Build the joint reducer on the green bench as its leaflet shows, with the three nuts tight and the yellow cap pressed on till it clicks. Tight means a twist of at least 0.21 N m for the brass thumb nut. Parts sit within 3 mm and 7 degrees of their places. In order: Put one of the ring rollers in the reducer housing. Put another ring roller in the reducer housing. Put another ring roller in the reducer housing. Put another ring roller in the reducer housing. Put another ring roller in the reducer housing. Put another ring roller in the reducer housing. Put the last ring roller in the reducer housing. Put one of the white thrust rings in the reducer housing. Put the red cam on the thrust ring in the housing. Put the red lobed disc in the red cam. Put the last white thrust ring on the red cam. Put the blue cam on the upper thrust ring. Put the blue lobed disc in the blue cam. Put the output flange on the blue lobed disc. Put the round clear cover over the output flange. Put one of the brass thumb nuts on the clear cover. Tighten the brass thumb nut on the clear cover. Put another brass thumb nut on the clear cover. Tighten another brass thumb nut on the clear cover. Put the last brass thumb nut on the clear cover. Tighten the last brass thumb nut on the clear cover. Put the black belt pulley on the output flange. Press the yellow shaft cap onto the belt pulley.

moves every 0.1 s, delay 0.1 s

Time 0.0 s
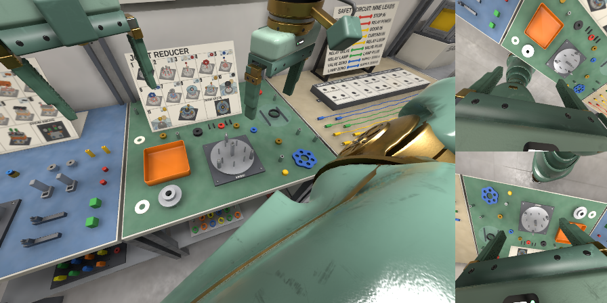C553 R524550322500600501425500434110e592478300 L459537306500600500574500567110e422490243 E459552

hold
B501499497
B503498489
B506497478
B510495467
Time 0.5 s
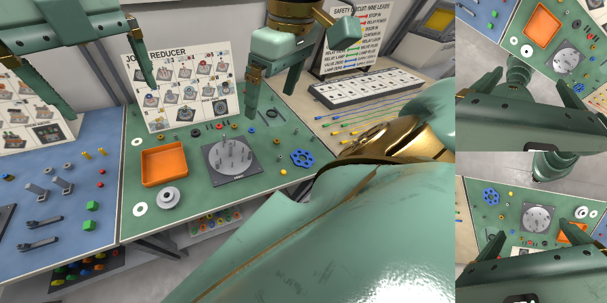C553 R524550322500600501425500434110e591478301 L459537306500600500574500567110e422490242 E459552

B513492456
R500500501 L500500501 B515490447
B517489440
B519488433
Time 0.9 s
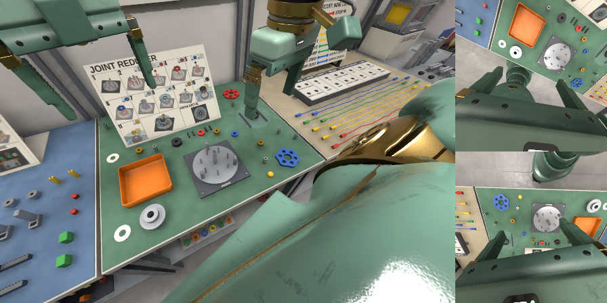C553 R524550322500600500425500434110e590478301 L459537306500600500574500567110e422490240 E459552

B520487428
B521487425
B522487423
B522486423
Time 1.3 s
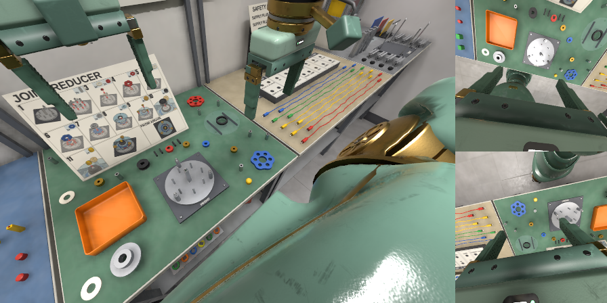C553 R524550322500600500425500434110e589478301 L459537306500600500574500567110e422490239 E459552

B521486426
B520487430
B519488434
B517490441
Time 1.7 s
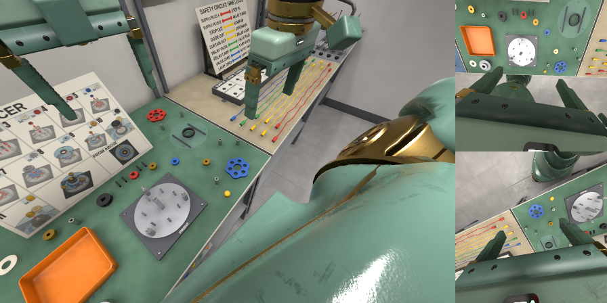C553 R524550322499600500425500434110e590478301 L459537306500600500574500567110e422490239 E459552

B514491449
B511493459
L501499498 B509495470
B506497481
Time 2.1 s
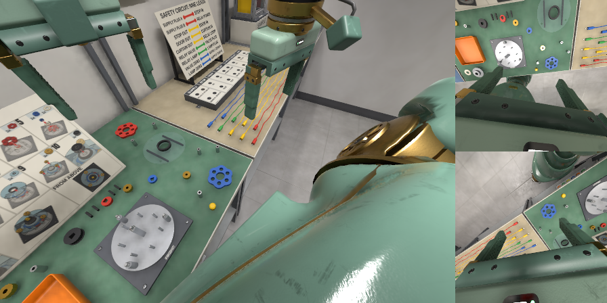C553 R524550322499600500425500434110e591478300 L459537306500600500574500567110e422490241 E459552

B503498492
hold
hold
hold
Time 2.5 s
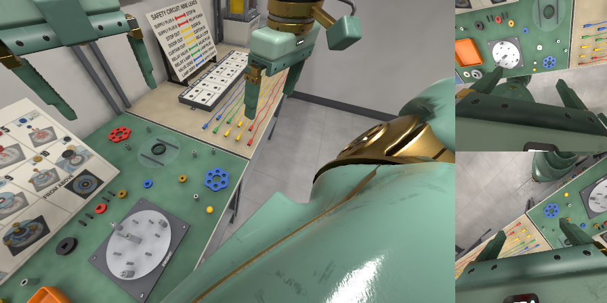C553 R524550322499600500425500434110e592478300 L459537306500600500574500567110e422490243 E459552

hold
E501500
E515498
E543495
E577490
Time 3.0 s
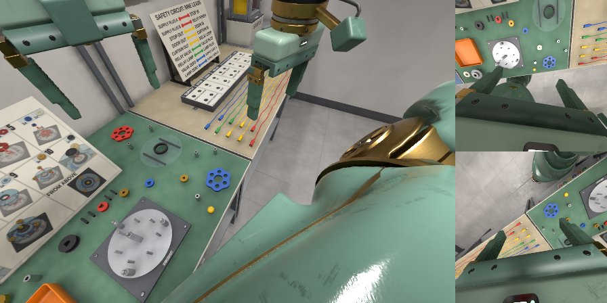C553 R527550321500600500423500437110e594478297 L461537307500600500577500564110e423490246 E461552

E606487
E621485
E621485
E606487
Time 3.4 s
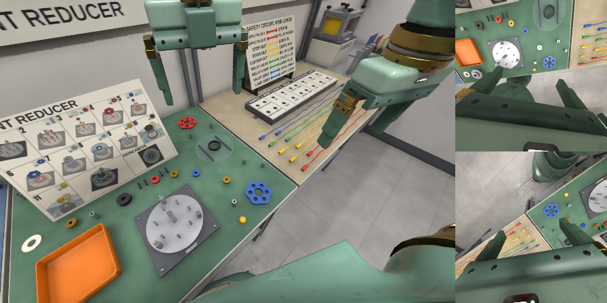C549 R564551300500600501403500477110e613479250 L499538316500600500597500524110e437491278 E486549

E576490
hold
hold
hold
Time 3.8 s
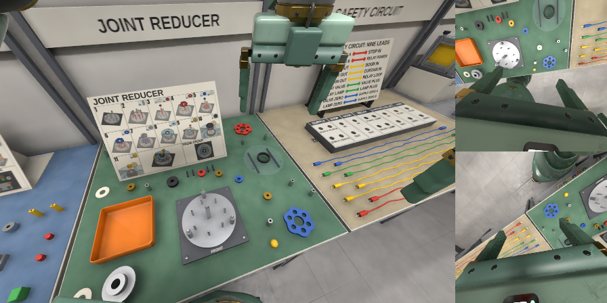C547 R583552277500600501400500508110e614480213 L526539313500600500600500493110e455492296 E505546

hold
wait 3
R500502500 L500502500
R500508500e498507501 L500508500e500508502
R500516501e501518502 L500517501e499516504
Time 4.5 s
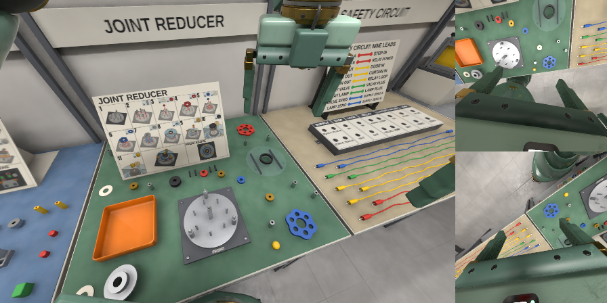C547 R583552276500600501400500509110e614480212 L527540312500600500600500491110e456492296 E505546

R500522501e507527504 L500523502499500500500e499521507
R500525501e514532507 L500525501e498521508
R500520500e515533507 L500520499e498518506
R500517498e522542508 L500516498e499517505
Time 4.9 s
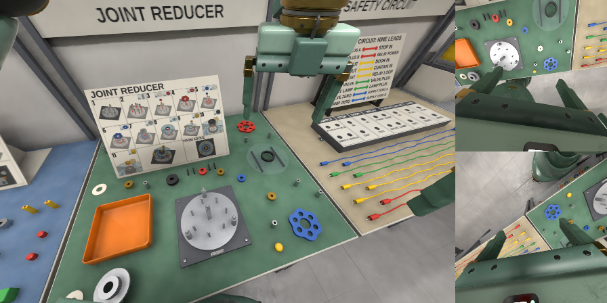C547 R583554274500600500400500510110e617483211 L526542310500600499600500491110e455493296 E505546

R500512498e521543506 L499512498501500500500e499515503
R501505500501500500500e509526501 L500505498e499508501
hold
L499498498
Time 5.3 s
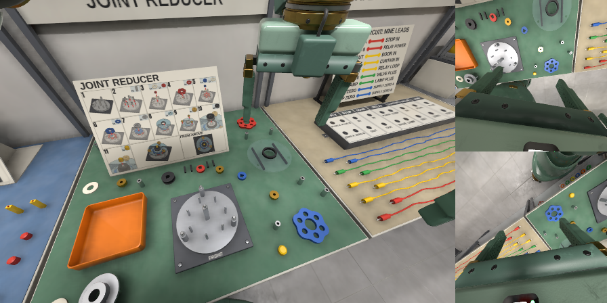C547 R583551270500600501400500510110e623491209 L526539306500600500600500492110e454491294 E505546

hold
hold
R499504504499500500460 L495504502500500500460
R498508508498499500460 L487508502500500500460
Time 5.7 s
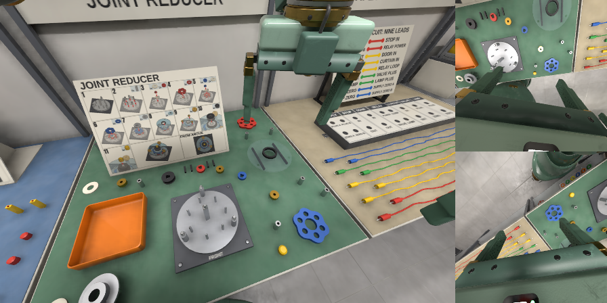C547 R583551270500600502400500510110e623491209 L526539306500600500600500491110e454491294 E505546

R496514517499497500460 L475515503500500500460
R495520526500496500460 L466521505500500500460
R494525533500496500461 L460526507500500500460
R493528537500495500500 L456528507499500500487
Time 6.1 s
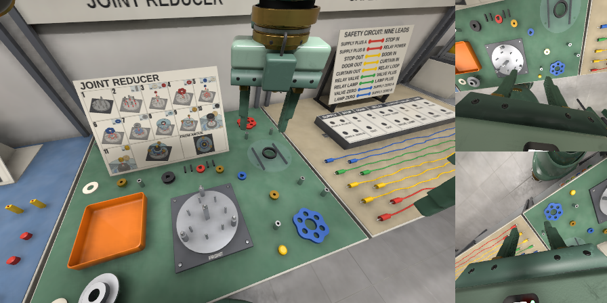C547 R582558278500600499400500506037e623489221 L516545308500600500600500491042e444494298 E505546

R493529538501494500500 L455528507
R493529538502494501500e495509546 L455528506
R493530538501494501500e494512545 L455528506
R493532537501494501500e492515544 L455529506
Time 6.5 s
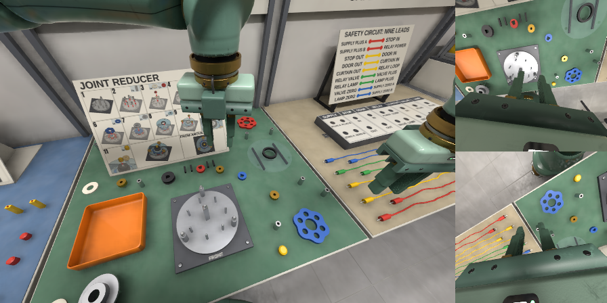C547 R579571294500600499400500498029e621490242 L497558311501600500600499491029e424501299 E505546

R493533534502494500500e497523540 L456528507
R495535530502494500500e498526536 L456528507
R497536522501495501500e496523529 L457528506
R497534515501496501500e499524522 L456528506
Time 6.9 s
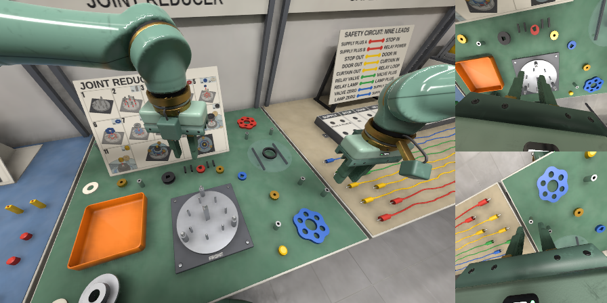C547 R576586310501600499401500488029e618499261 L476571314501600500600499491029e406509296 E505546

R498525508502497500500e503522513 L455528507
R500515503e504516506 L456528506
R500506500 L456528506
L456528507
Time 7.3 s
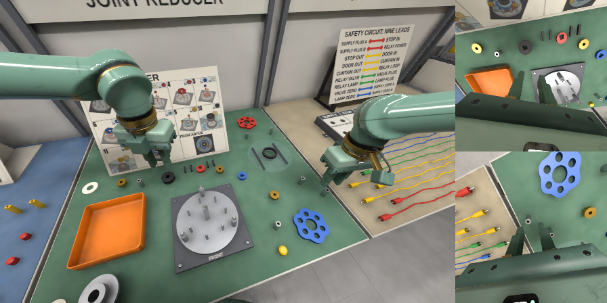C547 R576598314500600499401500484029e618508267 L457584317501600499600499491029e390517288 E505546

R500500499 L458526506
L463523505
L474516504
L485509503
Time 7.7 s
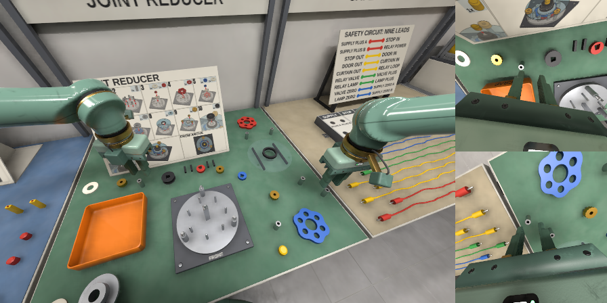C547 R576598314500600500401500484029e619508267 L438596320501600499600499491029e380525279 E505546

L493504502
L498501500
hold
hold
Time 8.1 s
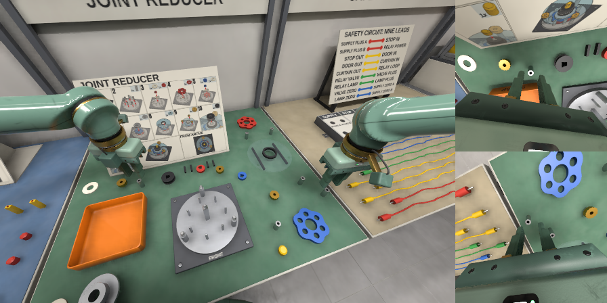C547 R576598314500600500401500484029e618508267 L434599321500600499600500491029e378527277 E505546

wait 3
L501499500
hold
L500499499
hold
hold
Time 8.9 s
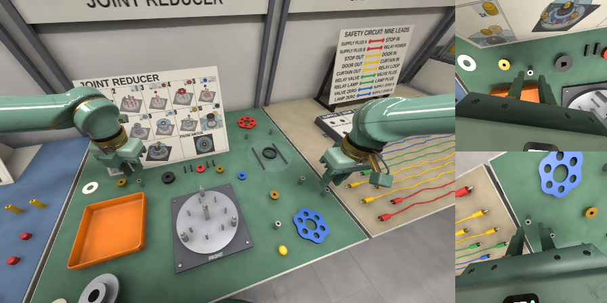C547 R576598314500600500401500484029e618508267 L434598321500600500600500491029e378526277 E505546

hold
R498499499 L498499499 B501498500
R494499497 L495499498 B503495500
R492500496 L492500497 B504492500
R491500496 L491500496 B505490500
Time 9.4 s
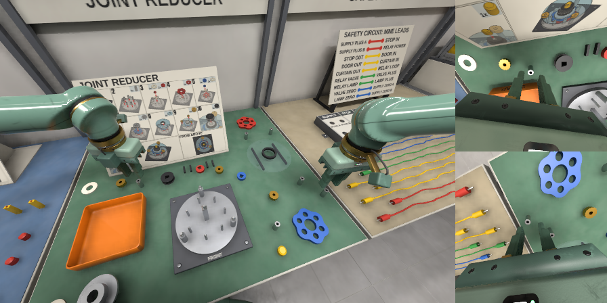C547 R574598313500600500401500484029e618508268 L433598321500600500600500491029e378527277 E505546

R490500495 L490499495 B505490500
R491500496 L491499496 B504491501
R493499496 L492500497 B504492501
R495499497 L495500498 B503494500
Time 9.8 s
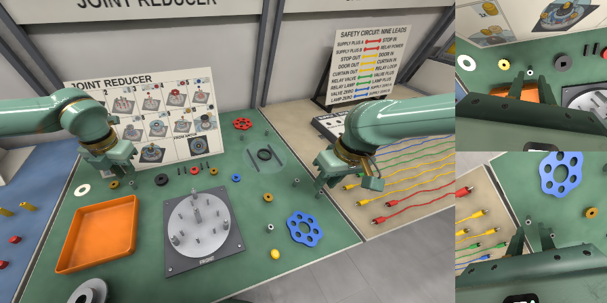C547 R570598312500600500401500484029e616506269 L429598319500600500600500492029e375528272 E505546

hold
hold
hold
hold
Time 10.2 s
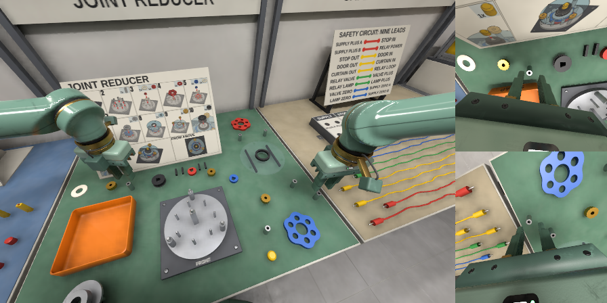C547 R569598311500600500401500484029e615506270 L427598319500600500600500491029e374528271 E505546

hold
L499504498
L497511496
L498518497
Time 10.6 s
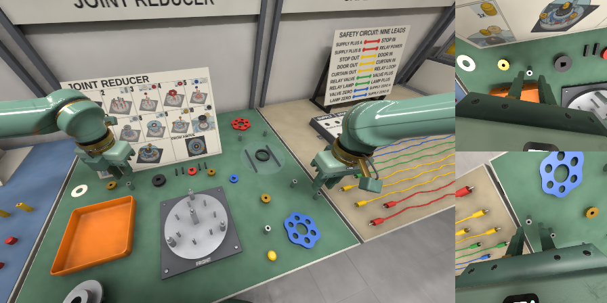C547 R569598311500600500401500484029e615506270 L427599319500600499600500491029e374528271 E505546

L499522498501500500500
L500519499
L500512499
L500505500
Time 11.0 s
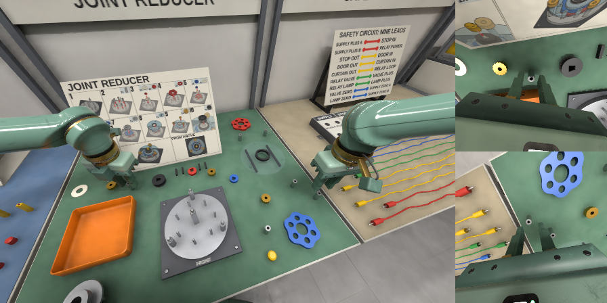C547 R569598311500600500401500484029e615506270 L427608318500600500600500491029e374531272 E505546

hold
hold
L500499499500500500478
hold
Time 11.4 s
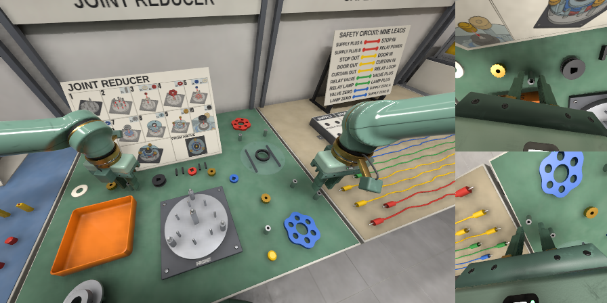C547 R569598311500600500401500484029e615506270 L427609318500600500600500491028e374532272 E505546

hold
hold
L500499500
L500494500
L502486498
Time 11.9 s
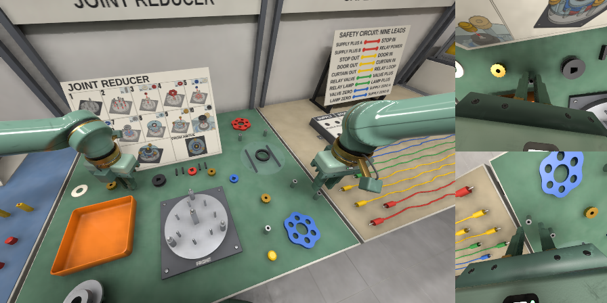C547 R569598311500600500401500484029e615506270 L427609318500600500600500491013e374532272 E505546

L509476494
L518470490
L529472483
L538478478
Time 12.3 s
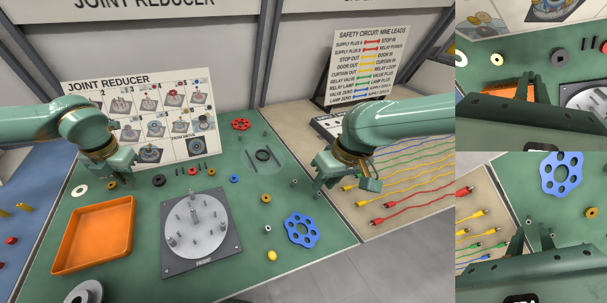C547 R569598311500600500401500484029e615506270 L433598315500600501600500492013e374529272 E505546

L542485475
L543489474e521488526
L544492473e526487527
L545493474
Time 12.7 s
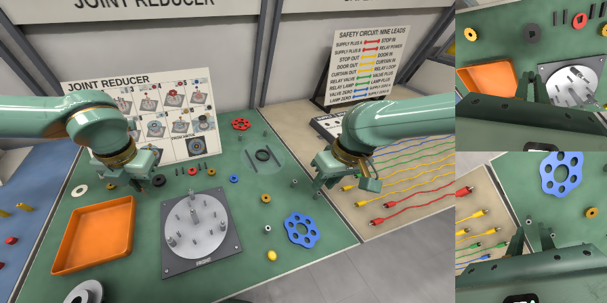C547 R569598311500600500401500484029e615506270 L451592304499600500600501492013e382524281 E505546

L542497476
L537501479
L525506485
L513509492
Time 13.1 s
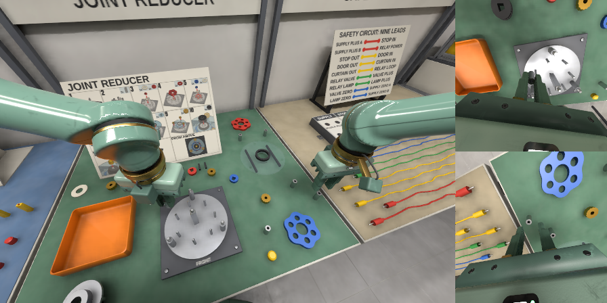C547 R569598311500600500401500484029e615506270 L468591294499600500600501491013e396520294 E505546

L504506497
L501502499
hold
hold
hold
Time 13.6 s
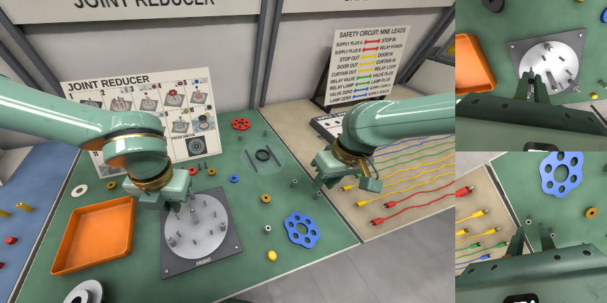C547 R569598311500600500401500484029e615506270 L470593293500600500600500491013e399521297 E505546

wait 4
L499500499
hold
hold
hold
L500500499
L500502498
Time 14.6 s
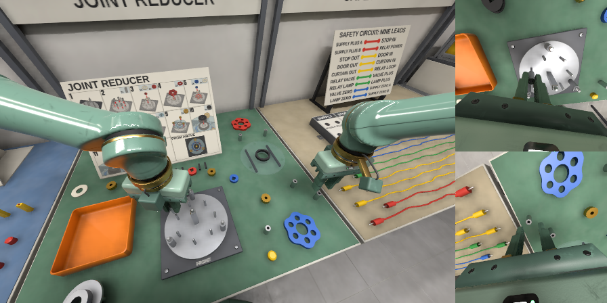C547 R569598311500600500401500484029e615506270 L470593292500600500600500491013e399522296 E505546

L500504496
L500504496
L500503498
L500503499
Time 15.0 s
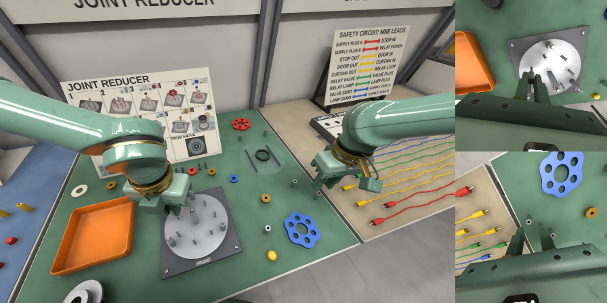C547 R569598311500600500401500484029e615506270 L470595291500600500600500491013e399522297 E505546

L500503500
L500503500
L500504499
hold
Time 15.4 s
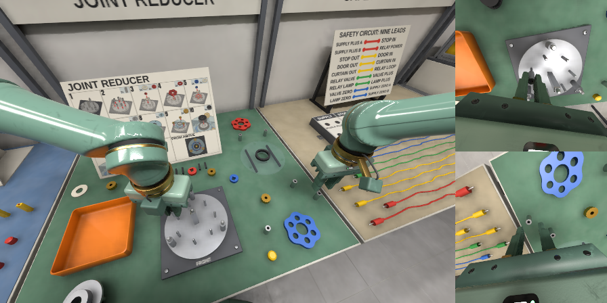C547 R569598311500600500401500484029e615506270 L470597291500600500600500491013e399523297 E505546

hold
hold
R502504498 L500507500
R504510497 L500513500
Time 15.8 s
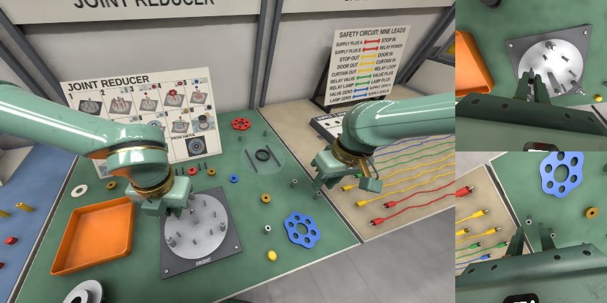C547 R569598311500600500401500484029e615506270 L470598291500600500600500491013e400524298 E505546

R504519498 L500514499
R502523499 L499511499
R500519499 L499507500
R500512499 L500503500500500500515
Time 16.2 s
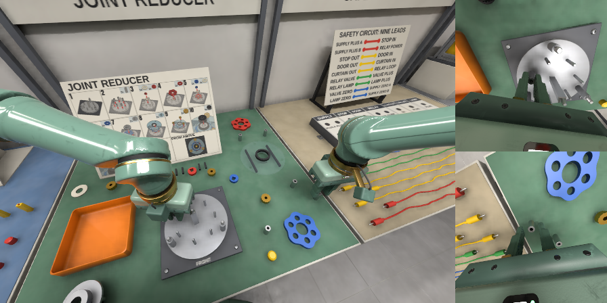C547 R570607310500600500401500484029e615510272 L470604291500600500600500491013e400527299 E505546

R500505499 L500500499500500500509
hold
hold
R500499500500500501478
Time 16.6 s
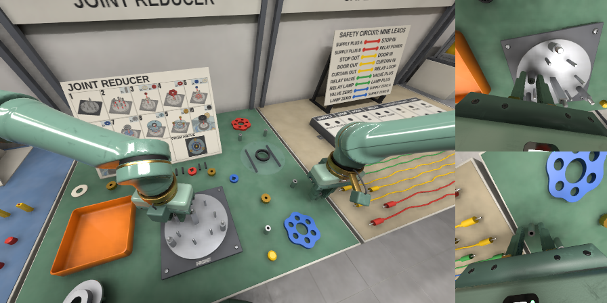C547 R570609310500600500401500484029e615511273 L470604291500600500600500491022e400528299 E505546

hold
hold
hold
L499498500
L499491500
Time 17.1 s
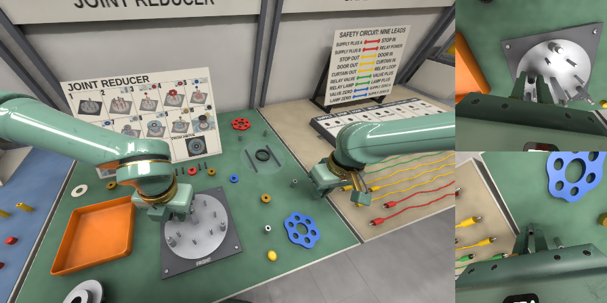C547 R570609310500600500401500484013e615511273 L470604291500600500600500491022e400528299 E505546

L498482500500498500500
L491473501500485500500
R500499499 L482468503500471500500
R499494499 L473473505500458500500
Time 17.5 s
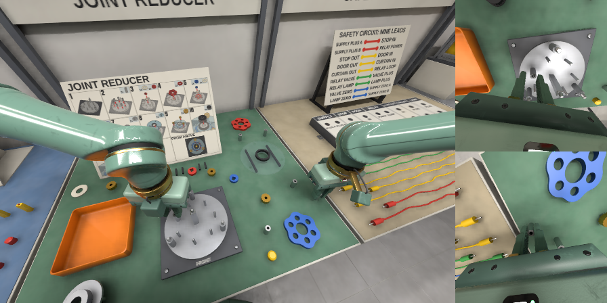C547 R570609310499600500401499484013e615511273 L468596292500600500600500501022e397524296 E505546

R499487499 L467483506500448500507
R498476499 L465492506499444500500
R497466499e501485489 L465498507499443501500
R492459497500500499500e503485487 L465501507500443501500
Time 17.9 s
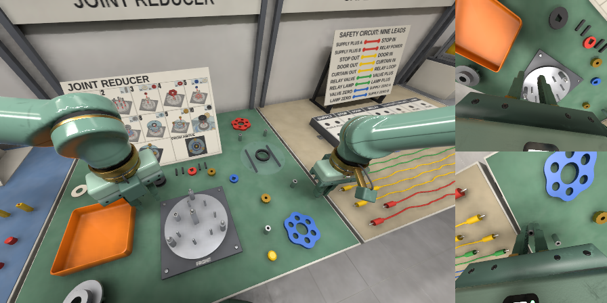C547 R570603310499600500401499484013e616508270 L455588295501600500573499568029e383525283 E505546

R487457495e499485490 L466502506500444501500
R484460494e496486493 L467502506500444501500
R484466495e495490497 L468503507500444501500
R488477496e497494499 L468503507500444500500
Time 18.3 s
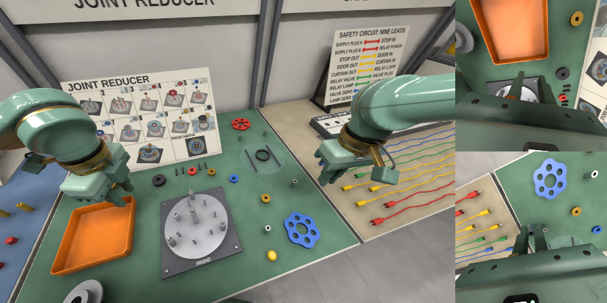C547 R565585308500600501401500484013e616501265 L440588298500600500495500600029e373531269 E505546

R492486497 L468502506500444500500
R496493498 L468502506500443501500
L469503506500445501500
L469503506500445501500
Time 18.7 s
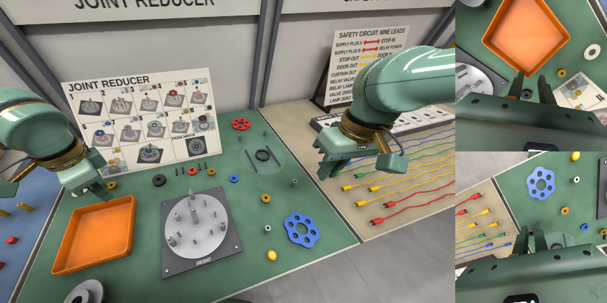C547 R561578307500600500401500484013e615499265 L425590301501600500420501560029e367535257 E505546

L469502506500445501500
L468502506500444500500
L468502506500445500500
L467502507500444501500
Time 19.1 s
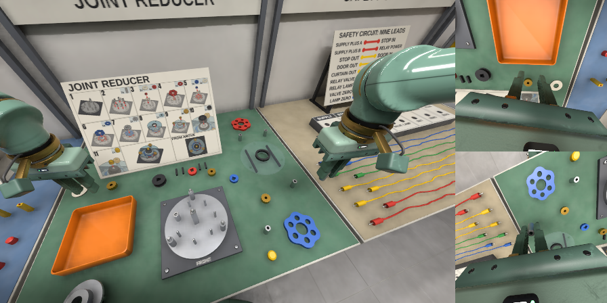C547 R561578307500600500401500484013e615499265 L411591304501600500402501479029e365538247 E505546

L467502507500445501500e500505489
L466503508500444500500e500505491
L465503511500444500500e501503495
L465503515500444501500e501500502
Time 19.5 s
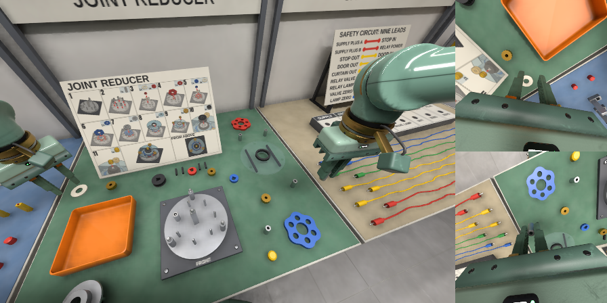C547 R561578307500600500401500484013e615499265 L396592307501600500453500412029e364539241 E505546

L467503521500449501500
R500500500 L468505533500465501500
L469506544500484500500
L474507555500494500500e512488549
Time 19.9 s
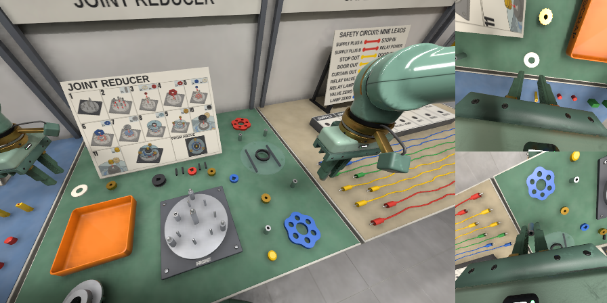C547 R561578307500600500401500484013e615499265 L381594317501600500524500403029e365539246 E505546

L481507561e520486558
L484506562e527491560
L487506555e532496557
L492504541e529500544
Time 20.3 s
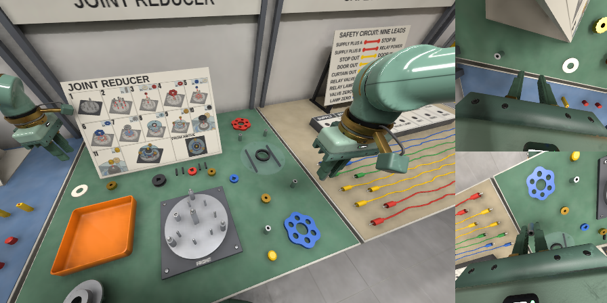C547 R561578307500600500401500484013e615499265 L371597343501600499531499405029e373534270 E505546

L496502525e520504527
L498501512
hold
L501499501
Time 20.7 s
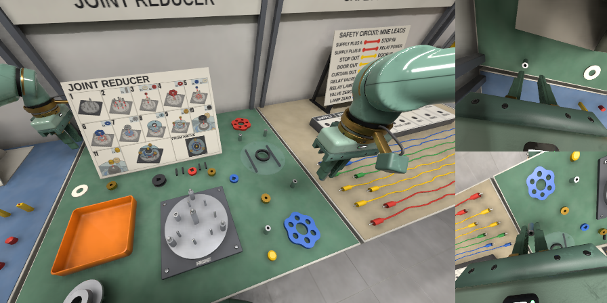C547 R561578307500600500401500484013e615499265 L368599355501600499530499405029e383535284 E505546

hold
hold
hold
L502503504
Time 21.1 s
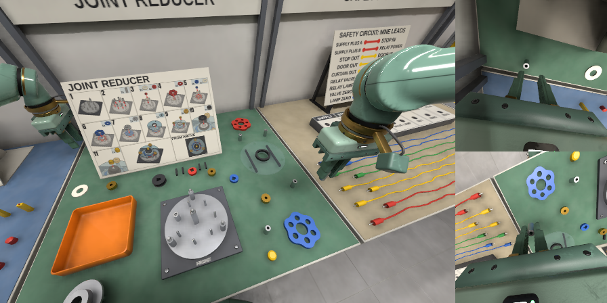C547 R561578307500600500401500484013e615499265 L369599356500600500530500404029e383535284 E505546

L504508509
L505517510
L504523508
L502521503
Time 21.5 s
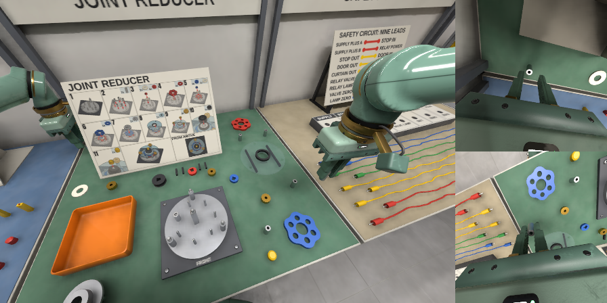C547 R561578307500600500401500484013e615499265 L370603359500600500529500404029e386538288 E505546

L500514500
L500506500
L500501500500500501478
hold
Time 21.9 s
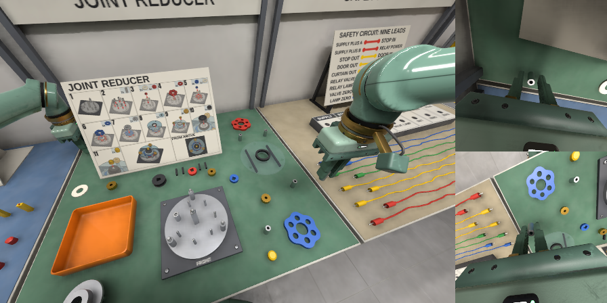C547 R561578307500600500401500484013e615499265 L371610360500600500529500404029e388541290 E505546

hold
hold
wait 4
L500498499
L501491498
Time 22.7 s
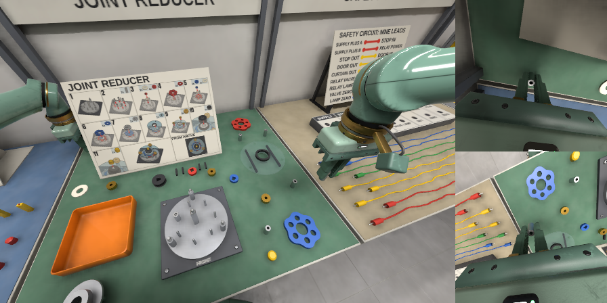C547 R561578307500600500401500484013e615499265 L371610360500600500529500404013e388541290 E505546

L501483493
L502476477
L503474460
L505479445500500499500
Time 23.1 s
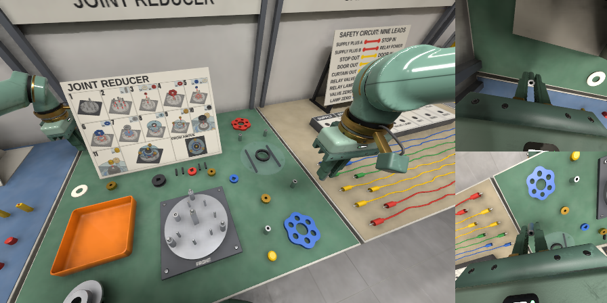C547 R561578307500600500401500484013e615499265 L371602353499600500529501404013e382537284 E505546

L507487437
L509491433
L514493435
L528493443
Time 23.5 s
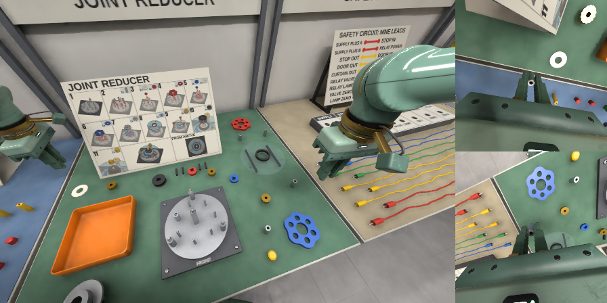C547 R561578307500600500401500484013e615499265 L374596326499600501529501404013e367537256 E505546

L543493453499502499500
L555494469499512499500
L563496482498524499500
L567496490499532499500
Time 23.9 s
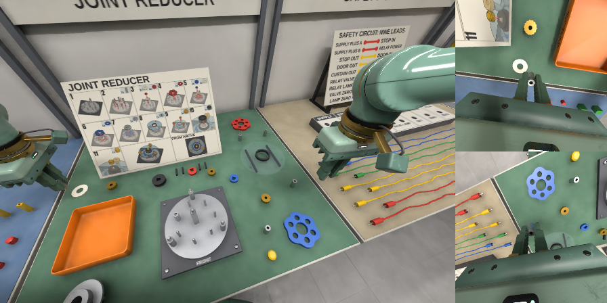C547 R561578307500600500401500484013e615499265 L394593309499600501517501402013e364540241 E505546

L568496493499536499500
Re500500500 L568496494499538499500e511485545
L568496494500539499500
L567495494500540499500
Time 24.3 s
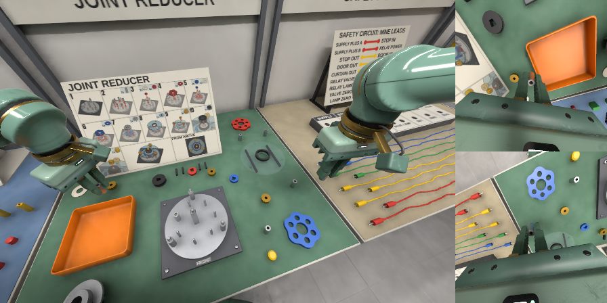C547 R561578307500600500401500484013e615499265 L424592305499600500463500407013e367536256 E505546

L567497494499540499500
L568497494500539499500e541483559
L567497494500537499500e547483555
L565499495500535499500
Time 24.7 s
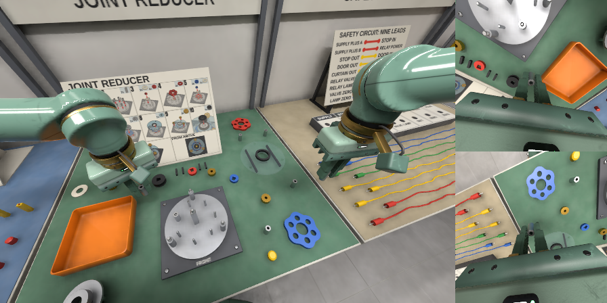C547 R561578307500600500401500484013e615499265 L453590303499600501418499443013e381528281 E505546

L560503495499530499500
L542508496499520499500
L523511497500510498500
L509508498
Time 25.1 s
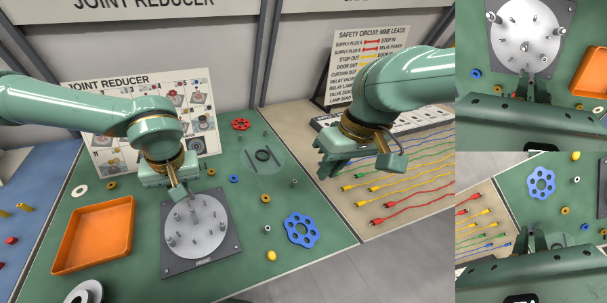C547 R561578307500600500401500484013e614499265 L474593301499600500403499477013e402525299 E505546

L503502499500501499500
hold
hold
L500500500
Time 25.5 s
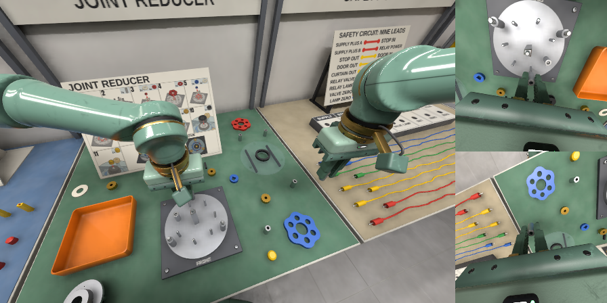C547 R561578307500600500401500484013e615499265 L476594301500600500402500479013e404527301 E505546

hold
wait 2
L500501499
L500503499
L500504500
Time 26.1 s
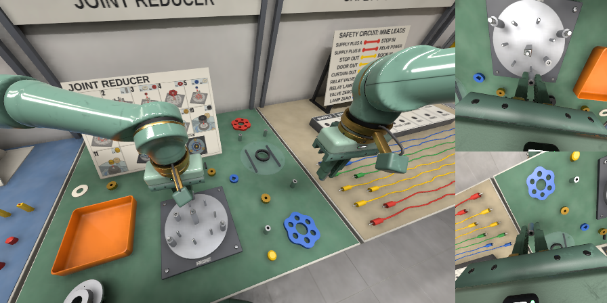C547 R561578307500600500401500484013e615499265 L476595301500600500402500479013e404527301 E505546

L500504500
L500503499
L500503499
L500503500
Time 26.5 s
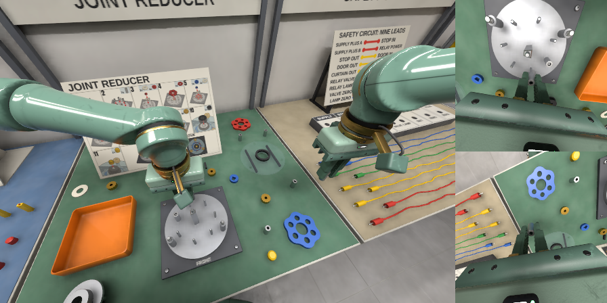C547 R561578307500600500401500484013e615499265 L476597301500600500402500479013e404528301 E505546

L500503500
hold
hold
hold
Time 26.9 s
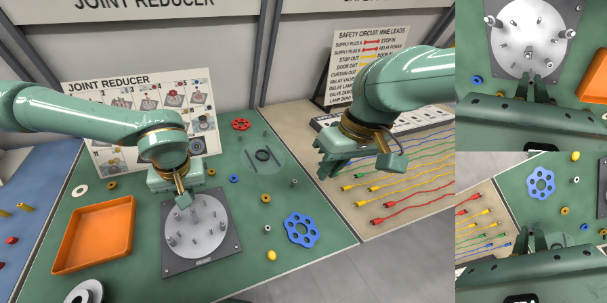C547 R561578307500600500401500484013e615499265 L476598301501600500402501479013e404529301 E505546

hold
L499507500
L499513500
L499514500
L499512500
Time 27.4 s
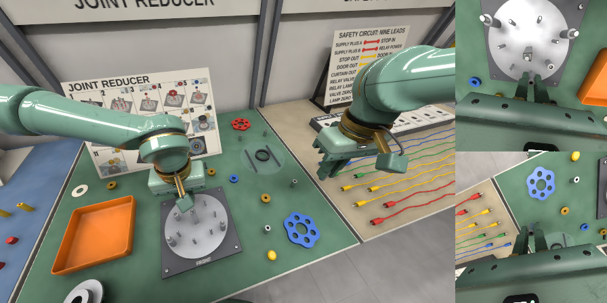C547 R561578307500600500401500484013e615499265 L476601300501600500402500479013e404531302 E505546

L499507500
L499503501501500501514
L499501501500500501509
L499500501500500500500
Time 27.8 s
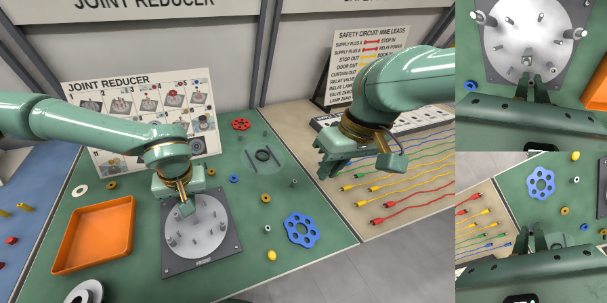C547 R561578307500600500401500484013e615499265 L476604301500600500402500479013e405533302 E505546

hold
L500498499
L500493499
L500486499
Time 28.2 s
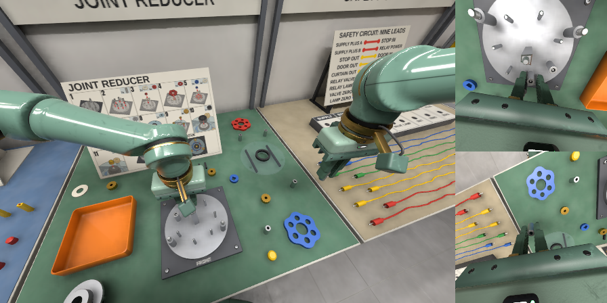C547 R561578307500600500401500484013e615499265 L476604301500600500402500479022e405533302 E505546

L497474500
L492463500
L480461501
L468467502500500500507e469480474
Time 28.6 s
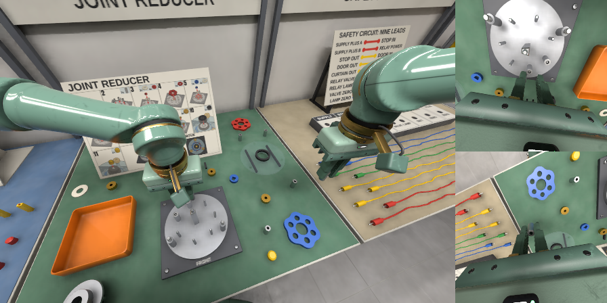C547 R561578307500600500401500484013e615499265 L474593301500600500402500479022e402526300 E505546

L457479504
L451491504
L448499504
L448504504
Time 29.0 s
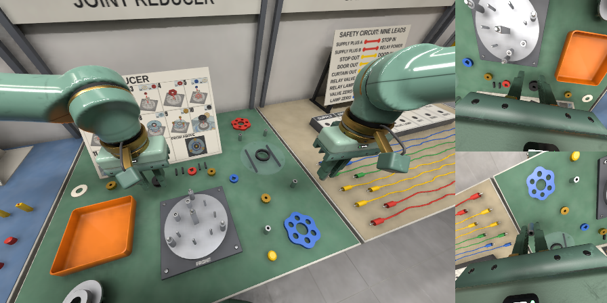C547 R561578307500600500401500484013e615499265 L457583303501600500402501479029e385522285 E505546

L451505504
L457504504
L470503502
L482502501
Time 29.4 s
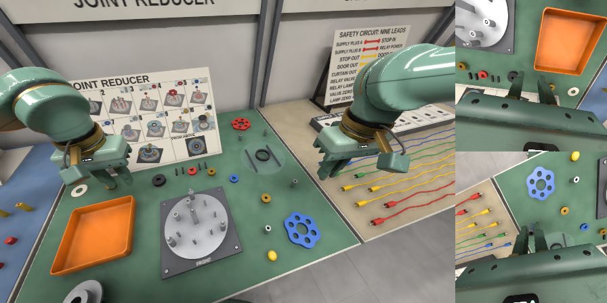C547 R561578307500600500401500484013e615499265 L436584305501600500402501479029e372528267 E505546

L491501501
hold
L499500500
hold
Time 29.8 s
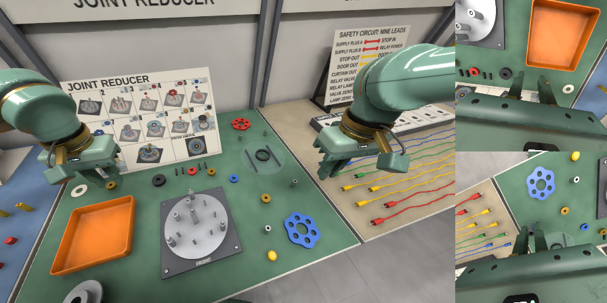C547 R561578307500600500401500484013e615499265 L431585305500600500402500479029e370530264 E505546

hold
R501499500
R505498500
R510496500500501500500
R514495499e505496490
R518493499500502500500e506494486
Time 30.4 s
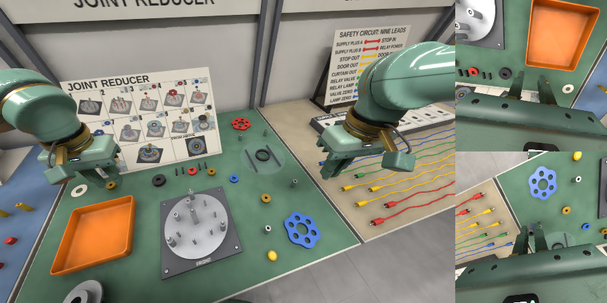C547 R563577307500600500401500485013e616499263 L431585305500600500402500479029e370530264 E505546

R522492499500503500500e508495483
R526491498500503499500e509496481
R528489496500502499500e509496479
R530488494500503500500e509495476
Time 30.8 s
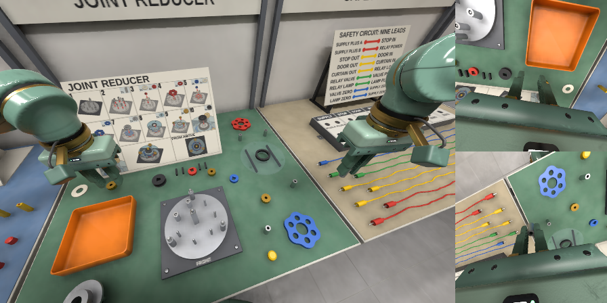C547 R573574307500600500401500488013e620497256 L431585305500600500402500479029e370530264 E505546

R532488493500504500500e509495474
R533489490499504499500e508497474
R534489488499504499500e508498472
R534489486500504499500e507498470
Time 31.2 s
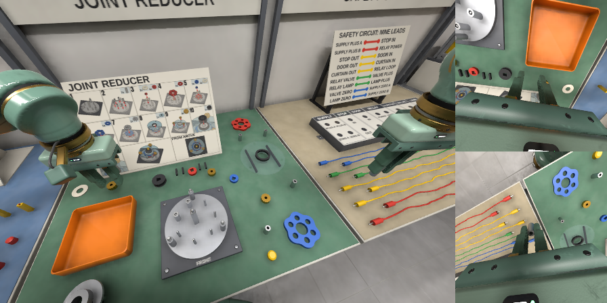C547 R587569304499600500400499493013e624496244 L431585305500600500402500479029e370530264 E505546

R533491483500503499500e506498470
R532493481499503499500e506501470
R531495479499503499500e505503470
R529499477e506506468
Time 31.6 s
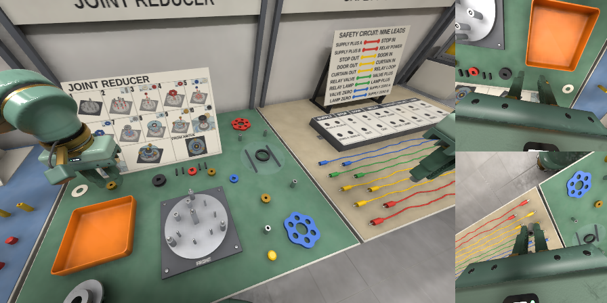C547 R602565297499600500400499499013e628497230 L431585305500600500402500479029e370530264 E505546

R525503475500500499500e506510469
R520509474500498499500e509518471
R512514476499495499500e513530477
R504517481499491499500e516542486
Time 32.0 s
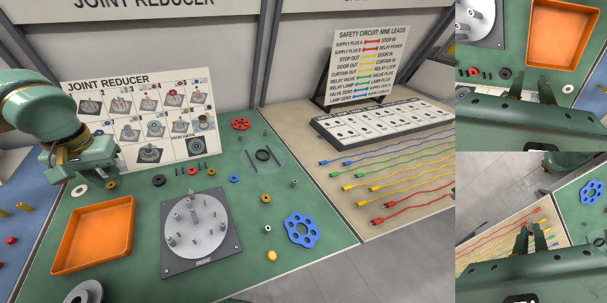C547 R612567286499600501400499499013e632503216 L431585305500600500402500479029e370530264 E505546

R496517488499489499500e516547496
R492514493499489499500e513544503
R490512496500489499500e509540507
R489510499500489499500e506531510
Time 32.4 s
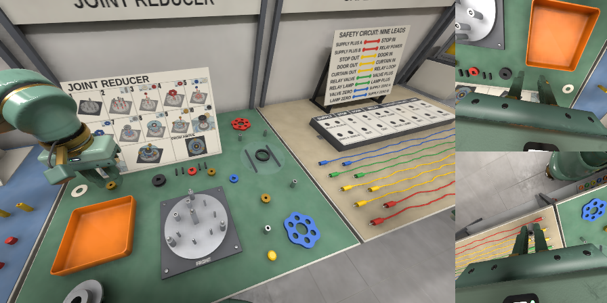C547 R612574280499600500401500484013e638522213 L431585305500600500402500479029e370530264 E505546

R488509500499488500500e504523512
R486508501500487500500e504520513
R485507502500487500500e503516513
R485505503500486500500
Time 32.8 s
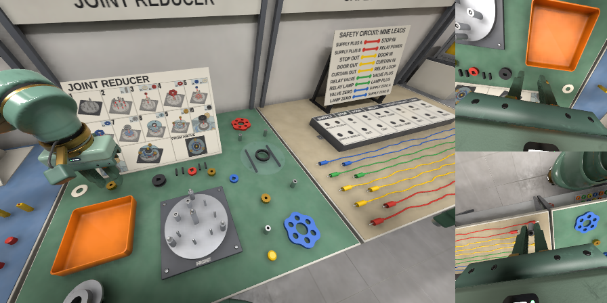C547 R606578280500600500406500465013e640534217 L431585305500600500402500479029e370530264 E505546

R484505504500485500500
R484504504500485500500
R483503504500484501500e500506516
R484501503500483500500e500501515
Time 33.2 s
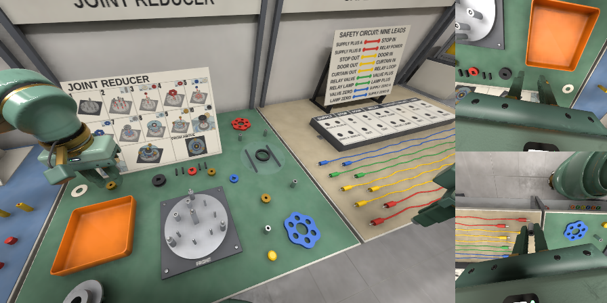C547 R599581282500600500416500445013e640538224 L431585305500600500402500479029e370530264 E505546

R486500503501483500500e500496514 L500500499
R487499503501484500500e500491511
R489498503500485501500e499488510
R491498502500485501500e499488509
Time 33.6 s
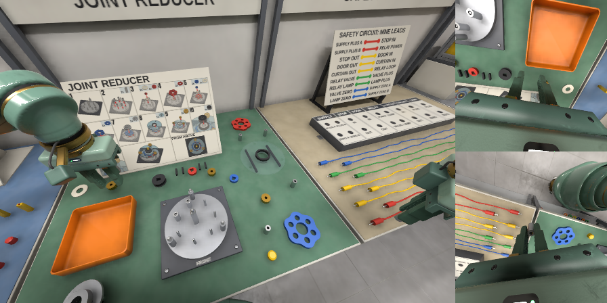C547 R592581284500600500433500426013e640537230 L431585305500600500402500479029e370530264 E505546

R492498501500486500500e499490507 Le500501501
R494497501500487500500e499491506
R495496501500488500500
R497496500500489500500
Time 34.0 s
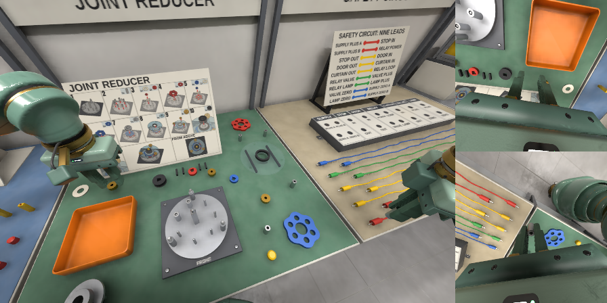C547 R589581285500600500451500413013e639533234 L431586306500600500402500479029e370530264 E505546

R499497500500490500500
R500497500500492500500
R500497500500493500500
R500497500500494500500
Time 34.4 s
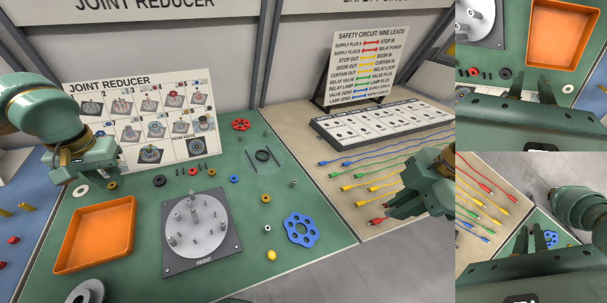C547 R588580286500600500465500406013e639533235 L431586306500600500402500479029e370530264 E505546

R500498500500496500500
R500498500500497500500
Re499484495
Re499484495
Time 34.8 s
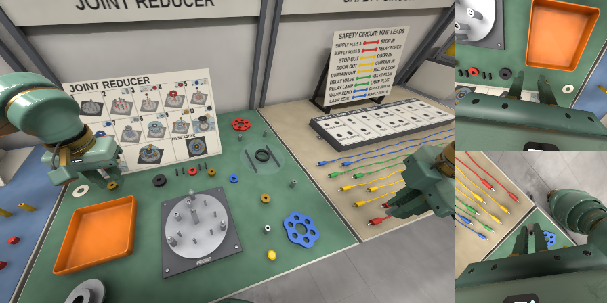C547 R588579286500600500472500404013e639533235 L431586306500600500402500479029e370530264 E505546

Re499485495
Re499485495
Re499485495
Re499485495
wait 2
R494500499501499500500
R486501499
R473502498500500501500
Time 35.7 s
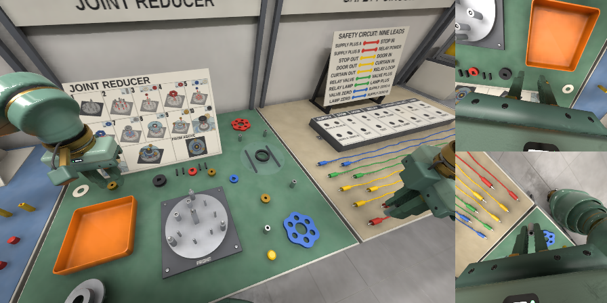C547 R586579286500600500473501404013e639533236 L431586306500600500402500479029e370530264 E505546

R461503498
R453504498
R448505498
R447505497
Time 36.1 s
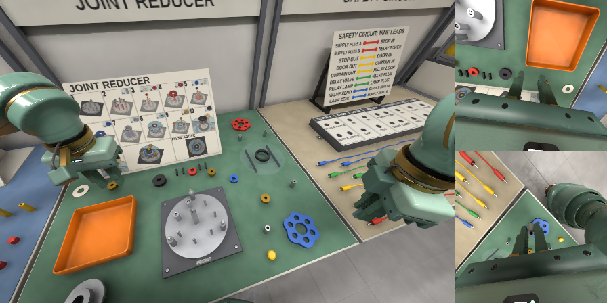C547 R568581285500600500473500404013e635529251 L431586306500600500402500479029e370530264 E505546

R446505497
R446505498
R447505498
R447505497
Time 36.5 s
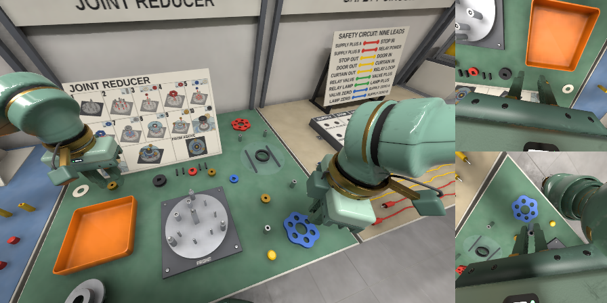C547 R544584285500600500473501404013e619524274 L431586306500600500402500479029e370530264 E505546

R447505498
R447505498
R447505498
R446505498500500501500
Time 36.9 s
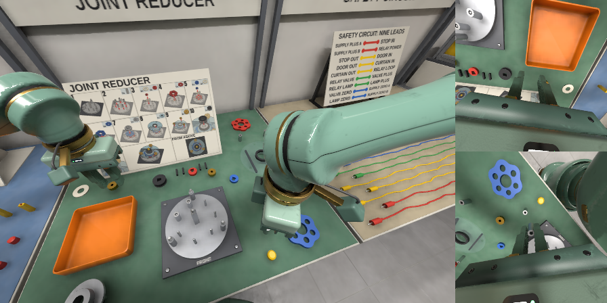C547 R521586284500600501473501404013e595521291 L431586306500600500402500479029e370530264 E505546

R447506498
R452509498500500501500e451510511
R458512498
R473512499
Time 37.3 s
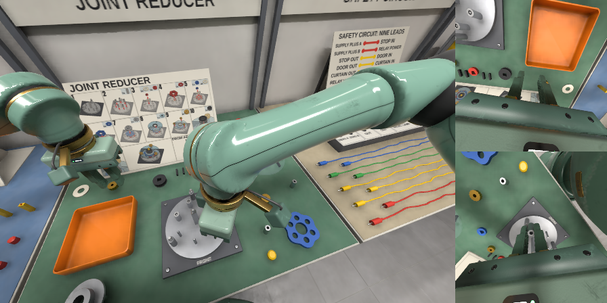C547 R499590283500600500473500404013e571522298 L431586306500600500402500479029e371530264 E505546

R486511500
R495506500
hold
hold
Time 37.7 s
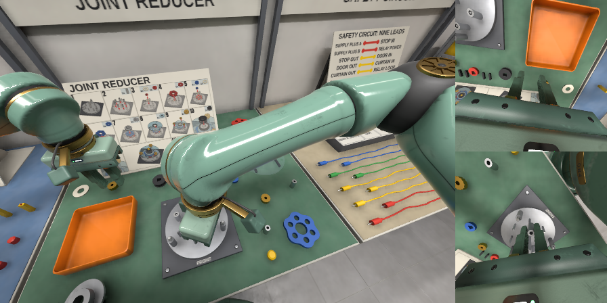C547 R493594283500600501473500404013e562526299 L431586306500600500402500479029e370530264 E505546

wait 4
R500501501
R500503502
R499504502
R499504502
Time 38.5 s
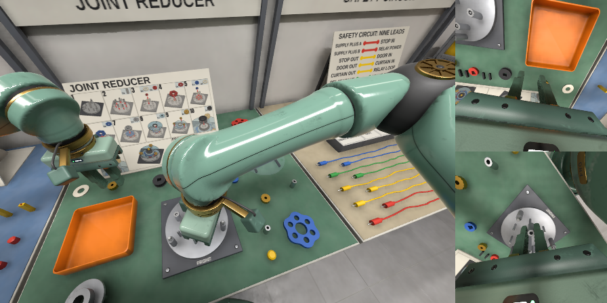C547 R493595283500600500473500404013e563526299 L431586306500600500402500479029e370530264 E505546

R499504501500499500500
R500503500
R500503500
R500503500
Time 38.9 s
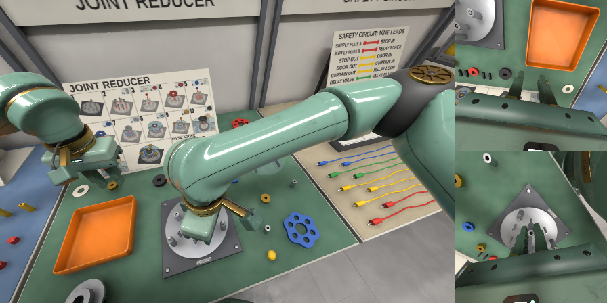C547 R493596284500600500474500403013e562528300 L431586306500600500402500479029e370530264 E505546

R500503499
R500503499
hold
hold
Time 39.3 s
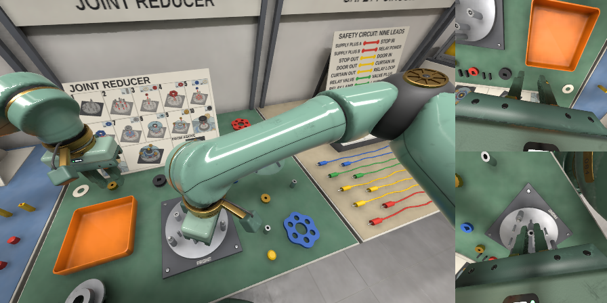C547 R493598284500600500474500403013e562529300 L431586306500600500402500479029e370530264 E505546

hold
R500506499 L495501501500501500529
R500513499 L487504503500503500500
R500514499 L475508505500506500500
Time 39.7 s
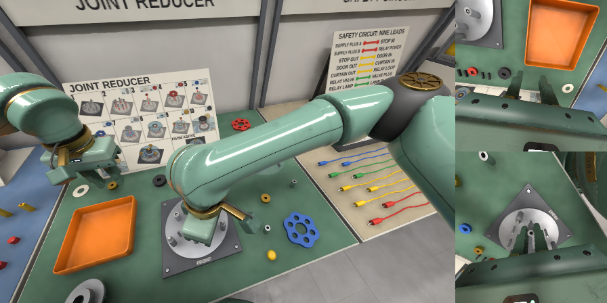C547 R492600284500600500474500403013e562530300 L429587306500600500402500481049e370531264 E505546

R500511499 L465510508500510500500
R500507499 L458512510500512501500
R500503500499501500514 L454514510500513501500
R500501500499501500509 L452515511500515500500
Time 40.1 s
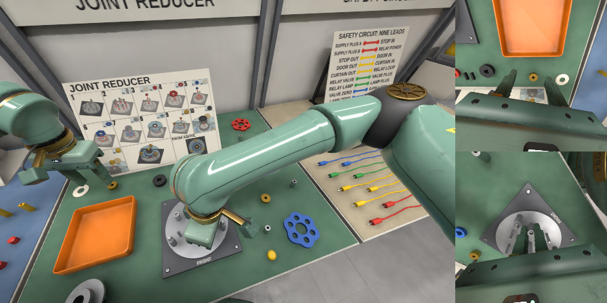C547 R493605284500600501474500403013e561533300 L413592310500600500400500496058e367535255 E505546

R500500499500500500500 L452515511500515500500
L456514510501513501500
R501498500 L462512509501510501500
R501492500 L472508507500507501500
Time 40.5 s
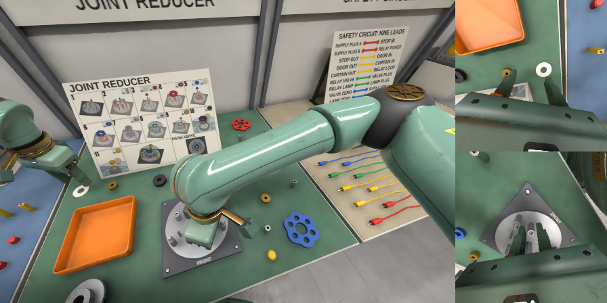C547 R493605284500600500473500404022e561534300 L393599315501600500401501517058e365539248 E505546

R501485500 L483504504500504501500
R504473502 L492502502501502501500
R509463505500500500507
R521465512e525479495 L501499500500500500500
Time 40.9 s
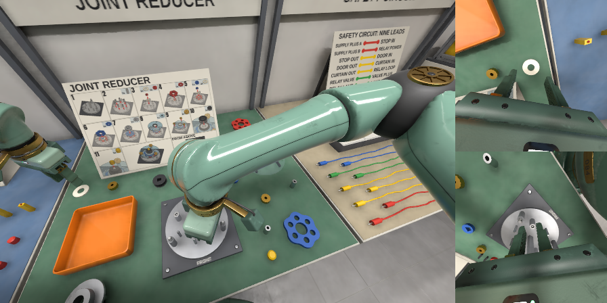C547 R494595285500600500473500404022e563528300 L386601317500600500403500523058e365539247 E505546

R533473519e538488494 L501499500
R541489525e544500493
R544503528e546510492
R545510527e543516490
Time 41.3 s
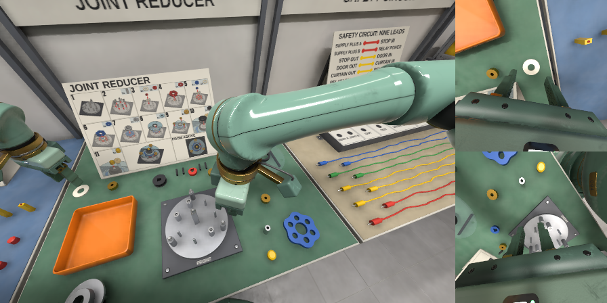C547 R509587294499600500473500404029e578523297 L386601317500600500403500523058e365539247 E505546

R545513527
R545514528
R545514528
R545513527501500500500
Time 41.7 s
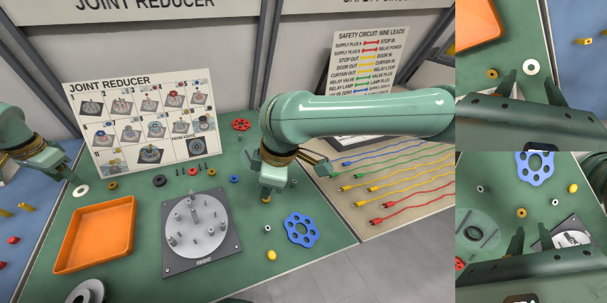C547 R529592306499600499473499404029e597530292 L386601317500600500403500523058e365539247 E505546

R545513527
R541512526
R536511523
R526508516
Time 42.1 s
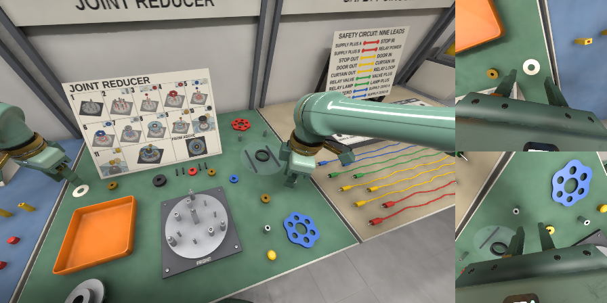C547 R548598318499600500474499404029e610537284 L386601317500600500403500523058e365539247 E505546

R516504510
R508502505
hold
hold
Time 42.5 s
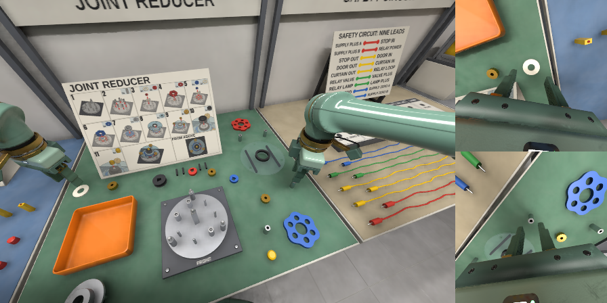C547 R554600322500600500474500404029e614539281 L386601317500600500403500523058e365539247 E505546

hold
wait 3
R499499499
hold
R500499499
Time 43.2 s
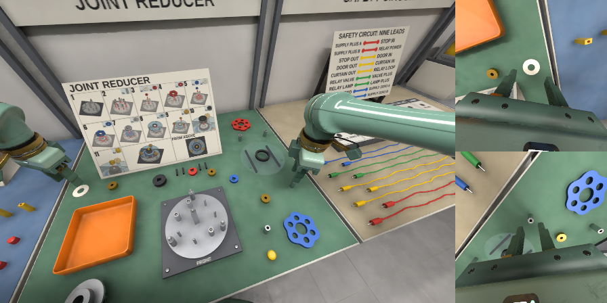C547 R554600322500600500473500404029e614539281 L386601317500600500403500523058e365539247 E505546

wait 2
R503504499
R505510498
R504518498
R502523499
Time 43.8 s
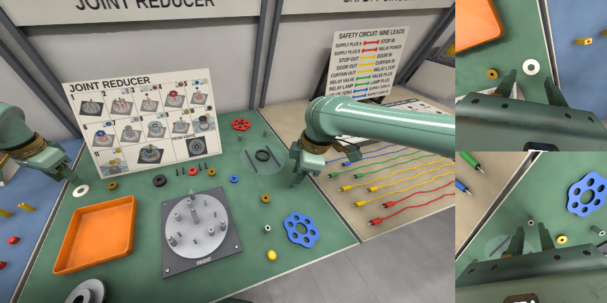C547 R555602321500600500473500404029e615540280 L386601317500600500403500523058e365539247 E505546

R500519499
R500512499
R500505499
R500501500
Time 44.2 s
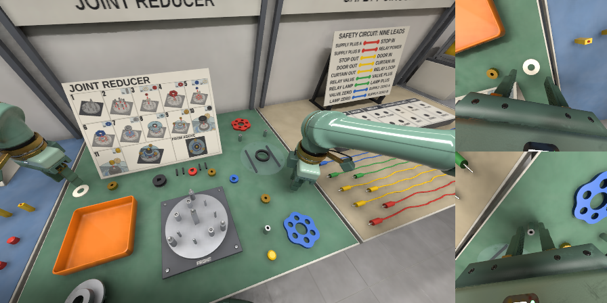C547 R555610321500600500474500404029e615545280 L386601317500600500403500523058e365539247 E505546

hold
R500500500500500500478
hold
R500499499
hold
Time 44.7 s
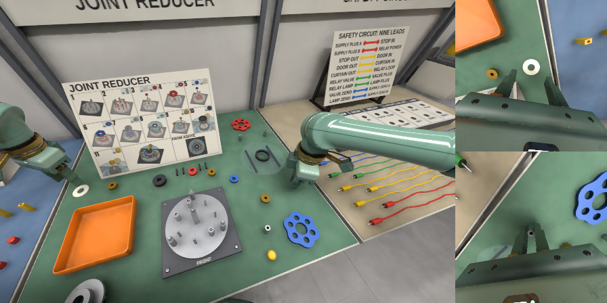C547 R555611321500600500474500404013e614545280 L386601317500600500403500523058e365539247 E505546

R500496499
R499490499
R492482496
R480475491
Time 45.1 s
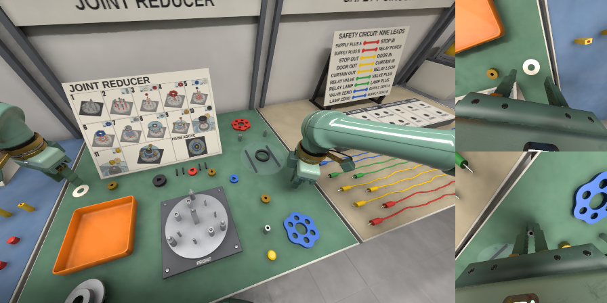C547 R555609321500600500474500404013e614544280 L386601317500600500403500523058e365539247 E505546

R469476486
R459480482
R454486480
R452490478
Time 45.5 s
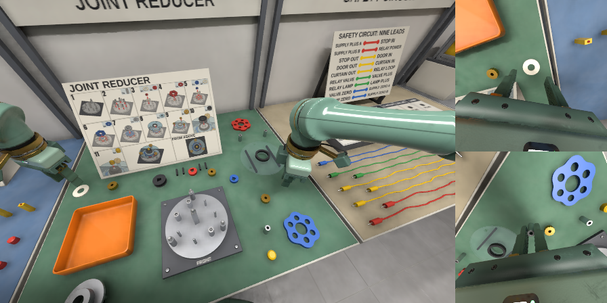C547 R542599315500600500473500404013e608537286 L386601317500600500403500523058e365539247 E505546

R452491478
R452491479
R451492478
R452492479500500500500e456491513
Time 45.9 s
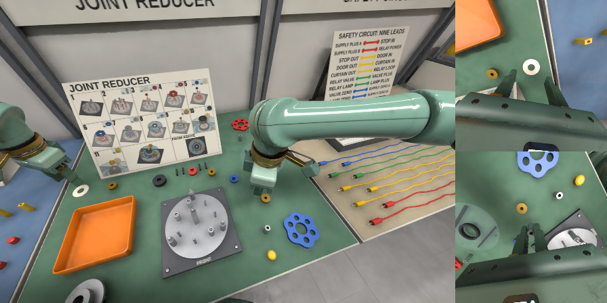C547 R520595306500600500473500404013e591531294 L386601317500600500403500523058e365539247 E505546

R454494480e456494510
R457498481e458498507
R467503485
R481508492
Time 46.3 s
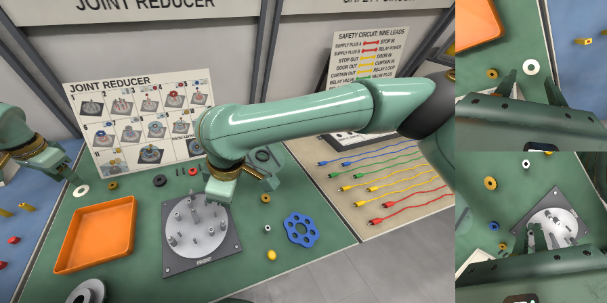C547 R499593297501600501473501404013e571528299 L386601317500600500403500523058e365539247 E505546

R492508496
hold
hold
hold
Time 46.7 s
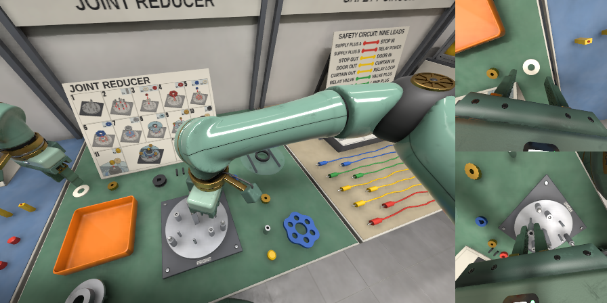C547 R494596295500600501473501404013e565530300 L386601317500600500403500523058e365539247 E505546

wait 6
R501500500
hold
hold
R500499500
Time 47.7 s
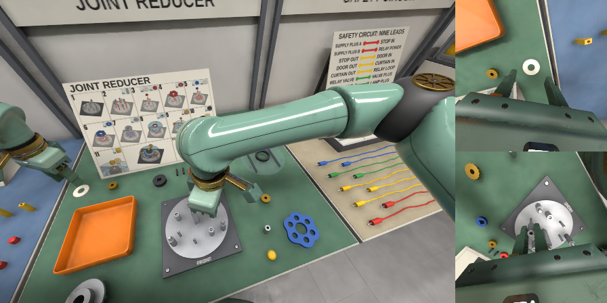C547 R494596295500600501473501404013e566530300 L386601317500600500403500523058e365539247 E505546

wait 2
R500502500
R500503500499500500500
R501504499
R501504499
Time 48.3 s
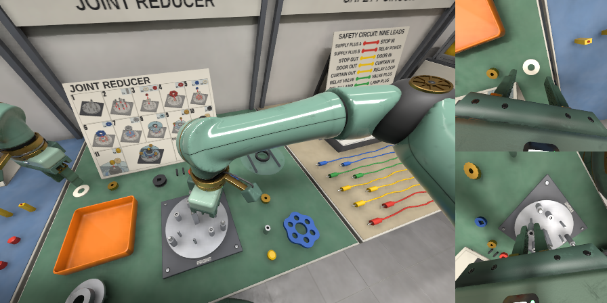C547 R494597295500600500473500404013e566531300 L386601317500600500403500523058e365539247 E505546

R500503499
R500503500
R500503500
R500503500
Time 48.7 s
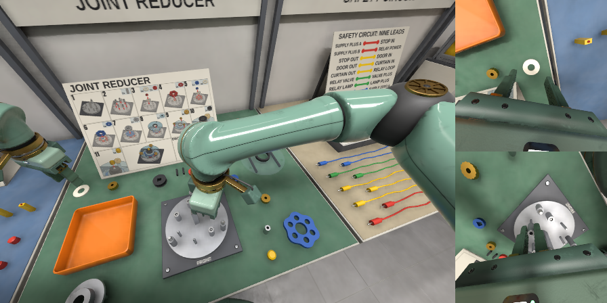C547 R494599295500600500473500404013e566532300 L386601317500600500403500523058e365539247 E505546

hold
hold
hold
R500506499
R500512499
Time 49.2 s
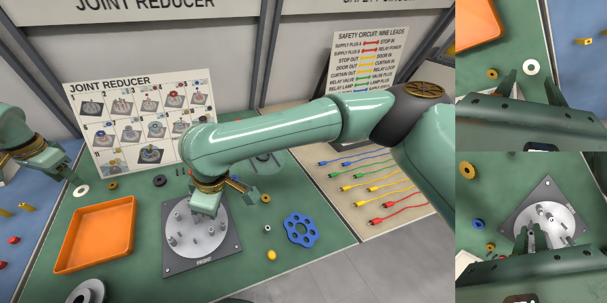C547 R494599295500600499473500404013e566533300 L386601317500600500403500523058e365539247 E505546

R500514500
R500511500
R500507500
R500503500500500500514
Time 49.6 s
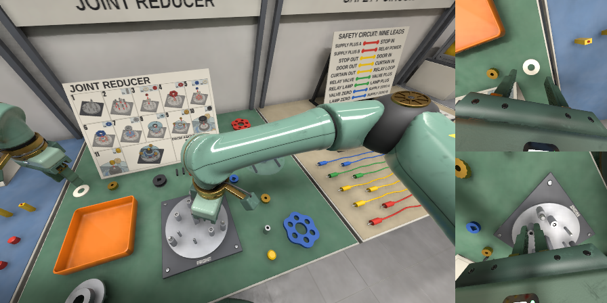C547 R494605295500600500473500404013e565537300 L386601317500600500403500523058e365539247 E505546

R500500500501500500509
R500499500
R500494499
R501486499
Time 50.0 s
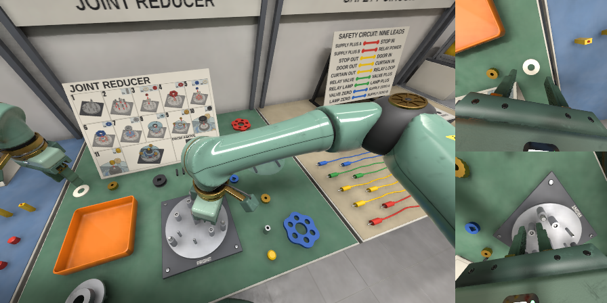C547 R494606295500600500473500404022e565537300 L386601317500600500403500523058e365539247 E505546

R503474499
R507466498
R523476494
R539491490499500500507e539496495
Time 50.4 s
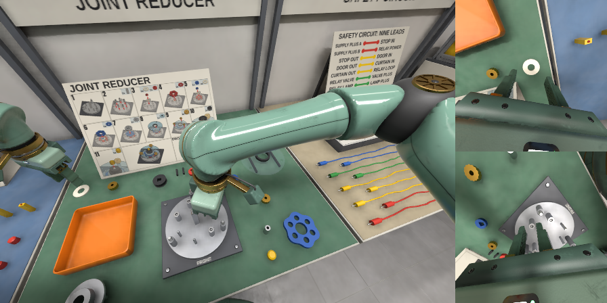C547 R496595295500600501473500404022e567529300 L386601317500600500403500523058e365539247 E505546

R546505489
R548513489
R544515489
R539514490
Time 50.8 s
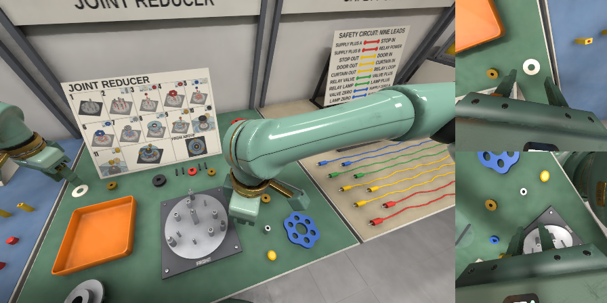C547 R514595290499600500473500404029e586529296 L386600317500600500403500523058e365539247 E505546

R528510493500500499500
R517506495
R508503497
hold
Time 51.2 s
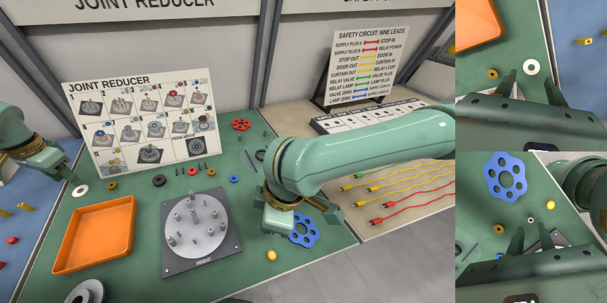C547 R527599287500600500473500404029e598532291 L386600317500600500403500523058e365539247 E505546

hold
hold
hold
R501505499
R502511499
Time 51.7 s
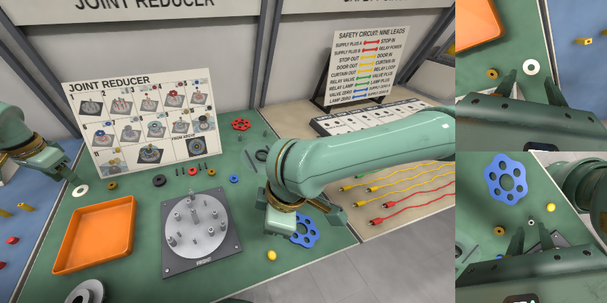C547 R527600287500600500473500404029e599533291 L386600317500600500403500523058e365539247 E505546

R502518499
R501522499
R500518499
R500511499e501513499
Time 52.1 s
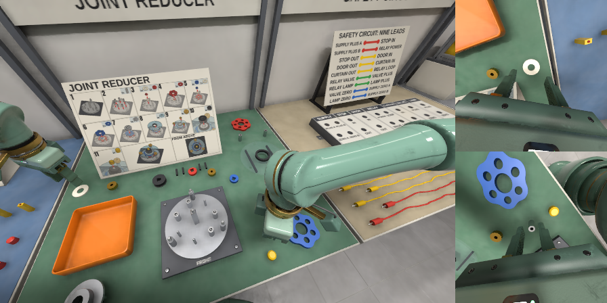C547 R528607287500600500473500404029e599538291 L386600317500600500403500523058e365539247 E505546

R500505500
hold
R500500500
R500500499500500500478
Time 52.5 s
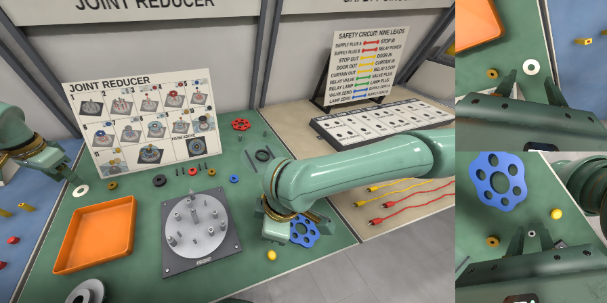C547 R528611287500600500473500404029e599542291 L386601317500600500403500523058e365539247 E505546

hold
hold
hold
R500498500
R500493500
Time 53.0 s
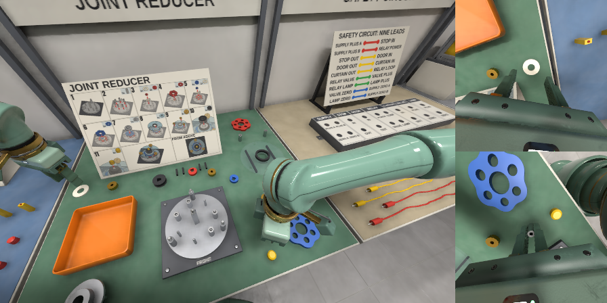C547 R528611287500600500473500404013e599542291 L386601317500600500403500523058e365539247 E505546

R499486499
R495475498
R489466498
R476466496
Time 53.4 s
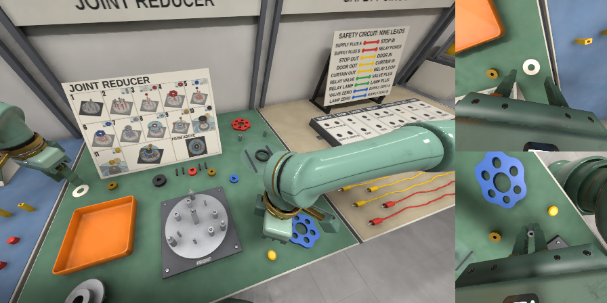C547 R527604287500600500473500404013e598537292 L386601317500600500403500523058e365539247 E505546

R464471493
R456481492
R451490491e448492512
R449496491e446498509
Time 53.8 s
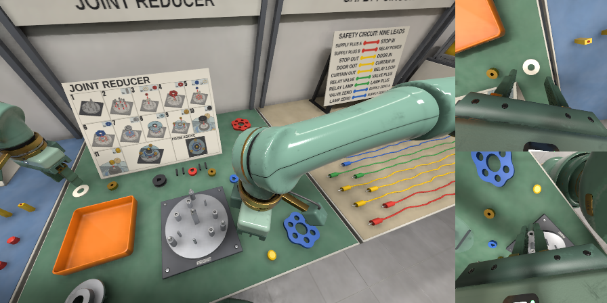C547 R512592284501600500473500404013e583525296 L386601317500600500403500523058e365539247 E505546

R450500491e448500505
R454504491e452504502
R461507493
R474509496
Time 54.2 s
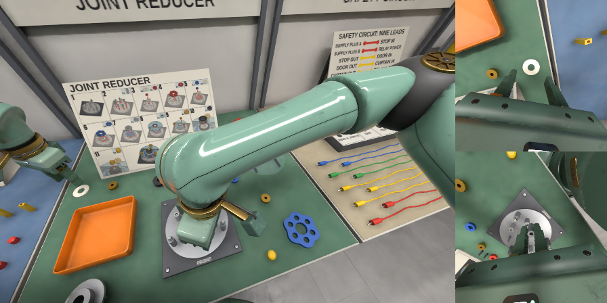C547 R491592280501600500473500404013e559524299 L386601317500600500403500523058e365539247 E505546

R487509498
R496506499
hold
hold
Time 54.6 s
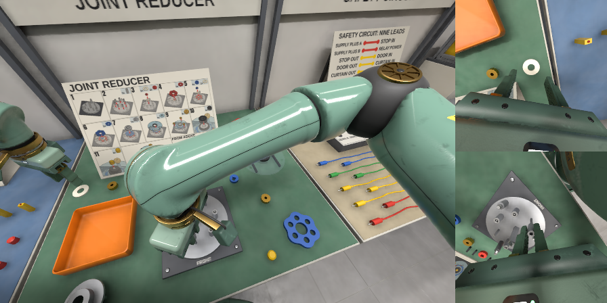C547 R483595279500600500473500404013e551527299 L386601317500600500403500523058e365539247 E505546

hold
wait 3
R500501499
R500502499
R500503499
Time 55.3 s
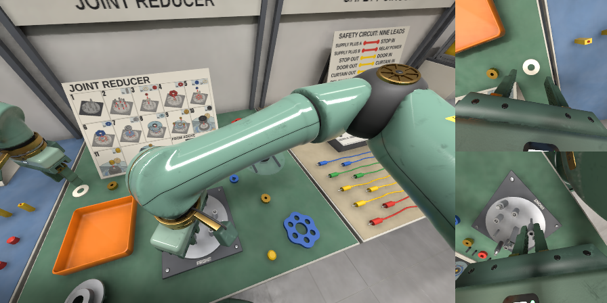C547 R483596279500600500473500404013e552527299 L386601317500600500403500523058e365539247 E505546

R500503499
R500503499
R500503500
R500503500
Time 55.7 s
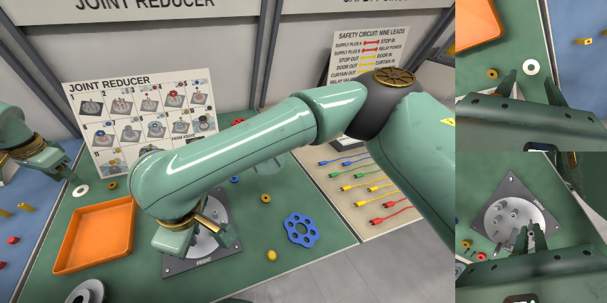C547 R483597279500600500473500404013e551528299 L386601317500600500403500523058e365539247 E505546

R500503499
R500503499
hold
hold
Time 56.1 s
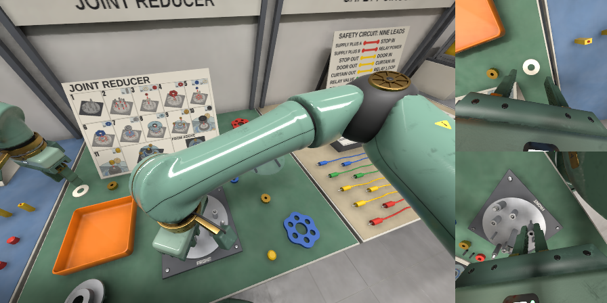C547 R483599279500600500473500404013e551529299 L386601317500600500403500523058e365539247 E505546

hold
R500506500
R500512500
R500513500
R500511499
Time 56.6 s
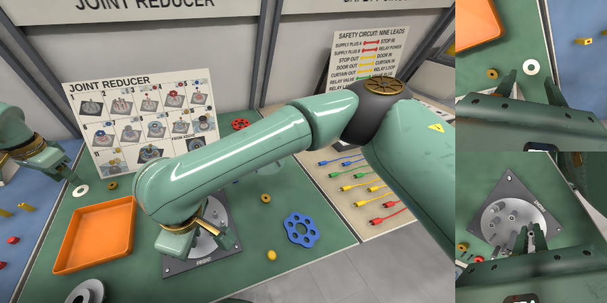C547 R483602279500600500473500404013e551531299 L386601317500600500403500523058e365539247 E505546

R500507500
R500503500500500500514
R500501500500500500509
hold
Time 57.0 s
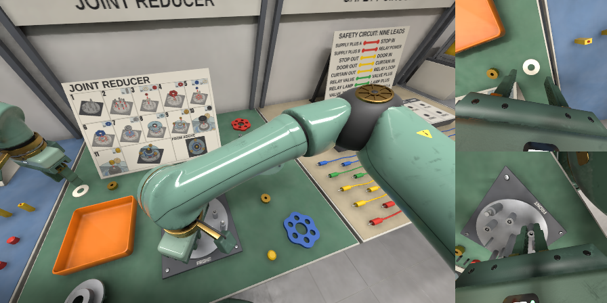C547 R483605279500600500473500404017e550534299 L386601317500600500403500523058e365539247 E505546

hold
R501498499
R501493499
R500487500
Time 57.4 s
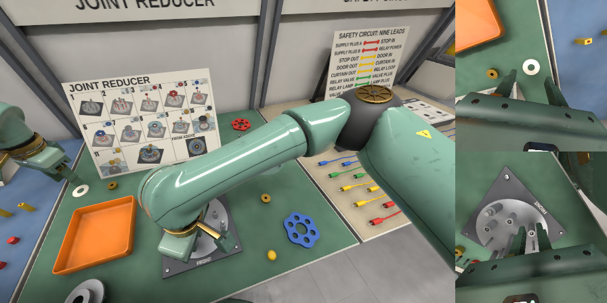C547 R483605279500600500473500404022e551534299 L386601317500600500403500523058e365539247 E505546

R501475501e504485499
R502464503e506477498
R507459511e512473497
R513461521500500500507e520475497
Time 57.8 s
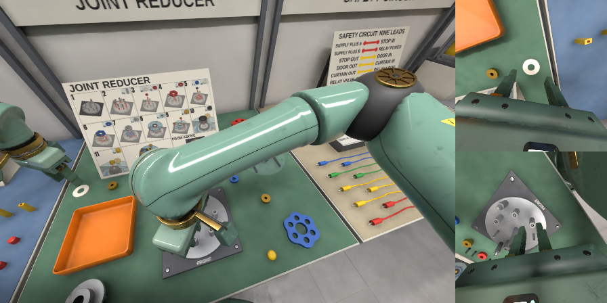C547 R483595280500600500473500404022e552527299 L386601317500600500403500523058e365539247 E505546

R519474532e526488499
R523486540e529501501
R525497543
R526504544
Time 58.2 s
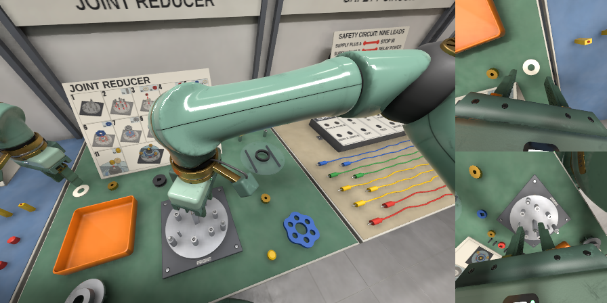C547 R491582293499600500473500404029e563521298 L386601317500600500403500523058e365539247 E505546

R526507543
R526508544
R525507544
R525506544
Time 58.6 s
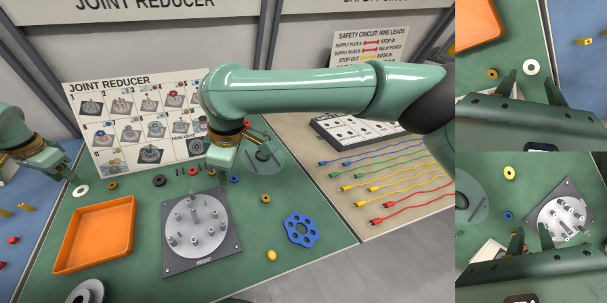C547 R503585312500600499473499404029e574527299 L386601317500600500403500523058e365539247 E505546

R525507544
R525507544
R525507544502500500500
R525506544
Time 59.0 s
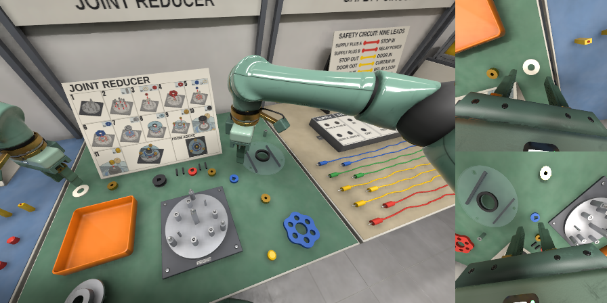C547 R514588332500600499473499404029e578532298 L386601317500600500403500523058e365539247 E505546

R526506544
R524506544
R522507541
R519506536
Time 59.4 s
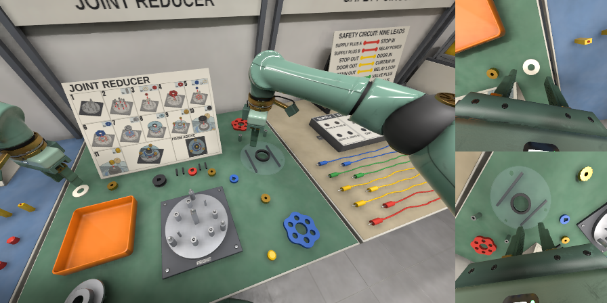C547 R526591352500600499473499404029e576537299 L386600317500600500403500523058e365539247 E505546

R514504526
R508501515
R503500507
hold
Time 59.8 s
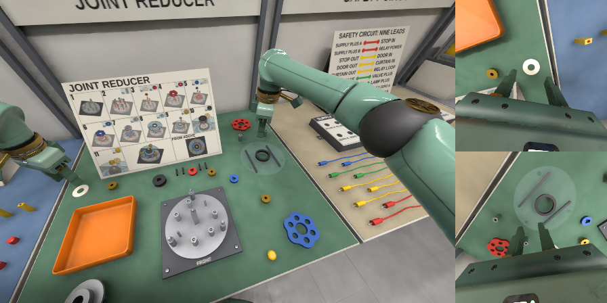C547 R533593363500600499473499404029e568539300 L386601317500600500403500523058e365539247 E505546

hold
hold
hold
R501499499 L501499500
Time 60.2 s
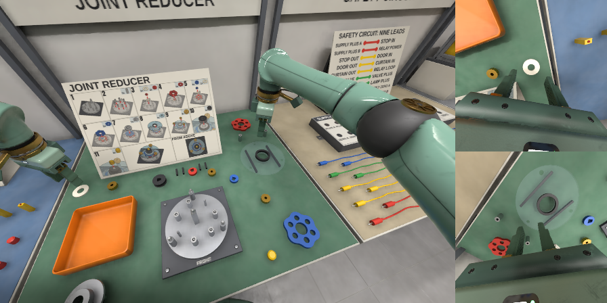C547 R533593364500600500473500404029e568539300 L386601317500600500403500523058e365539247 E505546

R502500499 L501499501 B500500502
R503500499 L502499502500501500500 B500499503
R504499499500501500500 L503500503 B500499504
R506499498 L504500504500501500500 B500500505
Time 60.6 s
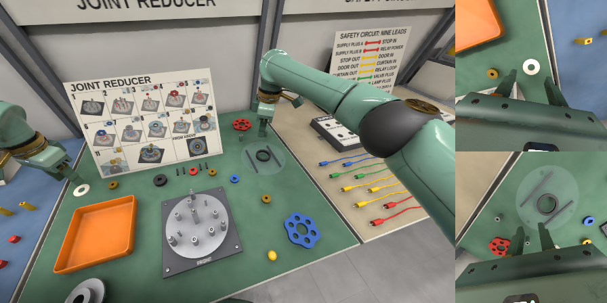C547 R534593363500600500473500404029e569539300 L387600318500600500403500523058e365539248 E505546

R506499498500501500500 L504500505500501500500 B500499507
R507500498500502500500 L504499506500502500500 B500499508
R509500497500502500500 L506499507 B500499509
R510500497500502500500 L507499507501502500500 B500498510
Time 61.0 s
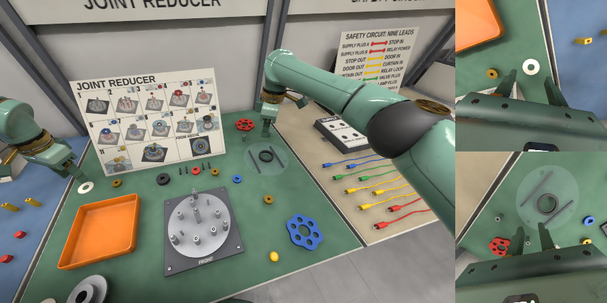C547 R537593363500600500471500404029e572539299 L389600320500600500403500526058e366538251 E505546

R510499497500502500500 L507499508501503500500 B500498511
R511499496500502500500 L508499509500503500500 B500499512
R513499496500503500500 L509500510500502500500e503493513 B500498513
R513500496500503500500 L510500510500502500500e505493515 B500498514
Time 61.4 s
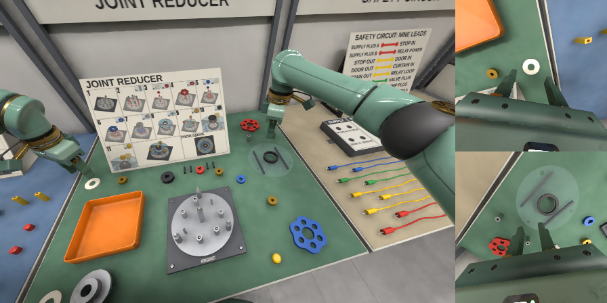C547 R542593362500600500468501405029e578539298 L392601324500600500404500529058e367537256 E505546

R515500495500503500500 L511498511500503500500e505494514 B500498515
R515499494499503500500 L510499511500504500500e505495514 B500498516
R515499494499503500500 L511500512500503500500 B500498516
R516499494500504500500 L513500513501503500500 B499497517
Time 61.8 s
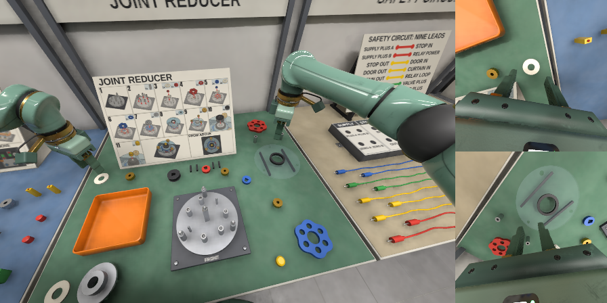C547 R548593359500600500463500407029e585539297 L397601329500600500406500534058e369534263 E505546

R517499493500504500500 L514499513501504500500 B499497519
R518499492500504500500 L514498513500504500500 B500497520
R518500493500504500500 L515499514500504500500 B500497520
R519500492500504500500 L516500514500504500500 B500497520
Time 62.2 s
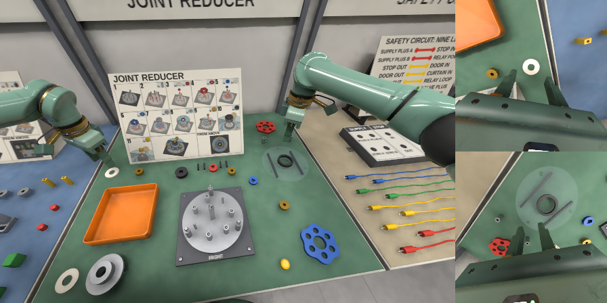C547 R556593357500600500457501410029e592539294 L403600336500600500408500539058e373532270 E505546

R519499491500504500500 L516499513500504500500 B500497521
R519499490499504500500 L517499514501504500500 B500497522
R519500490499504500500 L517500514501505500500 B500497522
R520500490500504500500 L518500514500505500500 B500497523
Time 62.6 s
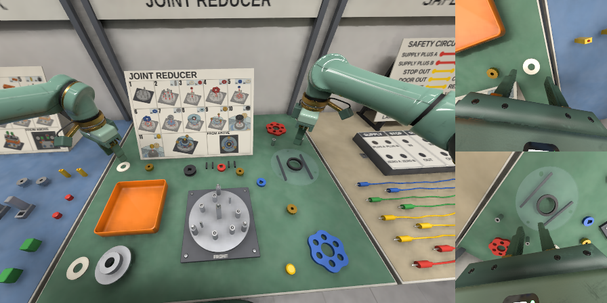C547 R565593353500600500452500412029e601539290 L410600342500600500411500545058e378531278 E505546

R520499489500505500500 L519499514500504500500 B500497523
R520499488500505500500 L519499514500505499500 B500497523
R521499488500505500500 L519499513501505499500 B500497524
R520500488499505500500 L520499513501505500500 B500496524
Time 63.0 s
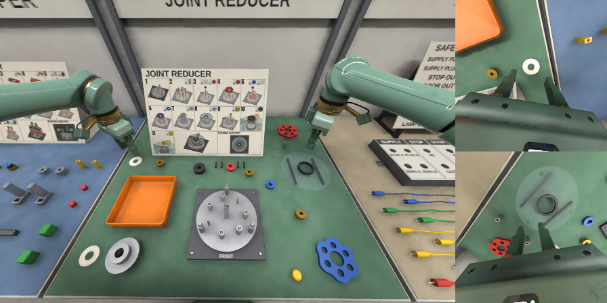C547 R573593348500600501445501416029e609539284 L419601348500600499414500551058e384530286 E505546

R520500487499505500500 L521499513500505500500 B500496524
R521500487500505500500 L521499513500504500500 B500497524
R520499486500505500500 L521500513501505500500 B500497525
R518499486500505500500 L521500512501505500500 B499496525
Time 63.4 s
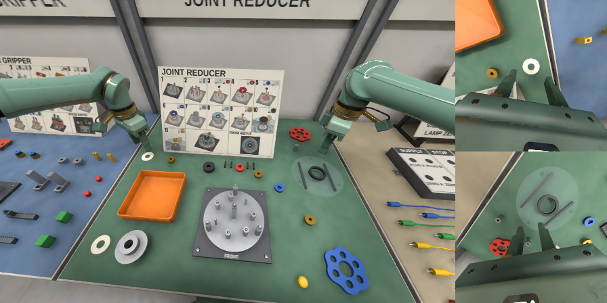C547 R582593342500600500439501421029e616539278 L428600354500600500418500557058e391530293 E505546

R519499485500504500500 L522499511500505500500 B499496524
R520499485499504500500 L523499511500505500500 B500497524
R518500486499505500500 L522500511500504500500 B500497524
R516500486500505500500 L520500511500504500500 B500497524
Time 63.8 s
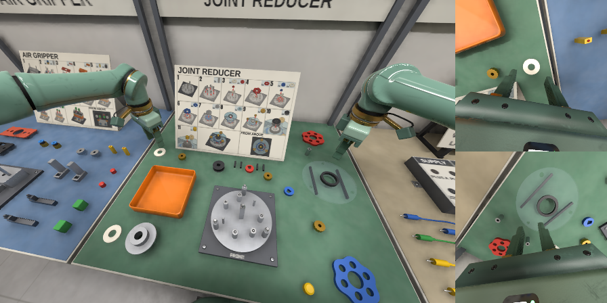C547 R591593336500600500434500425029e623538271 L438601360500600500423500564058e400531300 E505546

R517499484500505500500 L521498509501505500500 B500497523
R517499484500505500500 L522499508501505500500 B500496523
R517499484500504500500 L522500509501505500500 B500496523
R516500485499504500500 L521500509500504500500 B500497522
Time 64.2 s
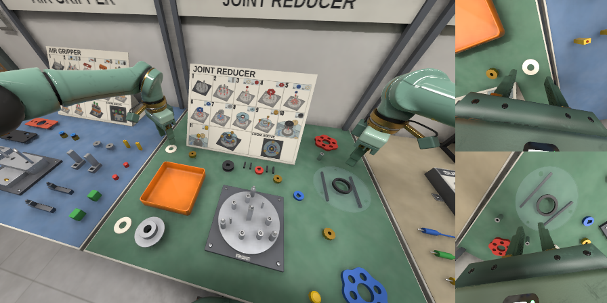C547 R598593329500600501428501431029e628538263 L448601364500600500428500569058e409531304 E505546

R515499485499505500500 L520499507500504500500 B500497522
R514499485500504500500 L520499507500504500500 B500497522
R514499485500504500500 L520499506501504500500 B500497520
R513500486500504500500 L519499505501504500500 B500497519
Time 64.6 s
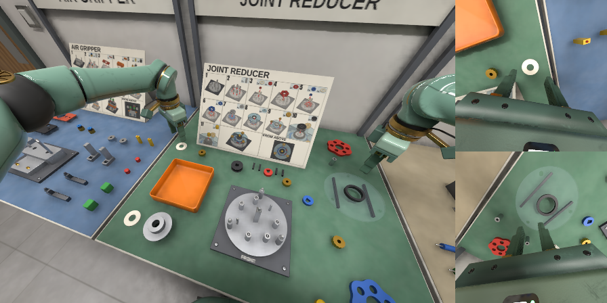C547 R605593323500600500424500435029e633538256 L457600368500600500432500574058e418532308 E505546

R512500486500504500500 L518500505500504500500 B500498519
R511499486500504500500 L517500505500504500500 B500498519
R510499486500503500500 L517500505500504499500 B500497518
R511500487499503500500 L517499504500503499500 B500497517
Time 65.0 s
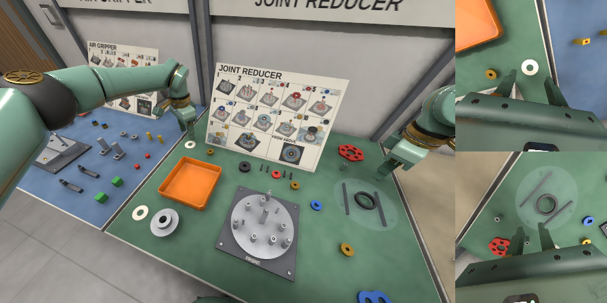C547 R611593317500600501420501440029e636538248 L465601370500600500437500578058e426533310 E505546

R510500487499503500500 L516499503501503500500 B499498516
R508499488500503500500 L514499503501503500500 B499498515
R507499489500503500500 L513499503500503500500 B500498514
R508500490500503500500 L514499503 B500498513
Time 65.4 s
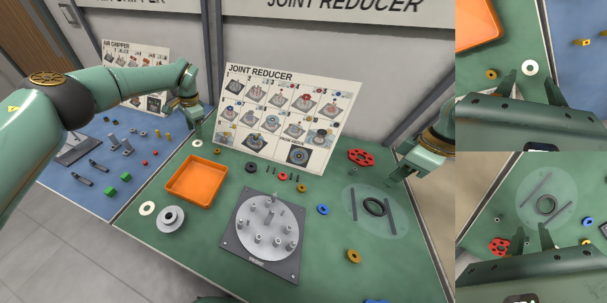C547 R615593311500600500417500444029e638538242 L472600372500600500441500581058e433534311 E505546

R508500491 L512500502500502500500 B500498512
R506499490500502500500 L511500501501502500500 B500499511
R504499491500502500500 L509500501501502500500 B500499510
R504499493500502500500 L508499501500502500500 B500499509
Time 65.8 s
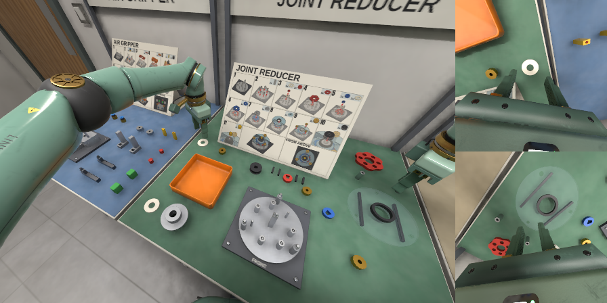C547 R618593307500600500415500447029e639538238 L478601373500600500444500583058e439535312 E505546

R505500494 L508499501 B500499507
R503500494500501500500 L507500501500501500500 B500499506
R502500495500501500500 L505499500 B500499506
R502499496500501500500 L503499500500501500500 B500499504
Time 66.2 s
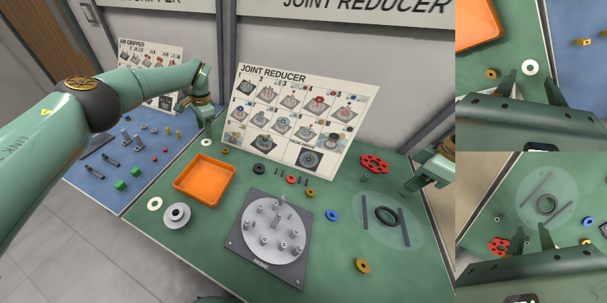C547 R619593305500600500414500449029e639538235 L481601373500600500445500584058e443535312 E505546

L503499500 B500500503
R501500498
L500500500
hold
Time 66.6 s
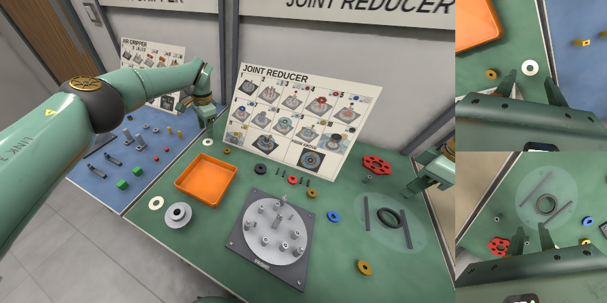C547 R620593304500600500414500449029e640538234 L482600373500600500446500584058e445536311 E505546

hold
hold
R500500500
R505501501
R511503504
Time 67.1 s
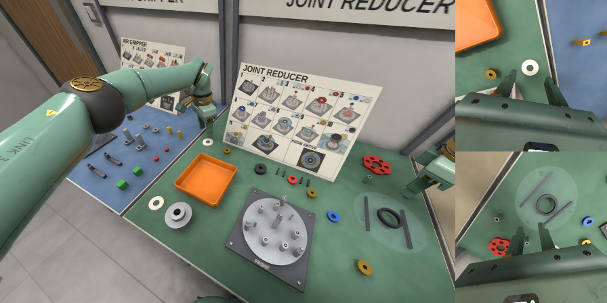C547 R620593304500600500414500449029e640538234 L482601373500600500446500584058e445536311 E505546

R520506509
R529509513
R533510514
R532510513
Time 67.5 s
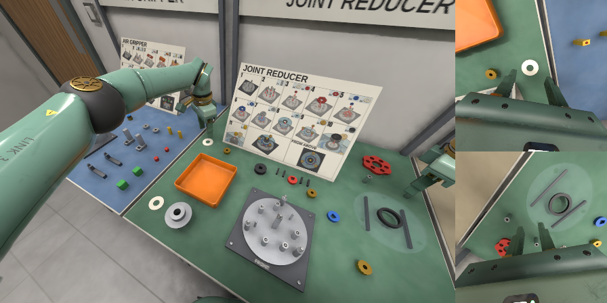C547 R629596308500600500414500449029e639539236 L482601373500600500446500584058e445536311 E505546

R524507510
R515504506
R506501502
hold
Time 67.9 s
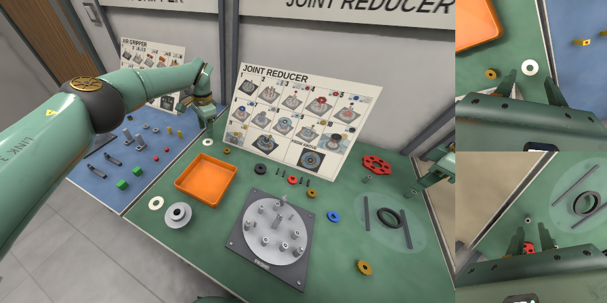C547 R640600312500600500414500449029e638540240 L482601373500600500446500584058e445536311 E505546

R500499500
hold
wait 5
R499499499
hold
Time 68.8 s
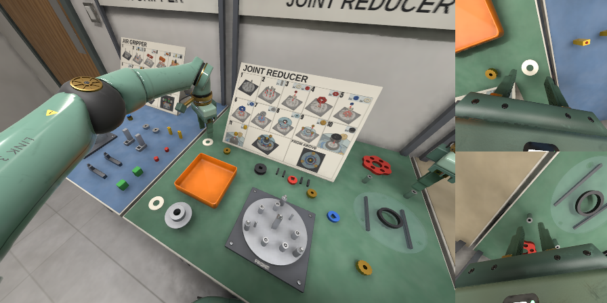C547 R640600312500600500414500449029e638540240 L482601373500600500446500584058e445536311 E505546

hold
hold
R502504497
R504510495
R503518496
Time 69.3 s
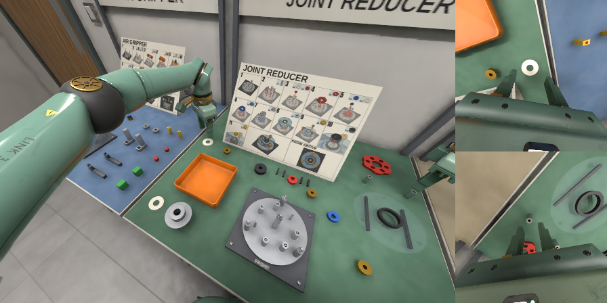C547 R640600312500600500414500449029e639541239 L482601373500600500446500584058e445536311 E505546

R502523498
R501519499
R500512499
R499505499
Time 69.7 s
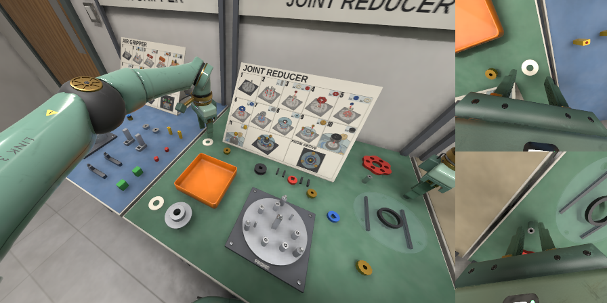C547 R641609311500600500414500449029e638543239 L482601373500600500446500584058e445536311 E505546

hold
hold
R500500500500500500478
hold
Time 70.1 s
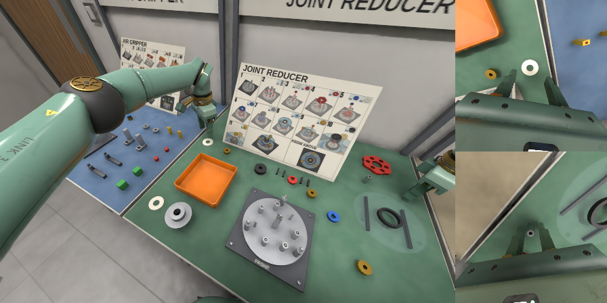C547 R641610310500600500414500449029e638543239 L482601373500600500446500584058e445536311 E505546

hold
R500499499
R500498499
R499493499
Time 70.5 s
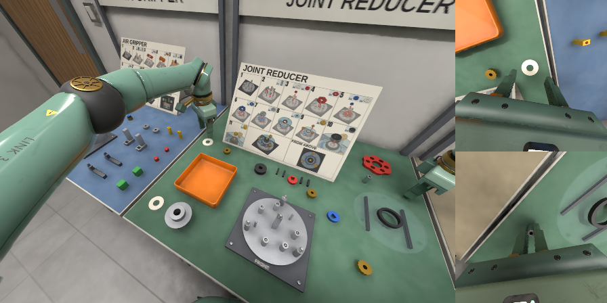C547 R641611310500600500414500449013e638543239 L482601373500600500446500584058e445536311 E505546

R496487499
R486480497
R474475494
R462478492
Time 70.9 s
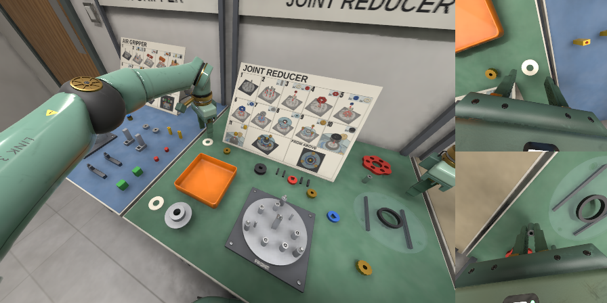C547 R637604310500600500414501449013e639542238 L482601373500600500446500584058e445536311 E505546

R454485490
R450490489
R449493489
R449494490e498495511
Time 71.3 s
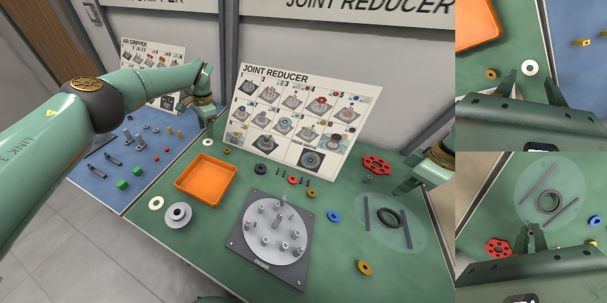C547 R617598306501600501414501449013e639540236 L482601373500600500446500584058e445536311 E505546

R449494490499500501500e497495515
R448494489
R448495489
R449494489
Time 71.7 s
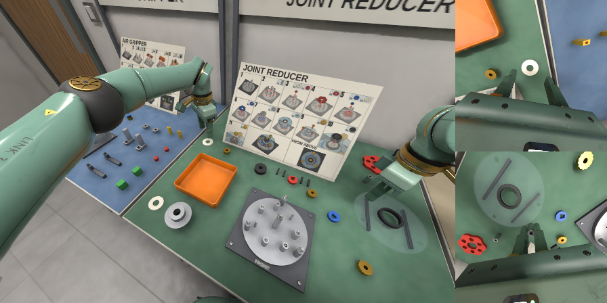C547 R594595302501600500414501449013e638538242 L482600373500600500446500584058e445536311 E505546

R449494489
R449494489
R449495490
R449495490
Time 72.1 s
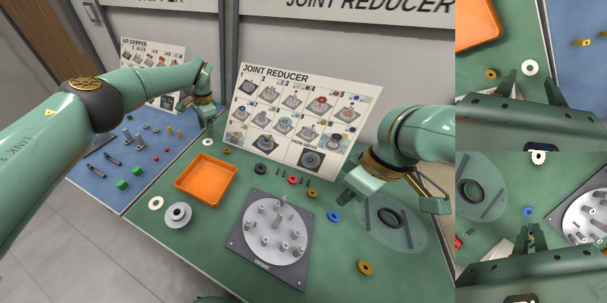C547 R572592298501600501414501449013e633537255 L482600373500600500446500584058e445536311 E505546

R449496490
R453499490
R460503491
R474507494
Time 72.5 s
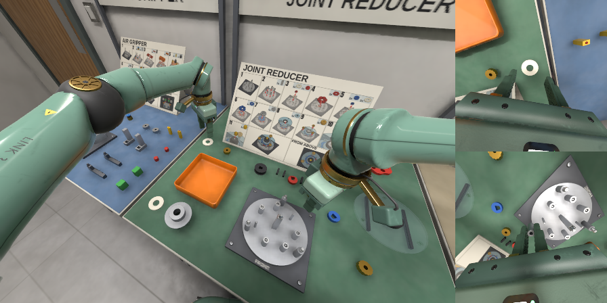C547 R550592294501600501414501449013e621533273 L482600373500600500446500584058e445536311 E505546

R486509497
hold
R499501499
hold
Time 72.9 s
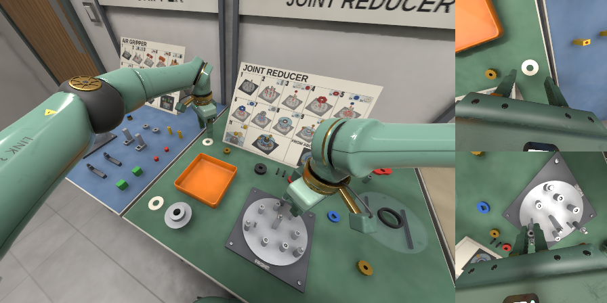C547 R545595293500600501414500449013e616534279 L482600373500600500446500584058e445536311 E505546

hold
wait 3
R499501500
R498503500499500500500
R498504500
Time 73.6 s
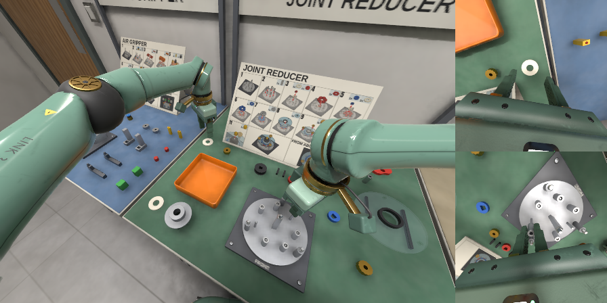C547 R544595293500600500414500449013e616535279 L482600373500600500446500584058e445536311 E505546

R499504500
R500503500
R500503500
R500503499
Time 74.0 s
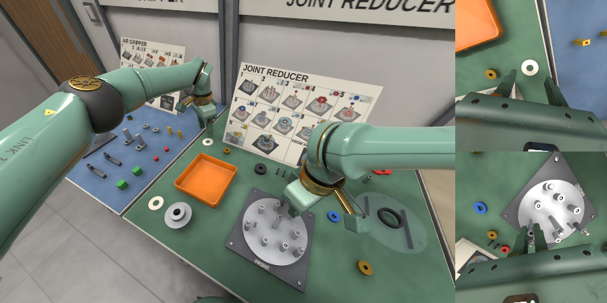C547 R544597293500600500414500449013e615536280 L482600373500600500446500584058e445536311 E505546

R500503499
R500503500
hold
hold
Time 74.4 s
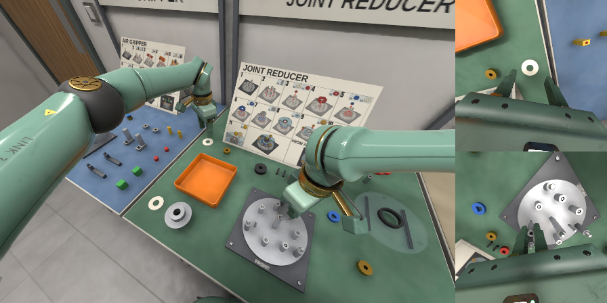C547 R544599293500600499414500449013e615537280 L482600373500600500446500584058e445536311 E505546

hold
R500506499
R500512499
R500513500
R500511500
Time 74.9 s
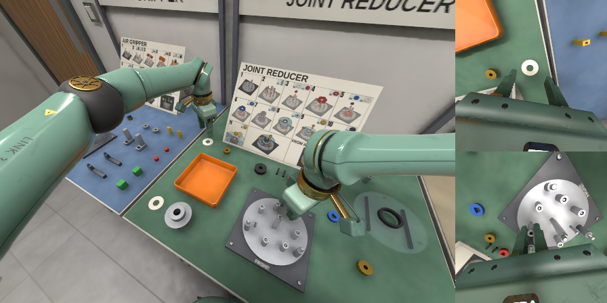C547 R544601293500600499414500449013e615539280 L482600373500600500446500584058e445536311 E505546

R500507500
R499503500500500500514
R500500500500500500509
hold
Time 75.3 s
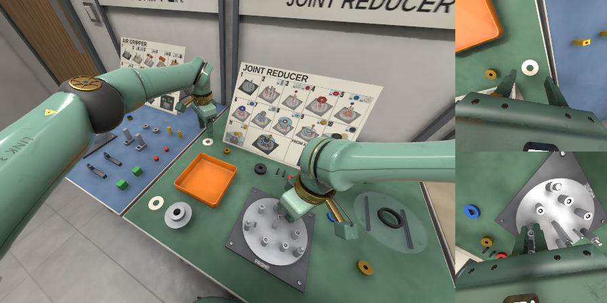C547 R544605293500600500414500449021e615542280 L482600373500600500446500584058e445536311 E505546

hold
R499499499
R499494499
R501486499
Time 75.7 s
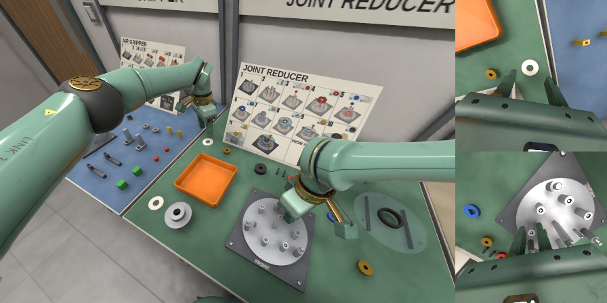C547 R544605293500600500414500449022e615542280 L482600373500600500446500584058e445536311 E505546

R503474501
R507465503
R518464508
R530470513500500500507
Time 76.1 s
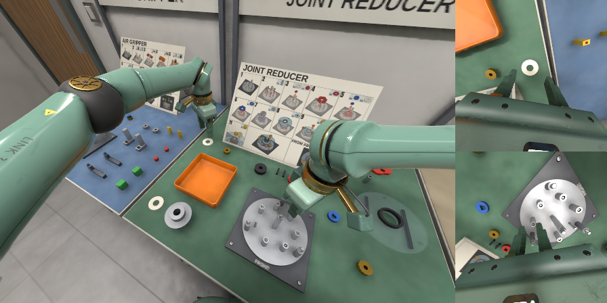C547 R546594294500600500414500449022e616534278 L482600373500600500446500584058e445536311 E505546

R540484518
R545498521
R546507521
R545510521
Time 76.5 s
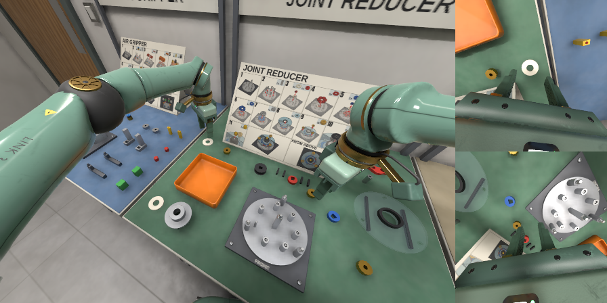C547 R562586301499600500414499449029e626532267 L482600373500600500446500584058e445536311 E505546

R546511522501500499500
R546512521
R546512521
R546511522
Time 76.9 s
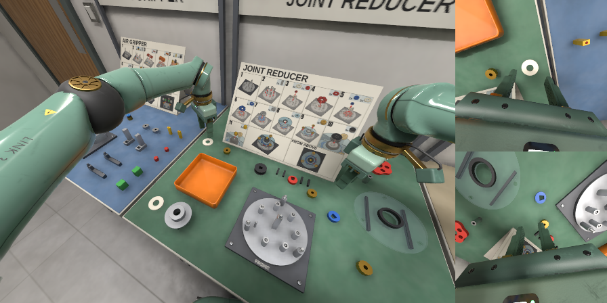C547 R582591310499600499414499449029e632536257 L482600373500600500446500584058e445536311 E505546

R546511522
R546512521
R543511519
R537509517
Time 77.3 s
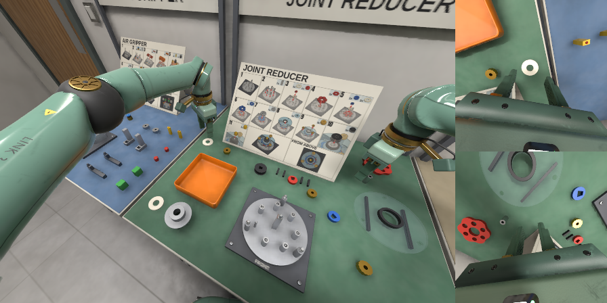C547 R603596320499600499414499449029e634540254 L482600373500600500446500584058e445536311 E505546

R526507513
R516504508
R508502503
hold
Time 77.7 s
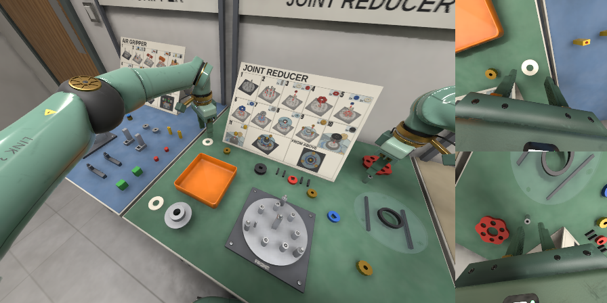C547 R615599325500600499414499449029e633541255 L482600373500600500446500584058e445536311 E505546

hold
hold
hold
R501504499
R503510498501500500500
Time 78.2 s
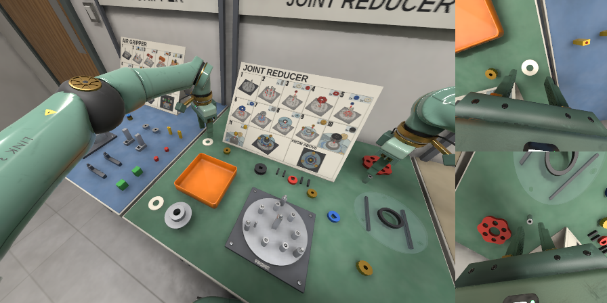C547 R616600325500600499414500449029e633541255 L482600373500600500446500584058e445536311 E505546

R503518498
R502522498
R501518499
R500512499
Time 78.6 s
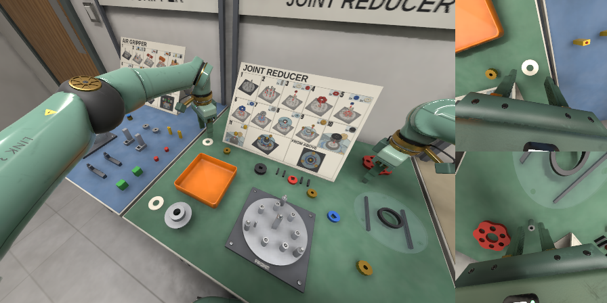C547 R617607325500600500414500449029e633544254 L482600373500600500446500584058e445536311 E505546

R499506499
hold
hold
R500499500500500500478
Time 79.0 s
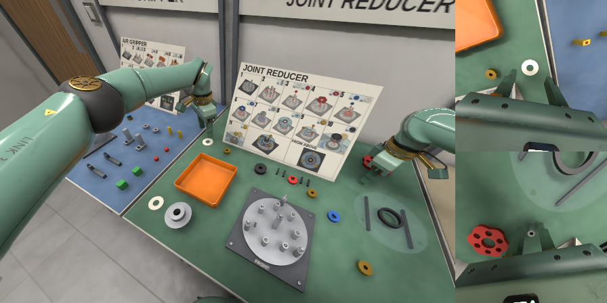C547 R617611325500600500414500449029e633546254 L482600373500600500446500584058e445536311 E505546

hold
hold
hold
R500498499
R499493499
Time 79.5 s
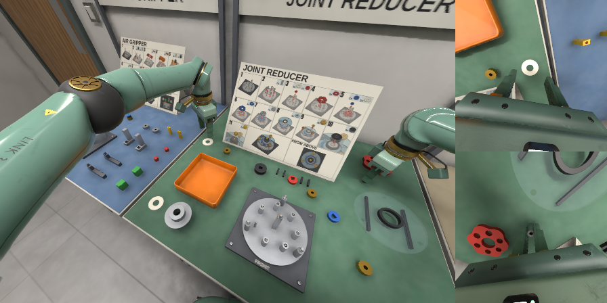C547 R617611325500600500414500449013e633546255 L482600373500600500446500584058e445536311 E505546

R497487498
R487479494500496500500
R476474490500492500500
R466475486500489500500
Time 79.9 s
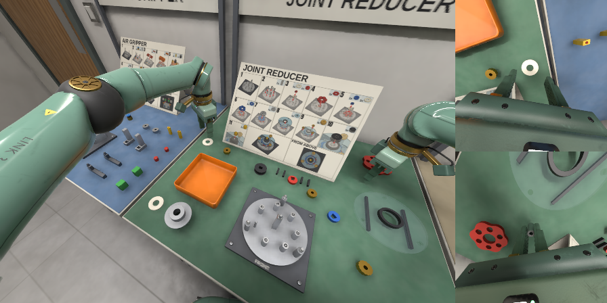C547 R614605324500600501415500447013e633544254 L482600373500600500446500584058e445536311 E505546

R458481482499487500500
R453486481499486500500
R452489481499486500500
R451490480499486501500
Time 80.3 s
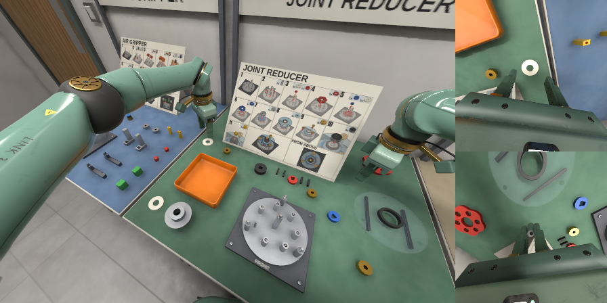C547 R597596317501600501427501432013e634541254 L482600373500600500446500584058e445536311 E505546

R451490480499485501500
R452491480499485500500
R452491481499485500500
R451490481500484501500
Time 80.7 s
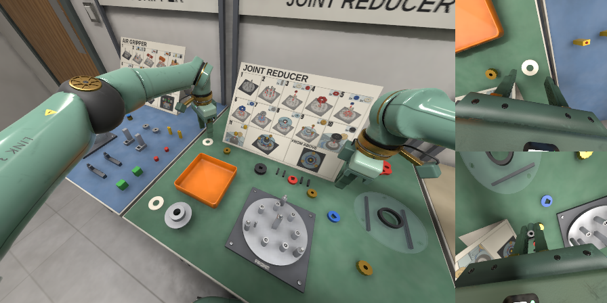C547 R576592309501600500443501418013e630539261 L482600373500600500446500584058e445536311 E505546

R451490480500484501500
R452490481499485500500
R452490481499485500500
R452490481500485501500
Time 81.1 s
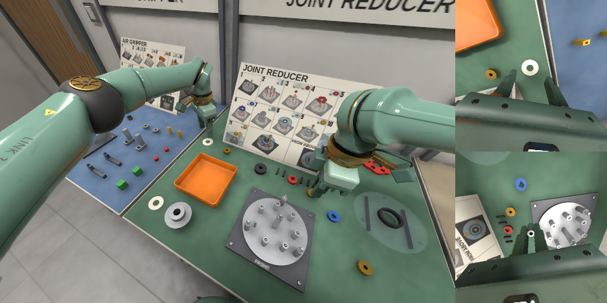C547 R554588301501600500464500407013e621536274 L482600373500600500446500584058e445536311 E505546

R452491481500486501500
R452495481500486501500
R453502482500487501500
R462515485499488501500
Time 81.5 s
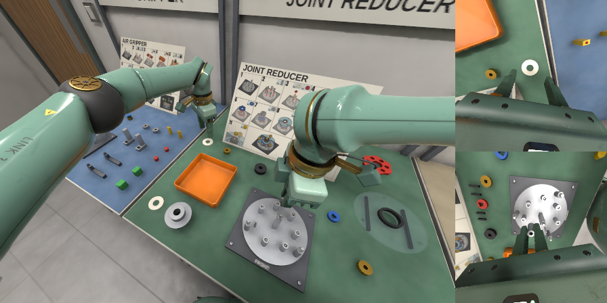C547 R533585293500600501486501401013e605531287 L482600373500600500446500584058e445536311 E505546

R473524489499490501500
R486523494500494501500
R495516498
R499508499
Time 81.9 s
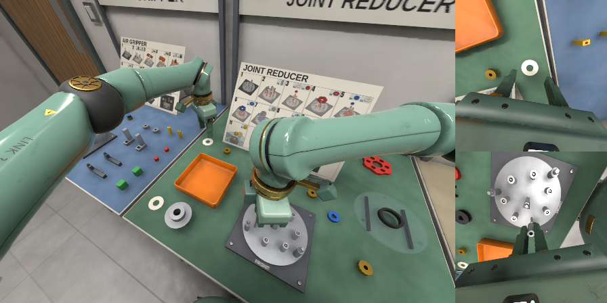C547 R520593288500600500500500400013e593537294 L482600373500600500446500584058e445536311 E505546

hold
hold
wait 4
R500500500
R499502499
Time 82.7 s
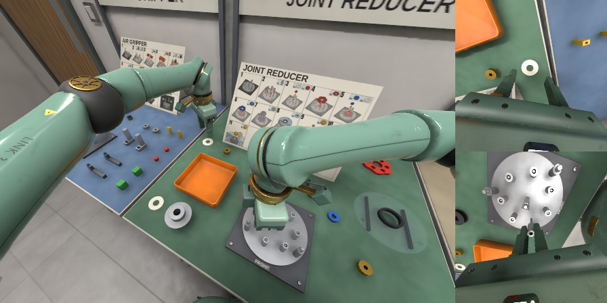C547 R520595288500600500500500400013e592539294 L482600373500600500446500584058e445536311 E505546

R499504499
R499504499
R500503499e499506499
R500503499e500506499
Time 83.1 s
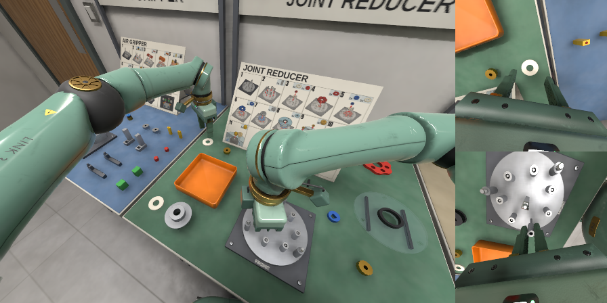C547 R520597288500600500500500400013e592540294 L482600373500600500446500584058e445536311 E505546

R500503500e500504500
R500503500e499503500
R500502500e499502500
Re499501500
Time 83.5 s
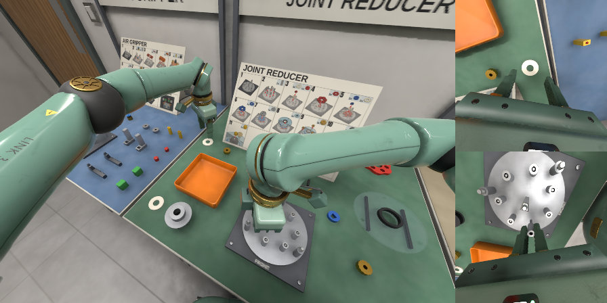C547 R520598288500600500500500400013e592542294 L482601373500600500446500584058e445536311 E505546

hold
hold
R500506500 L500506499
R500512500 L501513498
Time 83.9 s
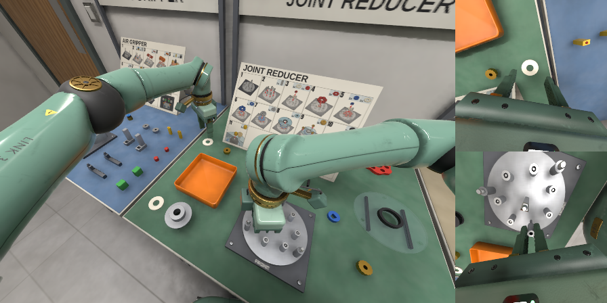C547 R520599288500600500500500400013e592543294 L482600373500600500446500584058e445536311 E505546

R500514500 L501522498
R500512500 L501527498
R500507500 L501522499
R500503500501500500514 L501514499
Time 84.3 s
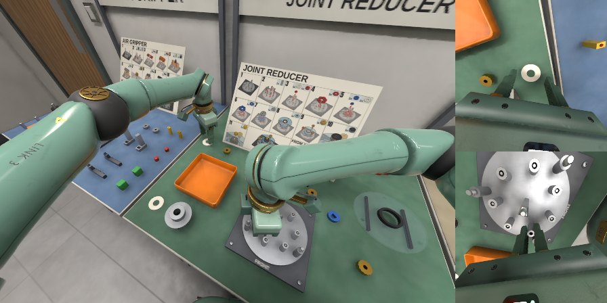C547 R520604288500600500501500400013e592547294 L482609373500600500446500584058e445541311 E505546

R500500500501500500509 L500507499
hold
hold
R500500499
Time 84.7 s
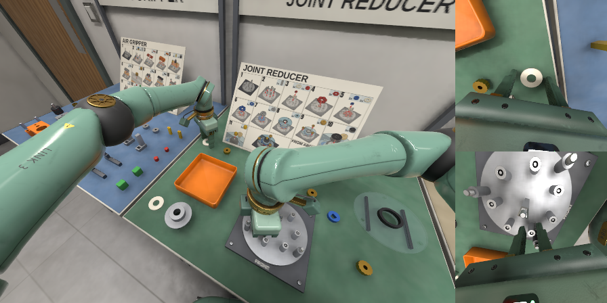C547 R520605288500600500500500400022e592547294 L482613372500600500446500584058e446543311 E505546

L500499500500500500476
hold
hold
hold
R500496499
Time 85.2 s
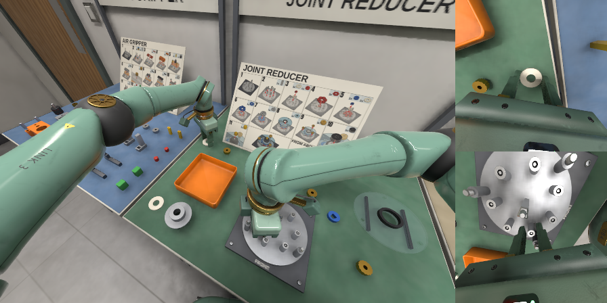C547 R520605288500600500500500400022e592548294 L482613372500600500446500584043e446543311 E505546

R500490499
R501480501500501500500
R504467502500503500500
R513462507500505500500e513471494 L500496499
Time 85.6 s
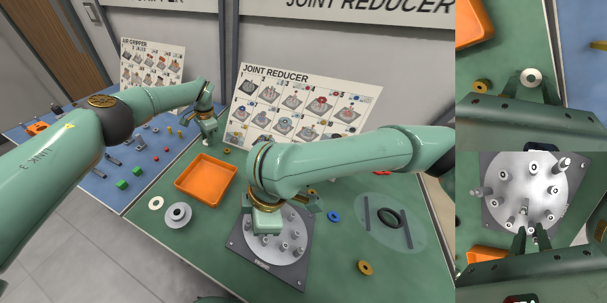C547 R520601288500600501500501400022e592543294 L482613372500600500446500584043e446543311 E505546

R524465514499507499500e523476488 L501490498
R534475520499508499524 L505482492
R541489524500508500500 L511475482
R544500526500509500500 L516473472
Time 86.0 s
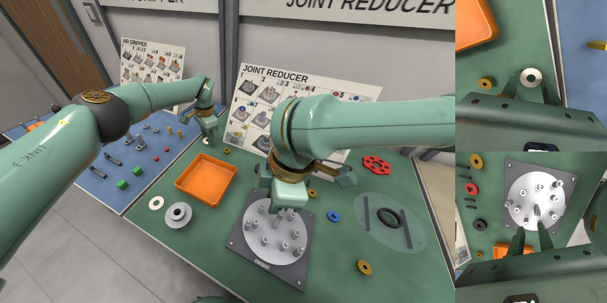C547 R530586295500600500490500401042e602533289 L484609371500600500446500584043e444540311 E505546

R544505527500509500500 L521477462
R545507527500509499500 L525482456
R545508526501509499500 L526486455
R545508527501509499500 L526488454
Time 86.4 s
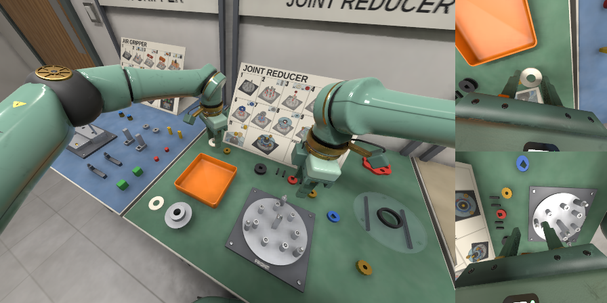C547 R550587306499600499477499403046e617536278 L492600356500600501446500584043e436531311 E505546

R544508527500509499500 L526489454
R543508527500508500500 L527489454
R539507524501507500500 L527489454
R532505519501506499500 L527488454500500500500
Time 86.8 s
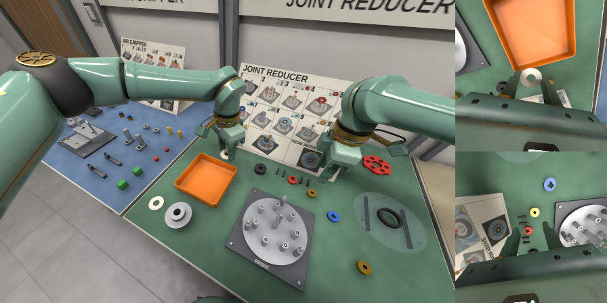C547 R570591318499600499464499407046e624539270 L504595336500600500446500584043e437526310 E505546

R522503513501504499500 L526488454
R511502507 L526489454
R504501502 L527489454
L527489454
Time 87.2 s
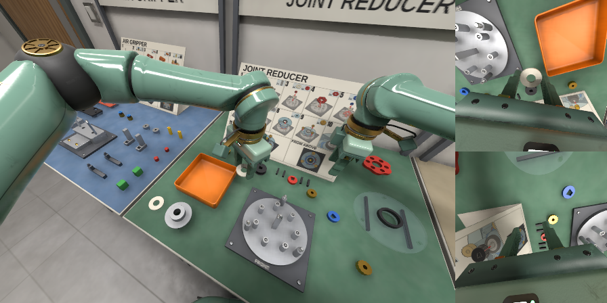C547 R580593324500600500458500409046e626541268 L516590316500600501446499584043e444523310 E505546

L526489454
L525492456
L523497460
L518502469
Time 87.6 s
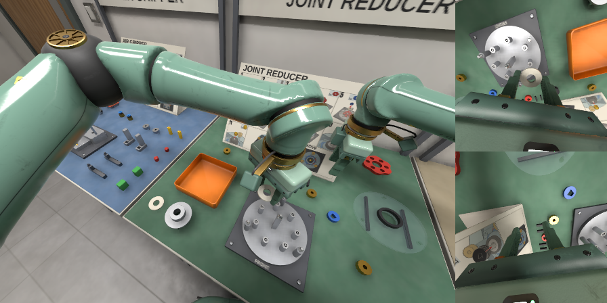C547 R580593324500600500458500409046e626541268 L527586296499600500446499584043e456520308 E505546

L510506482
L504507492
hold
L500500499
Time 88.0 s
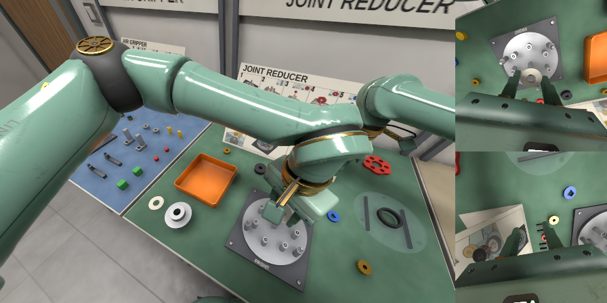C547 R580593324500600500458500409046e626541268 L533588286500600500446500584043e463522307 E505546

hold
hold
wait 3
L500501500
L499503499
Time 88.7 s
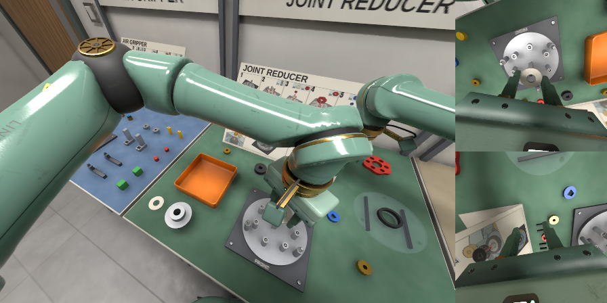C547 R580593324500600500458500409046e626541268 L533588286500600500446500584043e463522307 E505546

L499504499
L500504499
L500504499
L500504499
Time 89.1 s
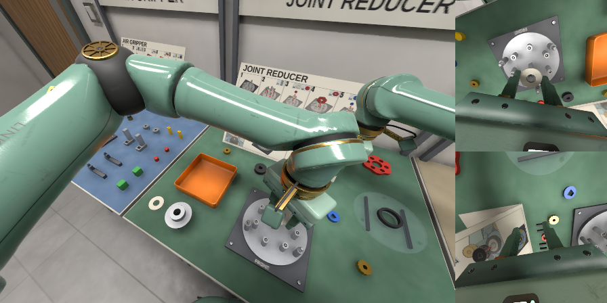C547 R580593324500600500458500409046e626541268 L533590286500600500446500584043e463523307 E505546

L500504499
L500504500
L499505500
L499505499
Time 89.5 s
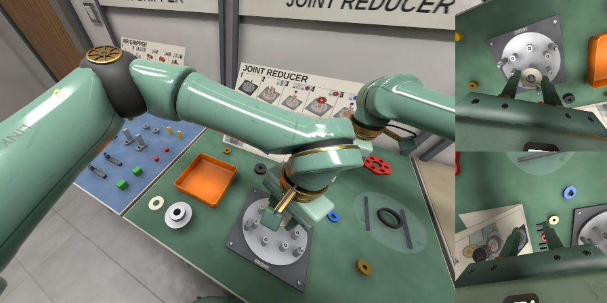C547 R580593324500600500458500409046e626541268 L533592286500600500446500584043e464524307 E505546

hold
L500501500
L500500500
hold
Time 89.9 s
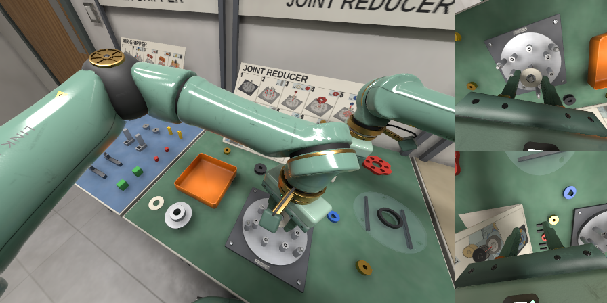C547 R580593324500600500458500409046e626541268 L532593286500600500446500584043e464525307 E505546

hold
L500504499
L500510499
L500516500
L500521500
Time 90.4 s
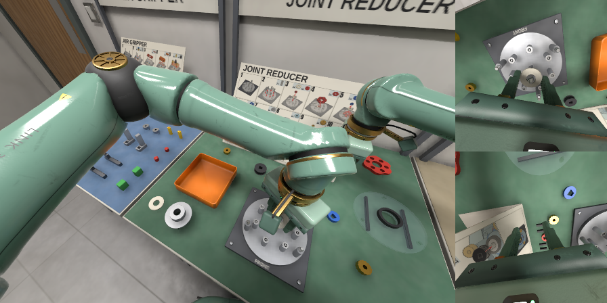C547 R580593324500600500458500409046e626541268 L533595286500600500446500584043e464527307 E505546

L499524499
L500522499
L500516499
L500510500
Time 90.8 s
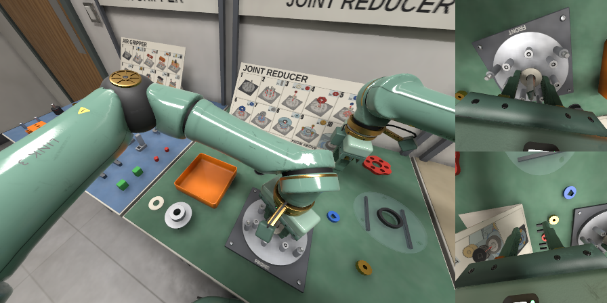C547 R580593324500600500458500409046e626541268 L533605286500600500446500584043e465533308 E505546

L499505500
L499502500500500499515
L500500499500500500508
L500500499500500500500
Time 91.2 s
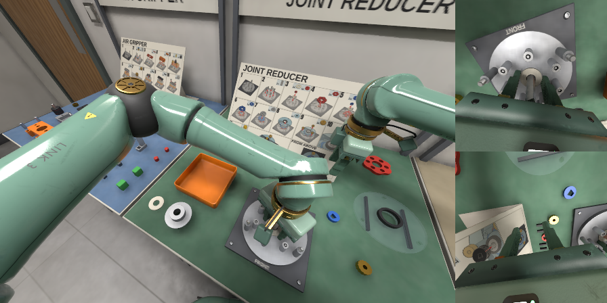C547 R580593324500600500458500409046e626541268 L532608286500600500446500584044e465535308 E505546

hold
hold
hold
L500499500
L500494500
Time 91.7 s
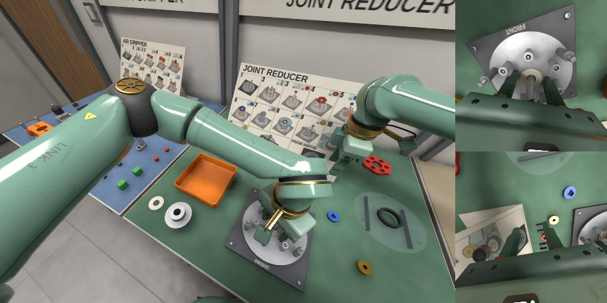C547 R580593324500600500458500409046e626541268 L532608286500600500446500584051e465535308 E505546

R499500500 L500486500500501500500
R494501500 L498475499500502500500
R486503500 L495465500500503500507
R474507501 L486461503500504500500e482479502
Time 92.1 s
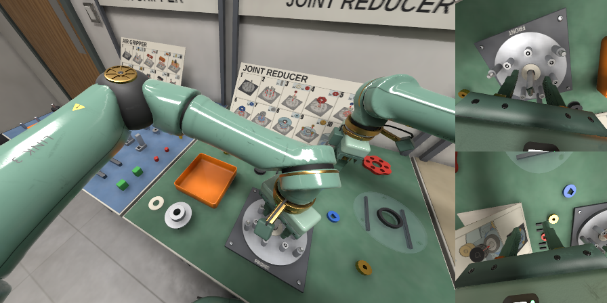C547 R578594325500600500458500409046e625541268 L532600286500600500448500585051e464531308 E505546

R465511502 L475463506500504500500
R460512503 L463476508500505500500
R461511503 L455490510500505501500
R471509501 L452501511499505501500
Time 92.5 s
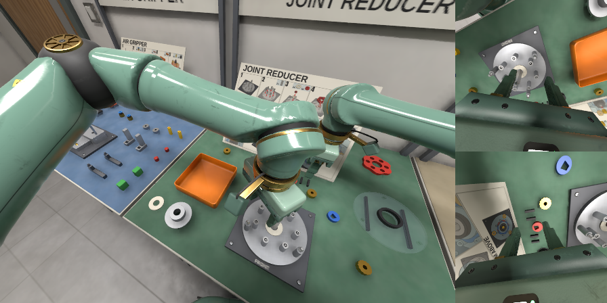C547 R563598326500600500458500409046e618543276 L519587289501600500454500589058e452522309 E505546

R483505500 L452507511499506501500
R492501500 L451510510500506501500
L451511510500505501500
L452511510500505501500
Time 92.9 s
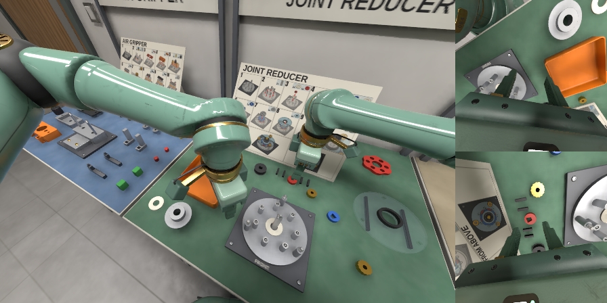C547 R556601326500600500458500409046e613544281 L498590295501600500462500592058e430522309 E505546

L451511511500506501500
L452510511500506500500
L452510511500505500500
L452510510500504501500
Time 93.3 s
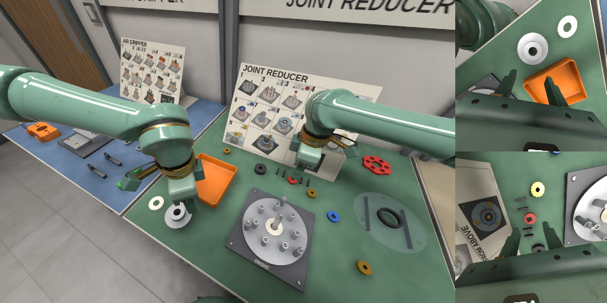C547 R556601326500600500458500409046e613544281 L477595300501600500470500595058e408523302 E505546

L453510510500505501500
L455509510500505501500
L462508508500503501500
L472506506500502501500
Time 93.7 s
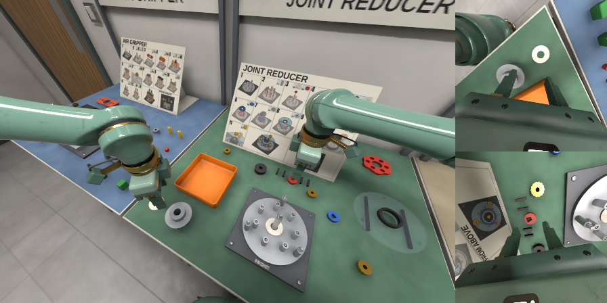C547 R556600326500600500458500409046e613544281 L457599305501600500476500597058e389526290 E505546

L483504504
L492502501
L498500500
hold
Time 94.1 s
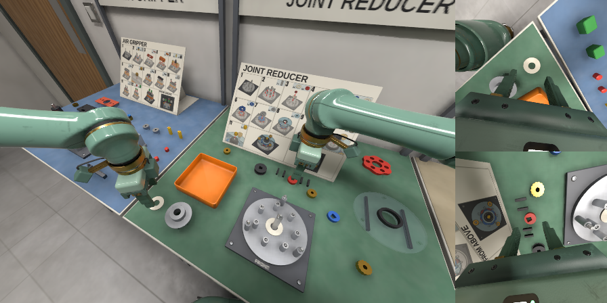C547 R556601326500600500458500409046e613544281 L450600306500600500478500597058e383527284 E505546

hold
hold
R500506500
R501514500
R502523500e499518498
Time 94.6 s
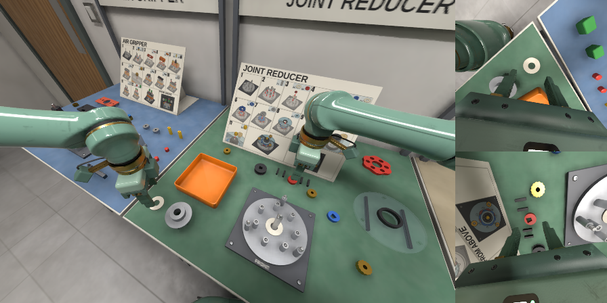C547 R556603326500600500458500409046e613545281 L450600306500600500478500597058e383527284 E505546

R502528500
R501523499
R500514499
R500506499
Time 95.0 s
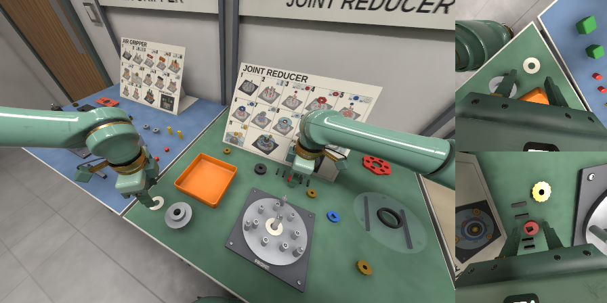C547 R557613326500600500458500409046e613552280 L450600306500600500478500597058e383527284 E505546

R500501500500500500474
R500500500
hold
hold
hold
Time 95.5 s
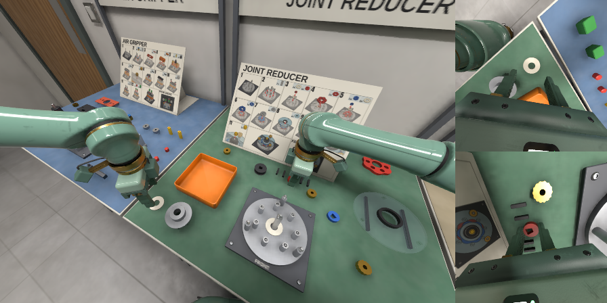C547 R557614327500600500458500409029e612553280 L450600306500600500478500597058e383527284 E505546

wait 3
R500498499
R500494499
R499487497500498500500
R495478491500489500500
R490470483500478500500
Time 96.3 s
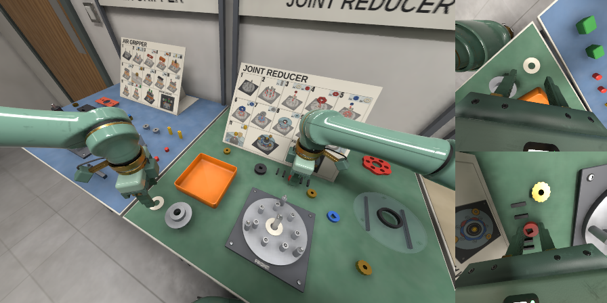C547 R557611326500600500460500409029e613552280 L450600306500600500478500597058e383527284 E505546

R484469473500468500500
R480471466500462500500
R478474462499459500500
R477477460499458499500
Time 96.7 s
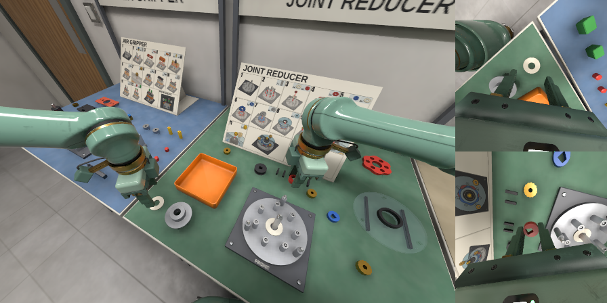C547 R550598315500600501503501400029e614546280 L450600306500600500478500597058e383527284 E505546

R475478459500458500500
R476480460500459500500
R478485462499465500500e485496512
R480489466499471500500e483498512
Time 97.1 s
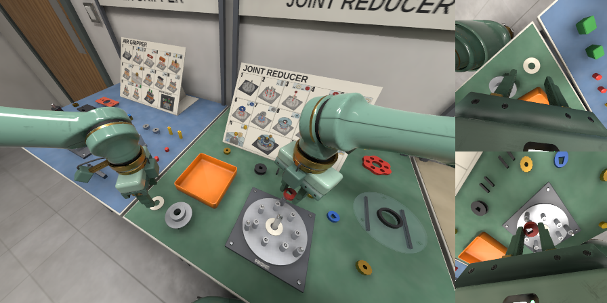C547 R540589298500600501562501421029e610541284 L450600306500600500478500597058e383527284 E505546

R486498477499482500500
R493504488499492500500
R497504495
hold
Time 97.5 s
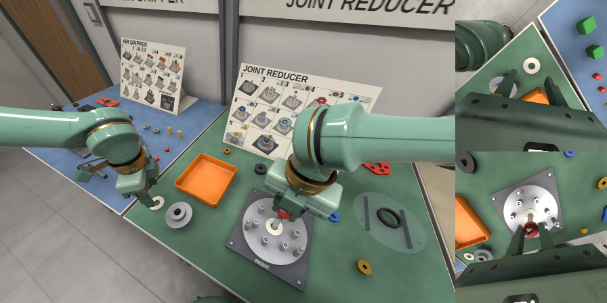C547 R533587288500600500582500442029e605542288 L450601306500600500478500597058e383527284 E505546

hold
R500500499
hold
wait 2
R500501499
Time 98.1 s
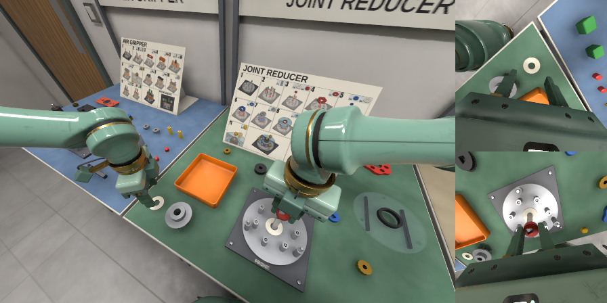C547 R533588288500600500582500443029e605542288 L450601306500600500478500597058e383527284 E505546

R500503499501499500500
R500504499
R500505499
R500505499
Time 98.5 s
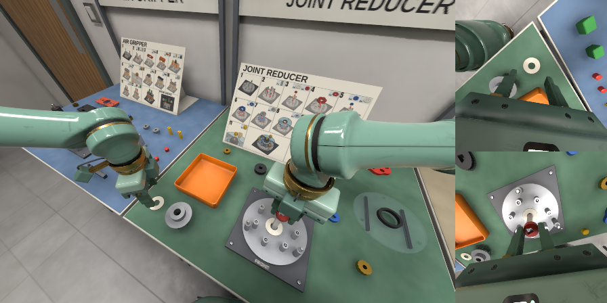C547 R533589287500600500582500443029e605543288 L450601306500600500478500597058e383527284 E505546

R501504499
R500504500
R500505500
R500505499
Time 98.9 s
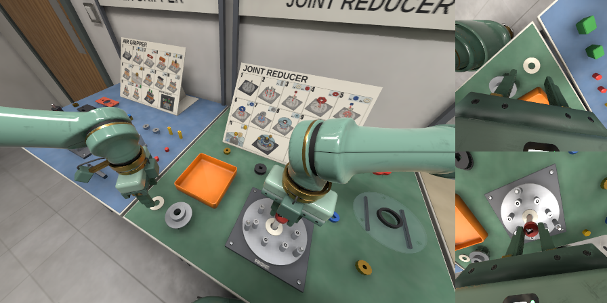C547 R533592287500600500582500443029e605545287 L450601306500600500478500597058e383527284 E505546

R500504499
R500503500
hold
hold
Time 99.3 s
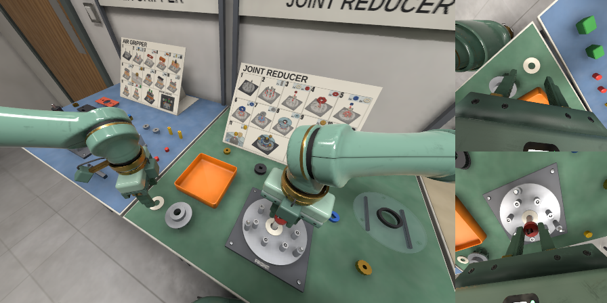C547 R533594287500600500582500443029e605547287 L450601306500600500478500597058e383527284 E505546

hold
R500504499
R500509499
R500515499
R500520500
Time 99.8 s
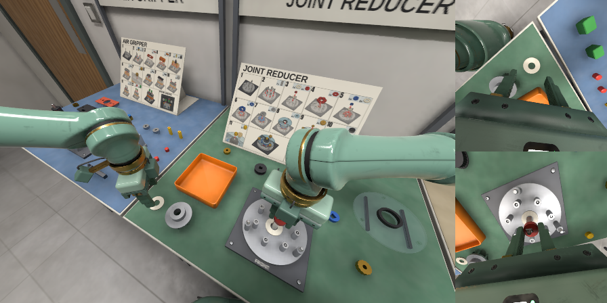C547 R533596287500600500582500443029e605548287 L450601306500600500478500597058e383527284 E505546

R500521500
R500519500e500521495
R500514499
R500509500
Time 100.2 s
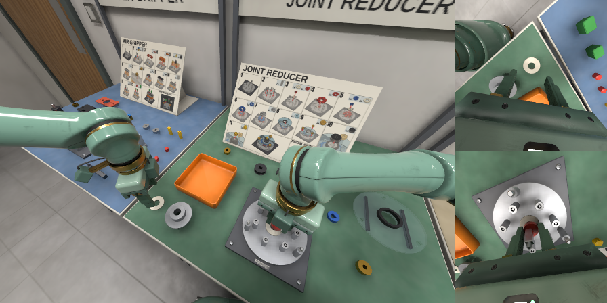C547 R533605287500600500582500443029e605557285 L450600306500600500478500597058e383527284 E505546

R500505500
R500502500500500500514
R500500500500500500508
hold
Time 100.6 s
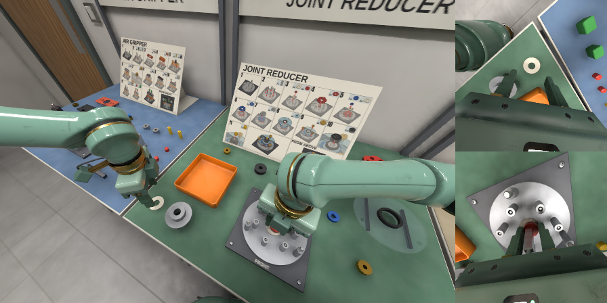C547 R533608287500600500582500443041e605559284 L450600306500600500478500597058e383527284 E505546

hold
hold
hold
hold
hold
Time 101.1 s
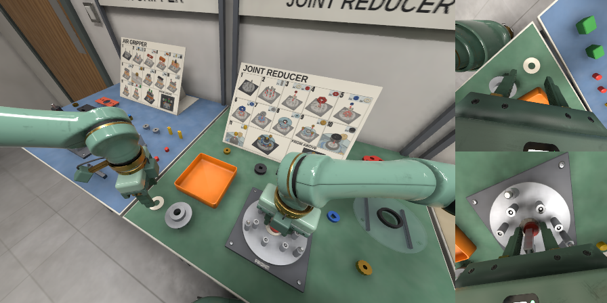C547 R533608287500600500582500443037e605559284 L450600306500600500478500597058e383527284 E505546

R500498499
R500493499
R500486499
R500473499500502500500
R501460500500504500500
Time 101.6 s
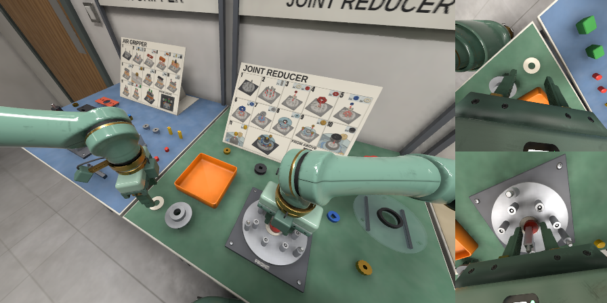C547 R533604287500600500582500443037e605556285 L450600306500600500478500597058e383527284 E505546

R506453502500507500500
R513453504499512500540
R526461509499514500540e523469483
R538473515499515500540e532483473
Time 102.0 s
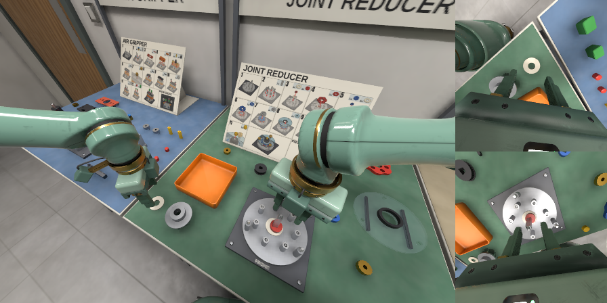C547 R536585288500600501575501434054e608538286 L450600306500600500478500597058e383527284 E505546

R546488518499516500529e535495467
R549500519500516499500e534505465
R549505519500517499500
R550507520500517499500
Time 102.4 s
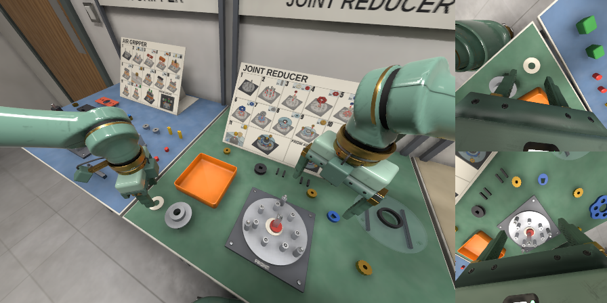C547 R555578296499600500558500418106e622535272 L450600306500600500478500597058e383527284 E505546

R551508520500517499500
R551507520500518500500
R551507520501518500500
R550508521501518499500
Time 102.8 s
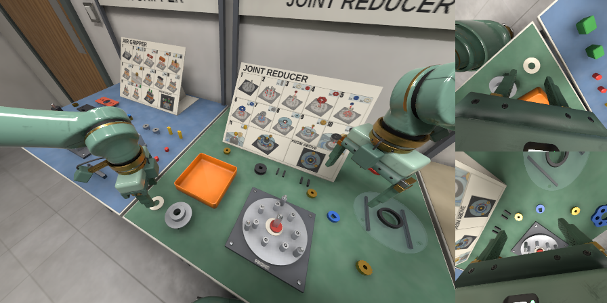C547 R577581304499600500534500406106e632538258 L450600306500600500478500597058e383527284 E505546

R548508523500517499500
R548509525500517499500
R547510526500517499500
R546510528501518499500
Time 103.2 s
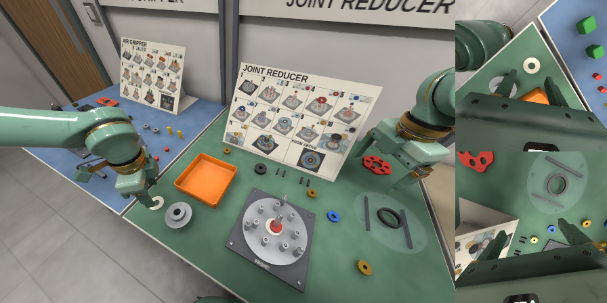C547 R598585314499600500509500400106e634540252 L450600306500600500478500597058e383527284 E505546

R545510531501517499500
R543511533501516499500
R543513533501516499500
R542514533501516499500
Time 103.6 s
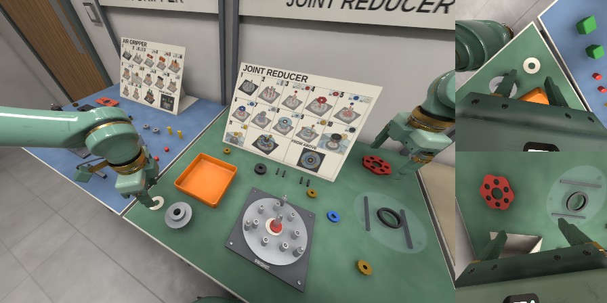C547 R618589327499600500483500401106e632542257 L450600306500600500478500597058e383527284 E505546

R538517530500514499500
R531520525501512499500
R520518515501508499500
R510514507501505499500
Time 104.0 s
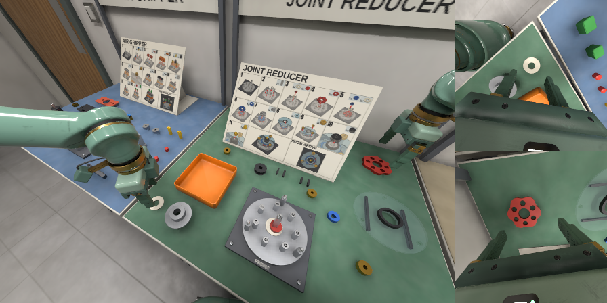C547 R634597340499600499463499407106e625545268 L450600306500600500478500597058e383527284 E505546

R503508502
R501503500
hold
hold
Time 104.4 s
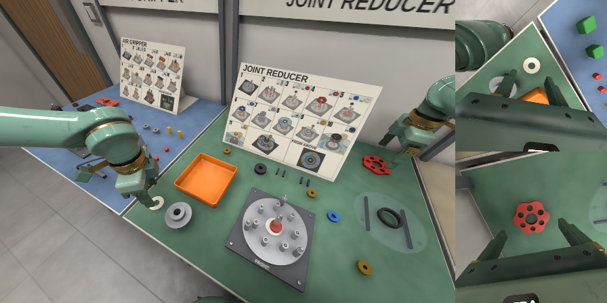C547 R637601342500600500458500409106e623547271 L450600306500600500478500597058e383527284 E505546

hold
R501506499500502499500
R503513498500503499500
R504521497500505500500
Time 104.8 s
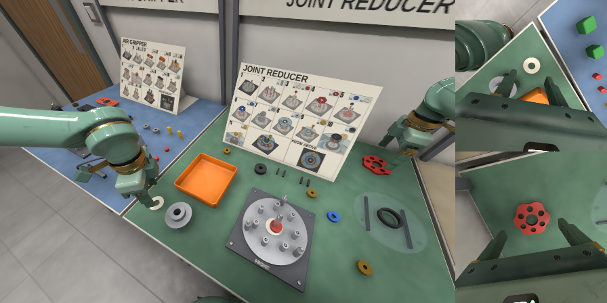C547 R637603342501600500457500410106e623547271 L450600306500600500478500597058e383527284 E505546

R504526496500506501500
R502523497500504500500
R500514499
R500506500
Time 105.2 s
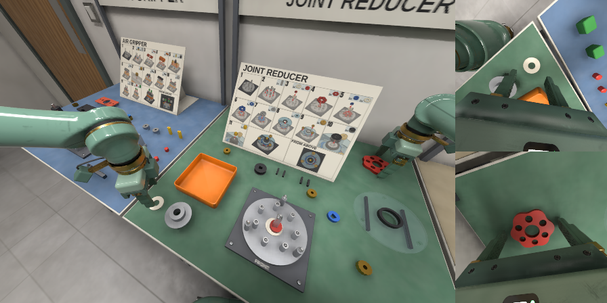C547 R639613340500600500451500413106e623551270 L450600306500600500478500597058e383527284 E505546

R500501500500500500475
hold
hold
hold
hold
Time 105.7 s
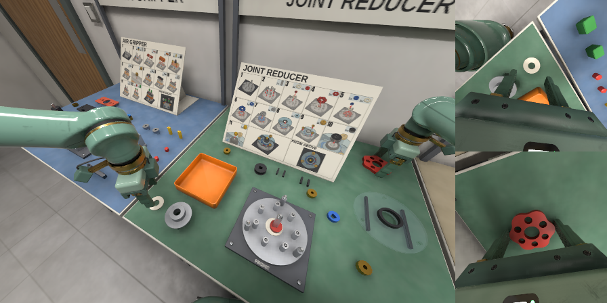C547 R639614341500600500451500413090e622552270 L450600306500600500478500597058e383527284 E505546

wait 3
R500498499
R500491499
R499480499
R493464496
R485452492e512478488
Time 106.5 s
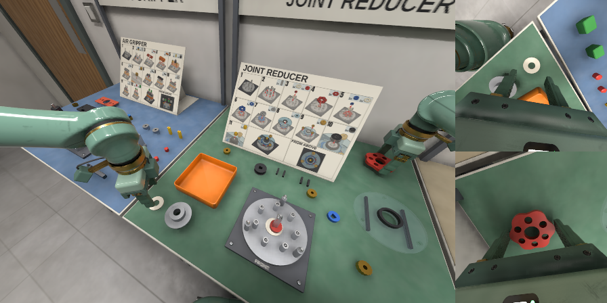C547 R638608340500600500451500413090e623551270 L450600306500600500478500597058e383527284 E505546

R471453484e515478482
R457462476499499501500
R448473471
R444483469
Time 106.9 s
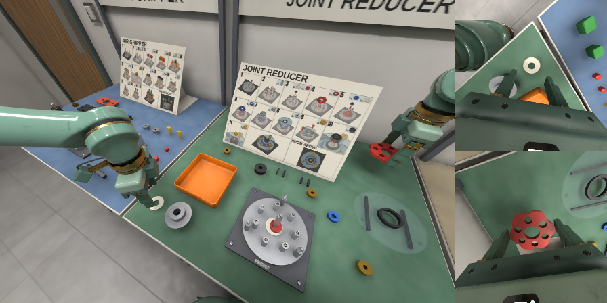C547 R623589333501600501452501412090e630542262 L450600306500600500478500597058e383527284 E505546

R443488468
R442489468
R441489468499499501500
R441489468
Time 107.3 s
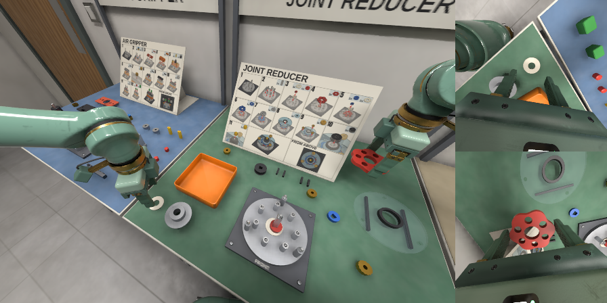C547 R598584320501600501452501412090e633539256 L450600306500600500478500597058e383527284 E505546

R441488468
R441488468498499500500
R442489468
R442489468
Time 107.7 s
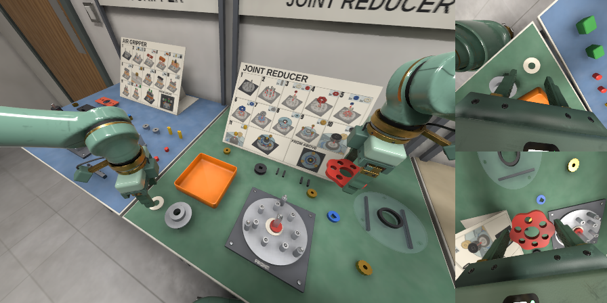C547 R572579306501600501453501412090e630534261 L450600306500600500478500597058e383527284 E505546

R441489468
R442493469
R446507470
R451523473499499501500
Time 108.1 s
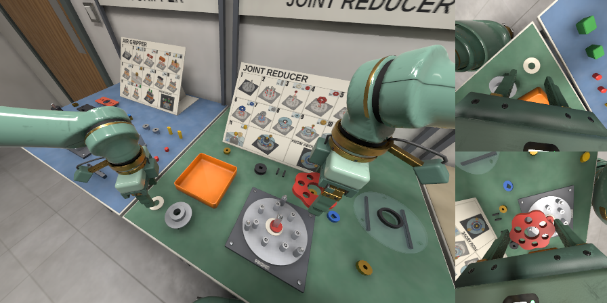C547 R547576293501600501453501412090e619526275 L450600306500600500478500597058e383527284 E505546

R467539482
R484547491
R494538495
R498524498
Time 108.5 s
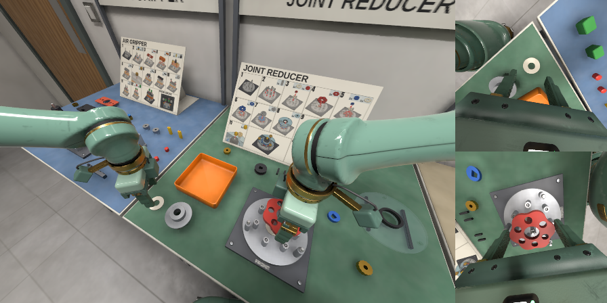C547 R535593287501600500454500411090e607533286 L450600306500600500478500597058e383527284 E505546

R498511499
R499503499
hold
hold
hold
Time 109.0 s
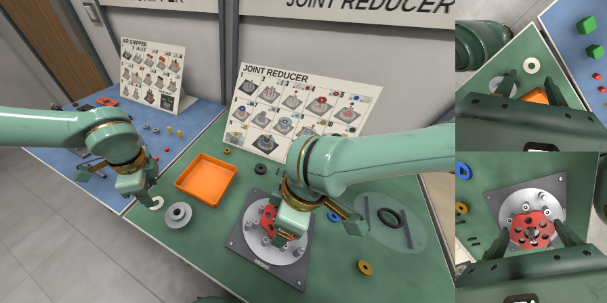C547 R534598286501600500454500411090e606538287 L450600306500600500478500597058e383527284 E505546

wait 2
R500501500
R500503500e503508499
R501504500e503509498
R501504500e501505499
R500504500e501503500
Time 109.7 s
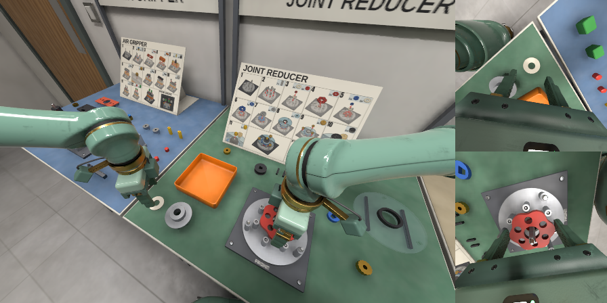C547 R535599287501600500454500411090e607541286 L450600306500600500478500597058e383527284 E505546

hold
hold
hold
R499500499
R500500499
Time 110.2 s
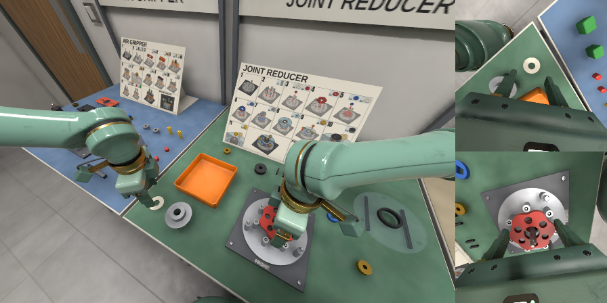C547 R535600287501600500454500411090e607542286 L450600306500600500478500597058e383527284 E505546

hold
R500501499
R500504500
R500505500
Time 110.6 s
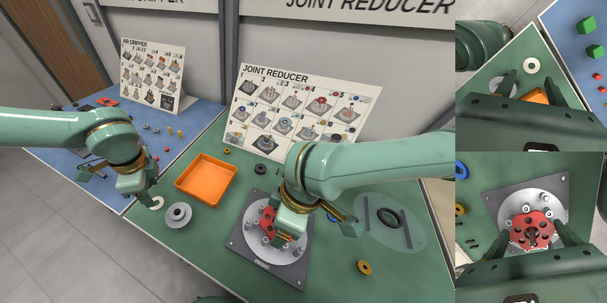C547 R535601287501600500454500411090e607542286 L450600306500600500478500597058e383527284 E505546

R500504500
R500503499
R500504499500500501500
R500504500
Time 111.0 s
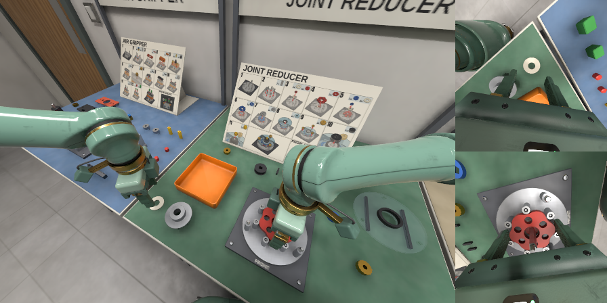C547 R535603287501600500454500411090e607544286 L450600306500600500478500597058e383527284 E505546

R500503500
R500502500
hold
R499500500
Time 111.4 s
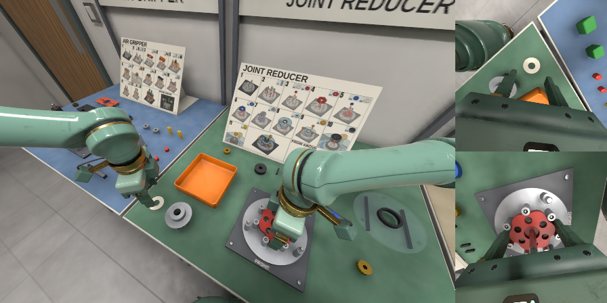C547 R535605287500600500454500411090e607546286 L450600306500600500478500597058e383527284 E505546

hold
R499499499
R500499498
hold
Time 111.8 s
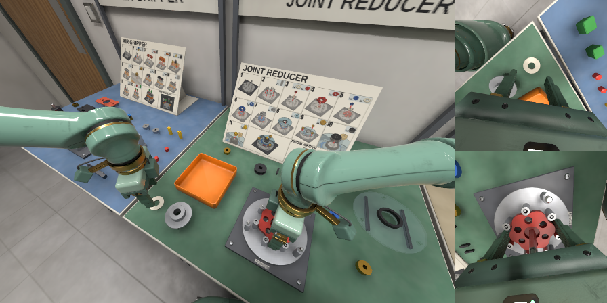C547 R534605287500600500454500411090e607546286 L450600306500600500478500597058e383527284 E505546

R501499499
R501499500
hold
hold
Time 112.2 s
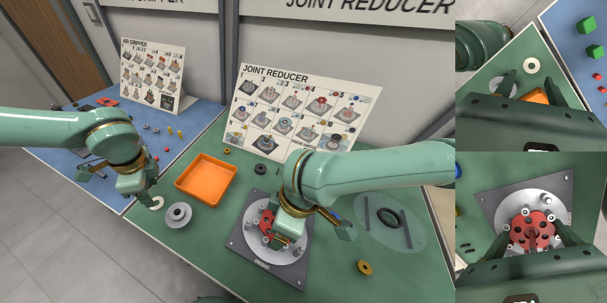C547 R535605287500600500454500411090e607546286 L450600306500600500478500597058e383527284 E505546

hold
R499499500
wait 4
R500500499
R500502499
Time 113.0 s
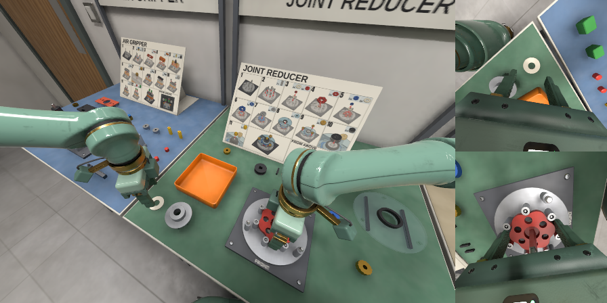C547 R534605287500600500454500411090e607546286 L450600306500600500478500597058e383527284 E505546

R500504499
R500504500
R500504500
hold
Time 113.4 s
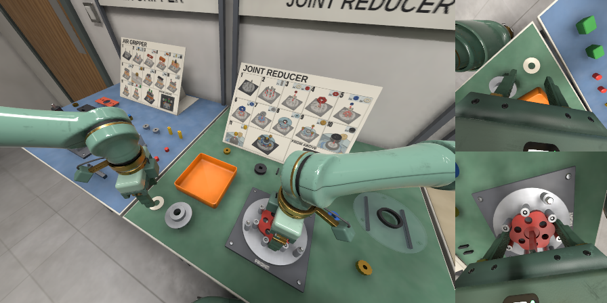C547 R535607287500600500454500411090e607547286 L450600306500600500478500597058e383527284 E505546

hold
hold
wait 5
R500500499500500500514
R500500499500500500505
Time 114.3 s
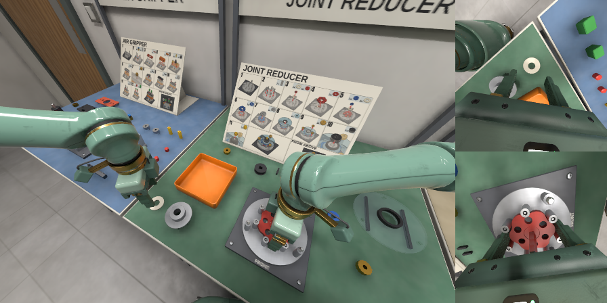C547 R535607287500600500454500411090e607547286 L450600306500600500478500597058e383527284 E505546

hold
hold
R501497500
R500492499
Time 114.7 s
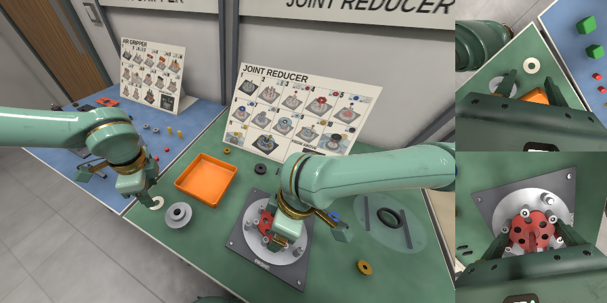C547 R535608287500600500454500411095e607547286 L450600306500600500478500597058e383527284 E505546

R500484499
R502472500
R508464501
R519463502500500499500
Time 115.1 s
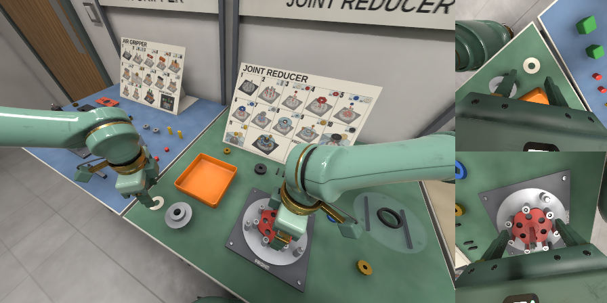C547 R535600287500600500454500411095e607541286 L450600306500600500478500597058e383527284 E505546

R530468503500500499460
R541481504500500500460
R547495505500500500465
R549504505
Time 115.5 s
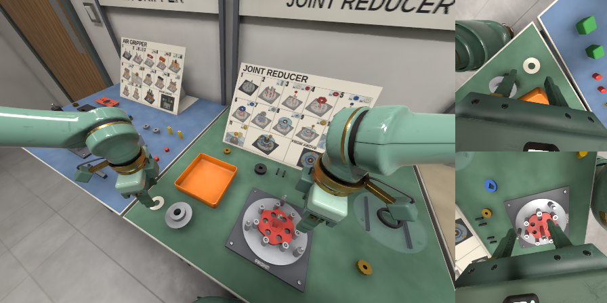C547 R548587288500600500454500411055e619532276 L450600306500600500478500597058e383527284 E505546

R549508506
R549509506
R547510506
R543509505
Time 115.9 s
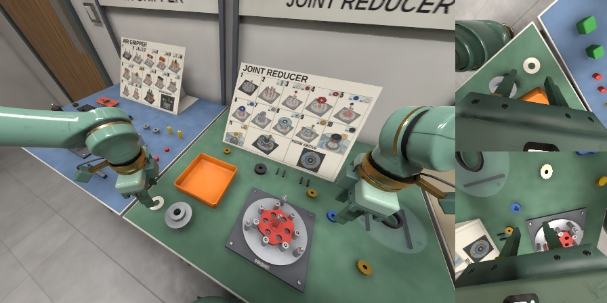C547 R569589291499600500454500411045e633537256 L450600306500600500478500597058e383527284 E505546

R537507504
R524505502
R514503501
R506501501
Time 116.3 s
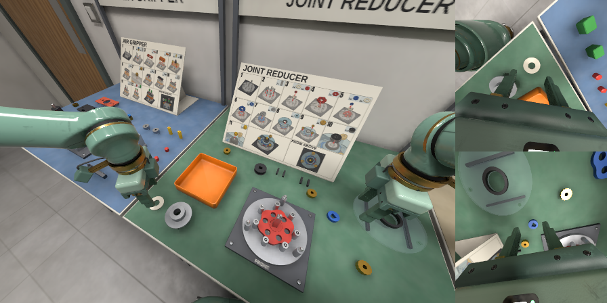C547 R585593293500600500454499411045e638539243 L450600306500600500478500597058e383527284 E505546

hold
hold
hold
R499499501 B500500499
R498499503 L498500500500499500500 B499500497
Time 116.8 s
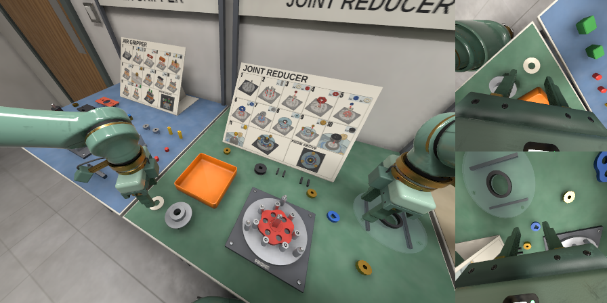C547 R586593293500600500454500411045e638539242 L450600306500600500478500597058e383527284 E505546

R498500505500499500500 L497500500 B498501495
R497500507501498500500 L496499500500499500500 B497501493
R495499509501498500500 L494499500500498500500 B496501491
R495499511500498500500 L494499500500498500500 B495501490
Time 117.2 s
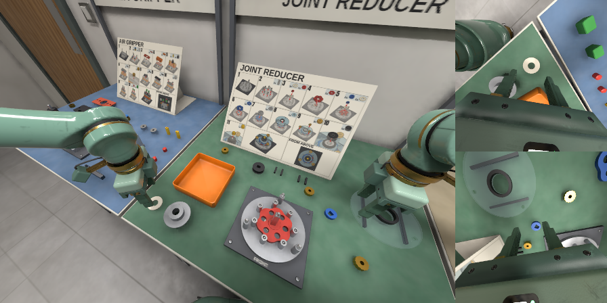C547 R585593296500600500455500411045e637539245 L449600306500600500476500597058e382528283 E505546

R493500513500497500500 L493500501500497500500 B494501487
R492500514500497500500 L492500501500497500500 B493501485
R492499516500497500500 L491500500500497500500 B493502484
R491499518500497500500 L490499500500496500500 B492502482
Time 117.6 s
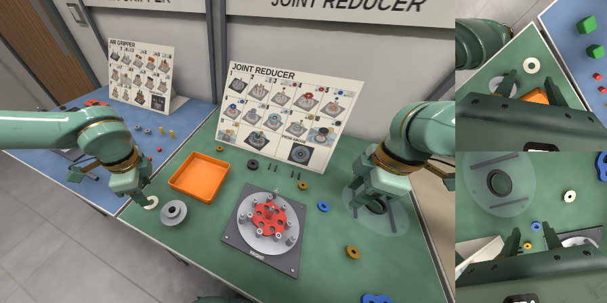C547 R582593302500600500459500409045e635539252 L446600307500600499472501596058e380528280 E505546

R489500519501496500500 L488500501500496500500 B491502481
R488500519501496500500 L488500500500496500500 B491502480
R487499520500496500500 L488499500500496500500 B491502479
R487499522500495500500 L488499500500495501500 B490503477
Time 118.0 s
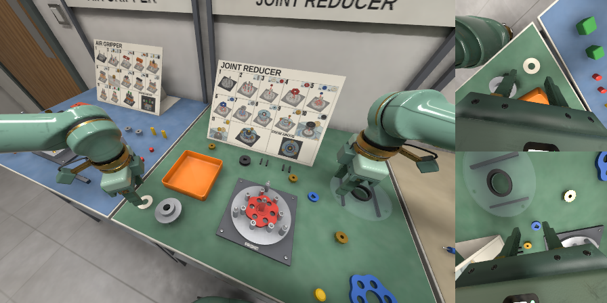C547 R577593311500600500464500407045e630540262 L440600307501600499466501594058e376529276 E505546

R486499522501495500500 L488500499500495501500 B490503477
R485500521501496500500 L487500499500496500500 B490502477
R485500521501496501500 L487500500500496500500 B490502477
R485500521501495501500 L488499499500495500500 B490503477
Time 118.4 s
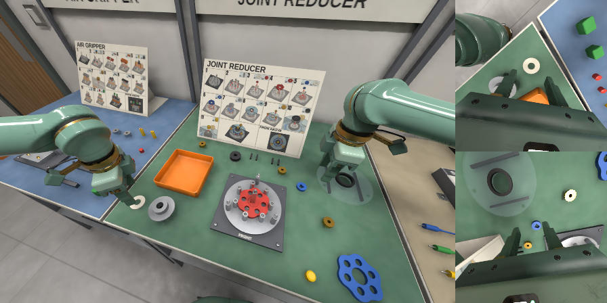C547 R571593321500600500471500404045e624540272 L435600307500600499459501591058e373531271 E505546

R484499520500495500500 L487499499501495500500 B490503477
R484499520500495500500 L487500499501496500500 B490502477
R485499520501496500500 L488500498500496500500 B490502478
R486500518501496500500 L489500498499496500500 B491502479
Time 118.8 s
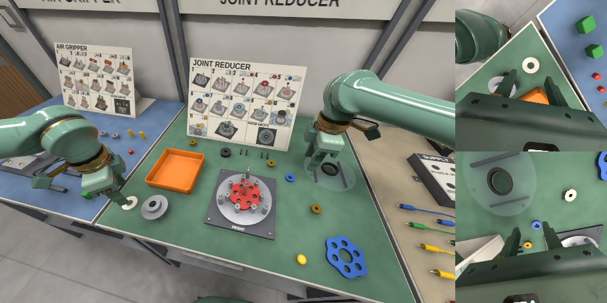C547 R564593330500600499479499402045e616541280 L429600307501600500453500588058e371532265 E505546

R485499517501496500500 L489500498500496500500 B491502480
R485499516501496500500 L490500498500496500500 B492502482
R487499513501497500500 L491499498500496501500 B493502483
R488500513500497500500 L491500499500497501500 B493502484
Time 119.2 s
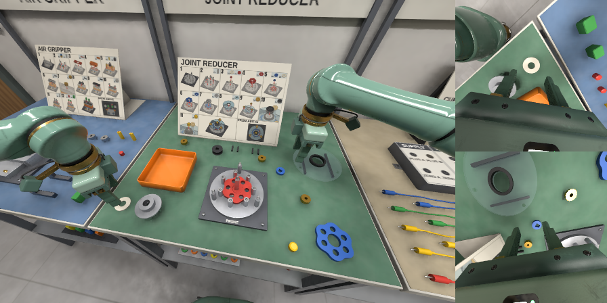C547 R557593338500600500485500401045e608542286 L424600306501600500447500585058e369534260 E505546

R489500512500497500500 L492500498500497500500 B493502485
R490499509501498500500 L493499498 B494501487
R492499508501498500500 L495499498500498500500 B495501490
R494500507 L496499499500498500500 B497501492
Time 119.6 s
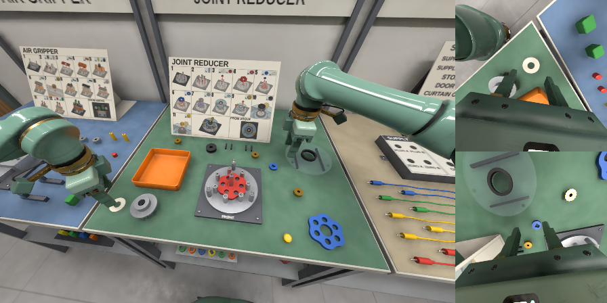C547 R553593343500600500488500401045e602542290 L421600306500600500444500583058e367535257 E505546

R494500505500499500500 L496500499 B498501493
R497499503 L498500500500499500500 B498500496
R499499501 B499500498
R500499500 L500499499
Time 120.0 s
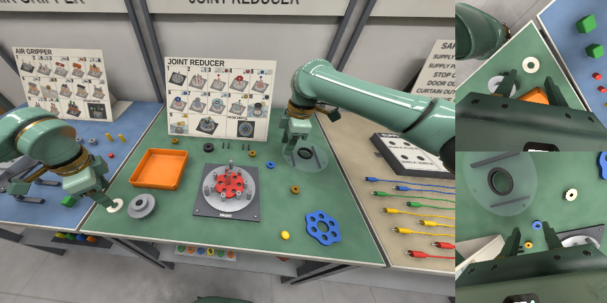C547 R551593344500600500490500401045e599542291 L420600305501600500442501582058e367536256 E505546

hold
hold
hold
L500500499
L499506499
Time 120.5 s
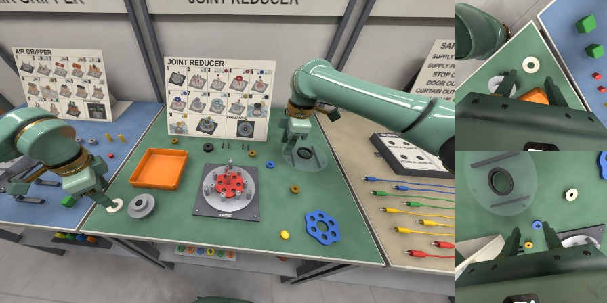C547 R551593345500600500490500401045e599542291 L420600305500600500442500582058e367536256 E505546

L498514498
L498522496
L498527496
L498523497
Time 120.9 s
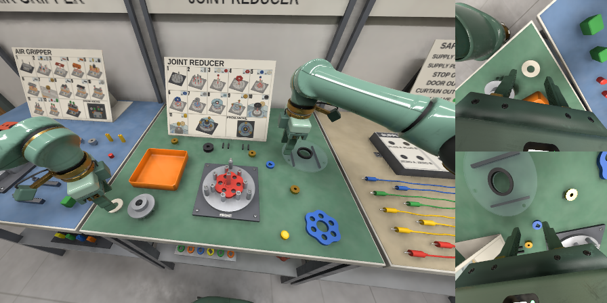C547 R551593345500600500490500401045e599542291 L419606305500600500442501582058e367537256 E505546

L499514499
L500506500
hold
hold
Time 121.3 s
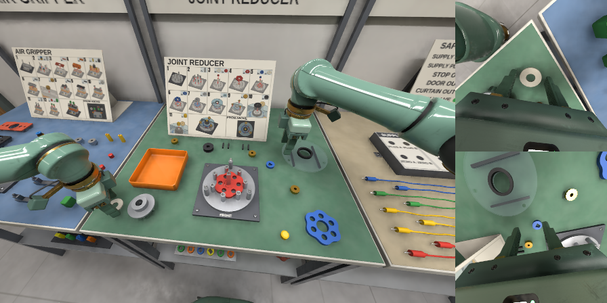C547 R551593345500600500490500401045e599542291 L419614304500600500442501582058e367538256 E505546

L500499499501500500476
hold
hold
hold
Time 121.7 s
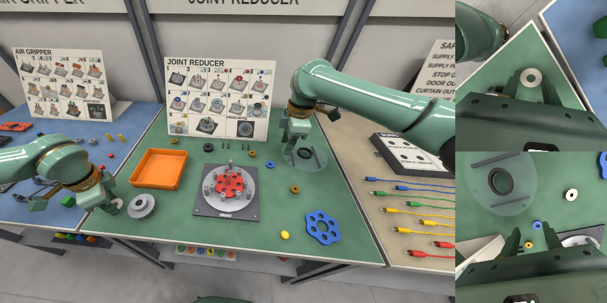C547 R551593345500600500490500401045e599542291 L419614304500600500442500582043e367538256 E505546

L500499500
L500494500
L501486500
L503475500
L507465500
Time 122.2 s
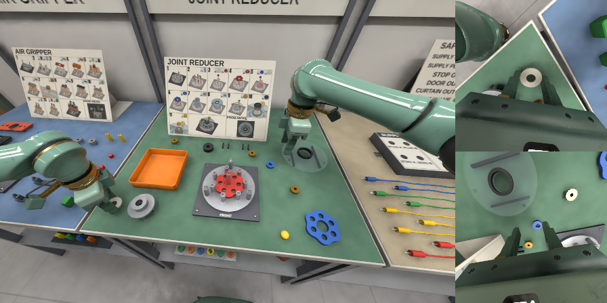C547 R551593345500600500490500401045e599542291 L419611304501600501443500582043e367538255 E505546

L517461502
L528462504499500501500
L538471506e515477538
L545482507
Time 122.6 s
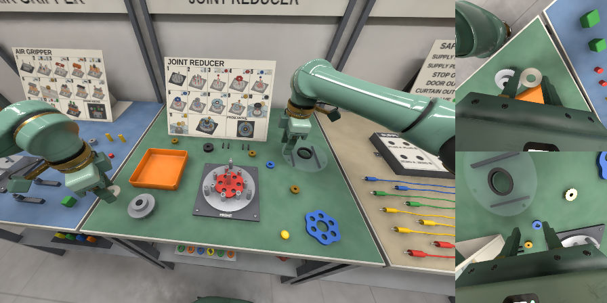C547 R551593345500600500490500401045e599542291 L426595305500600501442499582043e369534261 E505546

L548489507
L550493507
L551494508
L551494508
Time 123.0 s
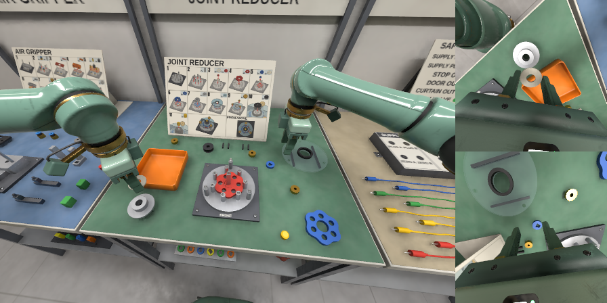C547 R551593345500600500490500401045e599542291 L447589308499600500442499582043e380525280 E505546

L551495508
L550495507e541492531
L550495508
L551495508
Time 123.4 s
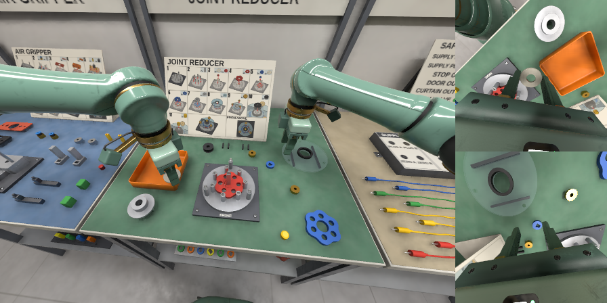C547 R551593345500600500490500401045e599542291 L469586312499600500442500582043e399521296 E505546

L552496508
L551497508
L547500507
L539504505
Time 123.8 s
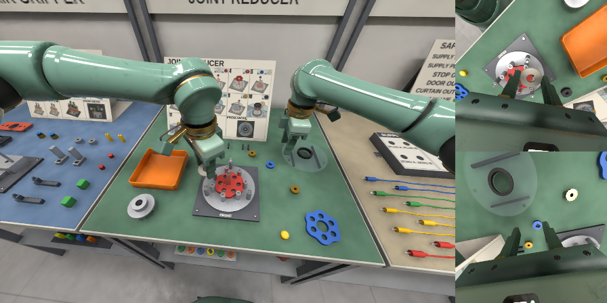C547 R551593345500600500490500401045e599542291 L491585315499600500442500582043e420520306 E505546

L526507504
L513509502
L504507501
hold
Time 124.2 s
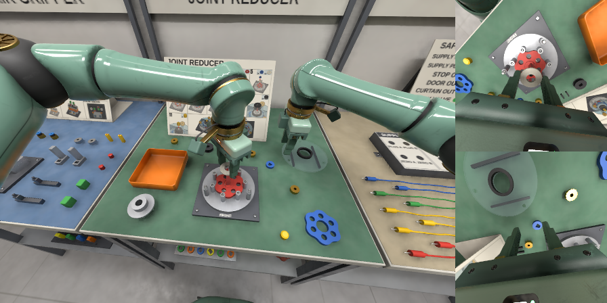C547 R551593345500600500490500401045e599542291 L503587317500600500442500582043e431522309 E505546

hold
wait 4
L500500499
L500502499
L500504500
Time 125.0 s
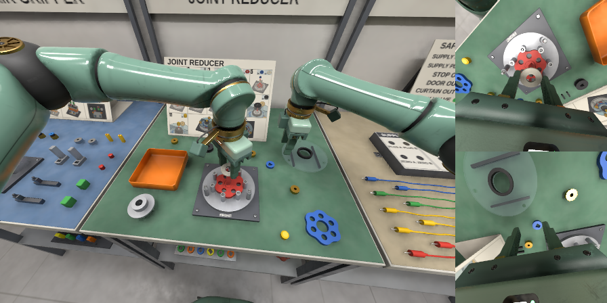C547 R551593345500600500490500401045e599542291 L503588317500600500442500582043e432523309 E505546

L500504500
L500504499
L500504499
L500504499
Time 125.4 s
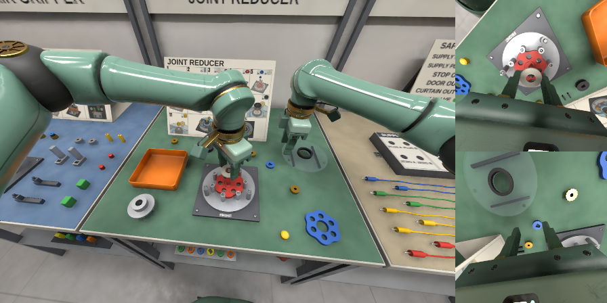C547 R551593345500600500490500401045e599542291 L503590317500600500442500582043e432524309 E505546

L500505500
L500505500
L500504499
L500502499
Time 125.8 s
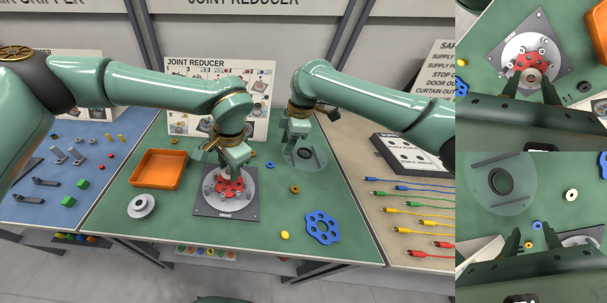C547 R551593345500600500490500401045e599542291 L504592317500600500442500582043e432525310 E505546

hold
hold
L500505499
L500512499
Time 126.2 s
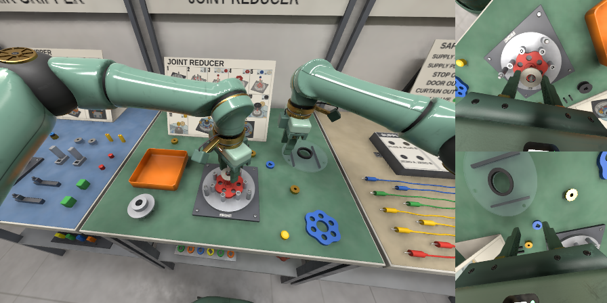C547 R551593345500600500490500401045e599542291 L504593317500600500442500582043e432526310 E505546

L500520500
L499523500
L499519499
L500512499
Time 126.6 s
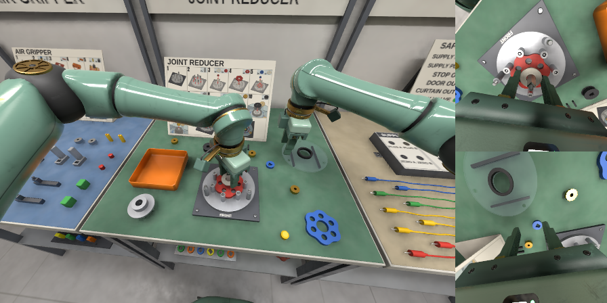C547 R551593345500600500490500401045e599542291 L503601317500600500442500582043e432530311 E505546

L500506499
L500502500500500500514
L500500500500500500508
hold
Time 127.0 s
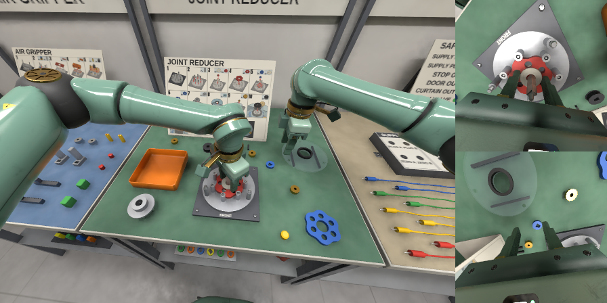C547 R551593345500600500490500401045e599542291 L503605317500600500442500582056e433533311 E505546

hold
hold
L500493499
R499500499 L499485499
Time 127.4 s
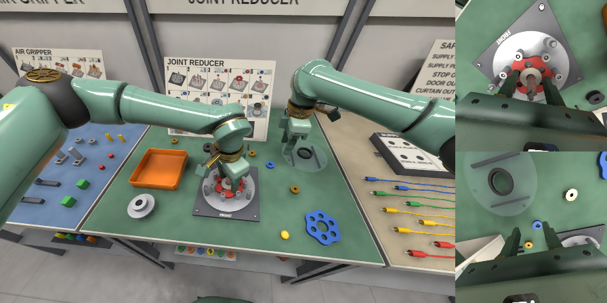C547 R551593345500600500490500401045e599542291 L504605317500600500442500582051e433533311 E505546

R495503499 L495472499
R491506498 L489462499500500500511
R484511497 L476464498
R479516497 L462472497
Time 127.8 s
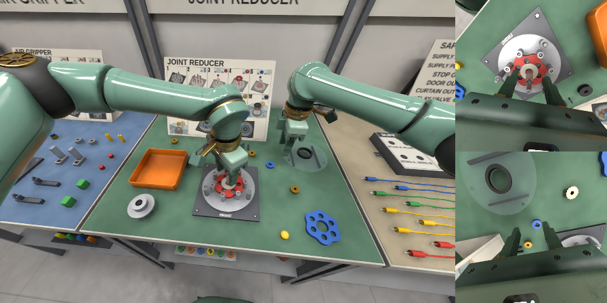C547 R549595344500600500490500401045e598543291 L501593317500600500442500582052e429526309 E505546

R482514497 L452486496
R488508498 L447499496
R494504499 L446506496
R498501499 L446509495
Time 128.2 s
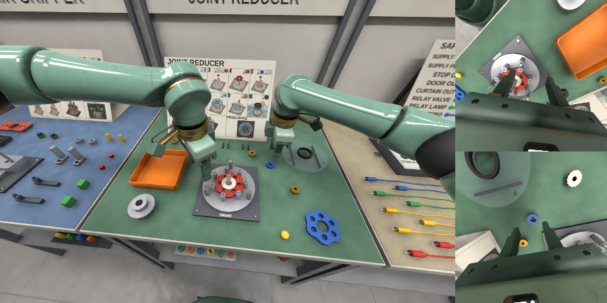C547 R541600343500600500490500401045e594546293 L482586316501600501442500582062e410521303 E505546

L446509496
L447509496
L450509496
L456508496
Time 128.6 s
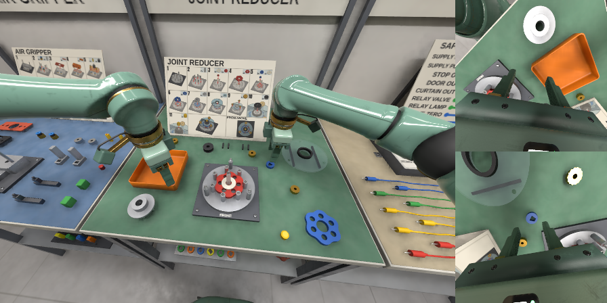C547 R541601343500600500490500401045e593546293 L458590315501600500442500582062e390524290 E505546

L468506497
L480504498
L491501499
L497500500
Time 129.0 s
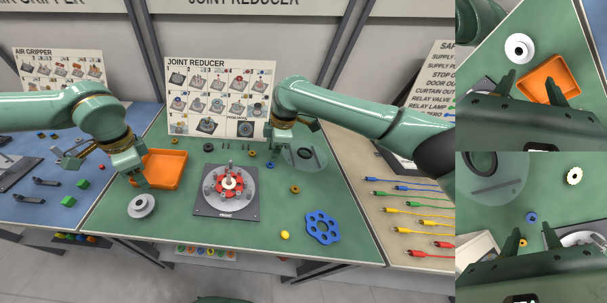C547 R541601343500600500490500401045e593546293 L443593314500600500442500582062e380527279 E505546

hold
hold
R501506499 L500500499
R501514499500500501500
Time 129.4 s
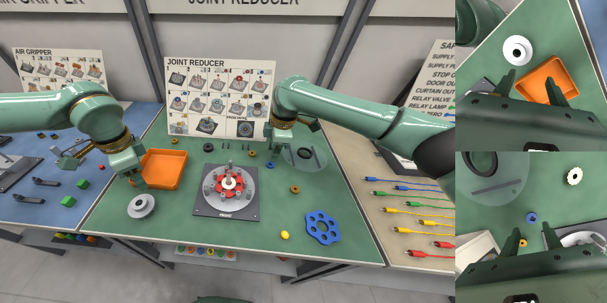C547 R541601343500600500490500401045e593546293 L442593314500600500442500582062e379527279 E505546

R502523498
R502528498
R501523499
R500514499
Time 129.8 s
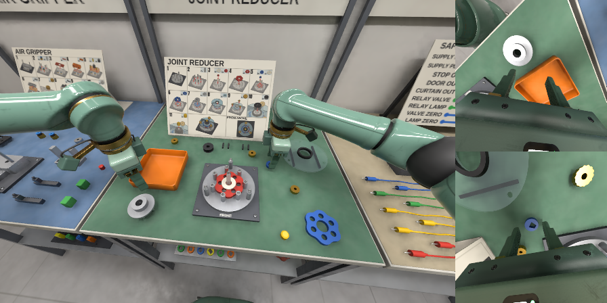C547 R542610343500600500490500401045e594552292 L442593314500600500442500582062e379528279 E505546

R499506499
R500501499501500500474
hold
R500500500
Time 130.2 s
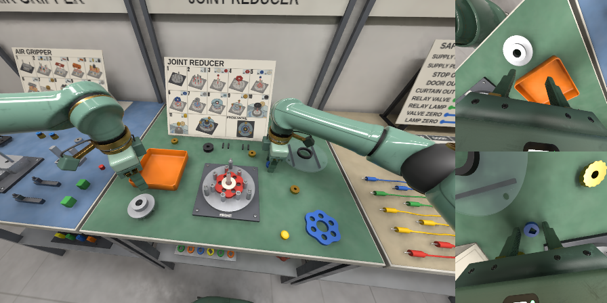C547 R542614343500600500490500401031e594555292 L442593314500600500442500582062e379528279 E505546

hold
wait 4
R500499499
R500494499
R498487498500496500500
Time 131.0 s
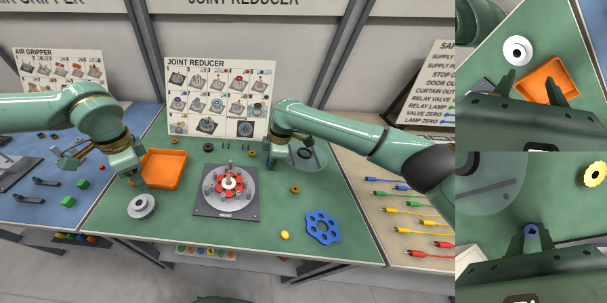C547 R542614343500600500490500401029e594555292 L442593314500600500442500582062e379528279 E505546

R491477494500481500500
R484470490500465500500
R478471486500456499500
R474476483500453500500
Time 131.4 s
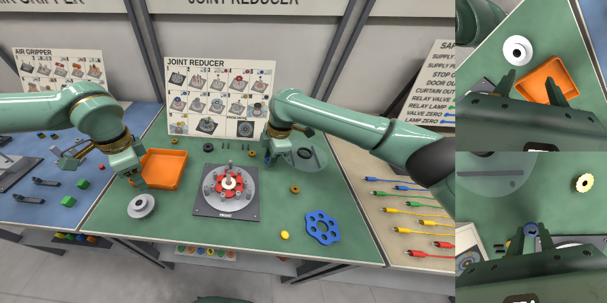C547 R538605340499600500519500402029e593551293 L442593314500600500442500582062e379527279 E505546

R473480483500452500500
R472482483501452500500
R471483482501452500500
R471483481500450500500
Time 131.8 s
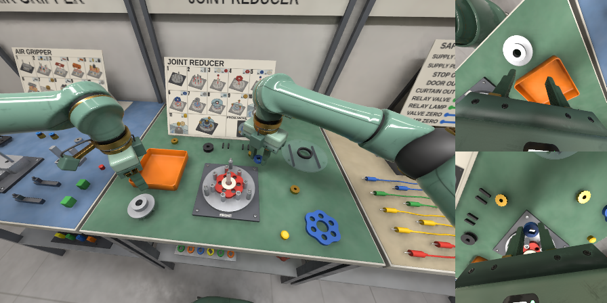C547 R526596333500600500580500441029e587549295 L442593314500600500442500582062e379528279 E505546

R471484481500451500500
R469485480500451500500e475504505
R469487480500454500500e473506505
R470490481500459500500
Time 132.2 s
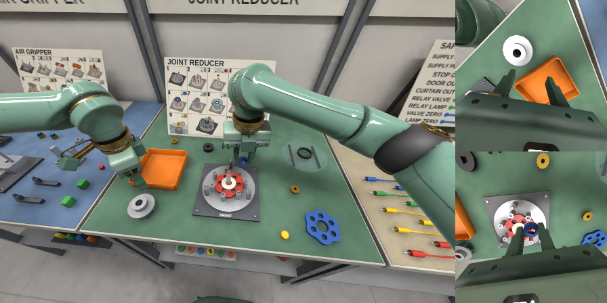C547 R512589325500600500599500513029e577549298 L442593314500600500442500582062e379528279 E505546

R479498487500474501500
R488504493500488501500
R496505496
hold
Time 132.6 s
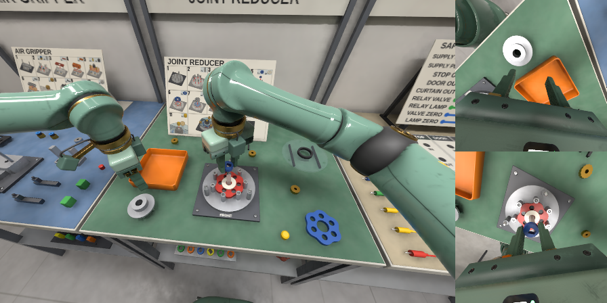C547 R502587319500600500585500553029e569551299 L443593314500600500442500582062e379527279 E505546

hold
hold
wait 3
R500501500
R502503500500501500500
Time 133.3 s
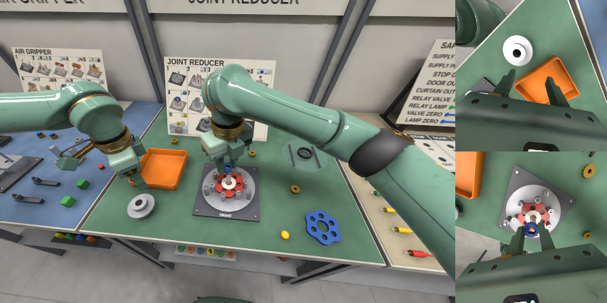C547 R502588319500600500585500553029e569552299 L442593314500600500442500582062e379527279 E505546

R502504499
R501504499
R500504499
R500505500
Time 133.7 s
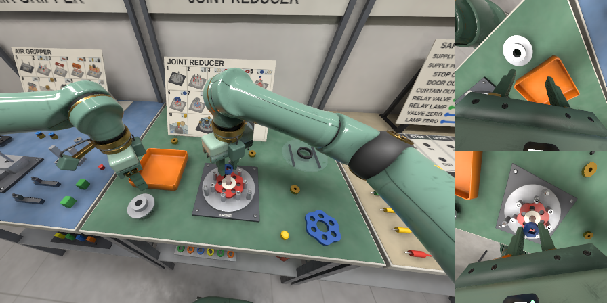C547 R503589319500600499585500552029e570553298 L442593314500600500442500582062e379527279 E505546

R500505500
R500504499
R500504499
R500504500
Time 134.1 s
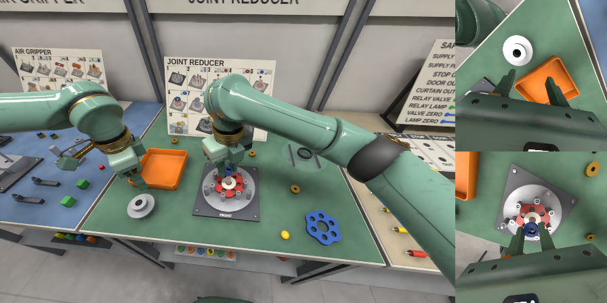C547 R503592319500600499585500552029e570555298 L442593314500600500442500582062e379527279 E505546

R500504500
hold
hold
hold
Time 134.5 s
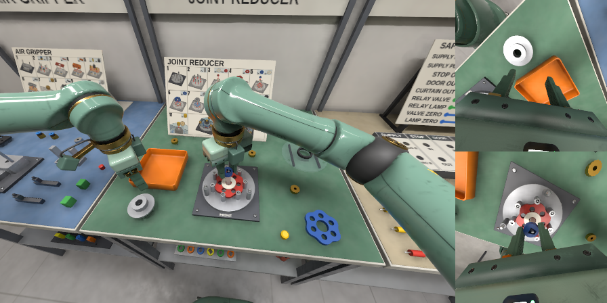C547 R503593319500600499585500552029e570556298 L442593314500600500442500582062e379527279 E505546

R500500500
hold
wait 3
R500504500
R500510500
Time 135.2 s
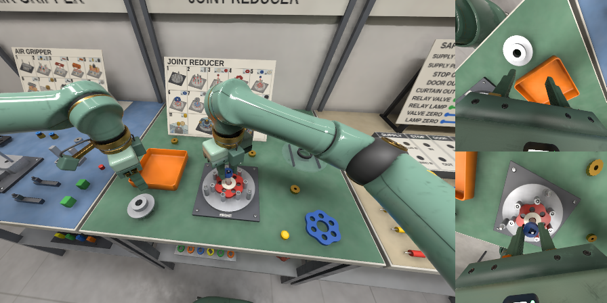C547 R503593318500600499585500552029e570556298 L442593314500600500442500582062e379527279 E505546

R500518500
R500521500
R500517500
R500511500
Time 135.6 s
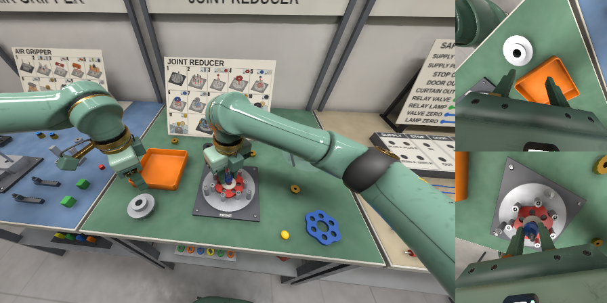C547 R503600318500600499585500553029e570562296 L442593314500600500442500582062e379527279 E505546

R500506501
R500503501500500500515
R500500500501500500508
hold
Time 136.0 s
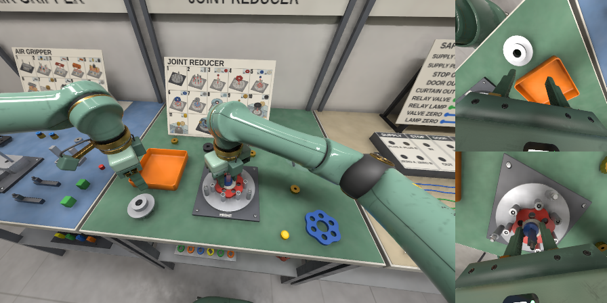C547 R503604319500600499585500553043e569565295 L442593314500600500442500582062e379527279 E505546

R500493499e499498500
R501485499500499500500
R506474497500496500500
R513466494500493500540
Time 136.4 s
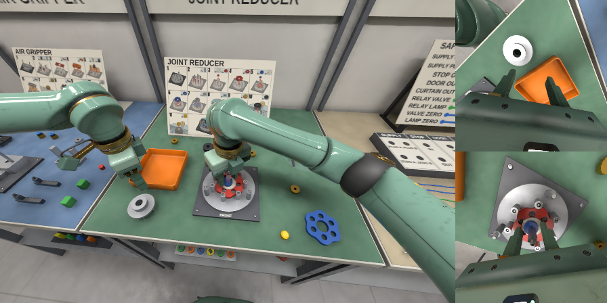C547 R503601318500600500585500553037e570563296 L443593314500600500442500582062e379528279 E505546

R526469488500491500540
R538479482499490499540
R546493479499489499525
R548505478499488500500e546511482
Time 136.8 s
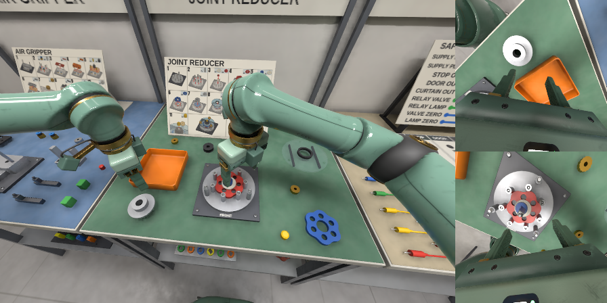C547 R513588314500600501577500563085e581553297 L443593314500600500442500582062e379528279 E505546

R549511478499487500500
R548512478500487499500e545508474
R548512477500488499500e546506469
R548512477499488499500
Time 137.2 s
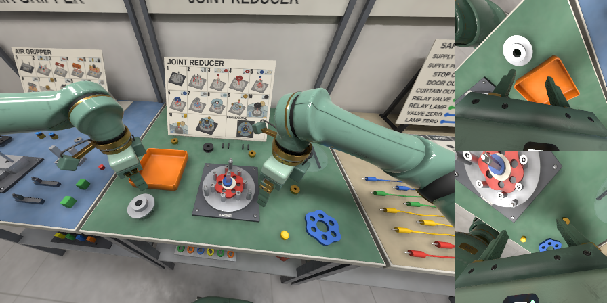C547 R535592304500600501564500577100e602558286 L442593314500600500442500582062e379527279 E505546

R548513478499488499500
R546513478499489499500
R544512479499490499500
R539510482500491499500
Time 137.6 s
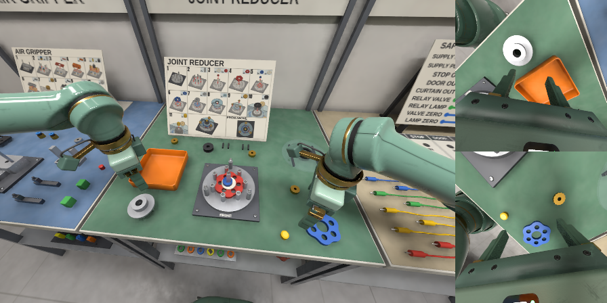C547 R555597295500600500549500587100e620563269 L442593314500600500442500582062e379528279 E505546

R529507487500494500500
R517504492499497500500
R508502496
R502501498500499499500e500503498
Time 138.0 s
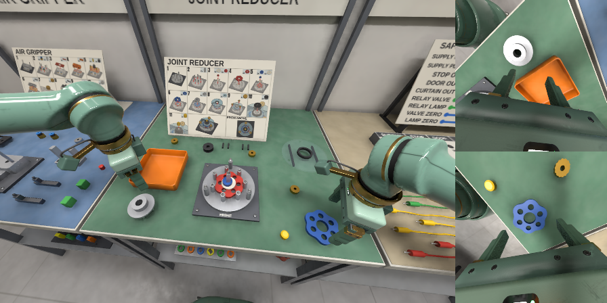C547 R568601289499600500540500592100e629564254 L442593314500600500442500582062e379528279 E505546

R500500499
hold
hold
R500506498500507500500
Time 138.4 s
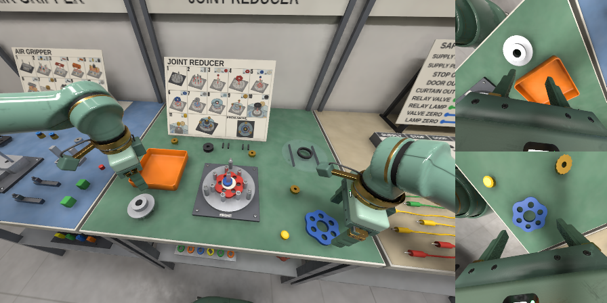C547 R569601288500600500539500592100e629564253 L442593314500600500442500582062e379527279 E505546

R500513497500514500500
R499522495500521500500
R499527495500525500500
R500522497500517500500
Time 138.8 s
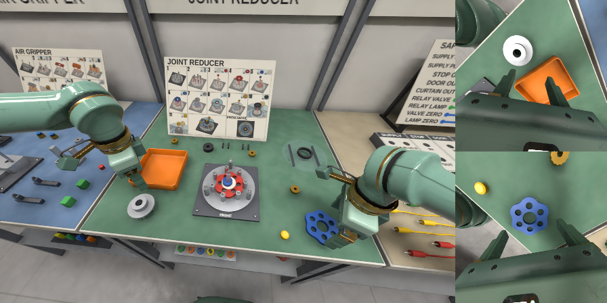C547 R569607287500600500557500582100e629567251 L442593314500600500442500582062e379527279 E505546

R500514499
R499506499
R500502499500500500473
R500500500
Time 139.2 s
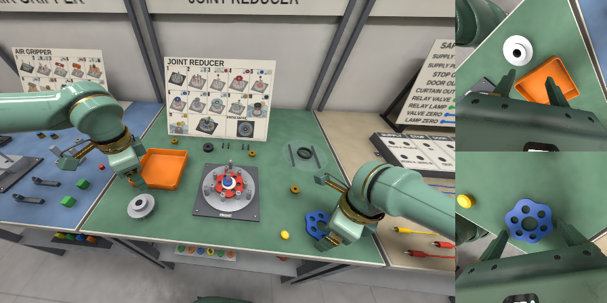C547 R569614287501600500569500573100e629570248 L442593314500600500442500582062e379527279 E505546

hold
hold
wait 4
R500498499
R500494500
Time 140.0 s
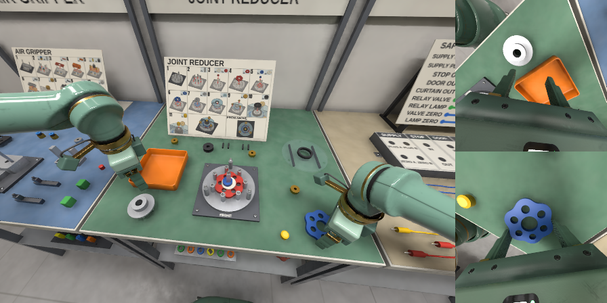C547 R569614287501600500569500573082e629571248 L442593314500600500442500582062e379527279 E505546

R498487501
R491478504500497500500
R482472508500493500500
R471472514500491500500
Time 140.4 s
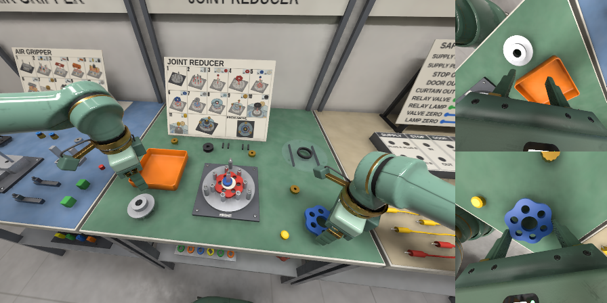C547 R566607288501600500566500575082e628568252 L442593314500600500442500582062e379527279 E505546

R464474518500490501500
R460477520500489501500
R458480520500488500500
R458482520500488500500
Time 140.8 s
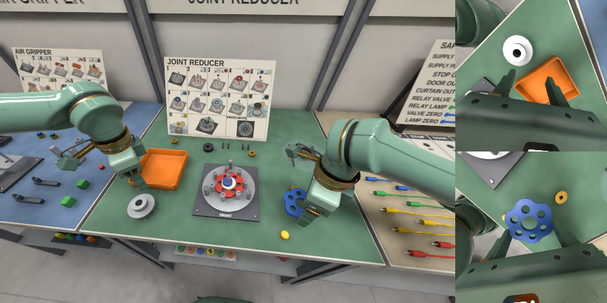C547 R550596296500600499553500585082e617562272 L442593314500600500442500582062e379527279 E505546

R458482521501488501500
R458482521501488501500
R457482521501488501500e462479527
R457483521501488501500
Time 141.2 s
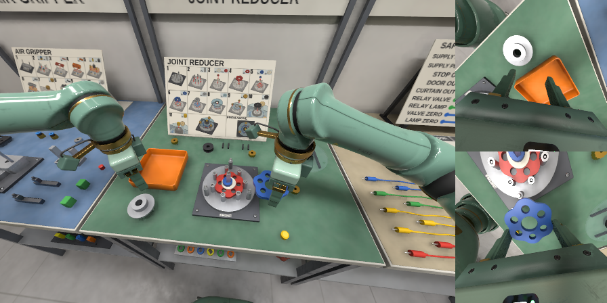C547 R531588306501600499536500593082e600556288 L442593314500600500442500582062e379527279 E505546

R458486521501489501500
R458498521500489501500
R462511519501489501500
R473524513501490502500
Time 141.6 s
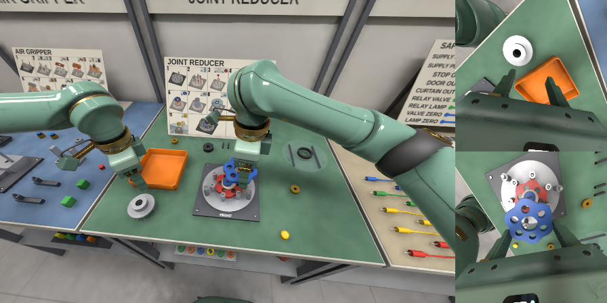C547 R512586315501600499520501598082e581551297 L443593314500600500442500582062e379527279 E505546

R485531507501493502500
R495526503501496501500
R499517501
R500509500
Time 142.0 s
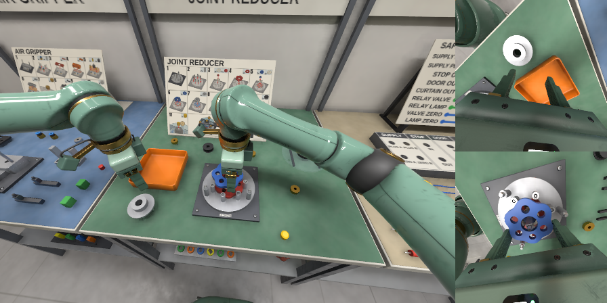C547 R506597318500600500510500600082e572562296 L442593314500600500442500582062e379527279 E505546

hold
hold
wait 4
R501500499
R501503499500499500500
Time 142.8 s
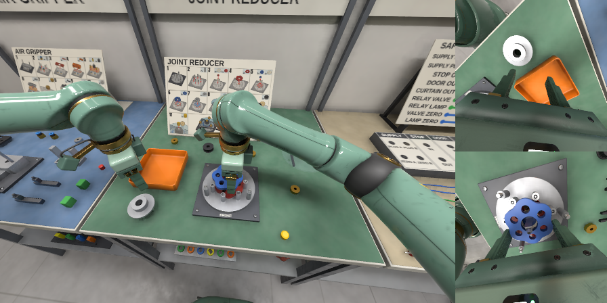C547 R506598318500600500510500599082e572564295 L442593314500600500442500582062e379527279 E505546

R501505500
R500504500
R500503500
R500502499
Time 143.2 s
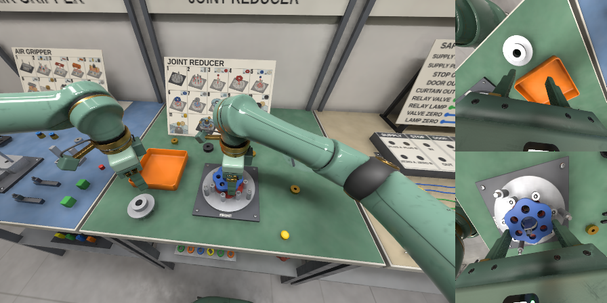C547 R506600318500600500509500600082e572566295 L442593314500600500442500582062e379527279 E505546

hold
hold
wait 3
R500501500
R500503500e498507497
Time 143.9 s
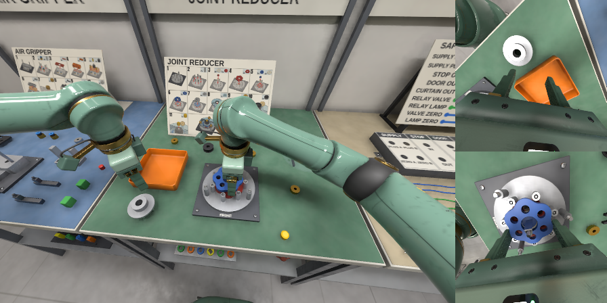C547 R506601318500600500509500600082e572566294 L442593314500600500442500582062e379527279 E505546

hold
R500501500
R499501500
R499501499
hold
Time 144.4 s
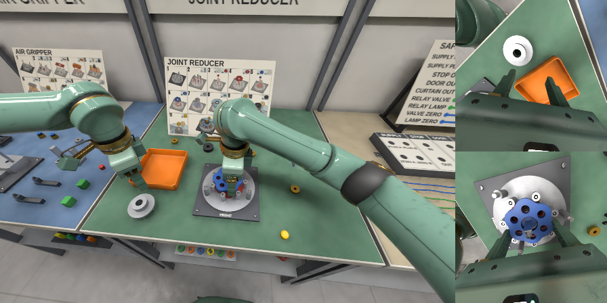C547 R506602318500600500509500600082e571568294 L442593314500600500442500582062e379528279 E505546

R501501498
hold
R501501499
R501501500
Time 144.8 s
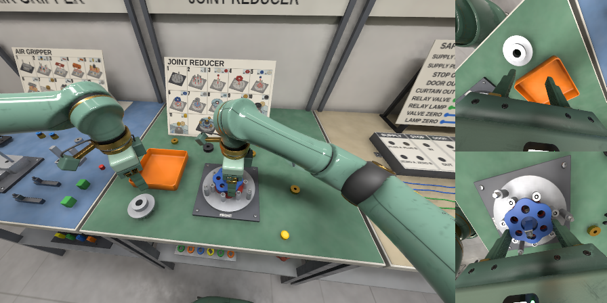C547 R506602318500600500509500600082e571568294 L443593314500600500442500582062e379528279 E505546

R501501501
hold
R500501501
R500501500
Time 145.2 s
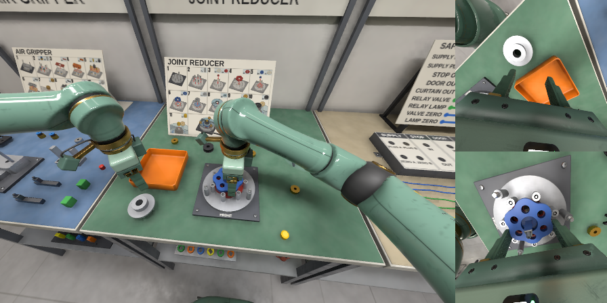C547 R506602318500600500509500600082e571568294 L443593314500600500442500582062e379528279 E505546

hold
hold
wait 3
R500500500
R500500499
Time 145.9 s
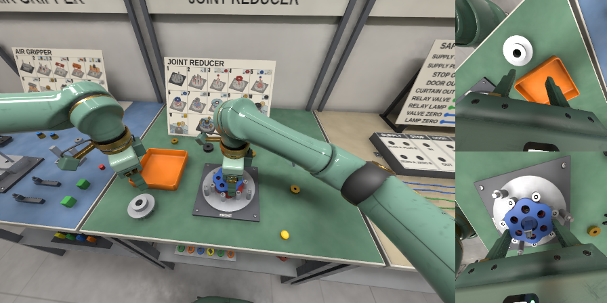C547 R506602318500600500509500600082e571568294 L442593314500600500442500582062e379528279 E505546

hold
hold
R501500499
hold
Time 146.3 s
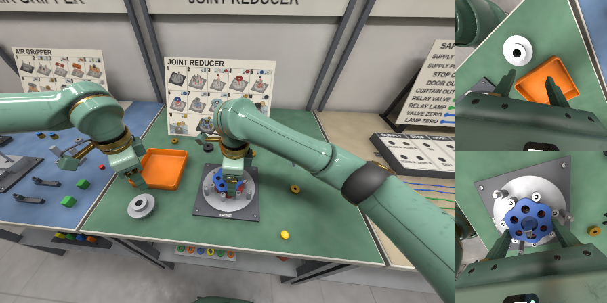C547 R506602318500600500509500600082e571568294 L442593314500600500442500582062e379528279 E505546

R501500500
hold
R501500501
R500500501
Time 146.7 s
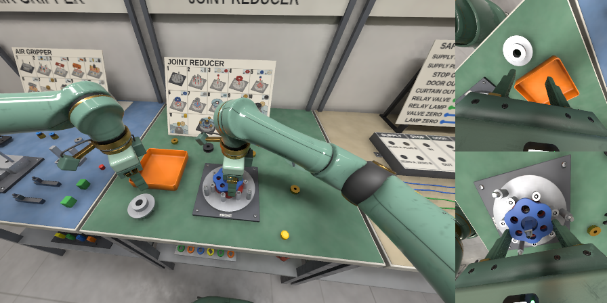C547 R507602318500600500509500600082e571568294 L443593314500600500442500582062e379528279 E505546

R499500501
R499500500
R499500499
R499500498
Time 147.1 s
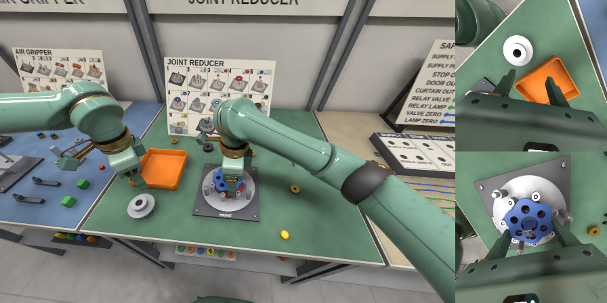C547 R506602318500600500509500600082e571568294 L442593314500600500442500582062e379528279 E505546

R500500498
hold
R501500500
R501499500
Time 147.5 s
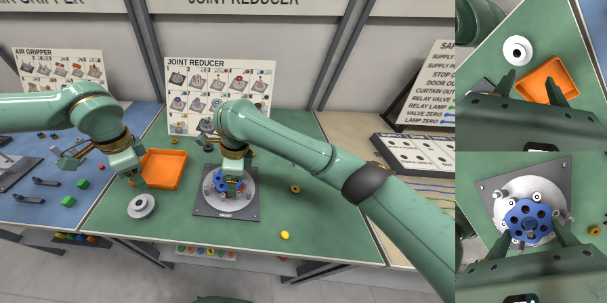C547 R506602318500600500509500600082e571568294 L442593314500600500442500582062e379528279 E505546

R501499500
hold
R500499500
hold
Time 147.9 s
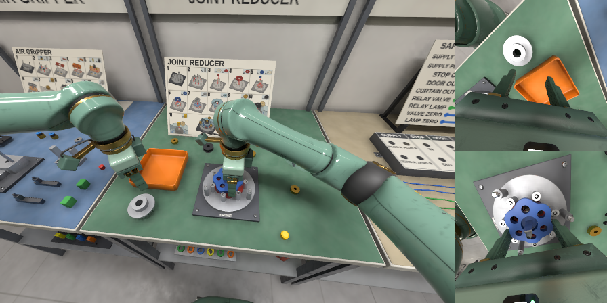C547 R507602318500600500509500600082e572568294 L443593314500600500442500582062e379528279 E505546

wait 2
R500500500
R500503500
R500504499
R500504499
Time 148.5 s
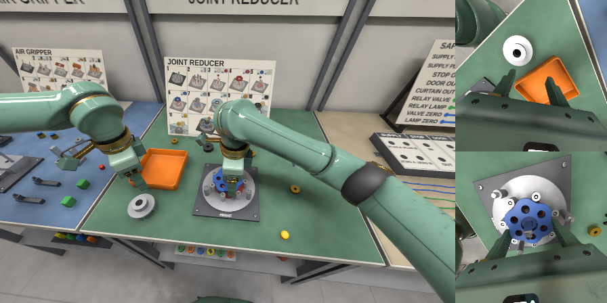C547 R507603318500600500509500600082e571569294 L442593314500600500442500582062e379528279 E505546

R500503500
R500501500
hold
hold
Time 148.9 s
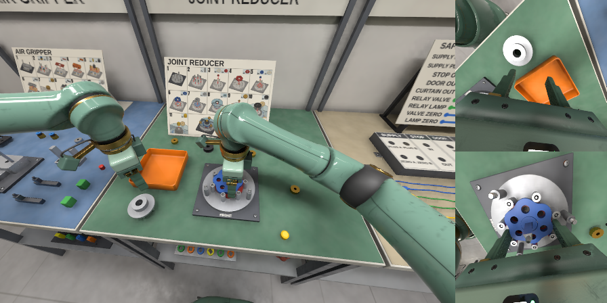C547 R506604318500600500509500600082e571570293 L442593314500600500442500582062e379528279 E505546

R500500499500500500514
R500500499500500500504
hold
hold
L503501498
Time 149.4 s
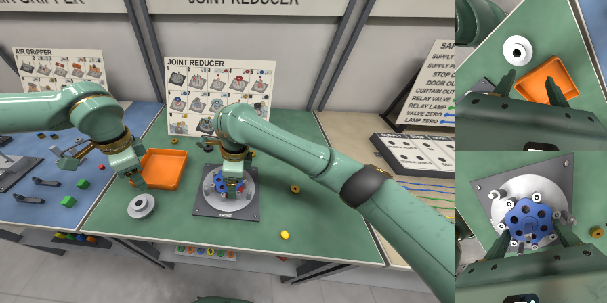C547 R506605318500600500509500600086e571570293 L442593314500600500442500582062e379528279 E505546

L507503496
R500496500 L514506494
R501490500 L521509491
R505479502500502500500 L522510490
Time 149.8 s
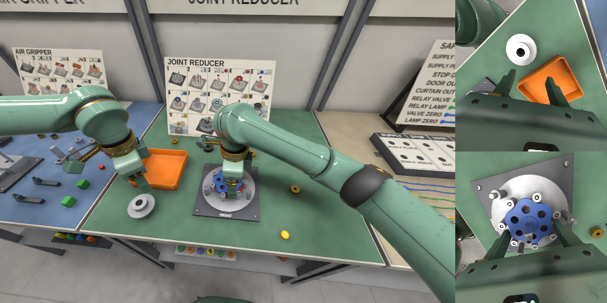C547 R506604318500600500509500600086e571570293 L446595312500600500442500582062e381528281 E505546

R511468505500505500500 L516507492e510499511
R521467510500508500487 L509504494
R535476517500510500500 L504501497
R544488522500511500500e533485496
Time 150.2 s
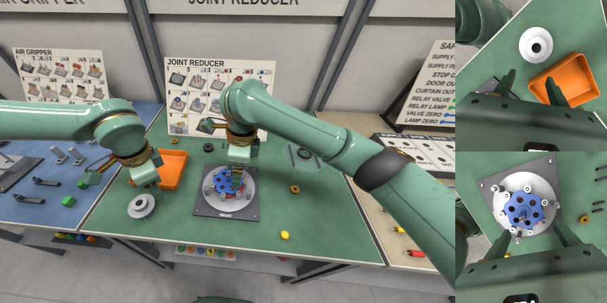C547 R512592321500600500516500599085e576559296 L453598309500600500442500582062e386528287 E505546

R546499524500511500500e532493493
R548505525500512500500e529502490 L500499500
R548507524500512500500
R548508524500513500500
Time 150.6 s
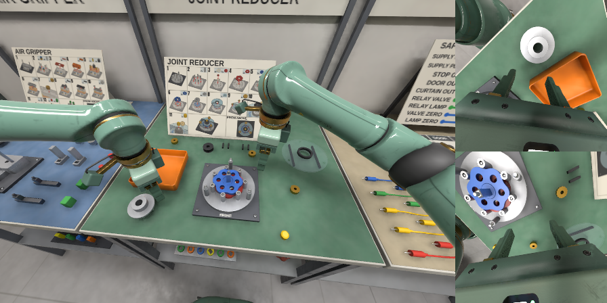C547 R532590331500600500533500594073e590556293 L453598309500600500442500582062e385528286 E505546

R548508525500513500500
R548508525500512499500
R547508524501511499500
R545508524501511499500
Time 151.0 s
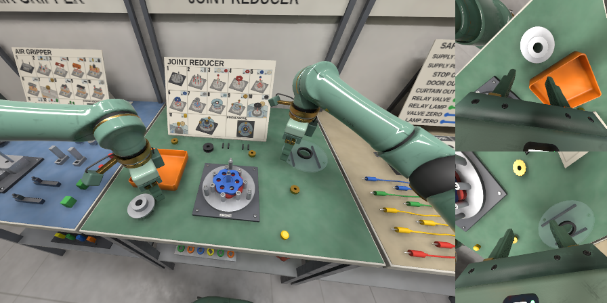C547 R554594342500600499551501586073e598558289 L453598309500600500442500582062e385528287 E505546

R543507522501510500500
R534505518501507500500
R522503512501504499500
R511502506501503499500
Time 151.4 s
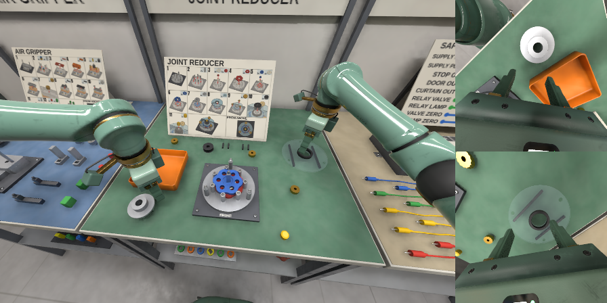C547 R572597352499600499563501578073e600559287 L453598309500600500442500582062e385528287 E505546

R504500502
hold
hold
hold
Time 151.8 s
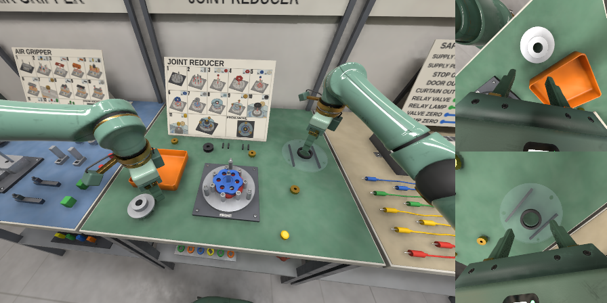C547 R575598353500600500565500576073e600559287 L453598309500600500442500582062e385528287 E505546

hold
L496500497
L491501493
L483503488
L478507484
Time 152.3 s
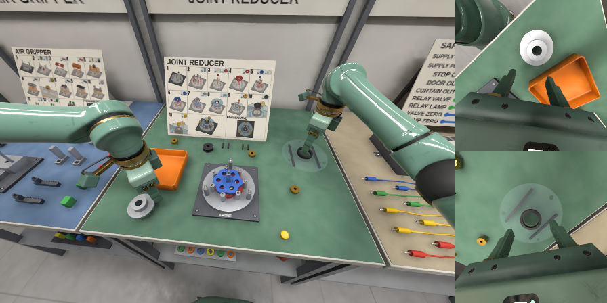C547 R575598353500600500565500576073e600559287 L451599308500600500442500582062e384529285 E505546

L479512484
L484515488
L491513494
L497510497
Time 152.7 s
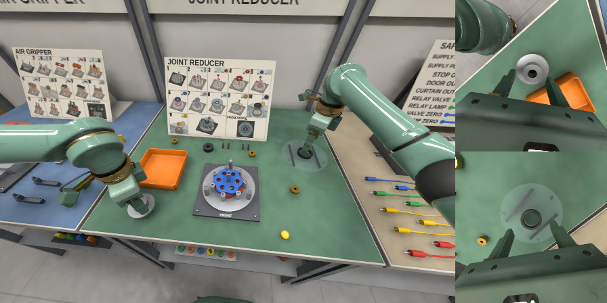C547 R575598353500600500565500576073e601559287 L443604302500600500442500582062e376532276 E505546

hold
hold
hold
L500500500500500500468
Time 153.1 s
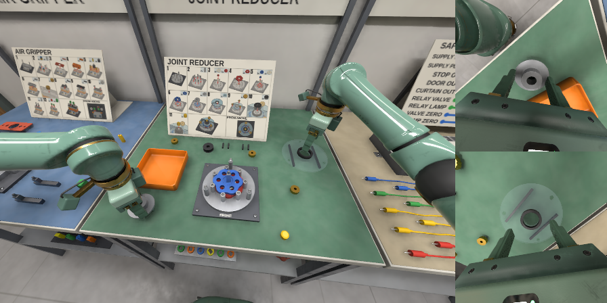C547 R575598353500600500565500576073e600559287 L442606301500600500442500582062e376534275 E505546

hold
hold
hold
L500496499
L500489500
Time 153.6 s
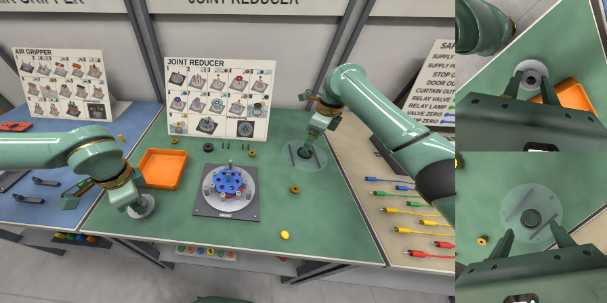C547 R575598353500600500565500576073e600559287 L442606301500600500442500582038e376534275 E505546

L502478500
L506466501
L516462504500499500500
L531467508e523477527
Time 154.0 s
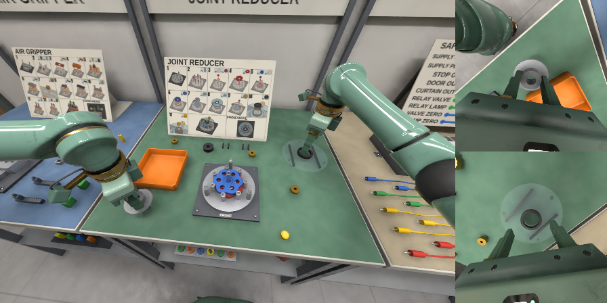C547 R575598353500600500565500576073e601559287 L443597301500600500442500582038e376530275 E505546

L543475512500499500500
L550481513
L550485513
L550486513500499499500
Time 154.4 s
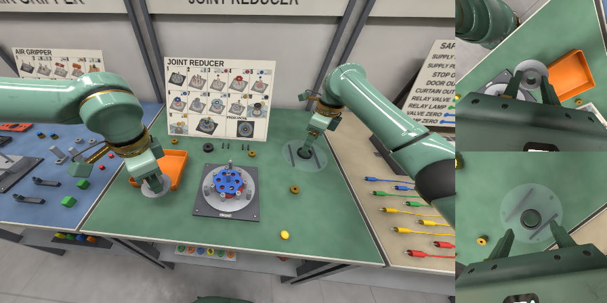C547 R575598353500600500565500576073e600559287 L460585306499600500441500581038e390522290 E505546

L552486513500498499500
L552486514
L552487514501499499500
L551489514
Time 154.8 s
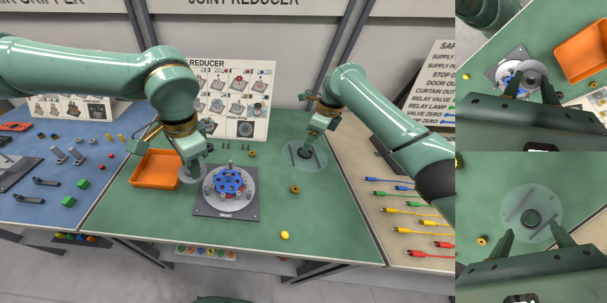C547 R575598353500600500565500576073e600559287 L483579312499600499440500580038e411517302 E505546

L544501511
L531521508501499500500
L517529505
L506523502
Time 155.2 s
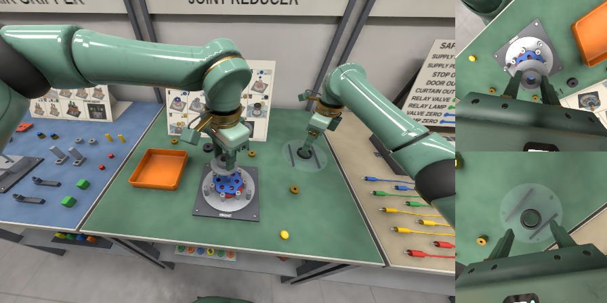C547 R575598353500600500565500576073e600559287 L502581317499600500439500579038e430518308 E505546

L500513500500500499500
L499505500
hold
hold
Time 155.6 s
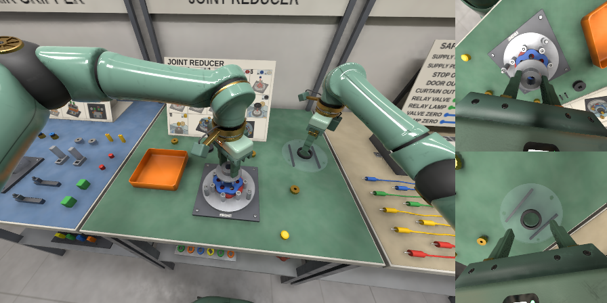C547 R575598353500600500565500576073e600559287 L504588317500600500439500579038e432522309 E505546

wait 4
L500500499
L500502499500499500500
L500504499
L500504499
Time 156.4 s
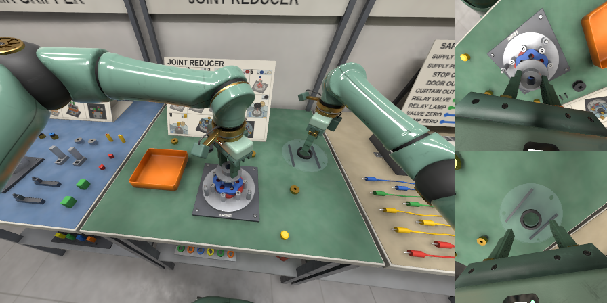C547 R575598353500600500565500576073e600559287 L503589317500600500438500578038e432523309 E505546

L500504499
L500504499
L500504499
L500504499
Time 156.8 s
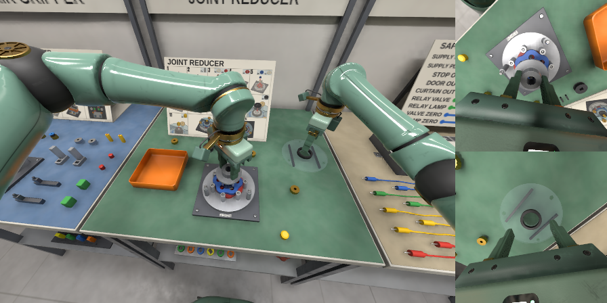C547 R575598353500600500565500576073e600559287 L504591317500600500438500578038e432524310 E505546

L500504500
L500504500
L500504499
L500504499
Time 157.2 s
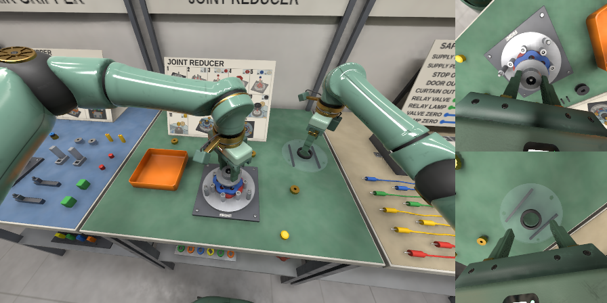C547 R575598353500600500565500576073e600559287 L504593317500600500438500578038e432526310 E505546

L500504499
L500504500
L499504500
L499504499
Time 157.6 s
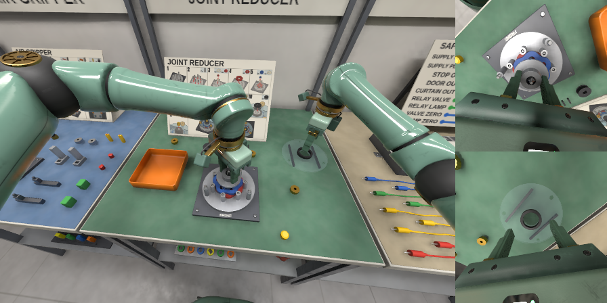C547 R575598353500600500565500576073e600559287 L504595317500600500438500578038e432527310 E505546

L500504499
L500504499
L500503500
hold
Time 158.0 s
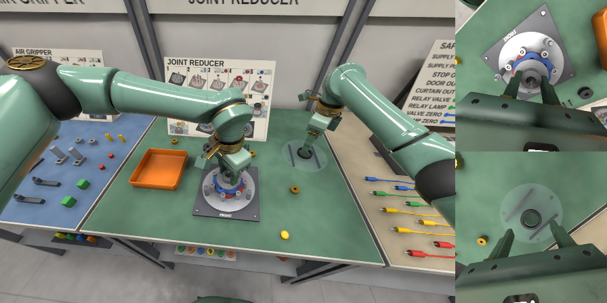C547 R575598353500600500565500576073e600559287 L504598317500600500438500578038e432528310 E505546

hold
hold
R499506499 L500501499
R499513499 L500504499
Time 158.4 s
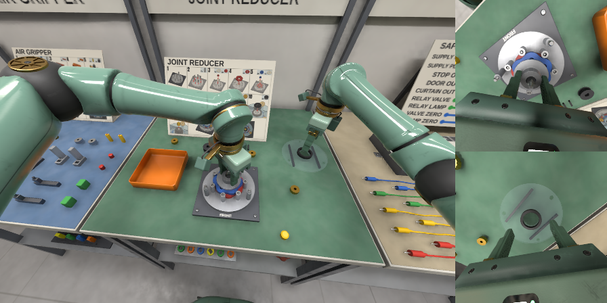C547 R575598353500600500565500576073e600559287 L504598317500600500438500578038e432529310 E505546

R500521500
R501526500 L500501499500500500514
R500521499 L500500499500500500512
R500513499
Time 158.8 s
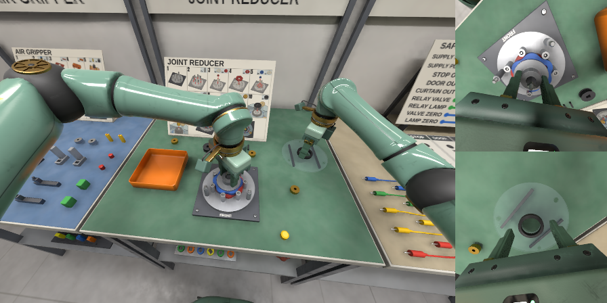C547 R575608353500600500565500576073e599564286 L504600317500600500438500578038e432529310 E505546

R500506499
R500501499500500500470
R500499500 L500494500
L499486500
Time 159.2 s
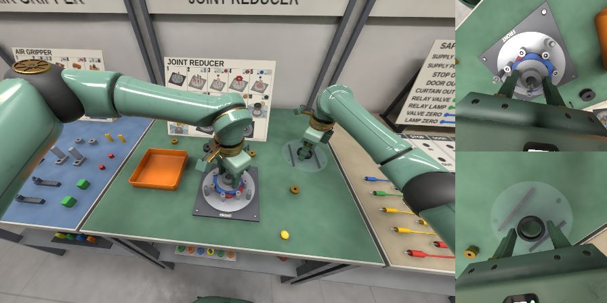C547 R575611353500600500565500576053e599566285 L504599317500600500438500578050e432529310 E505546

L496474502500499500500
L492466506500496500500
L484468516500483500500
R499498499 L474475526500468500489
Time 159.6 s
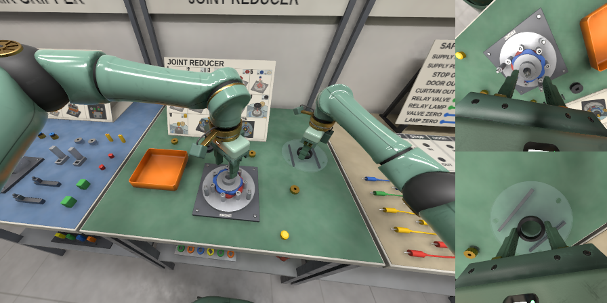C547 R575611353500600500565500576053e598566285 L501587320500600500433500574050e430523309 E505546

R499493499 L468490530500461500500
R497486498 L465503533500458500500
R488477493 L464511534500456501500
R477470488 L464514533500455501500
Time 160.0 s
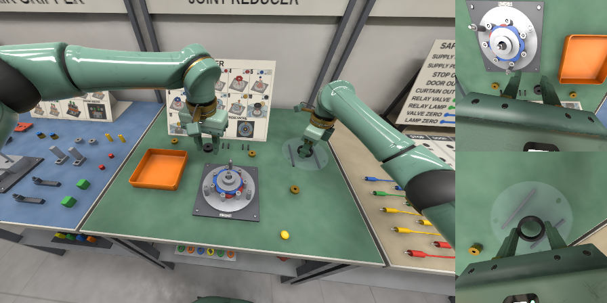C547 R574607352500600500565500576054e599565286 L487585334501600500402501522039e420523307 E505546

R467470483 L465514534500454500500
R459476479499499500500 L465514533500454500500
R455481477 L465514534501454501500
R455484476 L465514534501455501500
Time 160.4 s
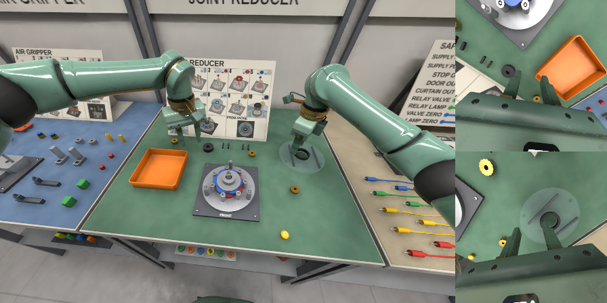C547 R558595345500600501564499577043e600559287 L471591349500600499412500452039e413529306 E505546

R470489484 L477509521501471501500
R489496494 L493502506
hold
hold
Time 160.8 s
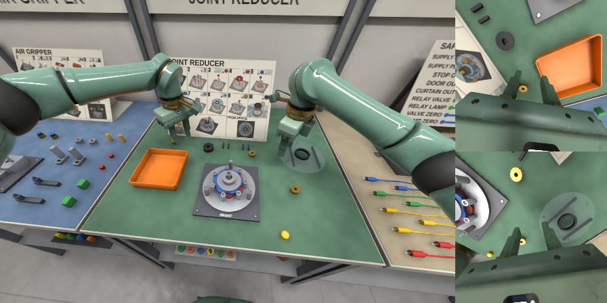C547 R548592340500600501564499577043e597555290 L463594357500600500434500425039e412532305 E505546

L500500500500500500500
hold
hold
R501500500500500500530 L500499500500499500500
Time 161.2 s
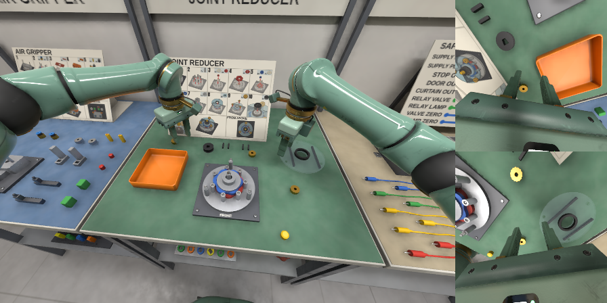C547 R548592340500600500564500577043e597555290 L463594357500600500434500425039e412532305 E505546

R504500501 L496501503500496500500
R508501504 L492503507500492500500
R516504508 L484506515500482500500
R524506512 L478508522501473500500
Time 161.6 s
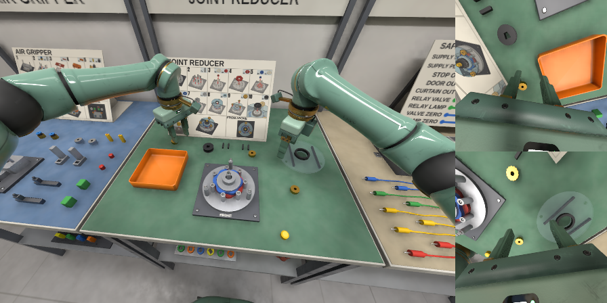C547 R551592342500600500564500577073e598556290 L460595360500600500442500419039e412533306 E505546

R531507516 L476510524501470500500
R535508518 L476510524500471500500
R533508516 L481507518500479500500
R528507513 L489503510501489500500
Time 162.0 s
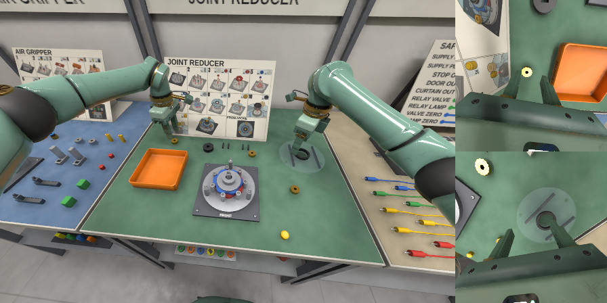C547 R565596349500600499564501577073e600558288 L450600370500600499482499402039e415537307 E505546

R520504509 L494501504501495501500
R511502505
R505500503 L500500500500500500500
R501499501
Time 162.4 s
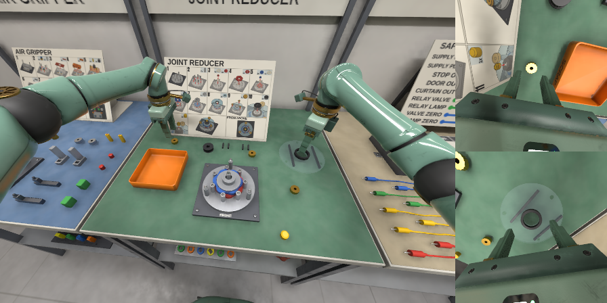C547 R572598352500600499564501577073e600559287 L448601372500600500489500401039e416538307 E505546

L500499499
hold
hold
hold
R500506499
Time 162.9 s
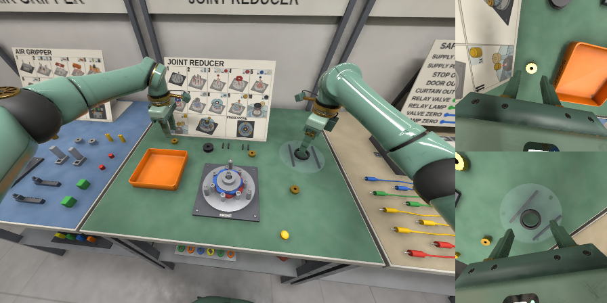C547 R572598352500600500564500577073e600559287 L448601372500600500489500401039e416538307 E505546

R500513498501500500500
R499521498
R499526499
R499522499
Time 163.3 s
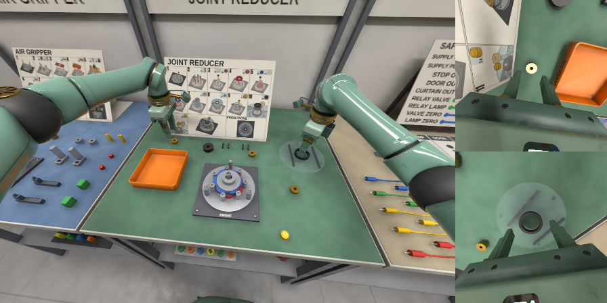C547 R572605352500600500564500577073e600563286 L448601372500600500488500401039e416538307 E505546

R500513499
R500506499
hold
hold
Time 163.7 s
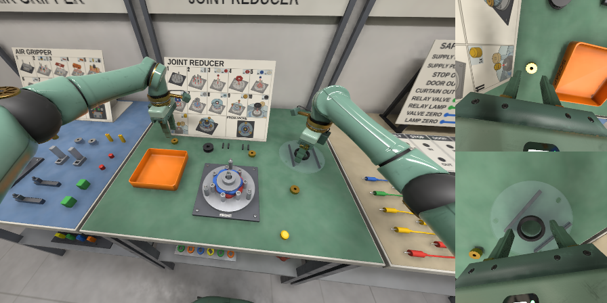C547 R572611352500600500564500577073e599567285 L448601372500600500488500401039e416538307 E505546

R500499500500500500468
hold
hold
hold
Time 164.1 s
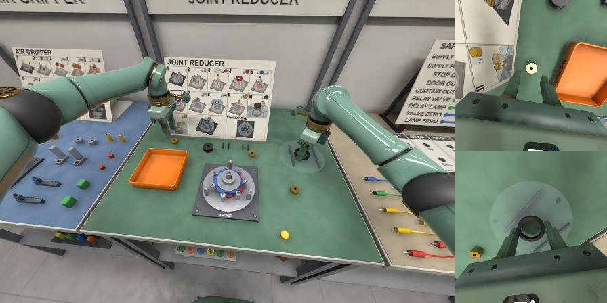C547 R572611352500600500564500577053e599567285 L448601372500600500489500401039e416538307 E505546

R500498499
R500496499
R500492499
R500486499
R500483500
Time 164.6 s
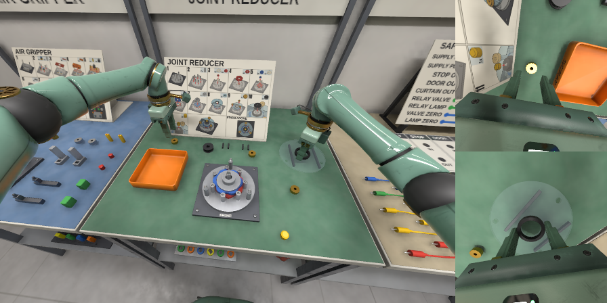C547 R572609352500600500564500577053e599566285 L448601372500600500488500401039e416538307 E505546

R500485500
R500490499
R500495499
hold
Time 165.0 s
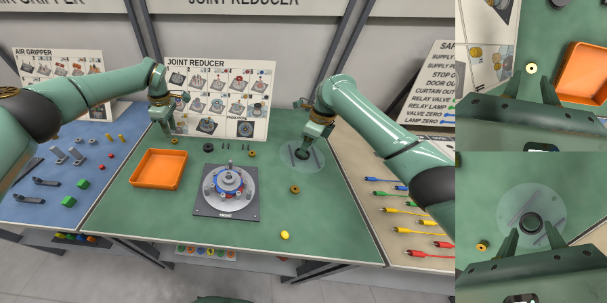C547 R572603352500600500564499577054e600563286 L448601372500600500488500401039e416538307 E505546

hold
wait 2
R500499499500500500528
hold
R500500500
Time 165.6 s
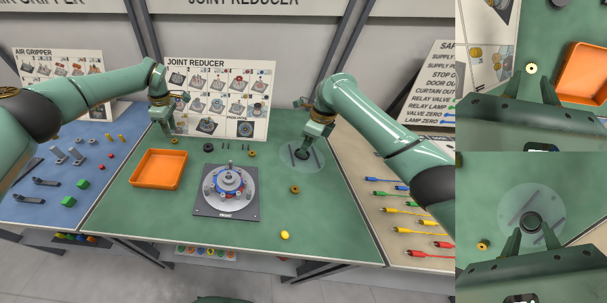C547 R572603352500600500564500577056e600563286 L448601372500600500488500401039e416538307 E505546

R500505500
R500510499
R500513499
R500514499
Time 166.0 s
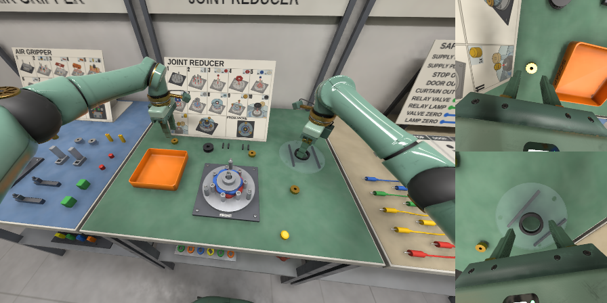C547 R572605352500600500564500577069e599564286 L448601372500600500488500401039e416538307 E505546

R500511499
R500508500
R500504500
hold
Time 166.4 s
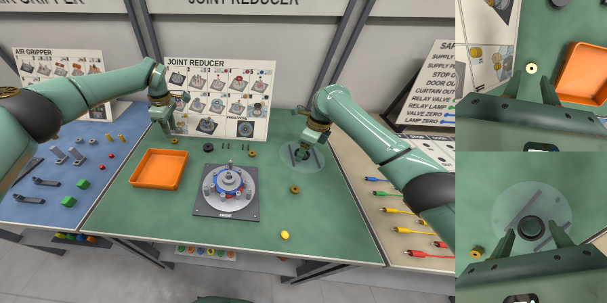C547 R572611352500600500564500577069e599567285 L448601372500600500488500401039e416538307 E505546

R500499499500500500460
hold
hold
hold
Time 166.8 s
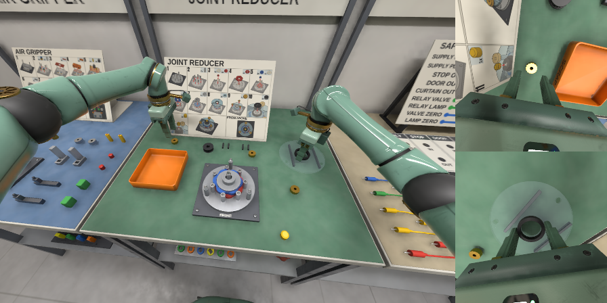C547 R572611352500600500564500577053e599567285 L448601372500600500488500401039e416538307 E505546

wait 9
R500498500
R500497500
R499496499
hold
hold
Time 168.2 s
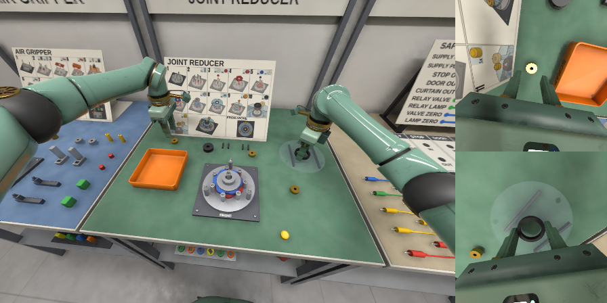C547 R572610352500600500564500577053e599566285 L448601372500600500488500401039e416538307 E505546

hold
hold
R500499500
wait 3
R500496499
R500492499
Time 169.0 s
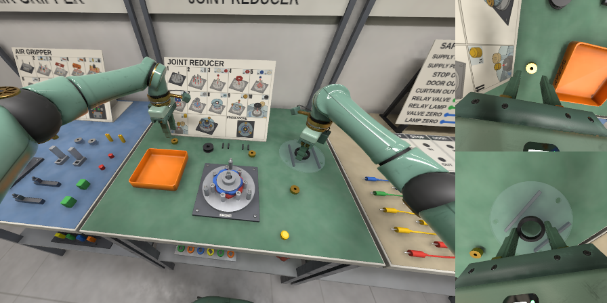C547 R572610352500600500564500577053e599566285 L448601372500600500488500401039e416538307 E505546

R498486498
R495481496
R489476493
R482475490
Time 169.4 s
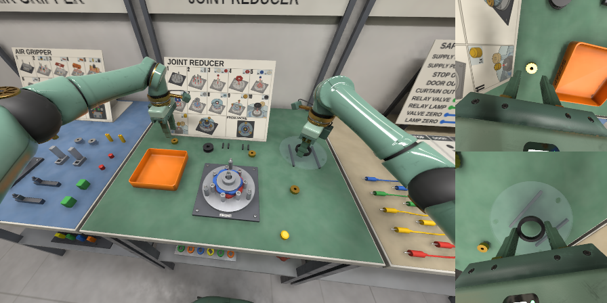C547 R571603351500600500564500577053e600564286 L448601372500600500488500401039e416538307 E505546

R474477487
R468481484
R465484481
R464487481499500501500
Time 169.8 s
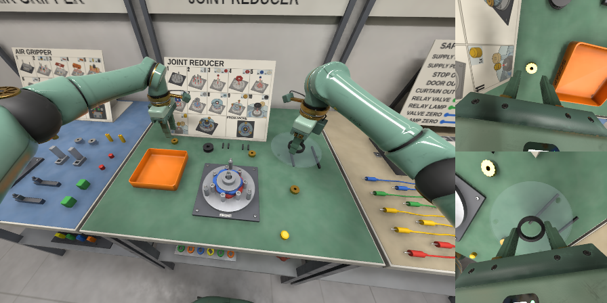C547 R558594345501600501564499576053e600558288 L448601372500600500488500401039e416538307 E505546

R463489481
R463490481
R462489481
R463489481
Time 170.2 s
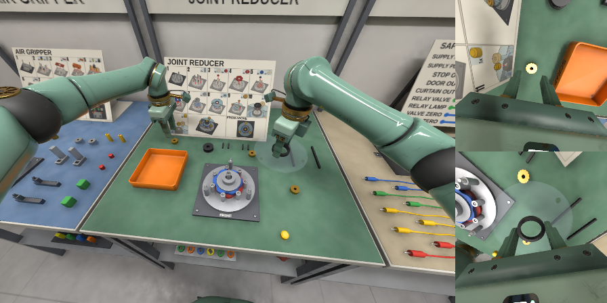C547 R542590337500600500565500576053e596554291 L448601372500600500488500401039e416538307 E505546

R463489481
R463489481
R464490481
R463491481
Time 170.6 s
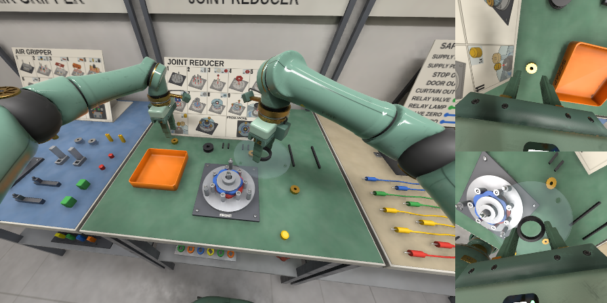C547 R526585329500600501565500576053e589548295 L448601372500600500488500401039e416538307 E505546

R463493481499500500500
R464498481e473497507
R469507484e477507504
R475514487
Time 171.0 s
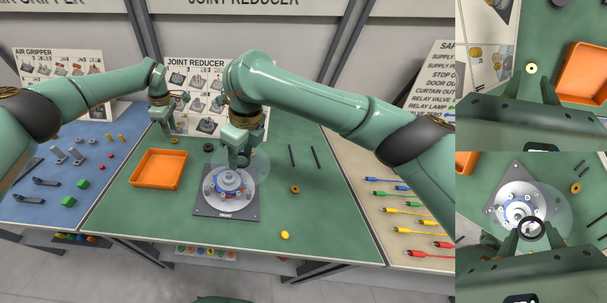C547 R510584321500600500565500576053e578545298 L448601372500600500488500401039e416538307 E505546

R485518492
R493518496
R497513498
R499508499
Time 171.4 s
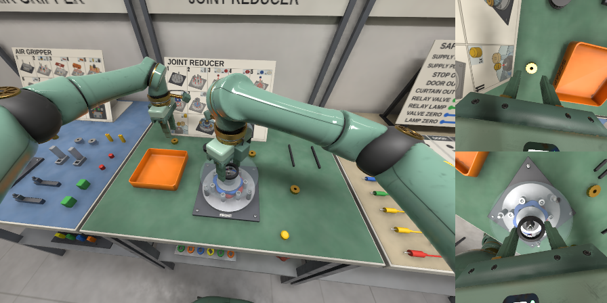C547 R504592318500600500565500576053e572551299 L448601372500600500488500401039e416538307 E505546

hold
hold
R500499499
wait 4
R500500499500501500500
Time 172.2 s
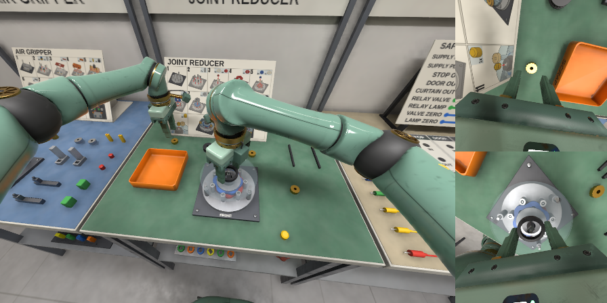C547 R504594318500600500565500576053e572553298 L448601372500600500488500401039e416538307 E505546

R500502499
R501504499
R501504499
R500502499
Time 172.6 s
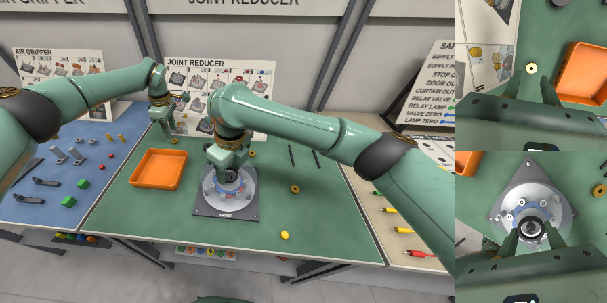C547 R504595318500600500565500576053e572553298 L448601372500600500488500401039e416538307 E505546

R499501500
hold
R499499499
hold
R500499498
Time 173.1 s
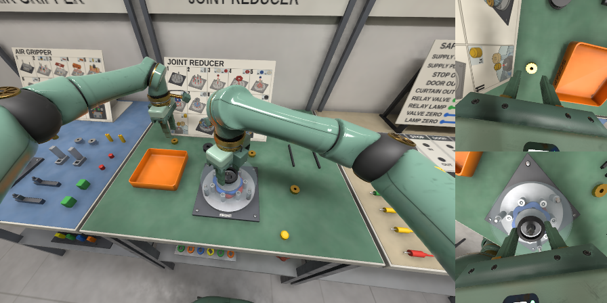C547 R503596318500600500566500575053e572554298 L448601372500600500488500401039e416538307 E505546

hold
R501499498
R501499499
R501499500
hold
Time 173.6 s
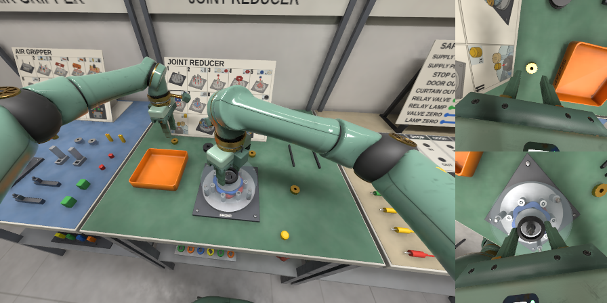C547 R504596318500600500566500575053e572554298 L448601372500600500488500401039e416538307 E505546

R500499500
hold
R500499499
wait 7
R501499498
hold
hold
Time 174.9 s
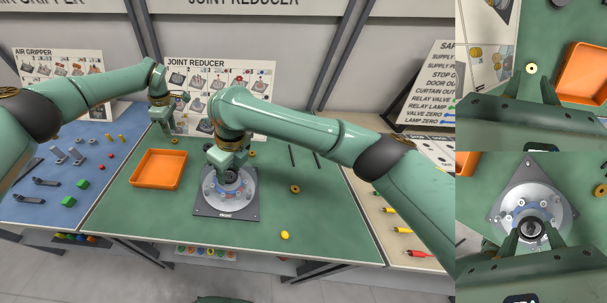C547 R504596318500600500566500575053e572554298 L448601372500600500488500401039e416538307 E505546

hold
R500501499500500500500
R500503499
R500504499
R500504499
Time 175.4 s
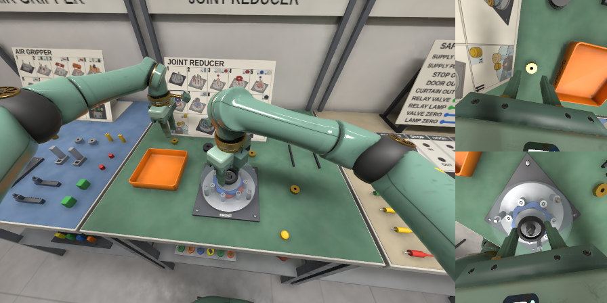C547 R504597318500600500566500575053e572555298 L448601372500600500488500401039e416538307 E505546

R500504499
R500504499
hold
R500499499
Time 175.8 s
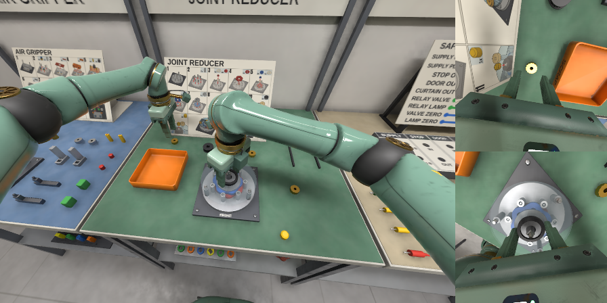C547 R504598318499600500566501575053e572556298 L448601372500600500489500401039e416538307 E505546

hold
hold
hold
hold
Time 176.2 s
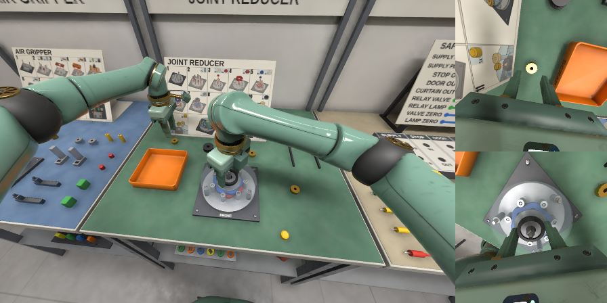C547 R504598318500600500566500575053e572556298 L448601372500600500488500401039e416538307 E505546

hold
R500498500
hold
R499500500
R499502500
R500502499
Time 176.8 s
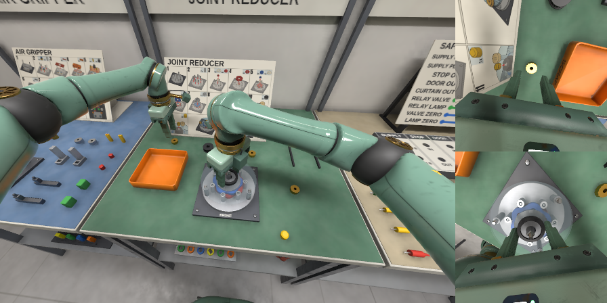C547 R503599319500600500566500575053e572556298 L448601372500600500488500401039e416538307 E505546

R500502499
hold
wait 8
R500499499499500501500
R500497499
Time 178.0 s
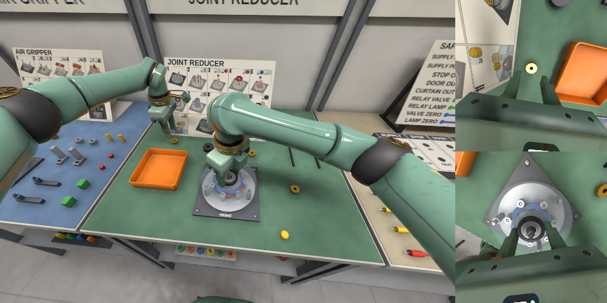C547 R504599319500600501566499575053e572556298 L448601372500600500488500401039e416538307 E505546

R500497500
R500498500500499500500
R500499499500500500500
R499500499
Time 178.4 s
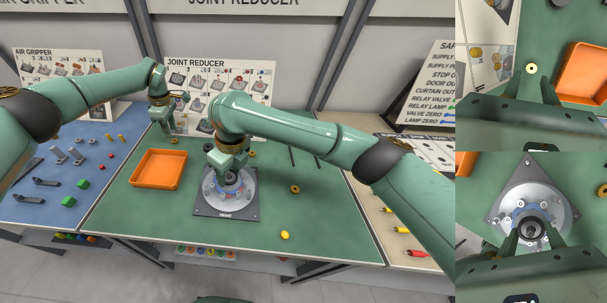C547 R504598318499600500566501575053e572556298 L448601372500600500488500401039e416538307 E505546

R500500499500501500500
R500500499500501500500
hold
R500500500500499500500
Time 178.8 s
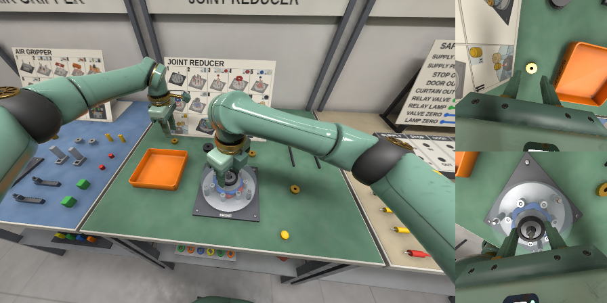C547 R504598318499600500567501574053e572556298 L448601372500600500488500401039e416538307 E505546

hold
R500501499
R500502499
hold
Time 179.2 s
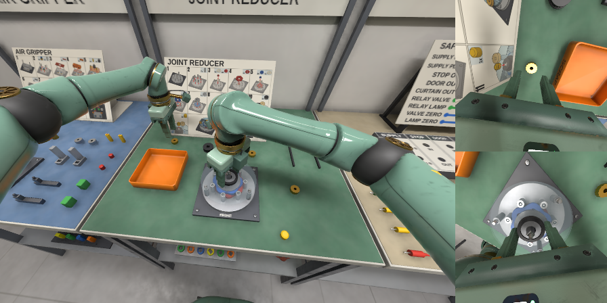C547 R504599319500600500566500575053e572556298 L448601372500600500489500401039e416538307 E505546

hold
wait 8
R500499499
R500497499
hold
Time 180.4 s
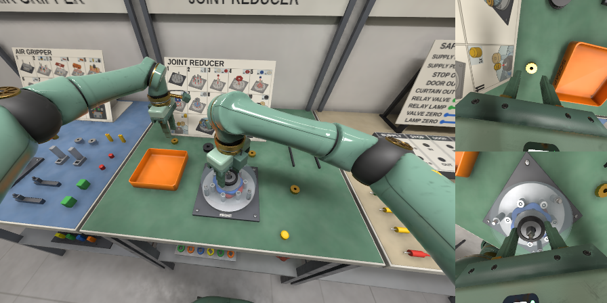C547 R504598318500600500566500575053e572556298 L448601372500600500488500401039e416538307 E505546

R500499500500499500500
hold
R500499499500501500500
hold
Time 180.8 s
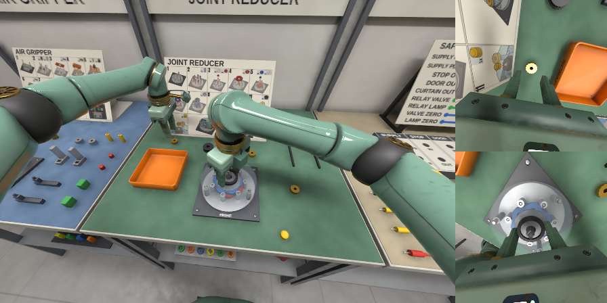C547 R504598318500600499566501575053e572556298 L448600372500600500488500401039e416538307 E505546

R500500499501501500500
hold
R501500500500499500500
R500500500
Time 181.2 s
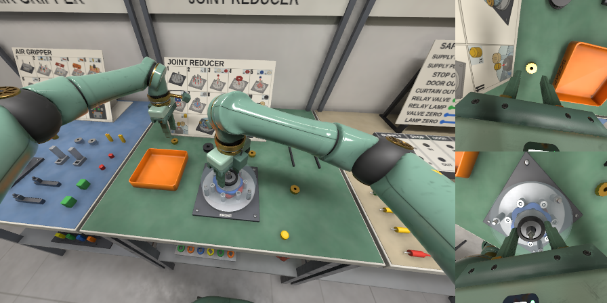C547 R504599318500600500567500574053e572556298 L448601372500600500489500401039e416538307 E505546

R500501499
R500502499
hold
hold
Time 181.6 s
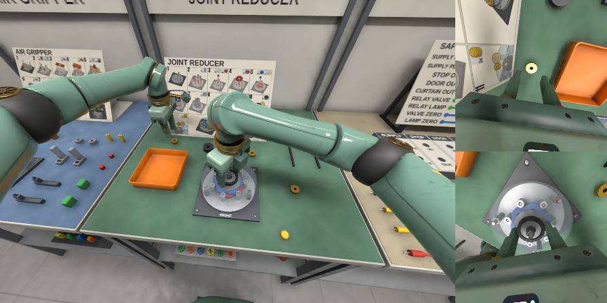C547 R504599319500600501566499575053e572556298 L448601372500600500488500401039e416538307 E505546

hold
R500501499
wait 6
R500499499
R499497499
hold
R500499500500499500500
hold
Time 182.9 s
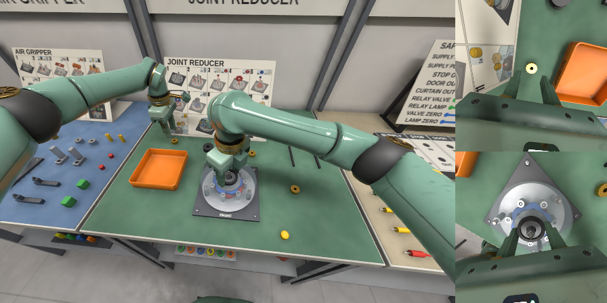C547 R503598318500600500566500575053e572556298 L448601372500600500488500401039e416538307 E505546

R499499499500500501500
R499499499500501500500
R500500499500501500500
hold
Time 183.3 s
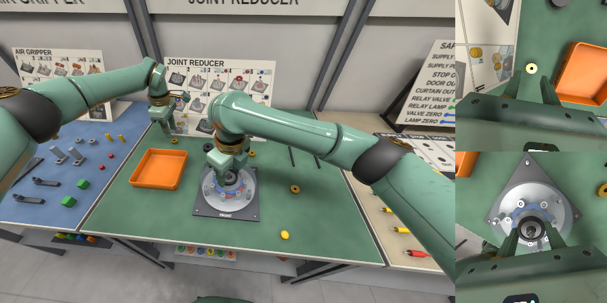C547 R503598318500600500567501575053e572556298 L448601372500600500488500401039e416538307 E505546

hold
R500500500500499500500
R500501500
R500502499
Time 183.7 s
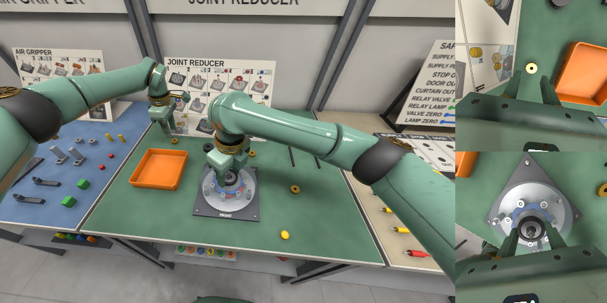C547 R504599318499600500566500575053e572556298 L448601372500600500488500401039e416538307 E505546

hold
hold
R500501499
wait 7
R500499499
R500497499
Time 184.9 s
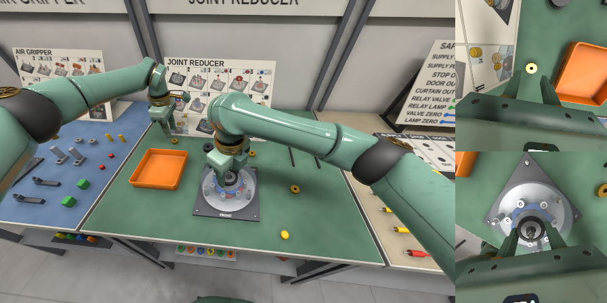C547 R504599319500600500566500575053e572556298 L448601372500600500488500401039e416538307 E505546

hold
R500498500500499500500
R500500499
R499500499500501500500
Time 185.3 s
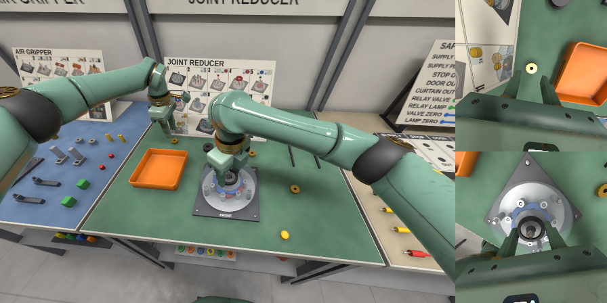C547 R504598318499600499566501575053e572556298 L448601372500600500488500401039e416538307 E505546

R500500499
R500499499500501500500
R501499499
R501500500500499500500
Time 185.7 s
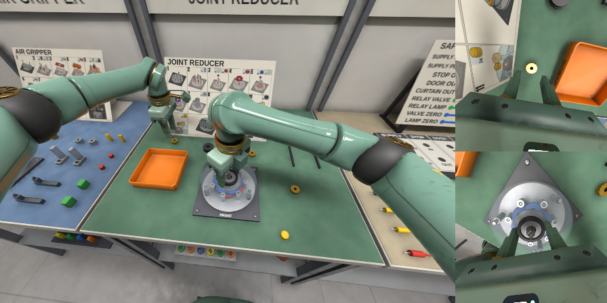C547 R504598318500600499567501574053e572556298 L448601372500600500488500401039e416538307 E505546

R500500500
R499501499
R499502499
R500502499
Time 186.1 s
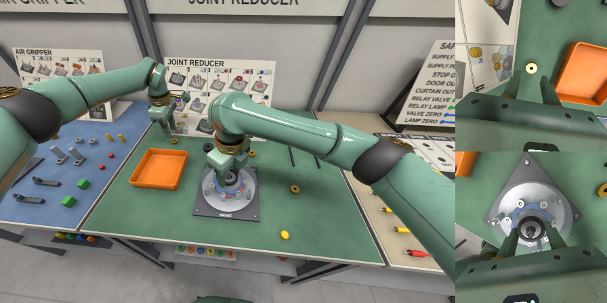C547 R504599319500600500566500575053e572556298 L448601372500600500489500401039e416538307 E505546

hold
R500501499
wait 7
R500499499
R500497499
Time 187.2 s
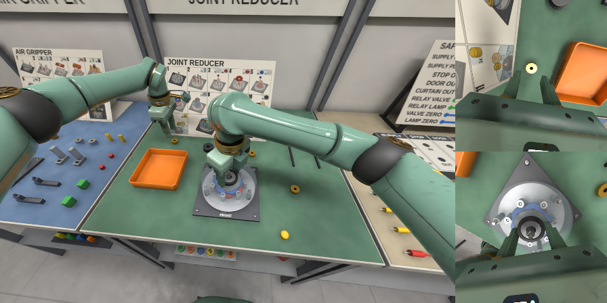C547 R504599318500600500566500575053e572556298 L448601372500600500488500401039e416538307 E505546

hold
R500499500500499500500
hold
R499499499501501500500
R500499499
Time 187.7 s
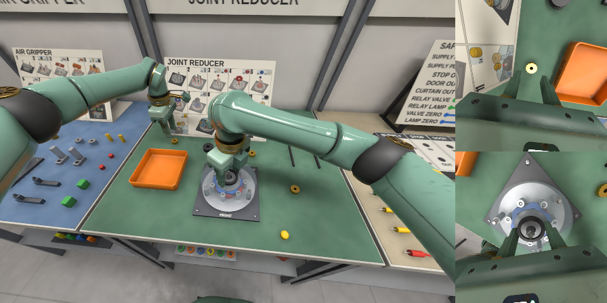C547 R504598318500600499566501575053e572556298 L448600372500600500488500401039e416538307 E505546

hold
R501500499
hold
R500500500
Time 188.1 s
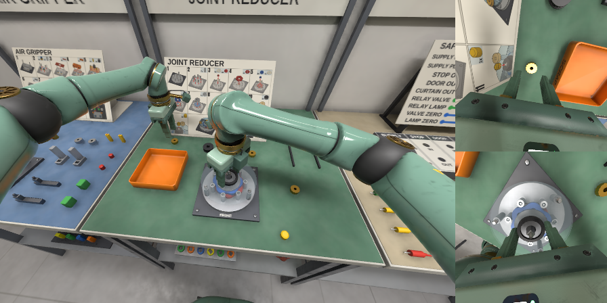C547 R504598318500600500567500575053e572556298 L448601372500600500489500401039e416538307 E505546

R499501500
hold
R500502499
hold
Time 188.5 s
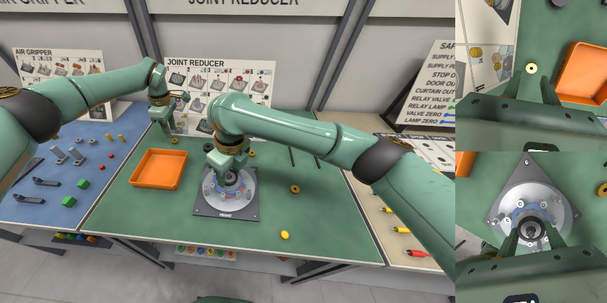C547 R504599319500600500567500575053e572556298 L448601372500600500488500401039e416538307 E505546

R500501499
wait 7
R500498499
R500497499
R500497500500499501500
R500499500
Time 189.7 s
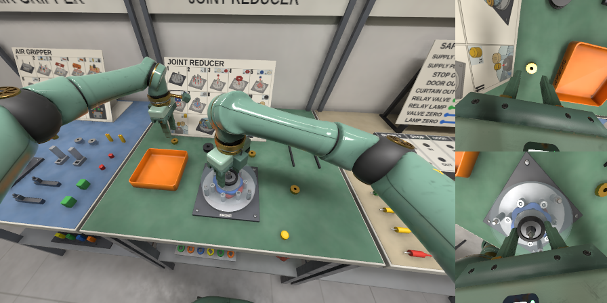C547 R504598318500600500567500575053e572555298 L448601372500600500488500401039e416538307 E505546

R500500499
hold
R500499499500501500500
R500499499
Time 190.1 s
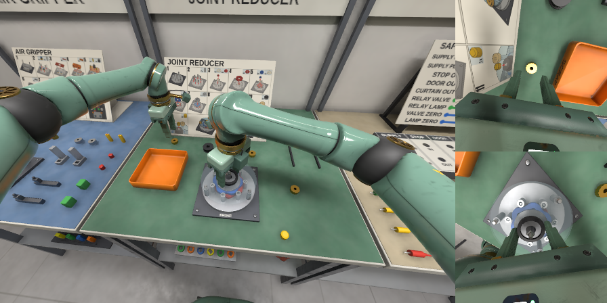C547 R504598318499600500566500575053e573556298 L448601372500600500488500401039e416538307 E505546

hold
R500500500
hold
R500501499
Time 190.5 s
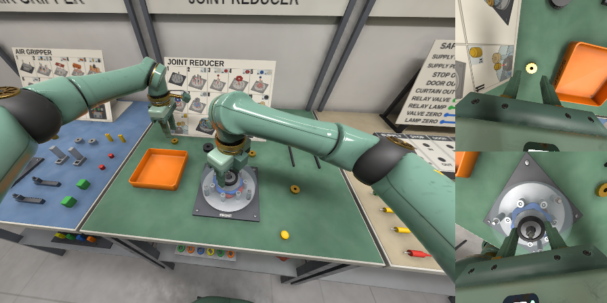C547 R504599318499600500567501575053e573556298 L448601372500600500489500401039e416538307 E505546

R500502499
hold
hold
R500501499
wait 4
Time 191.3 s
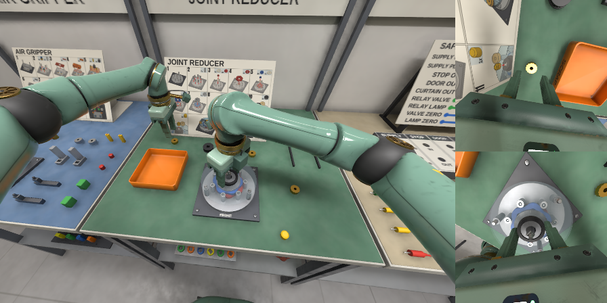C547 R504599318500600500567500575053e572556298 L448601372500600500488500401039e416538307 E505546

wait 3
R500499499
R500497499
R500497499500499500500
hold
R500500499
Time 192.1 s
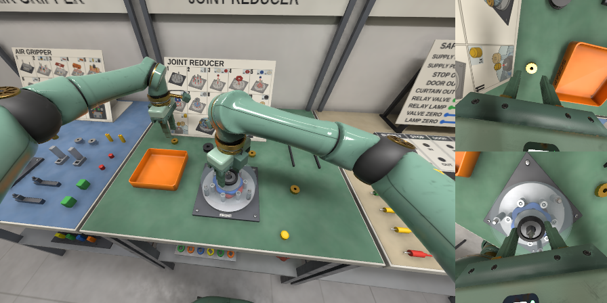C547 R504598318499600500566500575053e572555298 L448601372500600500488500401039e416538307 E505546

hold
R500500499500501500500
hold
hold
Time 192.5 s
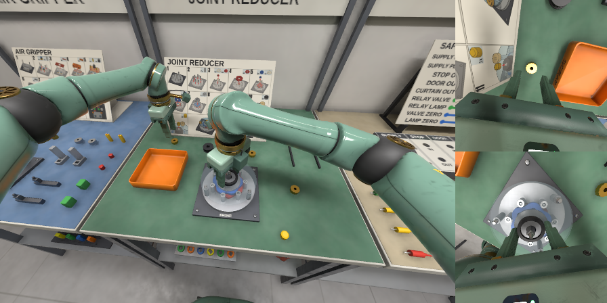C547 R504598318499600500567500574053e572556298 L448601372500600500488500401039e416538307 E505546

hold
R500500500
R500501500
R500502499
R500502499
hold
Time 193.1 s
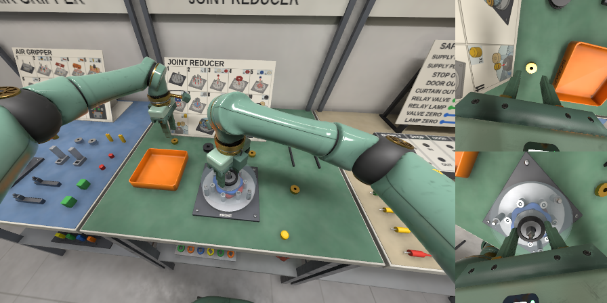C547 R504599319500600501567499574053e572556298 L448601372500600500488500401039e416538307 E505546

R500501499499499501500
hold
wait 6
R500499499
R500497499
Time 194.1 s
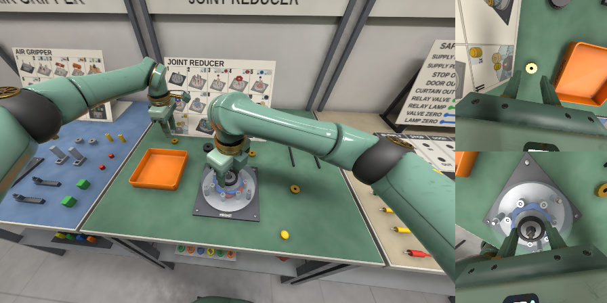C547 R504599318500600501566500575053e572556298 L448601372500600500488500401039e416538307 E505546

hold
R500498500500499500500
R500499500500500500500
R499500499
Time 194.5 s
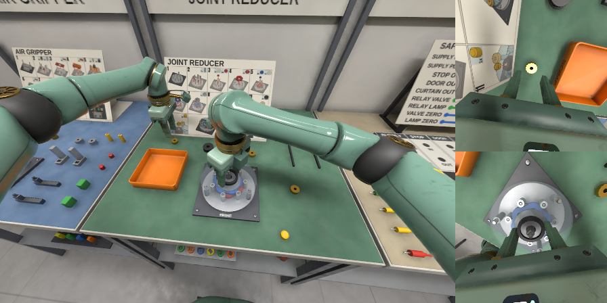C547 R504598318499600500566501575053e572555298 L448601372500600500488500401039e416538307 E505546

R500500499500501500500
hold
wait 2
R500501500
hold
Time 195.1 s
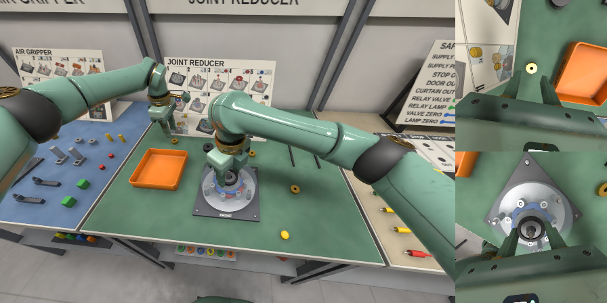C547 R504598318499600500567501574053e572555298 L448601372500600500488500401039e416538307 E505546

R500502499500499500500
hold
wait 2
R500501499
hold
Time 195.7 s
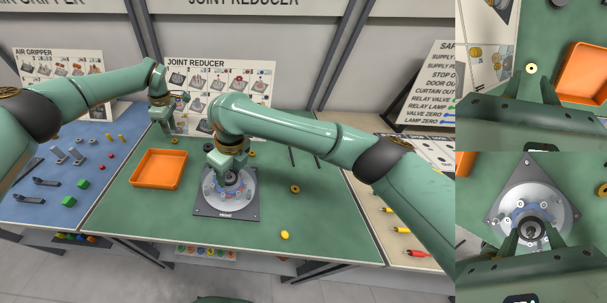C547 R504599318500600500566500575053e572555298 L448601372500600500488500401039e416538307 E505546

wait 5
R500499499
R500497499
hold
R500498500500499500500
R499500500
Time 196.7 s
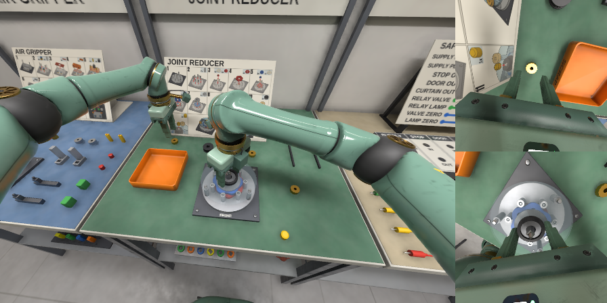C547 R504598318499600500566501575053e572555298 L448601372500600500488500401039e416538307 E505546

R499500499501500500500
R500500499501501500500
hold
hold
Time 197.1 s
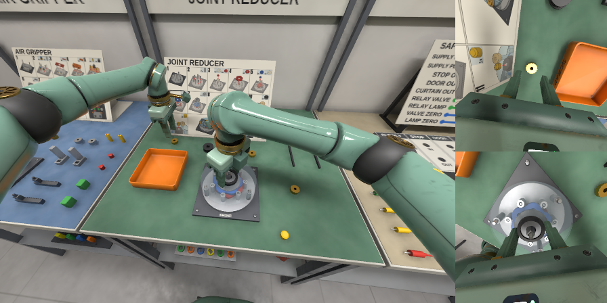C547 R504598318500600500567500575053e572555298 L448601372500600500488500401039e416538307 E505546

hold
R500500500
R500501500
R500501499500499500500
R500502499e500507498
hold
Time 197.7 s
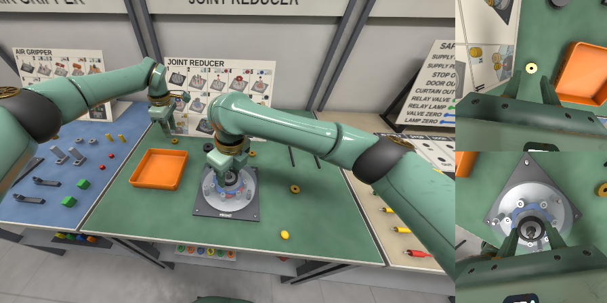C547 R504599318500600500566500575053e572555298 L448601372500600500488500401039e416538307 E505546

R500501499
hold
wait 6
R500498499
R500496499
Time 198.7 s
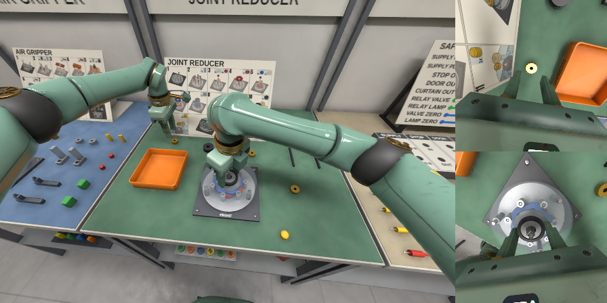C547 R504599318500600500566499575053e572556298 L448601372500600500488500401039e416538307 E505546

R500497500
R499499500500499500500
hold
R499500499500500501500
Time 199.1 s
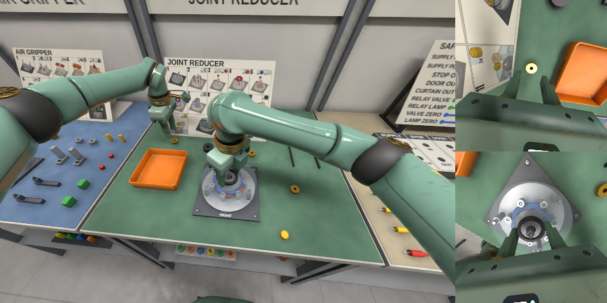C547 R504598319500600500566500575053e572556298 L448601372500600500488500401039e416538307 E505546

R500500499500501501500
R500499499500501500500
R500499499
R500500500500499500500
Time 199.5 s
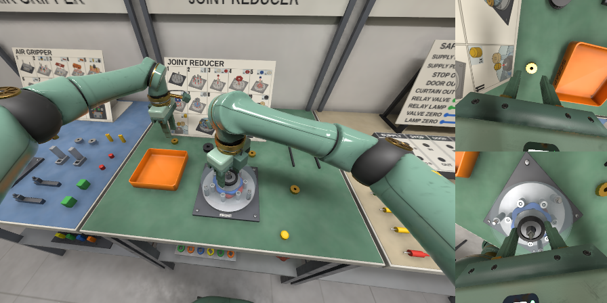C547 R504599318499600500567500574053e572556297 L448601372500600500489500401039e416538307 E505546

hold
R500501499
hold
R500502499
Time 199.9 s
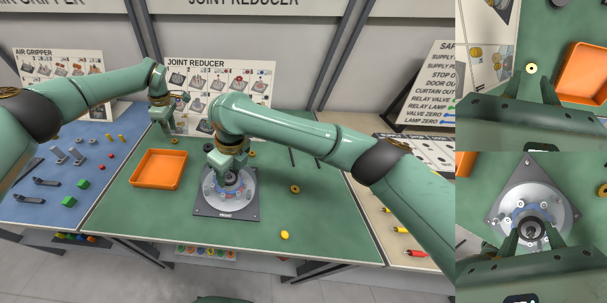C547 R504599319500600500566500575053e572557298 L448601372500600500488500401039e416538307 E505546

hold
R500501499
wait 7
R500499499
R500497499
hold
R500498500500499500500
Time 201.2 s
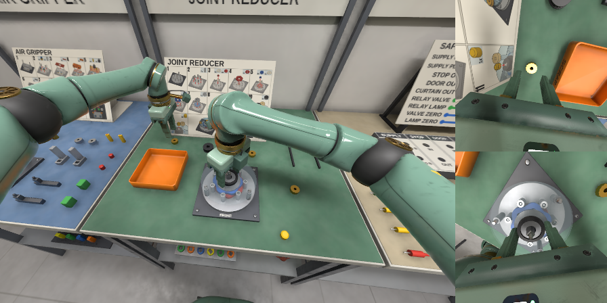C547 R504598318499600500566501575053e572556297 L448601372500600500488500401039e416538307 E505546

R500500499
R499500499500500500500
R500500499500501500500
hold
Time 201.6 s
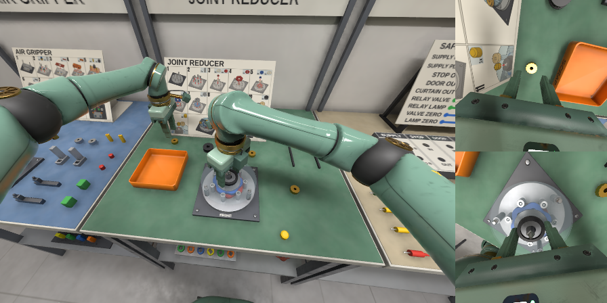C547 R504599318500600500566501575053e572556298 L448601372500600500488500401039e416538307 E505546

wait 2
R500500500
R500501499
R500502499
hold
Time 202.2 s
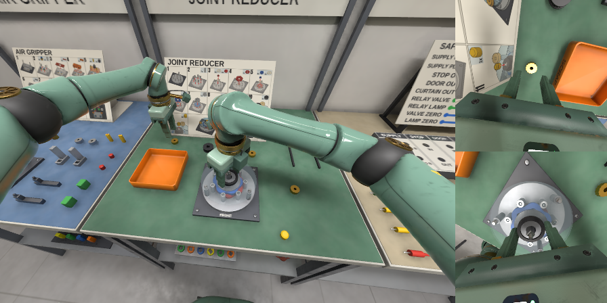C547 R504599318500600500567500575053e572556298 L448601372500600500488500401039e416538307 E505546

hold
hold
R500501499
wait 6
R500499499
R500497499
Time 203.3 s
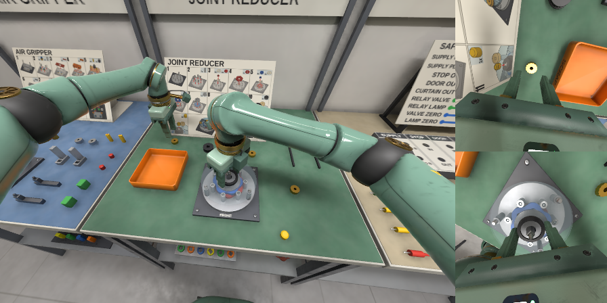C547 R504599318500600500567500575053e572556298 L448601372500600500488500401039e416538307 E505546

R500497500500499500500
R500499500500498500500
R500500499500500500500
hold
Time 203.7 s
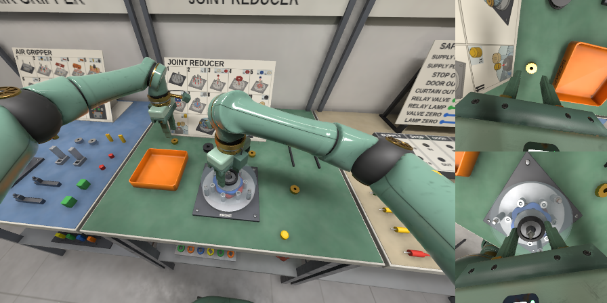C547 R504598318500600500566501575053e572556298 L448601372500600500488500401039e416538307 E505546

R500499499500501500500
R500499499
hold
R500500500
R500500500500499500500
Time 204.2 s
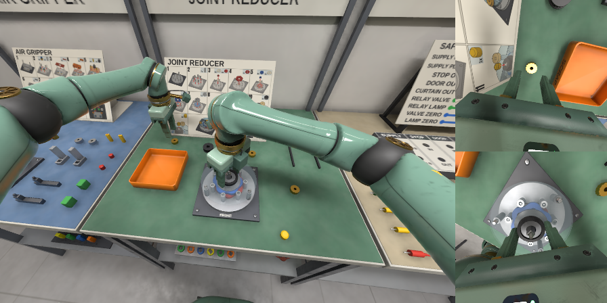C547 R504599318500600500567501574053e572556298 L448601372500600500488500401039e416538307 E505546

R500501499
R500502499
R500502499
hold
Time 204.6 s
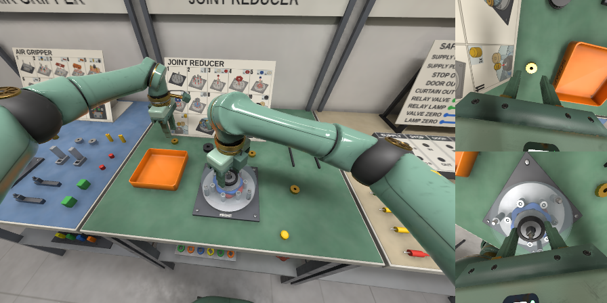C547 R504599319500600500566500575053e572556298 L448601372500600500488500401039e416538307 E505546

R500501499
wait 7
R500499499
R500497499
hold
R500498500500499500500
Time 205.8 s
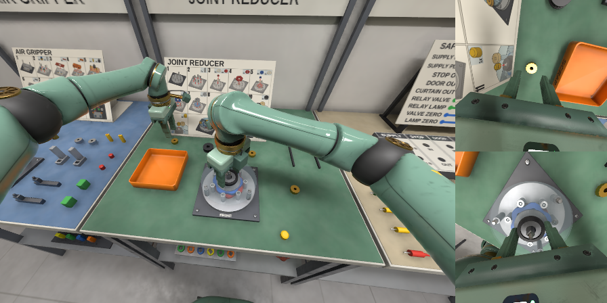C547 R504598318500600500566501575053e572556298 L448601372500600500488500401039e416538307 E505546

hold
R499500499500500500500
R500500499501501500500
hold
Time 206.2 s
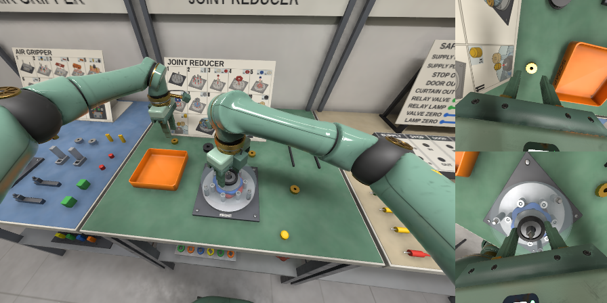C547 R503599318500600500566500575053e572556298 L448601372500600500488500401039e416538307 E505546

hold
hold
R500500500
R500501500
R500502499
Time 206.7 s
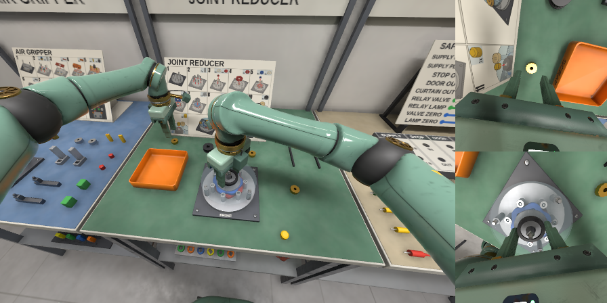C547 R504599318500600500567500575053e572556298 L448601372500600500488500401039e416538307 E505546

R500502499
hold
R500501499
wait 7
R500498499
R500497499499499501500
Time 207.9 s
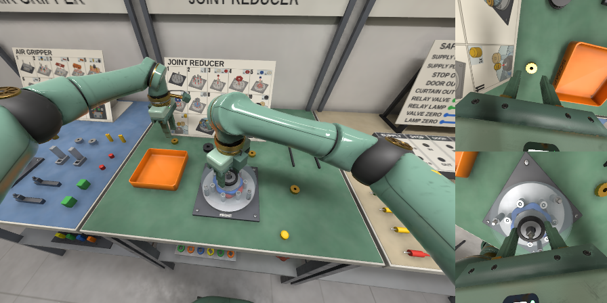C547 R504599319500600501567499575053e572556298 L448601372500600500488500401039e416538307 E505546

hold
R500499499500499500500
hold
R499499499500500500500
R500500499500501500500
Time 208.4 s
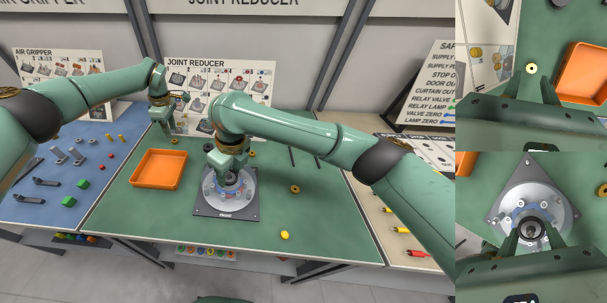C547 R504598318499600500566501575053e572556298 L448601372500600500488500401039e416538307 E505546

hold
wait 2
R500500500
R500501499
R500502499
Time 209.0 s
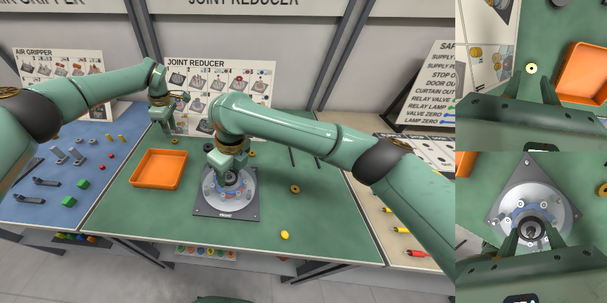C547 R504599319499600500567500574053e572556298 L448601372500600500488500401039e416538307 E505546

hold
hold
R500501499
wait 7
R500499499
R500497499
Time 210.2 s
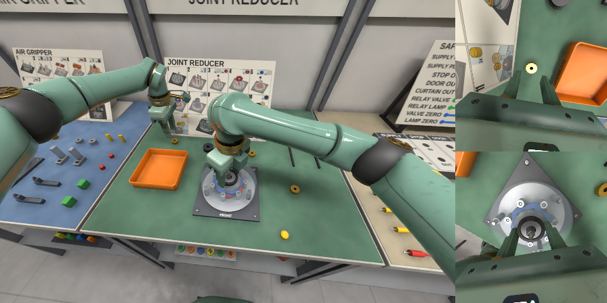C547 R504599318500600500567500575053e572556298 L448601372500600500488500401039e416538307 E505546

R500497500500499500500
R500498500500498500500
R499500499500499500500
R499500499500500500500
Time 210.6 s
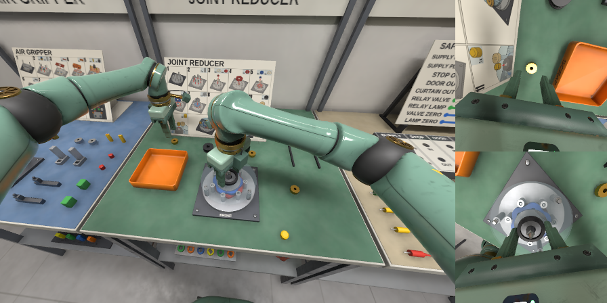C547 R504598318500600500566501575053e572556298 L448601372500600500488500401039e416538307 E505546

R500500499500501500500
hold
hold
hold
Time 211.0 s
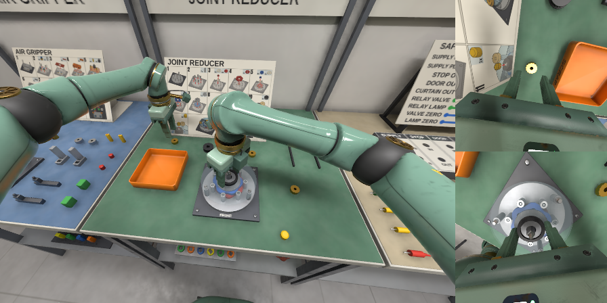C547 R504599318500600500567500574053e572556298 L448601372500600500488500401039e416538307 E505546

R500500500
R500501500
R500502499
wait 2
R500501499
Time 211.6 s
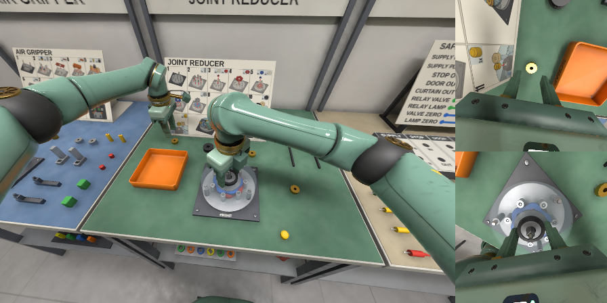C547 R504599319500600500567500574053e572556298 L448601372500600500488500401039e416538307 E505546

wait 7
R500500499499499501508
R500498499
hold
R500499499
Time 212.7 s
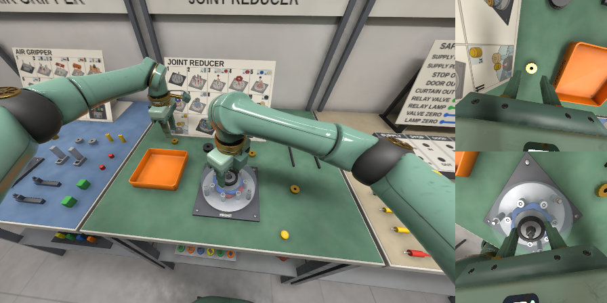C547 R504599318499600500566501575053e572556298 L448601372500600500488500401039e416538307 E505546

hold
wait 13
R500499499500500500514
R500499499500500500510
hold
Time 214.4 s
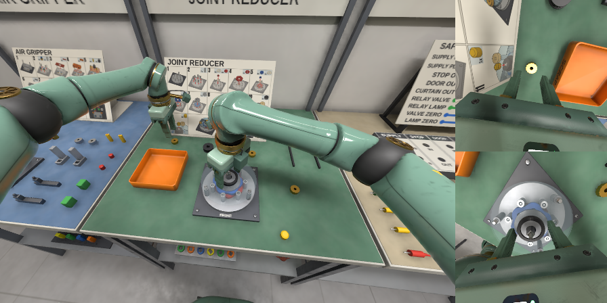C547 R504599318499600500566501575067e572556298 L448601372500600500488500401039e416538307 E505546

hold
R500500500
hold
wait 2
R500493499 L501505499
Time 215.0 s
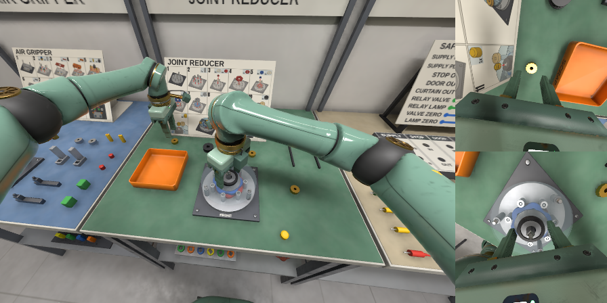C547 R504599318499600499566501575063e572556298 L448601372500600500488500401039e416538307 E505546

R501484501 L502513499
R506474507 L502522499
R513467515 L502526499
R522475526 L502521499
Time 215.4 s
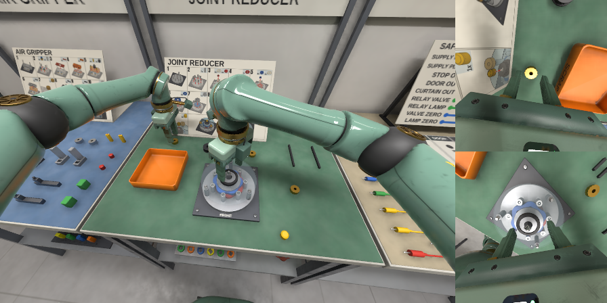C547 R505590321499600500566501575063e573551299 L449608372500600500488500401039e417541307 E505546

R530489536500500500480 L501513500
R534501541e510509497 L500507500
R534508541501500500500 L500502499500500500479
R533512541
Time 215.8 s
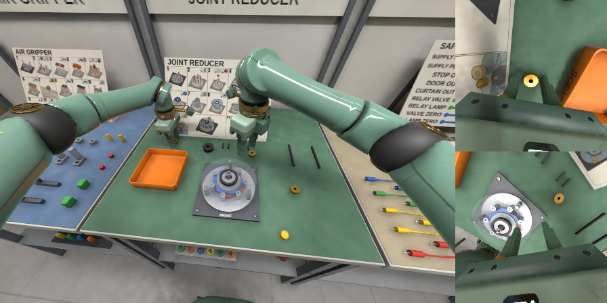C547 R519586337499600499566502575043e577548298 L449614372500600500489500401039e418545307 E505546

R533512541
R531511538
R528511534
R520508524
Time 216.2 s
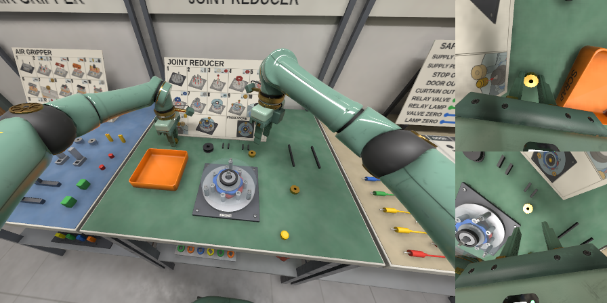C547 R533591354499600499566502575043e576552298 L449614372500600500489500401027e418545307 E505546

R512505515 L500498499
R506502507 L501493499
L502487497
L507479488500498500500
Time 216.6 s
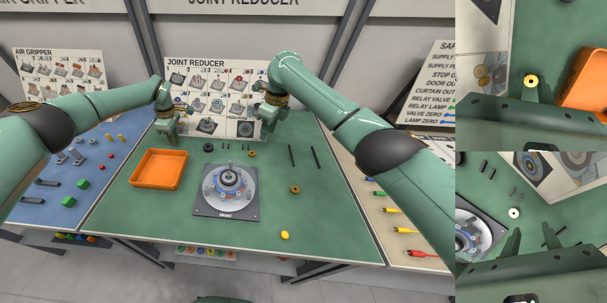C547 R538593360499600499566501575043e574552298 L449612372500600500489500401027e418545307 E505546

L512473479500496500500
L519474469500495500500
L524480461500494500500
L526485457499493500500
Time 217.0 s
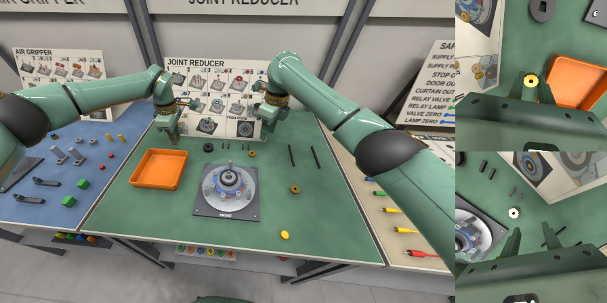C547 R538593360499600500566501575043e574552298 L456602361500600501495501400027e411539305 E505546

L526488456499493500500
L526489457499493499500
L527489456499493499500
L528490456499493500500
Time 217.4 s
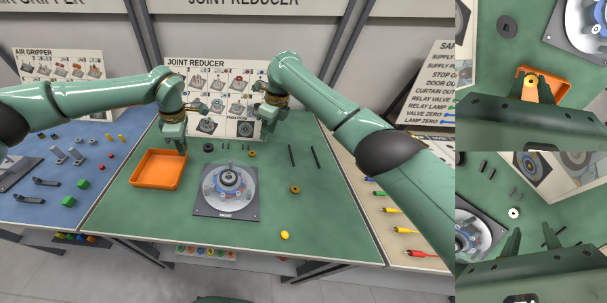C547 R538593360499600500566501575043e574552298 L467596342500600501506501400027e406537303 E505546

L528489456499493500500
L527490456499494500500
L526491456499494500500
L524495460499494500500
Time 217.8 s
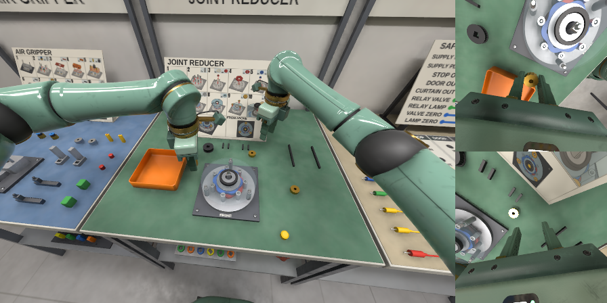C547 R538593360499600500566501575043e574552298 L479592323499600501516501401027e408536304 E505546

L522500466499496499500
L515505476499498499500
L507507488
L503505495500499500500
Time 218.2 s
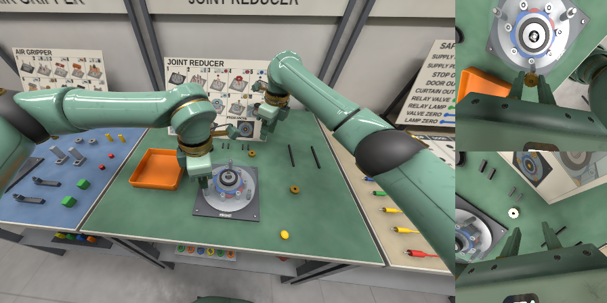C547 R538593360499600500566501575043e574552298 L487593311500600500521500402027e414538306 E505546

hold
hold
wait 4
L500502500
L500505500
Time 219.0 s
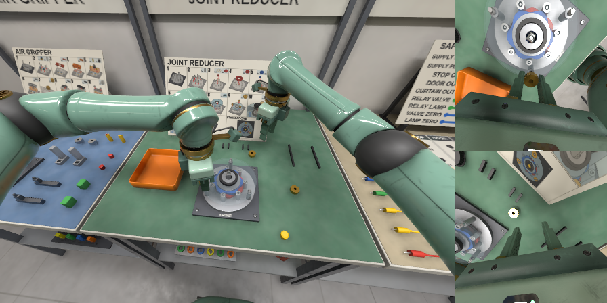C547 R538593360499600500566501575043e574552298 L487594310500600500521500402027e414539307 E505546

L500505500
L500504499
hold
L500501499500504500500
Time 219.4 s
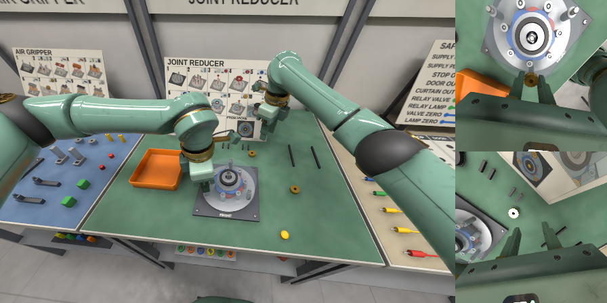C547 R538593360499600500566501575043e574552298 L487596310500600500521500402027e415541307 E505546

L500500499500525500500
L500500499500546500500
L499499499500555500500
L499499499500557500500
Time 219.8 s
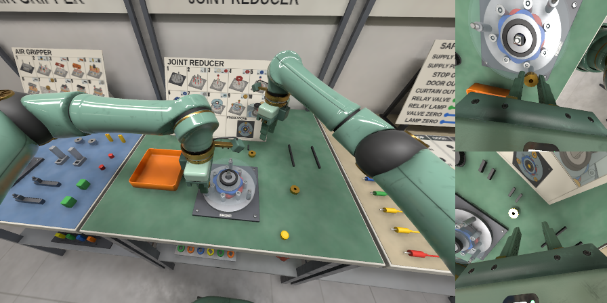C547 R538593360499600500566501575043e574552298 L488597310500600500484500401027e415538307 E505546

L500499499500558500500
L500499499500558500500
L500499499500557500500
L500499499500557500500
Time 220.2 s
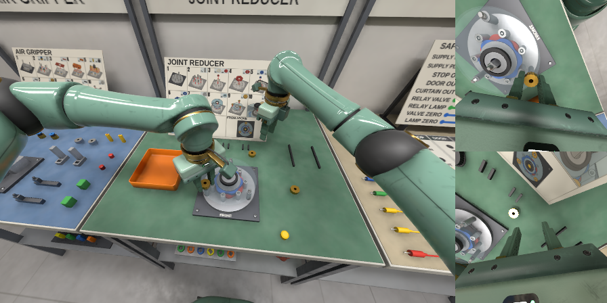C547 R538593360499600500566501575043e574552298 L488597310500600500413500450027e415533307 E505546

L500499499500558500500e503484499
L500499499500557500500
L500499499500558500500
L500499499500557500500
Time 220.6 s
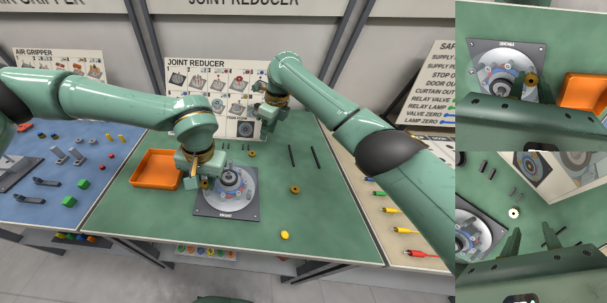C547 R538594360499600500566501575043e574552298 L487597310500600500406500535027e416527306 E505546

L500499499500557500500
L500499499500558500500
L501499499500558500500
L501499499500557500500
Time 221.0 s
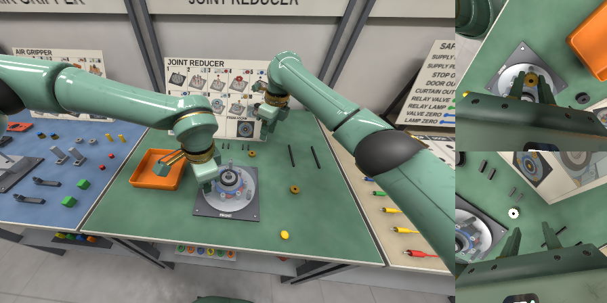C547 R538594360499600500566501575043e574552298 L487597310500600500469500595027e417522306 E505546

L501499498500558499500
L501499498500557499500
L501499498500558500500
L501499498500558500500
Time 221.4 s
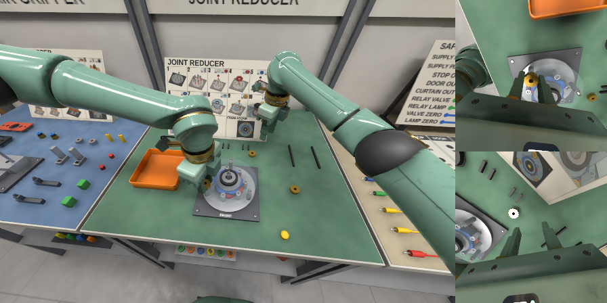C547 R538594360499600500566501575043e574552298 L487597310500600500553500585027e418519305 E505546

L501499498500558500500
L501499498500558500500
R500499499 L501499498500557500500
L500499498500557500500
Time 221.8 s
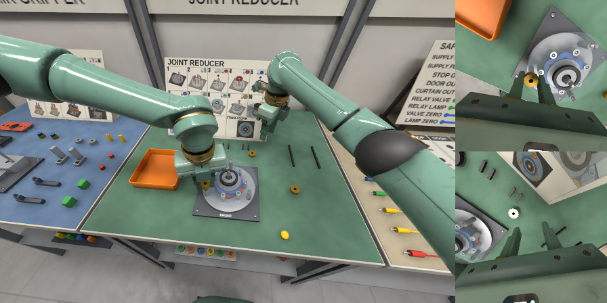C547 R538594360499600500566501575043e574552298 L487597310500600500599500512027e420515305 E505546

L500499498500557500500
L500499498500553500500
L500499498500533500500
L500499498500511500500
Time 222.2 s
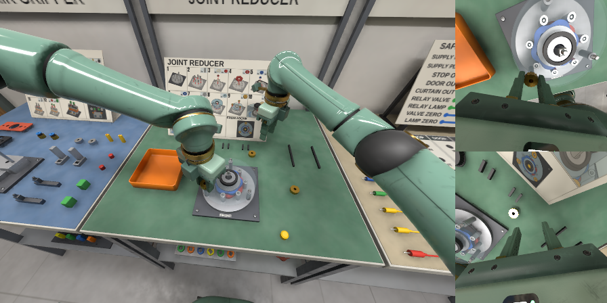C547 R538594360499600500566501575043e574552298 L487597310500600500574500433027e421513304 E505546

hold
hold
L500499498500475500515
L500499498500450500511
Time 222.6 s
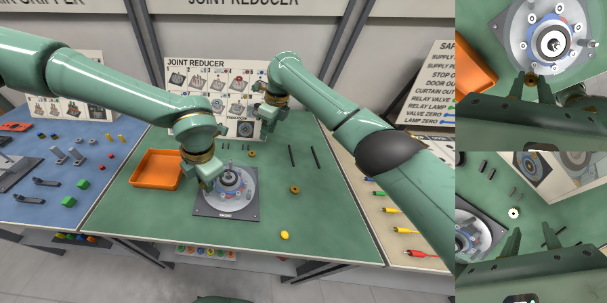C547 R538594360499600500566501575043e574552298 L487597310500600500567500426027e421513304 E505546

L500499498500441500500e498505501
L500500500500441500500
L500500500500443500500
L500499500500441500500
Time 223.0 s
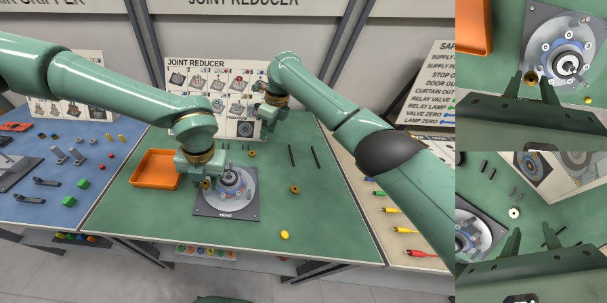C547 R538594360499600500566501575043e574552298 L487597310500600500600500498038e420515305 E505546

L500499499500441500500
L500499499500443500500
L500500500500443500500e498506501
L500500500501442500500
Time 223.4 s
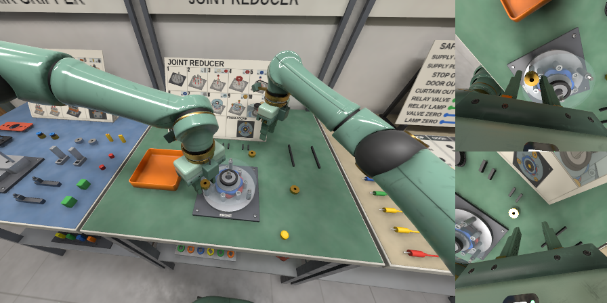C547 R538594360499600500566501575043e574552298 L487597310500600499563501577038e419518305 E505546

L500500499501441500500
L500500499500443500500
L500499500500442500500
L500499500500442500500
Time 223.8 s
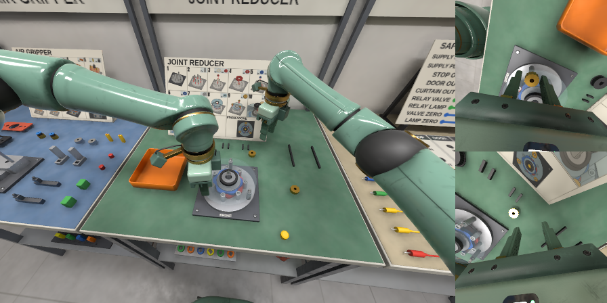C547 R538593360499600500566501575043e574552298 L488597310500600500479500598038e418522306 E505546

L500500499500443500500
L500500499500442500500
L500500500501442500500
L499500500500442500500
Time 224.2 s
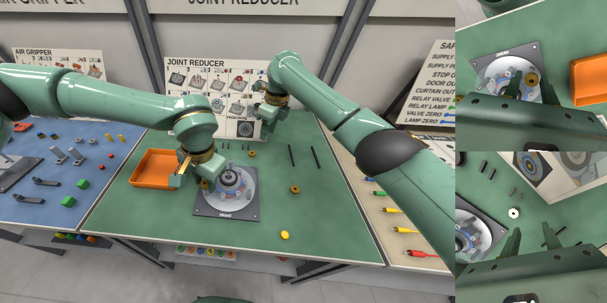C547 R538593360499600500566501575043e574552298 L488597310500600499411500545038e416526306 E505546

L500499499500442500500e497507500
L500499499500442500500
L500500499500442500500
L500500500500442500500
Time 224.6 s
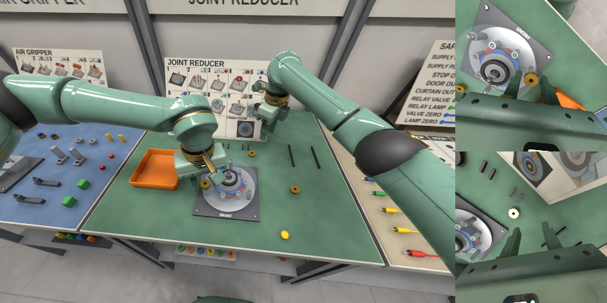C547 R538594360499600500566501575043e574552298 L487597310501600500409500459038e415531307 E505546

L500500500500443500500
L500500499500451501477
L500500499500492501500
L500499499500536500500
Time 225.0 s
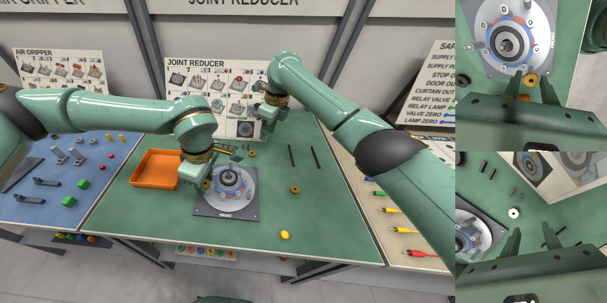C547 R538594360499600500566501575043e574552298 L487597310500600500471500404036e415537307 E505546

L500500499500555500500
L500500499500559500500
L500500499500559500500
L500500499500558500500
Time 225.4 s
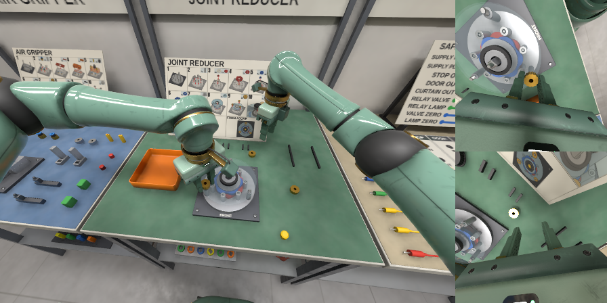C547 R538594360499600500566501575043e574552298 L488597310500600500416500446027e415533307 E505546

L500500499500559500500
L500500499500558500500
L500500499500558500500
L500500499500558500500
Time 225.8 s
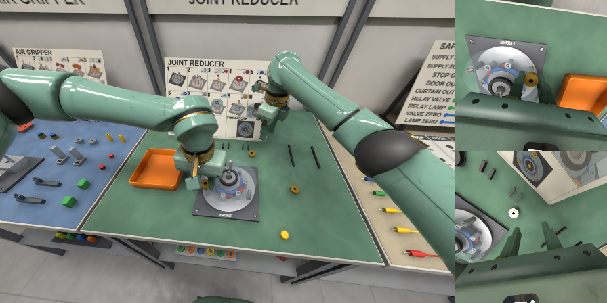C547 R538594360499600500566501575043e574552298 L487597310500600500405500532027e416527306 E505546

L500500499500557500500
L500500499500557500500
L500500498500558500500
L500500498500559500500
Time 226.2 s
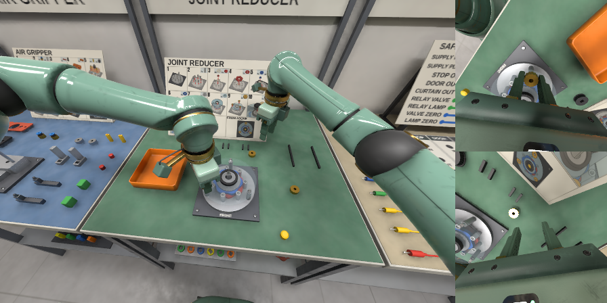C547 R538594360499600500566501575043e574552298 L487597310500600500465500594027e417523306 E505546

L500500498500558500500
L500500498500558500500
L500500498500558500500
L500500498500558500500
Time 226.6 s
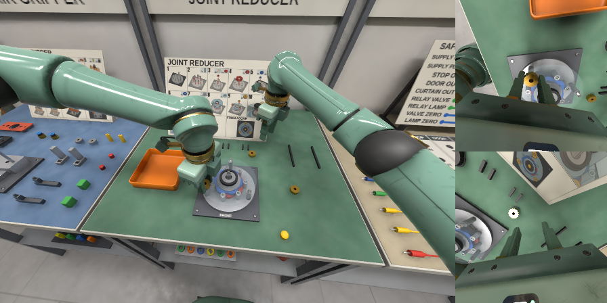C547 R538594360499600500566501575043e574552298 L487597310500600500551500586027e418519305 E505546

L500500498500557500500
L500500498500558500500
L500500498500558500500
L500500498500557500500
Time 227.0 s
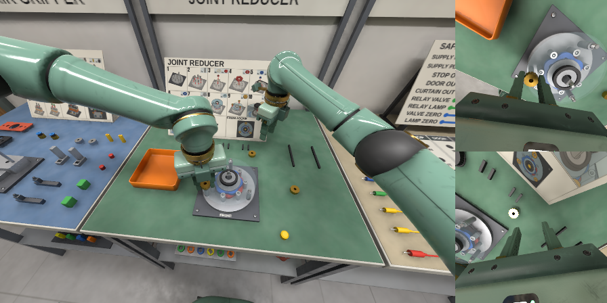C547 R538594360499600500566501575043e574552298 L487597310500600500599500513027e420516305 E505546

L500500498500558500500
L501500498500555500500
L501500498500533500500
L500499498500512500500
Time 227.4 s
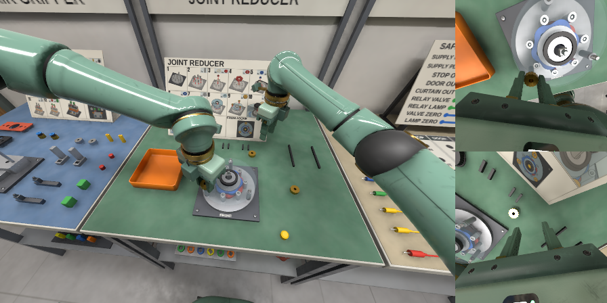C547 R538594360499600500566501575043e574552298 L487597310500600500574500433027e421513304 E505546

hold
hold
L501499498500475500515
L501499498500450500511e501503501
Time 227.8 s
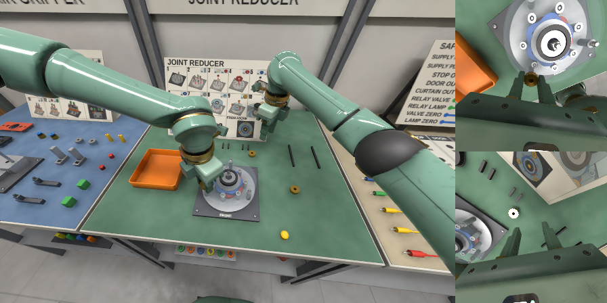C547 R538594360499600500566501575043e574552298 L487597310500600500567500425027e421513304 E505546

L500499499500441500500
L500500500500441500500
L500500500500442500500
L500499500500441500500
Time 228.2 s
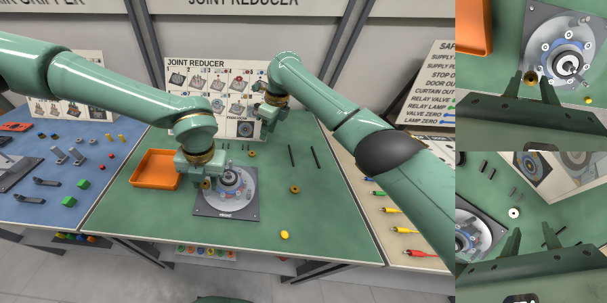C547 R538594360499600500566501575043e574552298 L487597310500600500600500498038e420515305 E505546

L500499500500442500500
L500500499500443500500
L500500499500442500500e497506501
L499500500500441500500
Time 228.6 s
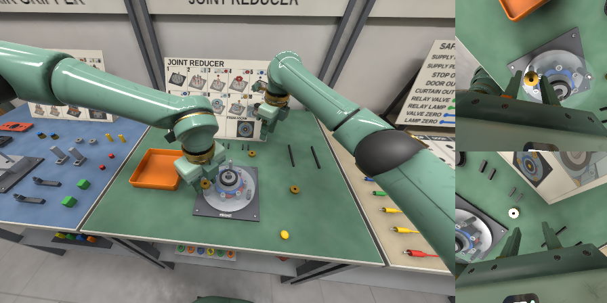C547 R538594360499600500566501575043e574552298 L488597310500600500564500577038e419518305 E505546

L500499500500442500500
L500499499500442500500
L500500499501442500500
L500500500501443500500
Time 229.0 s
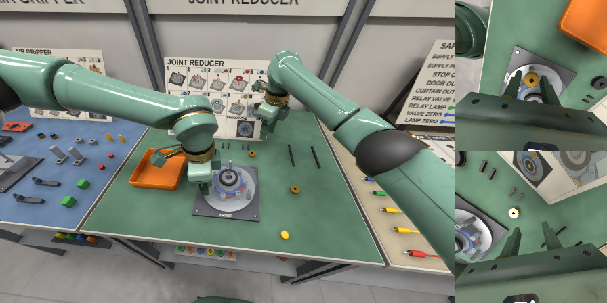C547 R538593360499600500566501575043e574552298 L487597310500600499479501598038e417522306 E505546

L500500500500442500500
L500500499500442500500
L500500499500442500500e498509501
L500499499500441500500
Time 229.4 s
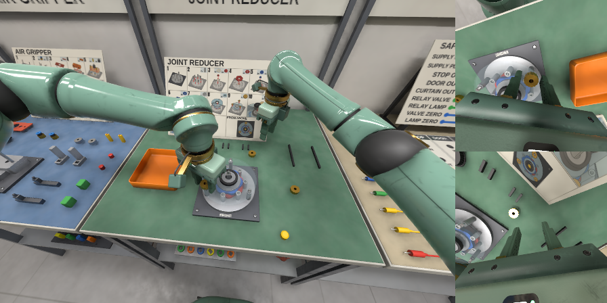C547 R538593360499600500566501575043e574552298 L487597310500600500411500545038e416526306 E505546

L500499500500442500500
L500500500500442500500
L500500499500443500500
L500500499500443500500
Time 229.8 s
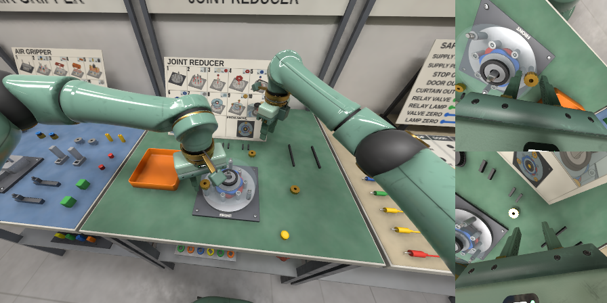C547 R538593360499600500566501575043e574552298 L487597310500600500409500458038e415531306 E505546

L499500499500443500500
L499500499500450500477
L500500499500492500500
L500499499499536501500e502487500
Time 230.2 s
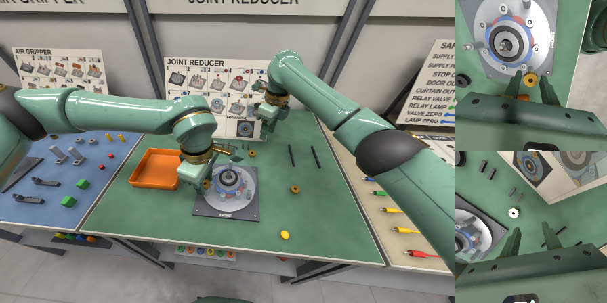C547 R538593360499600500566501575043e574552298 L487597310501600501471501404027e414537306 E505546

L500499499500555501500
L500499499500558500500
L500499499500558500500
L500499498500559500500
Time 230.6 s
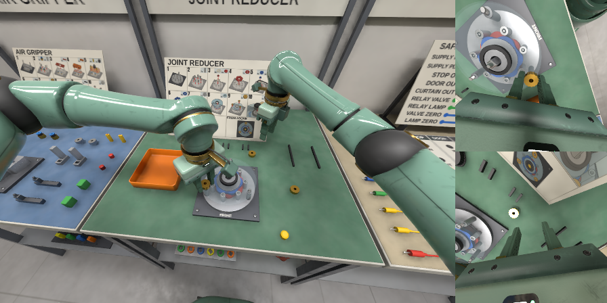C547 R538594360499600500566501575043e574552298 L487597310500600500416500445027e415532307 E505546

L500499498500558500500
L500499498500557500500
L500499498500558500500
L500499498500558500500
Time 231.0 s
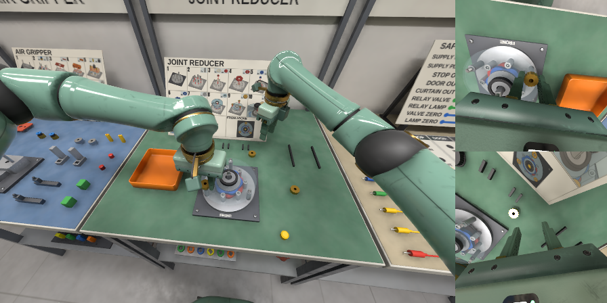C547 R538594360499600500566501575043e574552298 L487597310500600500405500531027e416527306 E505546

L500499498500559500500
L500499498500559500500
L500499498500559500500
L500499498500558500500
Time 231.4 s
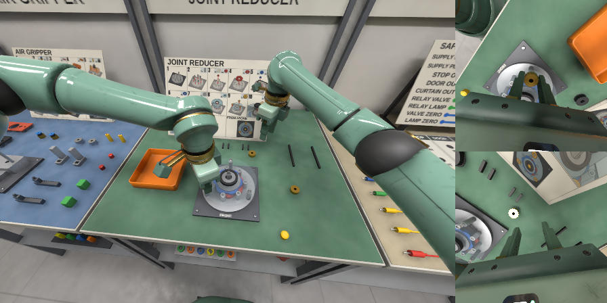C547 R538594360499600500566501575043e574552298 L487597310500600500465500594027e417523306 E505546

L500499498500557500500
L500499498500559500500
L500499499500558500500
L500499499500558500500
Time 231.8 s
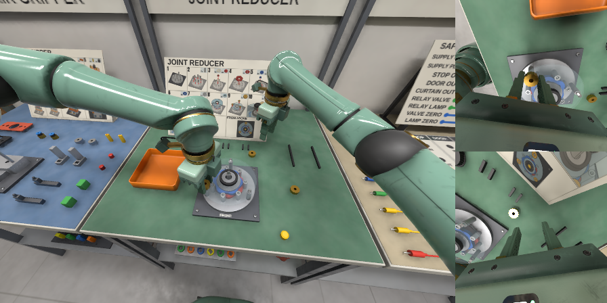C547 R538594360499600500566501575043e574552298 L487597310500600500552500586027e419519305 E505546

L500499499500559500500
L500499499500559499500e503490499
L500499499500558499500
L500499499500558500500
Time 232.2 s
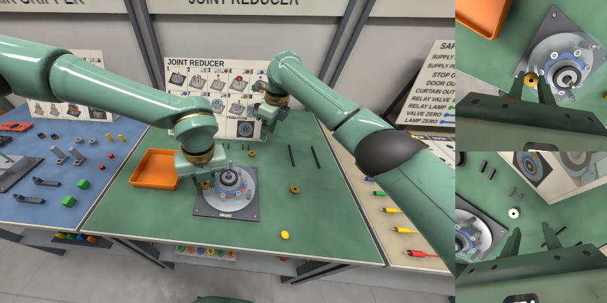C547 R538594360499600500566501575043e574552298 L487598310500600500599500513027e420515305 E505546

L500499499500559500500
L501499499500553500500
L501499499500533500500
hold
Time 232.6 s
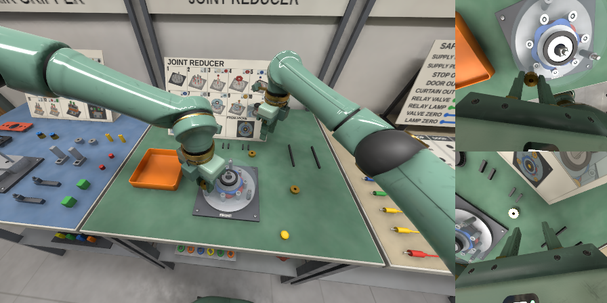C547 R538593360499600500566501575043e574552298 L487598310500600500574500433027e421512304 E505546

hold
L501499498500500500500
L501499498500496500514
L501499499500475500511
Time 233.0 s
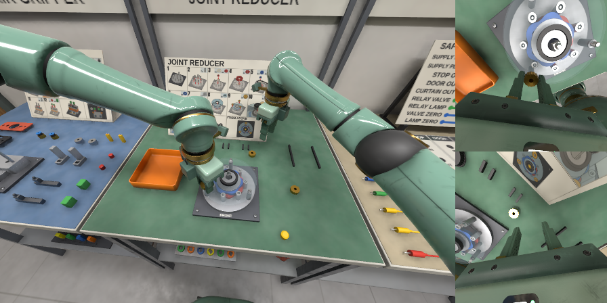C547 R538593360499600500566501575043e574552298 L487598310500600500567500426027e422512304 E505546

L501499499500452500500
L500500499500443500500
L499500499500442500500
L499500500500442500500
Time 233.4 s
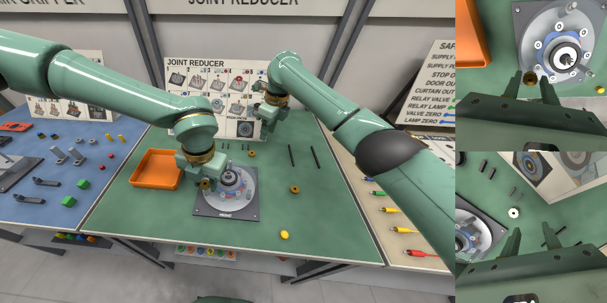C547 R538593360499600500566501575043e574552298 L488598310500600500597500476038e421514305 E505546

L500499500500442500500
L500499500500442500500
L500500499500441500500e499505501
L500500499500442500500
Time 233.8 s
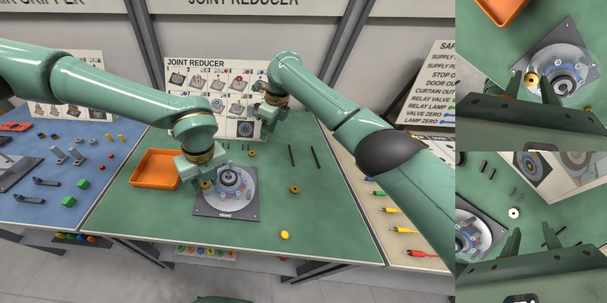C547 R538593360499600500566501575043e574552298 L487597310500600500579500561038e419517305 E505546

L500500500500443500500
L500499499500442500500
L500499499500442500500
L500500500500442501500
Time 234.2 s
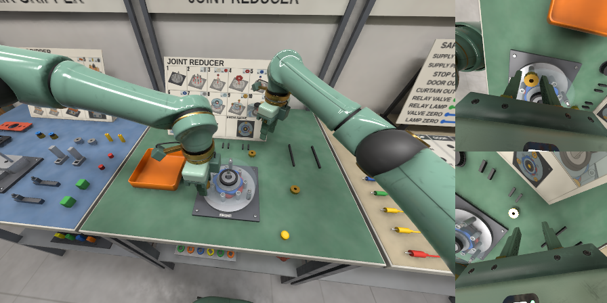C547 R538593360499600500566501575043e574552298 L487597310500600499501501600038e418520305 E505546

L500500500500442500500
L500500499501442500500
L499500499500443501500
L500499499500442500500
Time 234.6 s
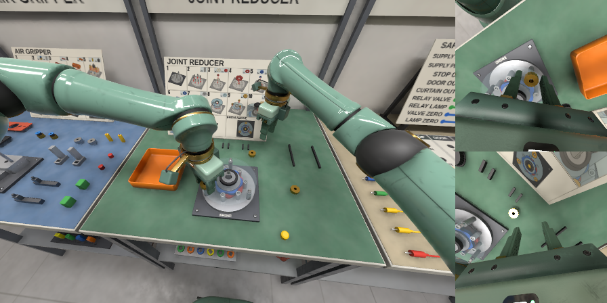C547 R538593360499600500566501575043e574552298 L487597310500600500423500564038e416524306 E505546

L500499500500442500500
L500500500500443500500
L500500499500442500500
L500500499500442500500e499509500
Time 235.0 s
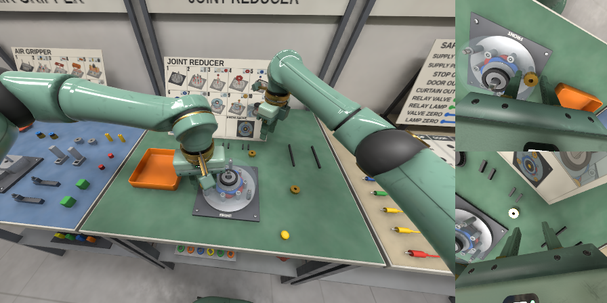C547 R538593360499600500566501575043e574552298 L487597310500600500402500480038e415530306 E505546

L500500499500442500500
L500500499500442500500
L500500500500449500477
L500499500500491501500
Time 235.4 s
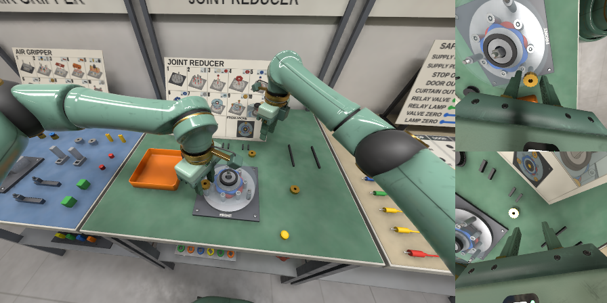C547 R538593360499600500566501575043e574552298 L487597310501600500455500411038e414535307 E505546

L500499499500536501500
L500499499500555500500
L500499499500559500500
L500499499500559500500
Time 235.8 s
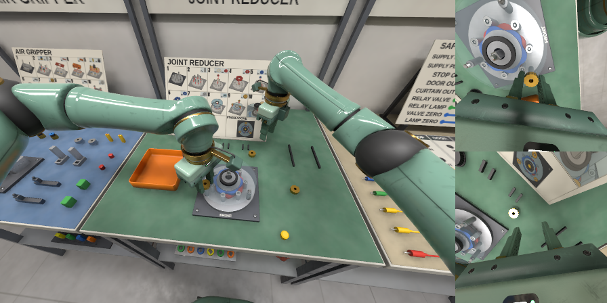C547 R538593360499600500566501575043e574552298 L487598310500600500431500428027e415533307 E505546

L500499499500559500500
L500499499500558500500
L500499499500558500500
L500499499500558500500
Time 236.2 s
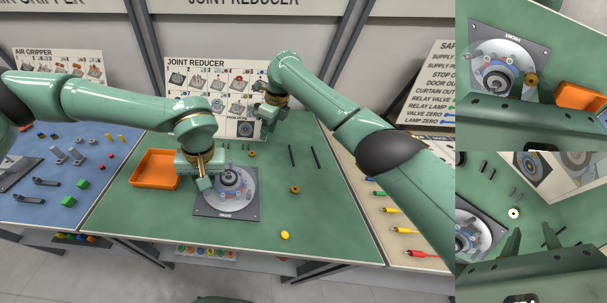C547 R538593360499600500566501575043e574552298 L487598310500600500400500510027e416528306 E505546

L500499498500558500500
L500499498500558500500
L500499498500558500500
L500499498500559500500e503486498
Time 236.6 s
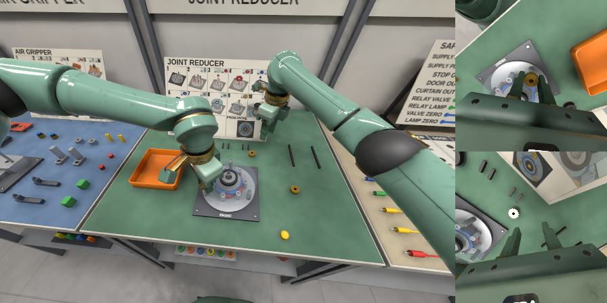C547 R538593360499600500566501575043e574552298 L487598310500600500445500583027e417523306 E505546

L500499498500557500500
L500499498500557500500
L500499498500558500500
L500499498500558500500
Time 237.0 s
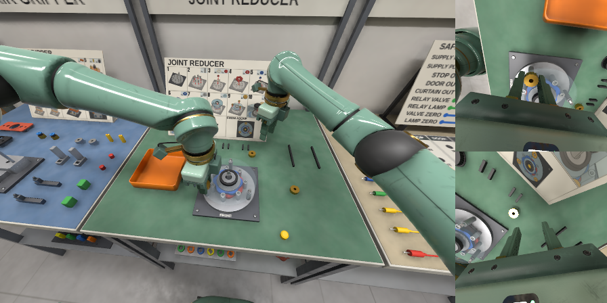C547 R538594360499600500566501575043e573552298 L487598310500600500531500595027e419519305 E505546

L500499498500559500500
L500499498500558500500
L500499498500559500500
L500499498500558500500
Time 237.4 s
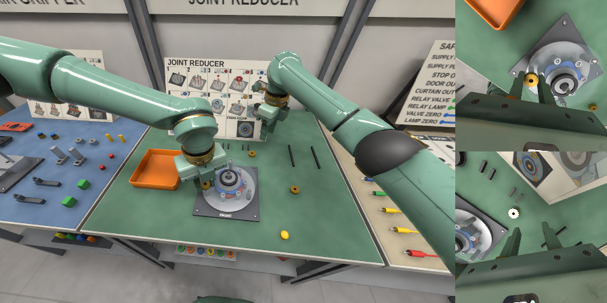C547 R538594360499600500566501575043e574552298 L487598310500600500594500535027e420516305 E505546

L500499498500558500500
L501499498500559500500
L501499498500555500500
L501499498500533500500
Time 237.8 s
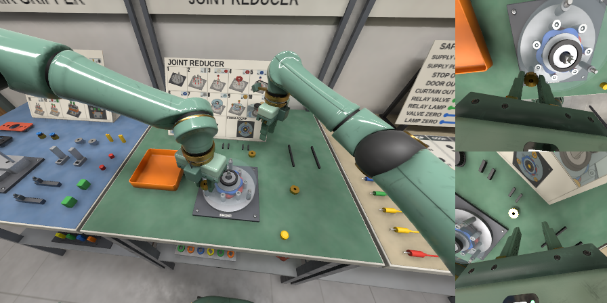C547 R538594360499600500566501575043e574552298 L487598310500600500586500448027e421513304 E505546

hold
hold
L500499498500500500500
hold
L500499499
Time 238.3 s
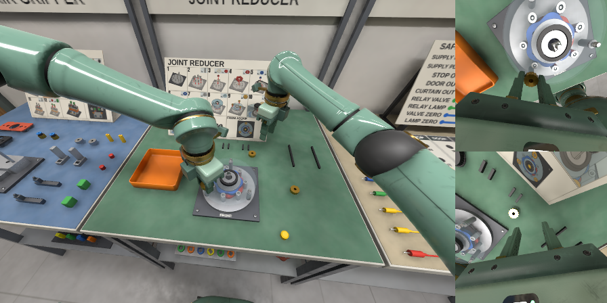C547 R538594360499600500566501575043e574552298 L487598310500600500567500426027e422512304 E505546

hold
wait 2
L501499499500475500515
L501499498500450500511
L501499498500442500500
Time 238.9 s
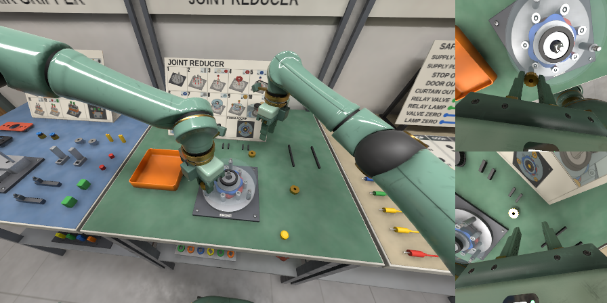C547 R538594360499600500566501575043e574552298 L487598310500600500578500437029e421513304 E505546

L500500500500442500500
L499500500500443500500
L500500499500442500500
L500499499500442500500
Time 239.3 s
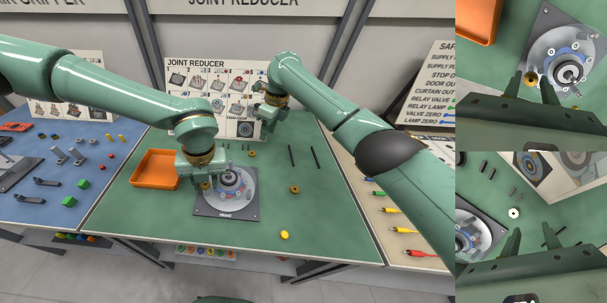C547 R538594360499600500566501575043e574552298 L487598310499600500598501521038e420516305 E505546

L500499500500443500500
L500500500500442500500
L500500500500442500500
L500500500501442500500e496504500
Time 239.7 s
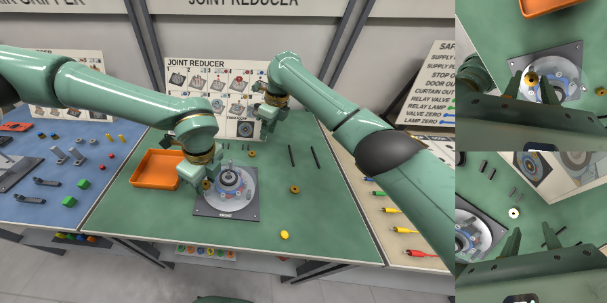C547 R538594360499600500566501575043e574552298 L487598310500600499544501590038e419520306 E505546

L500500499501441500500
L500499499500442500500
L500499499500442500500
L500500500500442500500
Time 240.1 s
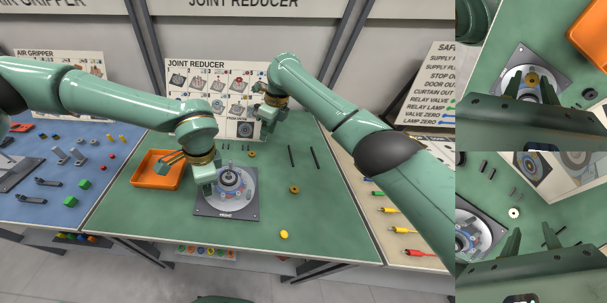C547 R538594360499600500566501575043e573553298 L488599311500600500458500591038e417524306 E505546

L500500499500443500500
L500500499500442500500
L500500500500442500500
L499499500500442500500
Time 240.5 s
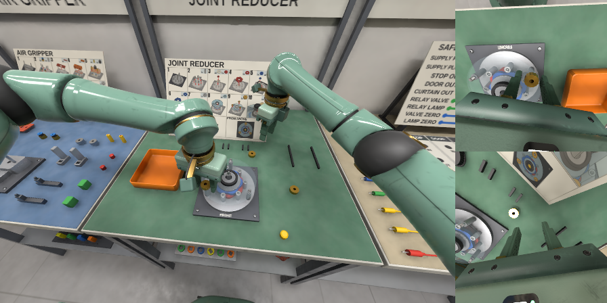C547 R538594360499600500566501575043e573553298 L488599310500600500403500524038e416529307 E505546

L499499499500442501500
L500500499500443501500
L501500500500443500500
L500500500500441500500e499511501
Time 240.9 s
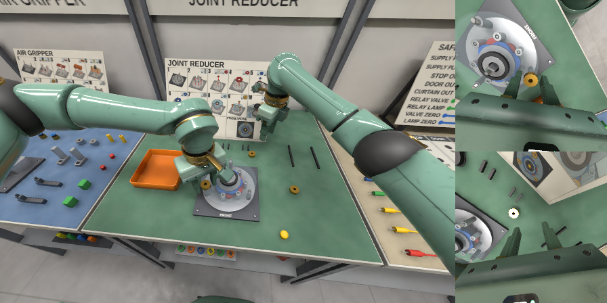C547 R538594360499600500566501575043e573553298 L487599310500600500420500440038e415535307 E505546

L500500499500450500477
L500499499500493500500
L500499499500536500500
L500499499500555500500
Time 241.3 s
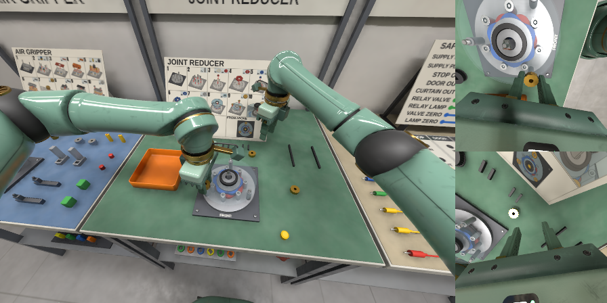C547 R538594360499600500566501575043e574552298 L487598310500600500466500406027e414537306 E505546

L500499499500558500500
L500499499500558500500
L500499499501558500500
L500499499501558500500
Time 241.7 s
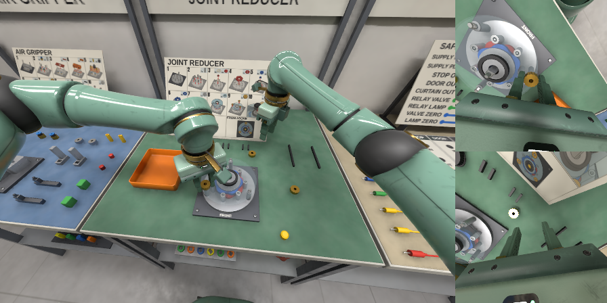C547 R538594360499600500566501575043e574552298 L487598310500600499406500466027e415532307 E505546

L500499499500558500500
L500499498500558500500
L500499498500558500500
L500499498500558500500
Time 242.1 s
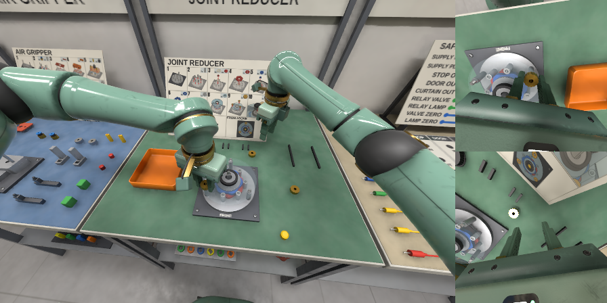C547 R538594360499600500566501575043e574552298 L487598310500600500414500552027e416527306 E505546

L500499498500558500500
L500499498500558500500
L500499498500558500500
L500499498500558500500e504486498
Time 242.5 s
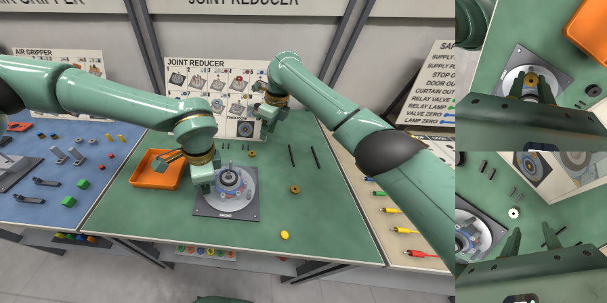C547 R538594360499600500566501575043e574552298 L487598310500600500487500599027e418522306 E505546

L500499498500559500500
L500499498500559500500
L500499498500558500500
L500499498500558500500
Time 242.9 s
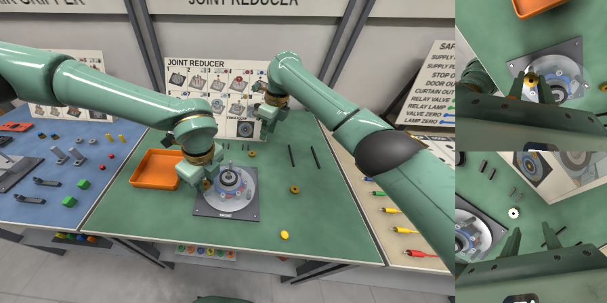C547 R538594360499600500566501575043e573552298 L487598310500600500569500572027e419518305 E505546

L500499498500559500500
L500499499500559500500
L501499499500558500500
L501499499500559500500
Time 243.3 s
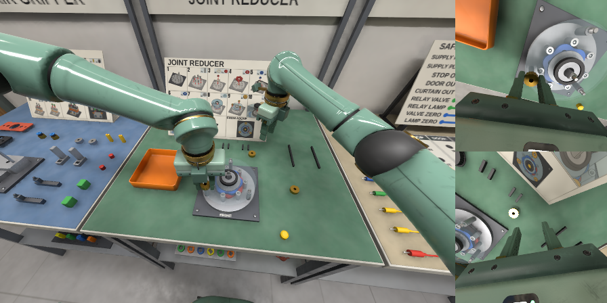C547 R538594360499600500566501575043e573552298 L487598310500600500600500491027e421515305 E505546

L500500500500490500500
hold
hold
hold
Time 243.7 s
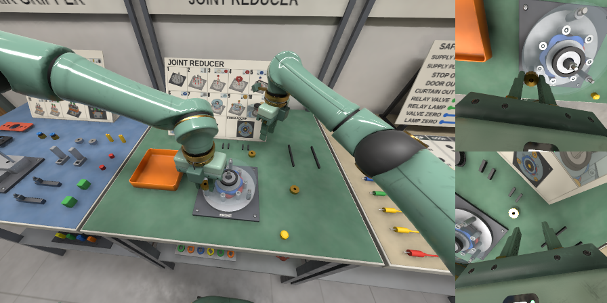C547 R538594360499600500566501575043e573552298 L487599310499600499598501478027e421514305 E505546

hold
L501499499500507499500
L501499500501514499500
L501499500501512499500
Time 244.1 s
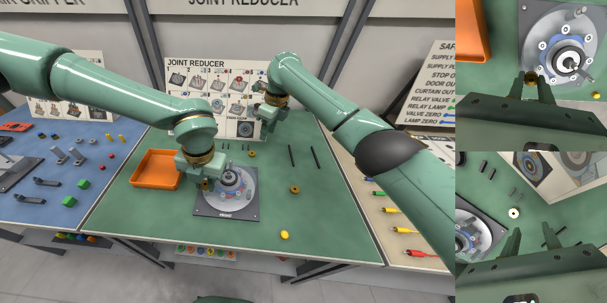C547 R538594360499600500566501575043e574552298 L487599310500600499596500472027e421514305 E505546

hold
hold
L500499499500508500500
L500499499500515500500
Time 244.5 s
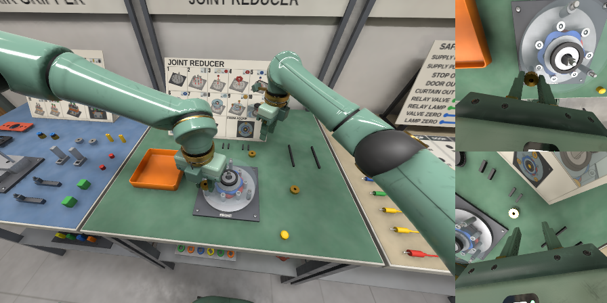C547 R538594360499600500566501575043e574552298 L487599310500600500593500464027e421514305 E505546

L501499499500511500500
hold
hold
hold
L501500499500519500500
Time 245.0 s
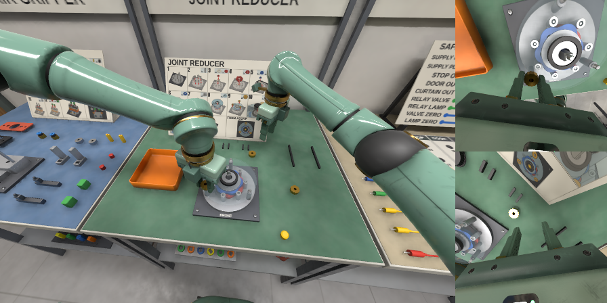C547 R538594360499600500566501575043e574552298 L487598310500600500588500453027e421514305 E505546

L501500499500534500500
L501499499500524499500
L501499499500509499500
hold
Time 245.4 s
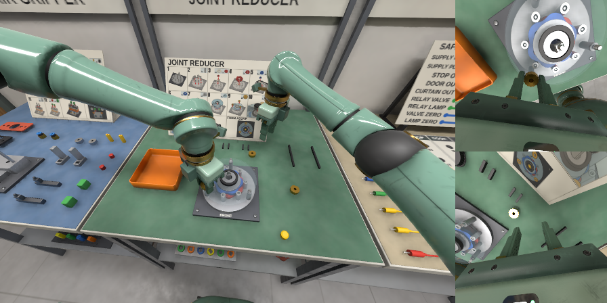C547 R538594360499600500566501575043e574552298 L487599310500600500569500428027e421513304 E505546

hold
L501499499500504500500
L501499499500506500500
L501499498500504500500
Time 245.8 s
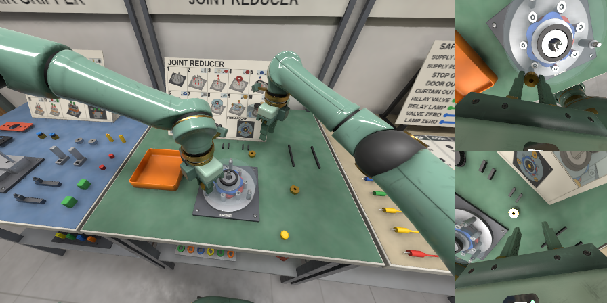C547 R538594360499600500566501575043e574552298 L487599310500600500566500425027e421513304 E505546

hold
hold
L500499499500500500500
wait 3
R495503498 L500499499500500500514
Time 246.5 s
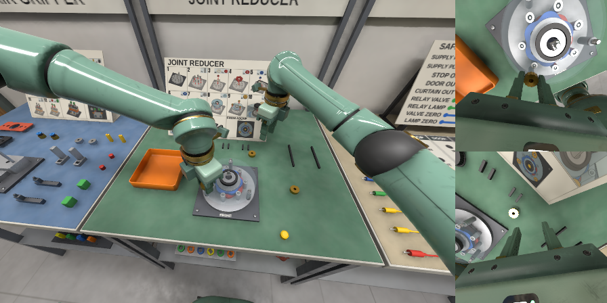C547 R538594360499600500566501575043e574552298 L487599310500600500564500423027e421513304 E505546

R488507495 L500499499500500500511
R480512492
R475515491 L500499499
R478513493 L500494499
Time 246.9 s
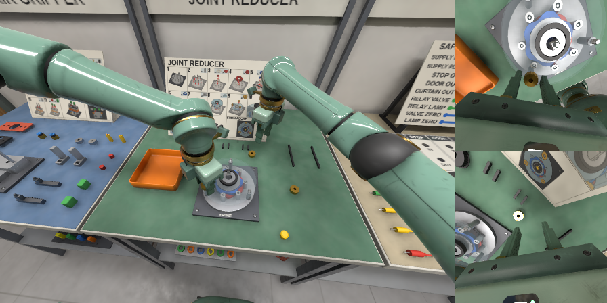C547 R533597358499600500566501575043e571555298 L487598310500600500564500423038e421513304 E505546

R485509495 L499487500
R493504497 L495478506500494500500
L490472513500487500520
L482477524500482500500
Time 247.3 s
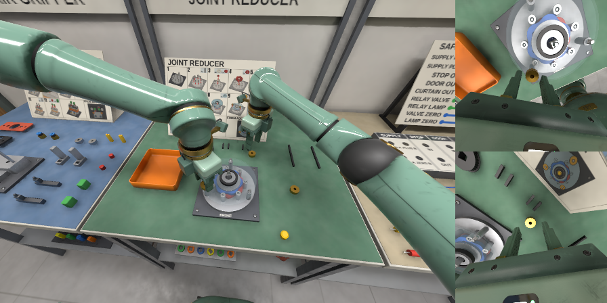C547 R526602356500600500566501575043e568557298 L486593311500600500567500426038e419510303 E505546

L475488533499478500500
L471498539499474500500
L471505539500473501500
L471508539501474501500
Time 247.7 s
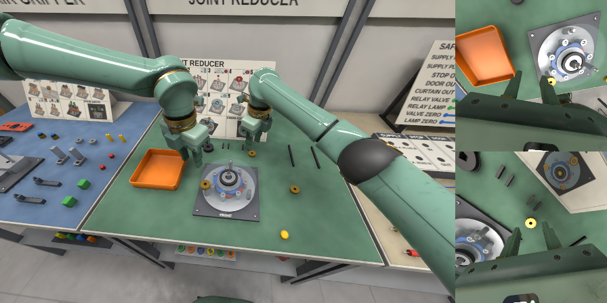C547 R526602356499600500566501575043e568557298 L476587325501600499588499452038e411509299 E505546

L471509539501473501500
L471509539500473500500
L471509539500475500500
L473508535501478501500
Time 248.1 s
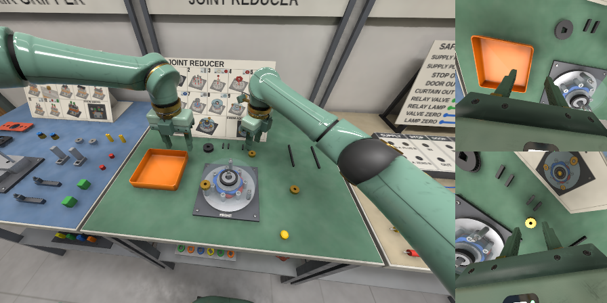C547 R526602356499600500566501575043e568557298 L463590343501600499600499492058e408514300 E505546

L477507531501481501500
L484505522501488500500
L491503513501494500500
L496501505501497501500
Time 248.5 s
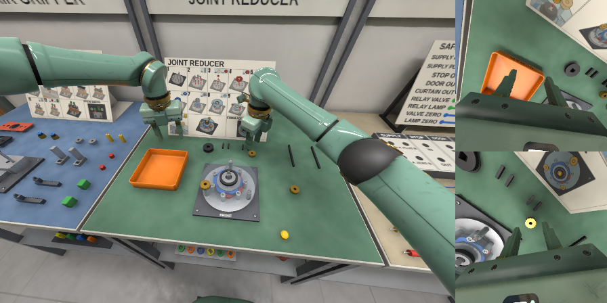C547 R526602356499600500566501575043e568557298 L453593357501600499598499519058e409518302 E505546

L499500501
hold
hold
R501506497
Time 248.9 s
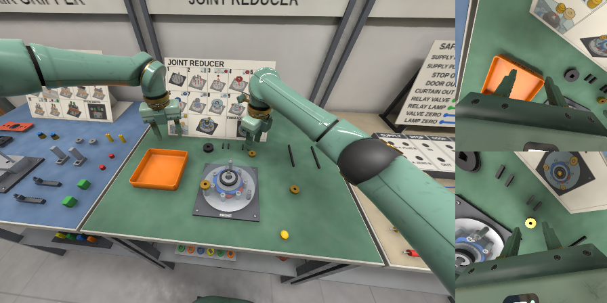C547 R526602356499600500566501575043e568557298 L452594358500600500598500522058e410519302 E505546

R502513496
R502521496
R501526496
R501523497
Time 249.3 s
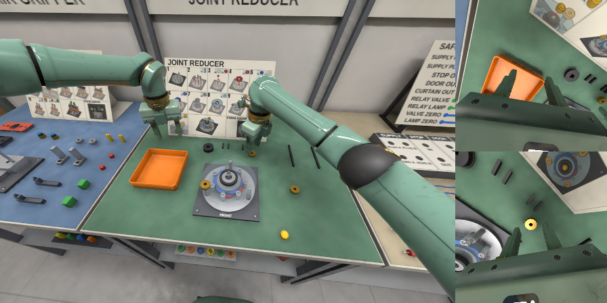C547 R526607355499600500566501575043e569561297 L452594358500600500598500522058e410519302 E505546

R501514499
R500506499
R500501499500500500474
R500499500
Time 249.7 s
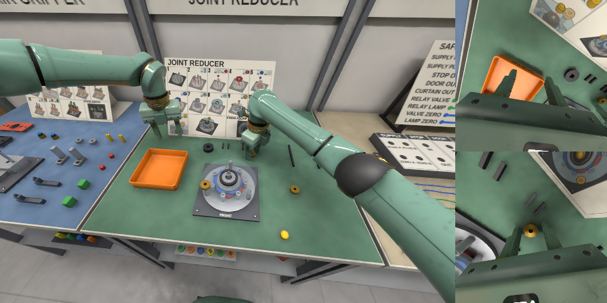C547 R527614354499600500566501575043e569565295 L452594358500600500598500522058e410519302 E505546

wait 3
R500499499
hold
hold
R500498499
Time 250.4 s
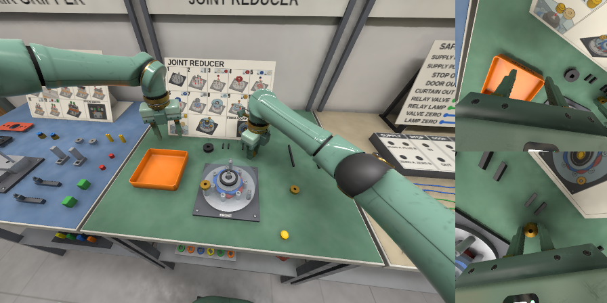C547 R527614354499600499566501575027e569565296 L452594358500600500598500522058e410519302 E505546

R500493499
R498485498501497499500
R491474492501487500500
R483466484500476500500
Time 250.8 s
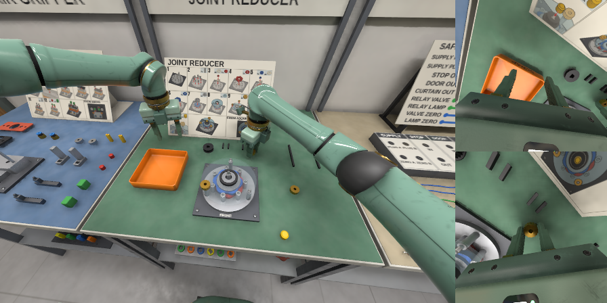C547 R526610354500600500562500578027e569563296 L452594358500600500598500522058e410519302 E505546

R475466476499468499500
R468469471499464499500
R466476470500466500500
R468484472500471500500
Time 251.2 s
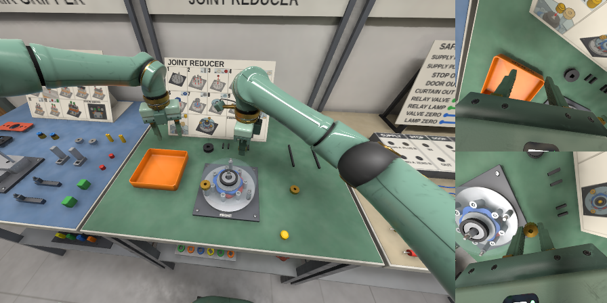C547 R514596343500600501518499598027e568559297 L452594358500600500598500522058e410519302 E505546

R478495480499482500500
R488504489499492500500
R495505494
R499501498500499501500
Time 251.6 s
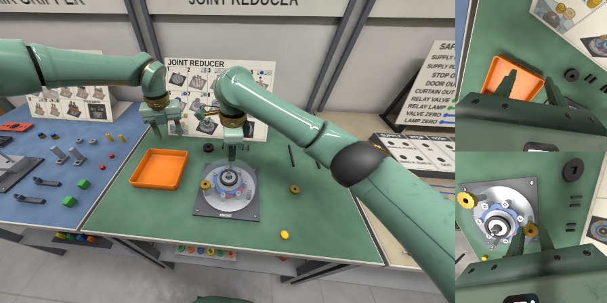C547 R505595336501600500495500600027e564558298 L452594358500600500598500522058e410519302 E505546

hold
hold
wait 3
R501503499
R502506499
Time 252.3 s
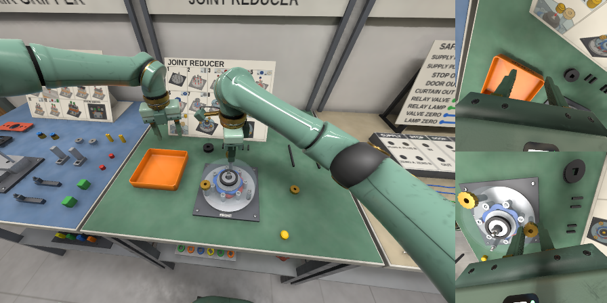C547 R505595336500600500495500600027e564559298 L452594358500600500598500522058e410519302 E505546

R502505499
R501503499
R500502499
R500502500500504499500
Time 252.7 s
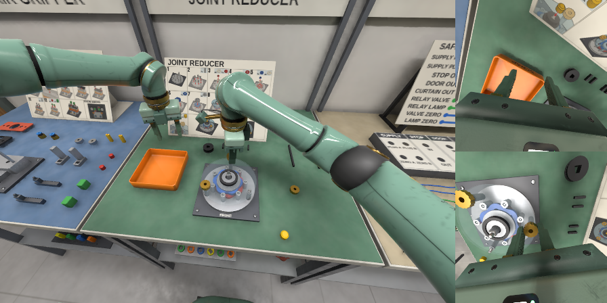C547 R506597336500600500495500600027e565561297 L452594358500600500598500522058e410519302 E505546

R500501499500524499500
R500501499499546500500
R500501499499555500500
R500501500499557500500
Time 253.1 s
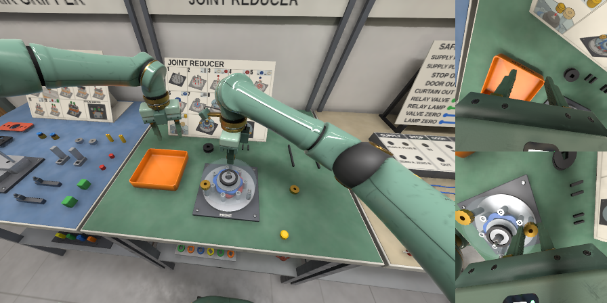C547 R506597336500600500531500595027e566558298 L452594358500600500598500522058e410519302 E505546

R500501500499557500500
R500501500499558500500
R501501501499558500500
R501501501499557499500
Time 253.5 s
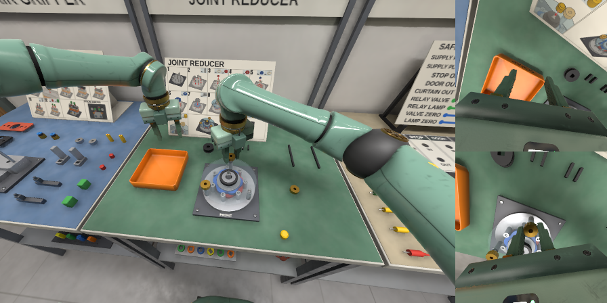C547 R506597336499600500593500536027e568551299 L452594358500600500598500522058e410519302 E505546

R501502501499558499500
R502502501499558499500
R502502500499557499500
R503502500499558499500
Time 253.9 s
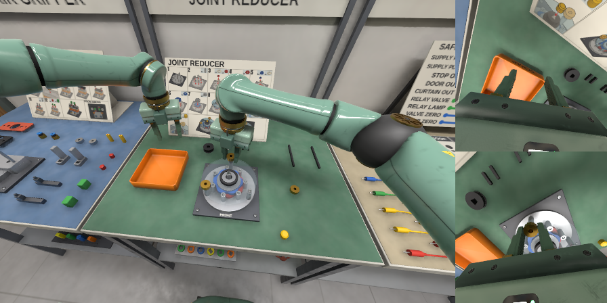C547 R505597336499600500588501452027e569545300 L452594358500600500598500522058e410519302 E505546

R503502500499557499500
R503502499499558499500
R504502499499558499500
R504502498498557499500
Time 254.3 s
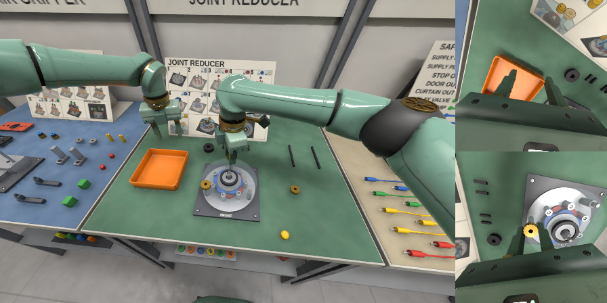C547 R505597336499600501518501402027e569538300 L452594358500600500598500522058e410519302 E505546

R504502498498558499500
R503502497498557499500
R502502497498557499500
R502502497498557499500
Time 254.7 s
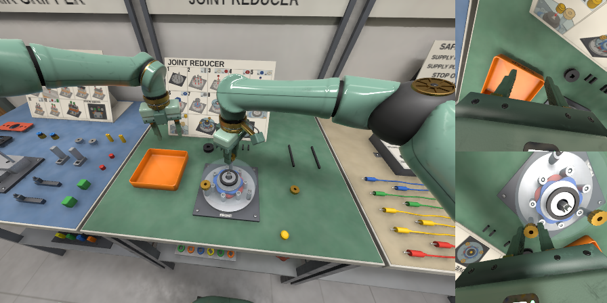C547 R506597337499600501435500424027e568531300 L452594358500600500598500522058e410519302 E505546

R502503497498557499500
R502503497498557499500
R502503497498557499500
R502503496498557499500
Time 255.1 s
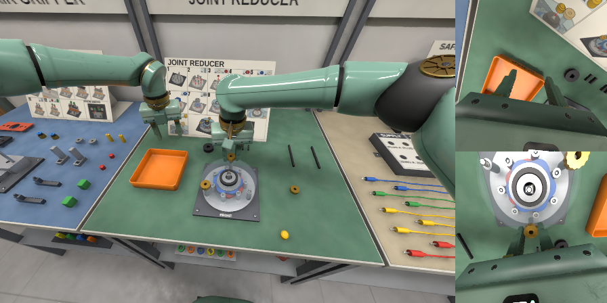C547 R506597337500600501400500502026e565524299 L452594358500600500598500522058e410519302 E505546

R502503496498558499500
R502503496498554499500
R502503497499533499500
hold
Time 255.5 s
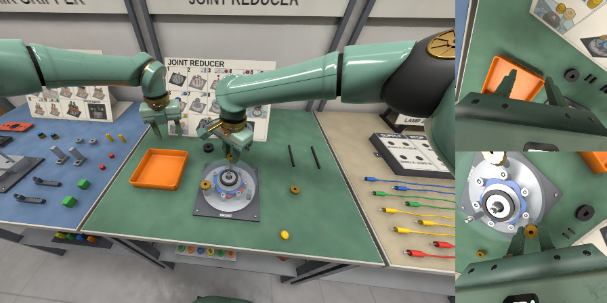C547 R506597337499600501436499577026e562517297 L452594358500600500598500522058e410519302 E505546

R502503497499501499500
hold
R502503497499500499500
R502500497
R502498497499496499500
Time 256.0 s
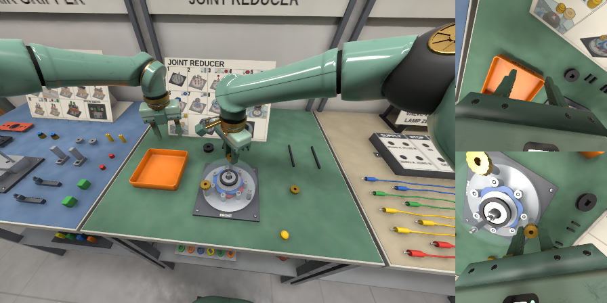C547 R506597337499600501444499583026e562516297 L452594358500600500598500522058e410519302 E505546

R502497497499475499500
R502496497500453499500
R502496497500443500500
R502496497500441500500
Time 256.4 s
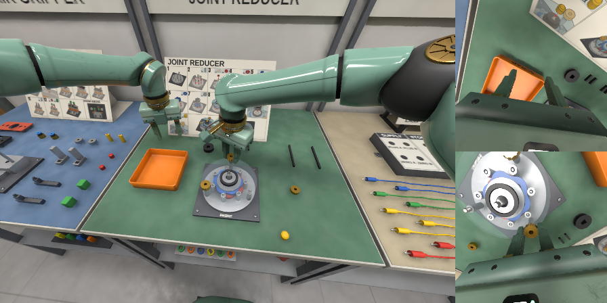C547 R506597336500600500412500548026e563519298 L452594358500600500598500522058e410519301 E505546

R502495497501442501500
R502495497501442501500
R502495497500441500500
R502495497500441500500
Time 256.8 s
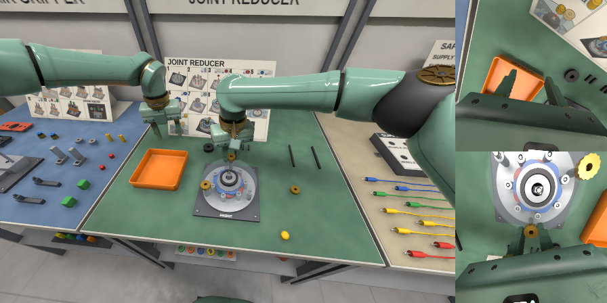C547 R506597336500600501407500463027e567528299 L452594358500600500598500522058e410519301 E505546

R502495498500442500500
R502494498500442500500
R502494498501441501500
R502494498501442501500
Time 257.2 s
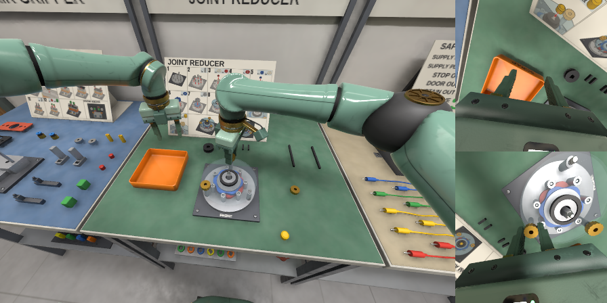C547 R506597336500600500469500405027e568536300 L452594358500600500598500522058e410519301 E505546

R502494498501441500500
R502494498501442500500
R501493498501442500500
R501493498501441500500
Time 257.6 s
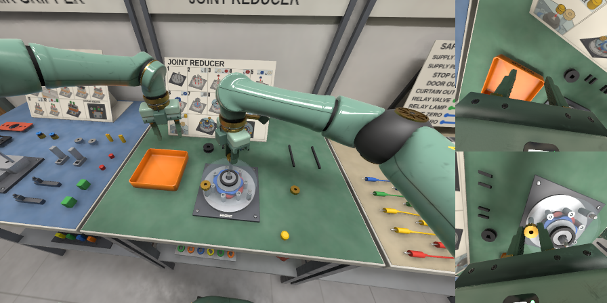C547 R506597336500600500554500416026e569543299 L452594358500600500598500522058e410519301 E505546

R502493498501441501500
R502493498501441501500
R502493498501442501500
R502493499501442501500
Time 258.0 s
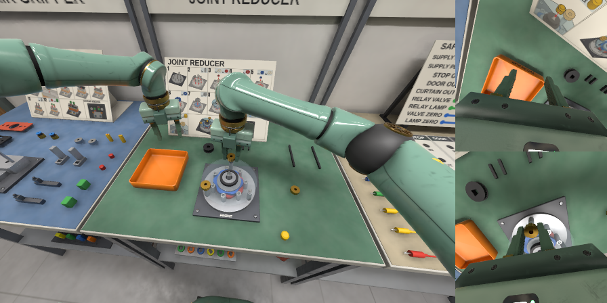C547 R506597336500600499599500489026e568550299 L452594358500600500598500522058e410519301 E505546

R502492499501442501500
R502492499502442501500
R502492499502441500500
R502492499501442500500
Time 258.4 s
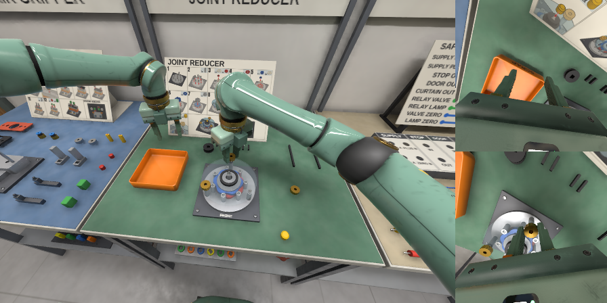C547 R506597336500600500572500570027e566556298 L452594358500600500598500522058e410519301 E505546

R502492499501442500500
R503492500501446500500
R503493500501466500500
hold
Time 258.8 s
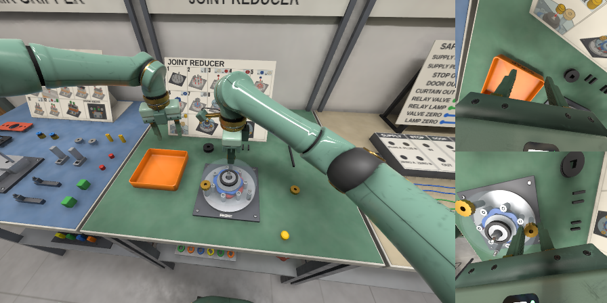C547 R506597336500600499499501600027e564562296 L452594358500600500598500522058e410519302 E505546

R502493500
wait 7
R503491500
hold
R503492500
R503494500
R503495500
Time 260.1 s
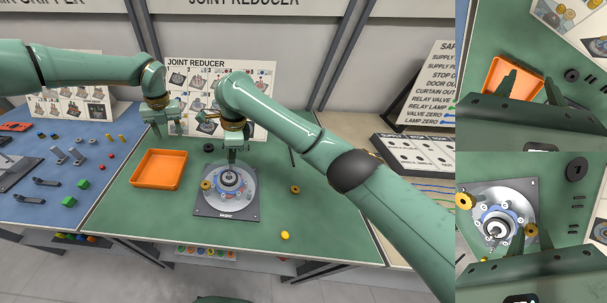C547 R506597336500600499495501600026e563562296 L452594358500600500598500522058e410519302 E505546

R503495500501503500500
R503496499500523499500
R503496499500545499500
R503496499499556499500
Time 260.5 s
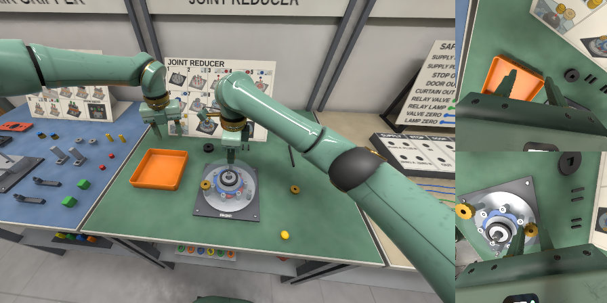C547 R506597336500600500520500598026e564561297 L452594358500600500598500522058e410519302 E505546

R503496499499558499500e506484504
R503496499499557499500
R503496499499557499500
R503496499499557500500
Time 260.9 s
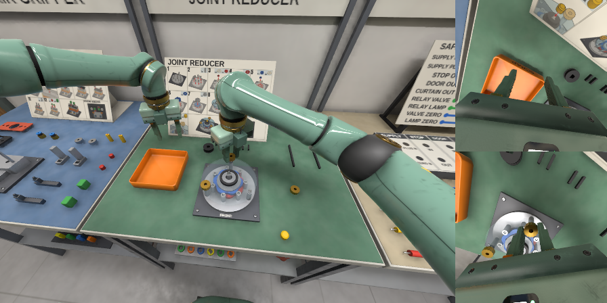C547 R506597336500600500588500547026e567555298 L452594358500600500598500522058e410519302 E505546

R503496499499557500500
R503496499499557499500
R503497499499557499500
R503497499499557499500
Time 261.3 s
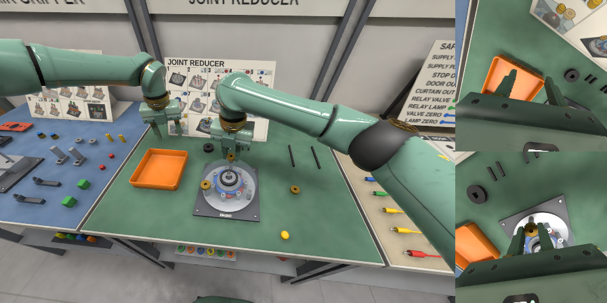C547 R506596336500600500592500462026e569548299 L452594358500600500598500522058e410519302 E505546

R503497499499556499500
R503497498499557499500
R503497498499557499500
R503497498498557499500
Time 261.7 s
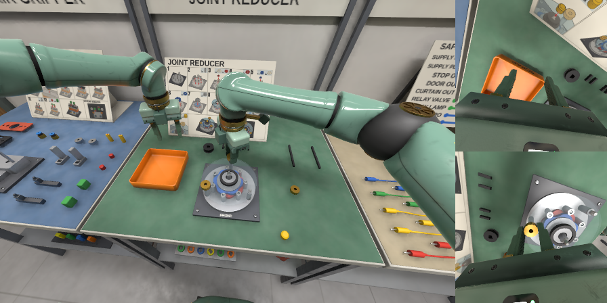C547 R506596336499600501530501405026e569541300 L452594358500600500598500522058e410519302 E505546

R503497498498557499500
R503498497498557499500
R503498497499557499500
R503498497498558499500
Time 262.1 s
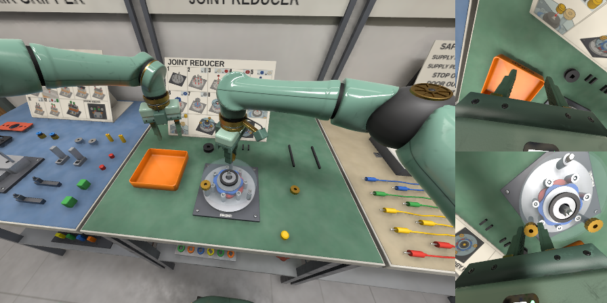C547 R506596336499600501447500415026e569534300 L452594358500600500598500522058e410519302 E505546

R503498497498558499500
R503498497498557499500
R503498496498556499500
R503499496499557499500
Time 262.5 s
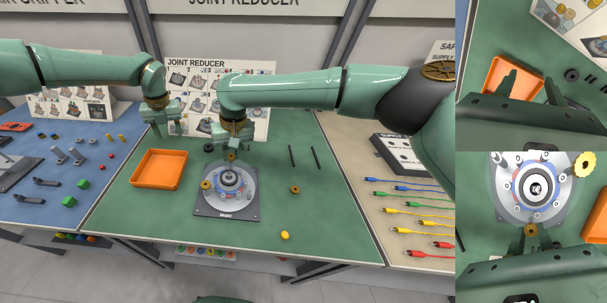C547 R506596336499600501401499488026e567526299 L452594358500600500598500522058e410519302 E505546

R503499496499557499500
R503499496498556499500
R503499496498553499500
R503499496499533499500
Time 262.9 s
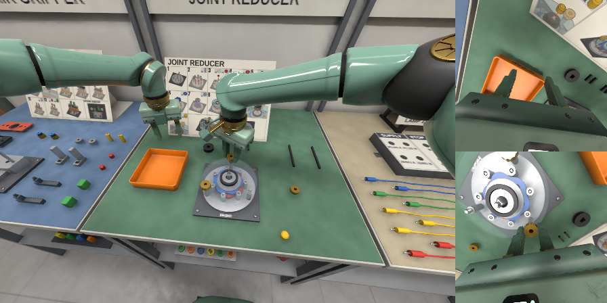C547 R506596336499600501427499568026e564519298 L452594358500600500598500522058e410519302 E505546

R503499496499511499500
hold
hold
R503496496
R503494496499495499500
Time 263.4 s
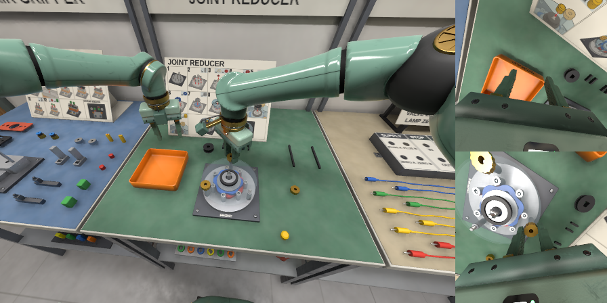C547 R506596336499600501441499581026e563516297 L452594358500600500598500522058e410519302 E505546

R503493496499475499500
R502492496500453499500
R502492497501444500500
R502492497500443501500
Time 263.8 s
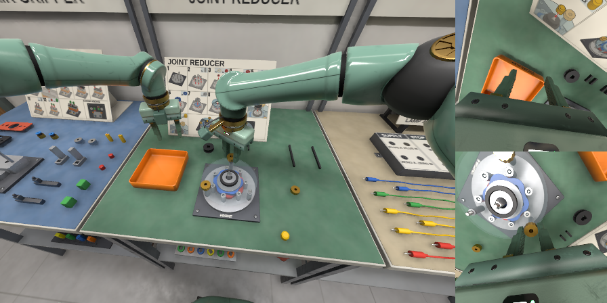C547 R506596336500600500416500554027e564520297 L452594358500600500598500522058e410519301 E505546

R503492497500442500500
R503493497501442500500e506512502
R503494498500442500500e506512501
R502494498500442500500e504514501
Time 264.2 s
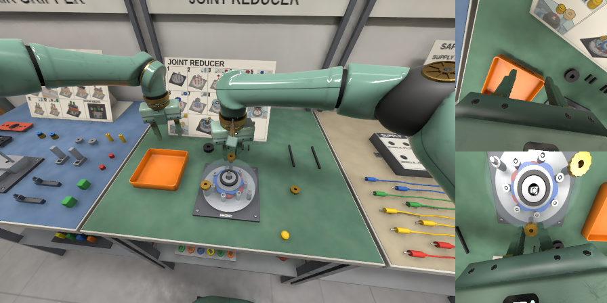C547 R506595336500600501404500471027e568527299 L452594358500600500598500522058e410519302 E505546

R502495499501441500500e504515501
R502495499501442500500
R501495499500442500500
R501495498500442500500
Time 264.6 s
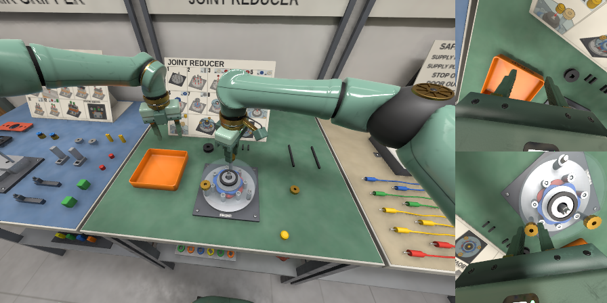C547 R506595336500600500461500408027e569534300 L452594358500600500598500522058e410519302 E505546

R501495498501442501500
R501495498501442501500
R501495498501442500500
R501495497501442500500
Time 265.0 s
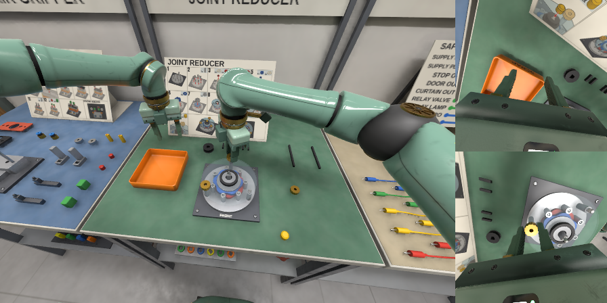C547 R506595336500600500546500411027e569542299 L452594358500600500598500522058e410519302 E505546

R501494497501442500500
R501494497500442500500
R502494497500441500500
R502495497500442500500 L501498498
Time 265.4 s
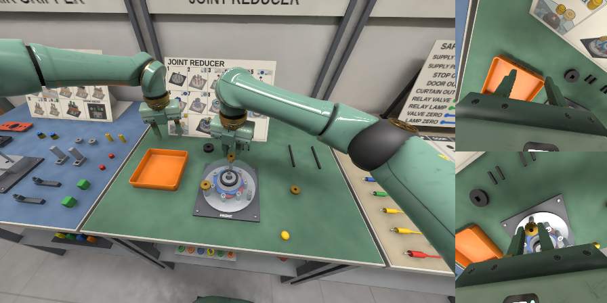C547 R506594336500600500598500479027e568548299 L452594358500600500598500522058e410519301 E505546

R503497498501442500500
R501499500501444500500
R500499500501466500500
hold
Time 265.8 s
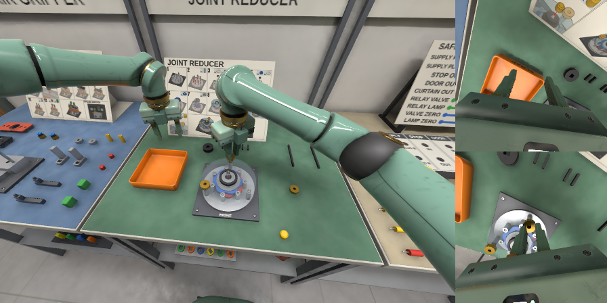C547 R506593336500600500579500562017e566554299 L452594358500600500598500522058e410519302 E505546

R500499499500499500500
R500500500500500500497
hold
hold
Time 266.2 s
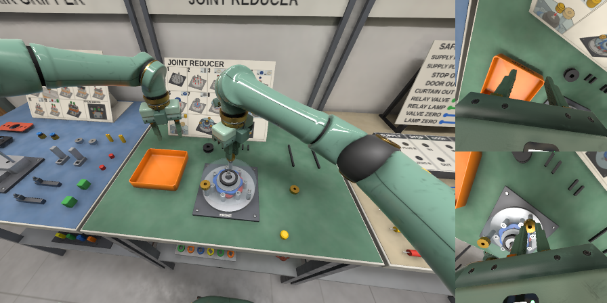C547 R506594336500600500572500569015e566555298 L452594358500600500598500522058e410519302 E505546

R505500502495500498500
R511502506492499497500
R518504514494498498500e500500503
R527507522498498499500
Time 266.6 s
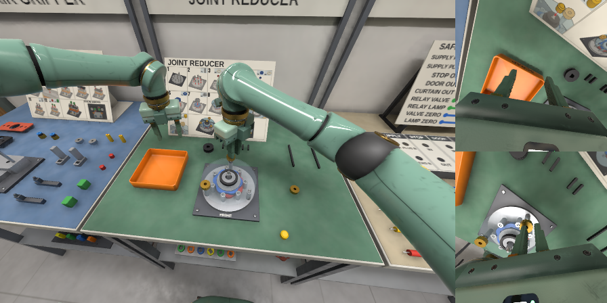C547 R509594337502600494572503570015e565554299 L452594358500600500598500522058e410519302 E505546

R535513530500498500500
R539520534501498500500
R530523526501497500500
R520525517501497499500
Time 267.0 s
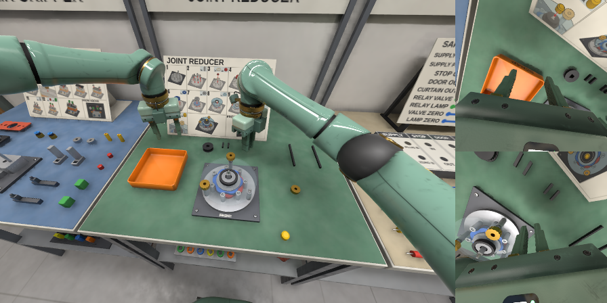C547 R522597348502600491569506572014e566555298 L452592357500600500598500522058e409518301 E505546

R511522510
R505515504502499500500
R501507501
hold
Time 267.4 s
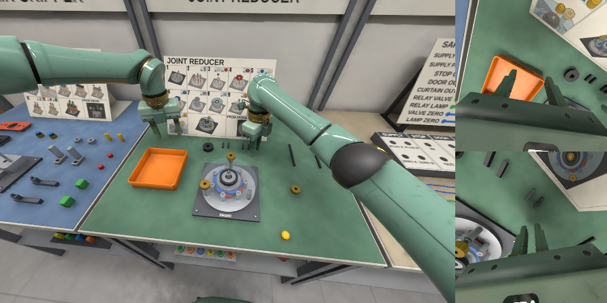C547 R528607353503600491566505575014e565560297 L452592357500600500598500522058e409518301 E505546

hold
R500500499
hold
hold
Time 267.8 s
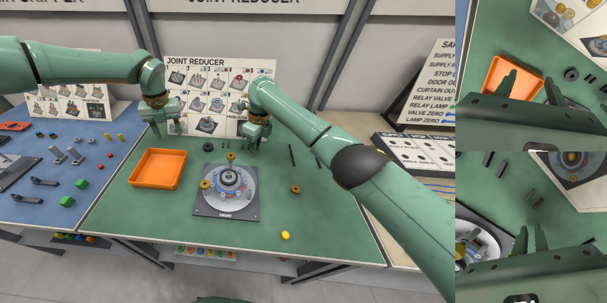C547 R528607353503600492566504575014e565560297 L452592357500600500598500522058e409518301 E505546

R500502500
R500504500
R500505499
R500505499
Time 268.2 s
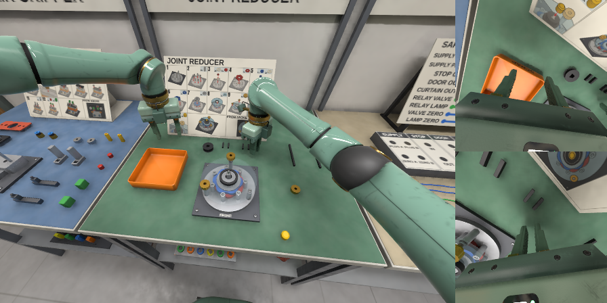C547 R528608353503600492566504575014e565561297 L452592357500600500598500522058e409518301 E505546

R500504500
R499504500
hold
R500500499
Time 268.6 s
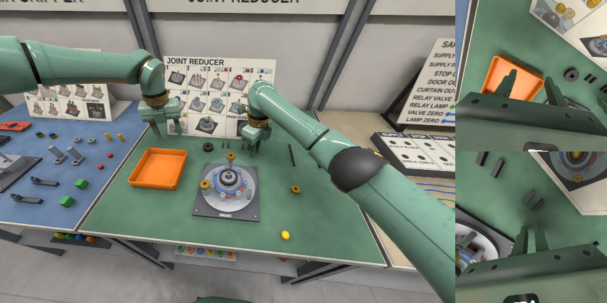C547 R528611353503600492566504575014e565562296 L452592357500600500598500522058e409518301 E505546

hold
hold
R500499500500500500529
hold
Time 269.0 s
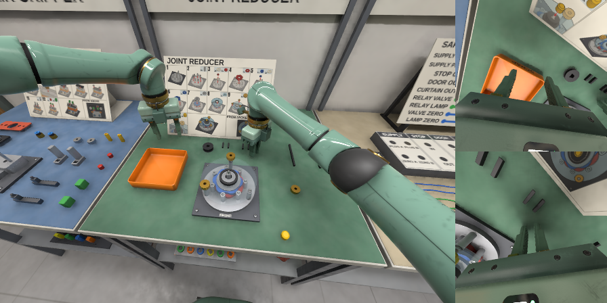C547 R528611353503600492566504575014e565562296 L452592357500600500598500522058e409518301 E505546

R500499499
hold
hold
R500495500
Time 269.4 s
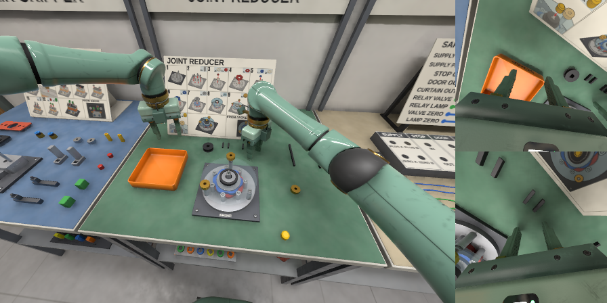C547 R528611353503600492566504575043e565562296 L452592357500600500598500522058e409518301 E505546

R500490500
R500482499
R500477499
R500480499
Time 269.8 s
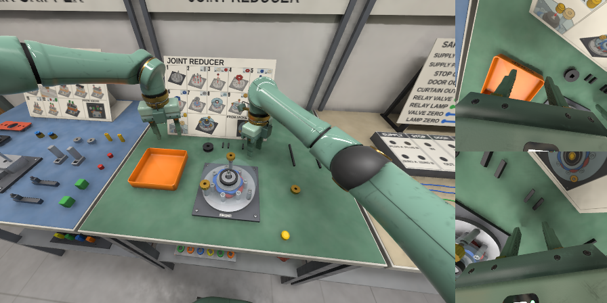C547 R528607353503600492566504575043e565560297 L452592357500600500598500522058e409518301 E505546

R500487499
R500494499
hold
hold
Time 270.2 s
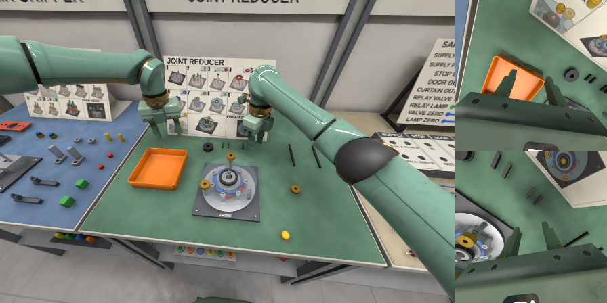C547 R528601353503600492566504575043e566557298 L452592357500600500598500522058e409518301 E505546

R498498501504500501500
R496498502508500503500
R498499500506500502500
hold
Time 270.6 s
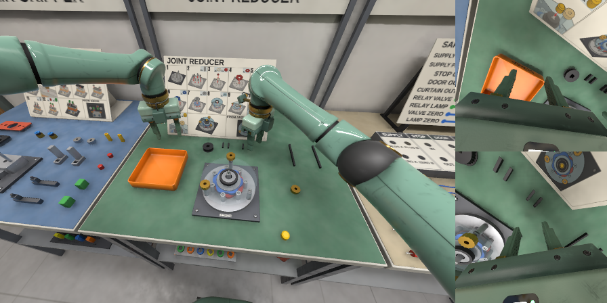C547 R527600354501600498566501575043e569559297 L452592357500600500598500522058e409518301 E505546

hold
R500499500
hold
hold
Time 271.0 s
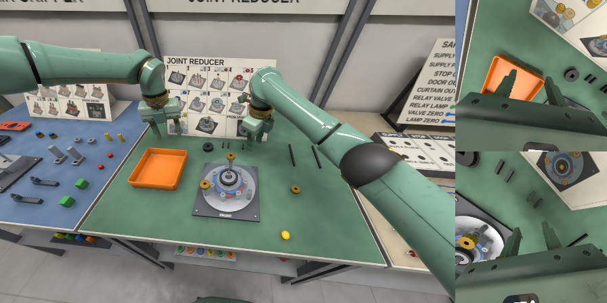C547 R527600354500600500566500575043e569559297 L452592357500600500598500522058e409518301 E505546

hold
R497498496500497500500
R492496492500494500500
R486493487500488500500
R479489481500481500500
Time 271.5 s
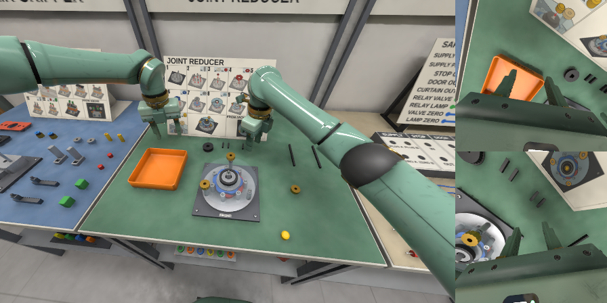C547 R525599352500600500563500578043e569559297 L452592357500600500598500522058e409518301 E505546

R473486476500474500500
R470485473500470500500
R472486474500473500500
R476488478500477500500
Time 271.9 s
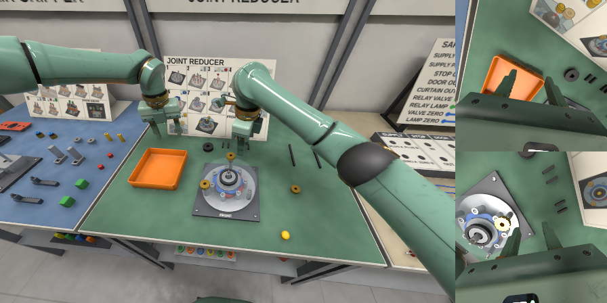C547 R514594343500600500530500595043e567558297 L452592357500600500598500522058e409518301 E505546

R477488482499485502500
R479489487499492502500
R491496495
hold
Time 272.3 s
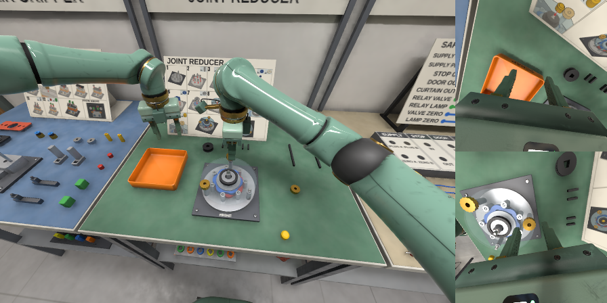C547 R506590336501600500505499600043e564557298 L452592358500600500598500522058e410518302 E505546

R502500500500500501500
hold
hold
hold
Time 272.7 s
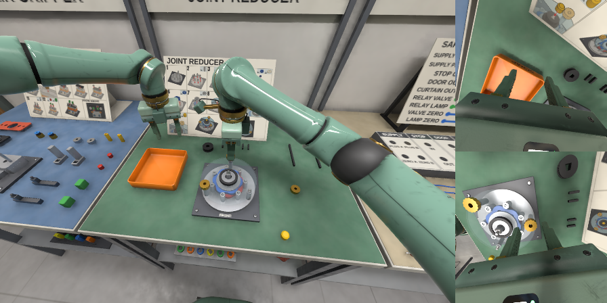C547 R505590336500600500505500600043e563557298 L452592357500600500598500522058e409518301 E505546

hold
hold
R500502499
R500506499
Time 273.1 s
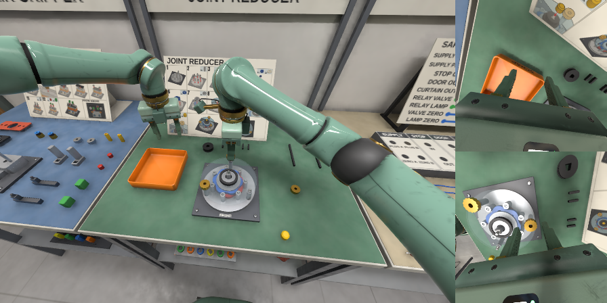C547 R505590336500600500505500600043e563557298 L452592357500600500598500522058e409518301 E505546

R501509499
R501510499
R500509500
R500506500
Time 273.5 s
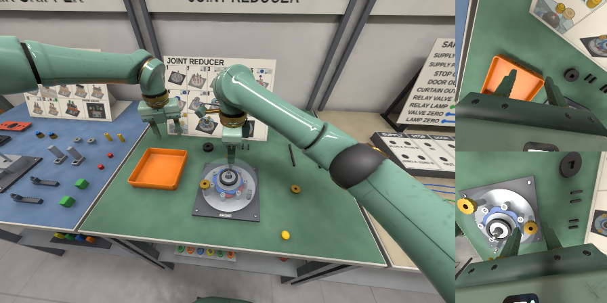C547 R506594335500600500505500600043e564560297 L452592357500600500598500522058e409518301 E505546

R500503499
R500501499
hold
R500499499500500500471
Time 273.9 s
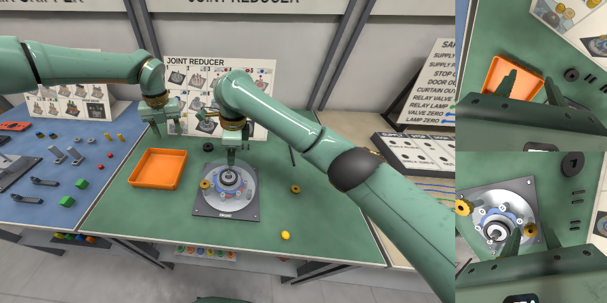C547 R506596335500600500505500600043e563561297 L452592357500600500598500522058e409518301 E505546

hold
hold
hold
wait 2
R500500500500524500500
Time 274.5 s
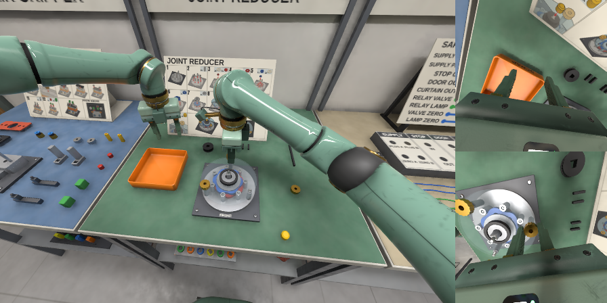C547 R506596335500600500505500600026e563561297 L452592357500600500598500522058e409518301 E505546

R500500500499548500500
R500500500499556500500
R500500500499556500500e506488503
R500500500499556500500
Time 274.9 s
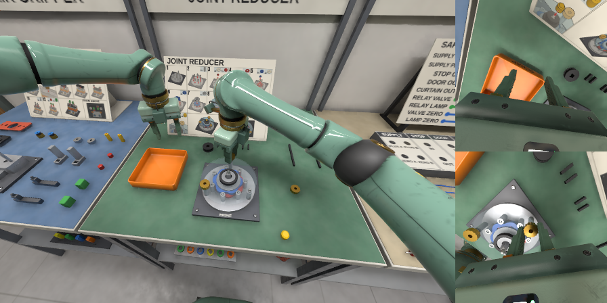C547 R506596336500600500558500581026e566557298 L452592358500600500598500522058e409518302 E505546

R500500500499555500500
R500500500499556500500
R501500500499556500500
R501501500499556500500
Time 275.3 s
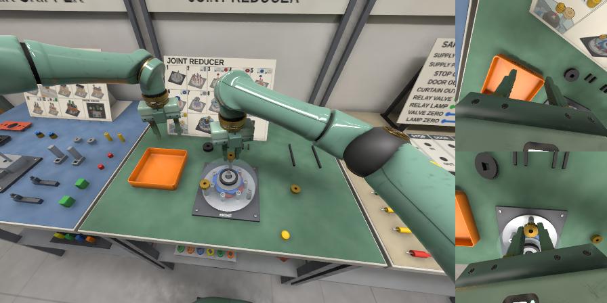C547 R505595335500600500600500508026e568550299 L452592357500600500598500522058e409518302 E505546

R501501500499556500500
R501501500499556500500
R501501499499556499500
R501501499499556499500
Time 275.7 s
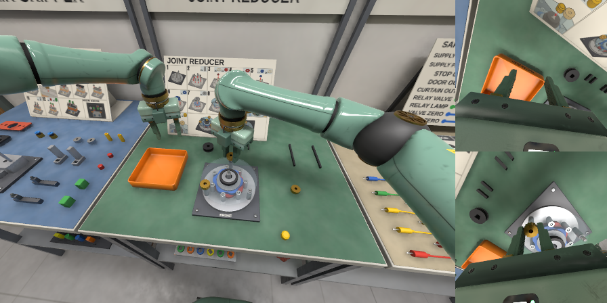C547 R505595335499600500571501430026e569543300 L452592357500600500598500522058e409518301 E505546

R502501499498555500500
R502501498498556500500
R502501498498556499500
R502501498498556499500
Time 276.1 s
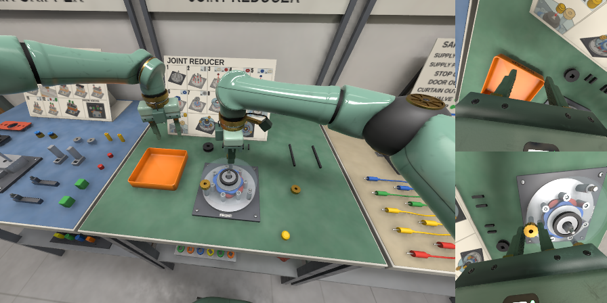C547 R505595336499600501493501400026e569536300 L452592357500600500598500522058e409518301 E505546

R502501497498556499500
R502502497498556499500
R502502497498556499500
R501502496498555499500
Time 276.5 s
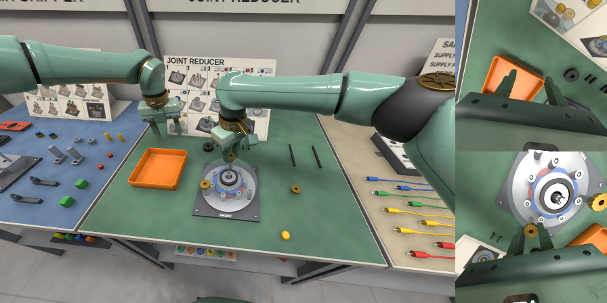C547 R505595336499600501420500440026e568529299 L452592357500600500598500522058e409518301 E505546

R501502496498555499500
R501502496498556500500
R501502496498557500500
R501502496498555499500
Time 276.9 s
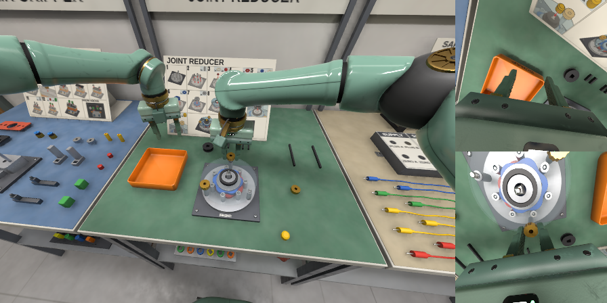C547 R506595336500600501402499522026e565522298 L452592357500600500598500522058e409518301 E505546

R501503496498551499500
R501502496499532499500
R501502496499510499500
hold
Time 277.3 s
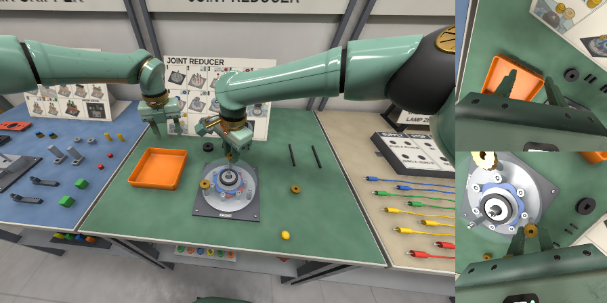C547 R506595336500600501440499580026e563516297 L452592357500600500598500522058e409518301 E505546

hold
R500499499500500500500
hold
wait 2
R500501497499475500515
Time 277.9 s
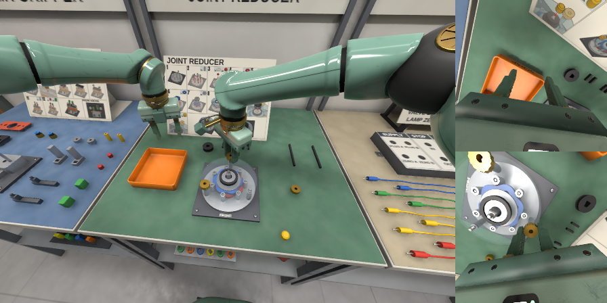C547 R506595336500600501441499581026e562516297 L452592357500600500598500522058e409518301 E505546

R500502497499450500511
R500502496500443500500
R500502496500443500500
R500502497500442500500
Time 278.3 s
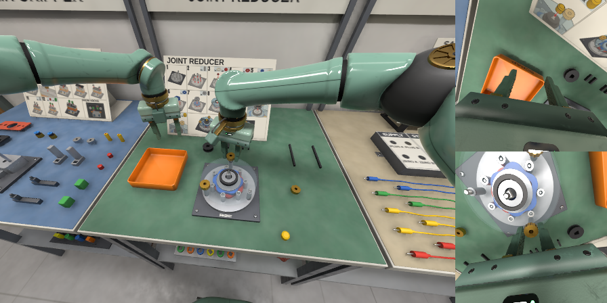C547 R506596335500600500403500524037e565522298 L452592357500600500598500522058e409518301 E505546

R501500500500442501500
R501499500500442501500e505515502
R500499500501443500500
R499499499501444500500
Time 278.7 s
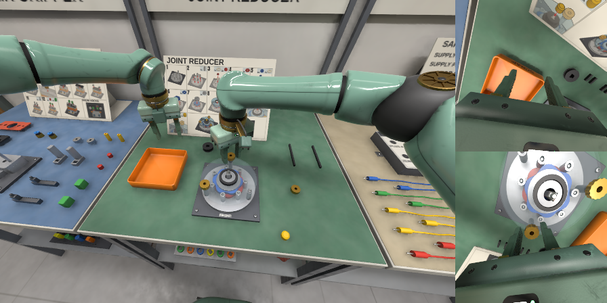C547 R506596335500600500421500439037e568529299 L452592357500600500598500522058e409518301 E505546

R500499499501444500500
R500500500501443501500
R500500500501443501500
R500500500501444500500
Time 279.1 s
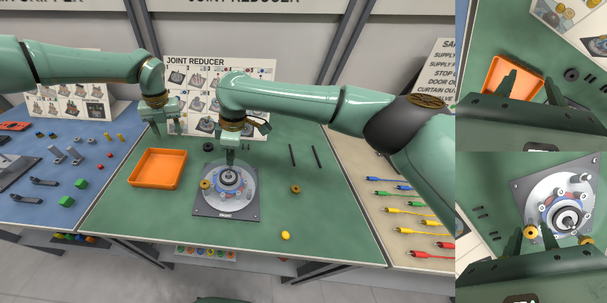C547 R506596335499600500495500400037e569537300 L452592357500600500598500522058e409518301 E505546

R500499499501443500500
R500499499501444500500
R500500500501444500500
R500500500501443500500
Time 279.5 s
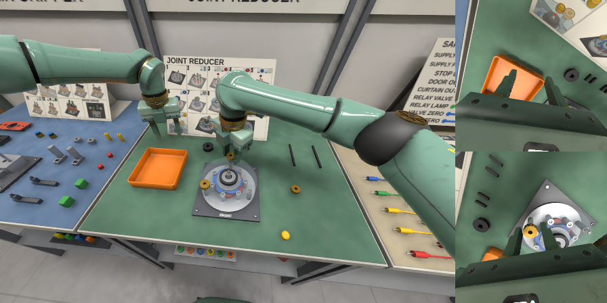C547 R506595335500600500574500433037e569544300 L452592357500600500598500522058e409518301 E505546

R500500500501443500500
R500499500501443500500
R500499499501443500500
R500500499501443501500
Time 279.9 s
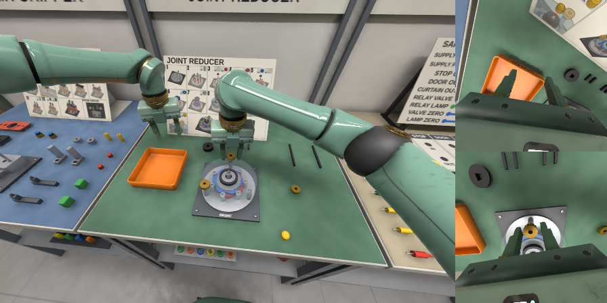C547 R506595335500600500599500515037e567551299 L452592357500600500598500522058e409518301 E505546

R500500500501443501500
R500499500501444500500
R500499499501451500477
R500500499500492500500
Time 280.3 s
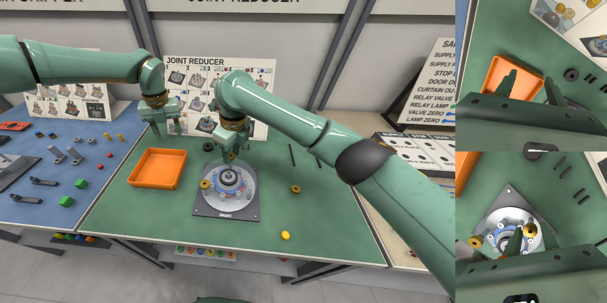C547 R506595335500600500554500584037e566557298 L452592357500600500598500522058e409518301 E505546

R501500500500536499500
R500500500500555499500
R500500500499558500500e505487502
R501501500499559500500
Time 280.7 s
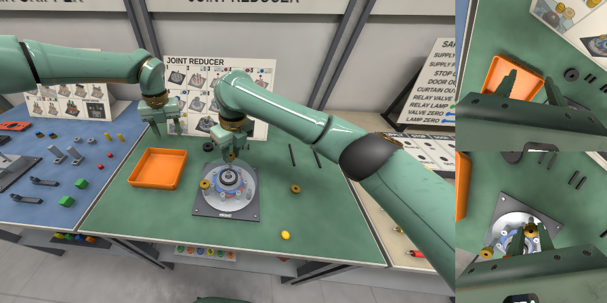C547 R505596335500600500588500548027e566554299 L452592357500600500598500522058e409518301 E505546

R501501500499558500500
R501501500499559499500
R501501499499558499500
R501501499499559499500
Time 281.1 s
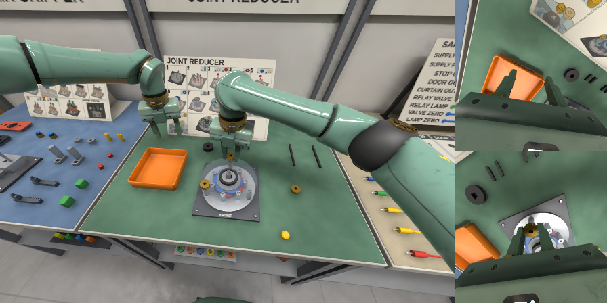C547 R505596335500600500592500462027e568548299 L452592357500600500598500522058e409518301 E505546

R501501499499559499500
R501501499499558500500
R502501499499559500500
R502501498498558499500
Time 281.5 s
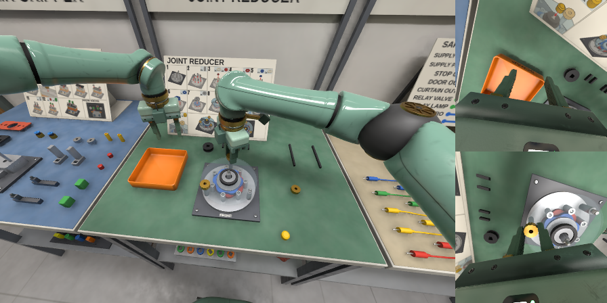C547 R505596336499600501528501404027e569541300 L452592357500600500598500522058e409518301 E505546

R502501498498559499500
R502501498498559499500
R502502497498558499500
R501502497499557499500
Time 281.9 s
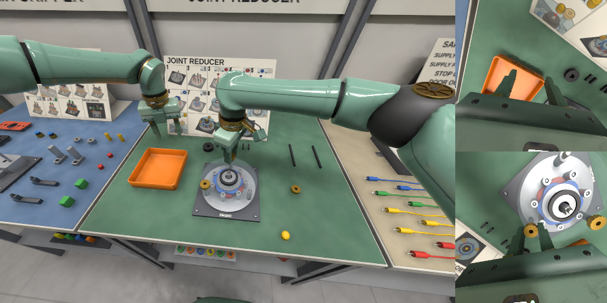C547 R505596336500600501442500419027e569533300 L452592357500600500598500522058e409518301 E505546

R501502497499558499500
R501502497498558500500
R501502497498558500500
R501502497499558499500
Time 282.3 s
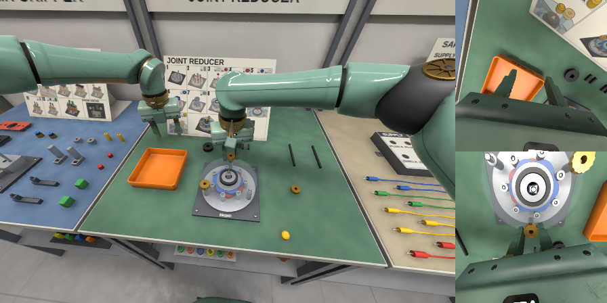C547 R506595336500600501400500494027e567526299 L452592357500600500598500522058e409518301 E505546

R501502496499558499500
R501502496499559499500
R501502496498554499500
R501502497499533500500
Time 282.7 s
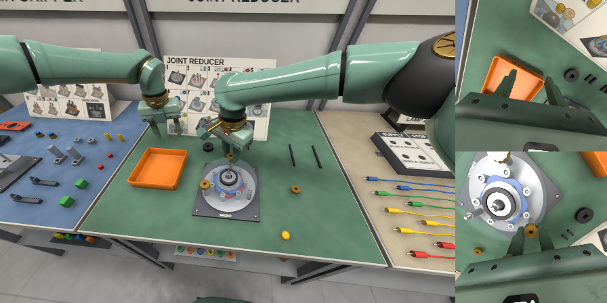C547 R506595336500600501433499574027e563518297 L452592357500600500598500522058e409518301 E505546

R501502497499511500500
hold
hold
R500499499500500500500
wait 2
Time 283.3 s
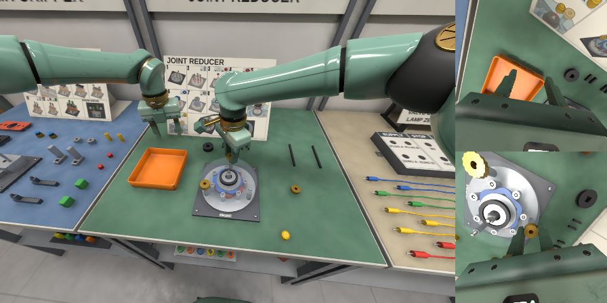C547 R505595336499600501449499586027e562516297 L452592357500600500598500522058e409518301 E505546

hold
R501501498500474499514
R501502497500450500511
R501501497500442500500
R500500499500442500500
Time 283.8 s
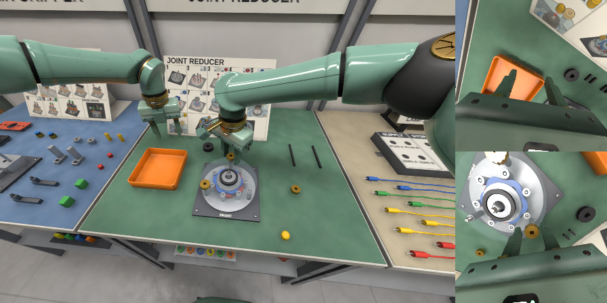C547 R506596335500600500420500561038e564520298 L452592357500600500598500522058e409518301 E505546

R499500499500442501500
R500500500501442501500
R501499500501443500500
R500499500501443500500e502513501
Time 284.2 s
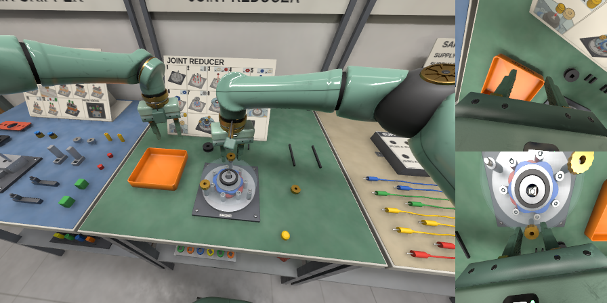C547 R506596335500600500403500475038e568528299 L452592357500600500598500522058e409518301 E505546

R499500500501442500500
R500500499501442500500
R501500499500442500500
R500499500500442501500
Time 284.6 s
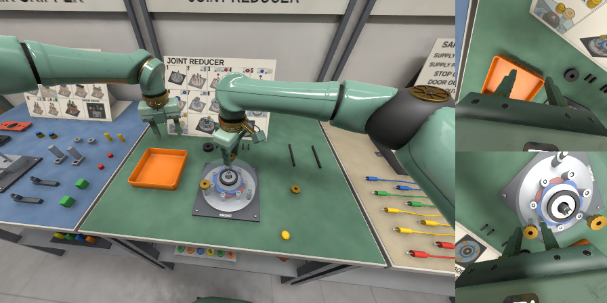C547 R506596335500600500458500409038e569535300 L452592357500600500598500522058e409518301 E505546

R499499500501442501500
R500500500501443500500
R500500500501443500500
R500499500501442500500
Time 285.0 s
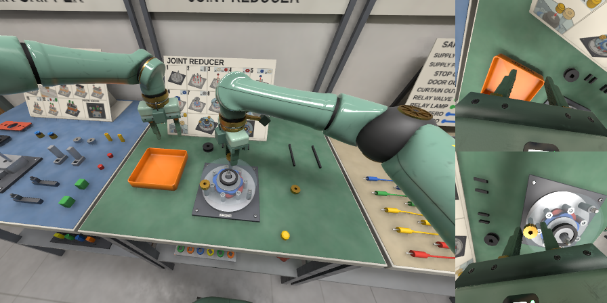C547 R506596335500600499544500410038e569543300 L452592357500600500598500522058e409518301 E505546

R500499499501443500500
R500500499501442501500
R500500500501442501500
R500499500501443500500
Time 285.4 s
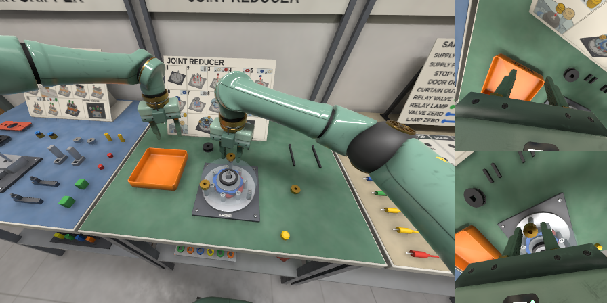C547 R506596335500600499598500479038e568550299 L452592357500600500598500522058e409518301 E505546

R500499499501443500500
R500500499501443500500
R500500500501442500500
R500500500501451500477
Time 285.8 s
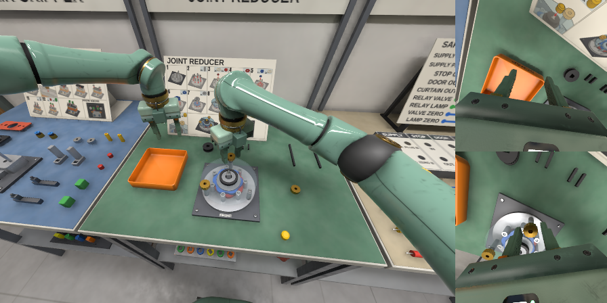C547 R506596335500600500578500563038e566556298 L452592357500600500598500522058e409518301 E505546

R500500499500492500500
R500499499500536500500
R501499500500556500500e506488503
R501499500499559500500
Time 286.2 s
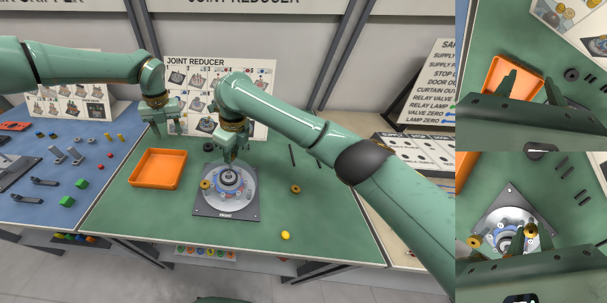C547 R506596335500600500568500574027e566557298 L452592357500600500598500522058e409518301 E505546

R501499500499558500500
R501499500499558500500
R501500500499559500500
R501500499499559499500
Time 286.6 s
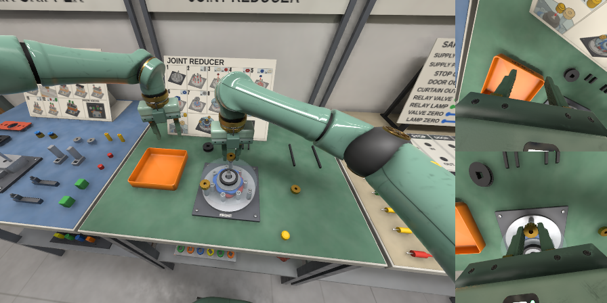C547 R506596335500600500600500493027e568550299 L452592357500600500598500522058e409518301 E505546

R501500499499558499500
R501500499499559499500
R501500499499559499500
R502500499499559499500
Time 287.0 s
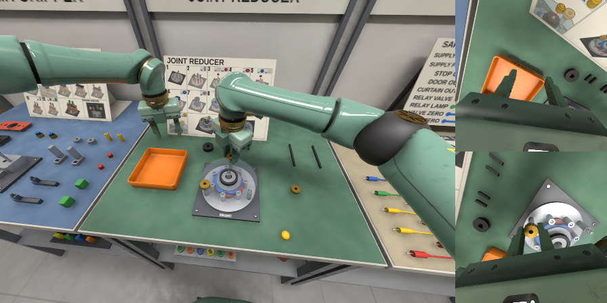C547 R505596335500600501557501418027e569543300 L452592357500600500598500522058e409518301 E505546

R502500498498558500500
R502500498498559500500
R502500498498559499500
R501501498498558499500
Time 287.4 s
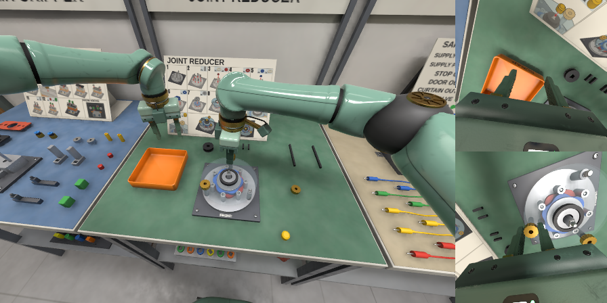C547 R506596336499600501471500404027e569536300 L452592357500600500598500522058e409518301 E505546

R501501497499558499500
R501501497499558499500
R501501497498559499500
R501501497498559500500
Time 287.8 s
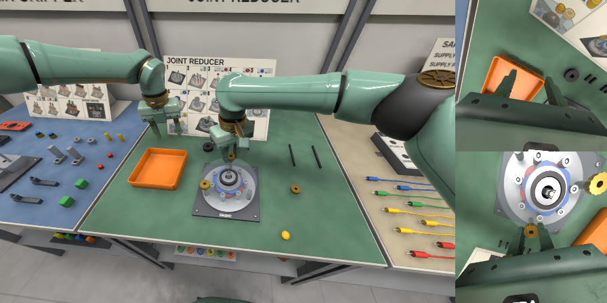C547 R505596336500600501407500462027e567528299 L452592357500600500598500522058e409518301 E505546

R501501497499559499500
R501501496499559499500
R501502496499558499500
R501502496499554499500
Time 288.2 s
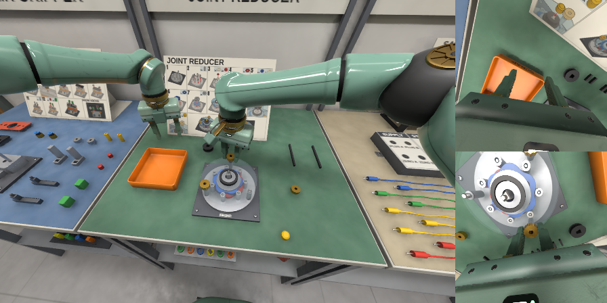C547 R506596336500600501413500549027e564521298 L452592357500600500598500522058e409518301 E505546

R501502497499534500500
R501501497499511500500
hold
hold
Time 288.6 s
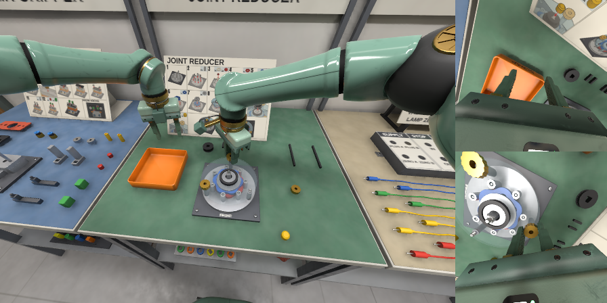C547 R506596336500600501449499586027e562516297 L452592357500600500598500522058e409518301 E505546

R500499499500500500500
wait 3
R501500498499475500515
R501501497499450500511
R501501498500443500500
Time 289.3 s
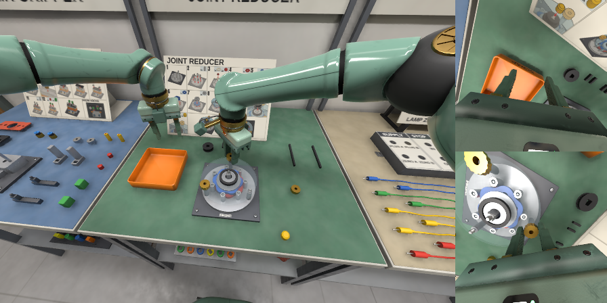C547 R506596336500600500436500577041e563518297 L452592357500600500598500522058e409518301 E505546

R500500499501443500500
R499499499501442501500
R500499500501442501500
R501500500501442500500
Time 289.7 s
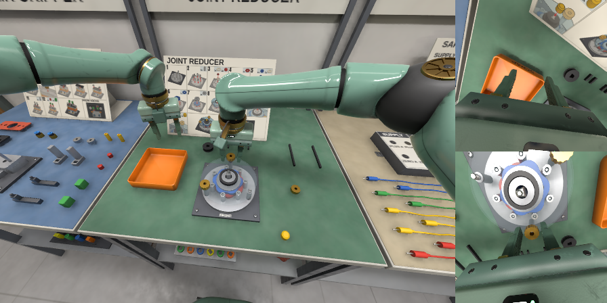C547 R506596335500600500400500499038e567527299 L452592357500600500598500522058e409518301 E505546

R500500500501442500500e503514501
R499499500501442500500
R500499499500442500500
R500500499500443500500
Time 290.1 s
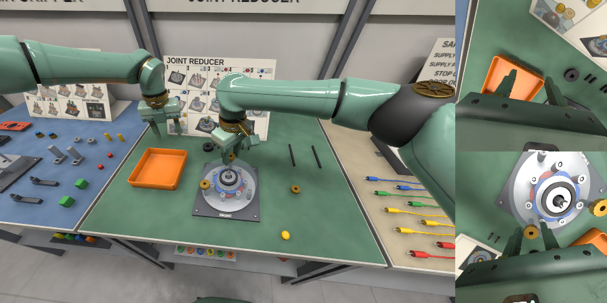C547 R506596335500600500439500421038e569534300 L452592357500600500598500522058e409518301 E505546

R500500500501442501500
R500499500501442501500
R500499500501443500500
R500499500501443500500
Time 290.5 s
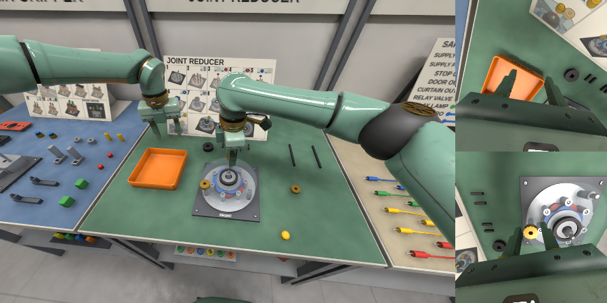C547 R506596335500600500524500403038e569541300 L452592357500600500598500522058e409518301 E505546

R500500499501442500500
R500500499501442500500
R500499500501443501500
R500499500501442501500
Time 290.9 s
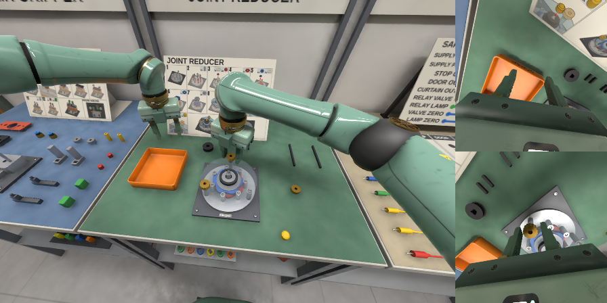C547 R506596335500600500590500457038e568548299 L452592357500600500598500522058e409518301 E505546

R500500499501443500500
R500500499501443500500
R500500500501442500500
R500499500501443500500
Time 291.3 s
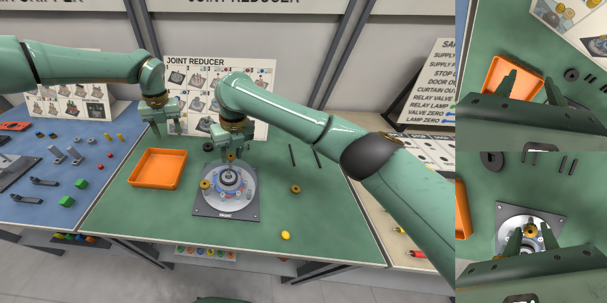C547 R506596335500600499590500544038e567555298 L452592357500600500598500522058e409518301 E505546

R500499500501450500477
R500500499501492500500
R500500499500535500500
R501500500499555500500
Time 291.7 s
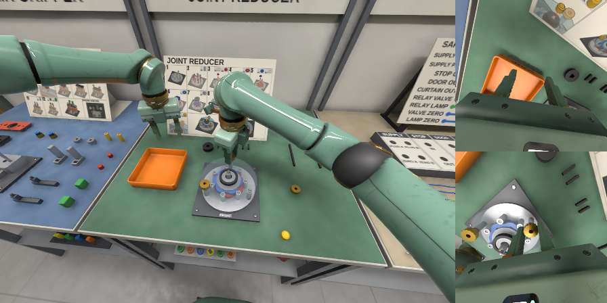C547 R506596335500600500552500586027e565558298 L452592357500600500598500522058e409518301 E505546

R501500500499559500500e505487503
R501500500499559500500
R501500500499559500500
R501500500499559500500
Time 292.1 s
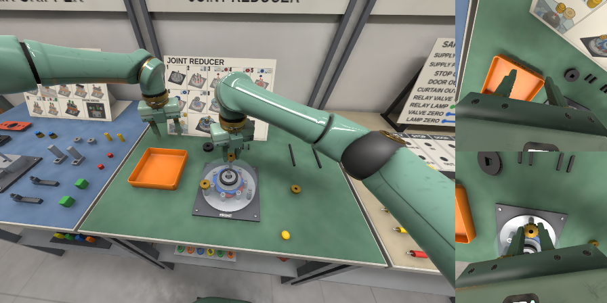C547 R506596335500600500599500516027e568552299 L452592357500600500598500522058e409518301 E505546

R501500499499559499500
R501501499499560499500
R501501499499559499500
R501501499499559499500
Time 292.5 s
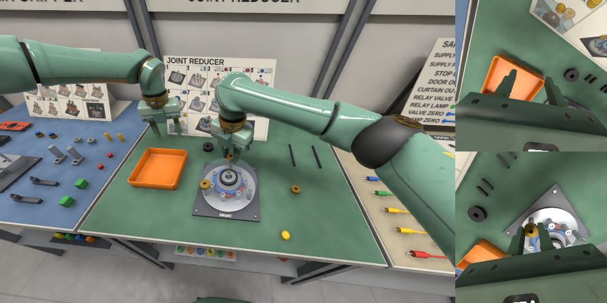C547 R505596335500600500574501433027e569545300 L452592357500600500598500522058e409518301 E505546

R502501499498558500500
R502501498498559500500
R502501498498559499500
R502501498498559499500
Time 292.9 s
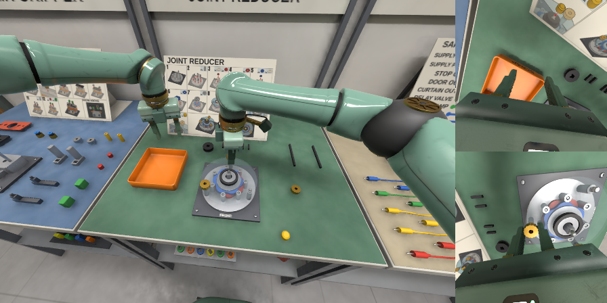C547 R505596336499600501494501400027e569538300 L452592357500600500598500522058e409518301 E505546

R501501498499558499500
R501501497498558499500
R501501497498558499500
R501502497499559499500
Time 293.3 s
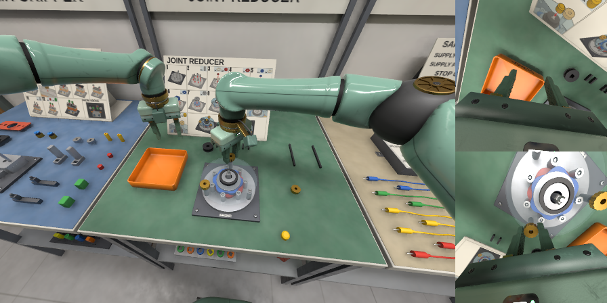C547 R505596336500600501418500442027e568530299 L452592357500600500598500522058e409518301 E505546

R501502497499559500500
R501502497499559500500
R501502496498559499500
R501502496498560499500
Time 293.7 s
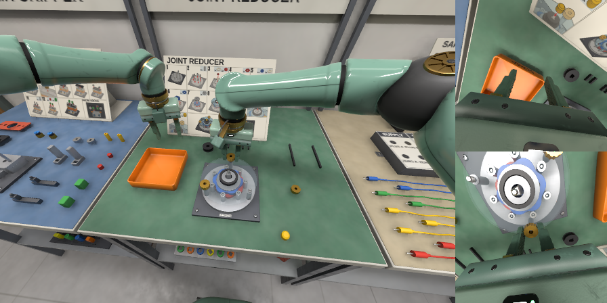C547 R506596336500600501404499527027e566523299 L452592357500600500598500522058e409518301 E505546

R501502496499554499500
R501502497499534499500
hold
R501502497499502500500
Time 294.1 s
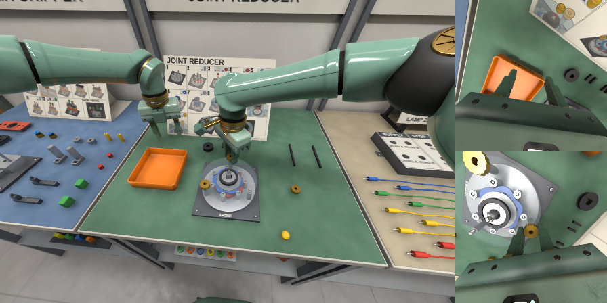C547 R506596336500600501448499585027e562517297 L452592357500600500598500522058e409518301 E505546

hold
R500499499500500500500
hold
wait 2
R501500498500475500515
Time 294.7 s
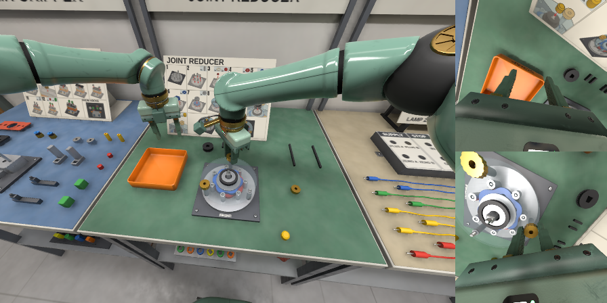C547 R505596336500600501449499586027e562517297 L452592357500600500598500522058e409518301 E505546

R501501497500450500511
R501501497500443500500
R501501497500442501500
R501501497500441501500
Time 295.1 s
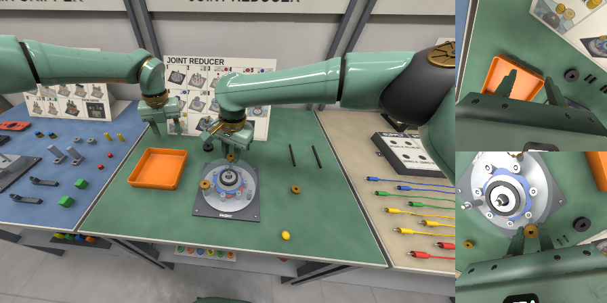C547 R506596336500600500410500543027e565522298 L452592357500600500598500522058e409518301 E505546

R501501497500441500500
R500500499501442500500
R499499500501442501500
R500499500500441501500e502514501
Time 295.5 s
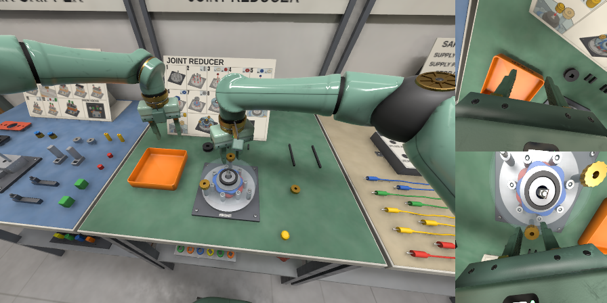C547 R506597335500600500410500456038e568531300 L452592357500600500598500522058e409518301 E505546

R501500500501442500500
R500500500501442500500
R500499500501443500500
R500499500501443500500
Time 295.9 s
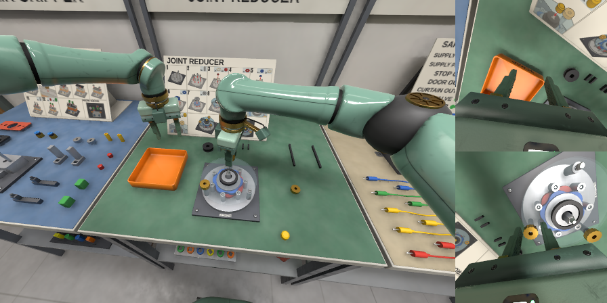C547 R506597335500600500479500402038e569538300 L452592357500600500598500522058e409518301 E505546

R500499499501442500500
R500500499501442500500
R500500500501442500500
R500500500501443501500
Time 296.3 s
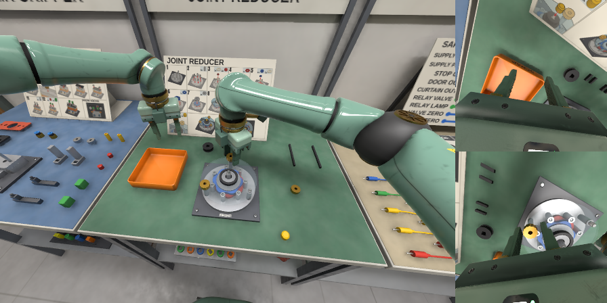C547 R506597335500600500563500423038e569545300 L452592357500600500598500522058e409518301 E505546

R500499500501442500500
R500499499501442500500
R500500499501442500500
R500500500501442500500
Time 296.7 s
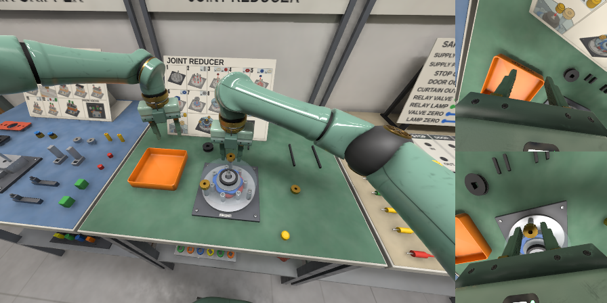C547 R506597335500600500600500501038e568551299 L452592357500600500598500522058e409518301 E505546

R500499500501441500500
R500499500501442500500
R500500499501450500477
R500500499500492500500
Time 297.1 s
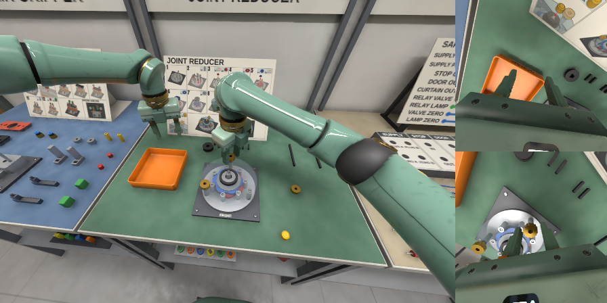C547 R506597335500600500562500579038e566557298 L452592357500600500598500522058e409518301 E505546

R500500499499536500500e503494502
R500500500499555500500
R500500500500559500500
R500500500499558500500
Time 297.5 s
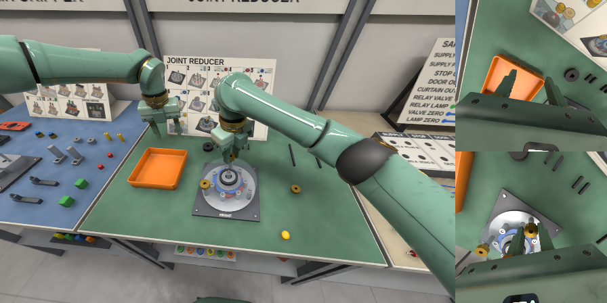C547 R506597335500600500582500557026e566556298 L452592357500600500598500522058e409518301 E505546

R501500500499559500500
R501500500499559500500
R501500500499558500500
R501500500499559500500
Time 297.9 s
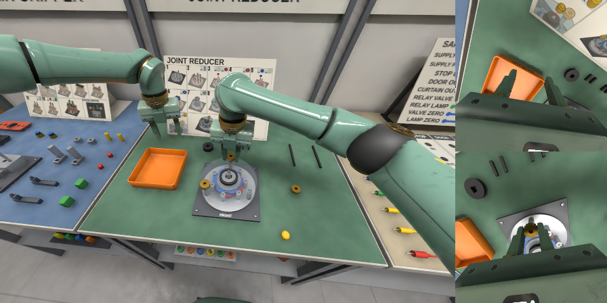C547 R505596335500600500596500471026e568549299 L452592357500600500598500522058e409518301 E505546

R501500500499559499500
R502500499498558499500
R502500499499558500500
R502500499499559499500
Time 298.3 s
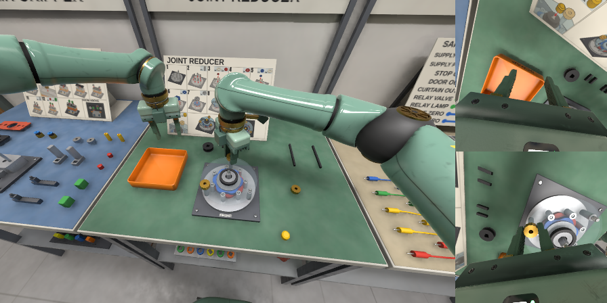C547 R505596335499600500537501407026e569541300 L452592357500600500598500522058e409518301 E505546

R502501498498559499500
R502501498498559499500
R501500498499556500500
R500500498499542500500
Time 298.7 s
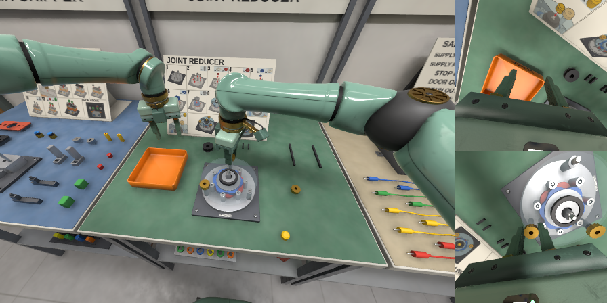C547 R506597335500600500451500413028e568534300 L452592357500600500598500522058e409518301 E505546

R500500499499527500500
R500500499499521500500
R500500499500520500500
R500500500500520500500
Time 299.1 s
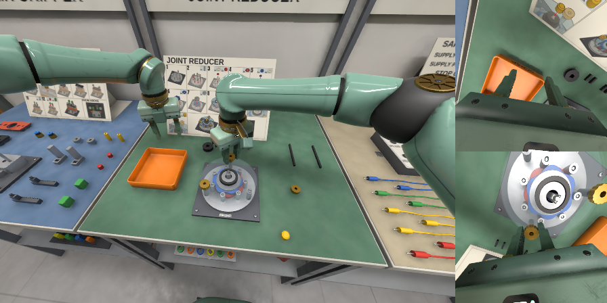C547 R506597335500600500415500447028e568530300 L452592357500600500598500522058e409518301 E505546

R500500499500522500500
R500500499500535500500
R500500499499548500500
R500499499500487500500
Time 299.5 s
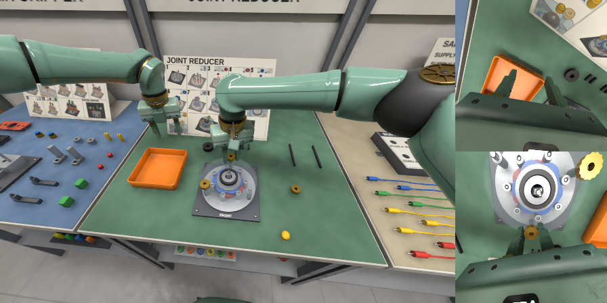C547 R506597335500600500401500485028e567526299 L452592357500600500598500522058e409518301 E505546

R501499500
hold
hold
hold
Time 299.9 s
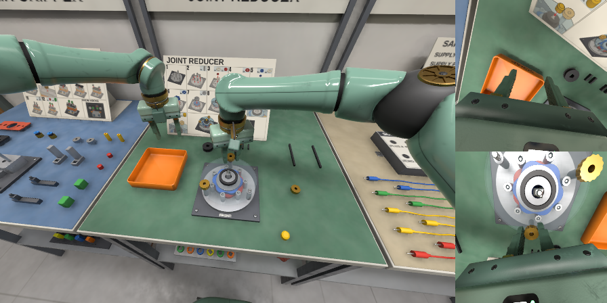C547 R506597335500600500403500474027e567528299 L452592357500600500598500522058e409518301 E505546

R500500500501508500500
R500500500501514500500
R500500500500510500500
hold
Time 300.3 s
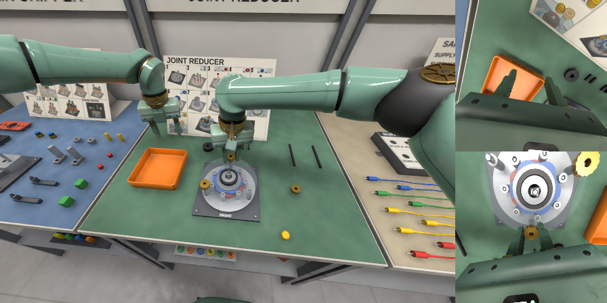C547 R506597335500600501401500484027e567527299 L452592357500600500598500522058e409518301 E505546

hold
R501499500500509500500
R501500499500515500500
R501500499500511500500
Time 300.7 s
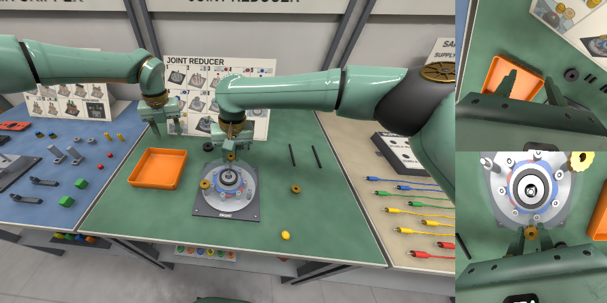C547 R506597335500600501400500492027e567526299 L452592357500600500598500522058e409518301 E505546

hold
hold
R501500500500508500500
R501500500500515500500
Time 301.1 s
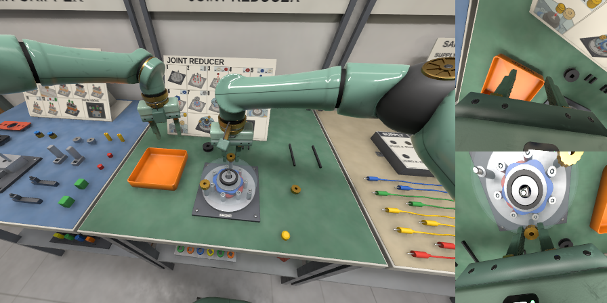C547 R506597335500600501400500501027e567525299 L452592357500600500598500522058e409518301 E505546

R501500499500511500500
hold
hold
R501500499500508500500
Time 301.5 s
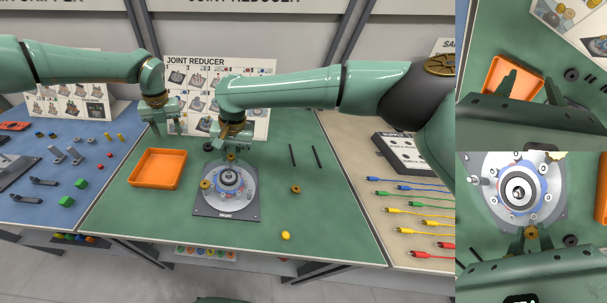C547 R506597335500600501401500515026e566524299 L452592357500600500598500522058e409518301 E505546

R501500499499515500500
R501500500499512500500
hold
hold
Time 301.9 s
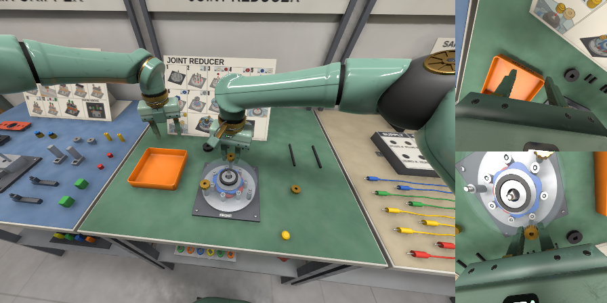C547 R505597335500600500404500528027e566523299 L452592357500600500598500522058e409518301 E505546

R502500499500508500500
R502500499500515499500
R502500499500511499500
hold
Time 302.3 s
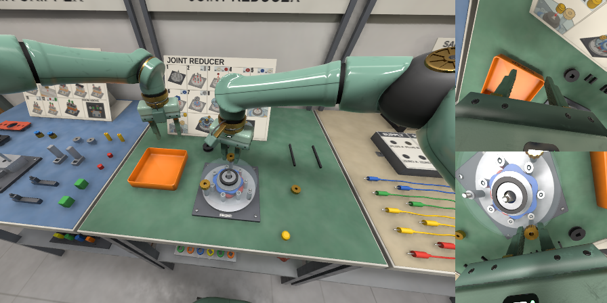C547 R505596335500600500408500539027e565522298 L452592357500600500598500522058e409518301 E505546

hold
R502500500500516500500
R502500500500529499500
R502500499500521499500
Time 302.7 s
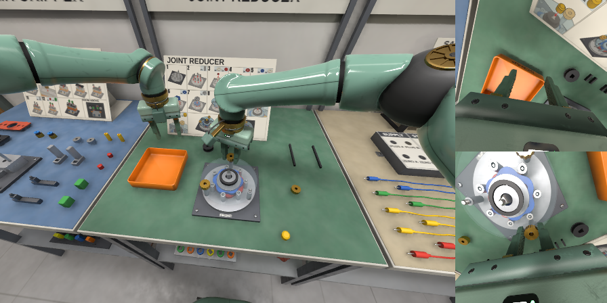C547 R505596335500600500413500550027e565521298 L452592357500600500598500522058e409518301 E505546

R502500498500508500500
hold
hold
R501499499500500500500
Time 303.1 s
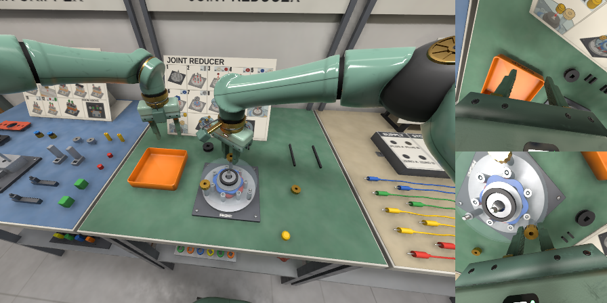C547 R505596335500600501424500565026e564520298 L452592357500600500598500522058e409518301 E505546

hold
hold
hold
R500499499
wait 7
R500499499500500500515
R500499499500500500511
hold
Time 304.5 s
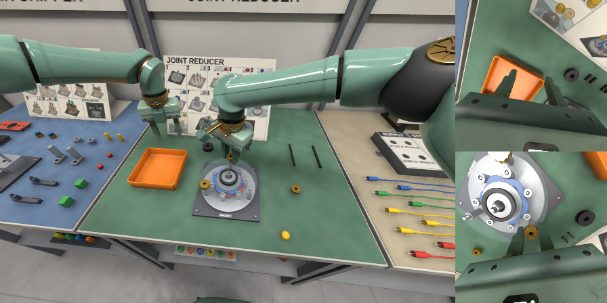C547 R505596335500600500424500565040e563520298 L452592357500600500598500522058e409518301 E505546

hold
hold
hold
hold
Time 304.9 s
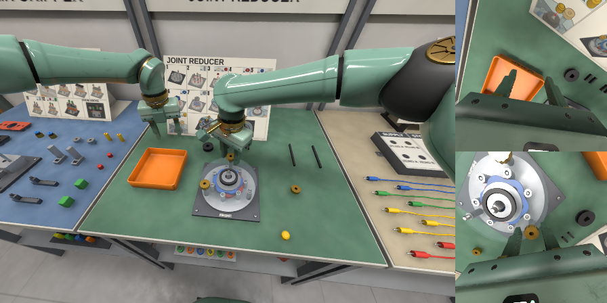C547 R505596335500600500424500565037e563520298 L452592357500600500598500522058e409518301 E505546

R501494499
R503487498
R511479495500494500500
R520474492500487500506
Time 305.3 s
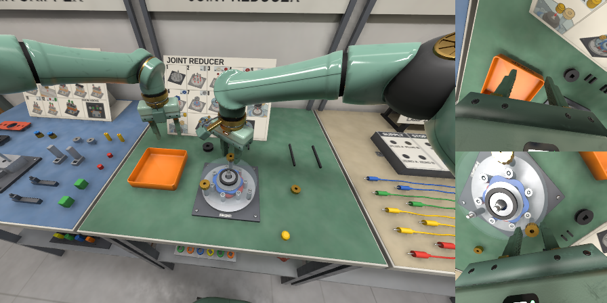C547 R506594335500600500424500565037e564518297 L452592357500600500598500522058e409518301 E505546

R533485488500482500500
R544503484500478500500
R549513482500476500500
R549515481500475500500
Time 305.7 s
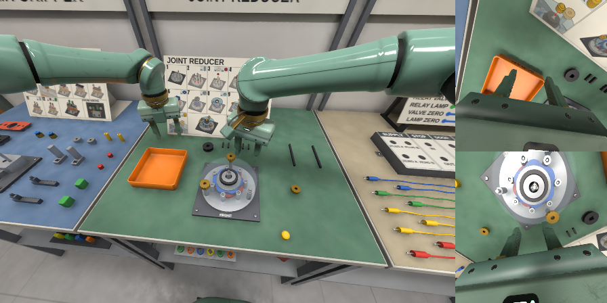C547 R520588330500600501410500543043e580515295 L452592357500600500598500522058e409518301 E505546

R548515481500475500500
R548514482499476499500
R545514483499478499500
R541513484500481500500
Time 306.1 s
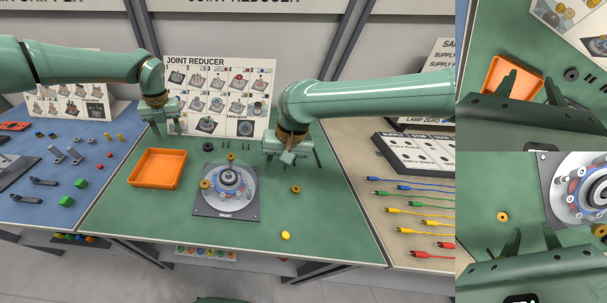C547 R541595322500600501400500507043e602521287 L452592357500600500598500522058e409518301 E505546

R530509488500487500500
R519506493500492499500
R509503497500496499500
R503501498
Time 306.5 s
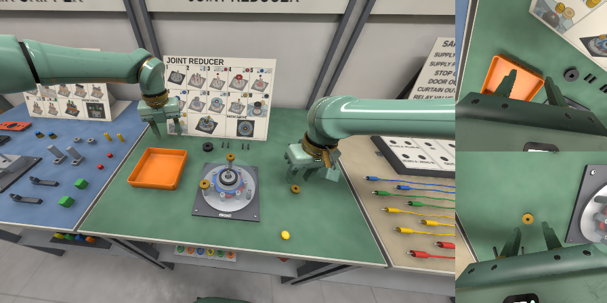C547 R555599317500600501401500485043e614526279 L452592357500600500598500522058e409518301 E505546

hold
hold
hold
R500505499499500500500
R501513498
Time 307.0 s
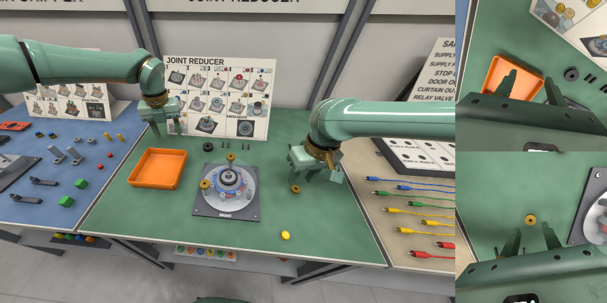C547 R555600317500600501401500484043e615527279 L452592357500600500598500522058e409518301 E505546

R501521498
R501525499
R500521499
R500514499
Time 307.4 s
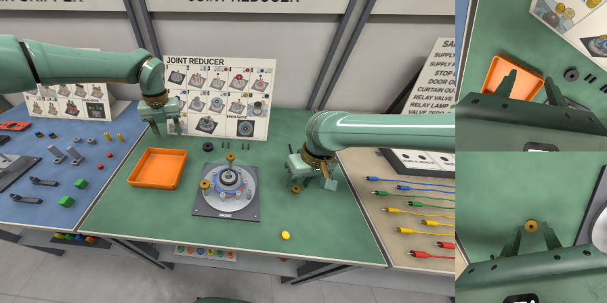C547 R556608316500600500401500484043e614532280 L452592357500600500598500522058e409518301 E505546

R500506499
R500501499500500500475
hold
hold
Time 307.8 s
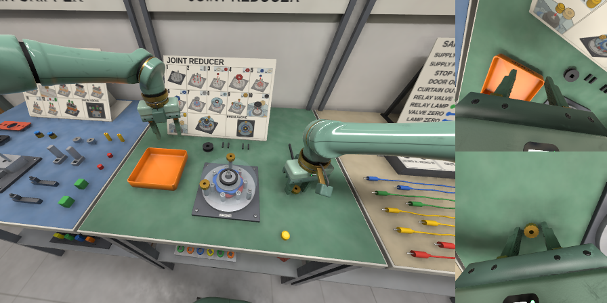C547 R556612316500600500401500484027e614534280 L452592357500600500598500522058e409518301 E505546

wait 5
R500498500
R499493500500499500500
R498487499500494500500
R495483498500476500500
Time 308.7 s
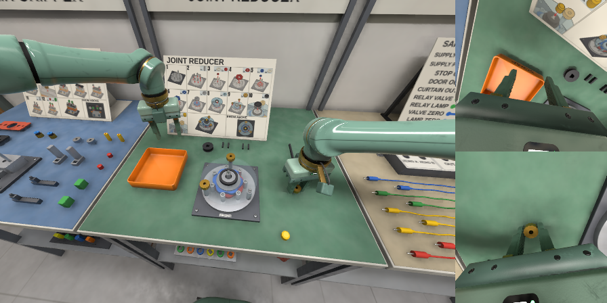C547 R556610316500600500402500482027e614533280 L452592357500600500598500522058e409518301 E505546

R492482498501457500500
R489485497501450500500
R488487496500449500500
R487488496500448500500
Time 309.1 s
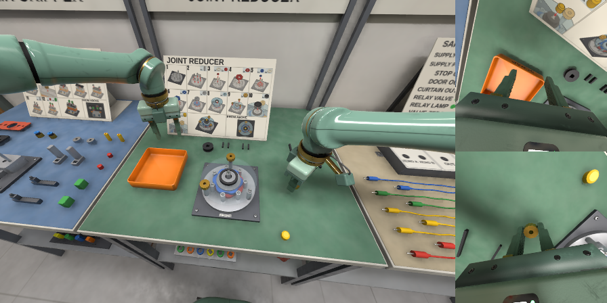C547 R552603315500600500432500426027e614532281 L452592357500600500598500522058e409518301 E505546

R487489497500449500500
R487491496501448500500
R486492496501448500500
R486492496500449500500
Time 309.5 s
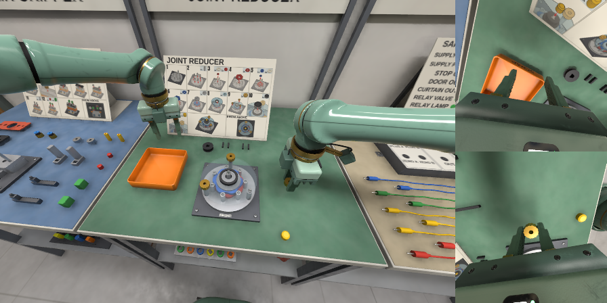C547 R546599314500600500506500400027e611534283 L452592357500600500598500522058e409518301 E505546

R486492496500448500500
R486493497501448501500
R486494496500449501500
R486494496500448500500
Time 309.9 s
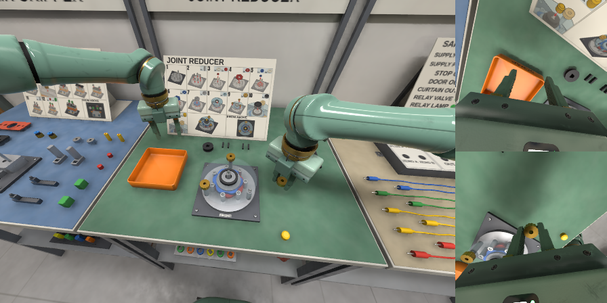C547 R539596312500600500576500435027e607538286 L452592357500600500598500522058e409518301 E505546

R485494496501448500500
R485494496501449501500
R485494496501448501500
R485495496501448500500
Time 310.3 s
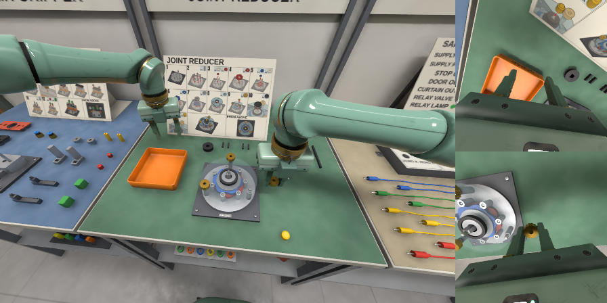C547 R533593311500600500600500509027e603542289 L452592357500600500598500522058e409518301 E505546

R485495496500449500500
R484495496500449500500
R483495495501450500500
R482496495501449500500
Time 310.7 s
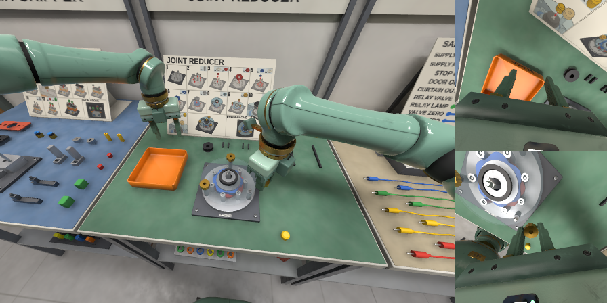C547 R526591309500600500563500577027e596547292 L452592357500600500598500522058e409518301 E505546

R482499495500451500500e481519505
R486503496500465501500
R491506497500481501500
R495505498500492500500
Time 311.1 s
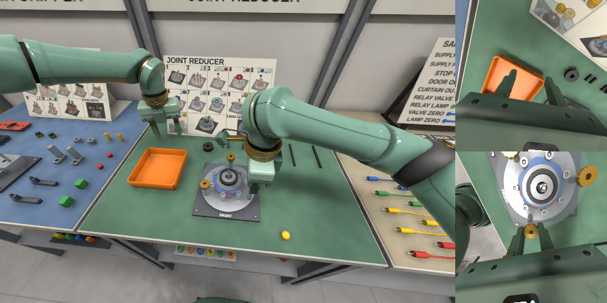C547 R519592307500600500506500600027e588554294 L452592357500600500598500522058e409518301 E505546

hold
hold
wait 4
R500501500
R500503500
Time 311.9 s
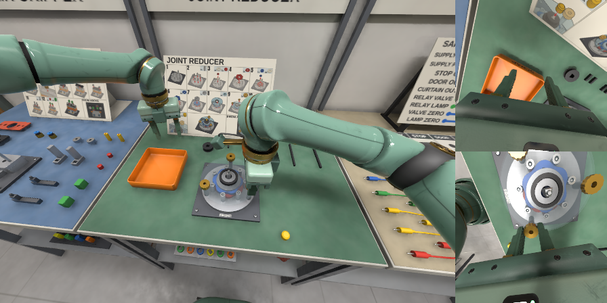C547 R518593307500600500502500600027e587556294 L452592357500600500598500522058e409518301 E505546

R500503500
R500503499
R499503499
R500502499501503500500
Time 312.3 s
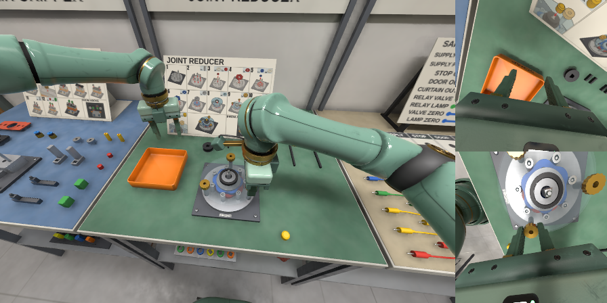C547 R518594307500600500503500600027e587557294 L452592357500600500598500522058e409518301 E505546

R500500499500524500500
R500499499499546500500
R500499499499555500500e505481502
R500499499499558499500
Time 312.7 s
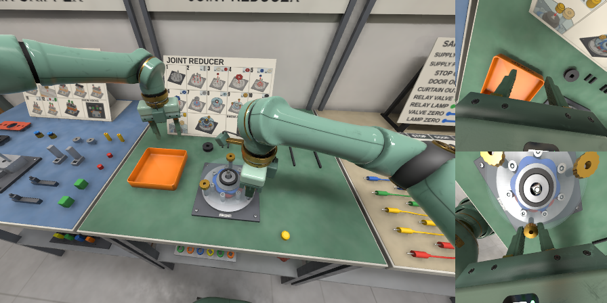C547 R518595307500600500538500593027e588554294 L452592357500600500598500522058e409518301 E505546

R500499499499558499500
R500499499500558500500
R500499499500557500500e501482501
R500499499499557499500
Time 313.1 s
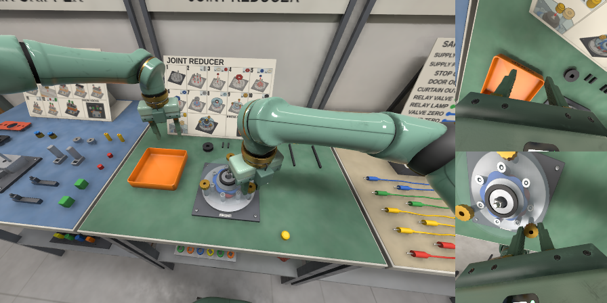C547 R518596308500600500596500529027e589544295 L452592357500600500598500522058e409518301 E505546

R500499499499558499500
R500499499499557499500
R500499499499557499500
R500499499499556499500
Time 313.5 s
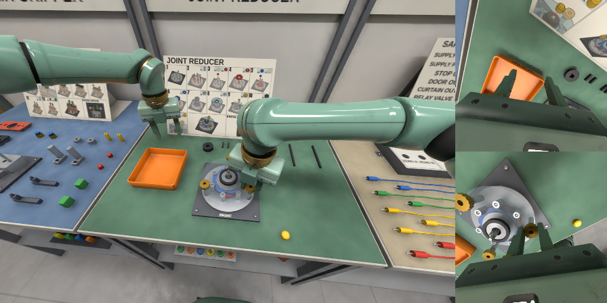C547 R518596308500600500583500444027e589535295 L452592357500600500598500522058e409518301 E505546

R500499498500558500500e497482499
R500499498500558499500
R500499498499557499500
R500499498499557500500
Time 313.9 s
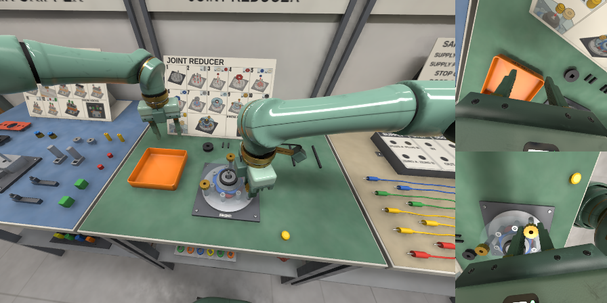C547 R518596308500600501509501400027e588527295 L452592357500600500598500522058e409518301 E505546

R500500498499558500500
R500500497499557500500
R500500497499556500500
R500500497498557500500
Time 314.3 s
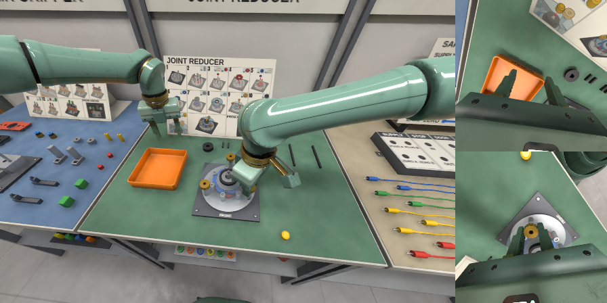C547 R518595308500600501428501430026e585517294 L452592357500600500598500522058e409518301 E505546

R500500497498557500500
R500500497499557500500
R500500497499557499500
R500500497499553499500
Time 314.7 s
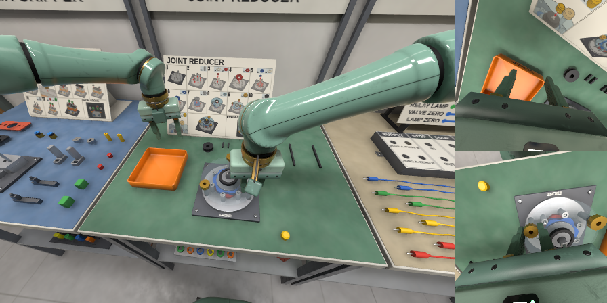C547 R518595308500600501401500511026e581508291 L452592357500600500598500522058e409518301 E505546

R500500497499533500500
R500500497499511500500
hold
hold
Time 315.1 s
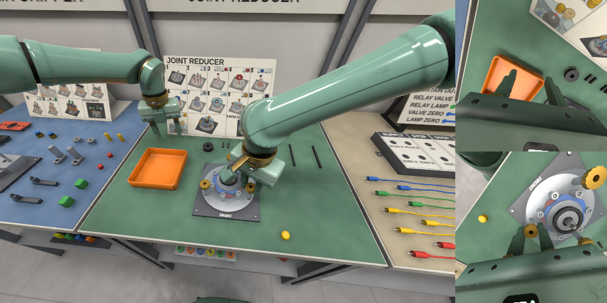C547 R518595308500600501419499559026e577502290 L452592357500600500598500522058e409518301 E505546

R500499499500500500500
hold
hold
hold
R500500498499475500514
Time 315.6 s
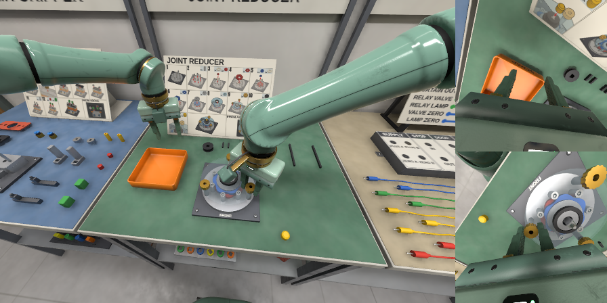C547 R518595308500600501419499559026e577502290 L452592357500600500598500522058e409518301 E505546

R500500497500450500511
R500500497500443501500
R500500499500443500500
R500500500500445500500
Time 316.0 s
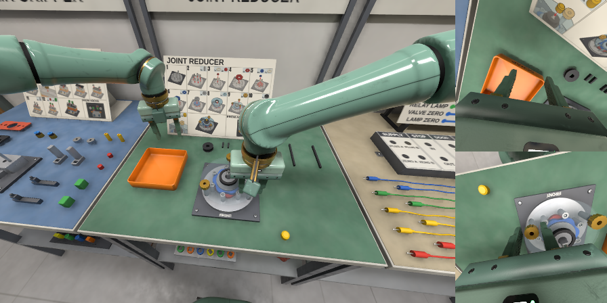C547 R518596307500600500400500493037e581509292 L452592357500600500598500522058e409518301 E505546

R500500500501444501500
R500499500501444501500
R500499499501443500500
R500500500501444500500
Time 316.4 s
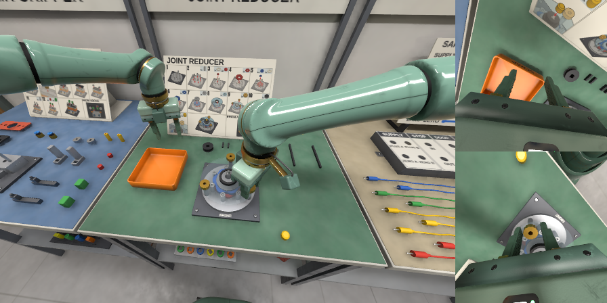C547 R518595307500600500441500419037e586519294 L452592357500600500598500522058e409518301 E505546

R500500500500444500500
R500499500500444500500
R500499499501444501500
R500500499501444501500
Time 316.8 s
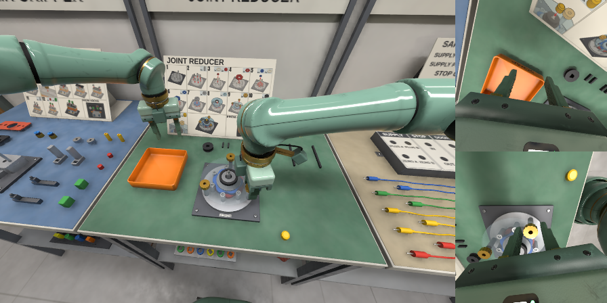C547 R518595308500600500524500403037e588527295 L452592357500600500598500522058e409518301 E505546

R500500500501444500500
R500500500501443500500
R500500500501444500500
R500500500501444500500
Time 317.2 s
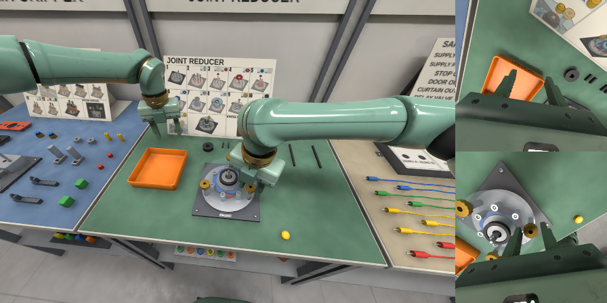C547 R518596307500600500589500455037e589536295 L452592357500600500598500522058e409518301 E505546

R500499499500444500500
R500499499500444500500
R500500500501444501500e499523498
R500500500501444501500
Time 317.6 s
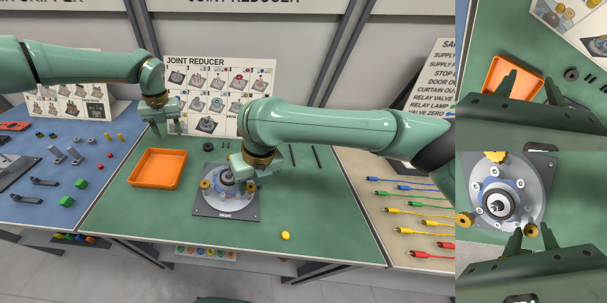C547 R518595308500600500592500539037e589544295 L452592357500600500598500522058e409518301 E505546

R500500499501444500500
R499500499501444500500
R499500500501453500477e496519498
R500500500500492500500
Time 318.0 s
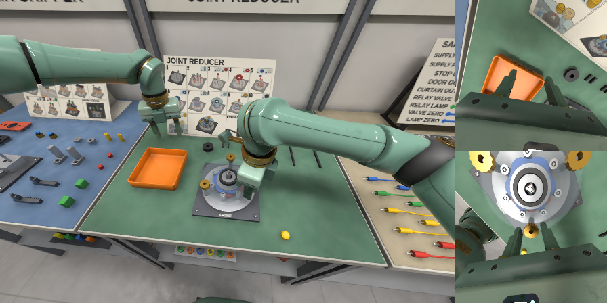C547 R518596307500600500531500595037e588553294 L452592357500600500598500522058e409518301 E505546

R500500499499536500500
R501500499499556500500
R501500499499560499500e503480502
R501500499499560499500
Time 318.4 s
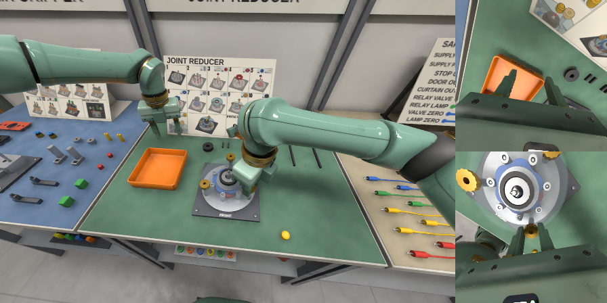C547 R518596308499600500574500568027e589550295 L452592357500600500598500522058e409518301 E505546

R500500498499558500500
R500500498499558499500
R500500498499558499500
R500500498499559500500
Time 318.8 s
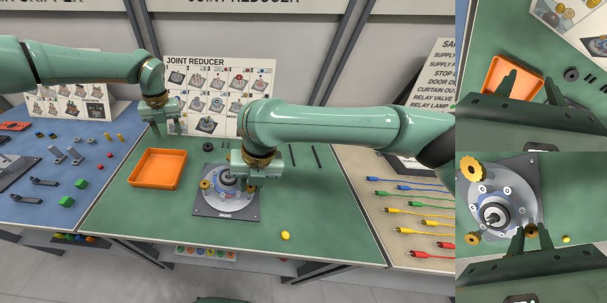C547 R518596308500600500599500484027e589541295 L452592357500600500598500522058e409518301 E505546

R500500498499559500500e499482500
R500500498499558499500
R500500498499557499500
R500500498499558499500
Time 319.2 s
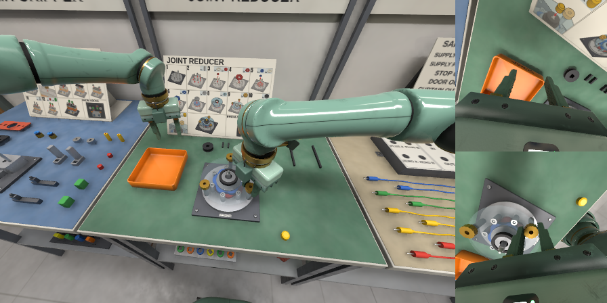C547 R518596308500600501549501413027e589532295 L452592357500600500598500522058e409518301 E505546

R500500498499558500500
R500500498499558500500
R500500498498557499500
R500500498498558499500
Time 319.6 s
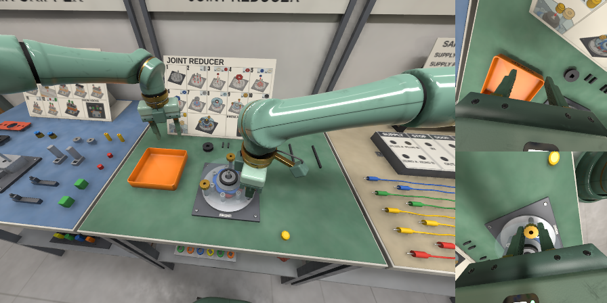C547 R518596308500600501462501407027e587523294 L452592357500600500598500522058e409518301 E505546

R500500498499558500500
R500500498499558500500
R500501498499558499500
R500501497499558499500
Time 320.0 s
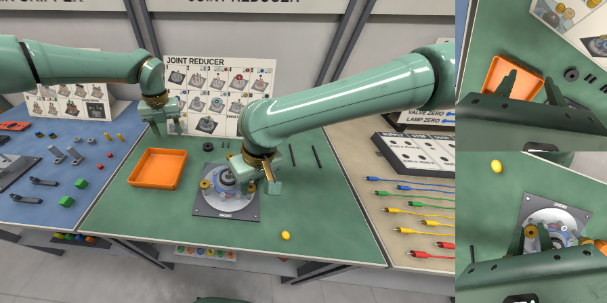C547 R518596308500600500404500471027e583513293 L452592357500600500598500522058e409518301 E505546

R500501497499558499500
R500501497499559499500e487480494
R500501498499554499500
R500501498499532499500
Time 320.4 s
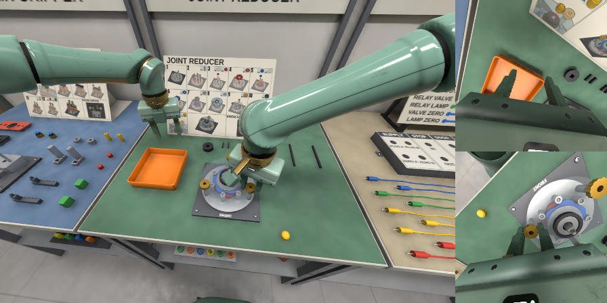C547 R518596308500600500417500556027e578504290 L452592357500600500598500522058e409518301 E505546

R501501498500511499500
hold
hold
R500499499500500500500
hold
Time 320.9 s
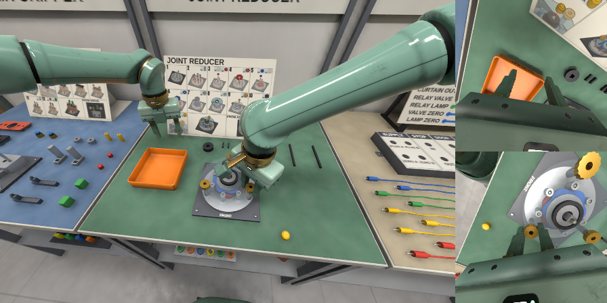C547 R518596308500600500430500571027e575500289 L452592357500600500598500522058e409518301 E505546

hold
hold
R500500498500474500514
R500500498500449500511
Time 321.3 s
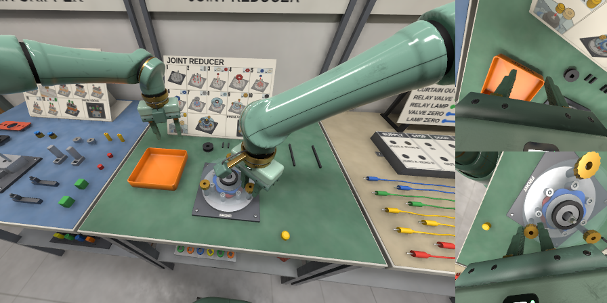C547 R518596308500600500426500568027e575500289 L452592357500600500598500522058e409518301 E505546

R500500498500442501500
R500500499500442501500
R500500499500442501500
R500500500501442500500
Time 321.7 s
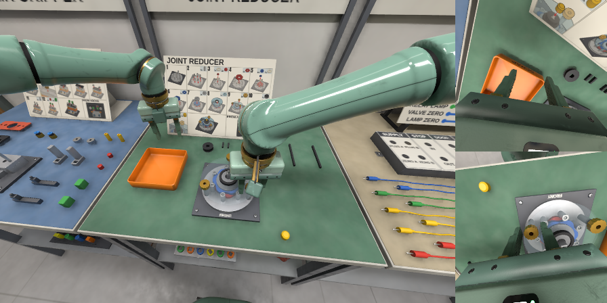C547 R518596307500600499401500486038e582510292 L452592357500600500598500522058e409518301 E505546

R500500500501442500500
R500499500500443501500
R500499500500442501500
R500500500501442500500
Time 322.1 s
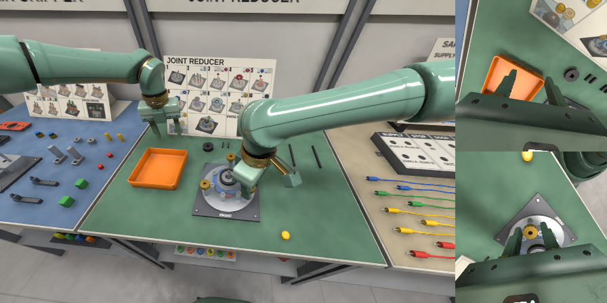C547 R518596308500600499449499414038e586520294 L452592357500600500598500522058e409518301 E505546

R500500499501442500500
R500500499501443501500
R501500500501443501500
R500499500501443500500
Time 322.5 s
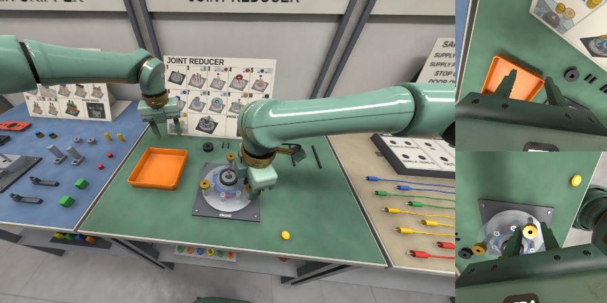C547 R518596307500600500534500406038e588529295 L452592357500600500598500522058e409518301 E505546

R499499500501442500500
R500500500501442500500
R500500500501443500500
R500499499501442500500
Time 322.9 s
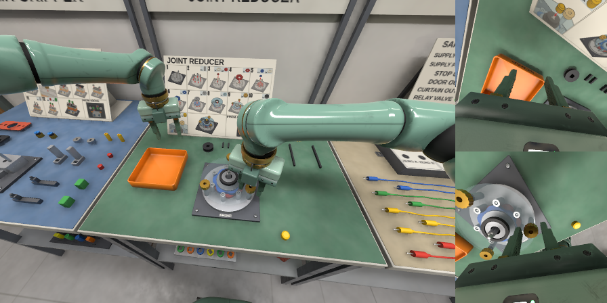C547 R518596308500600500595500468038e589537295 L452592357500600500598500522058e409518301 E505546

R500499499500442500500
R500500500500443500500
R500500500501442501500e499524498
R500500499501443501500
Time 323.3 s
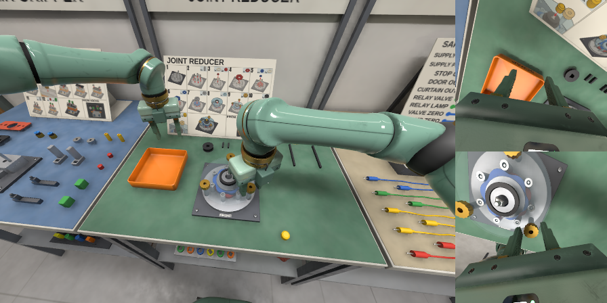C547 R518596308500600500584500554038e589546295 L452592357500600500598500522058e409518301 E505546

R500500500501443500500
R500499500501451500477
R500500499500492500500
R500500499499535500500e502490501
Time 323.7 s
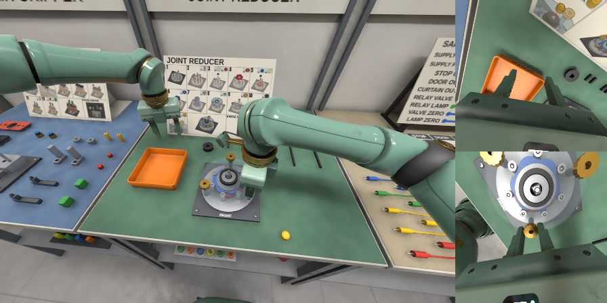C547 R518596307500600500527500596026e588554294 L452592357500600500598500522058e409518301 E505546

R500500499499555500500
R500500499499559499500
R500501499499558499500
R500501499499557500500e501482501
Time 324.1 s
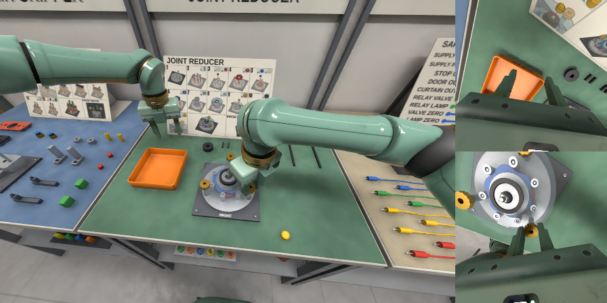C547 R518596308500600500589500546026e589547295 L452592357500600500598500522058e409518301 E505546

R500501499499557500500
R500501499499558500500
R500501498499558500500
R500501498499558499500
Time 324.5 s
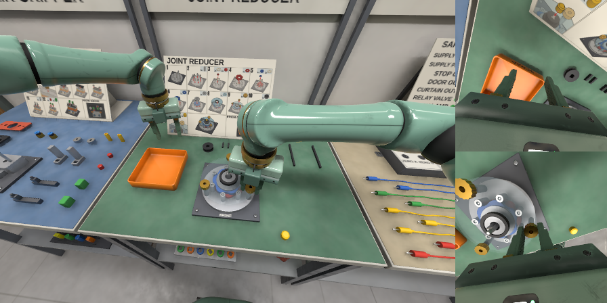C547 R518596308500600501592501460026e589538295 L452592357500600500598500522058e409518301 E505546

R500501498498558499500e498482500
R500501498498558500500
R500501498499557500500
R500501498499557499500
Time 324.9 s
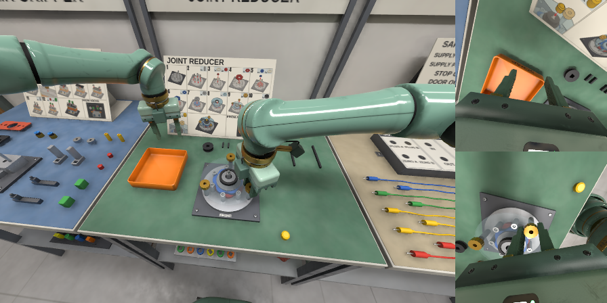C547 R518596308500600501525501403026e588530295 L452592357500600500598500522058e409518301 E505546

R500501498498558499500
R500501498498558499500
R500501497499558499500
R500501497499558499500
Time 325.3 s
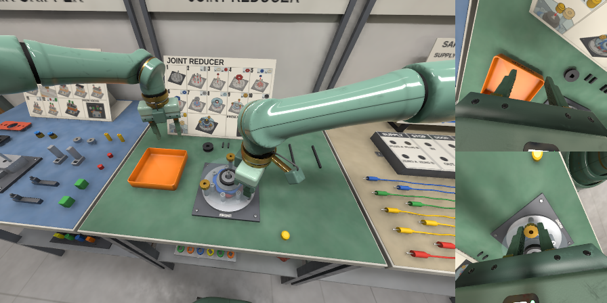C547 R518596308500600501440501420026e586520294 L452592357500600500598500522058e409518301 E505546

R500502497498557500500
R500502497499557500500
R500502497499558499500
R500502497498558499500e487483496
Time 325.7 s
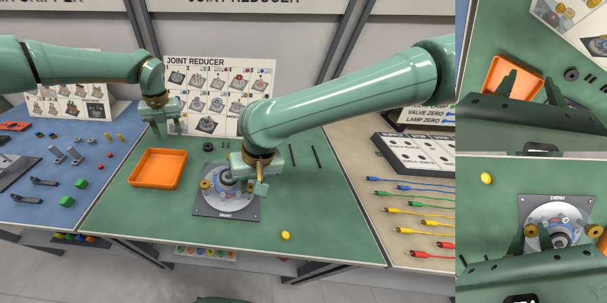C547 R518596308500600501400500497026e582510292 L452592357500600500598500522058e409518301 E505546

R500502497498557499500
R500502497499554499500
R500502497499533499500
R500502497499511499500
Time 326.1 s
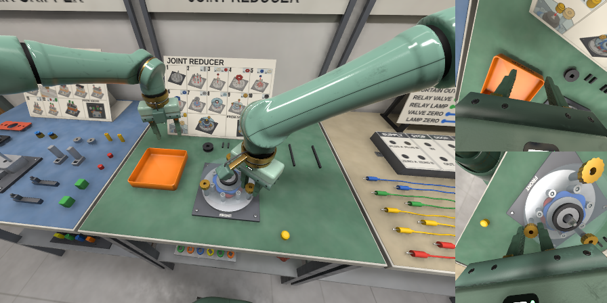C547 R518596308500600500429499570026e576502290 L452592357500600500598500522058e409518301 E505546

hold
hold
R500499499500500500500
hold
hold
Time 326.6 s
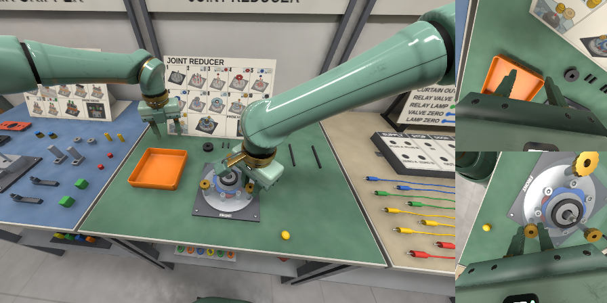C547 R518596308500600500433499574026e575501289 L452592357500600500598500522058e409518301 E505546

hold
R500501498500474500515
R500501497500449500511
R500501498500441501500
R500500499500441501500
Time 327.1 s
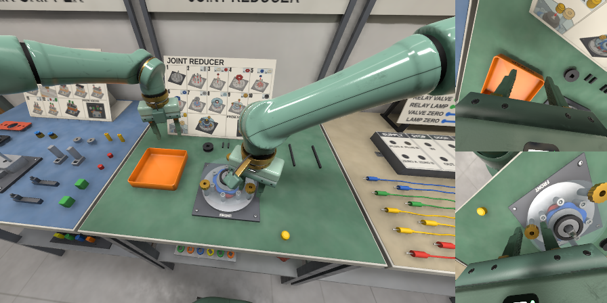C547 R518596307500600500405500533037e578505291 L452592357500600500598500522058e409518301 E505546

R500500500501442500500
R500500500501442500500
R500500499500442501500
R500500500500442501500
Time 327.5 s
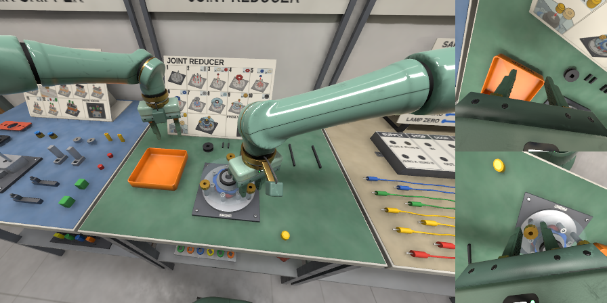C547 R518596308500600500416500446037e584515294 L452592357500600500598500522058e409518301 E505546

R500500500501442500500
R500499500501443500500
R500499499501442500500
R500500499501443501500
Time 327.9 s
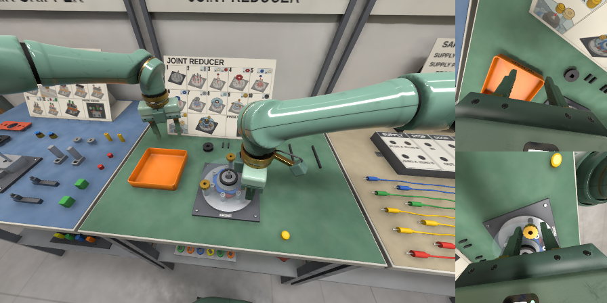C547 R518596308500600500488500401037e587525295 L452592357500600500598500522058e409518301 E505546

R500500500500442501500
R500500500501442500500
R500500500501441500500
R500499500501442500500
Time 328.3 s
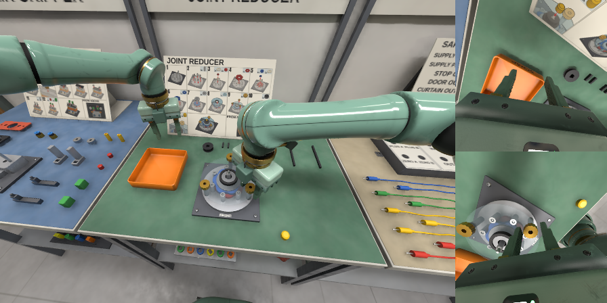C547 R518596308500600500571500429037e589533295 L452592357500600500598500522058e409518301 E505546

R500499500501443500500
R500500499501442500500
R500500499501443501500
R500500500500443501500e499523498
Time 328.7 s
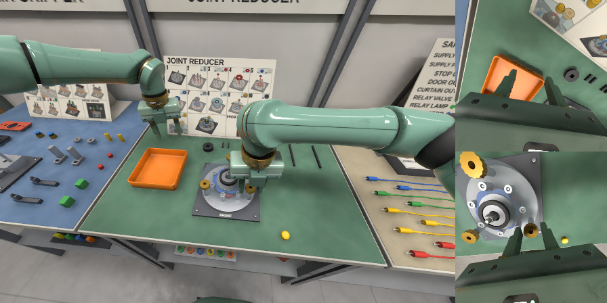C547 R518596308500600500599500511037e589542295 L452592357500600500598500522058e409518301 E505546

R500500500500442500500
R499500499501442500500
R499500499501441500500
R500499500501450500477
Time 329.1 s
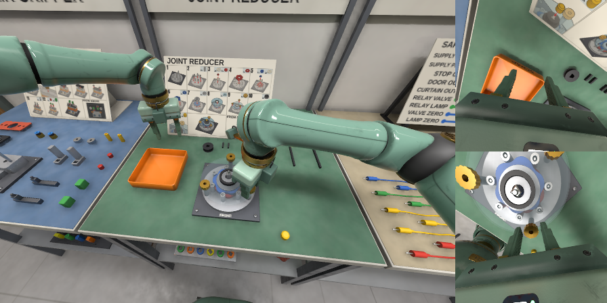C547 R518597308500600500554500584037e588551295 L452592357500600500598500522058e409518301 E505546

R501500500500492500500e500505499
R500500499500536500500
R500500499499555500500
R500500499499559500500
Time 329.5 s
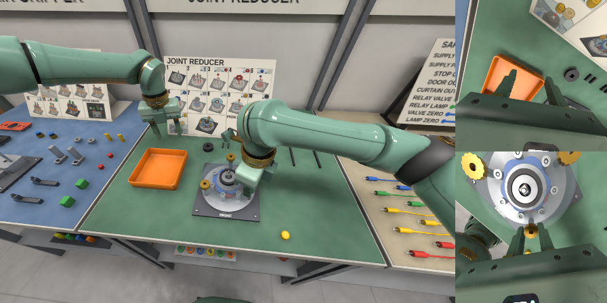C547 R518596308500600500559500580027e588553294 L452592358500600500598500522058e409518301 E505546

R500500499499559499500e502481502
R500500498499559499500
R500500498499559499500
R500501498499558499500
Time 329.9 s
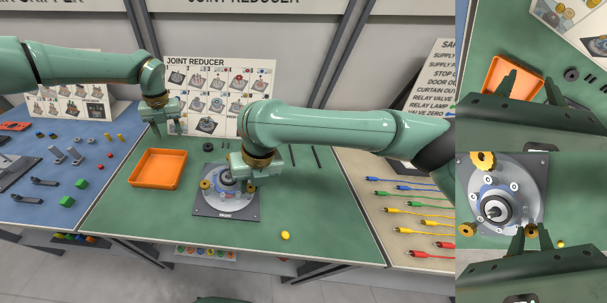C547 R518596308500600500600500502026e589544295 L452592357500600500598500522058e409518301 E505546

R500501498499557499500
R500501498499558499500
R500501498499559499500e498483500
R500501498499557500500
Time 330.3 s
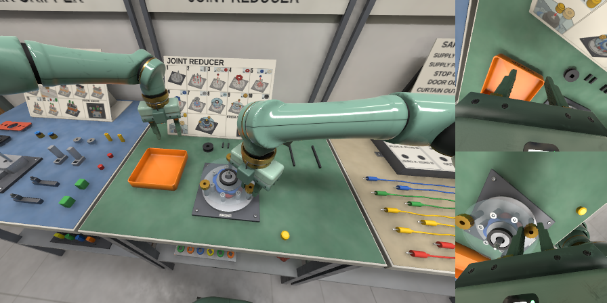C547 R518596308500600501564501423026e589534295 L452592358500600500598500522058e409518301 E505546

R500501498499557500500
R500501498498557499500
R499501498498558499500
R499501498499557500500
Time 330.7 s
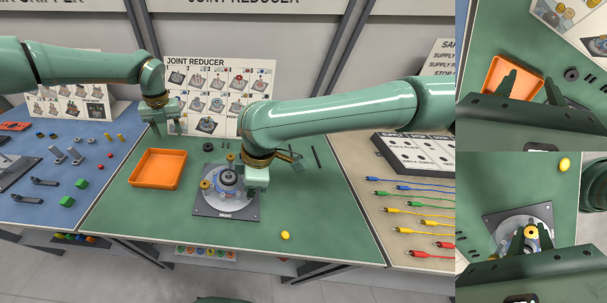C547 R518596308500600500480500402026e587526295 L452592357500600500598500522058e409518301 E505546

R500501498499557500500
R500501498499558500500
R500501498499558499500
R500501497498559499500
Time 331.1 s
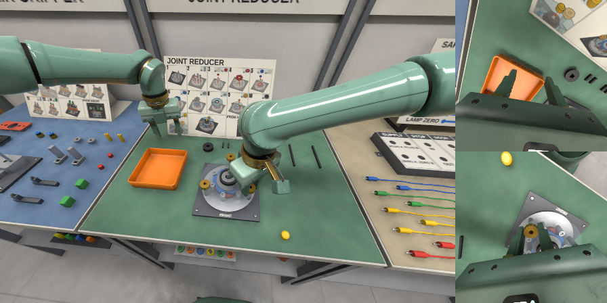C547 R518596308500600501411500454026e585516294 L452592357500600500598500522058e409518301 E505546

R500502497499558500500
R500502497499557499500
R500502497499557499500
R500502497499555499500
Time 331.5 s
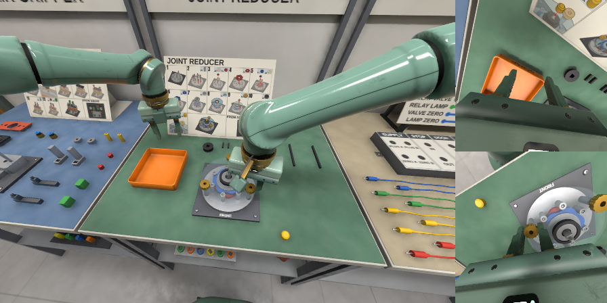C547 R518596308500600500408500540026e579507291 L452592357500600500598500522058e409518301 E505546

R500502497499534499500
R500502497499511500500
hold
hold
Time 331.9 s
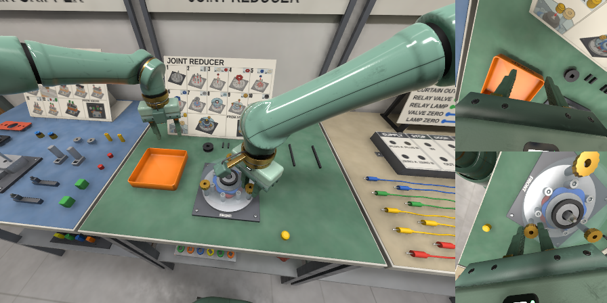C547 R518596308499600501433499574026e575501289 L452592357500600500598500522058e409518301 E505546

R500499499500500500500
hold
hold
hold
R500499499500500500500
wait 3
R500500498500474500515
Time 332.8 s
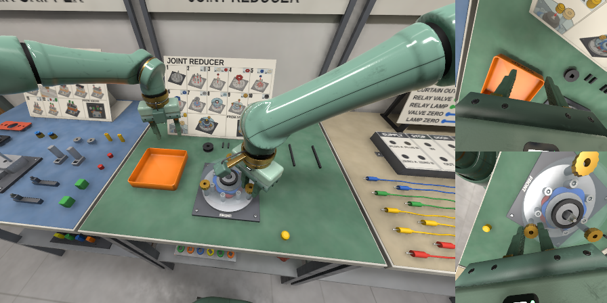C547 R518596308499600501433499574026e575501289 L452592357500600500598500522058e409518301 E505546

R500501497500449500511
R500501498500441500500
R500500500500441500500
R500500500500442501500
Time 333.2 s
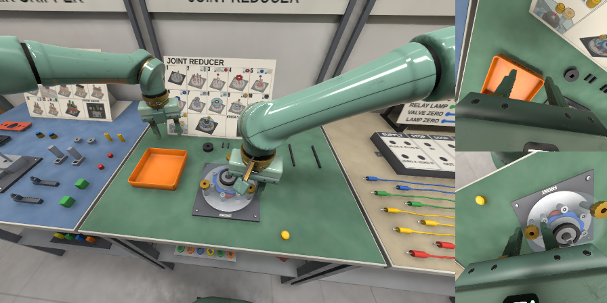C547 R518597308500600500401500512037e580508292 L452592357500600500598500522058e409518301 E505546

R500500500500442501500
R500500499501442501500
R500500499501443500500
R500500499501442500500
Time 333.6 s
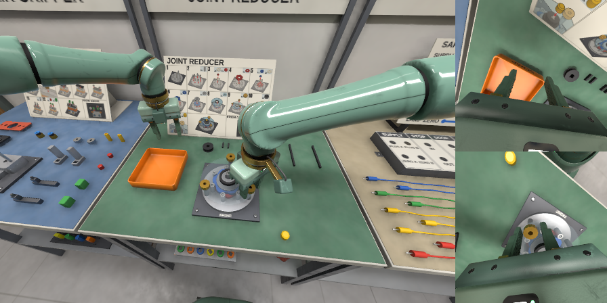C547 R518597308500600500429500429037e585518294 L452592357500600500598500522058e409518301 E505546

R500499500500442501500
R500499500500442500500
R500500500501442500500
R500500500501443501500
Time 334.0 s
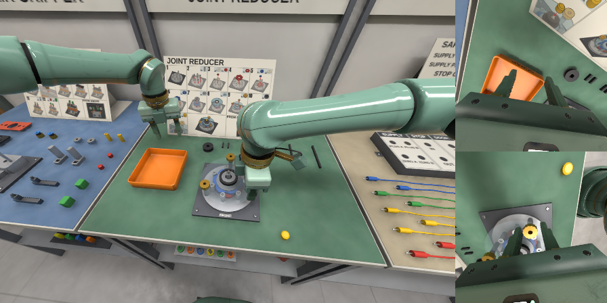C547 R518597308500600500511500401037e587527295 L452592357500600500598500522058e409518301 E505546

R501500500501442501500
R500500500501442500500
R500499499501442500500
R500499499501442500500
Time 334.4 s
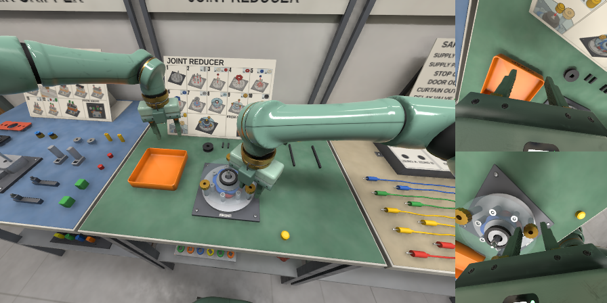C547 R518597308500600500584500446037e589536295 L452592357500600500598500522058e409518301 E505546

R500500500501443501500
R500500500501443501500
R500500500501442500500
R500500499501442500500e498522498
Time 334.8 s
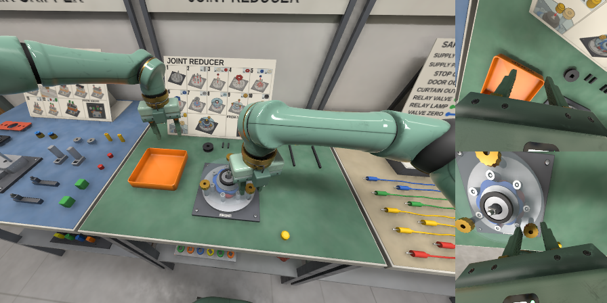C547 R518597308500600500595500532037e589544295 L452592357500600500598500522058e409518301 E505546

R500499500501442500500
R500499500501443500500
R500500499500451500477
R500500499500492500500e498505500
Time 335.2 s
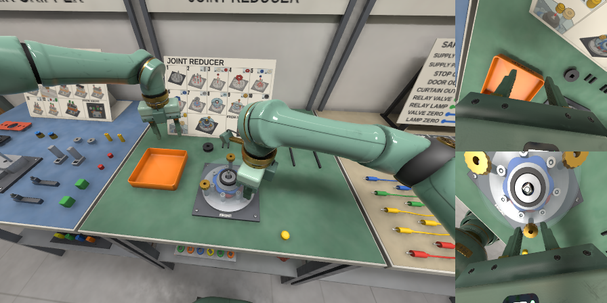C547 R518597308500600500535500594037e588553294 L452592358500600500598500522058e409518301 E505546

R499500500500536500500
R500500499500555500500
R500500499499558499500
R500500499499558499500e501481502
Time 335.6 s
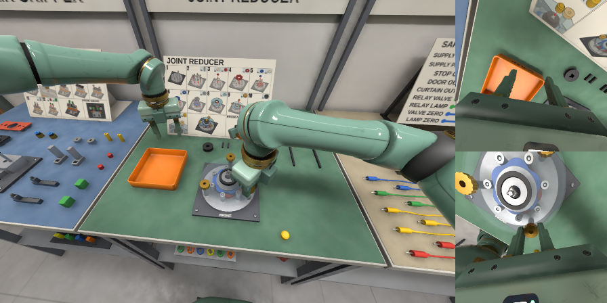C547 R518597308500600501576500565027e589550295 L452592357500600500598500522058e409518301 E505546

R500500499499559500500
R500500499499557500500
R500500499499558499500
R500500499499558499500
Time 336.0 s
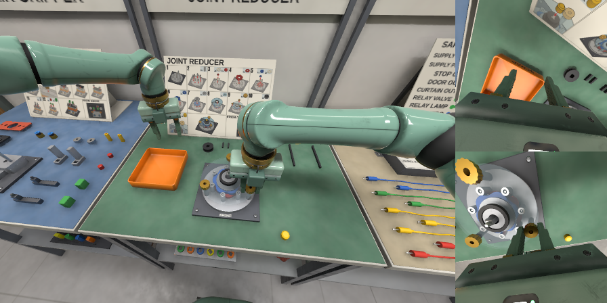C547 R518597308500600500598500481027e589541295 L452592357500600500598500522058e409518301 E505546

R500500499499558499500
R500500499499557499500
R500500499499557499500e496484500
R500501498499558499500
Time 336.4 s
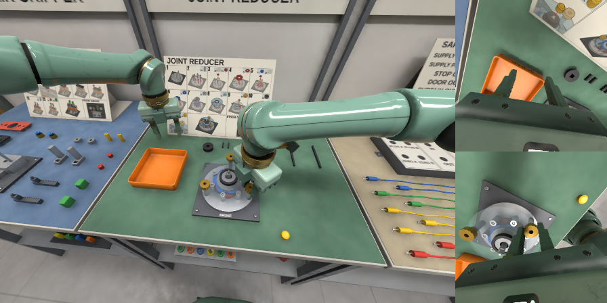C547 R518597308500600500546500411027e589532295 L452592357500600500598500522058e409518301 E505546

R501501498499558499500
R501501498499557499500
R501501498499557499500
R500501497499557500500
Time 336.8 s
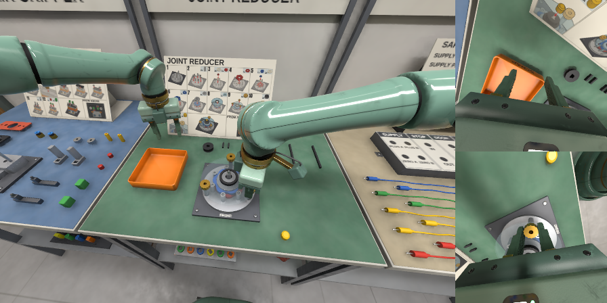C547 R518597308500600501459501409027e587523295 L452592357500600500598500522058e409518301 E505546

R500501497499558500500
R500501497498559499500
R500501497498558499500
R500501497499557500500
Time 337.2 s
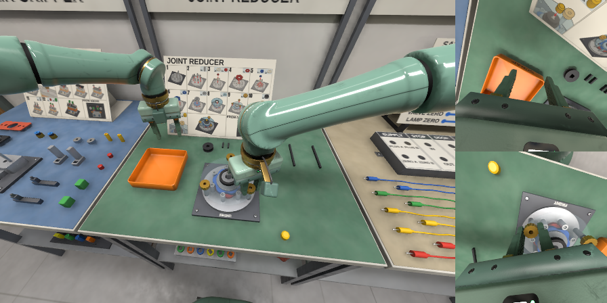C547 R518597308500600500403500475027e583514293 L452592357500600500598500522058e409518301 E505546

R500501497499558500500
R500501497499558499500
R500501497499555499500
R501500498500533499500
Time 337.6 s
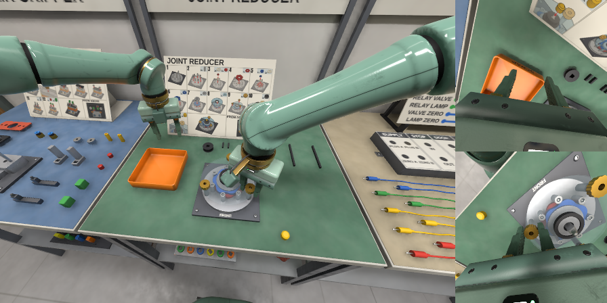C547 R518597308499600500419500559027e578505291 L452592357500600500598500522058e409518301 E505546

R502500499500512499500
hold
R501500499500499500500
hold
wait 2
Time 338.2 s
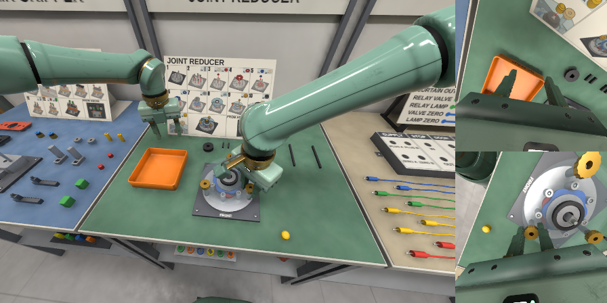C547 R517597308499600500432499574026e575501290 L452592357500600500598500522058e409518301 E505546

hold
R501500499500505500500
R501500499500510499500
R501500499499508499500
hold
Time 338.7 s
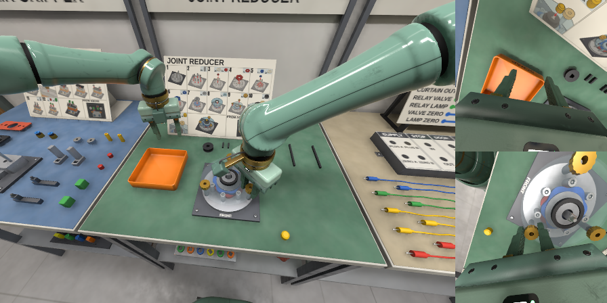C547 R517597308500600501439499579027e574500289 L452592357500600500598500522058e409518301 E505546

hold
R502500499500501500514 L506501500
R502500499500500499511 L512502502
R501500501 L522504504
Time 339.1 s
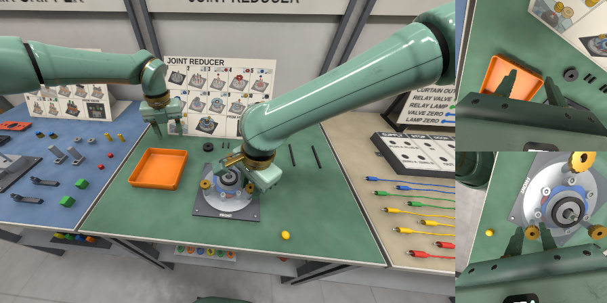C547 R518597308500600500440500580040e574500289 L454593358500600500598500522058e410518302 E505546

R500499501500500500500 L531507506
R501495499 L539508507
R503489497500499500500 L544509508
R511484492500495500500 L541509507
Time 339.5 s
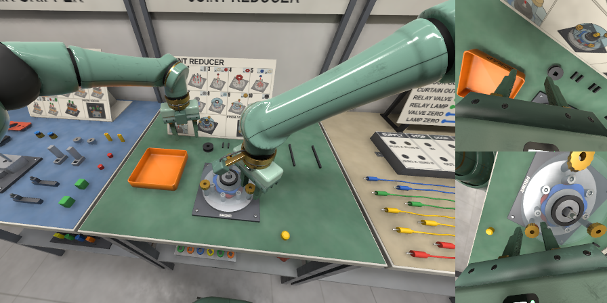C547 R518595307500600500440500580037e574499289 L469596360500600500598500522058e421521306 E505546

R521482487500491500500 L535508506
R534487478499486499495 L525504503
R540495476500482500500 L516501501
R542501475500480500500 L507501501
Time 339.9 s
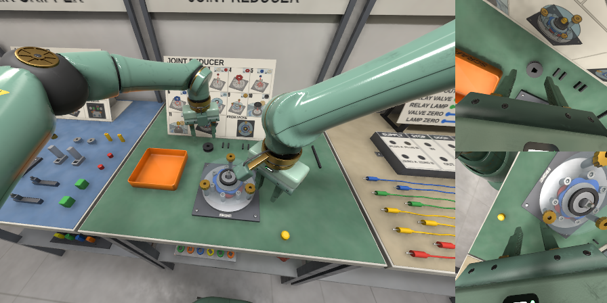C547 R529590301500600500428500569036e585496284 L482599363500600500598500522058e434525310 E505546

R541504475500480500500
R536505477500482500500
R531504480500485499500e535514482
R522503486499490499500e527515487
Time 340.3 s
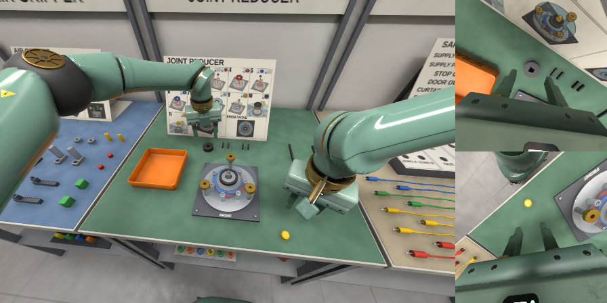C547 R546591291499600501411499546036e605499275 L483599363500600500598500522058e436526310 E505546

R514502492499495499500e518513492
R506501496500498499500
hold
hold
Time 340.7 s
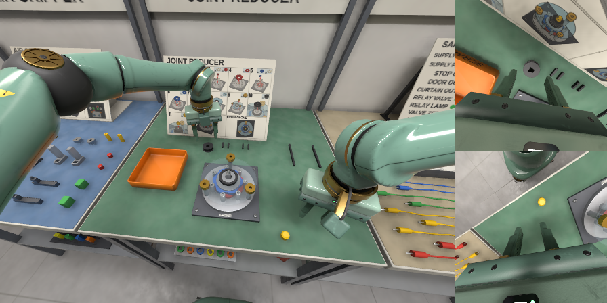C547 R551592288500600500408500539036e613504270 L483599363500600500598500522058e436526310 E505546

hold
hold
hold
R500499499 L500506500
L501513500
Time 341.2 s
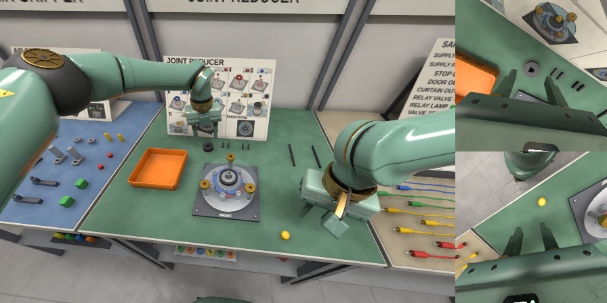C547 R551592288500600500408500540036e613504271 L483600363500600500598500522058e436526310 E505546

L502521499
L501525499
L500521499
L500513500
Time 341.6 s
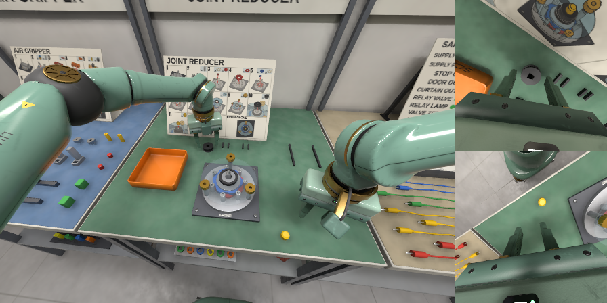C547 R551592288500600500408500540036e613504270 L484609363500600500598500522058e437531311 E505546

L500505499
L500501499
hold
L500500500500500500474
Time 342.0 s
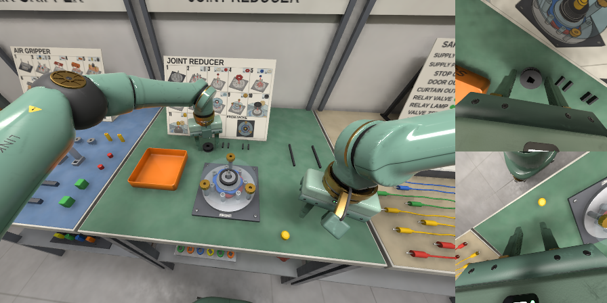C547 R551592288500600500408500540036e613504270 L484612363500600500598500522058e438533311 E505546

hold
L500499499
hold
L500498500
L500493499
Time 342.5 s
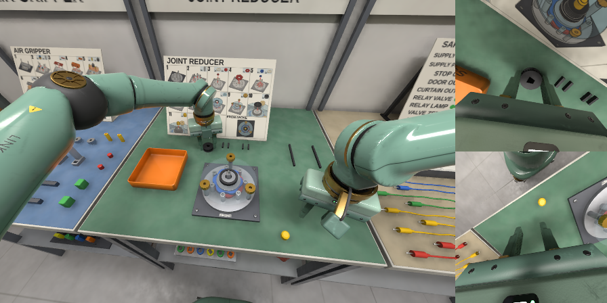C547 R551592288500600500408500540036e613504270 L484612363500600500598500522040e438533311 E505546

L501485497500500500490
L504474490
L508465482500501500500
L512465471500502500500
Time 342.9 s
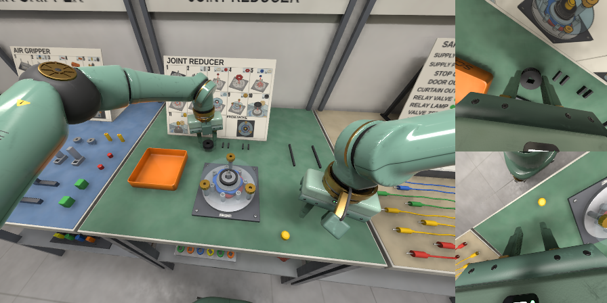C547 R551592288500600500408500540036e613504270 L485605361500600500598500522040e436529310 E505546

L516470461499502500500
L519475455499502500500
L521478452499502500500
L520481452499502500500
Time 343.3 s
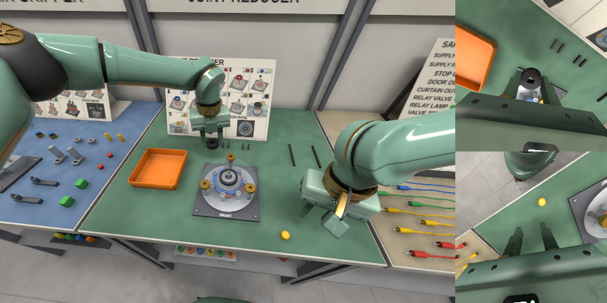C547 R551592288500600500408500540036e613504270 L491592346500600501598500519040e432517308 E505546

L520483453499502500500
L519487455499502500500
L517492459
L512499472e507493498
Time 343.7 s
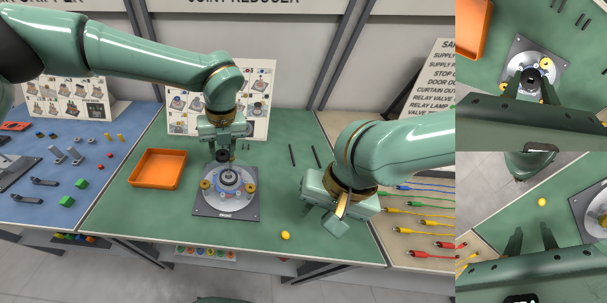C547 R551592288500600500408500540036e613504270 L500585325500600501599500516040e432510306 E505546

L507505485e507498500
L502505494
L501502498500501500500
L500500499
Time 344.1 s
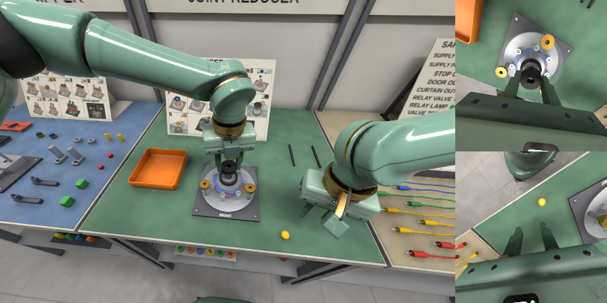C547 R551592288500600500408500540036e613504271 L504586317500600500599500516040e435509305 E505546

hold
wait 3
L500500500
L500503501500499500500
L500505501
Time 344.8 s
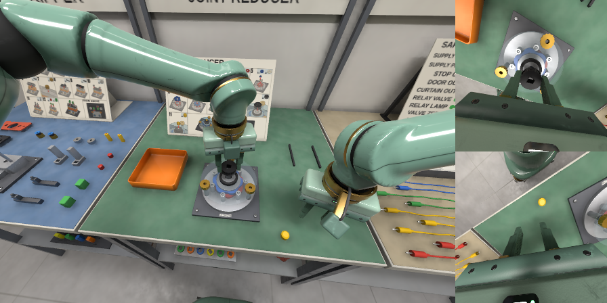C547 R551592288500600500408500540036e613504271 L504586317500600500599500515040e435509306 E505546

L500504500
L500503500
L499504500
L499504500
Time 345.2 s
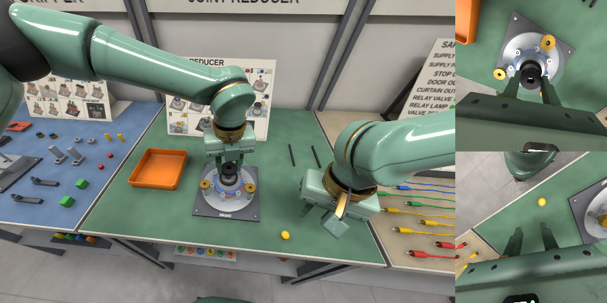C547 R551592288500600500408500540036e613504271 L504589318500600500599500516040e435510306 E505546

L500504499
L500504499
L500504499
L500504499
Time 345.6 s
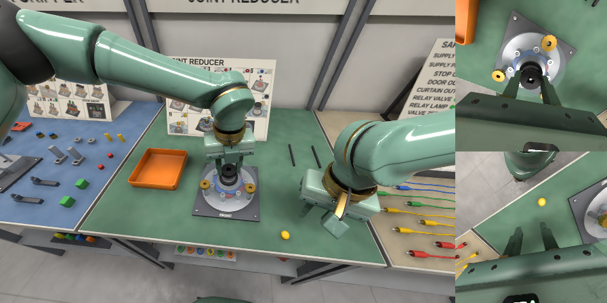C547 R551592288500600500408500540036e613504271 L504591318500600500599500516040e435512307 E505546

L500499500
hold
hold
hold
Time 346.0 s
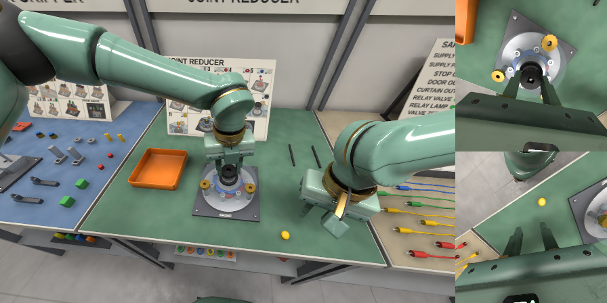C547 R551592288500600500408500540036e613504271 L504591317500600500599500516040e436512307 E505546

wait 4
L500499499
L500501499
L500503499
L500505499
L500504500
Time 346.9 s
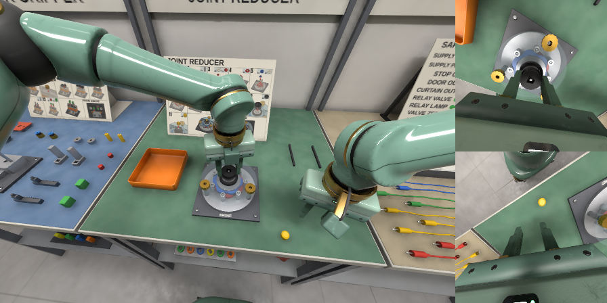C547 R551592288500600500408500540036e613504271 L504592317500600500599500516040e436512307 E505546

L500504500
L500504499
L500504499
L500504500
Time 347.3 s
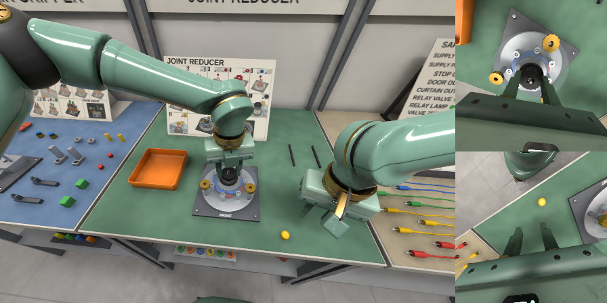C547 R551592288500600500408500540036e613504271 L504594317500600500599500516040e436513307 E505546

L500499499
L500499500
hold
hold
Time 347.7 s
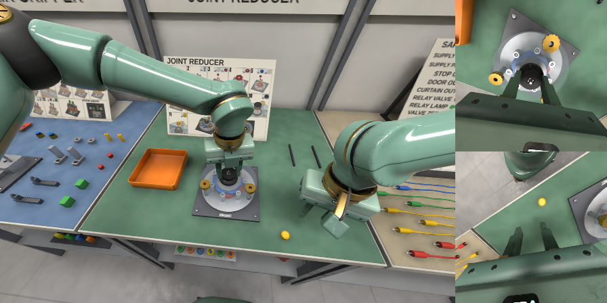C547 R551592288500600500408500540036e613504270 L504594317500600500599500516040e436513307 E505546

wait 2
L499500499
L498500498
L500500499
L502500500
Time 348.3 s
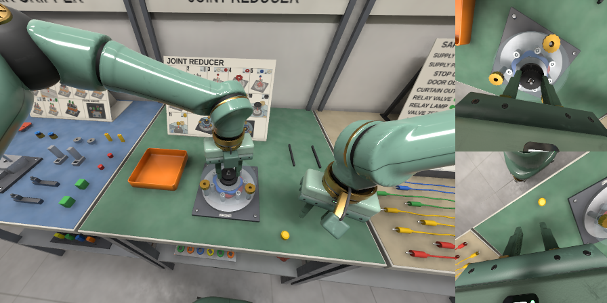C547 R551592288500600500408500540036e613504271 L503594317500600500599500516040e435513307 E505546

L501500499
L499499498
L500499499
L500499501
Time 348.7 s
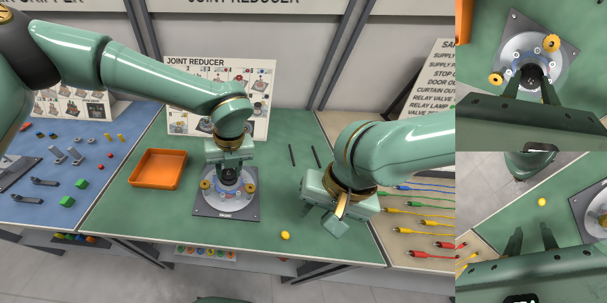C547 R551592288500600500408500540036e613504270 L503594317500600500599500516040e436513307 E505546

hold
L498500501
L498501500
L499501499
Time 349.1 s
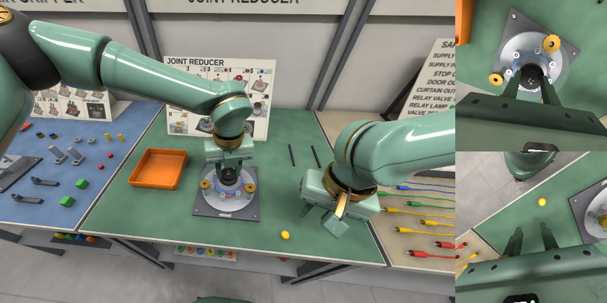C547 R551592288500600500408500540036e613504271 L503594318500600500599500516040e435514307 E505546

L500502499
L500502499
hold
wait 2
R495503498500499500500 L500501500500500500514
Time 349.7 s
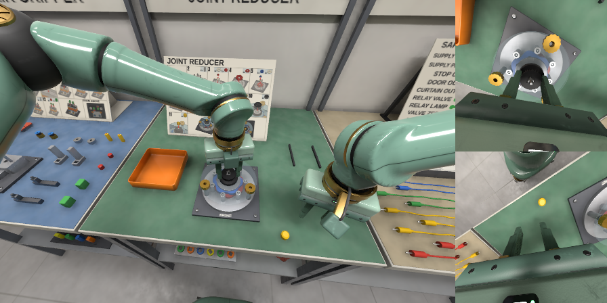C547 R551592288500600500408500540036e613504271 L503595317500600500599500516040e436514307 E505546

R489507495500498500500 L500501500500500500512
R482512492500496500500
R477515491500494500500 L500498499
R480513492500495500500 L499493499
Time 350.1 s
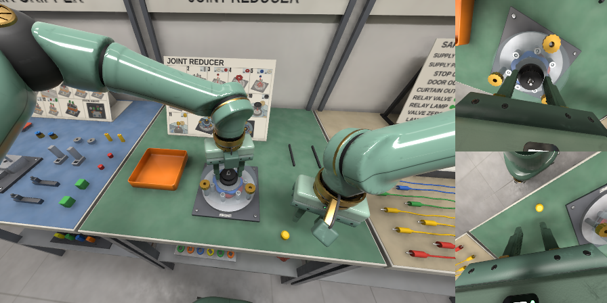C547 R546596286500600500407500536036e608505276 L503595317500600500599500516052e436514307 E505546

R486509494500497501500 L498486500
R493504496 L491475503
L481468507500500500508
R500499500500500500500 L468475512
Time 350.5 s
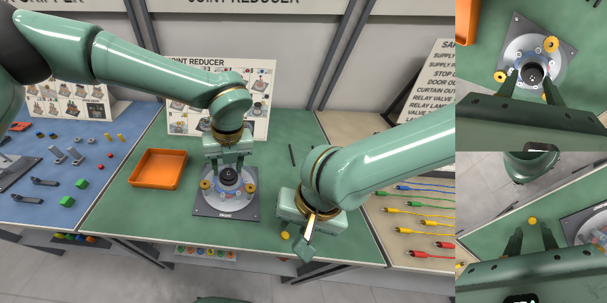C547 R540600283500600500405500531036e601507282 L502588318500600500599500516052e433510306 E505546

R500499500 L457485517
L452495519
L451500520
L451503520
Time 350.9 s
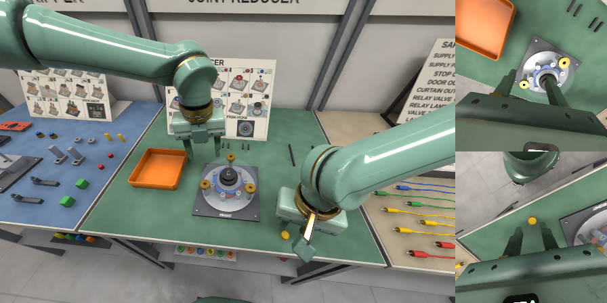C547 R540600284500600500405500531036e601507282 L484581325500600500599500516060e418507301 E505546

L452505519
L455506518
L461507516
L473508511
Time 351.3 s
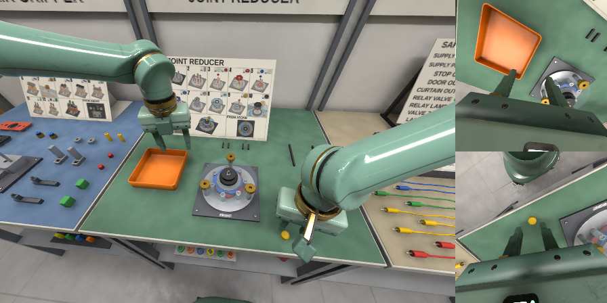C547 R540600284500600500405500531036e602507282 L463583334500600500599500516060e404510295 E505546

L485508506
L494505502
hold
hold
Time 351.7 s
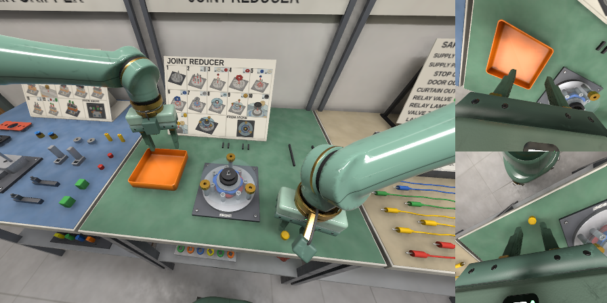C547 R540600284500600500405500531036e601507282 L455586337500600500599500516060e400512294 E505546

hold
hold
R500506500
R499513501
R499521501
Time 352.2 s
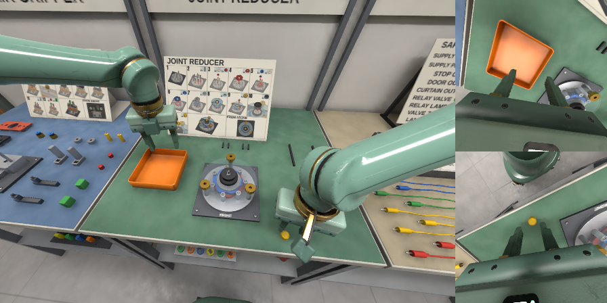C547 R540602284500600500405500531036e601507283 L455586337500600500599500516060e400512294 E505546

R499525501
R500520500
R500512500
R500506500
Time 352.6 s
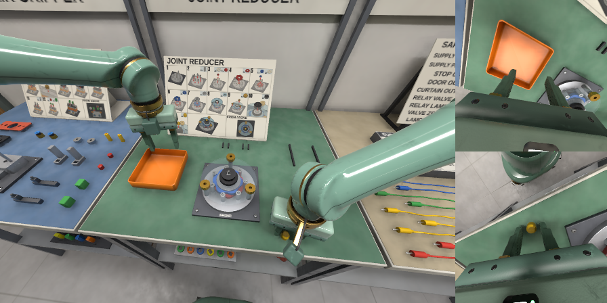C547 R540611284500600500405500531036e599515287 L455586337500600500599500516060e400512294 E505546

hold
hold
R500499499500500500473
hold
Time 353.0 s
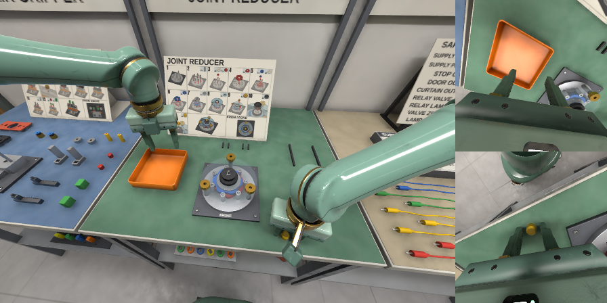C547 R540613284500600500405500531034e599516287 L455586337500600500599500516060e400512294 E505546

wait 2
R500499500
R499493500
R498486501
R493475506
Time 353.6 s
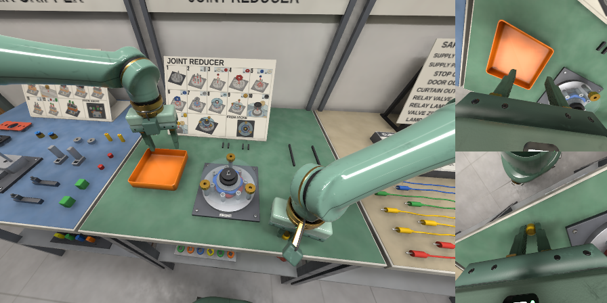C547 R540611284500600500405500531019e599515287 L455586337500600500599500516060e400512294 E505546

R486467513
R478467521
R470471528
R465475532
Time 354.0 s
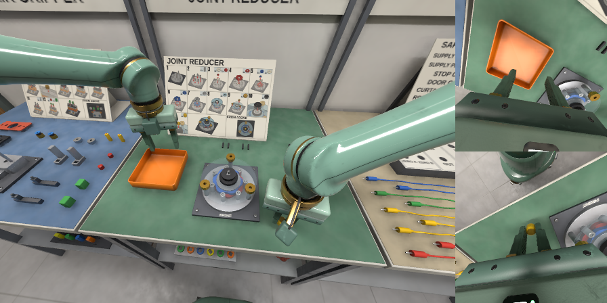C547 R534598290500600500405500531019e595506285 L455586337500600500599500516060e400512294 E505546

R464480533
R463482534
R463483534
R465487532
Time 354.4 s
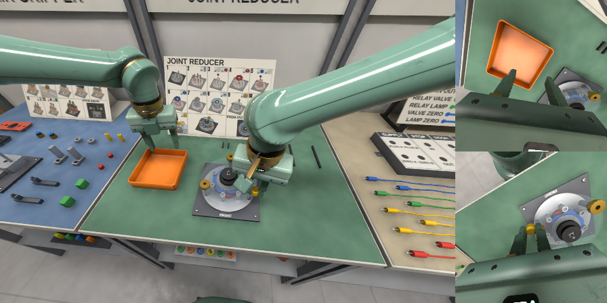C547 R518589305500600499405501531019e581503289 L455586337500600500599500516060e400512294 E505546

R469492529
R479500520
R489506510
R497506504
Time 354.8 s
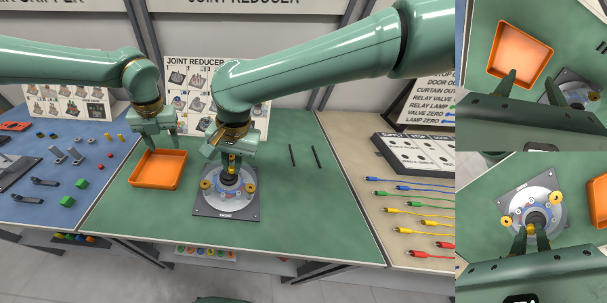C547 R505585317500600499405501531019e568505293 L455586337500600500599500516060e400512294 E505546

hold
hold
hold
hold
hold
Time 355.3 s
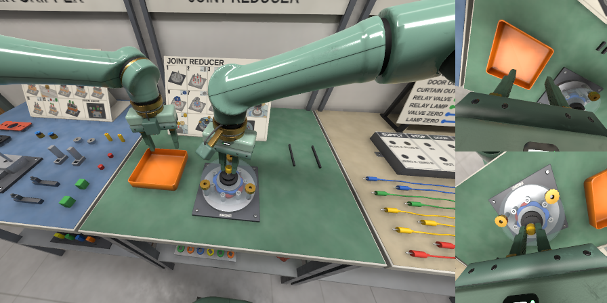C547 R504587318500600500405500531019e567507293 L455586337500600500599500516060e400512294 E505546

hold
R500500500
R500501501
R500503502
R500504501
R500505500
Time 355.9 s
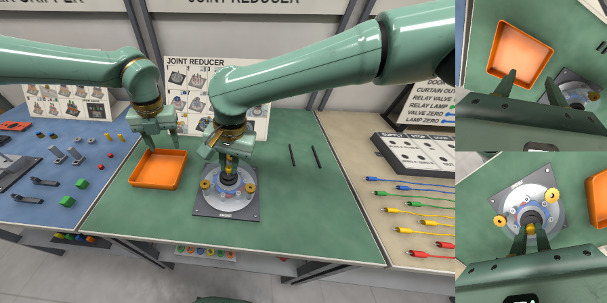C547 R504588319500600500405500531019e567507294 L455586337500600500599500516060e400512294 E505546

R500505499
R500504499
R500504499
R500504500
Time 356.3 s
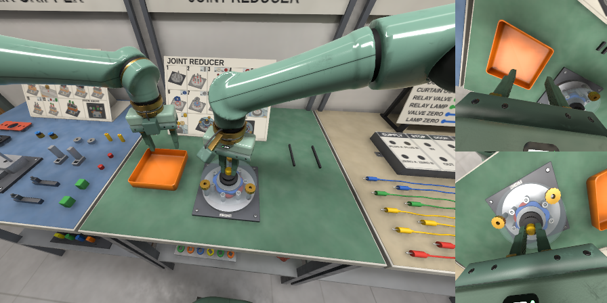C547 R503590319500600500405500531019e567509294 L455586337500600500599500516060e400512294 E505546

R500506500
hold
R500506500
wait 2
R501502499
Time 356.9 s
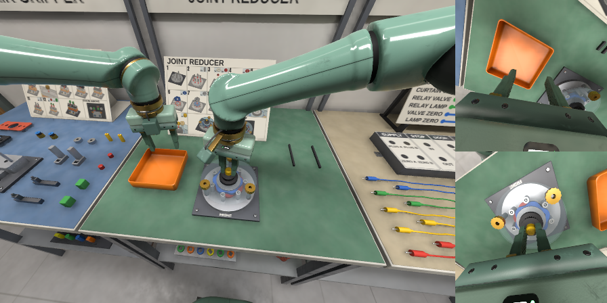C547 R503590319500600500405500531019e566509295 L455586338500600500599500516060e400512294 E505546

R501499499
hold
hold
hold
R501500499500500500515
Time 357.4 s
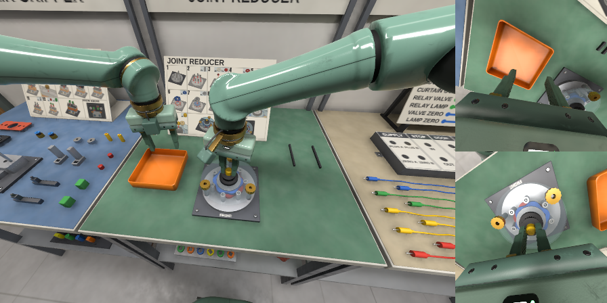C547 R504590319500600500405500531019e567509294 L455586337500600500599500516060e400512294 E505546

hold
hold
hold
hold
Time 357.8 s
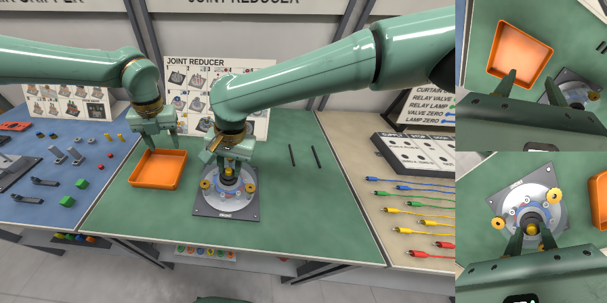C547 R504590319500600500405500531034e567509294 L455586337500600500599500516060e400512294 E505546

hold
R500494500
R502487500
R510480503
R520477506500500500526
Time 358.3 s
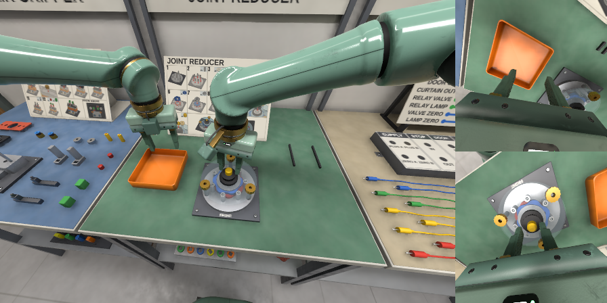C547 R505587319500600500405500531034e568507294 L455586337500600500599500516060e400512294 E505546

R533484510
R542493513
R546500515
R545505515
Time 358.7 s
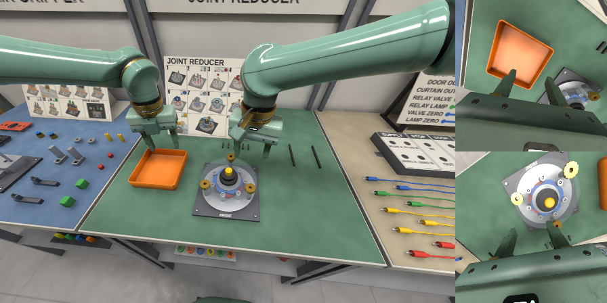C547 R520581324499600500405499531060e579505291 L455586337500600500599500516060e400512294 E505546

R545507514
R545507514
R542507513
R536506511
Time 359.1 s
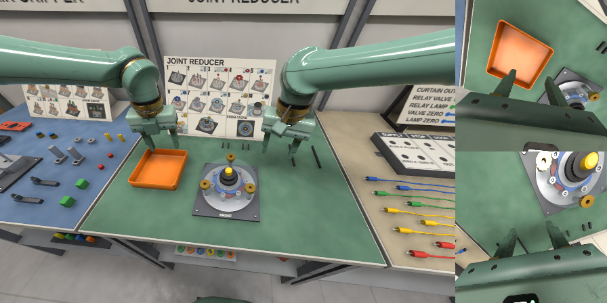C547 R540584330499600500405500532060e594509287 L455586337500600500599500516060e400512294 E505546

R525503508
R514502504
R506501502
hold
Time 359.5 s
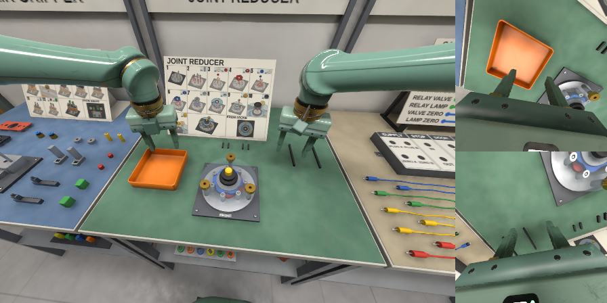C547 R550586333500600499405500532060e601513285 L455586337500600500599500516060e400512294 E505546

R500499499501500500500
hold
hold
hold
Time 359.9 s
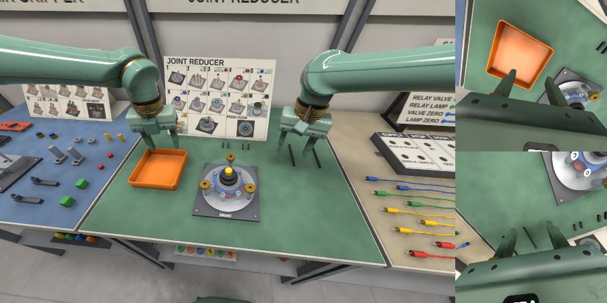C547 R550586334500600500405500532060e601513285 L455586337500600500599500516060e400512294 E505546

hold
R499500500
hold
R500499500
R500499500
hold
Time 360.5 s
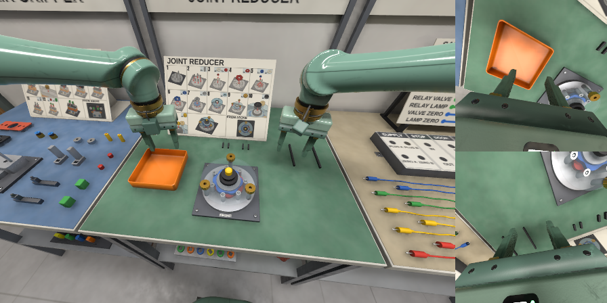C547 R550586334500600500405500532060e601513285 L455586337500600500599500516060e400512294 E505546

hold
hold
hold
hold
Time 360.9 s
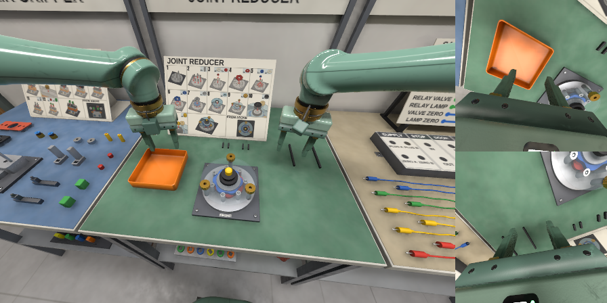C547 R550586334500600500405500532060e601513285 L455586337500600500599500516060e400512294 E505546

done
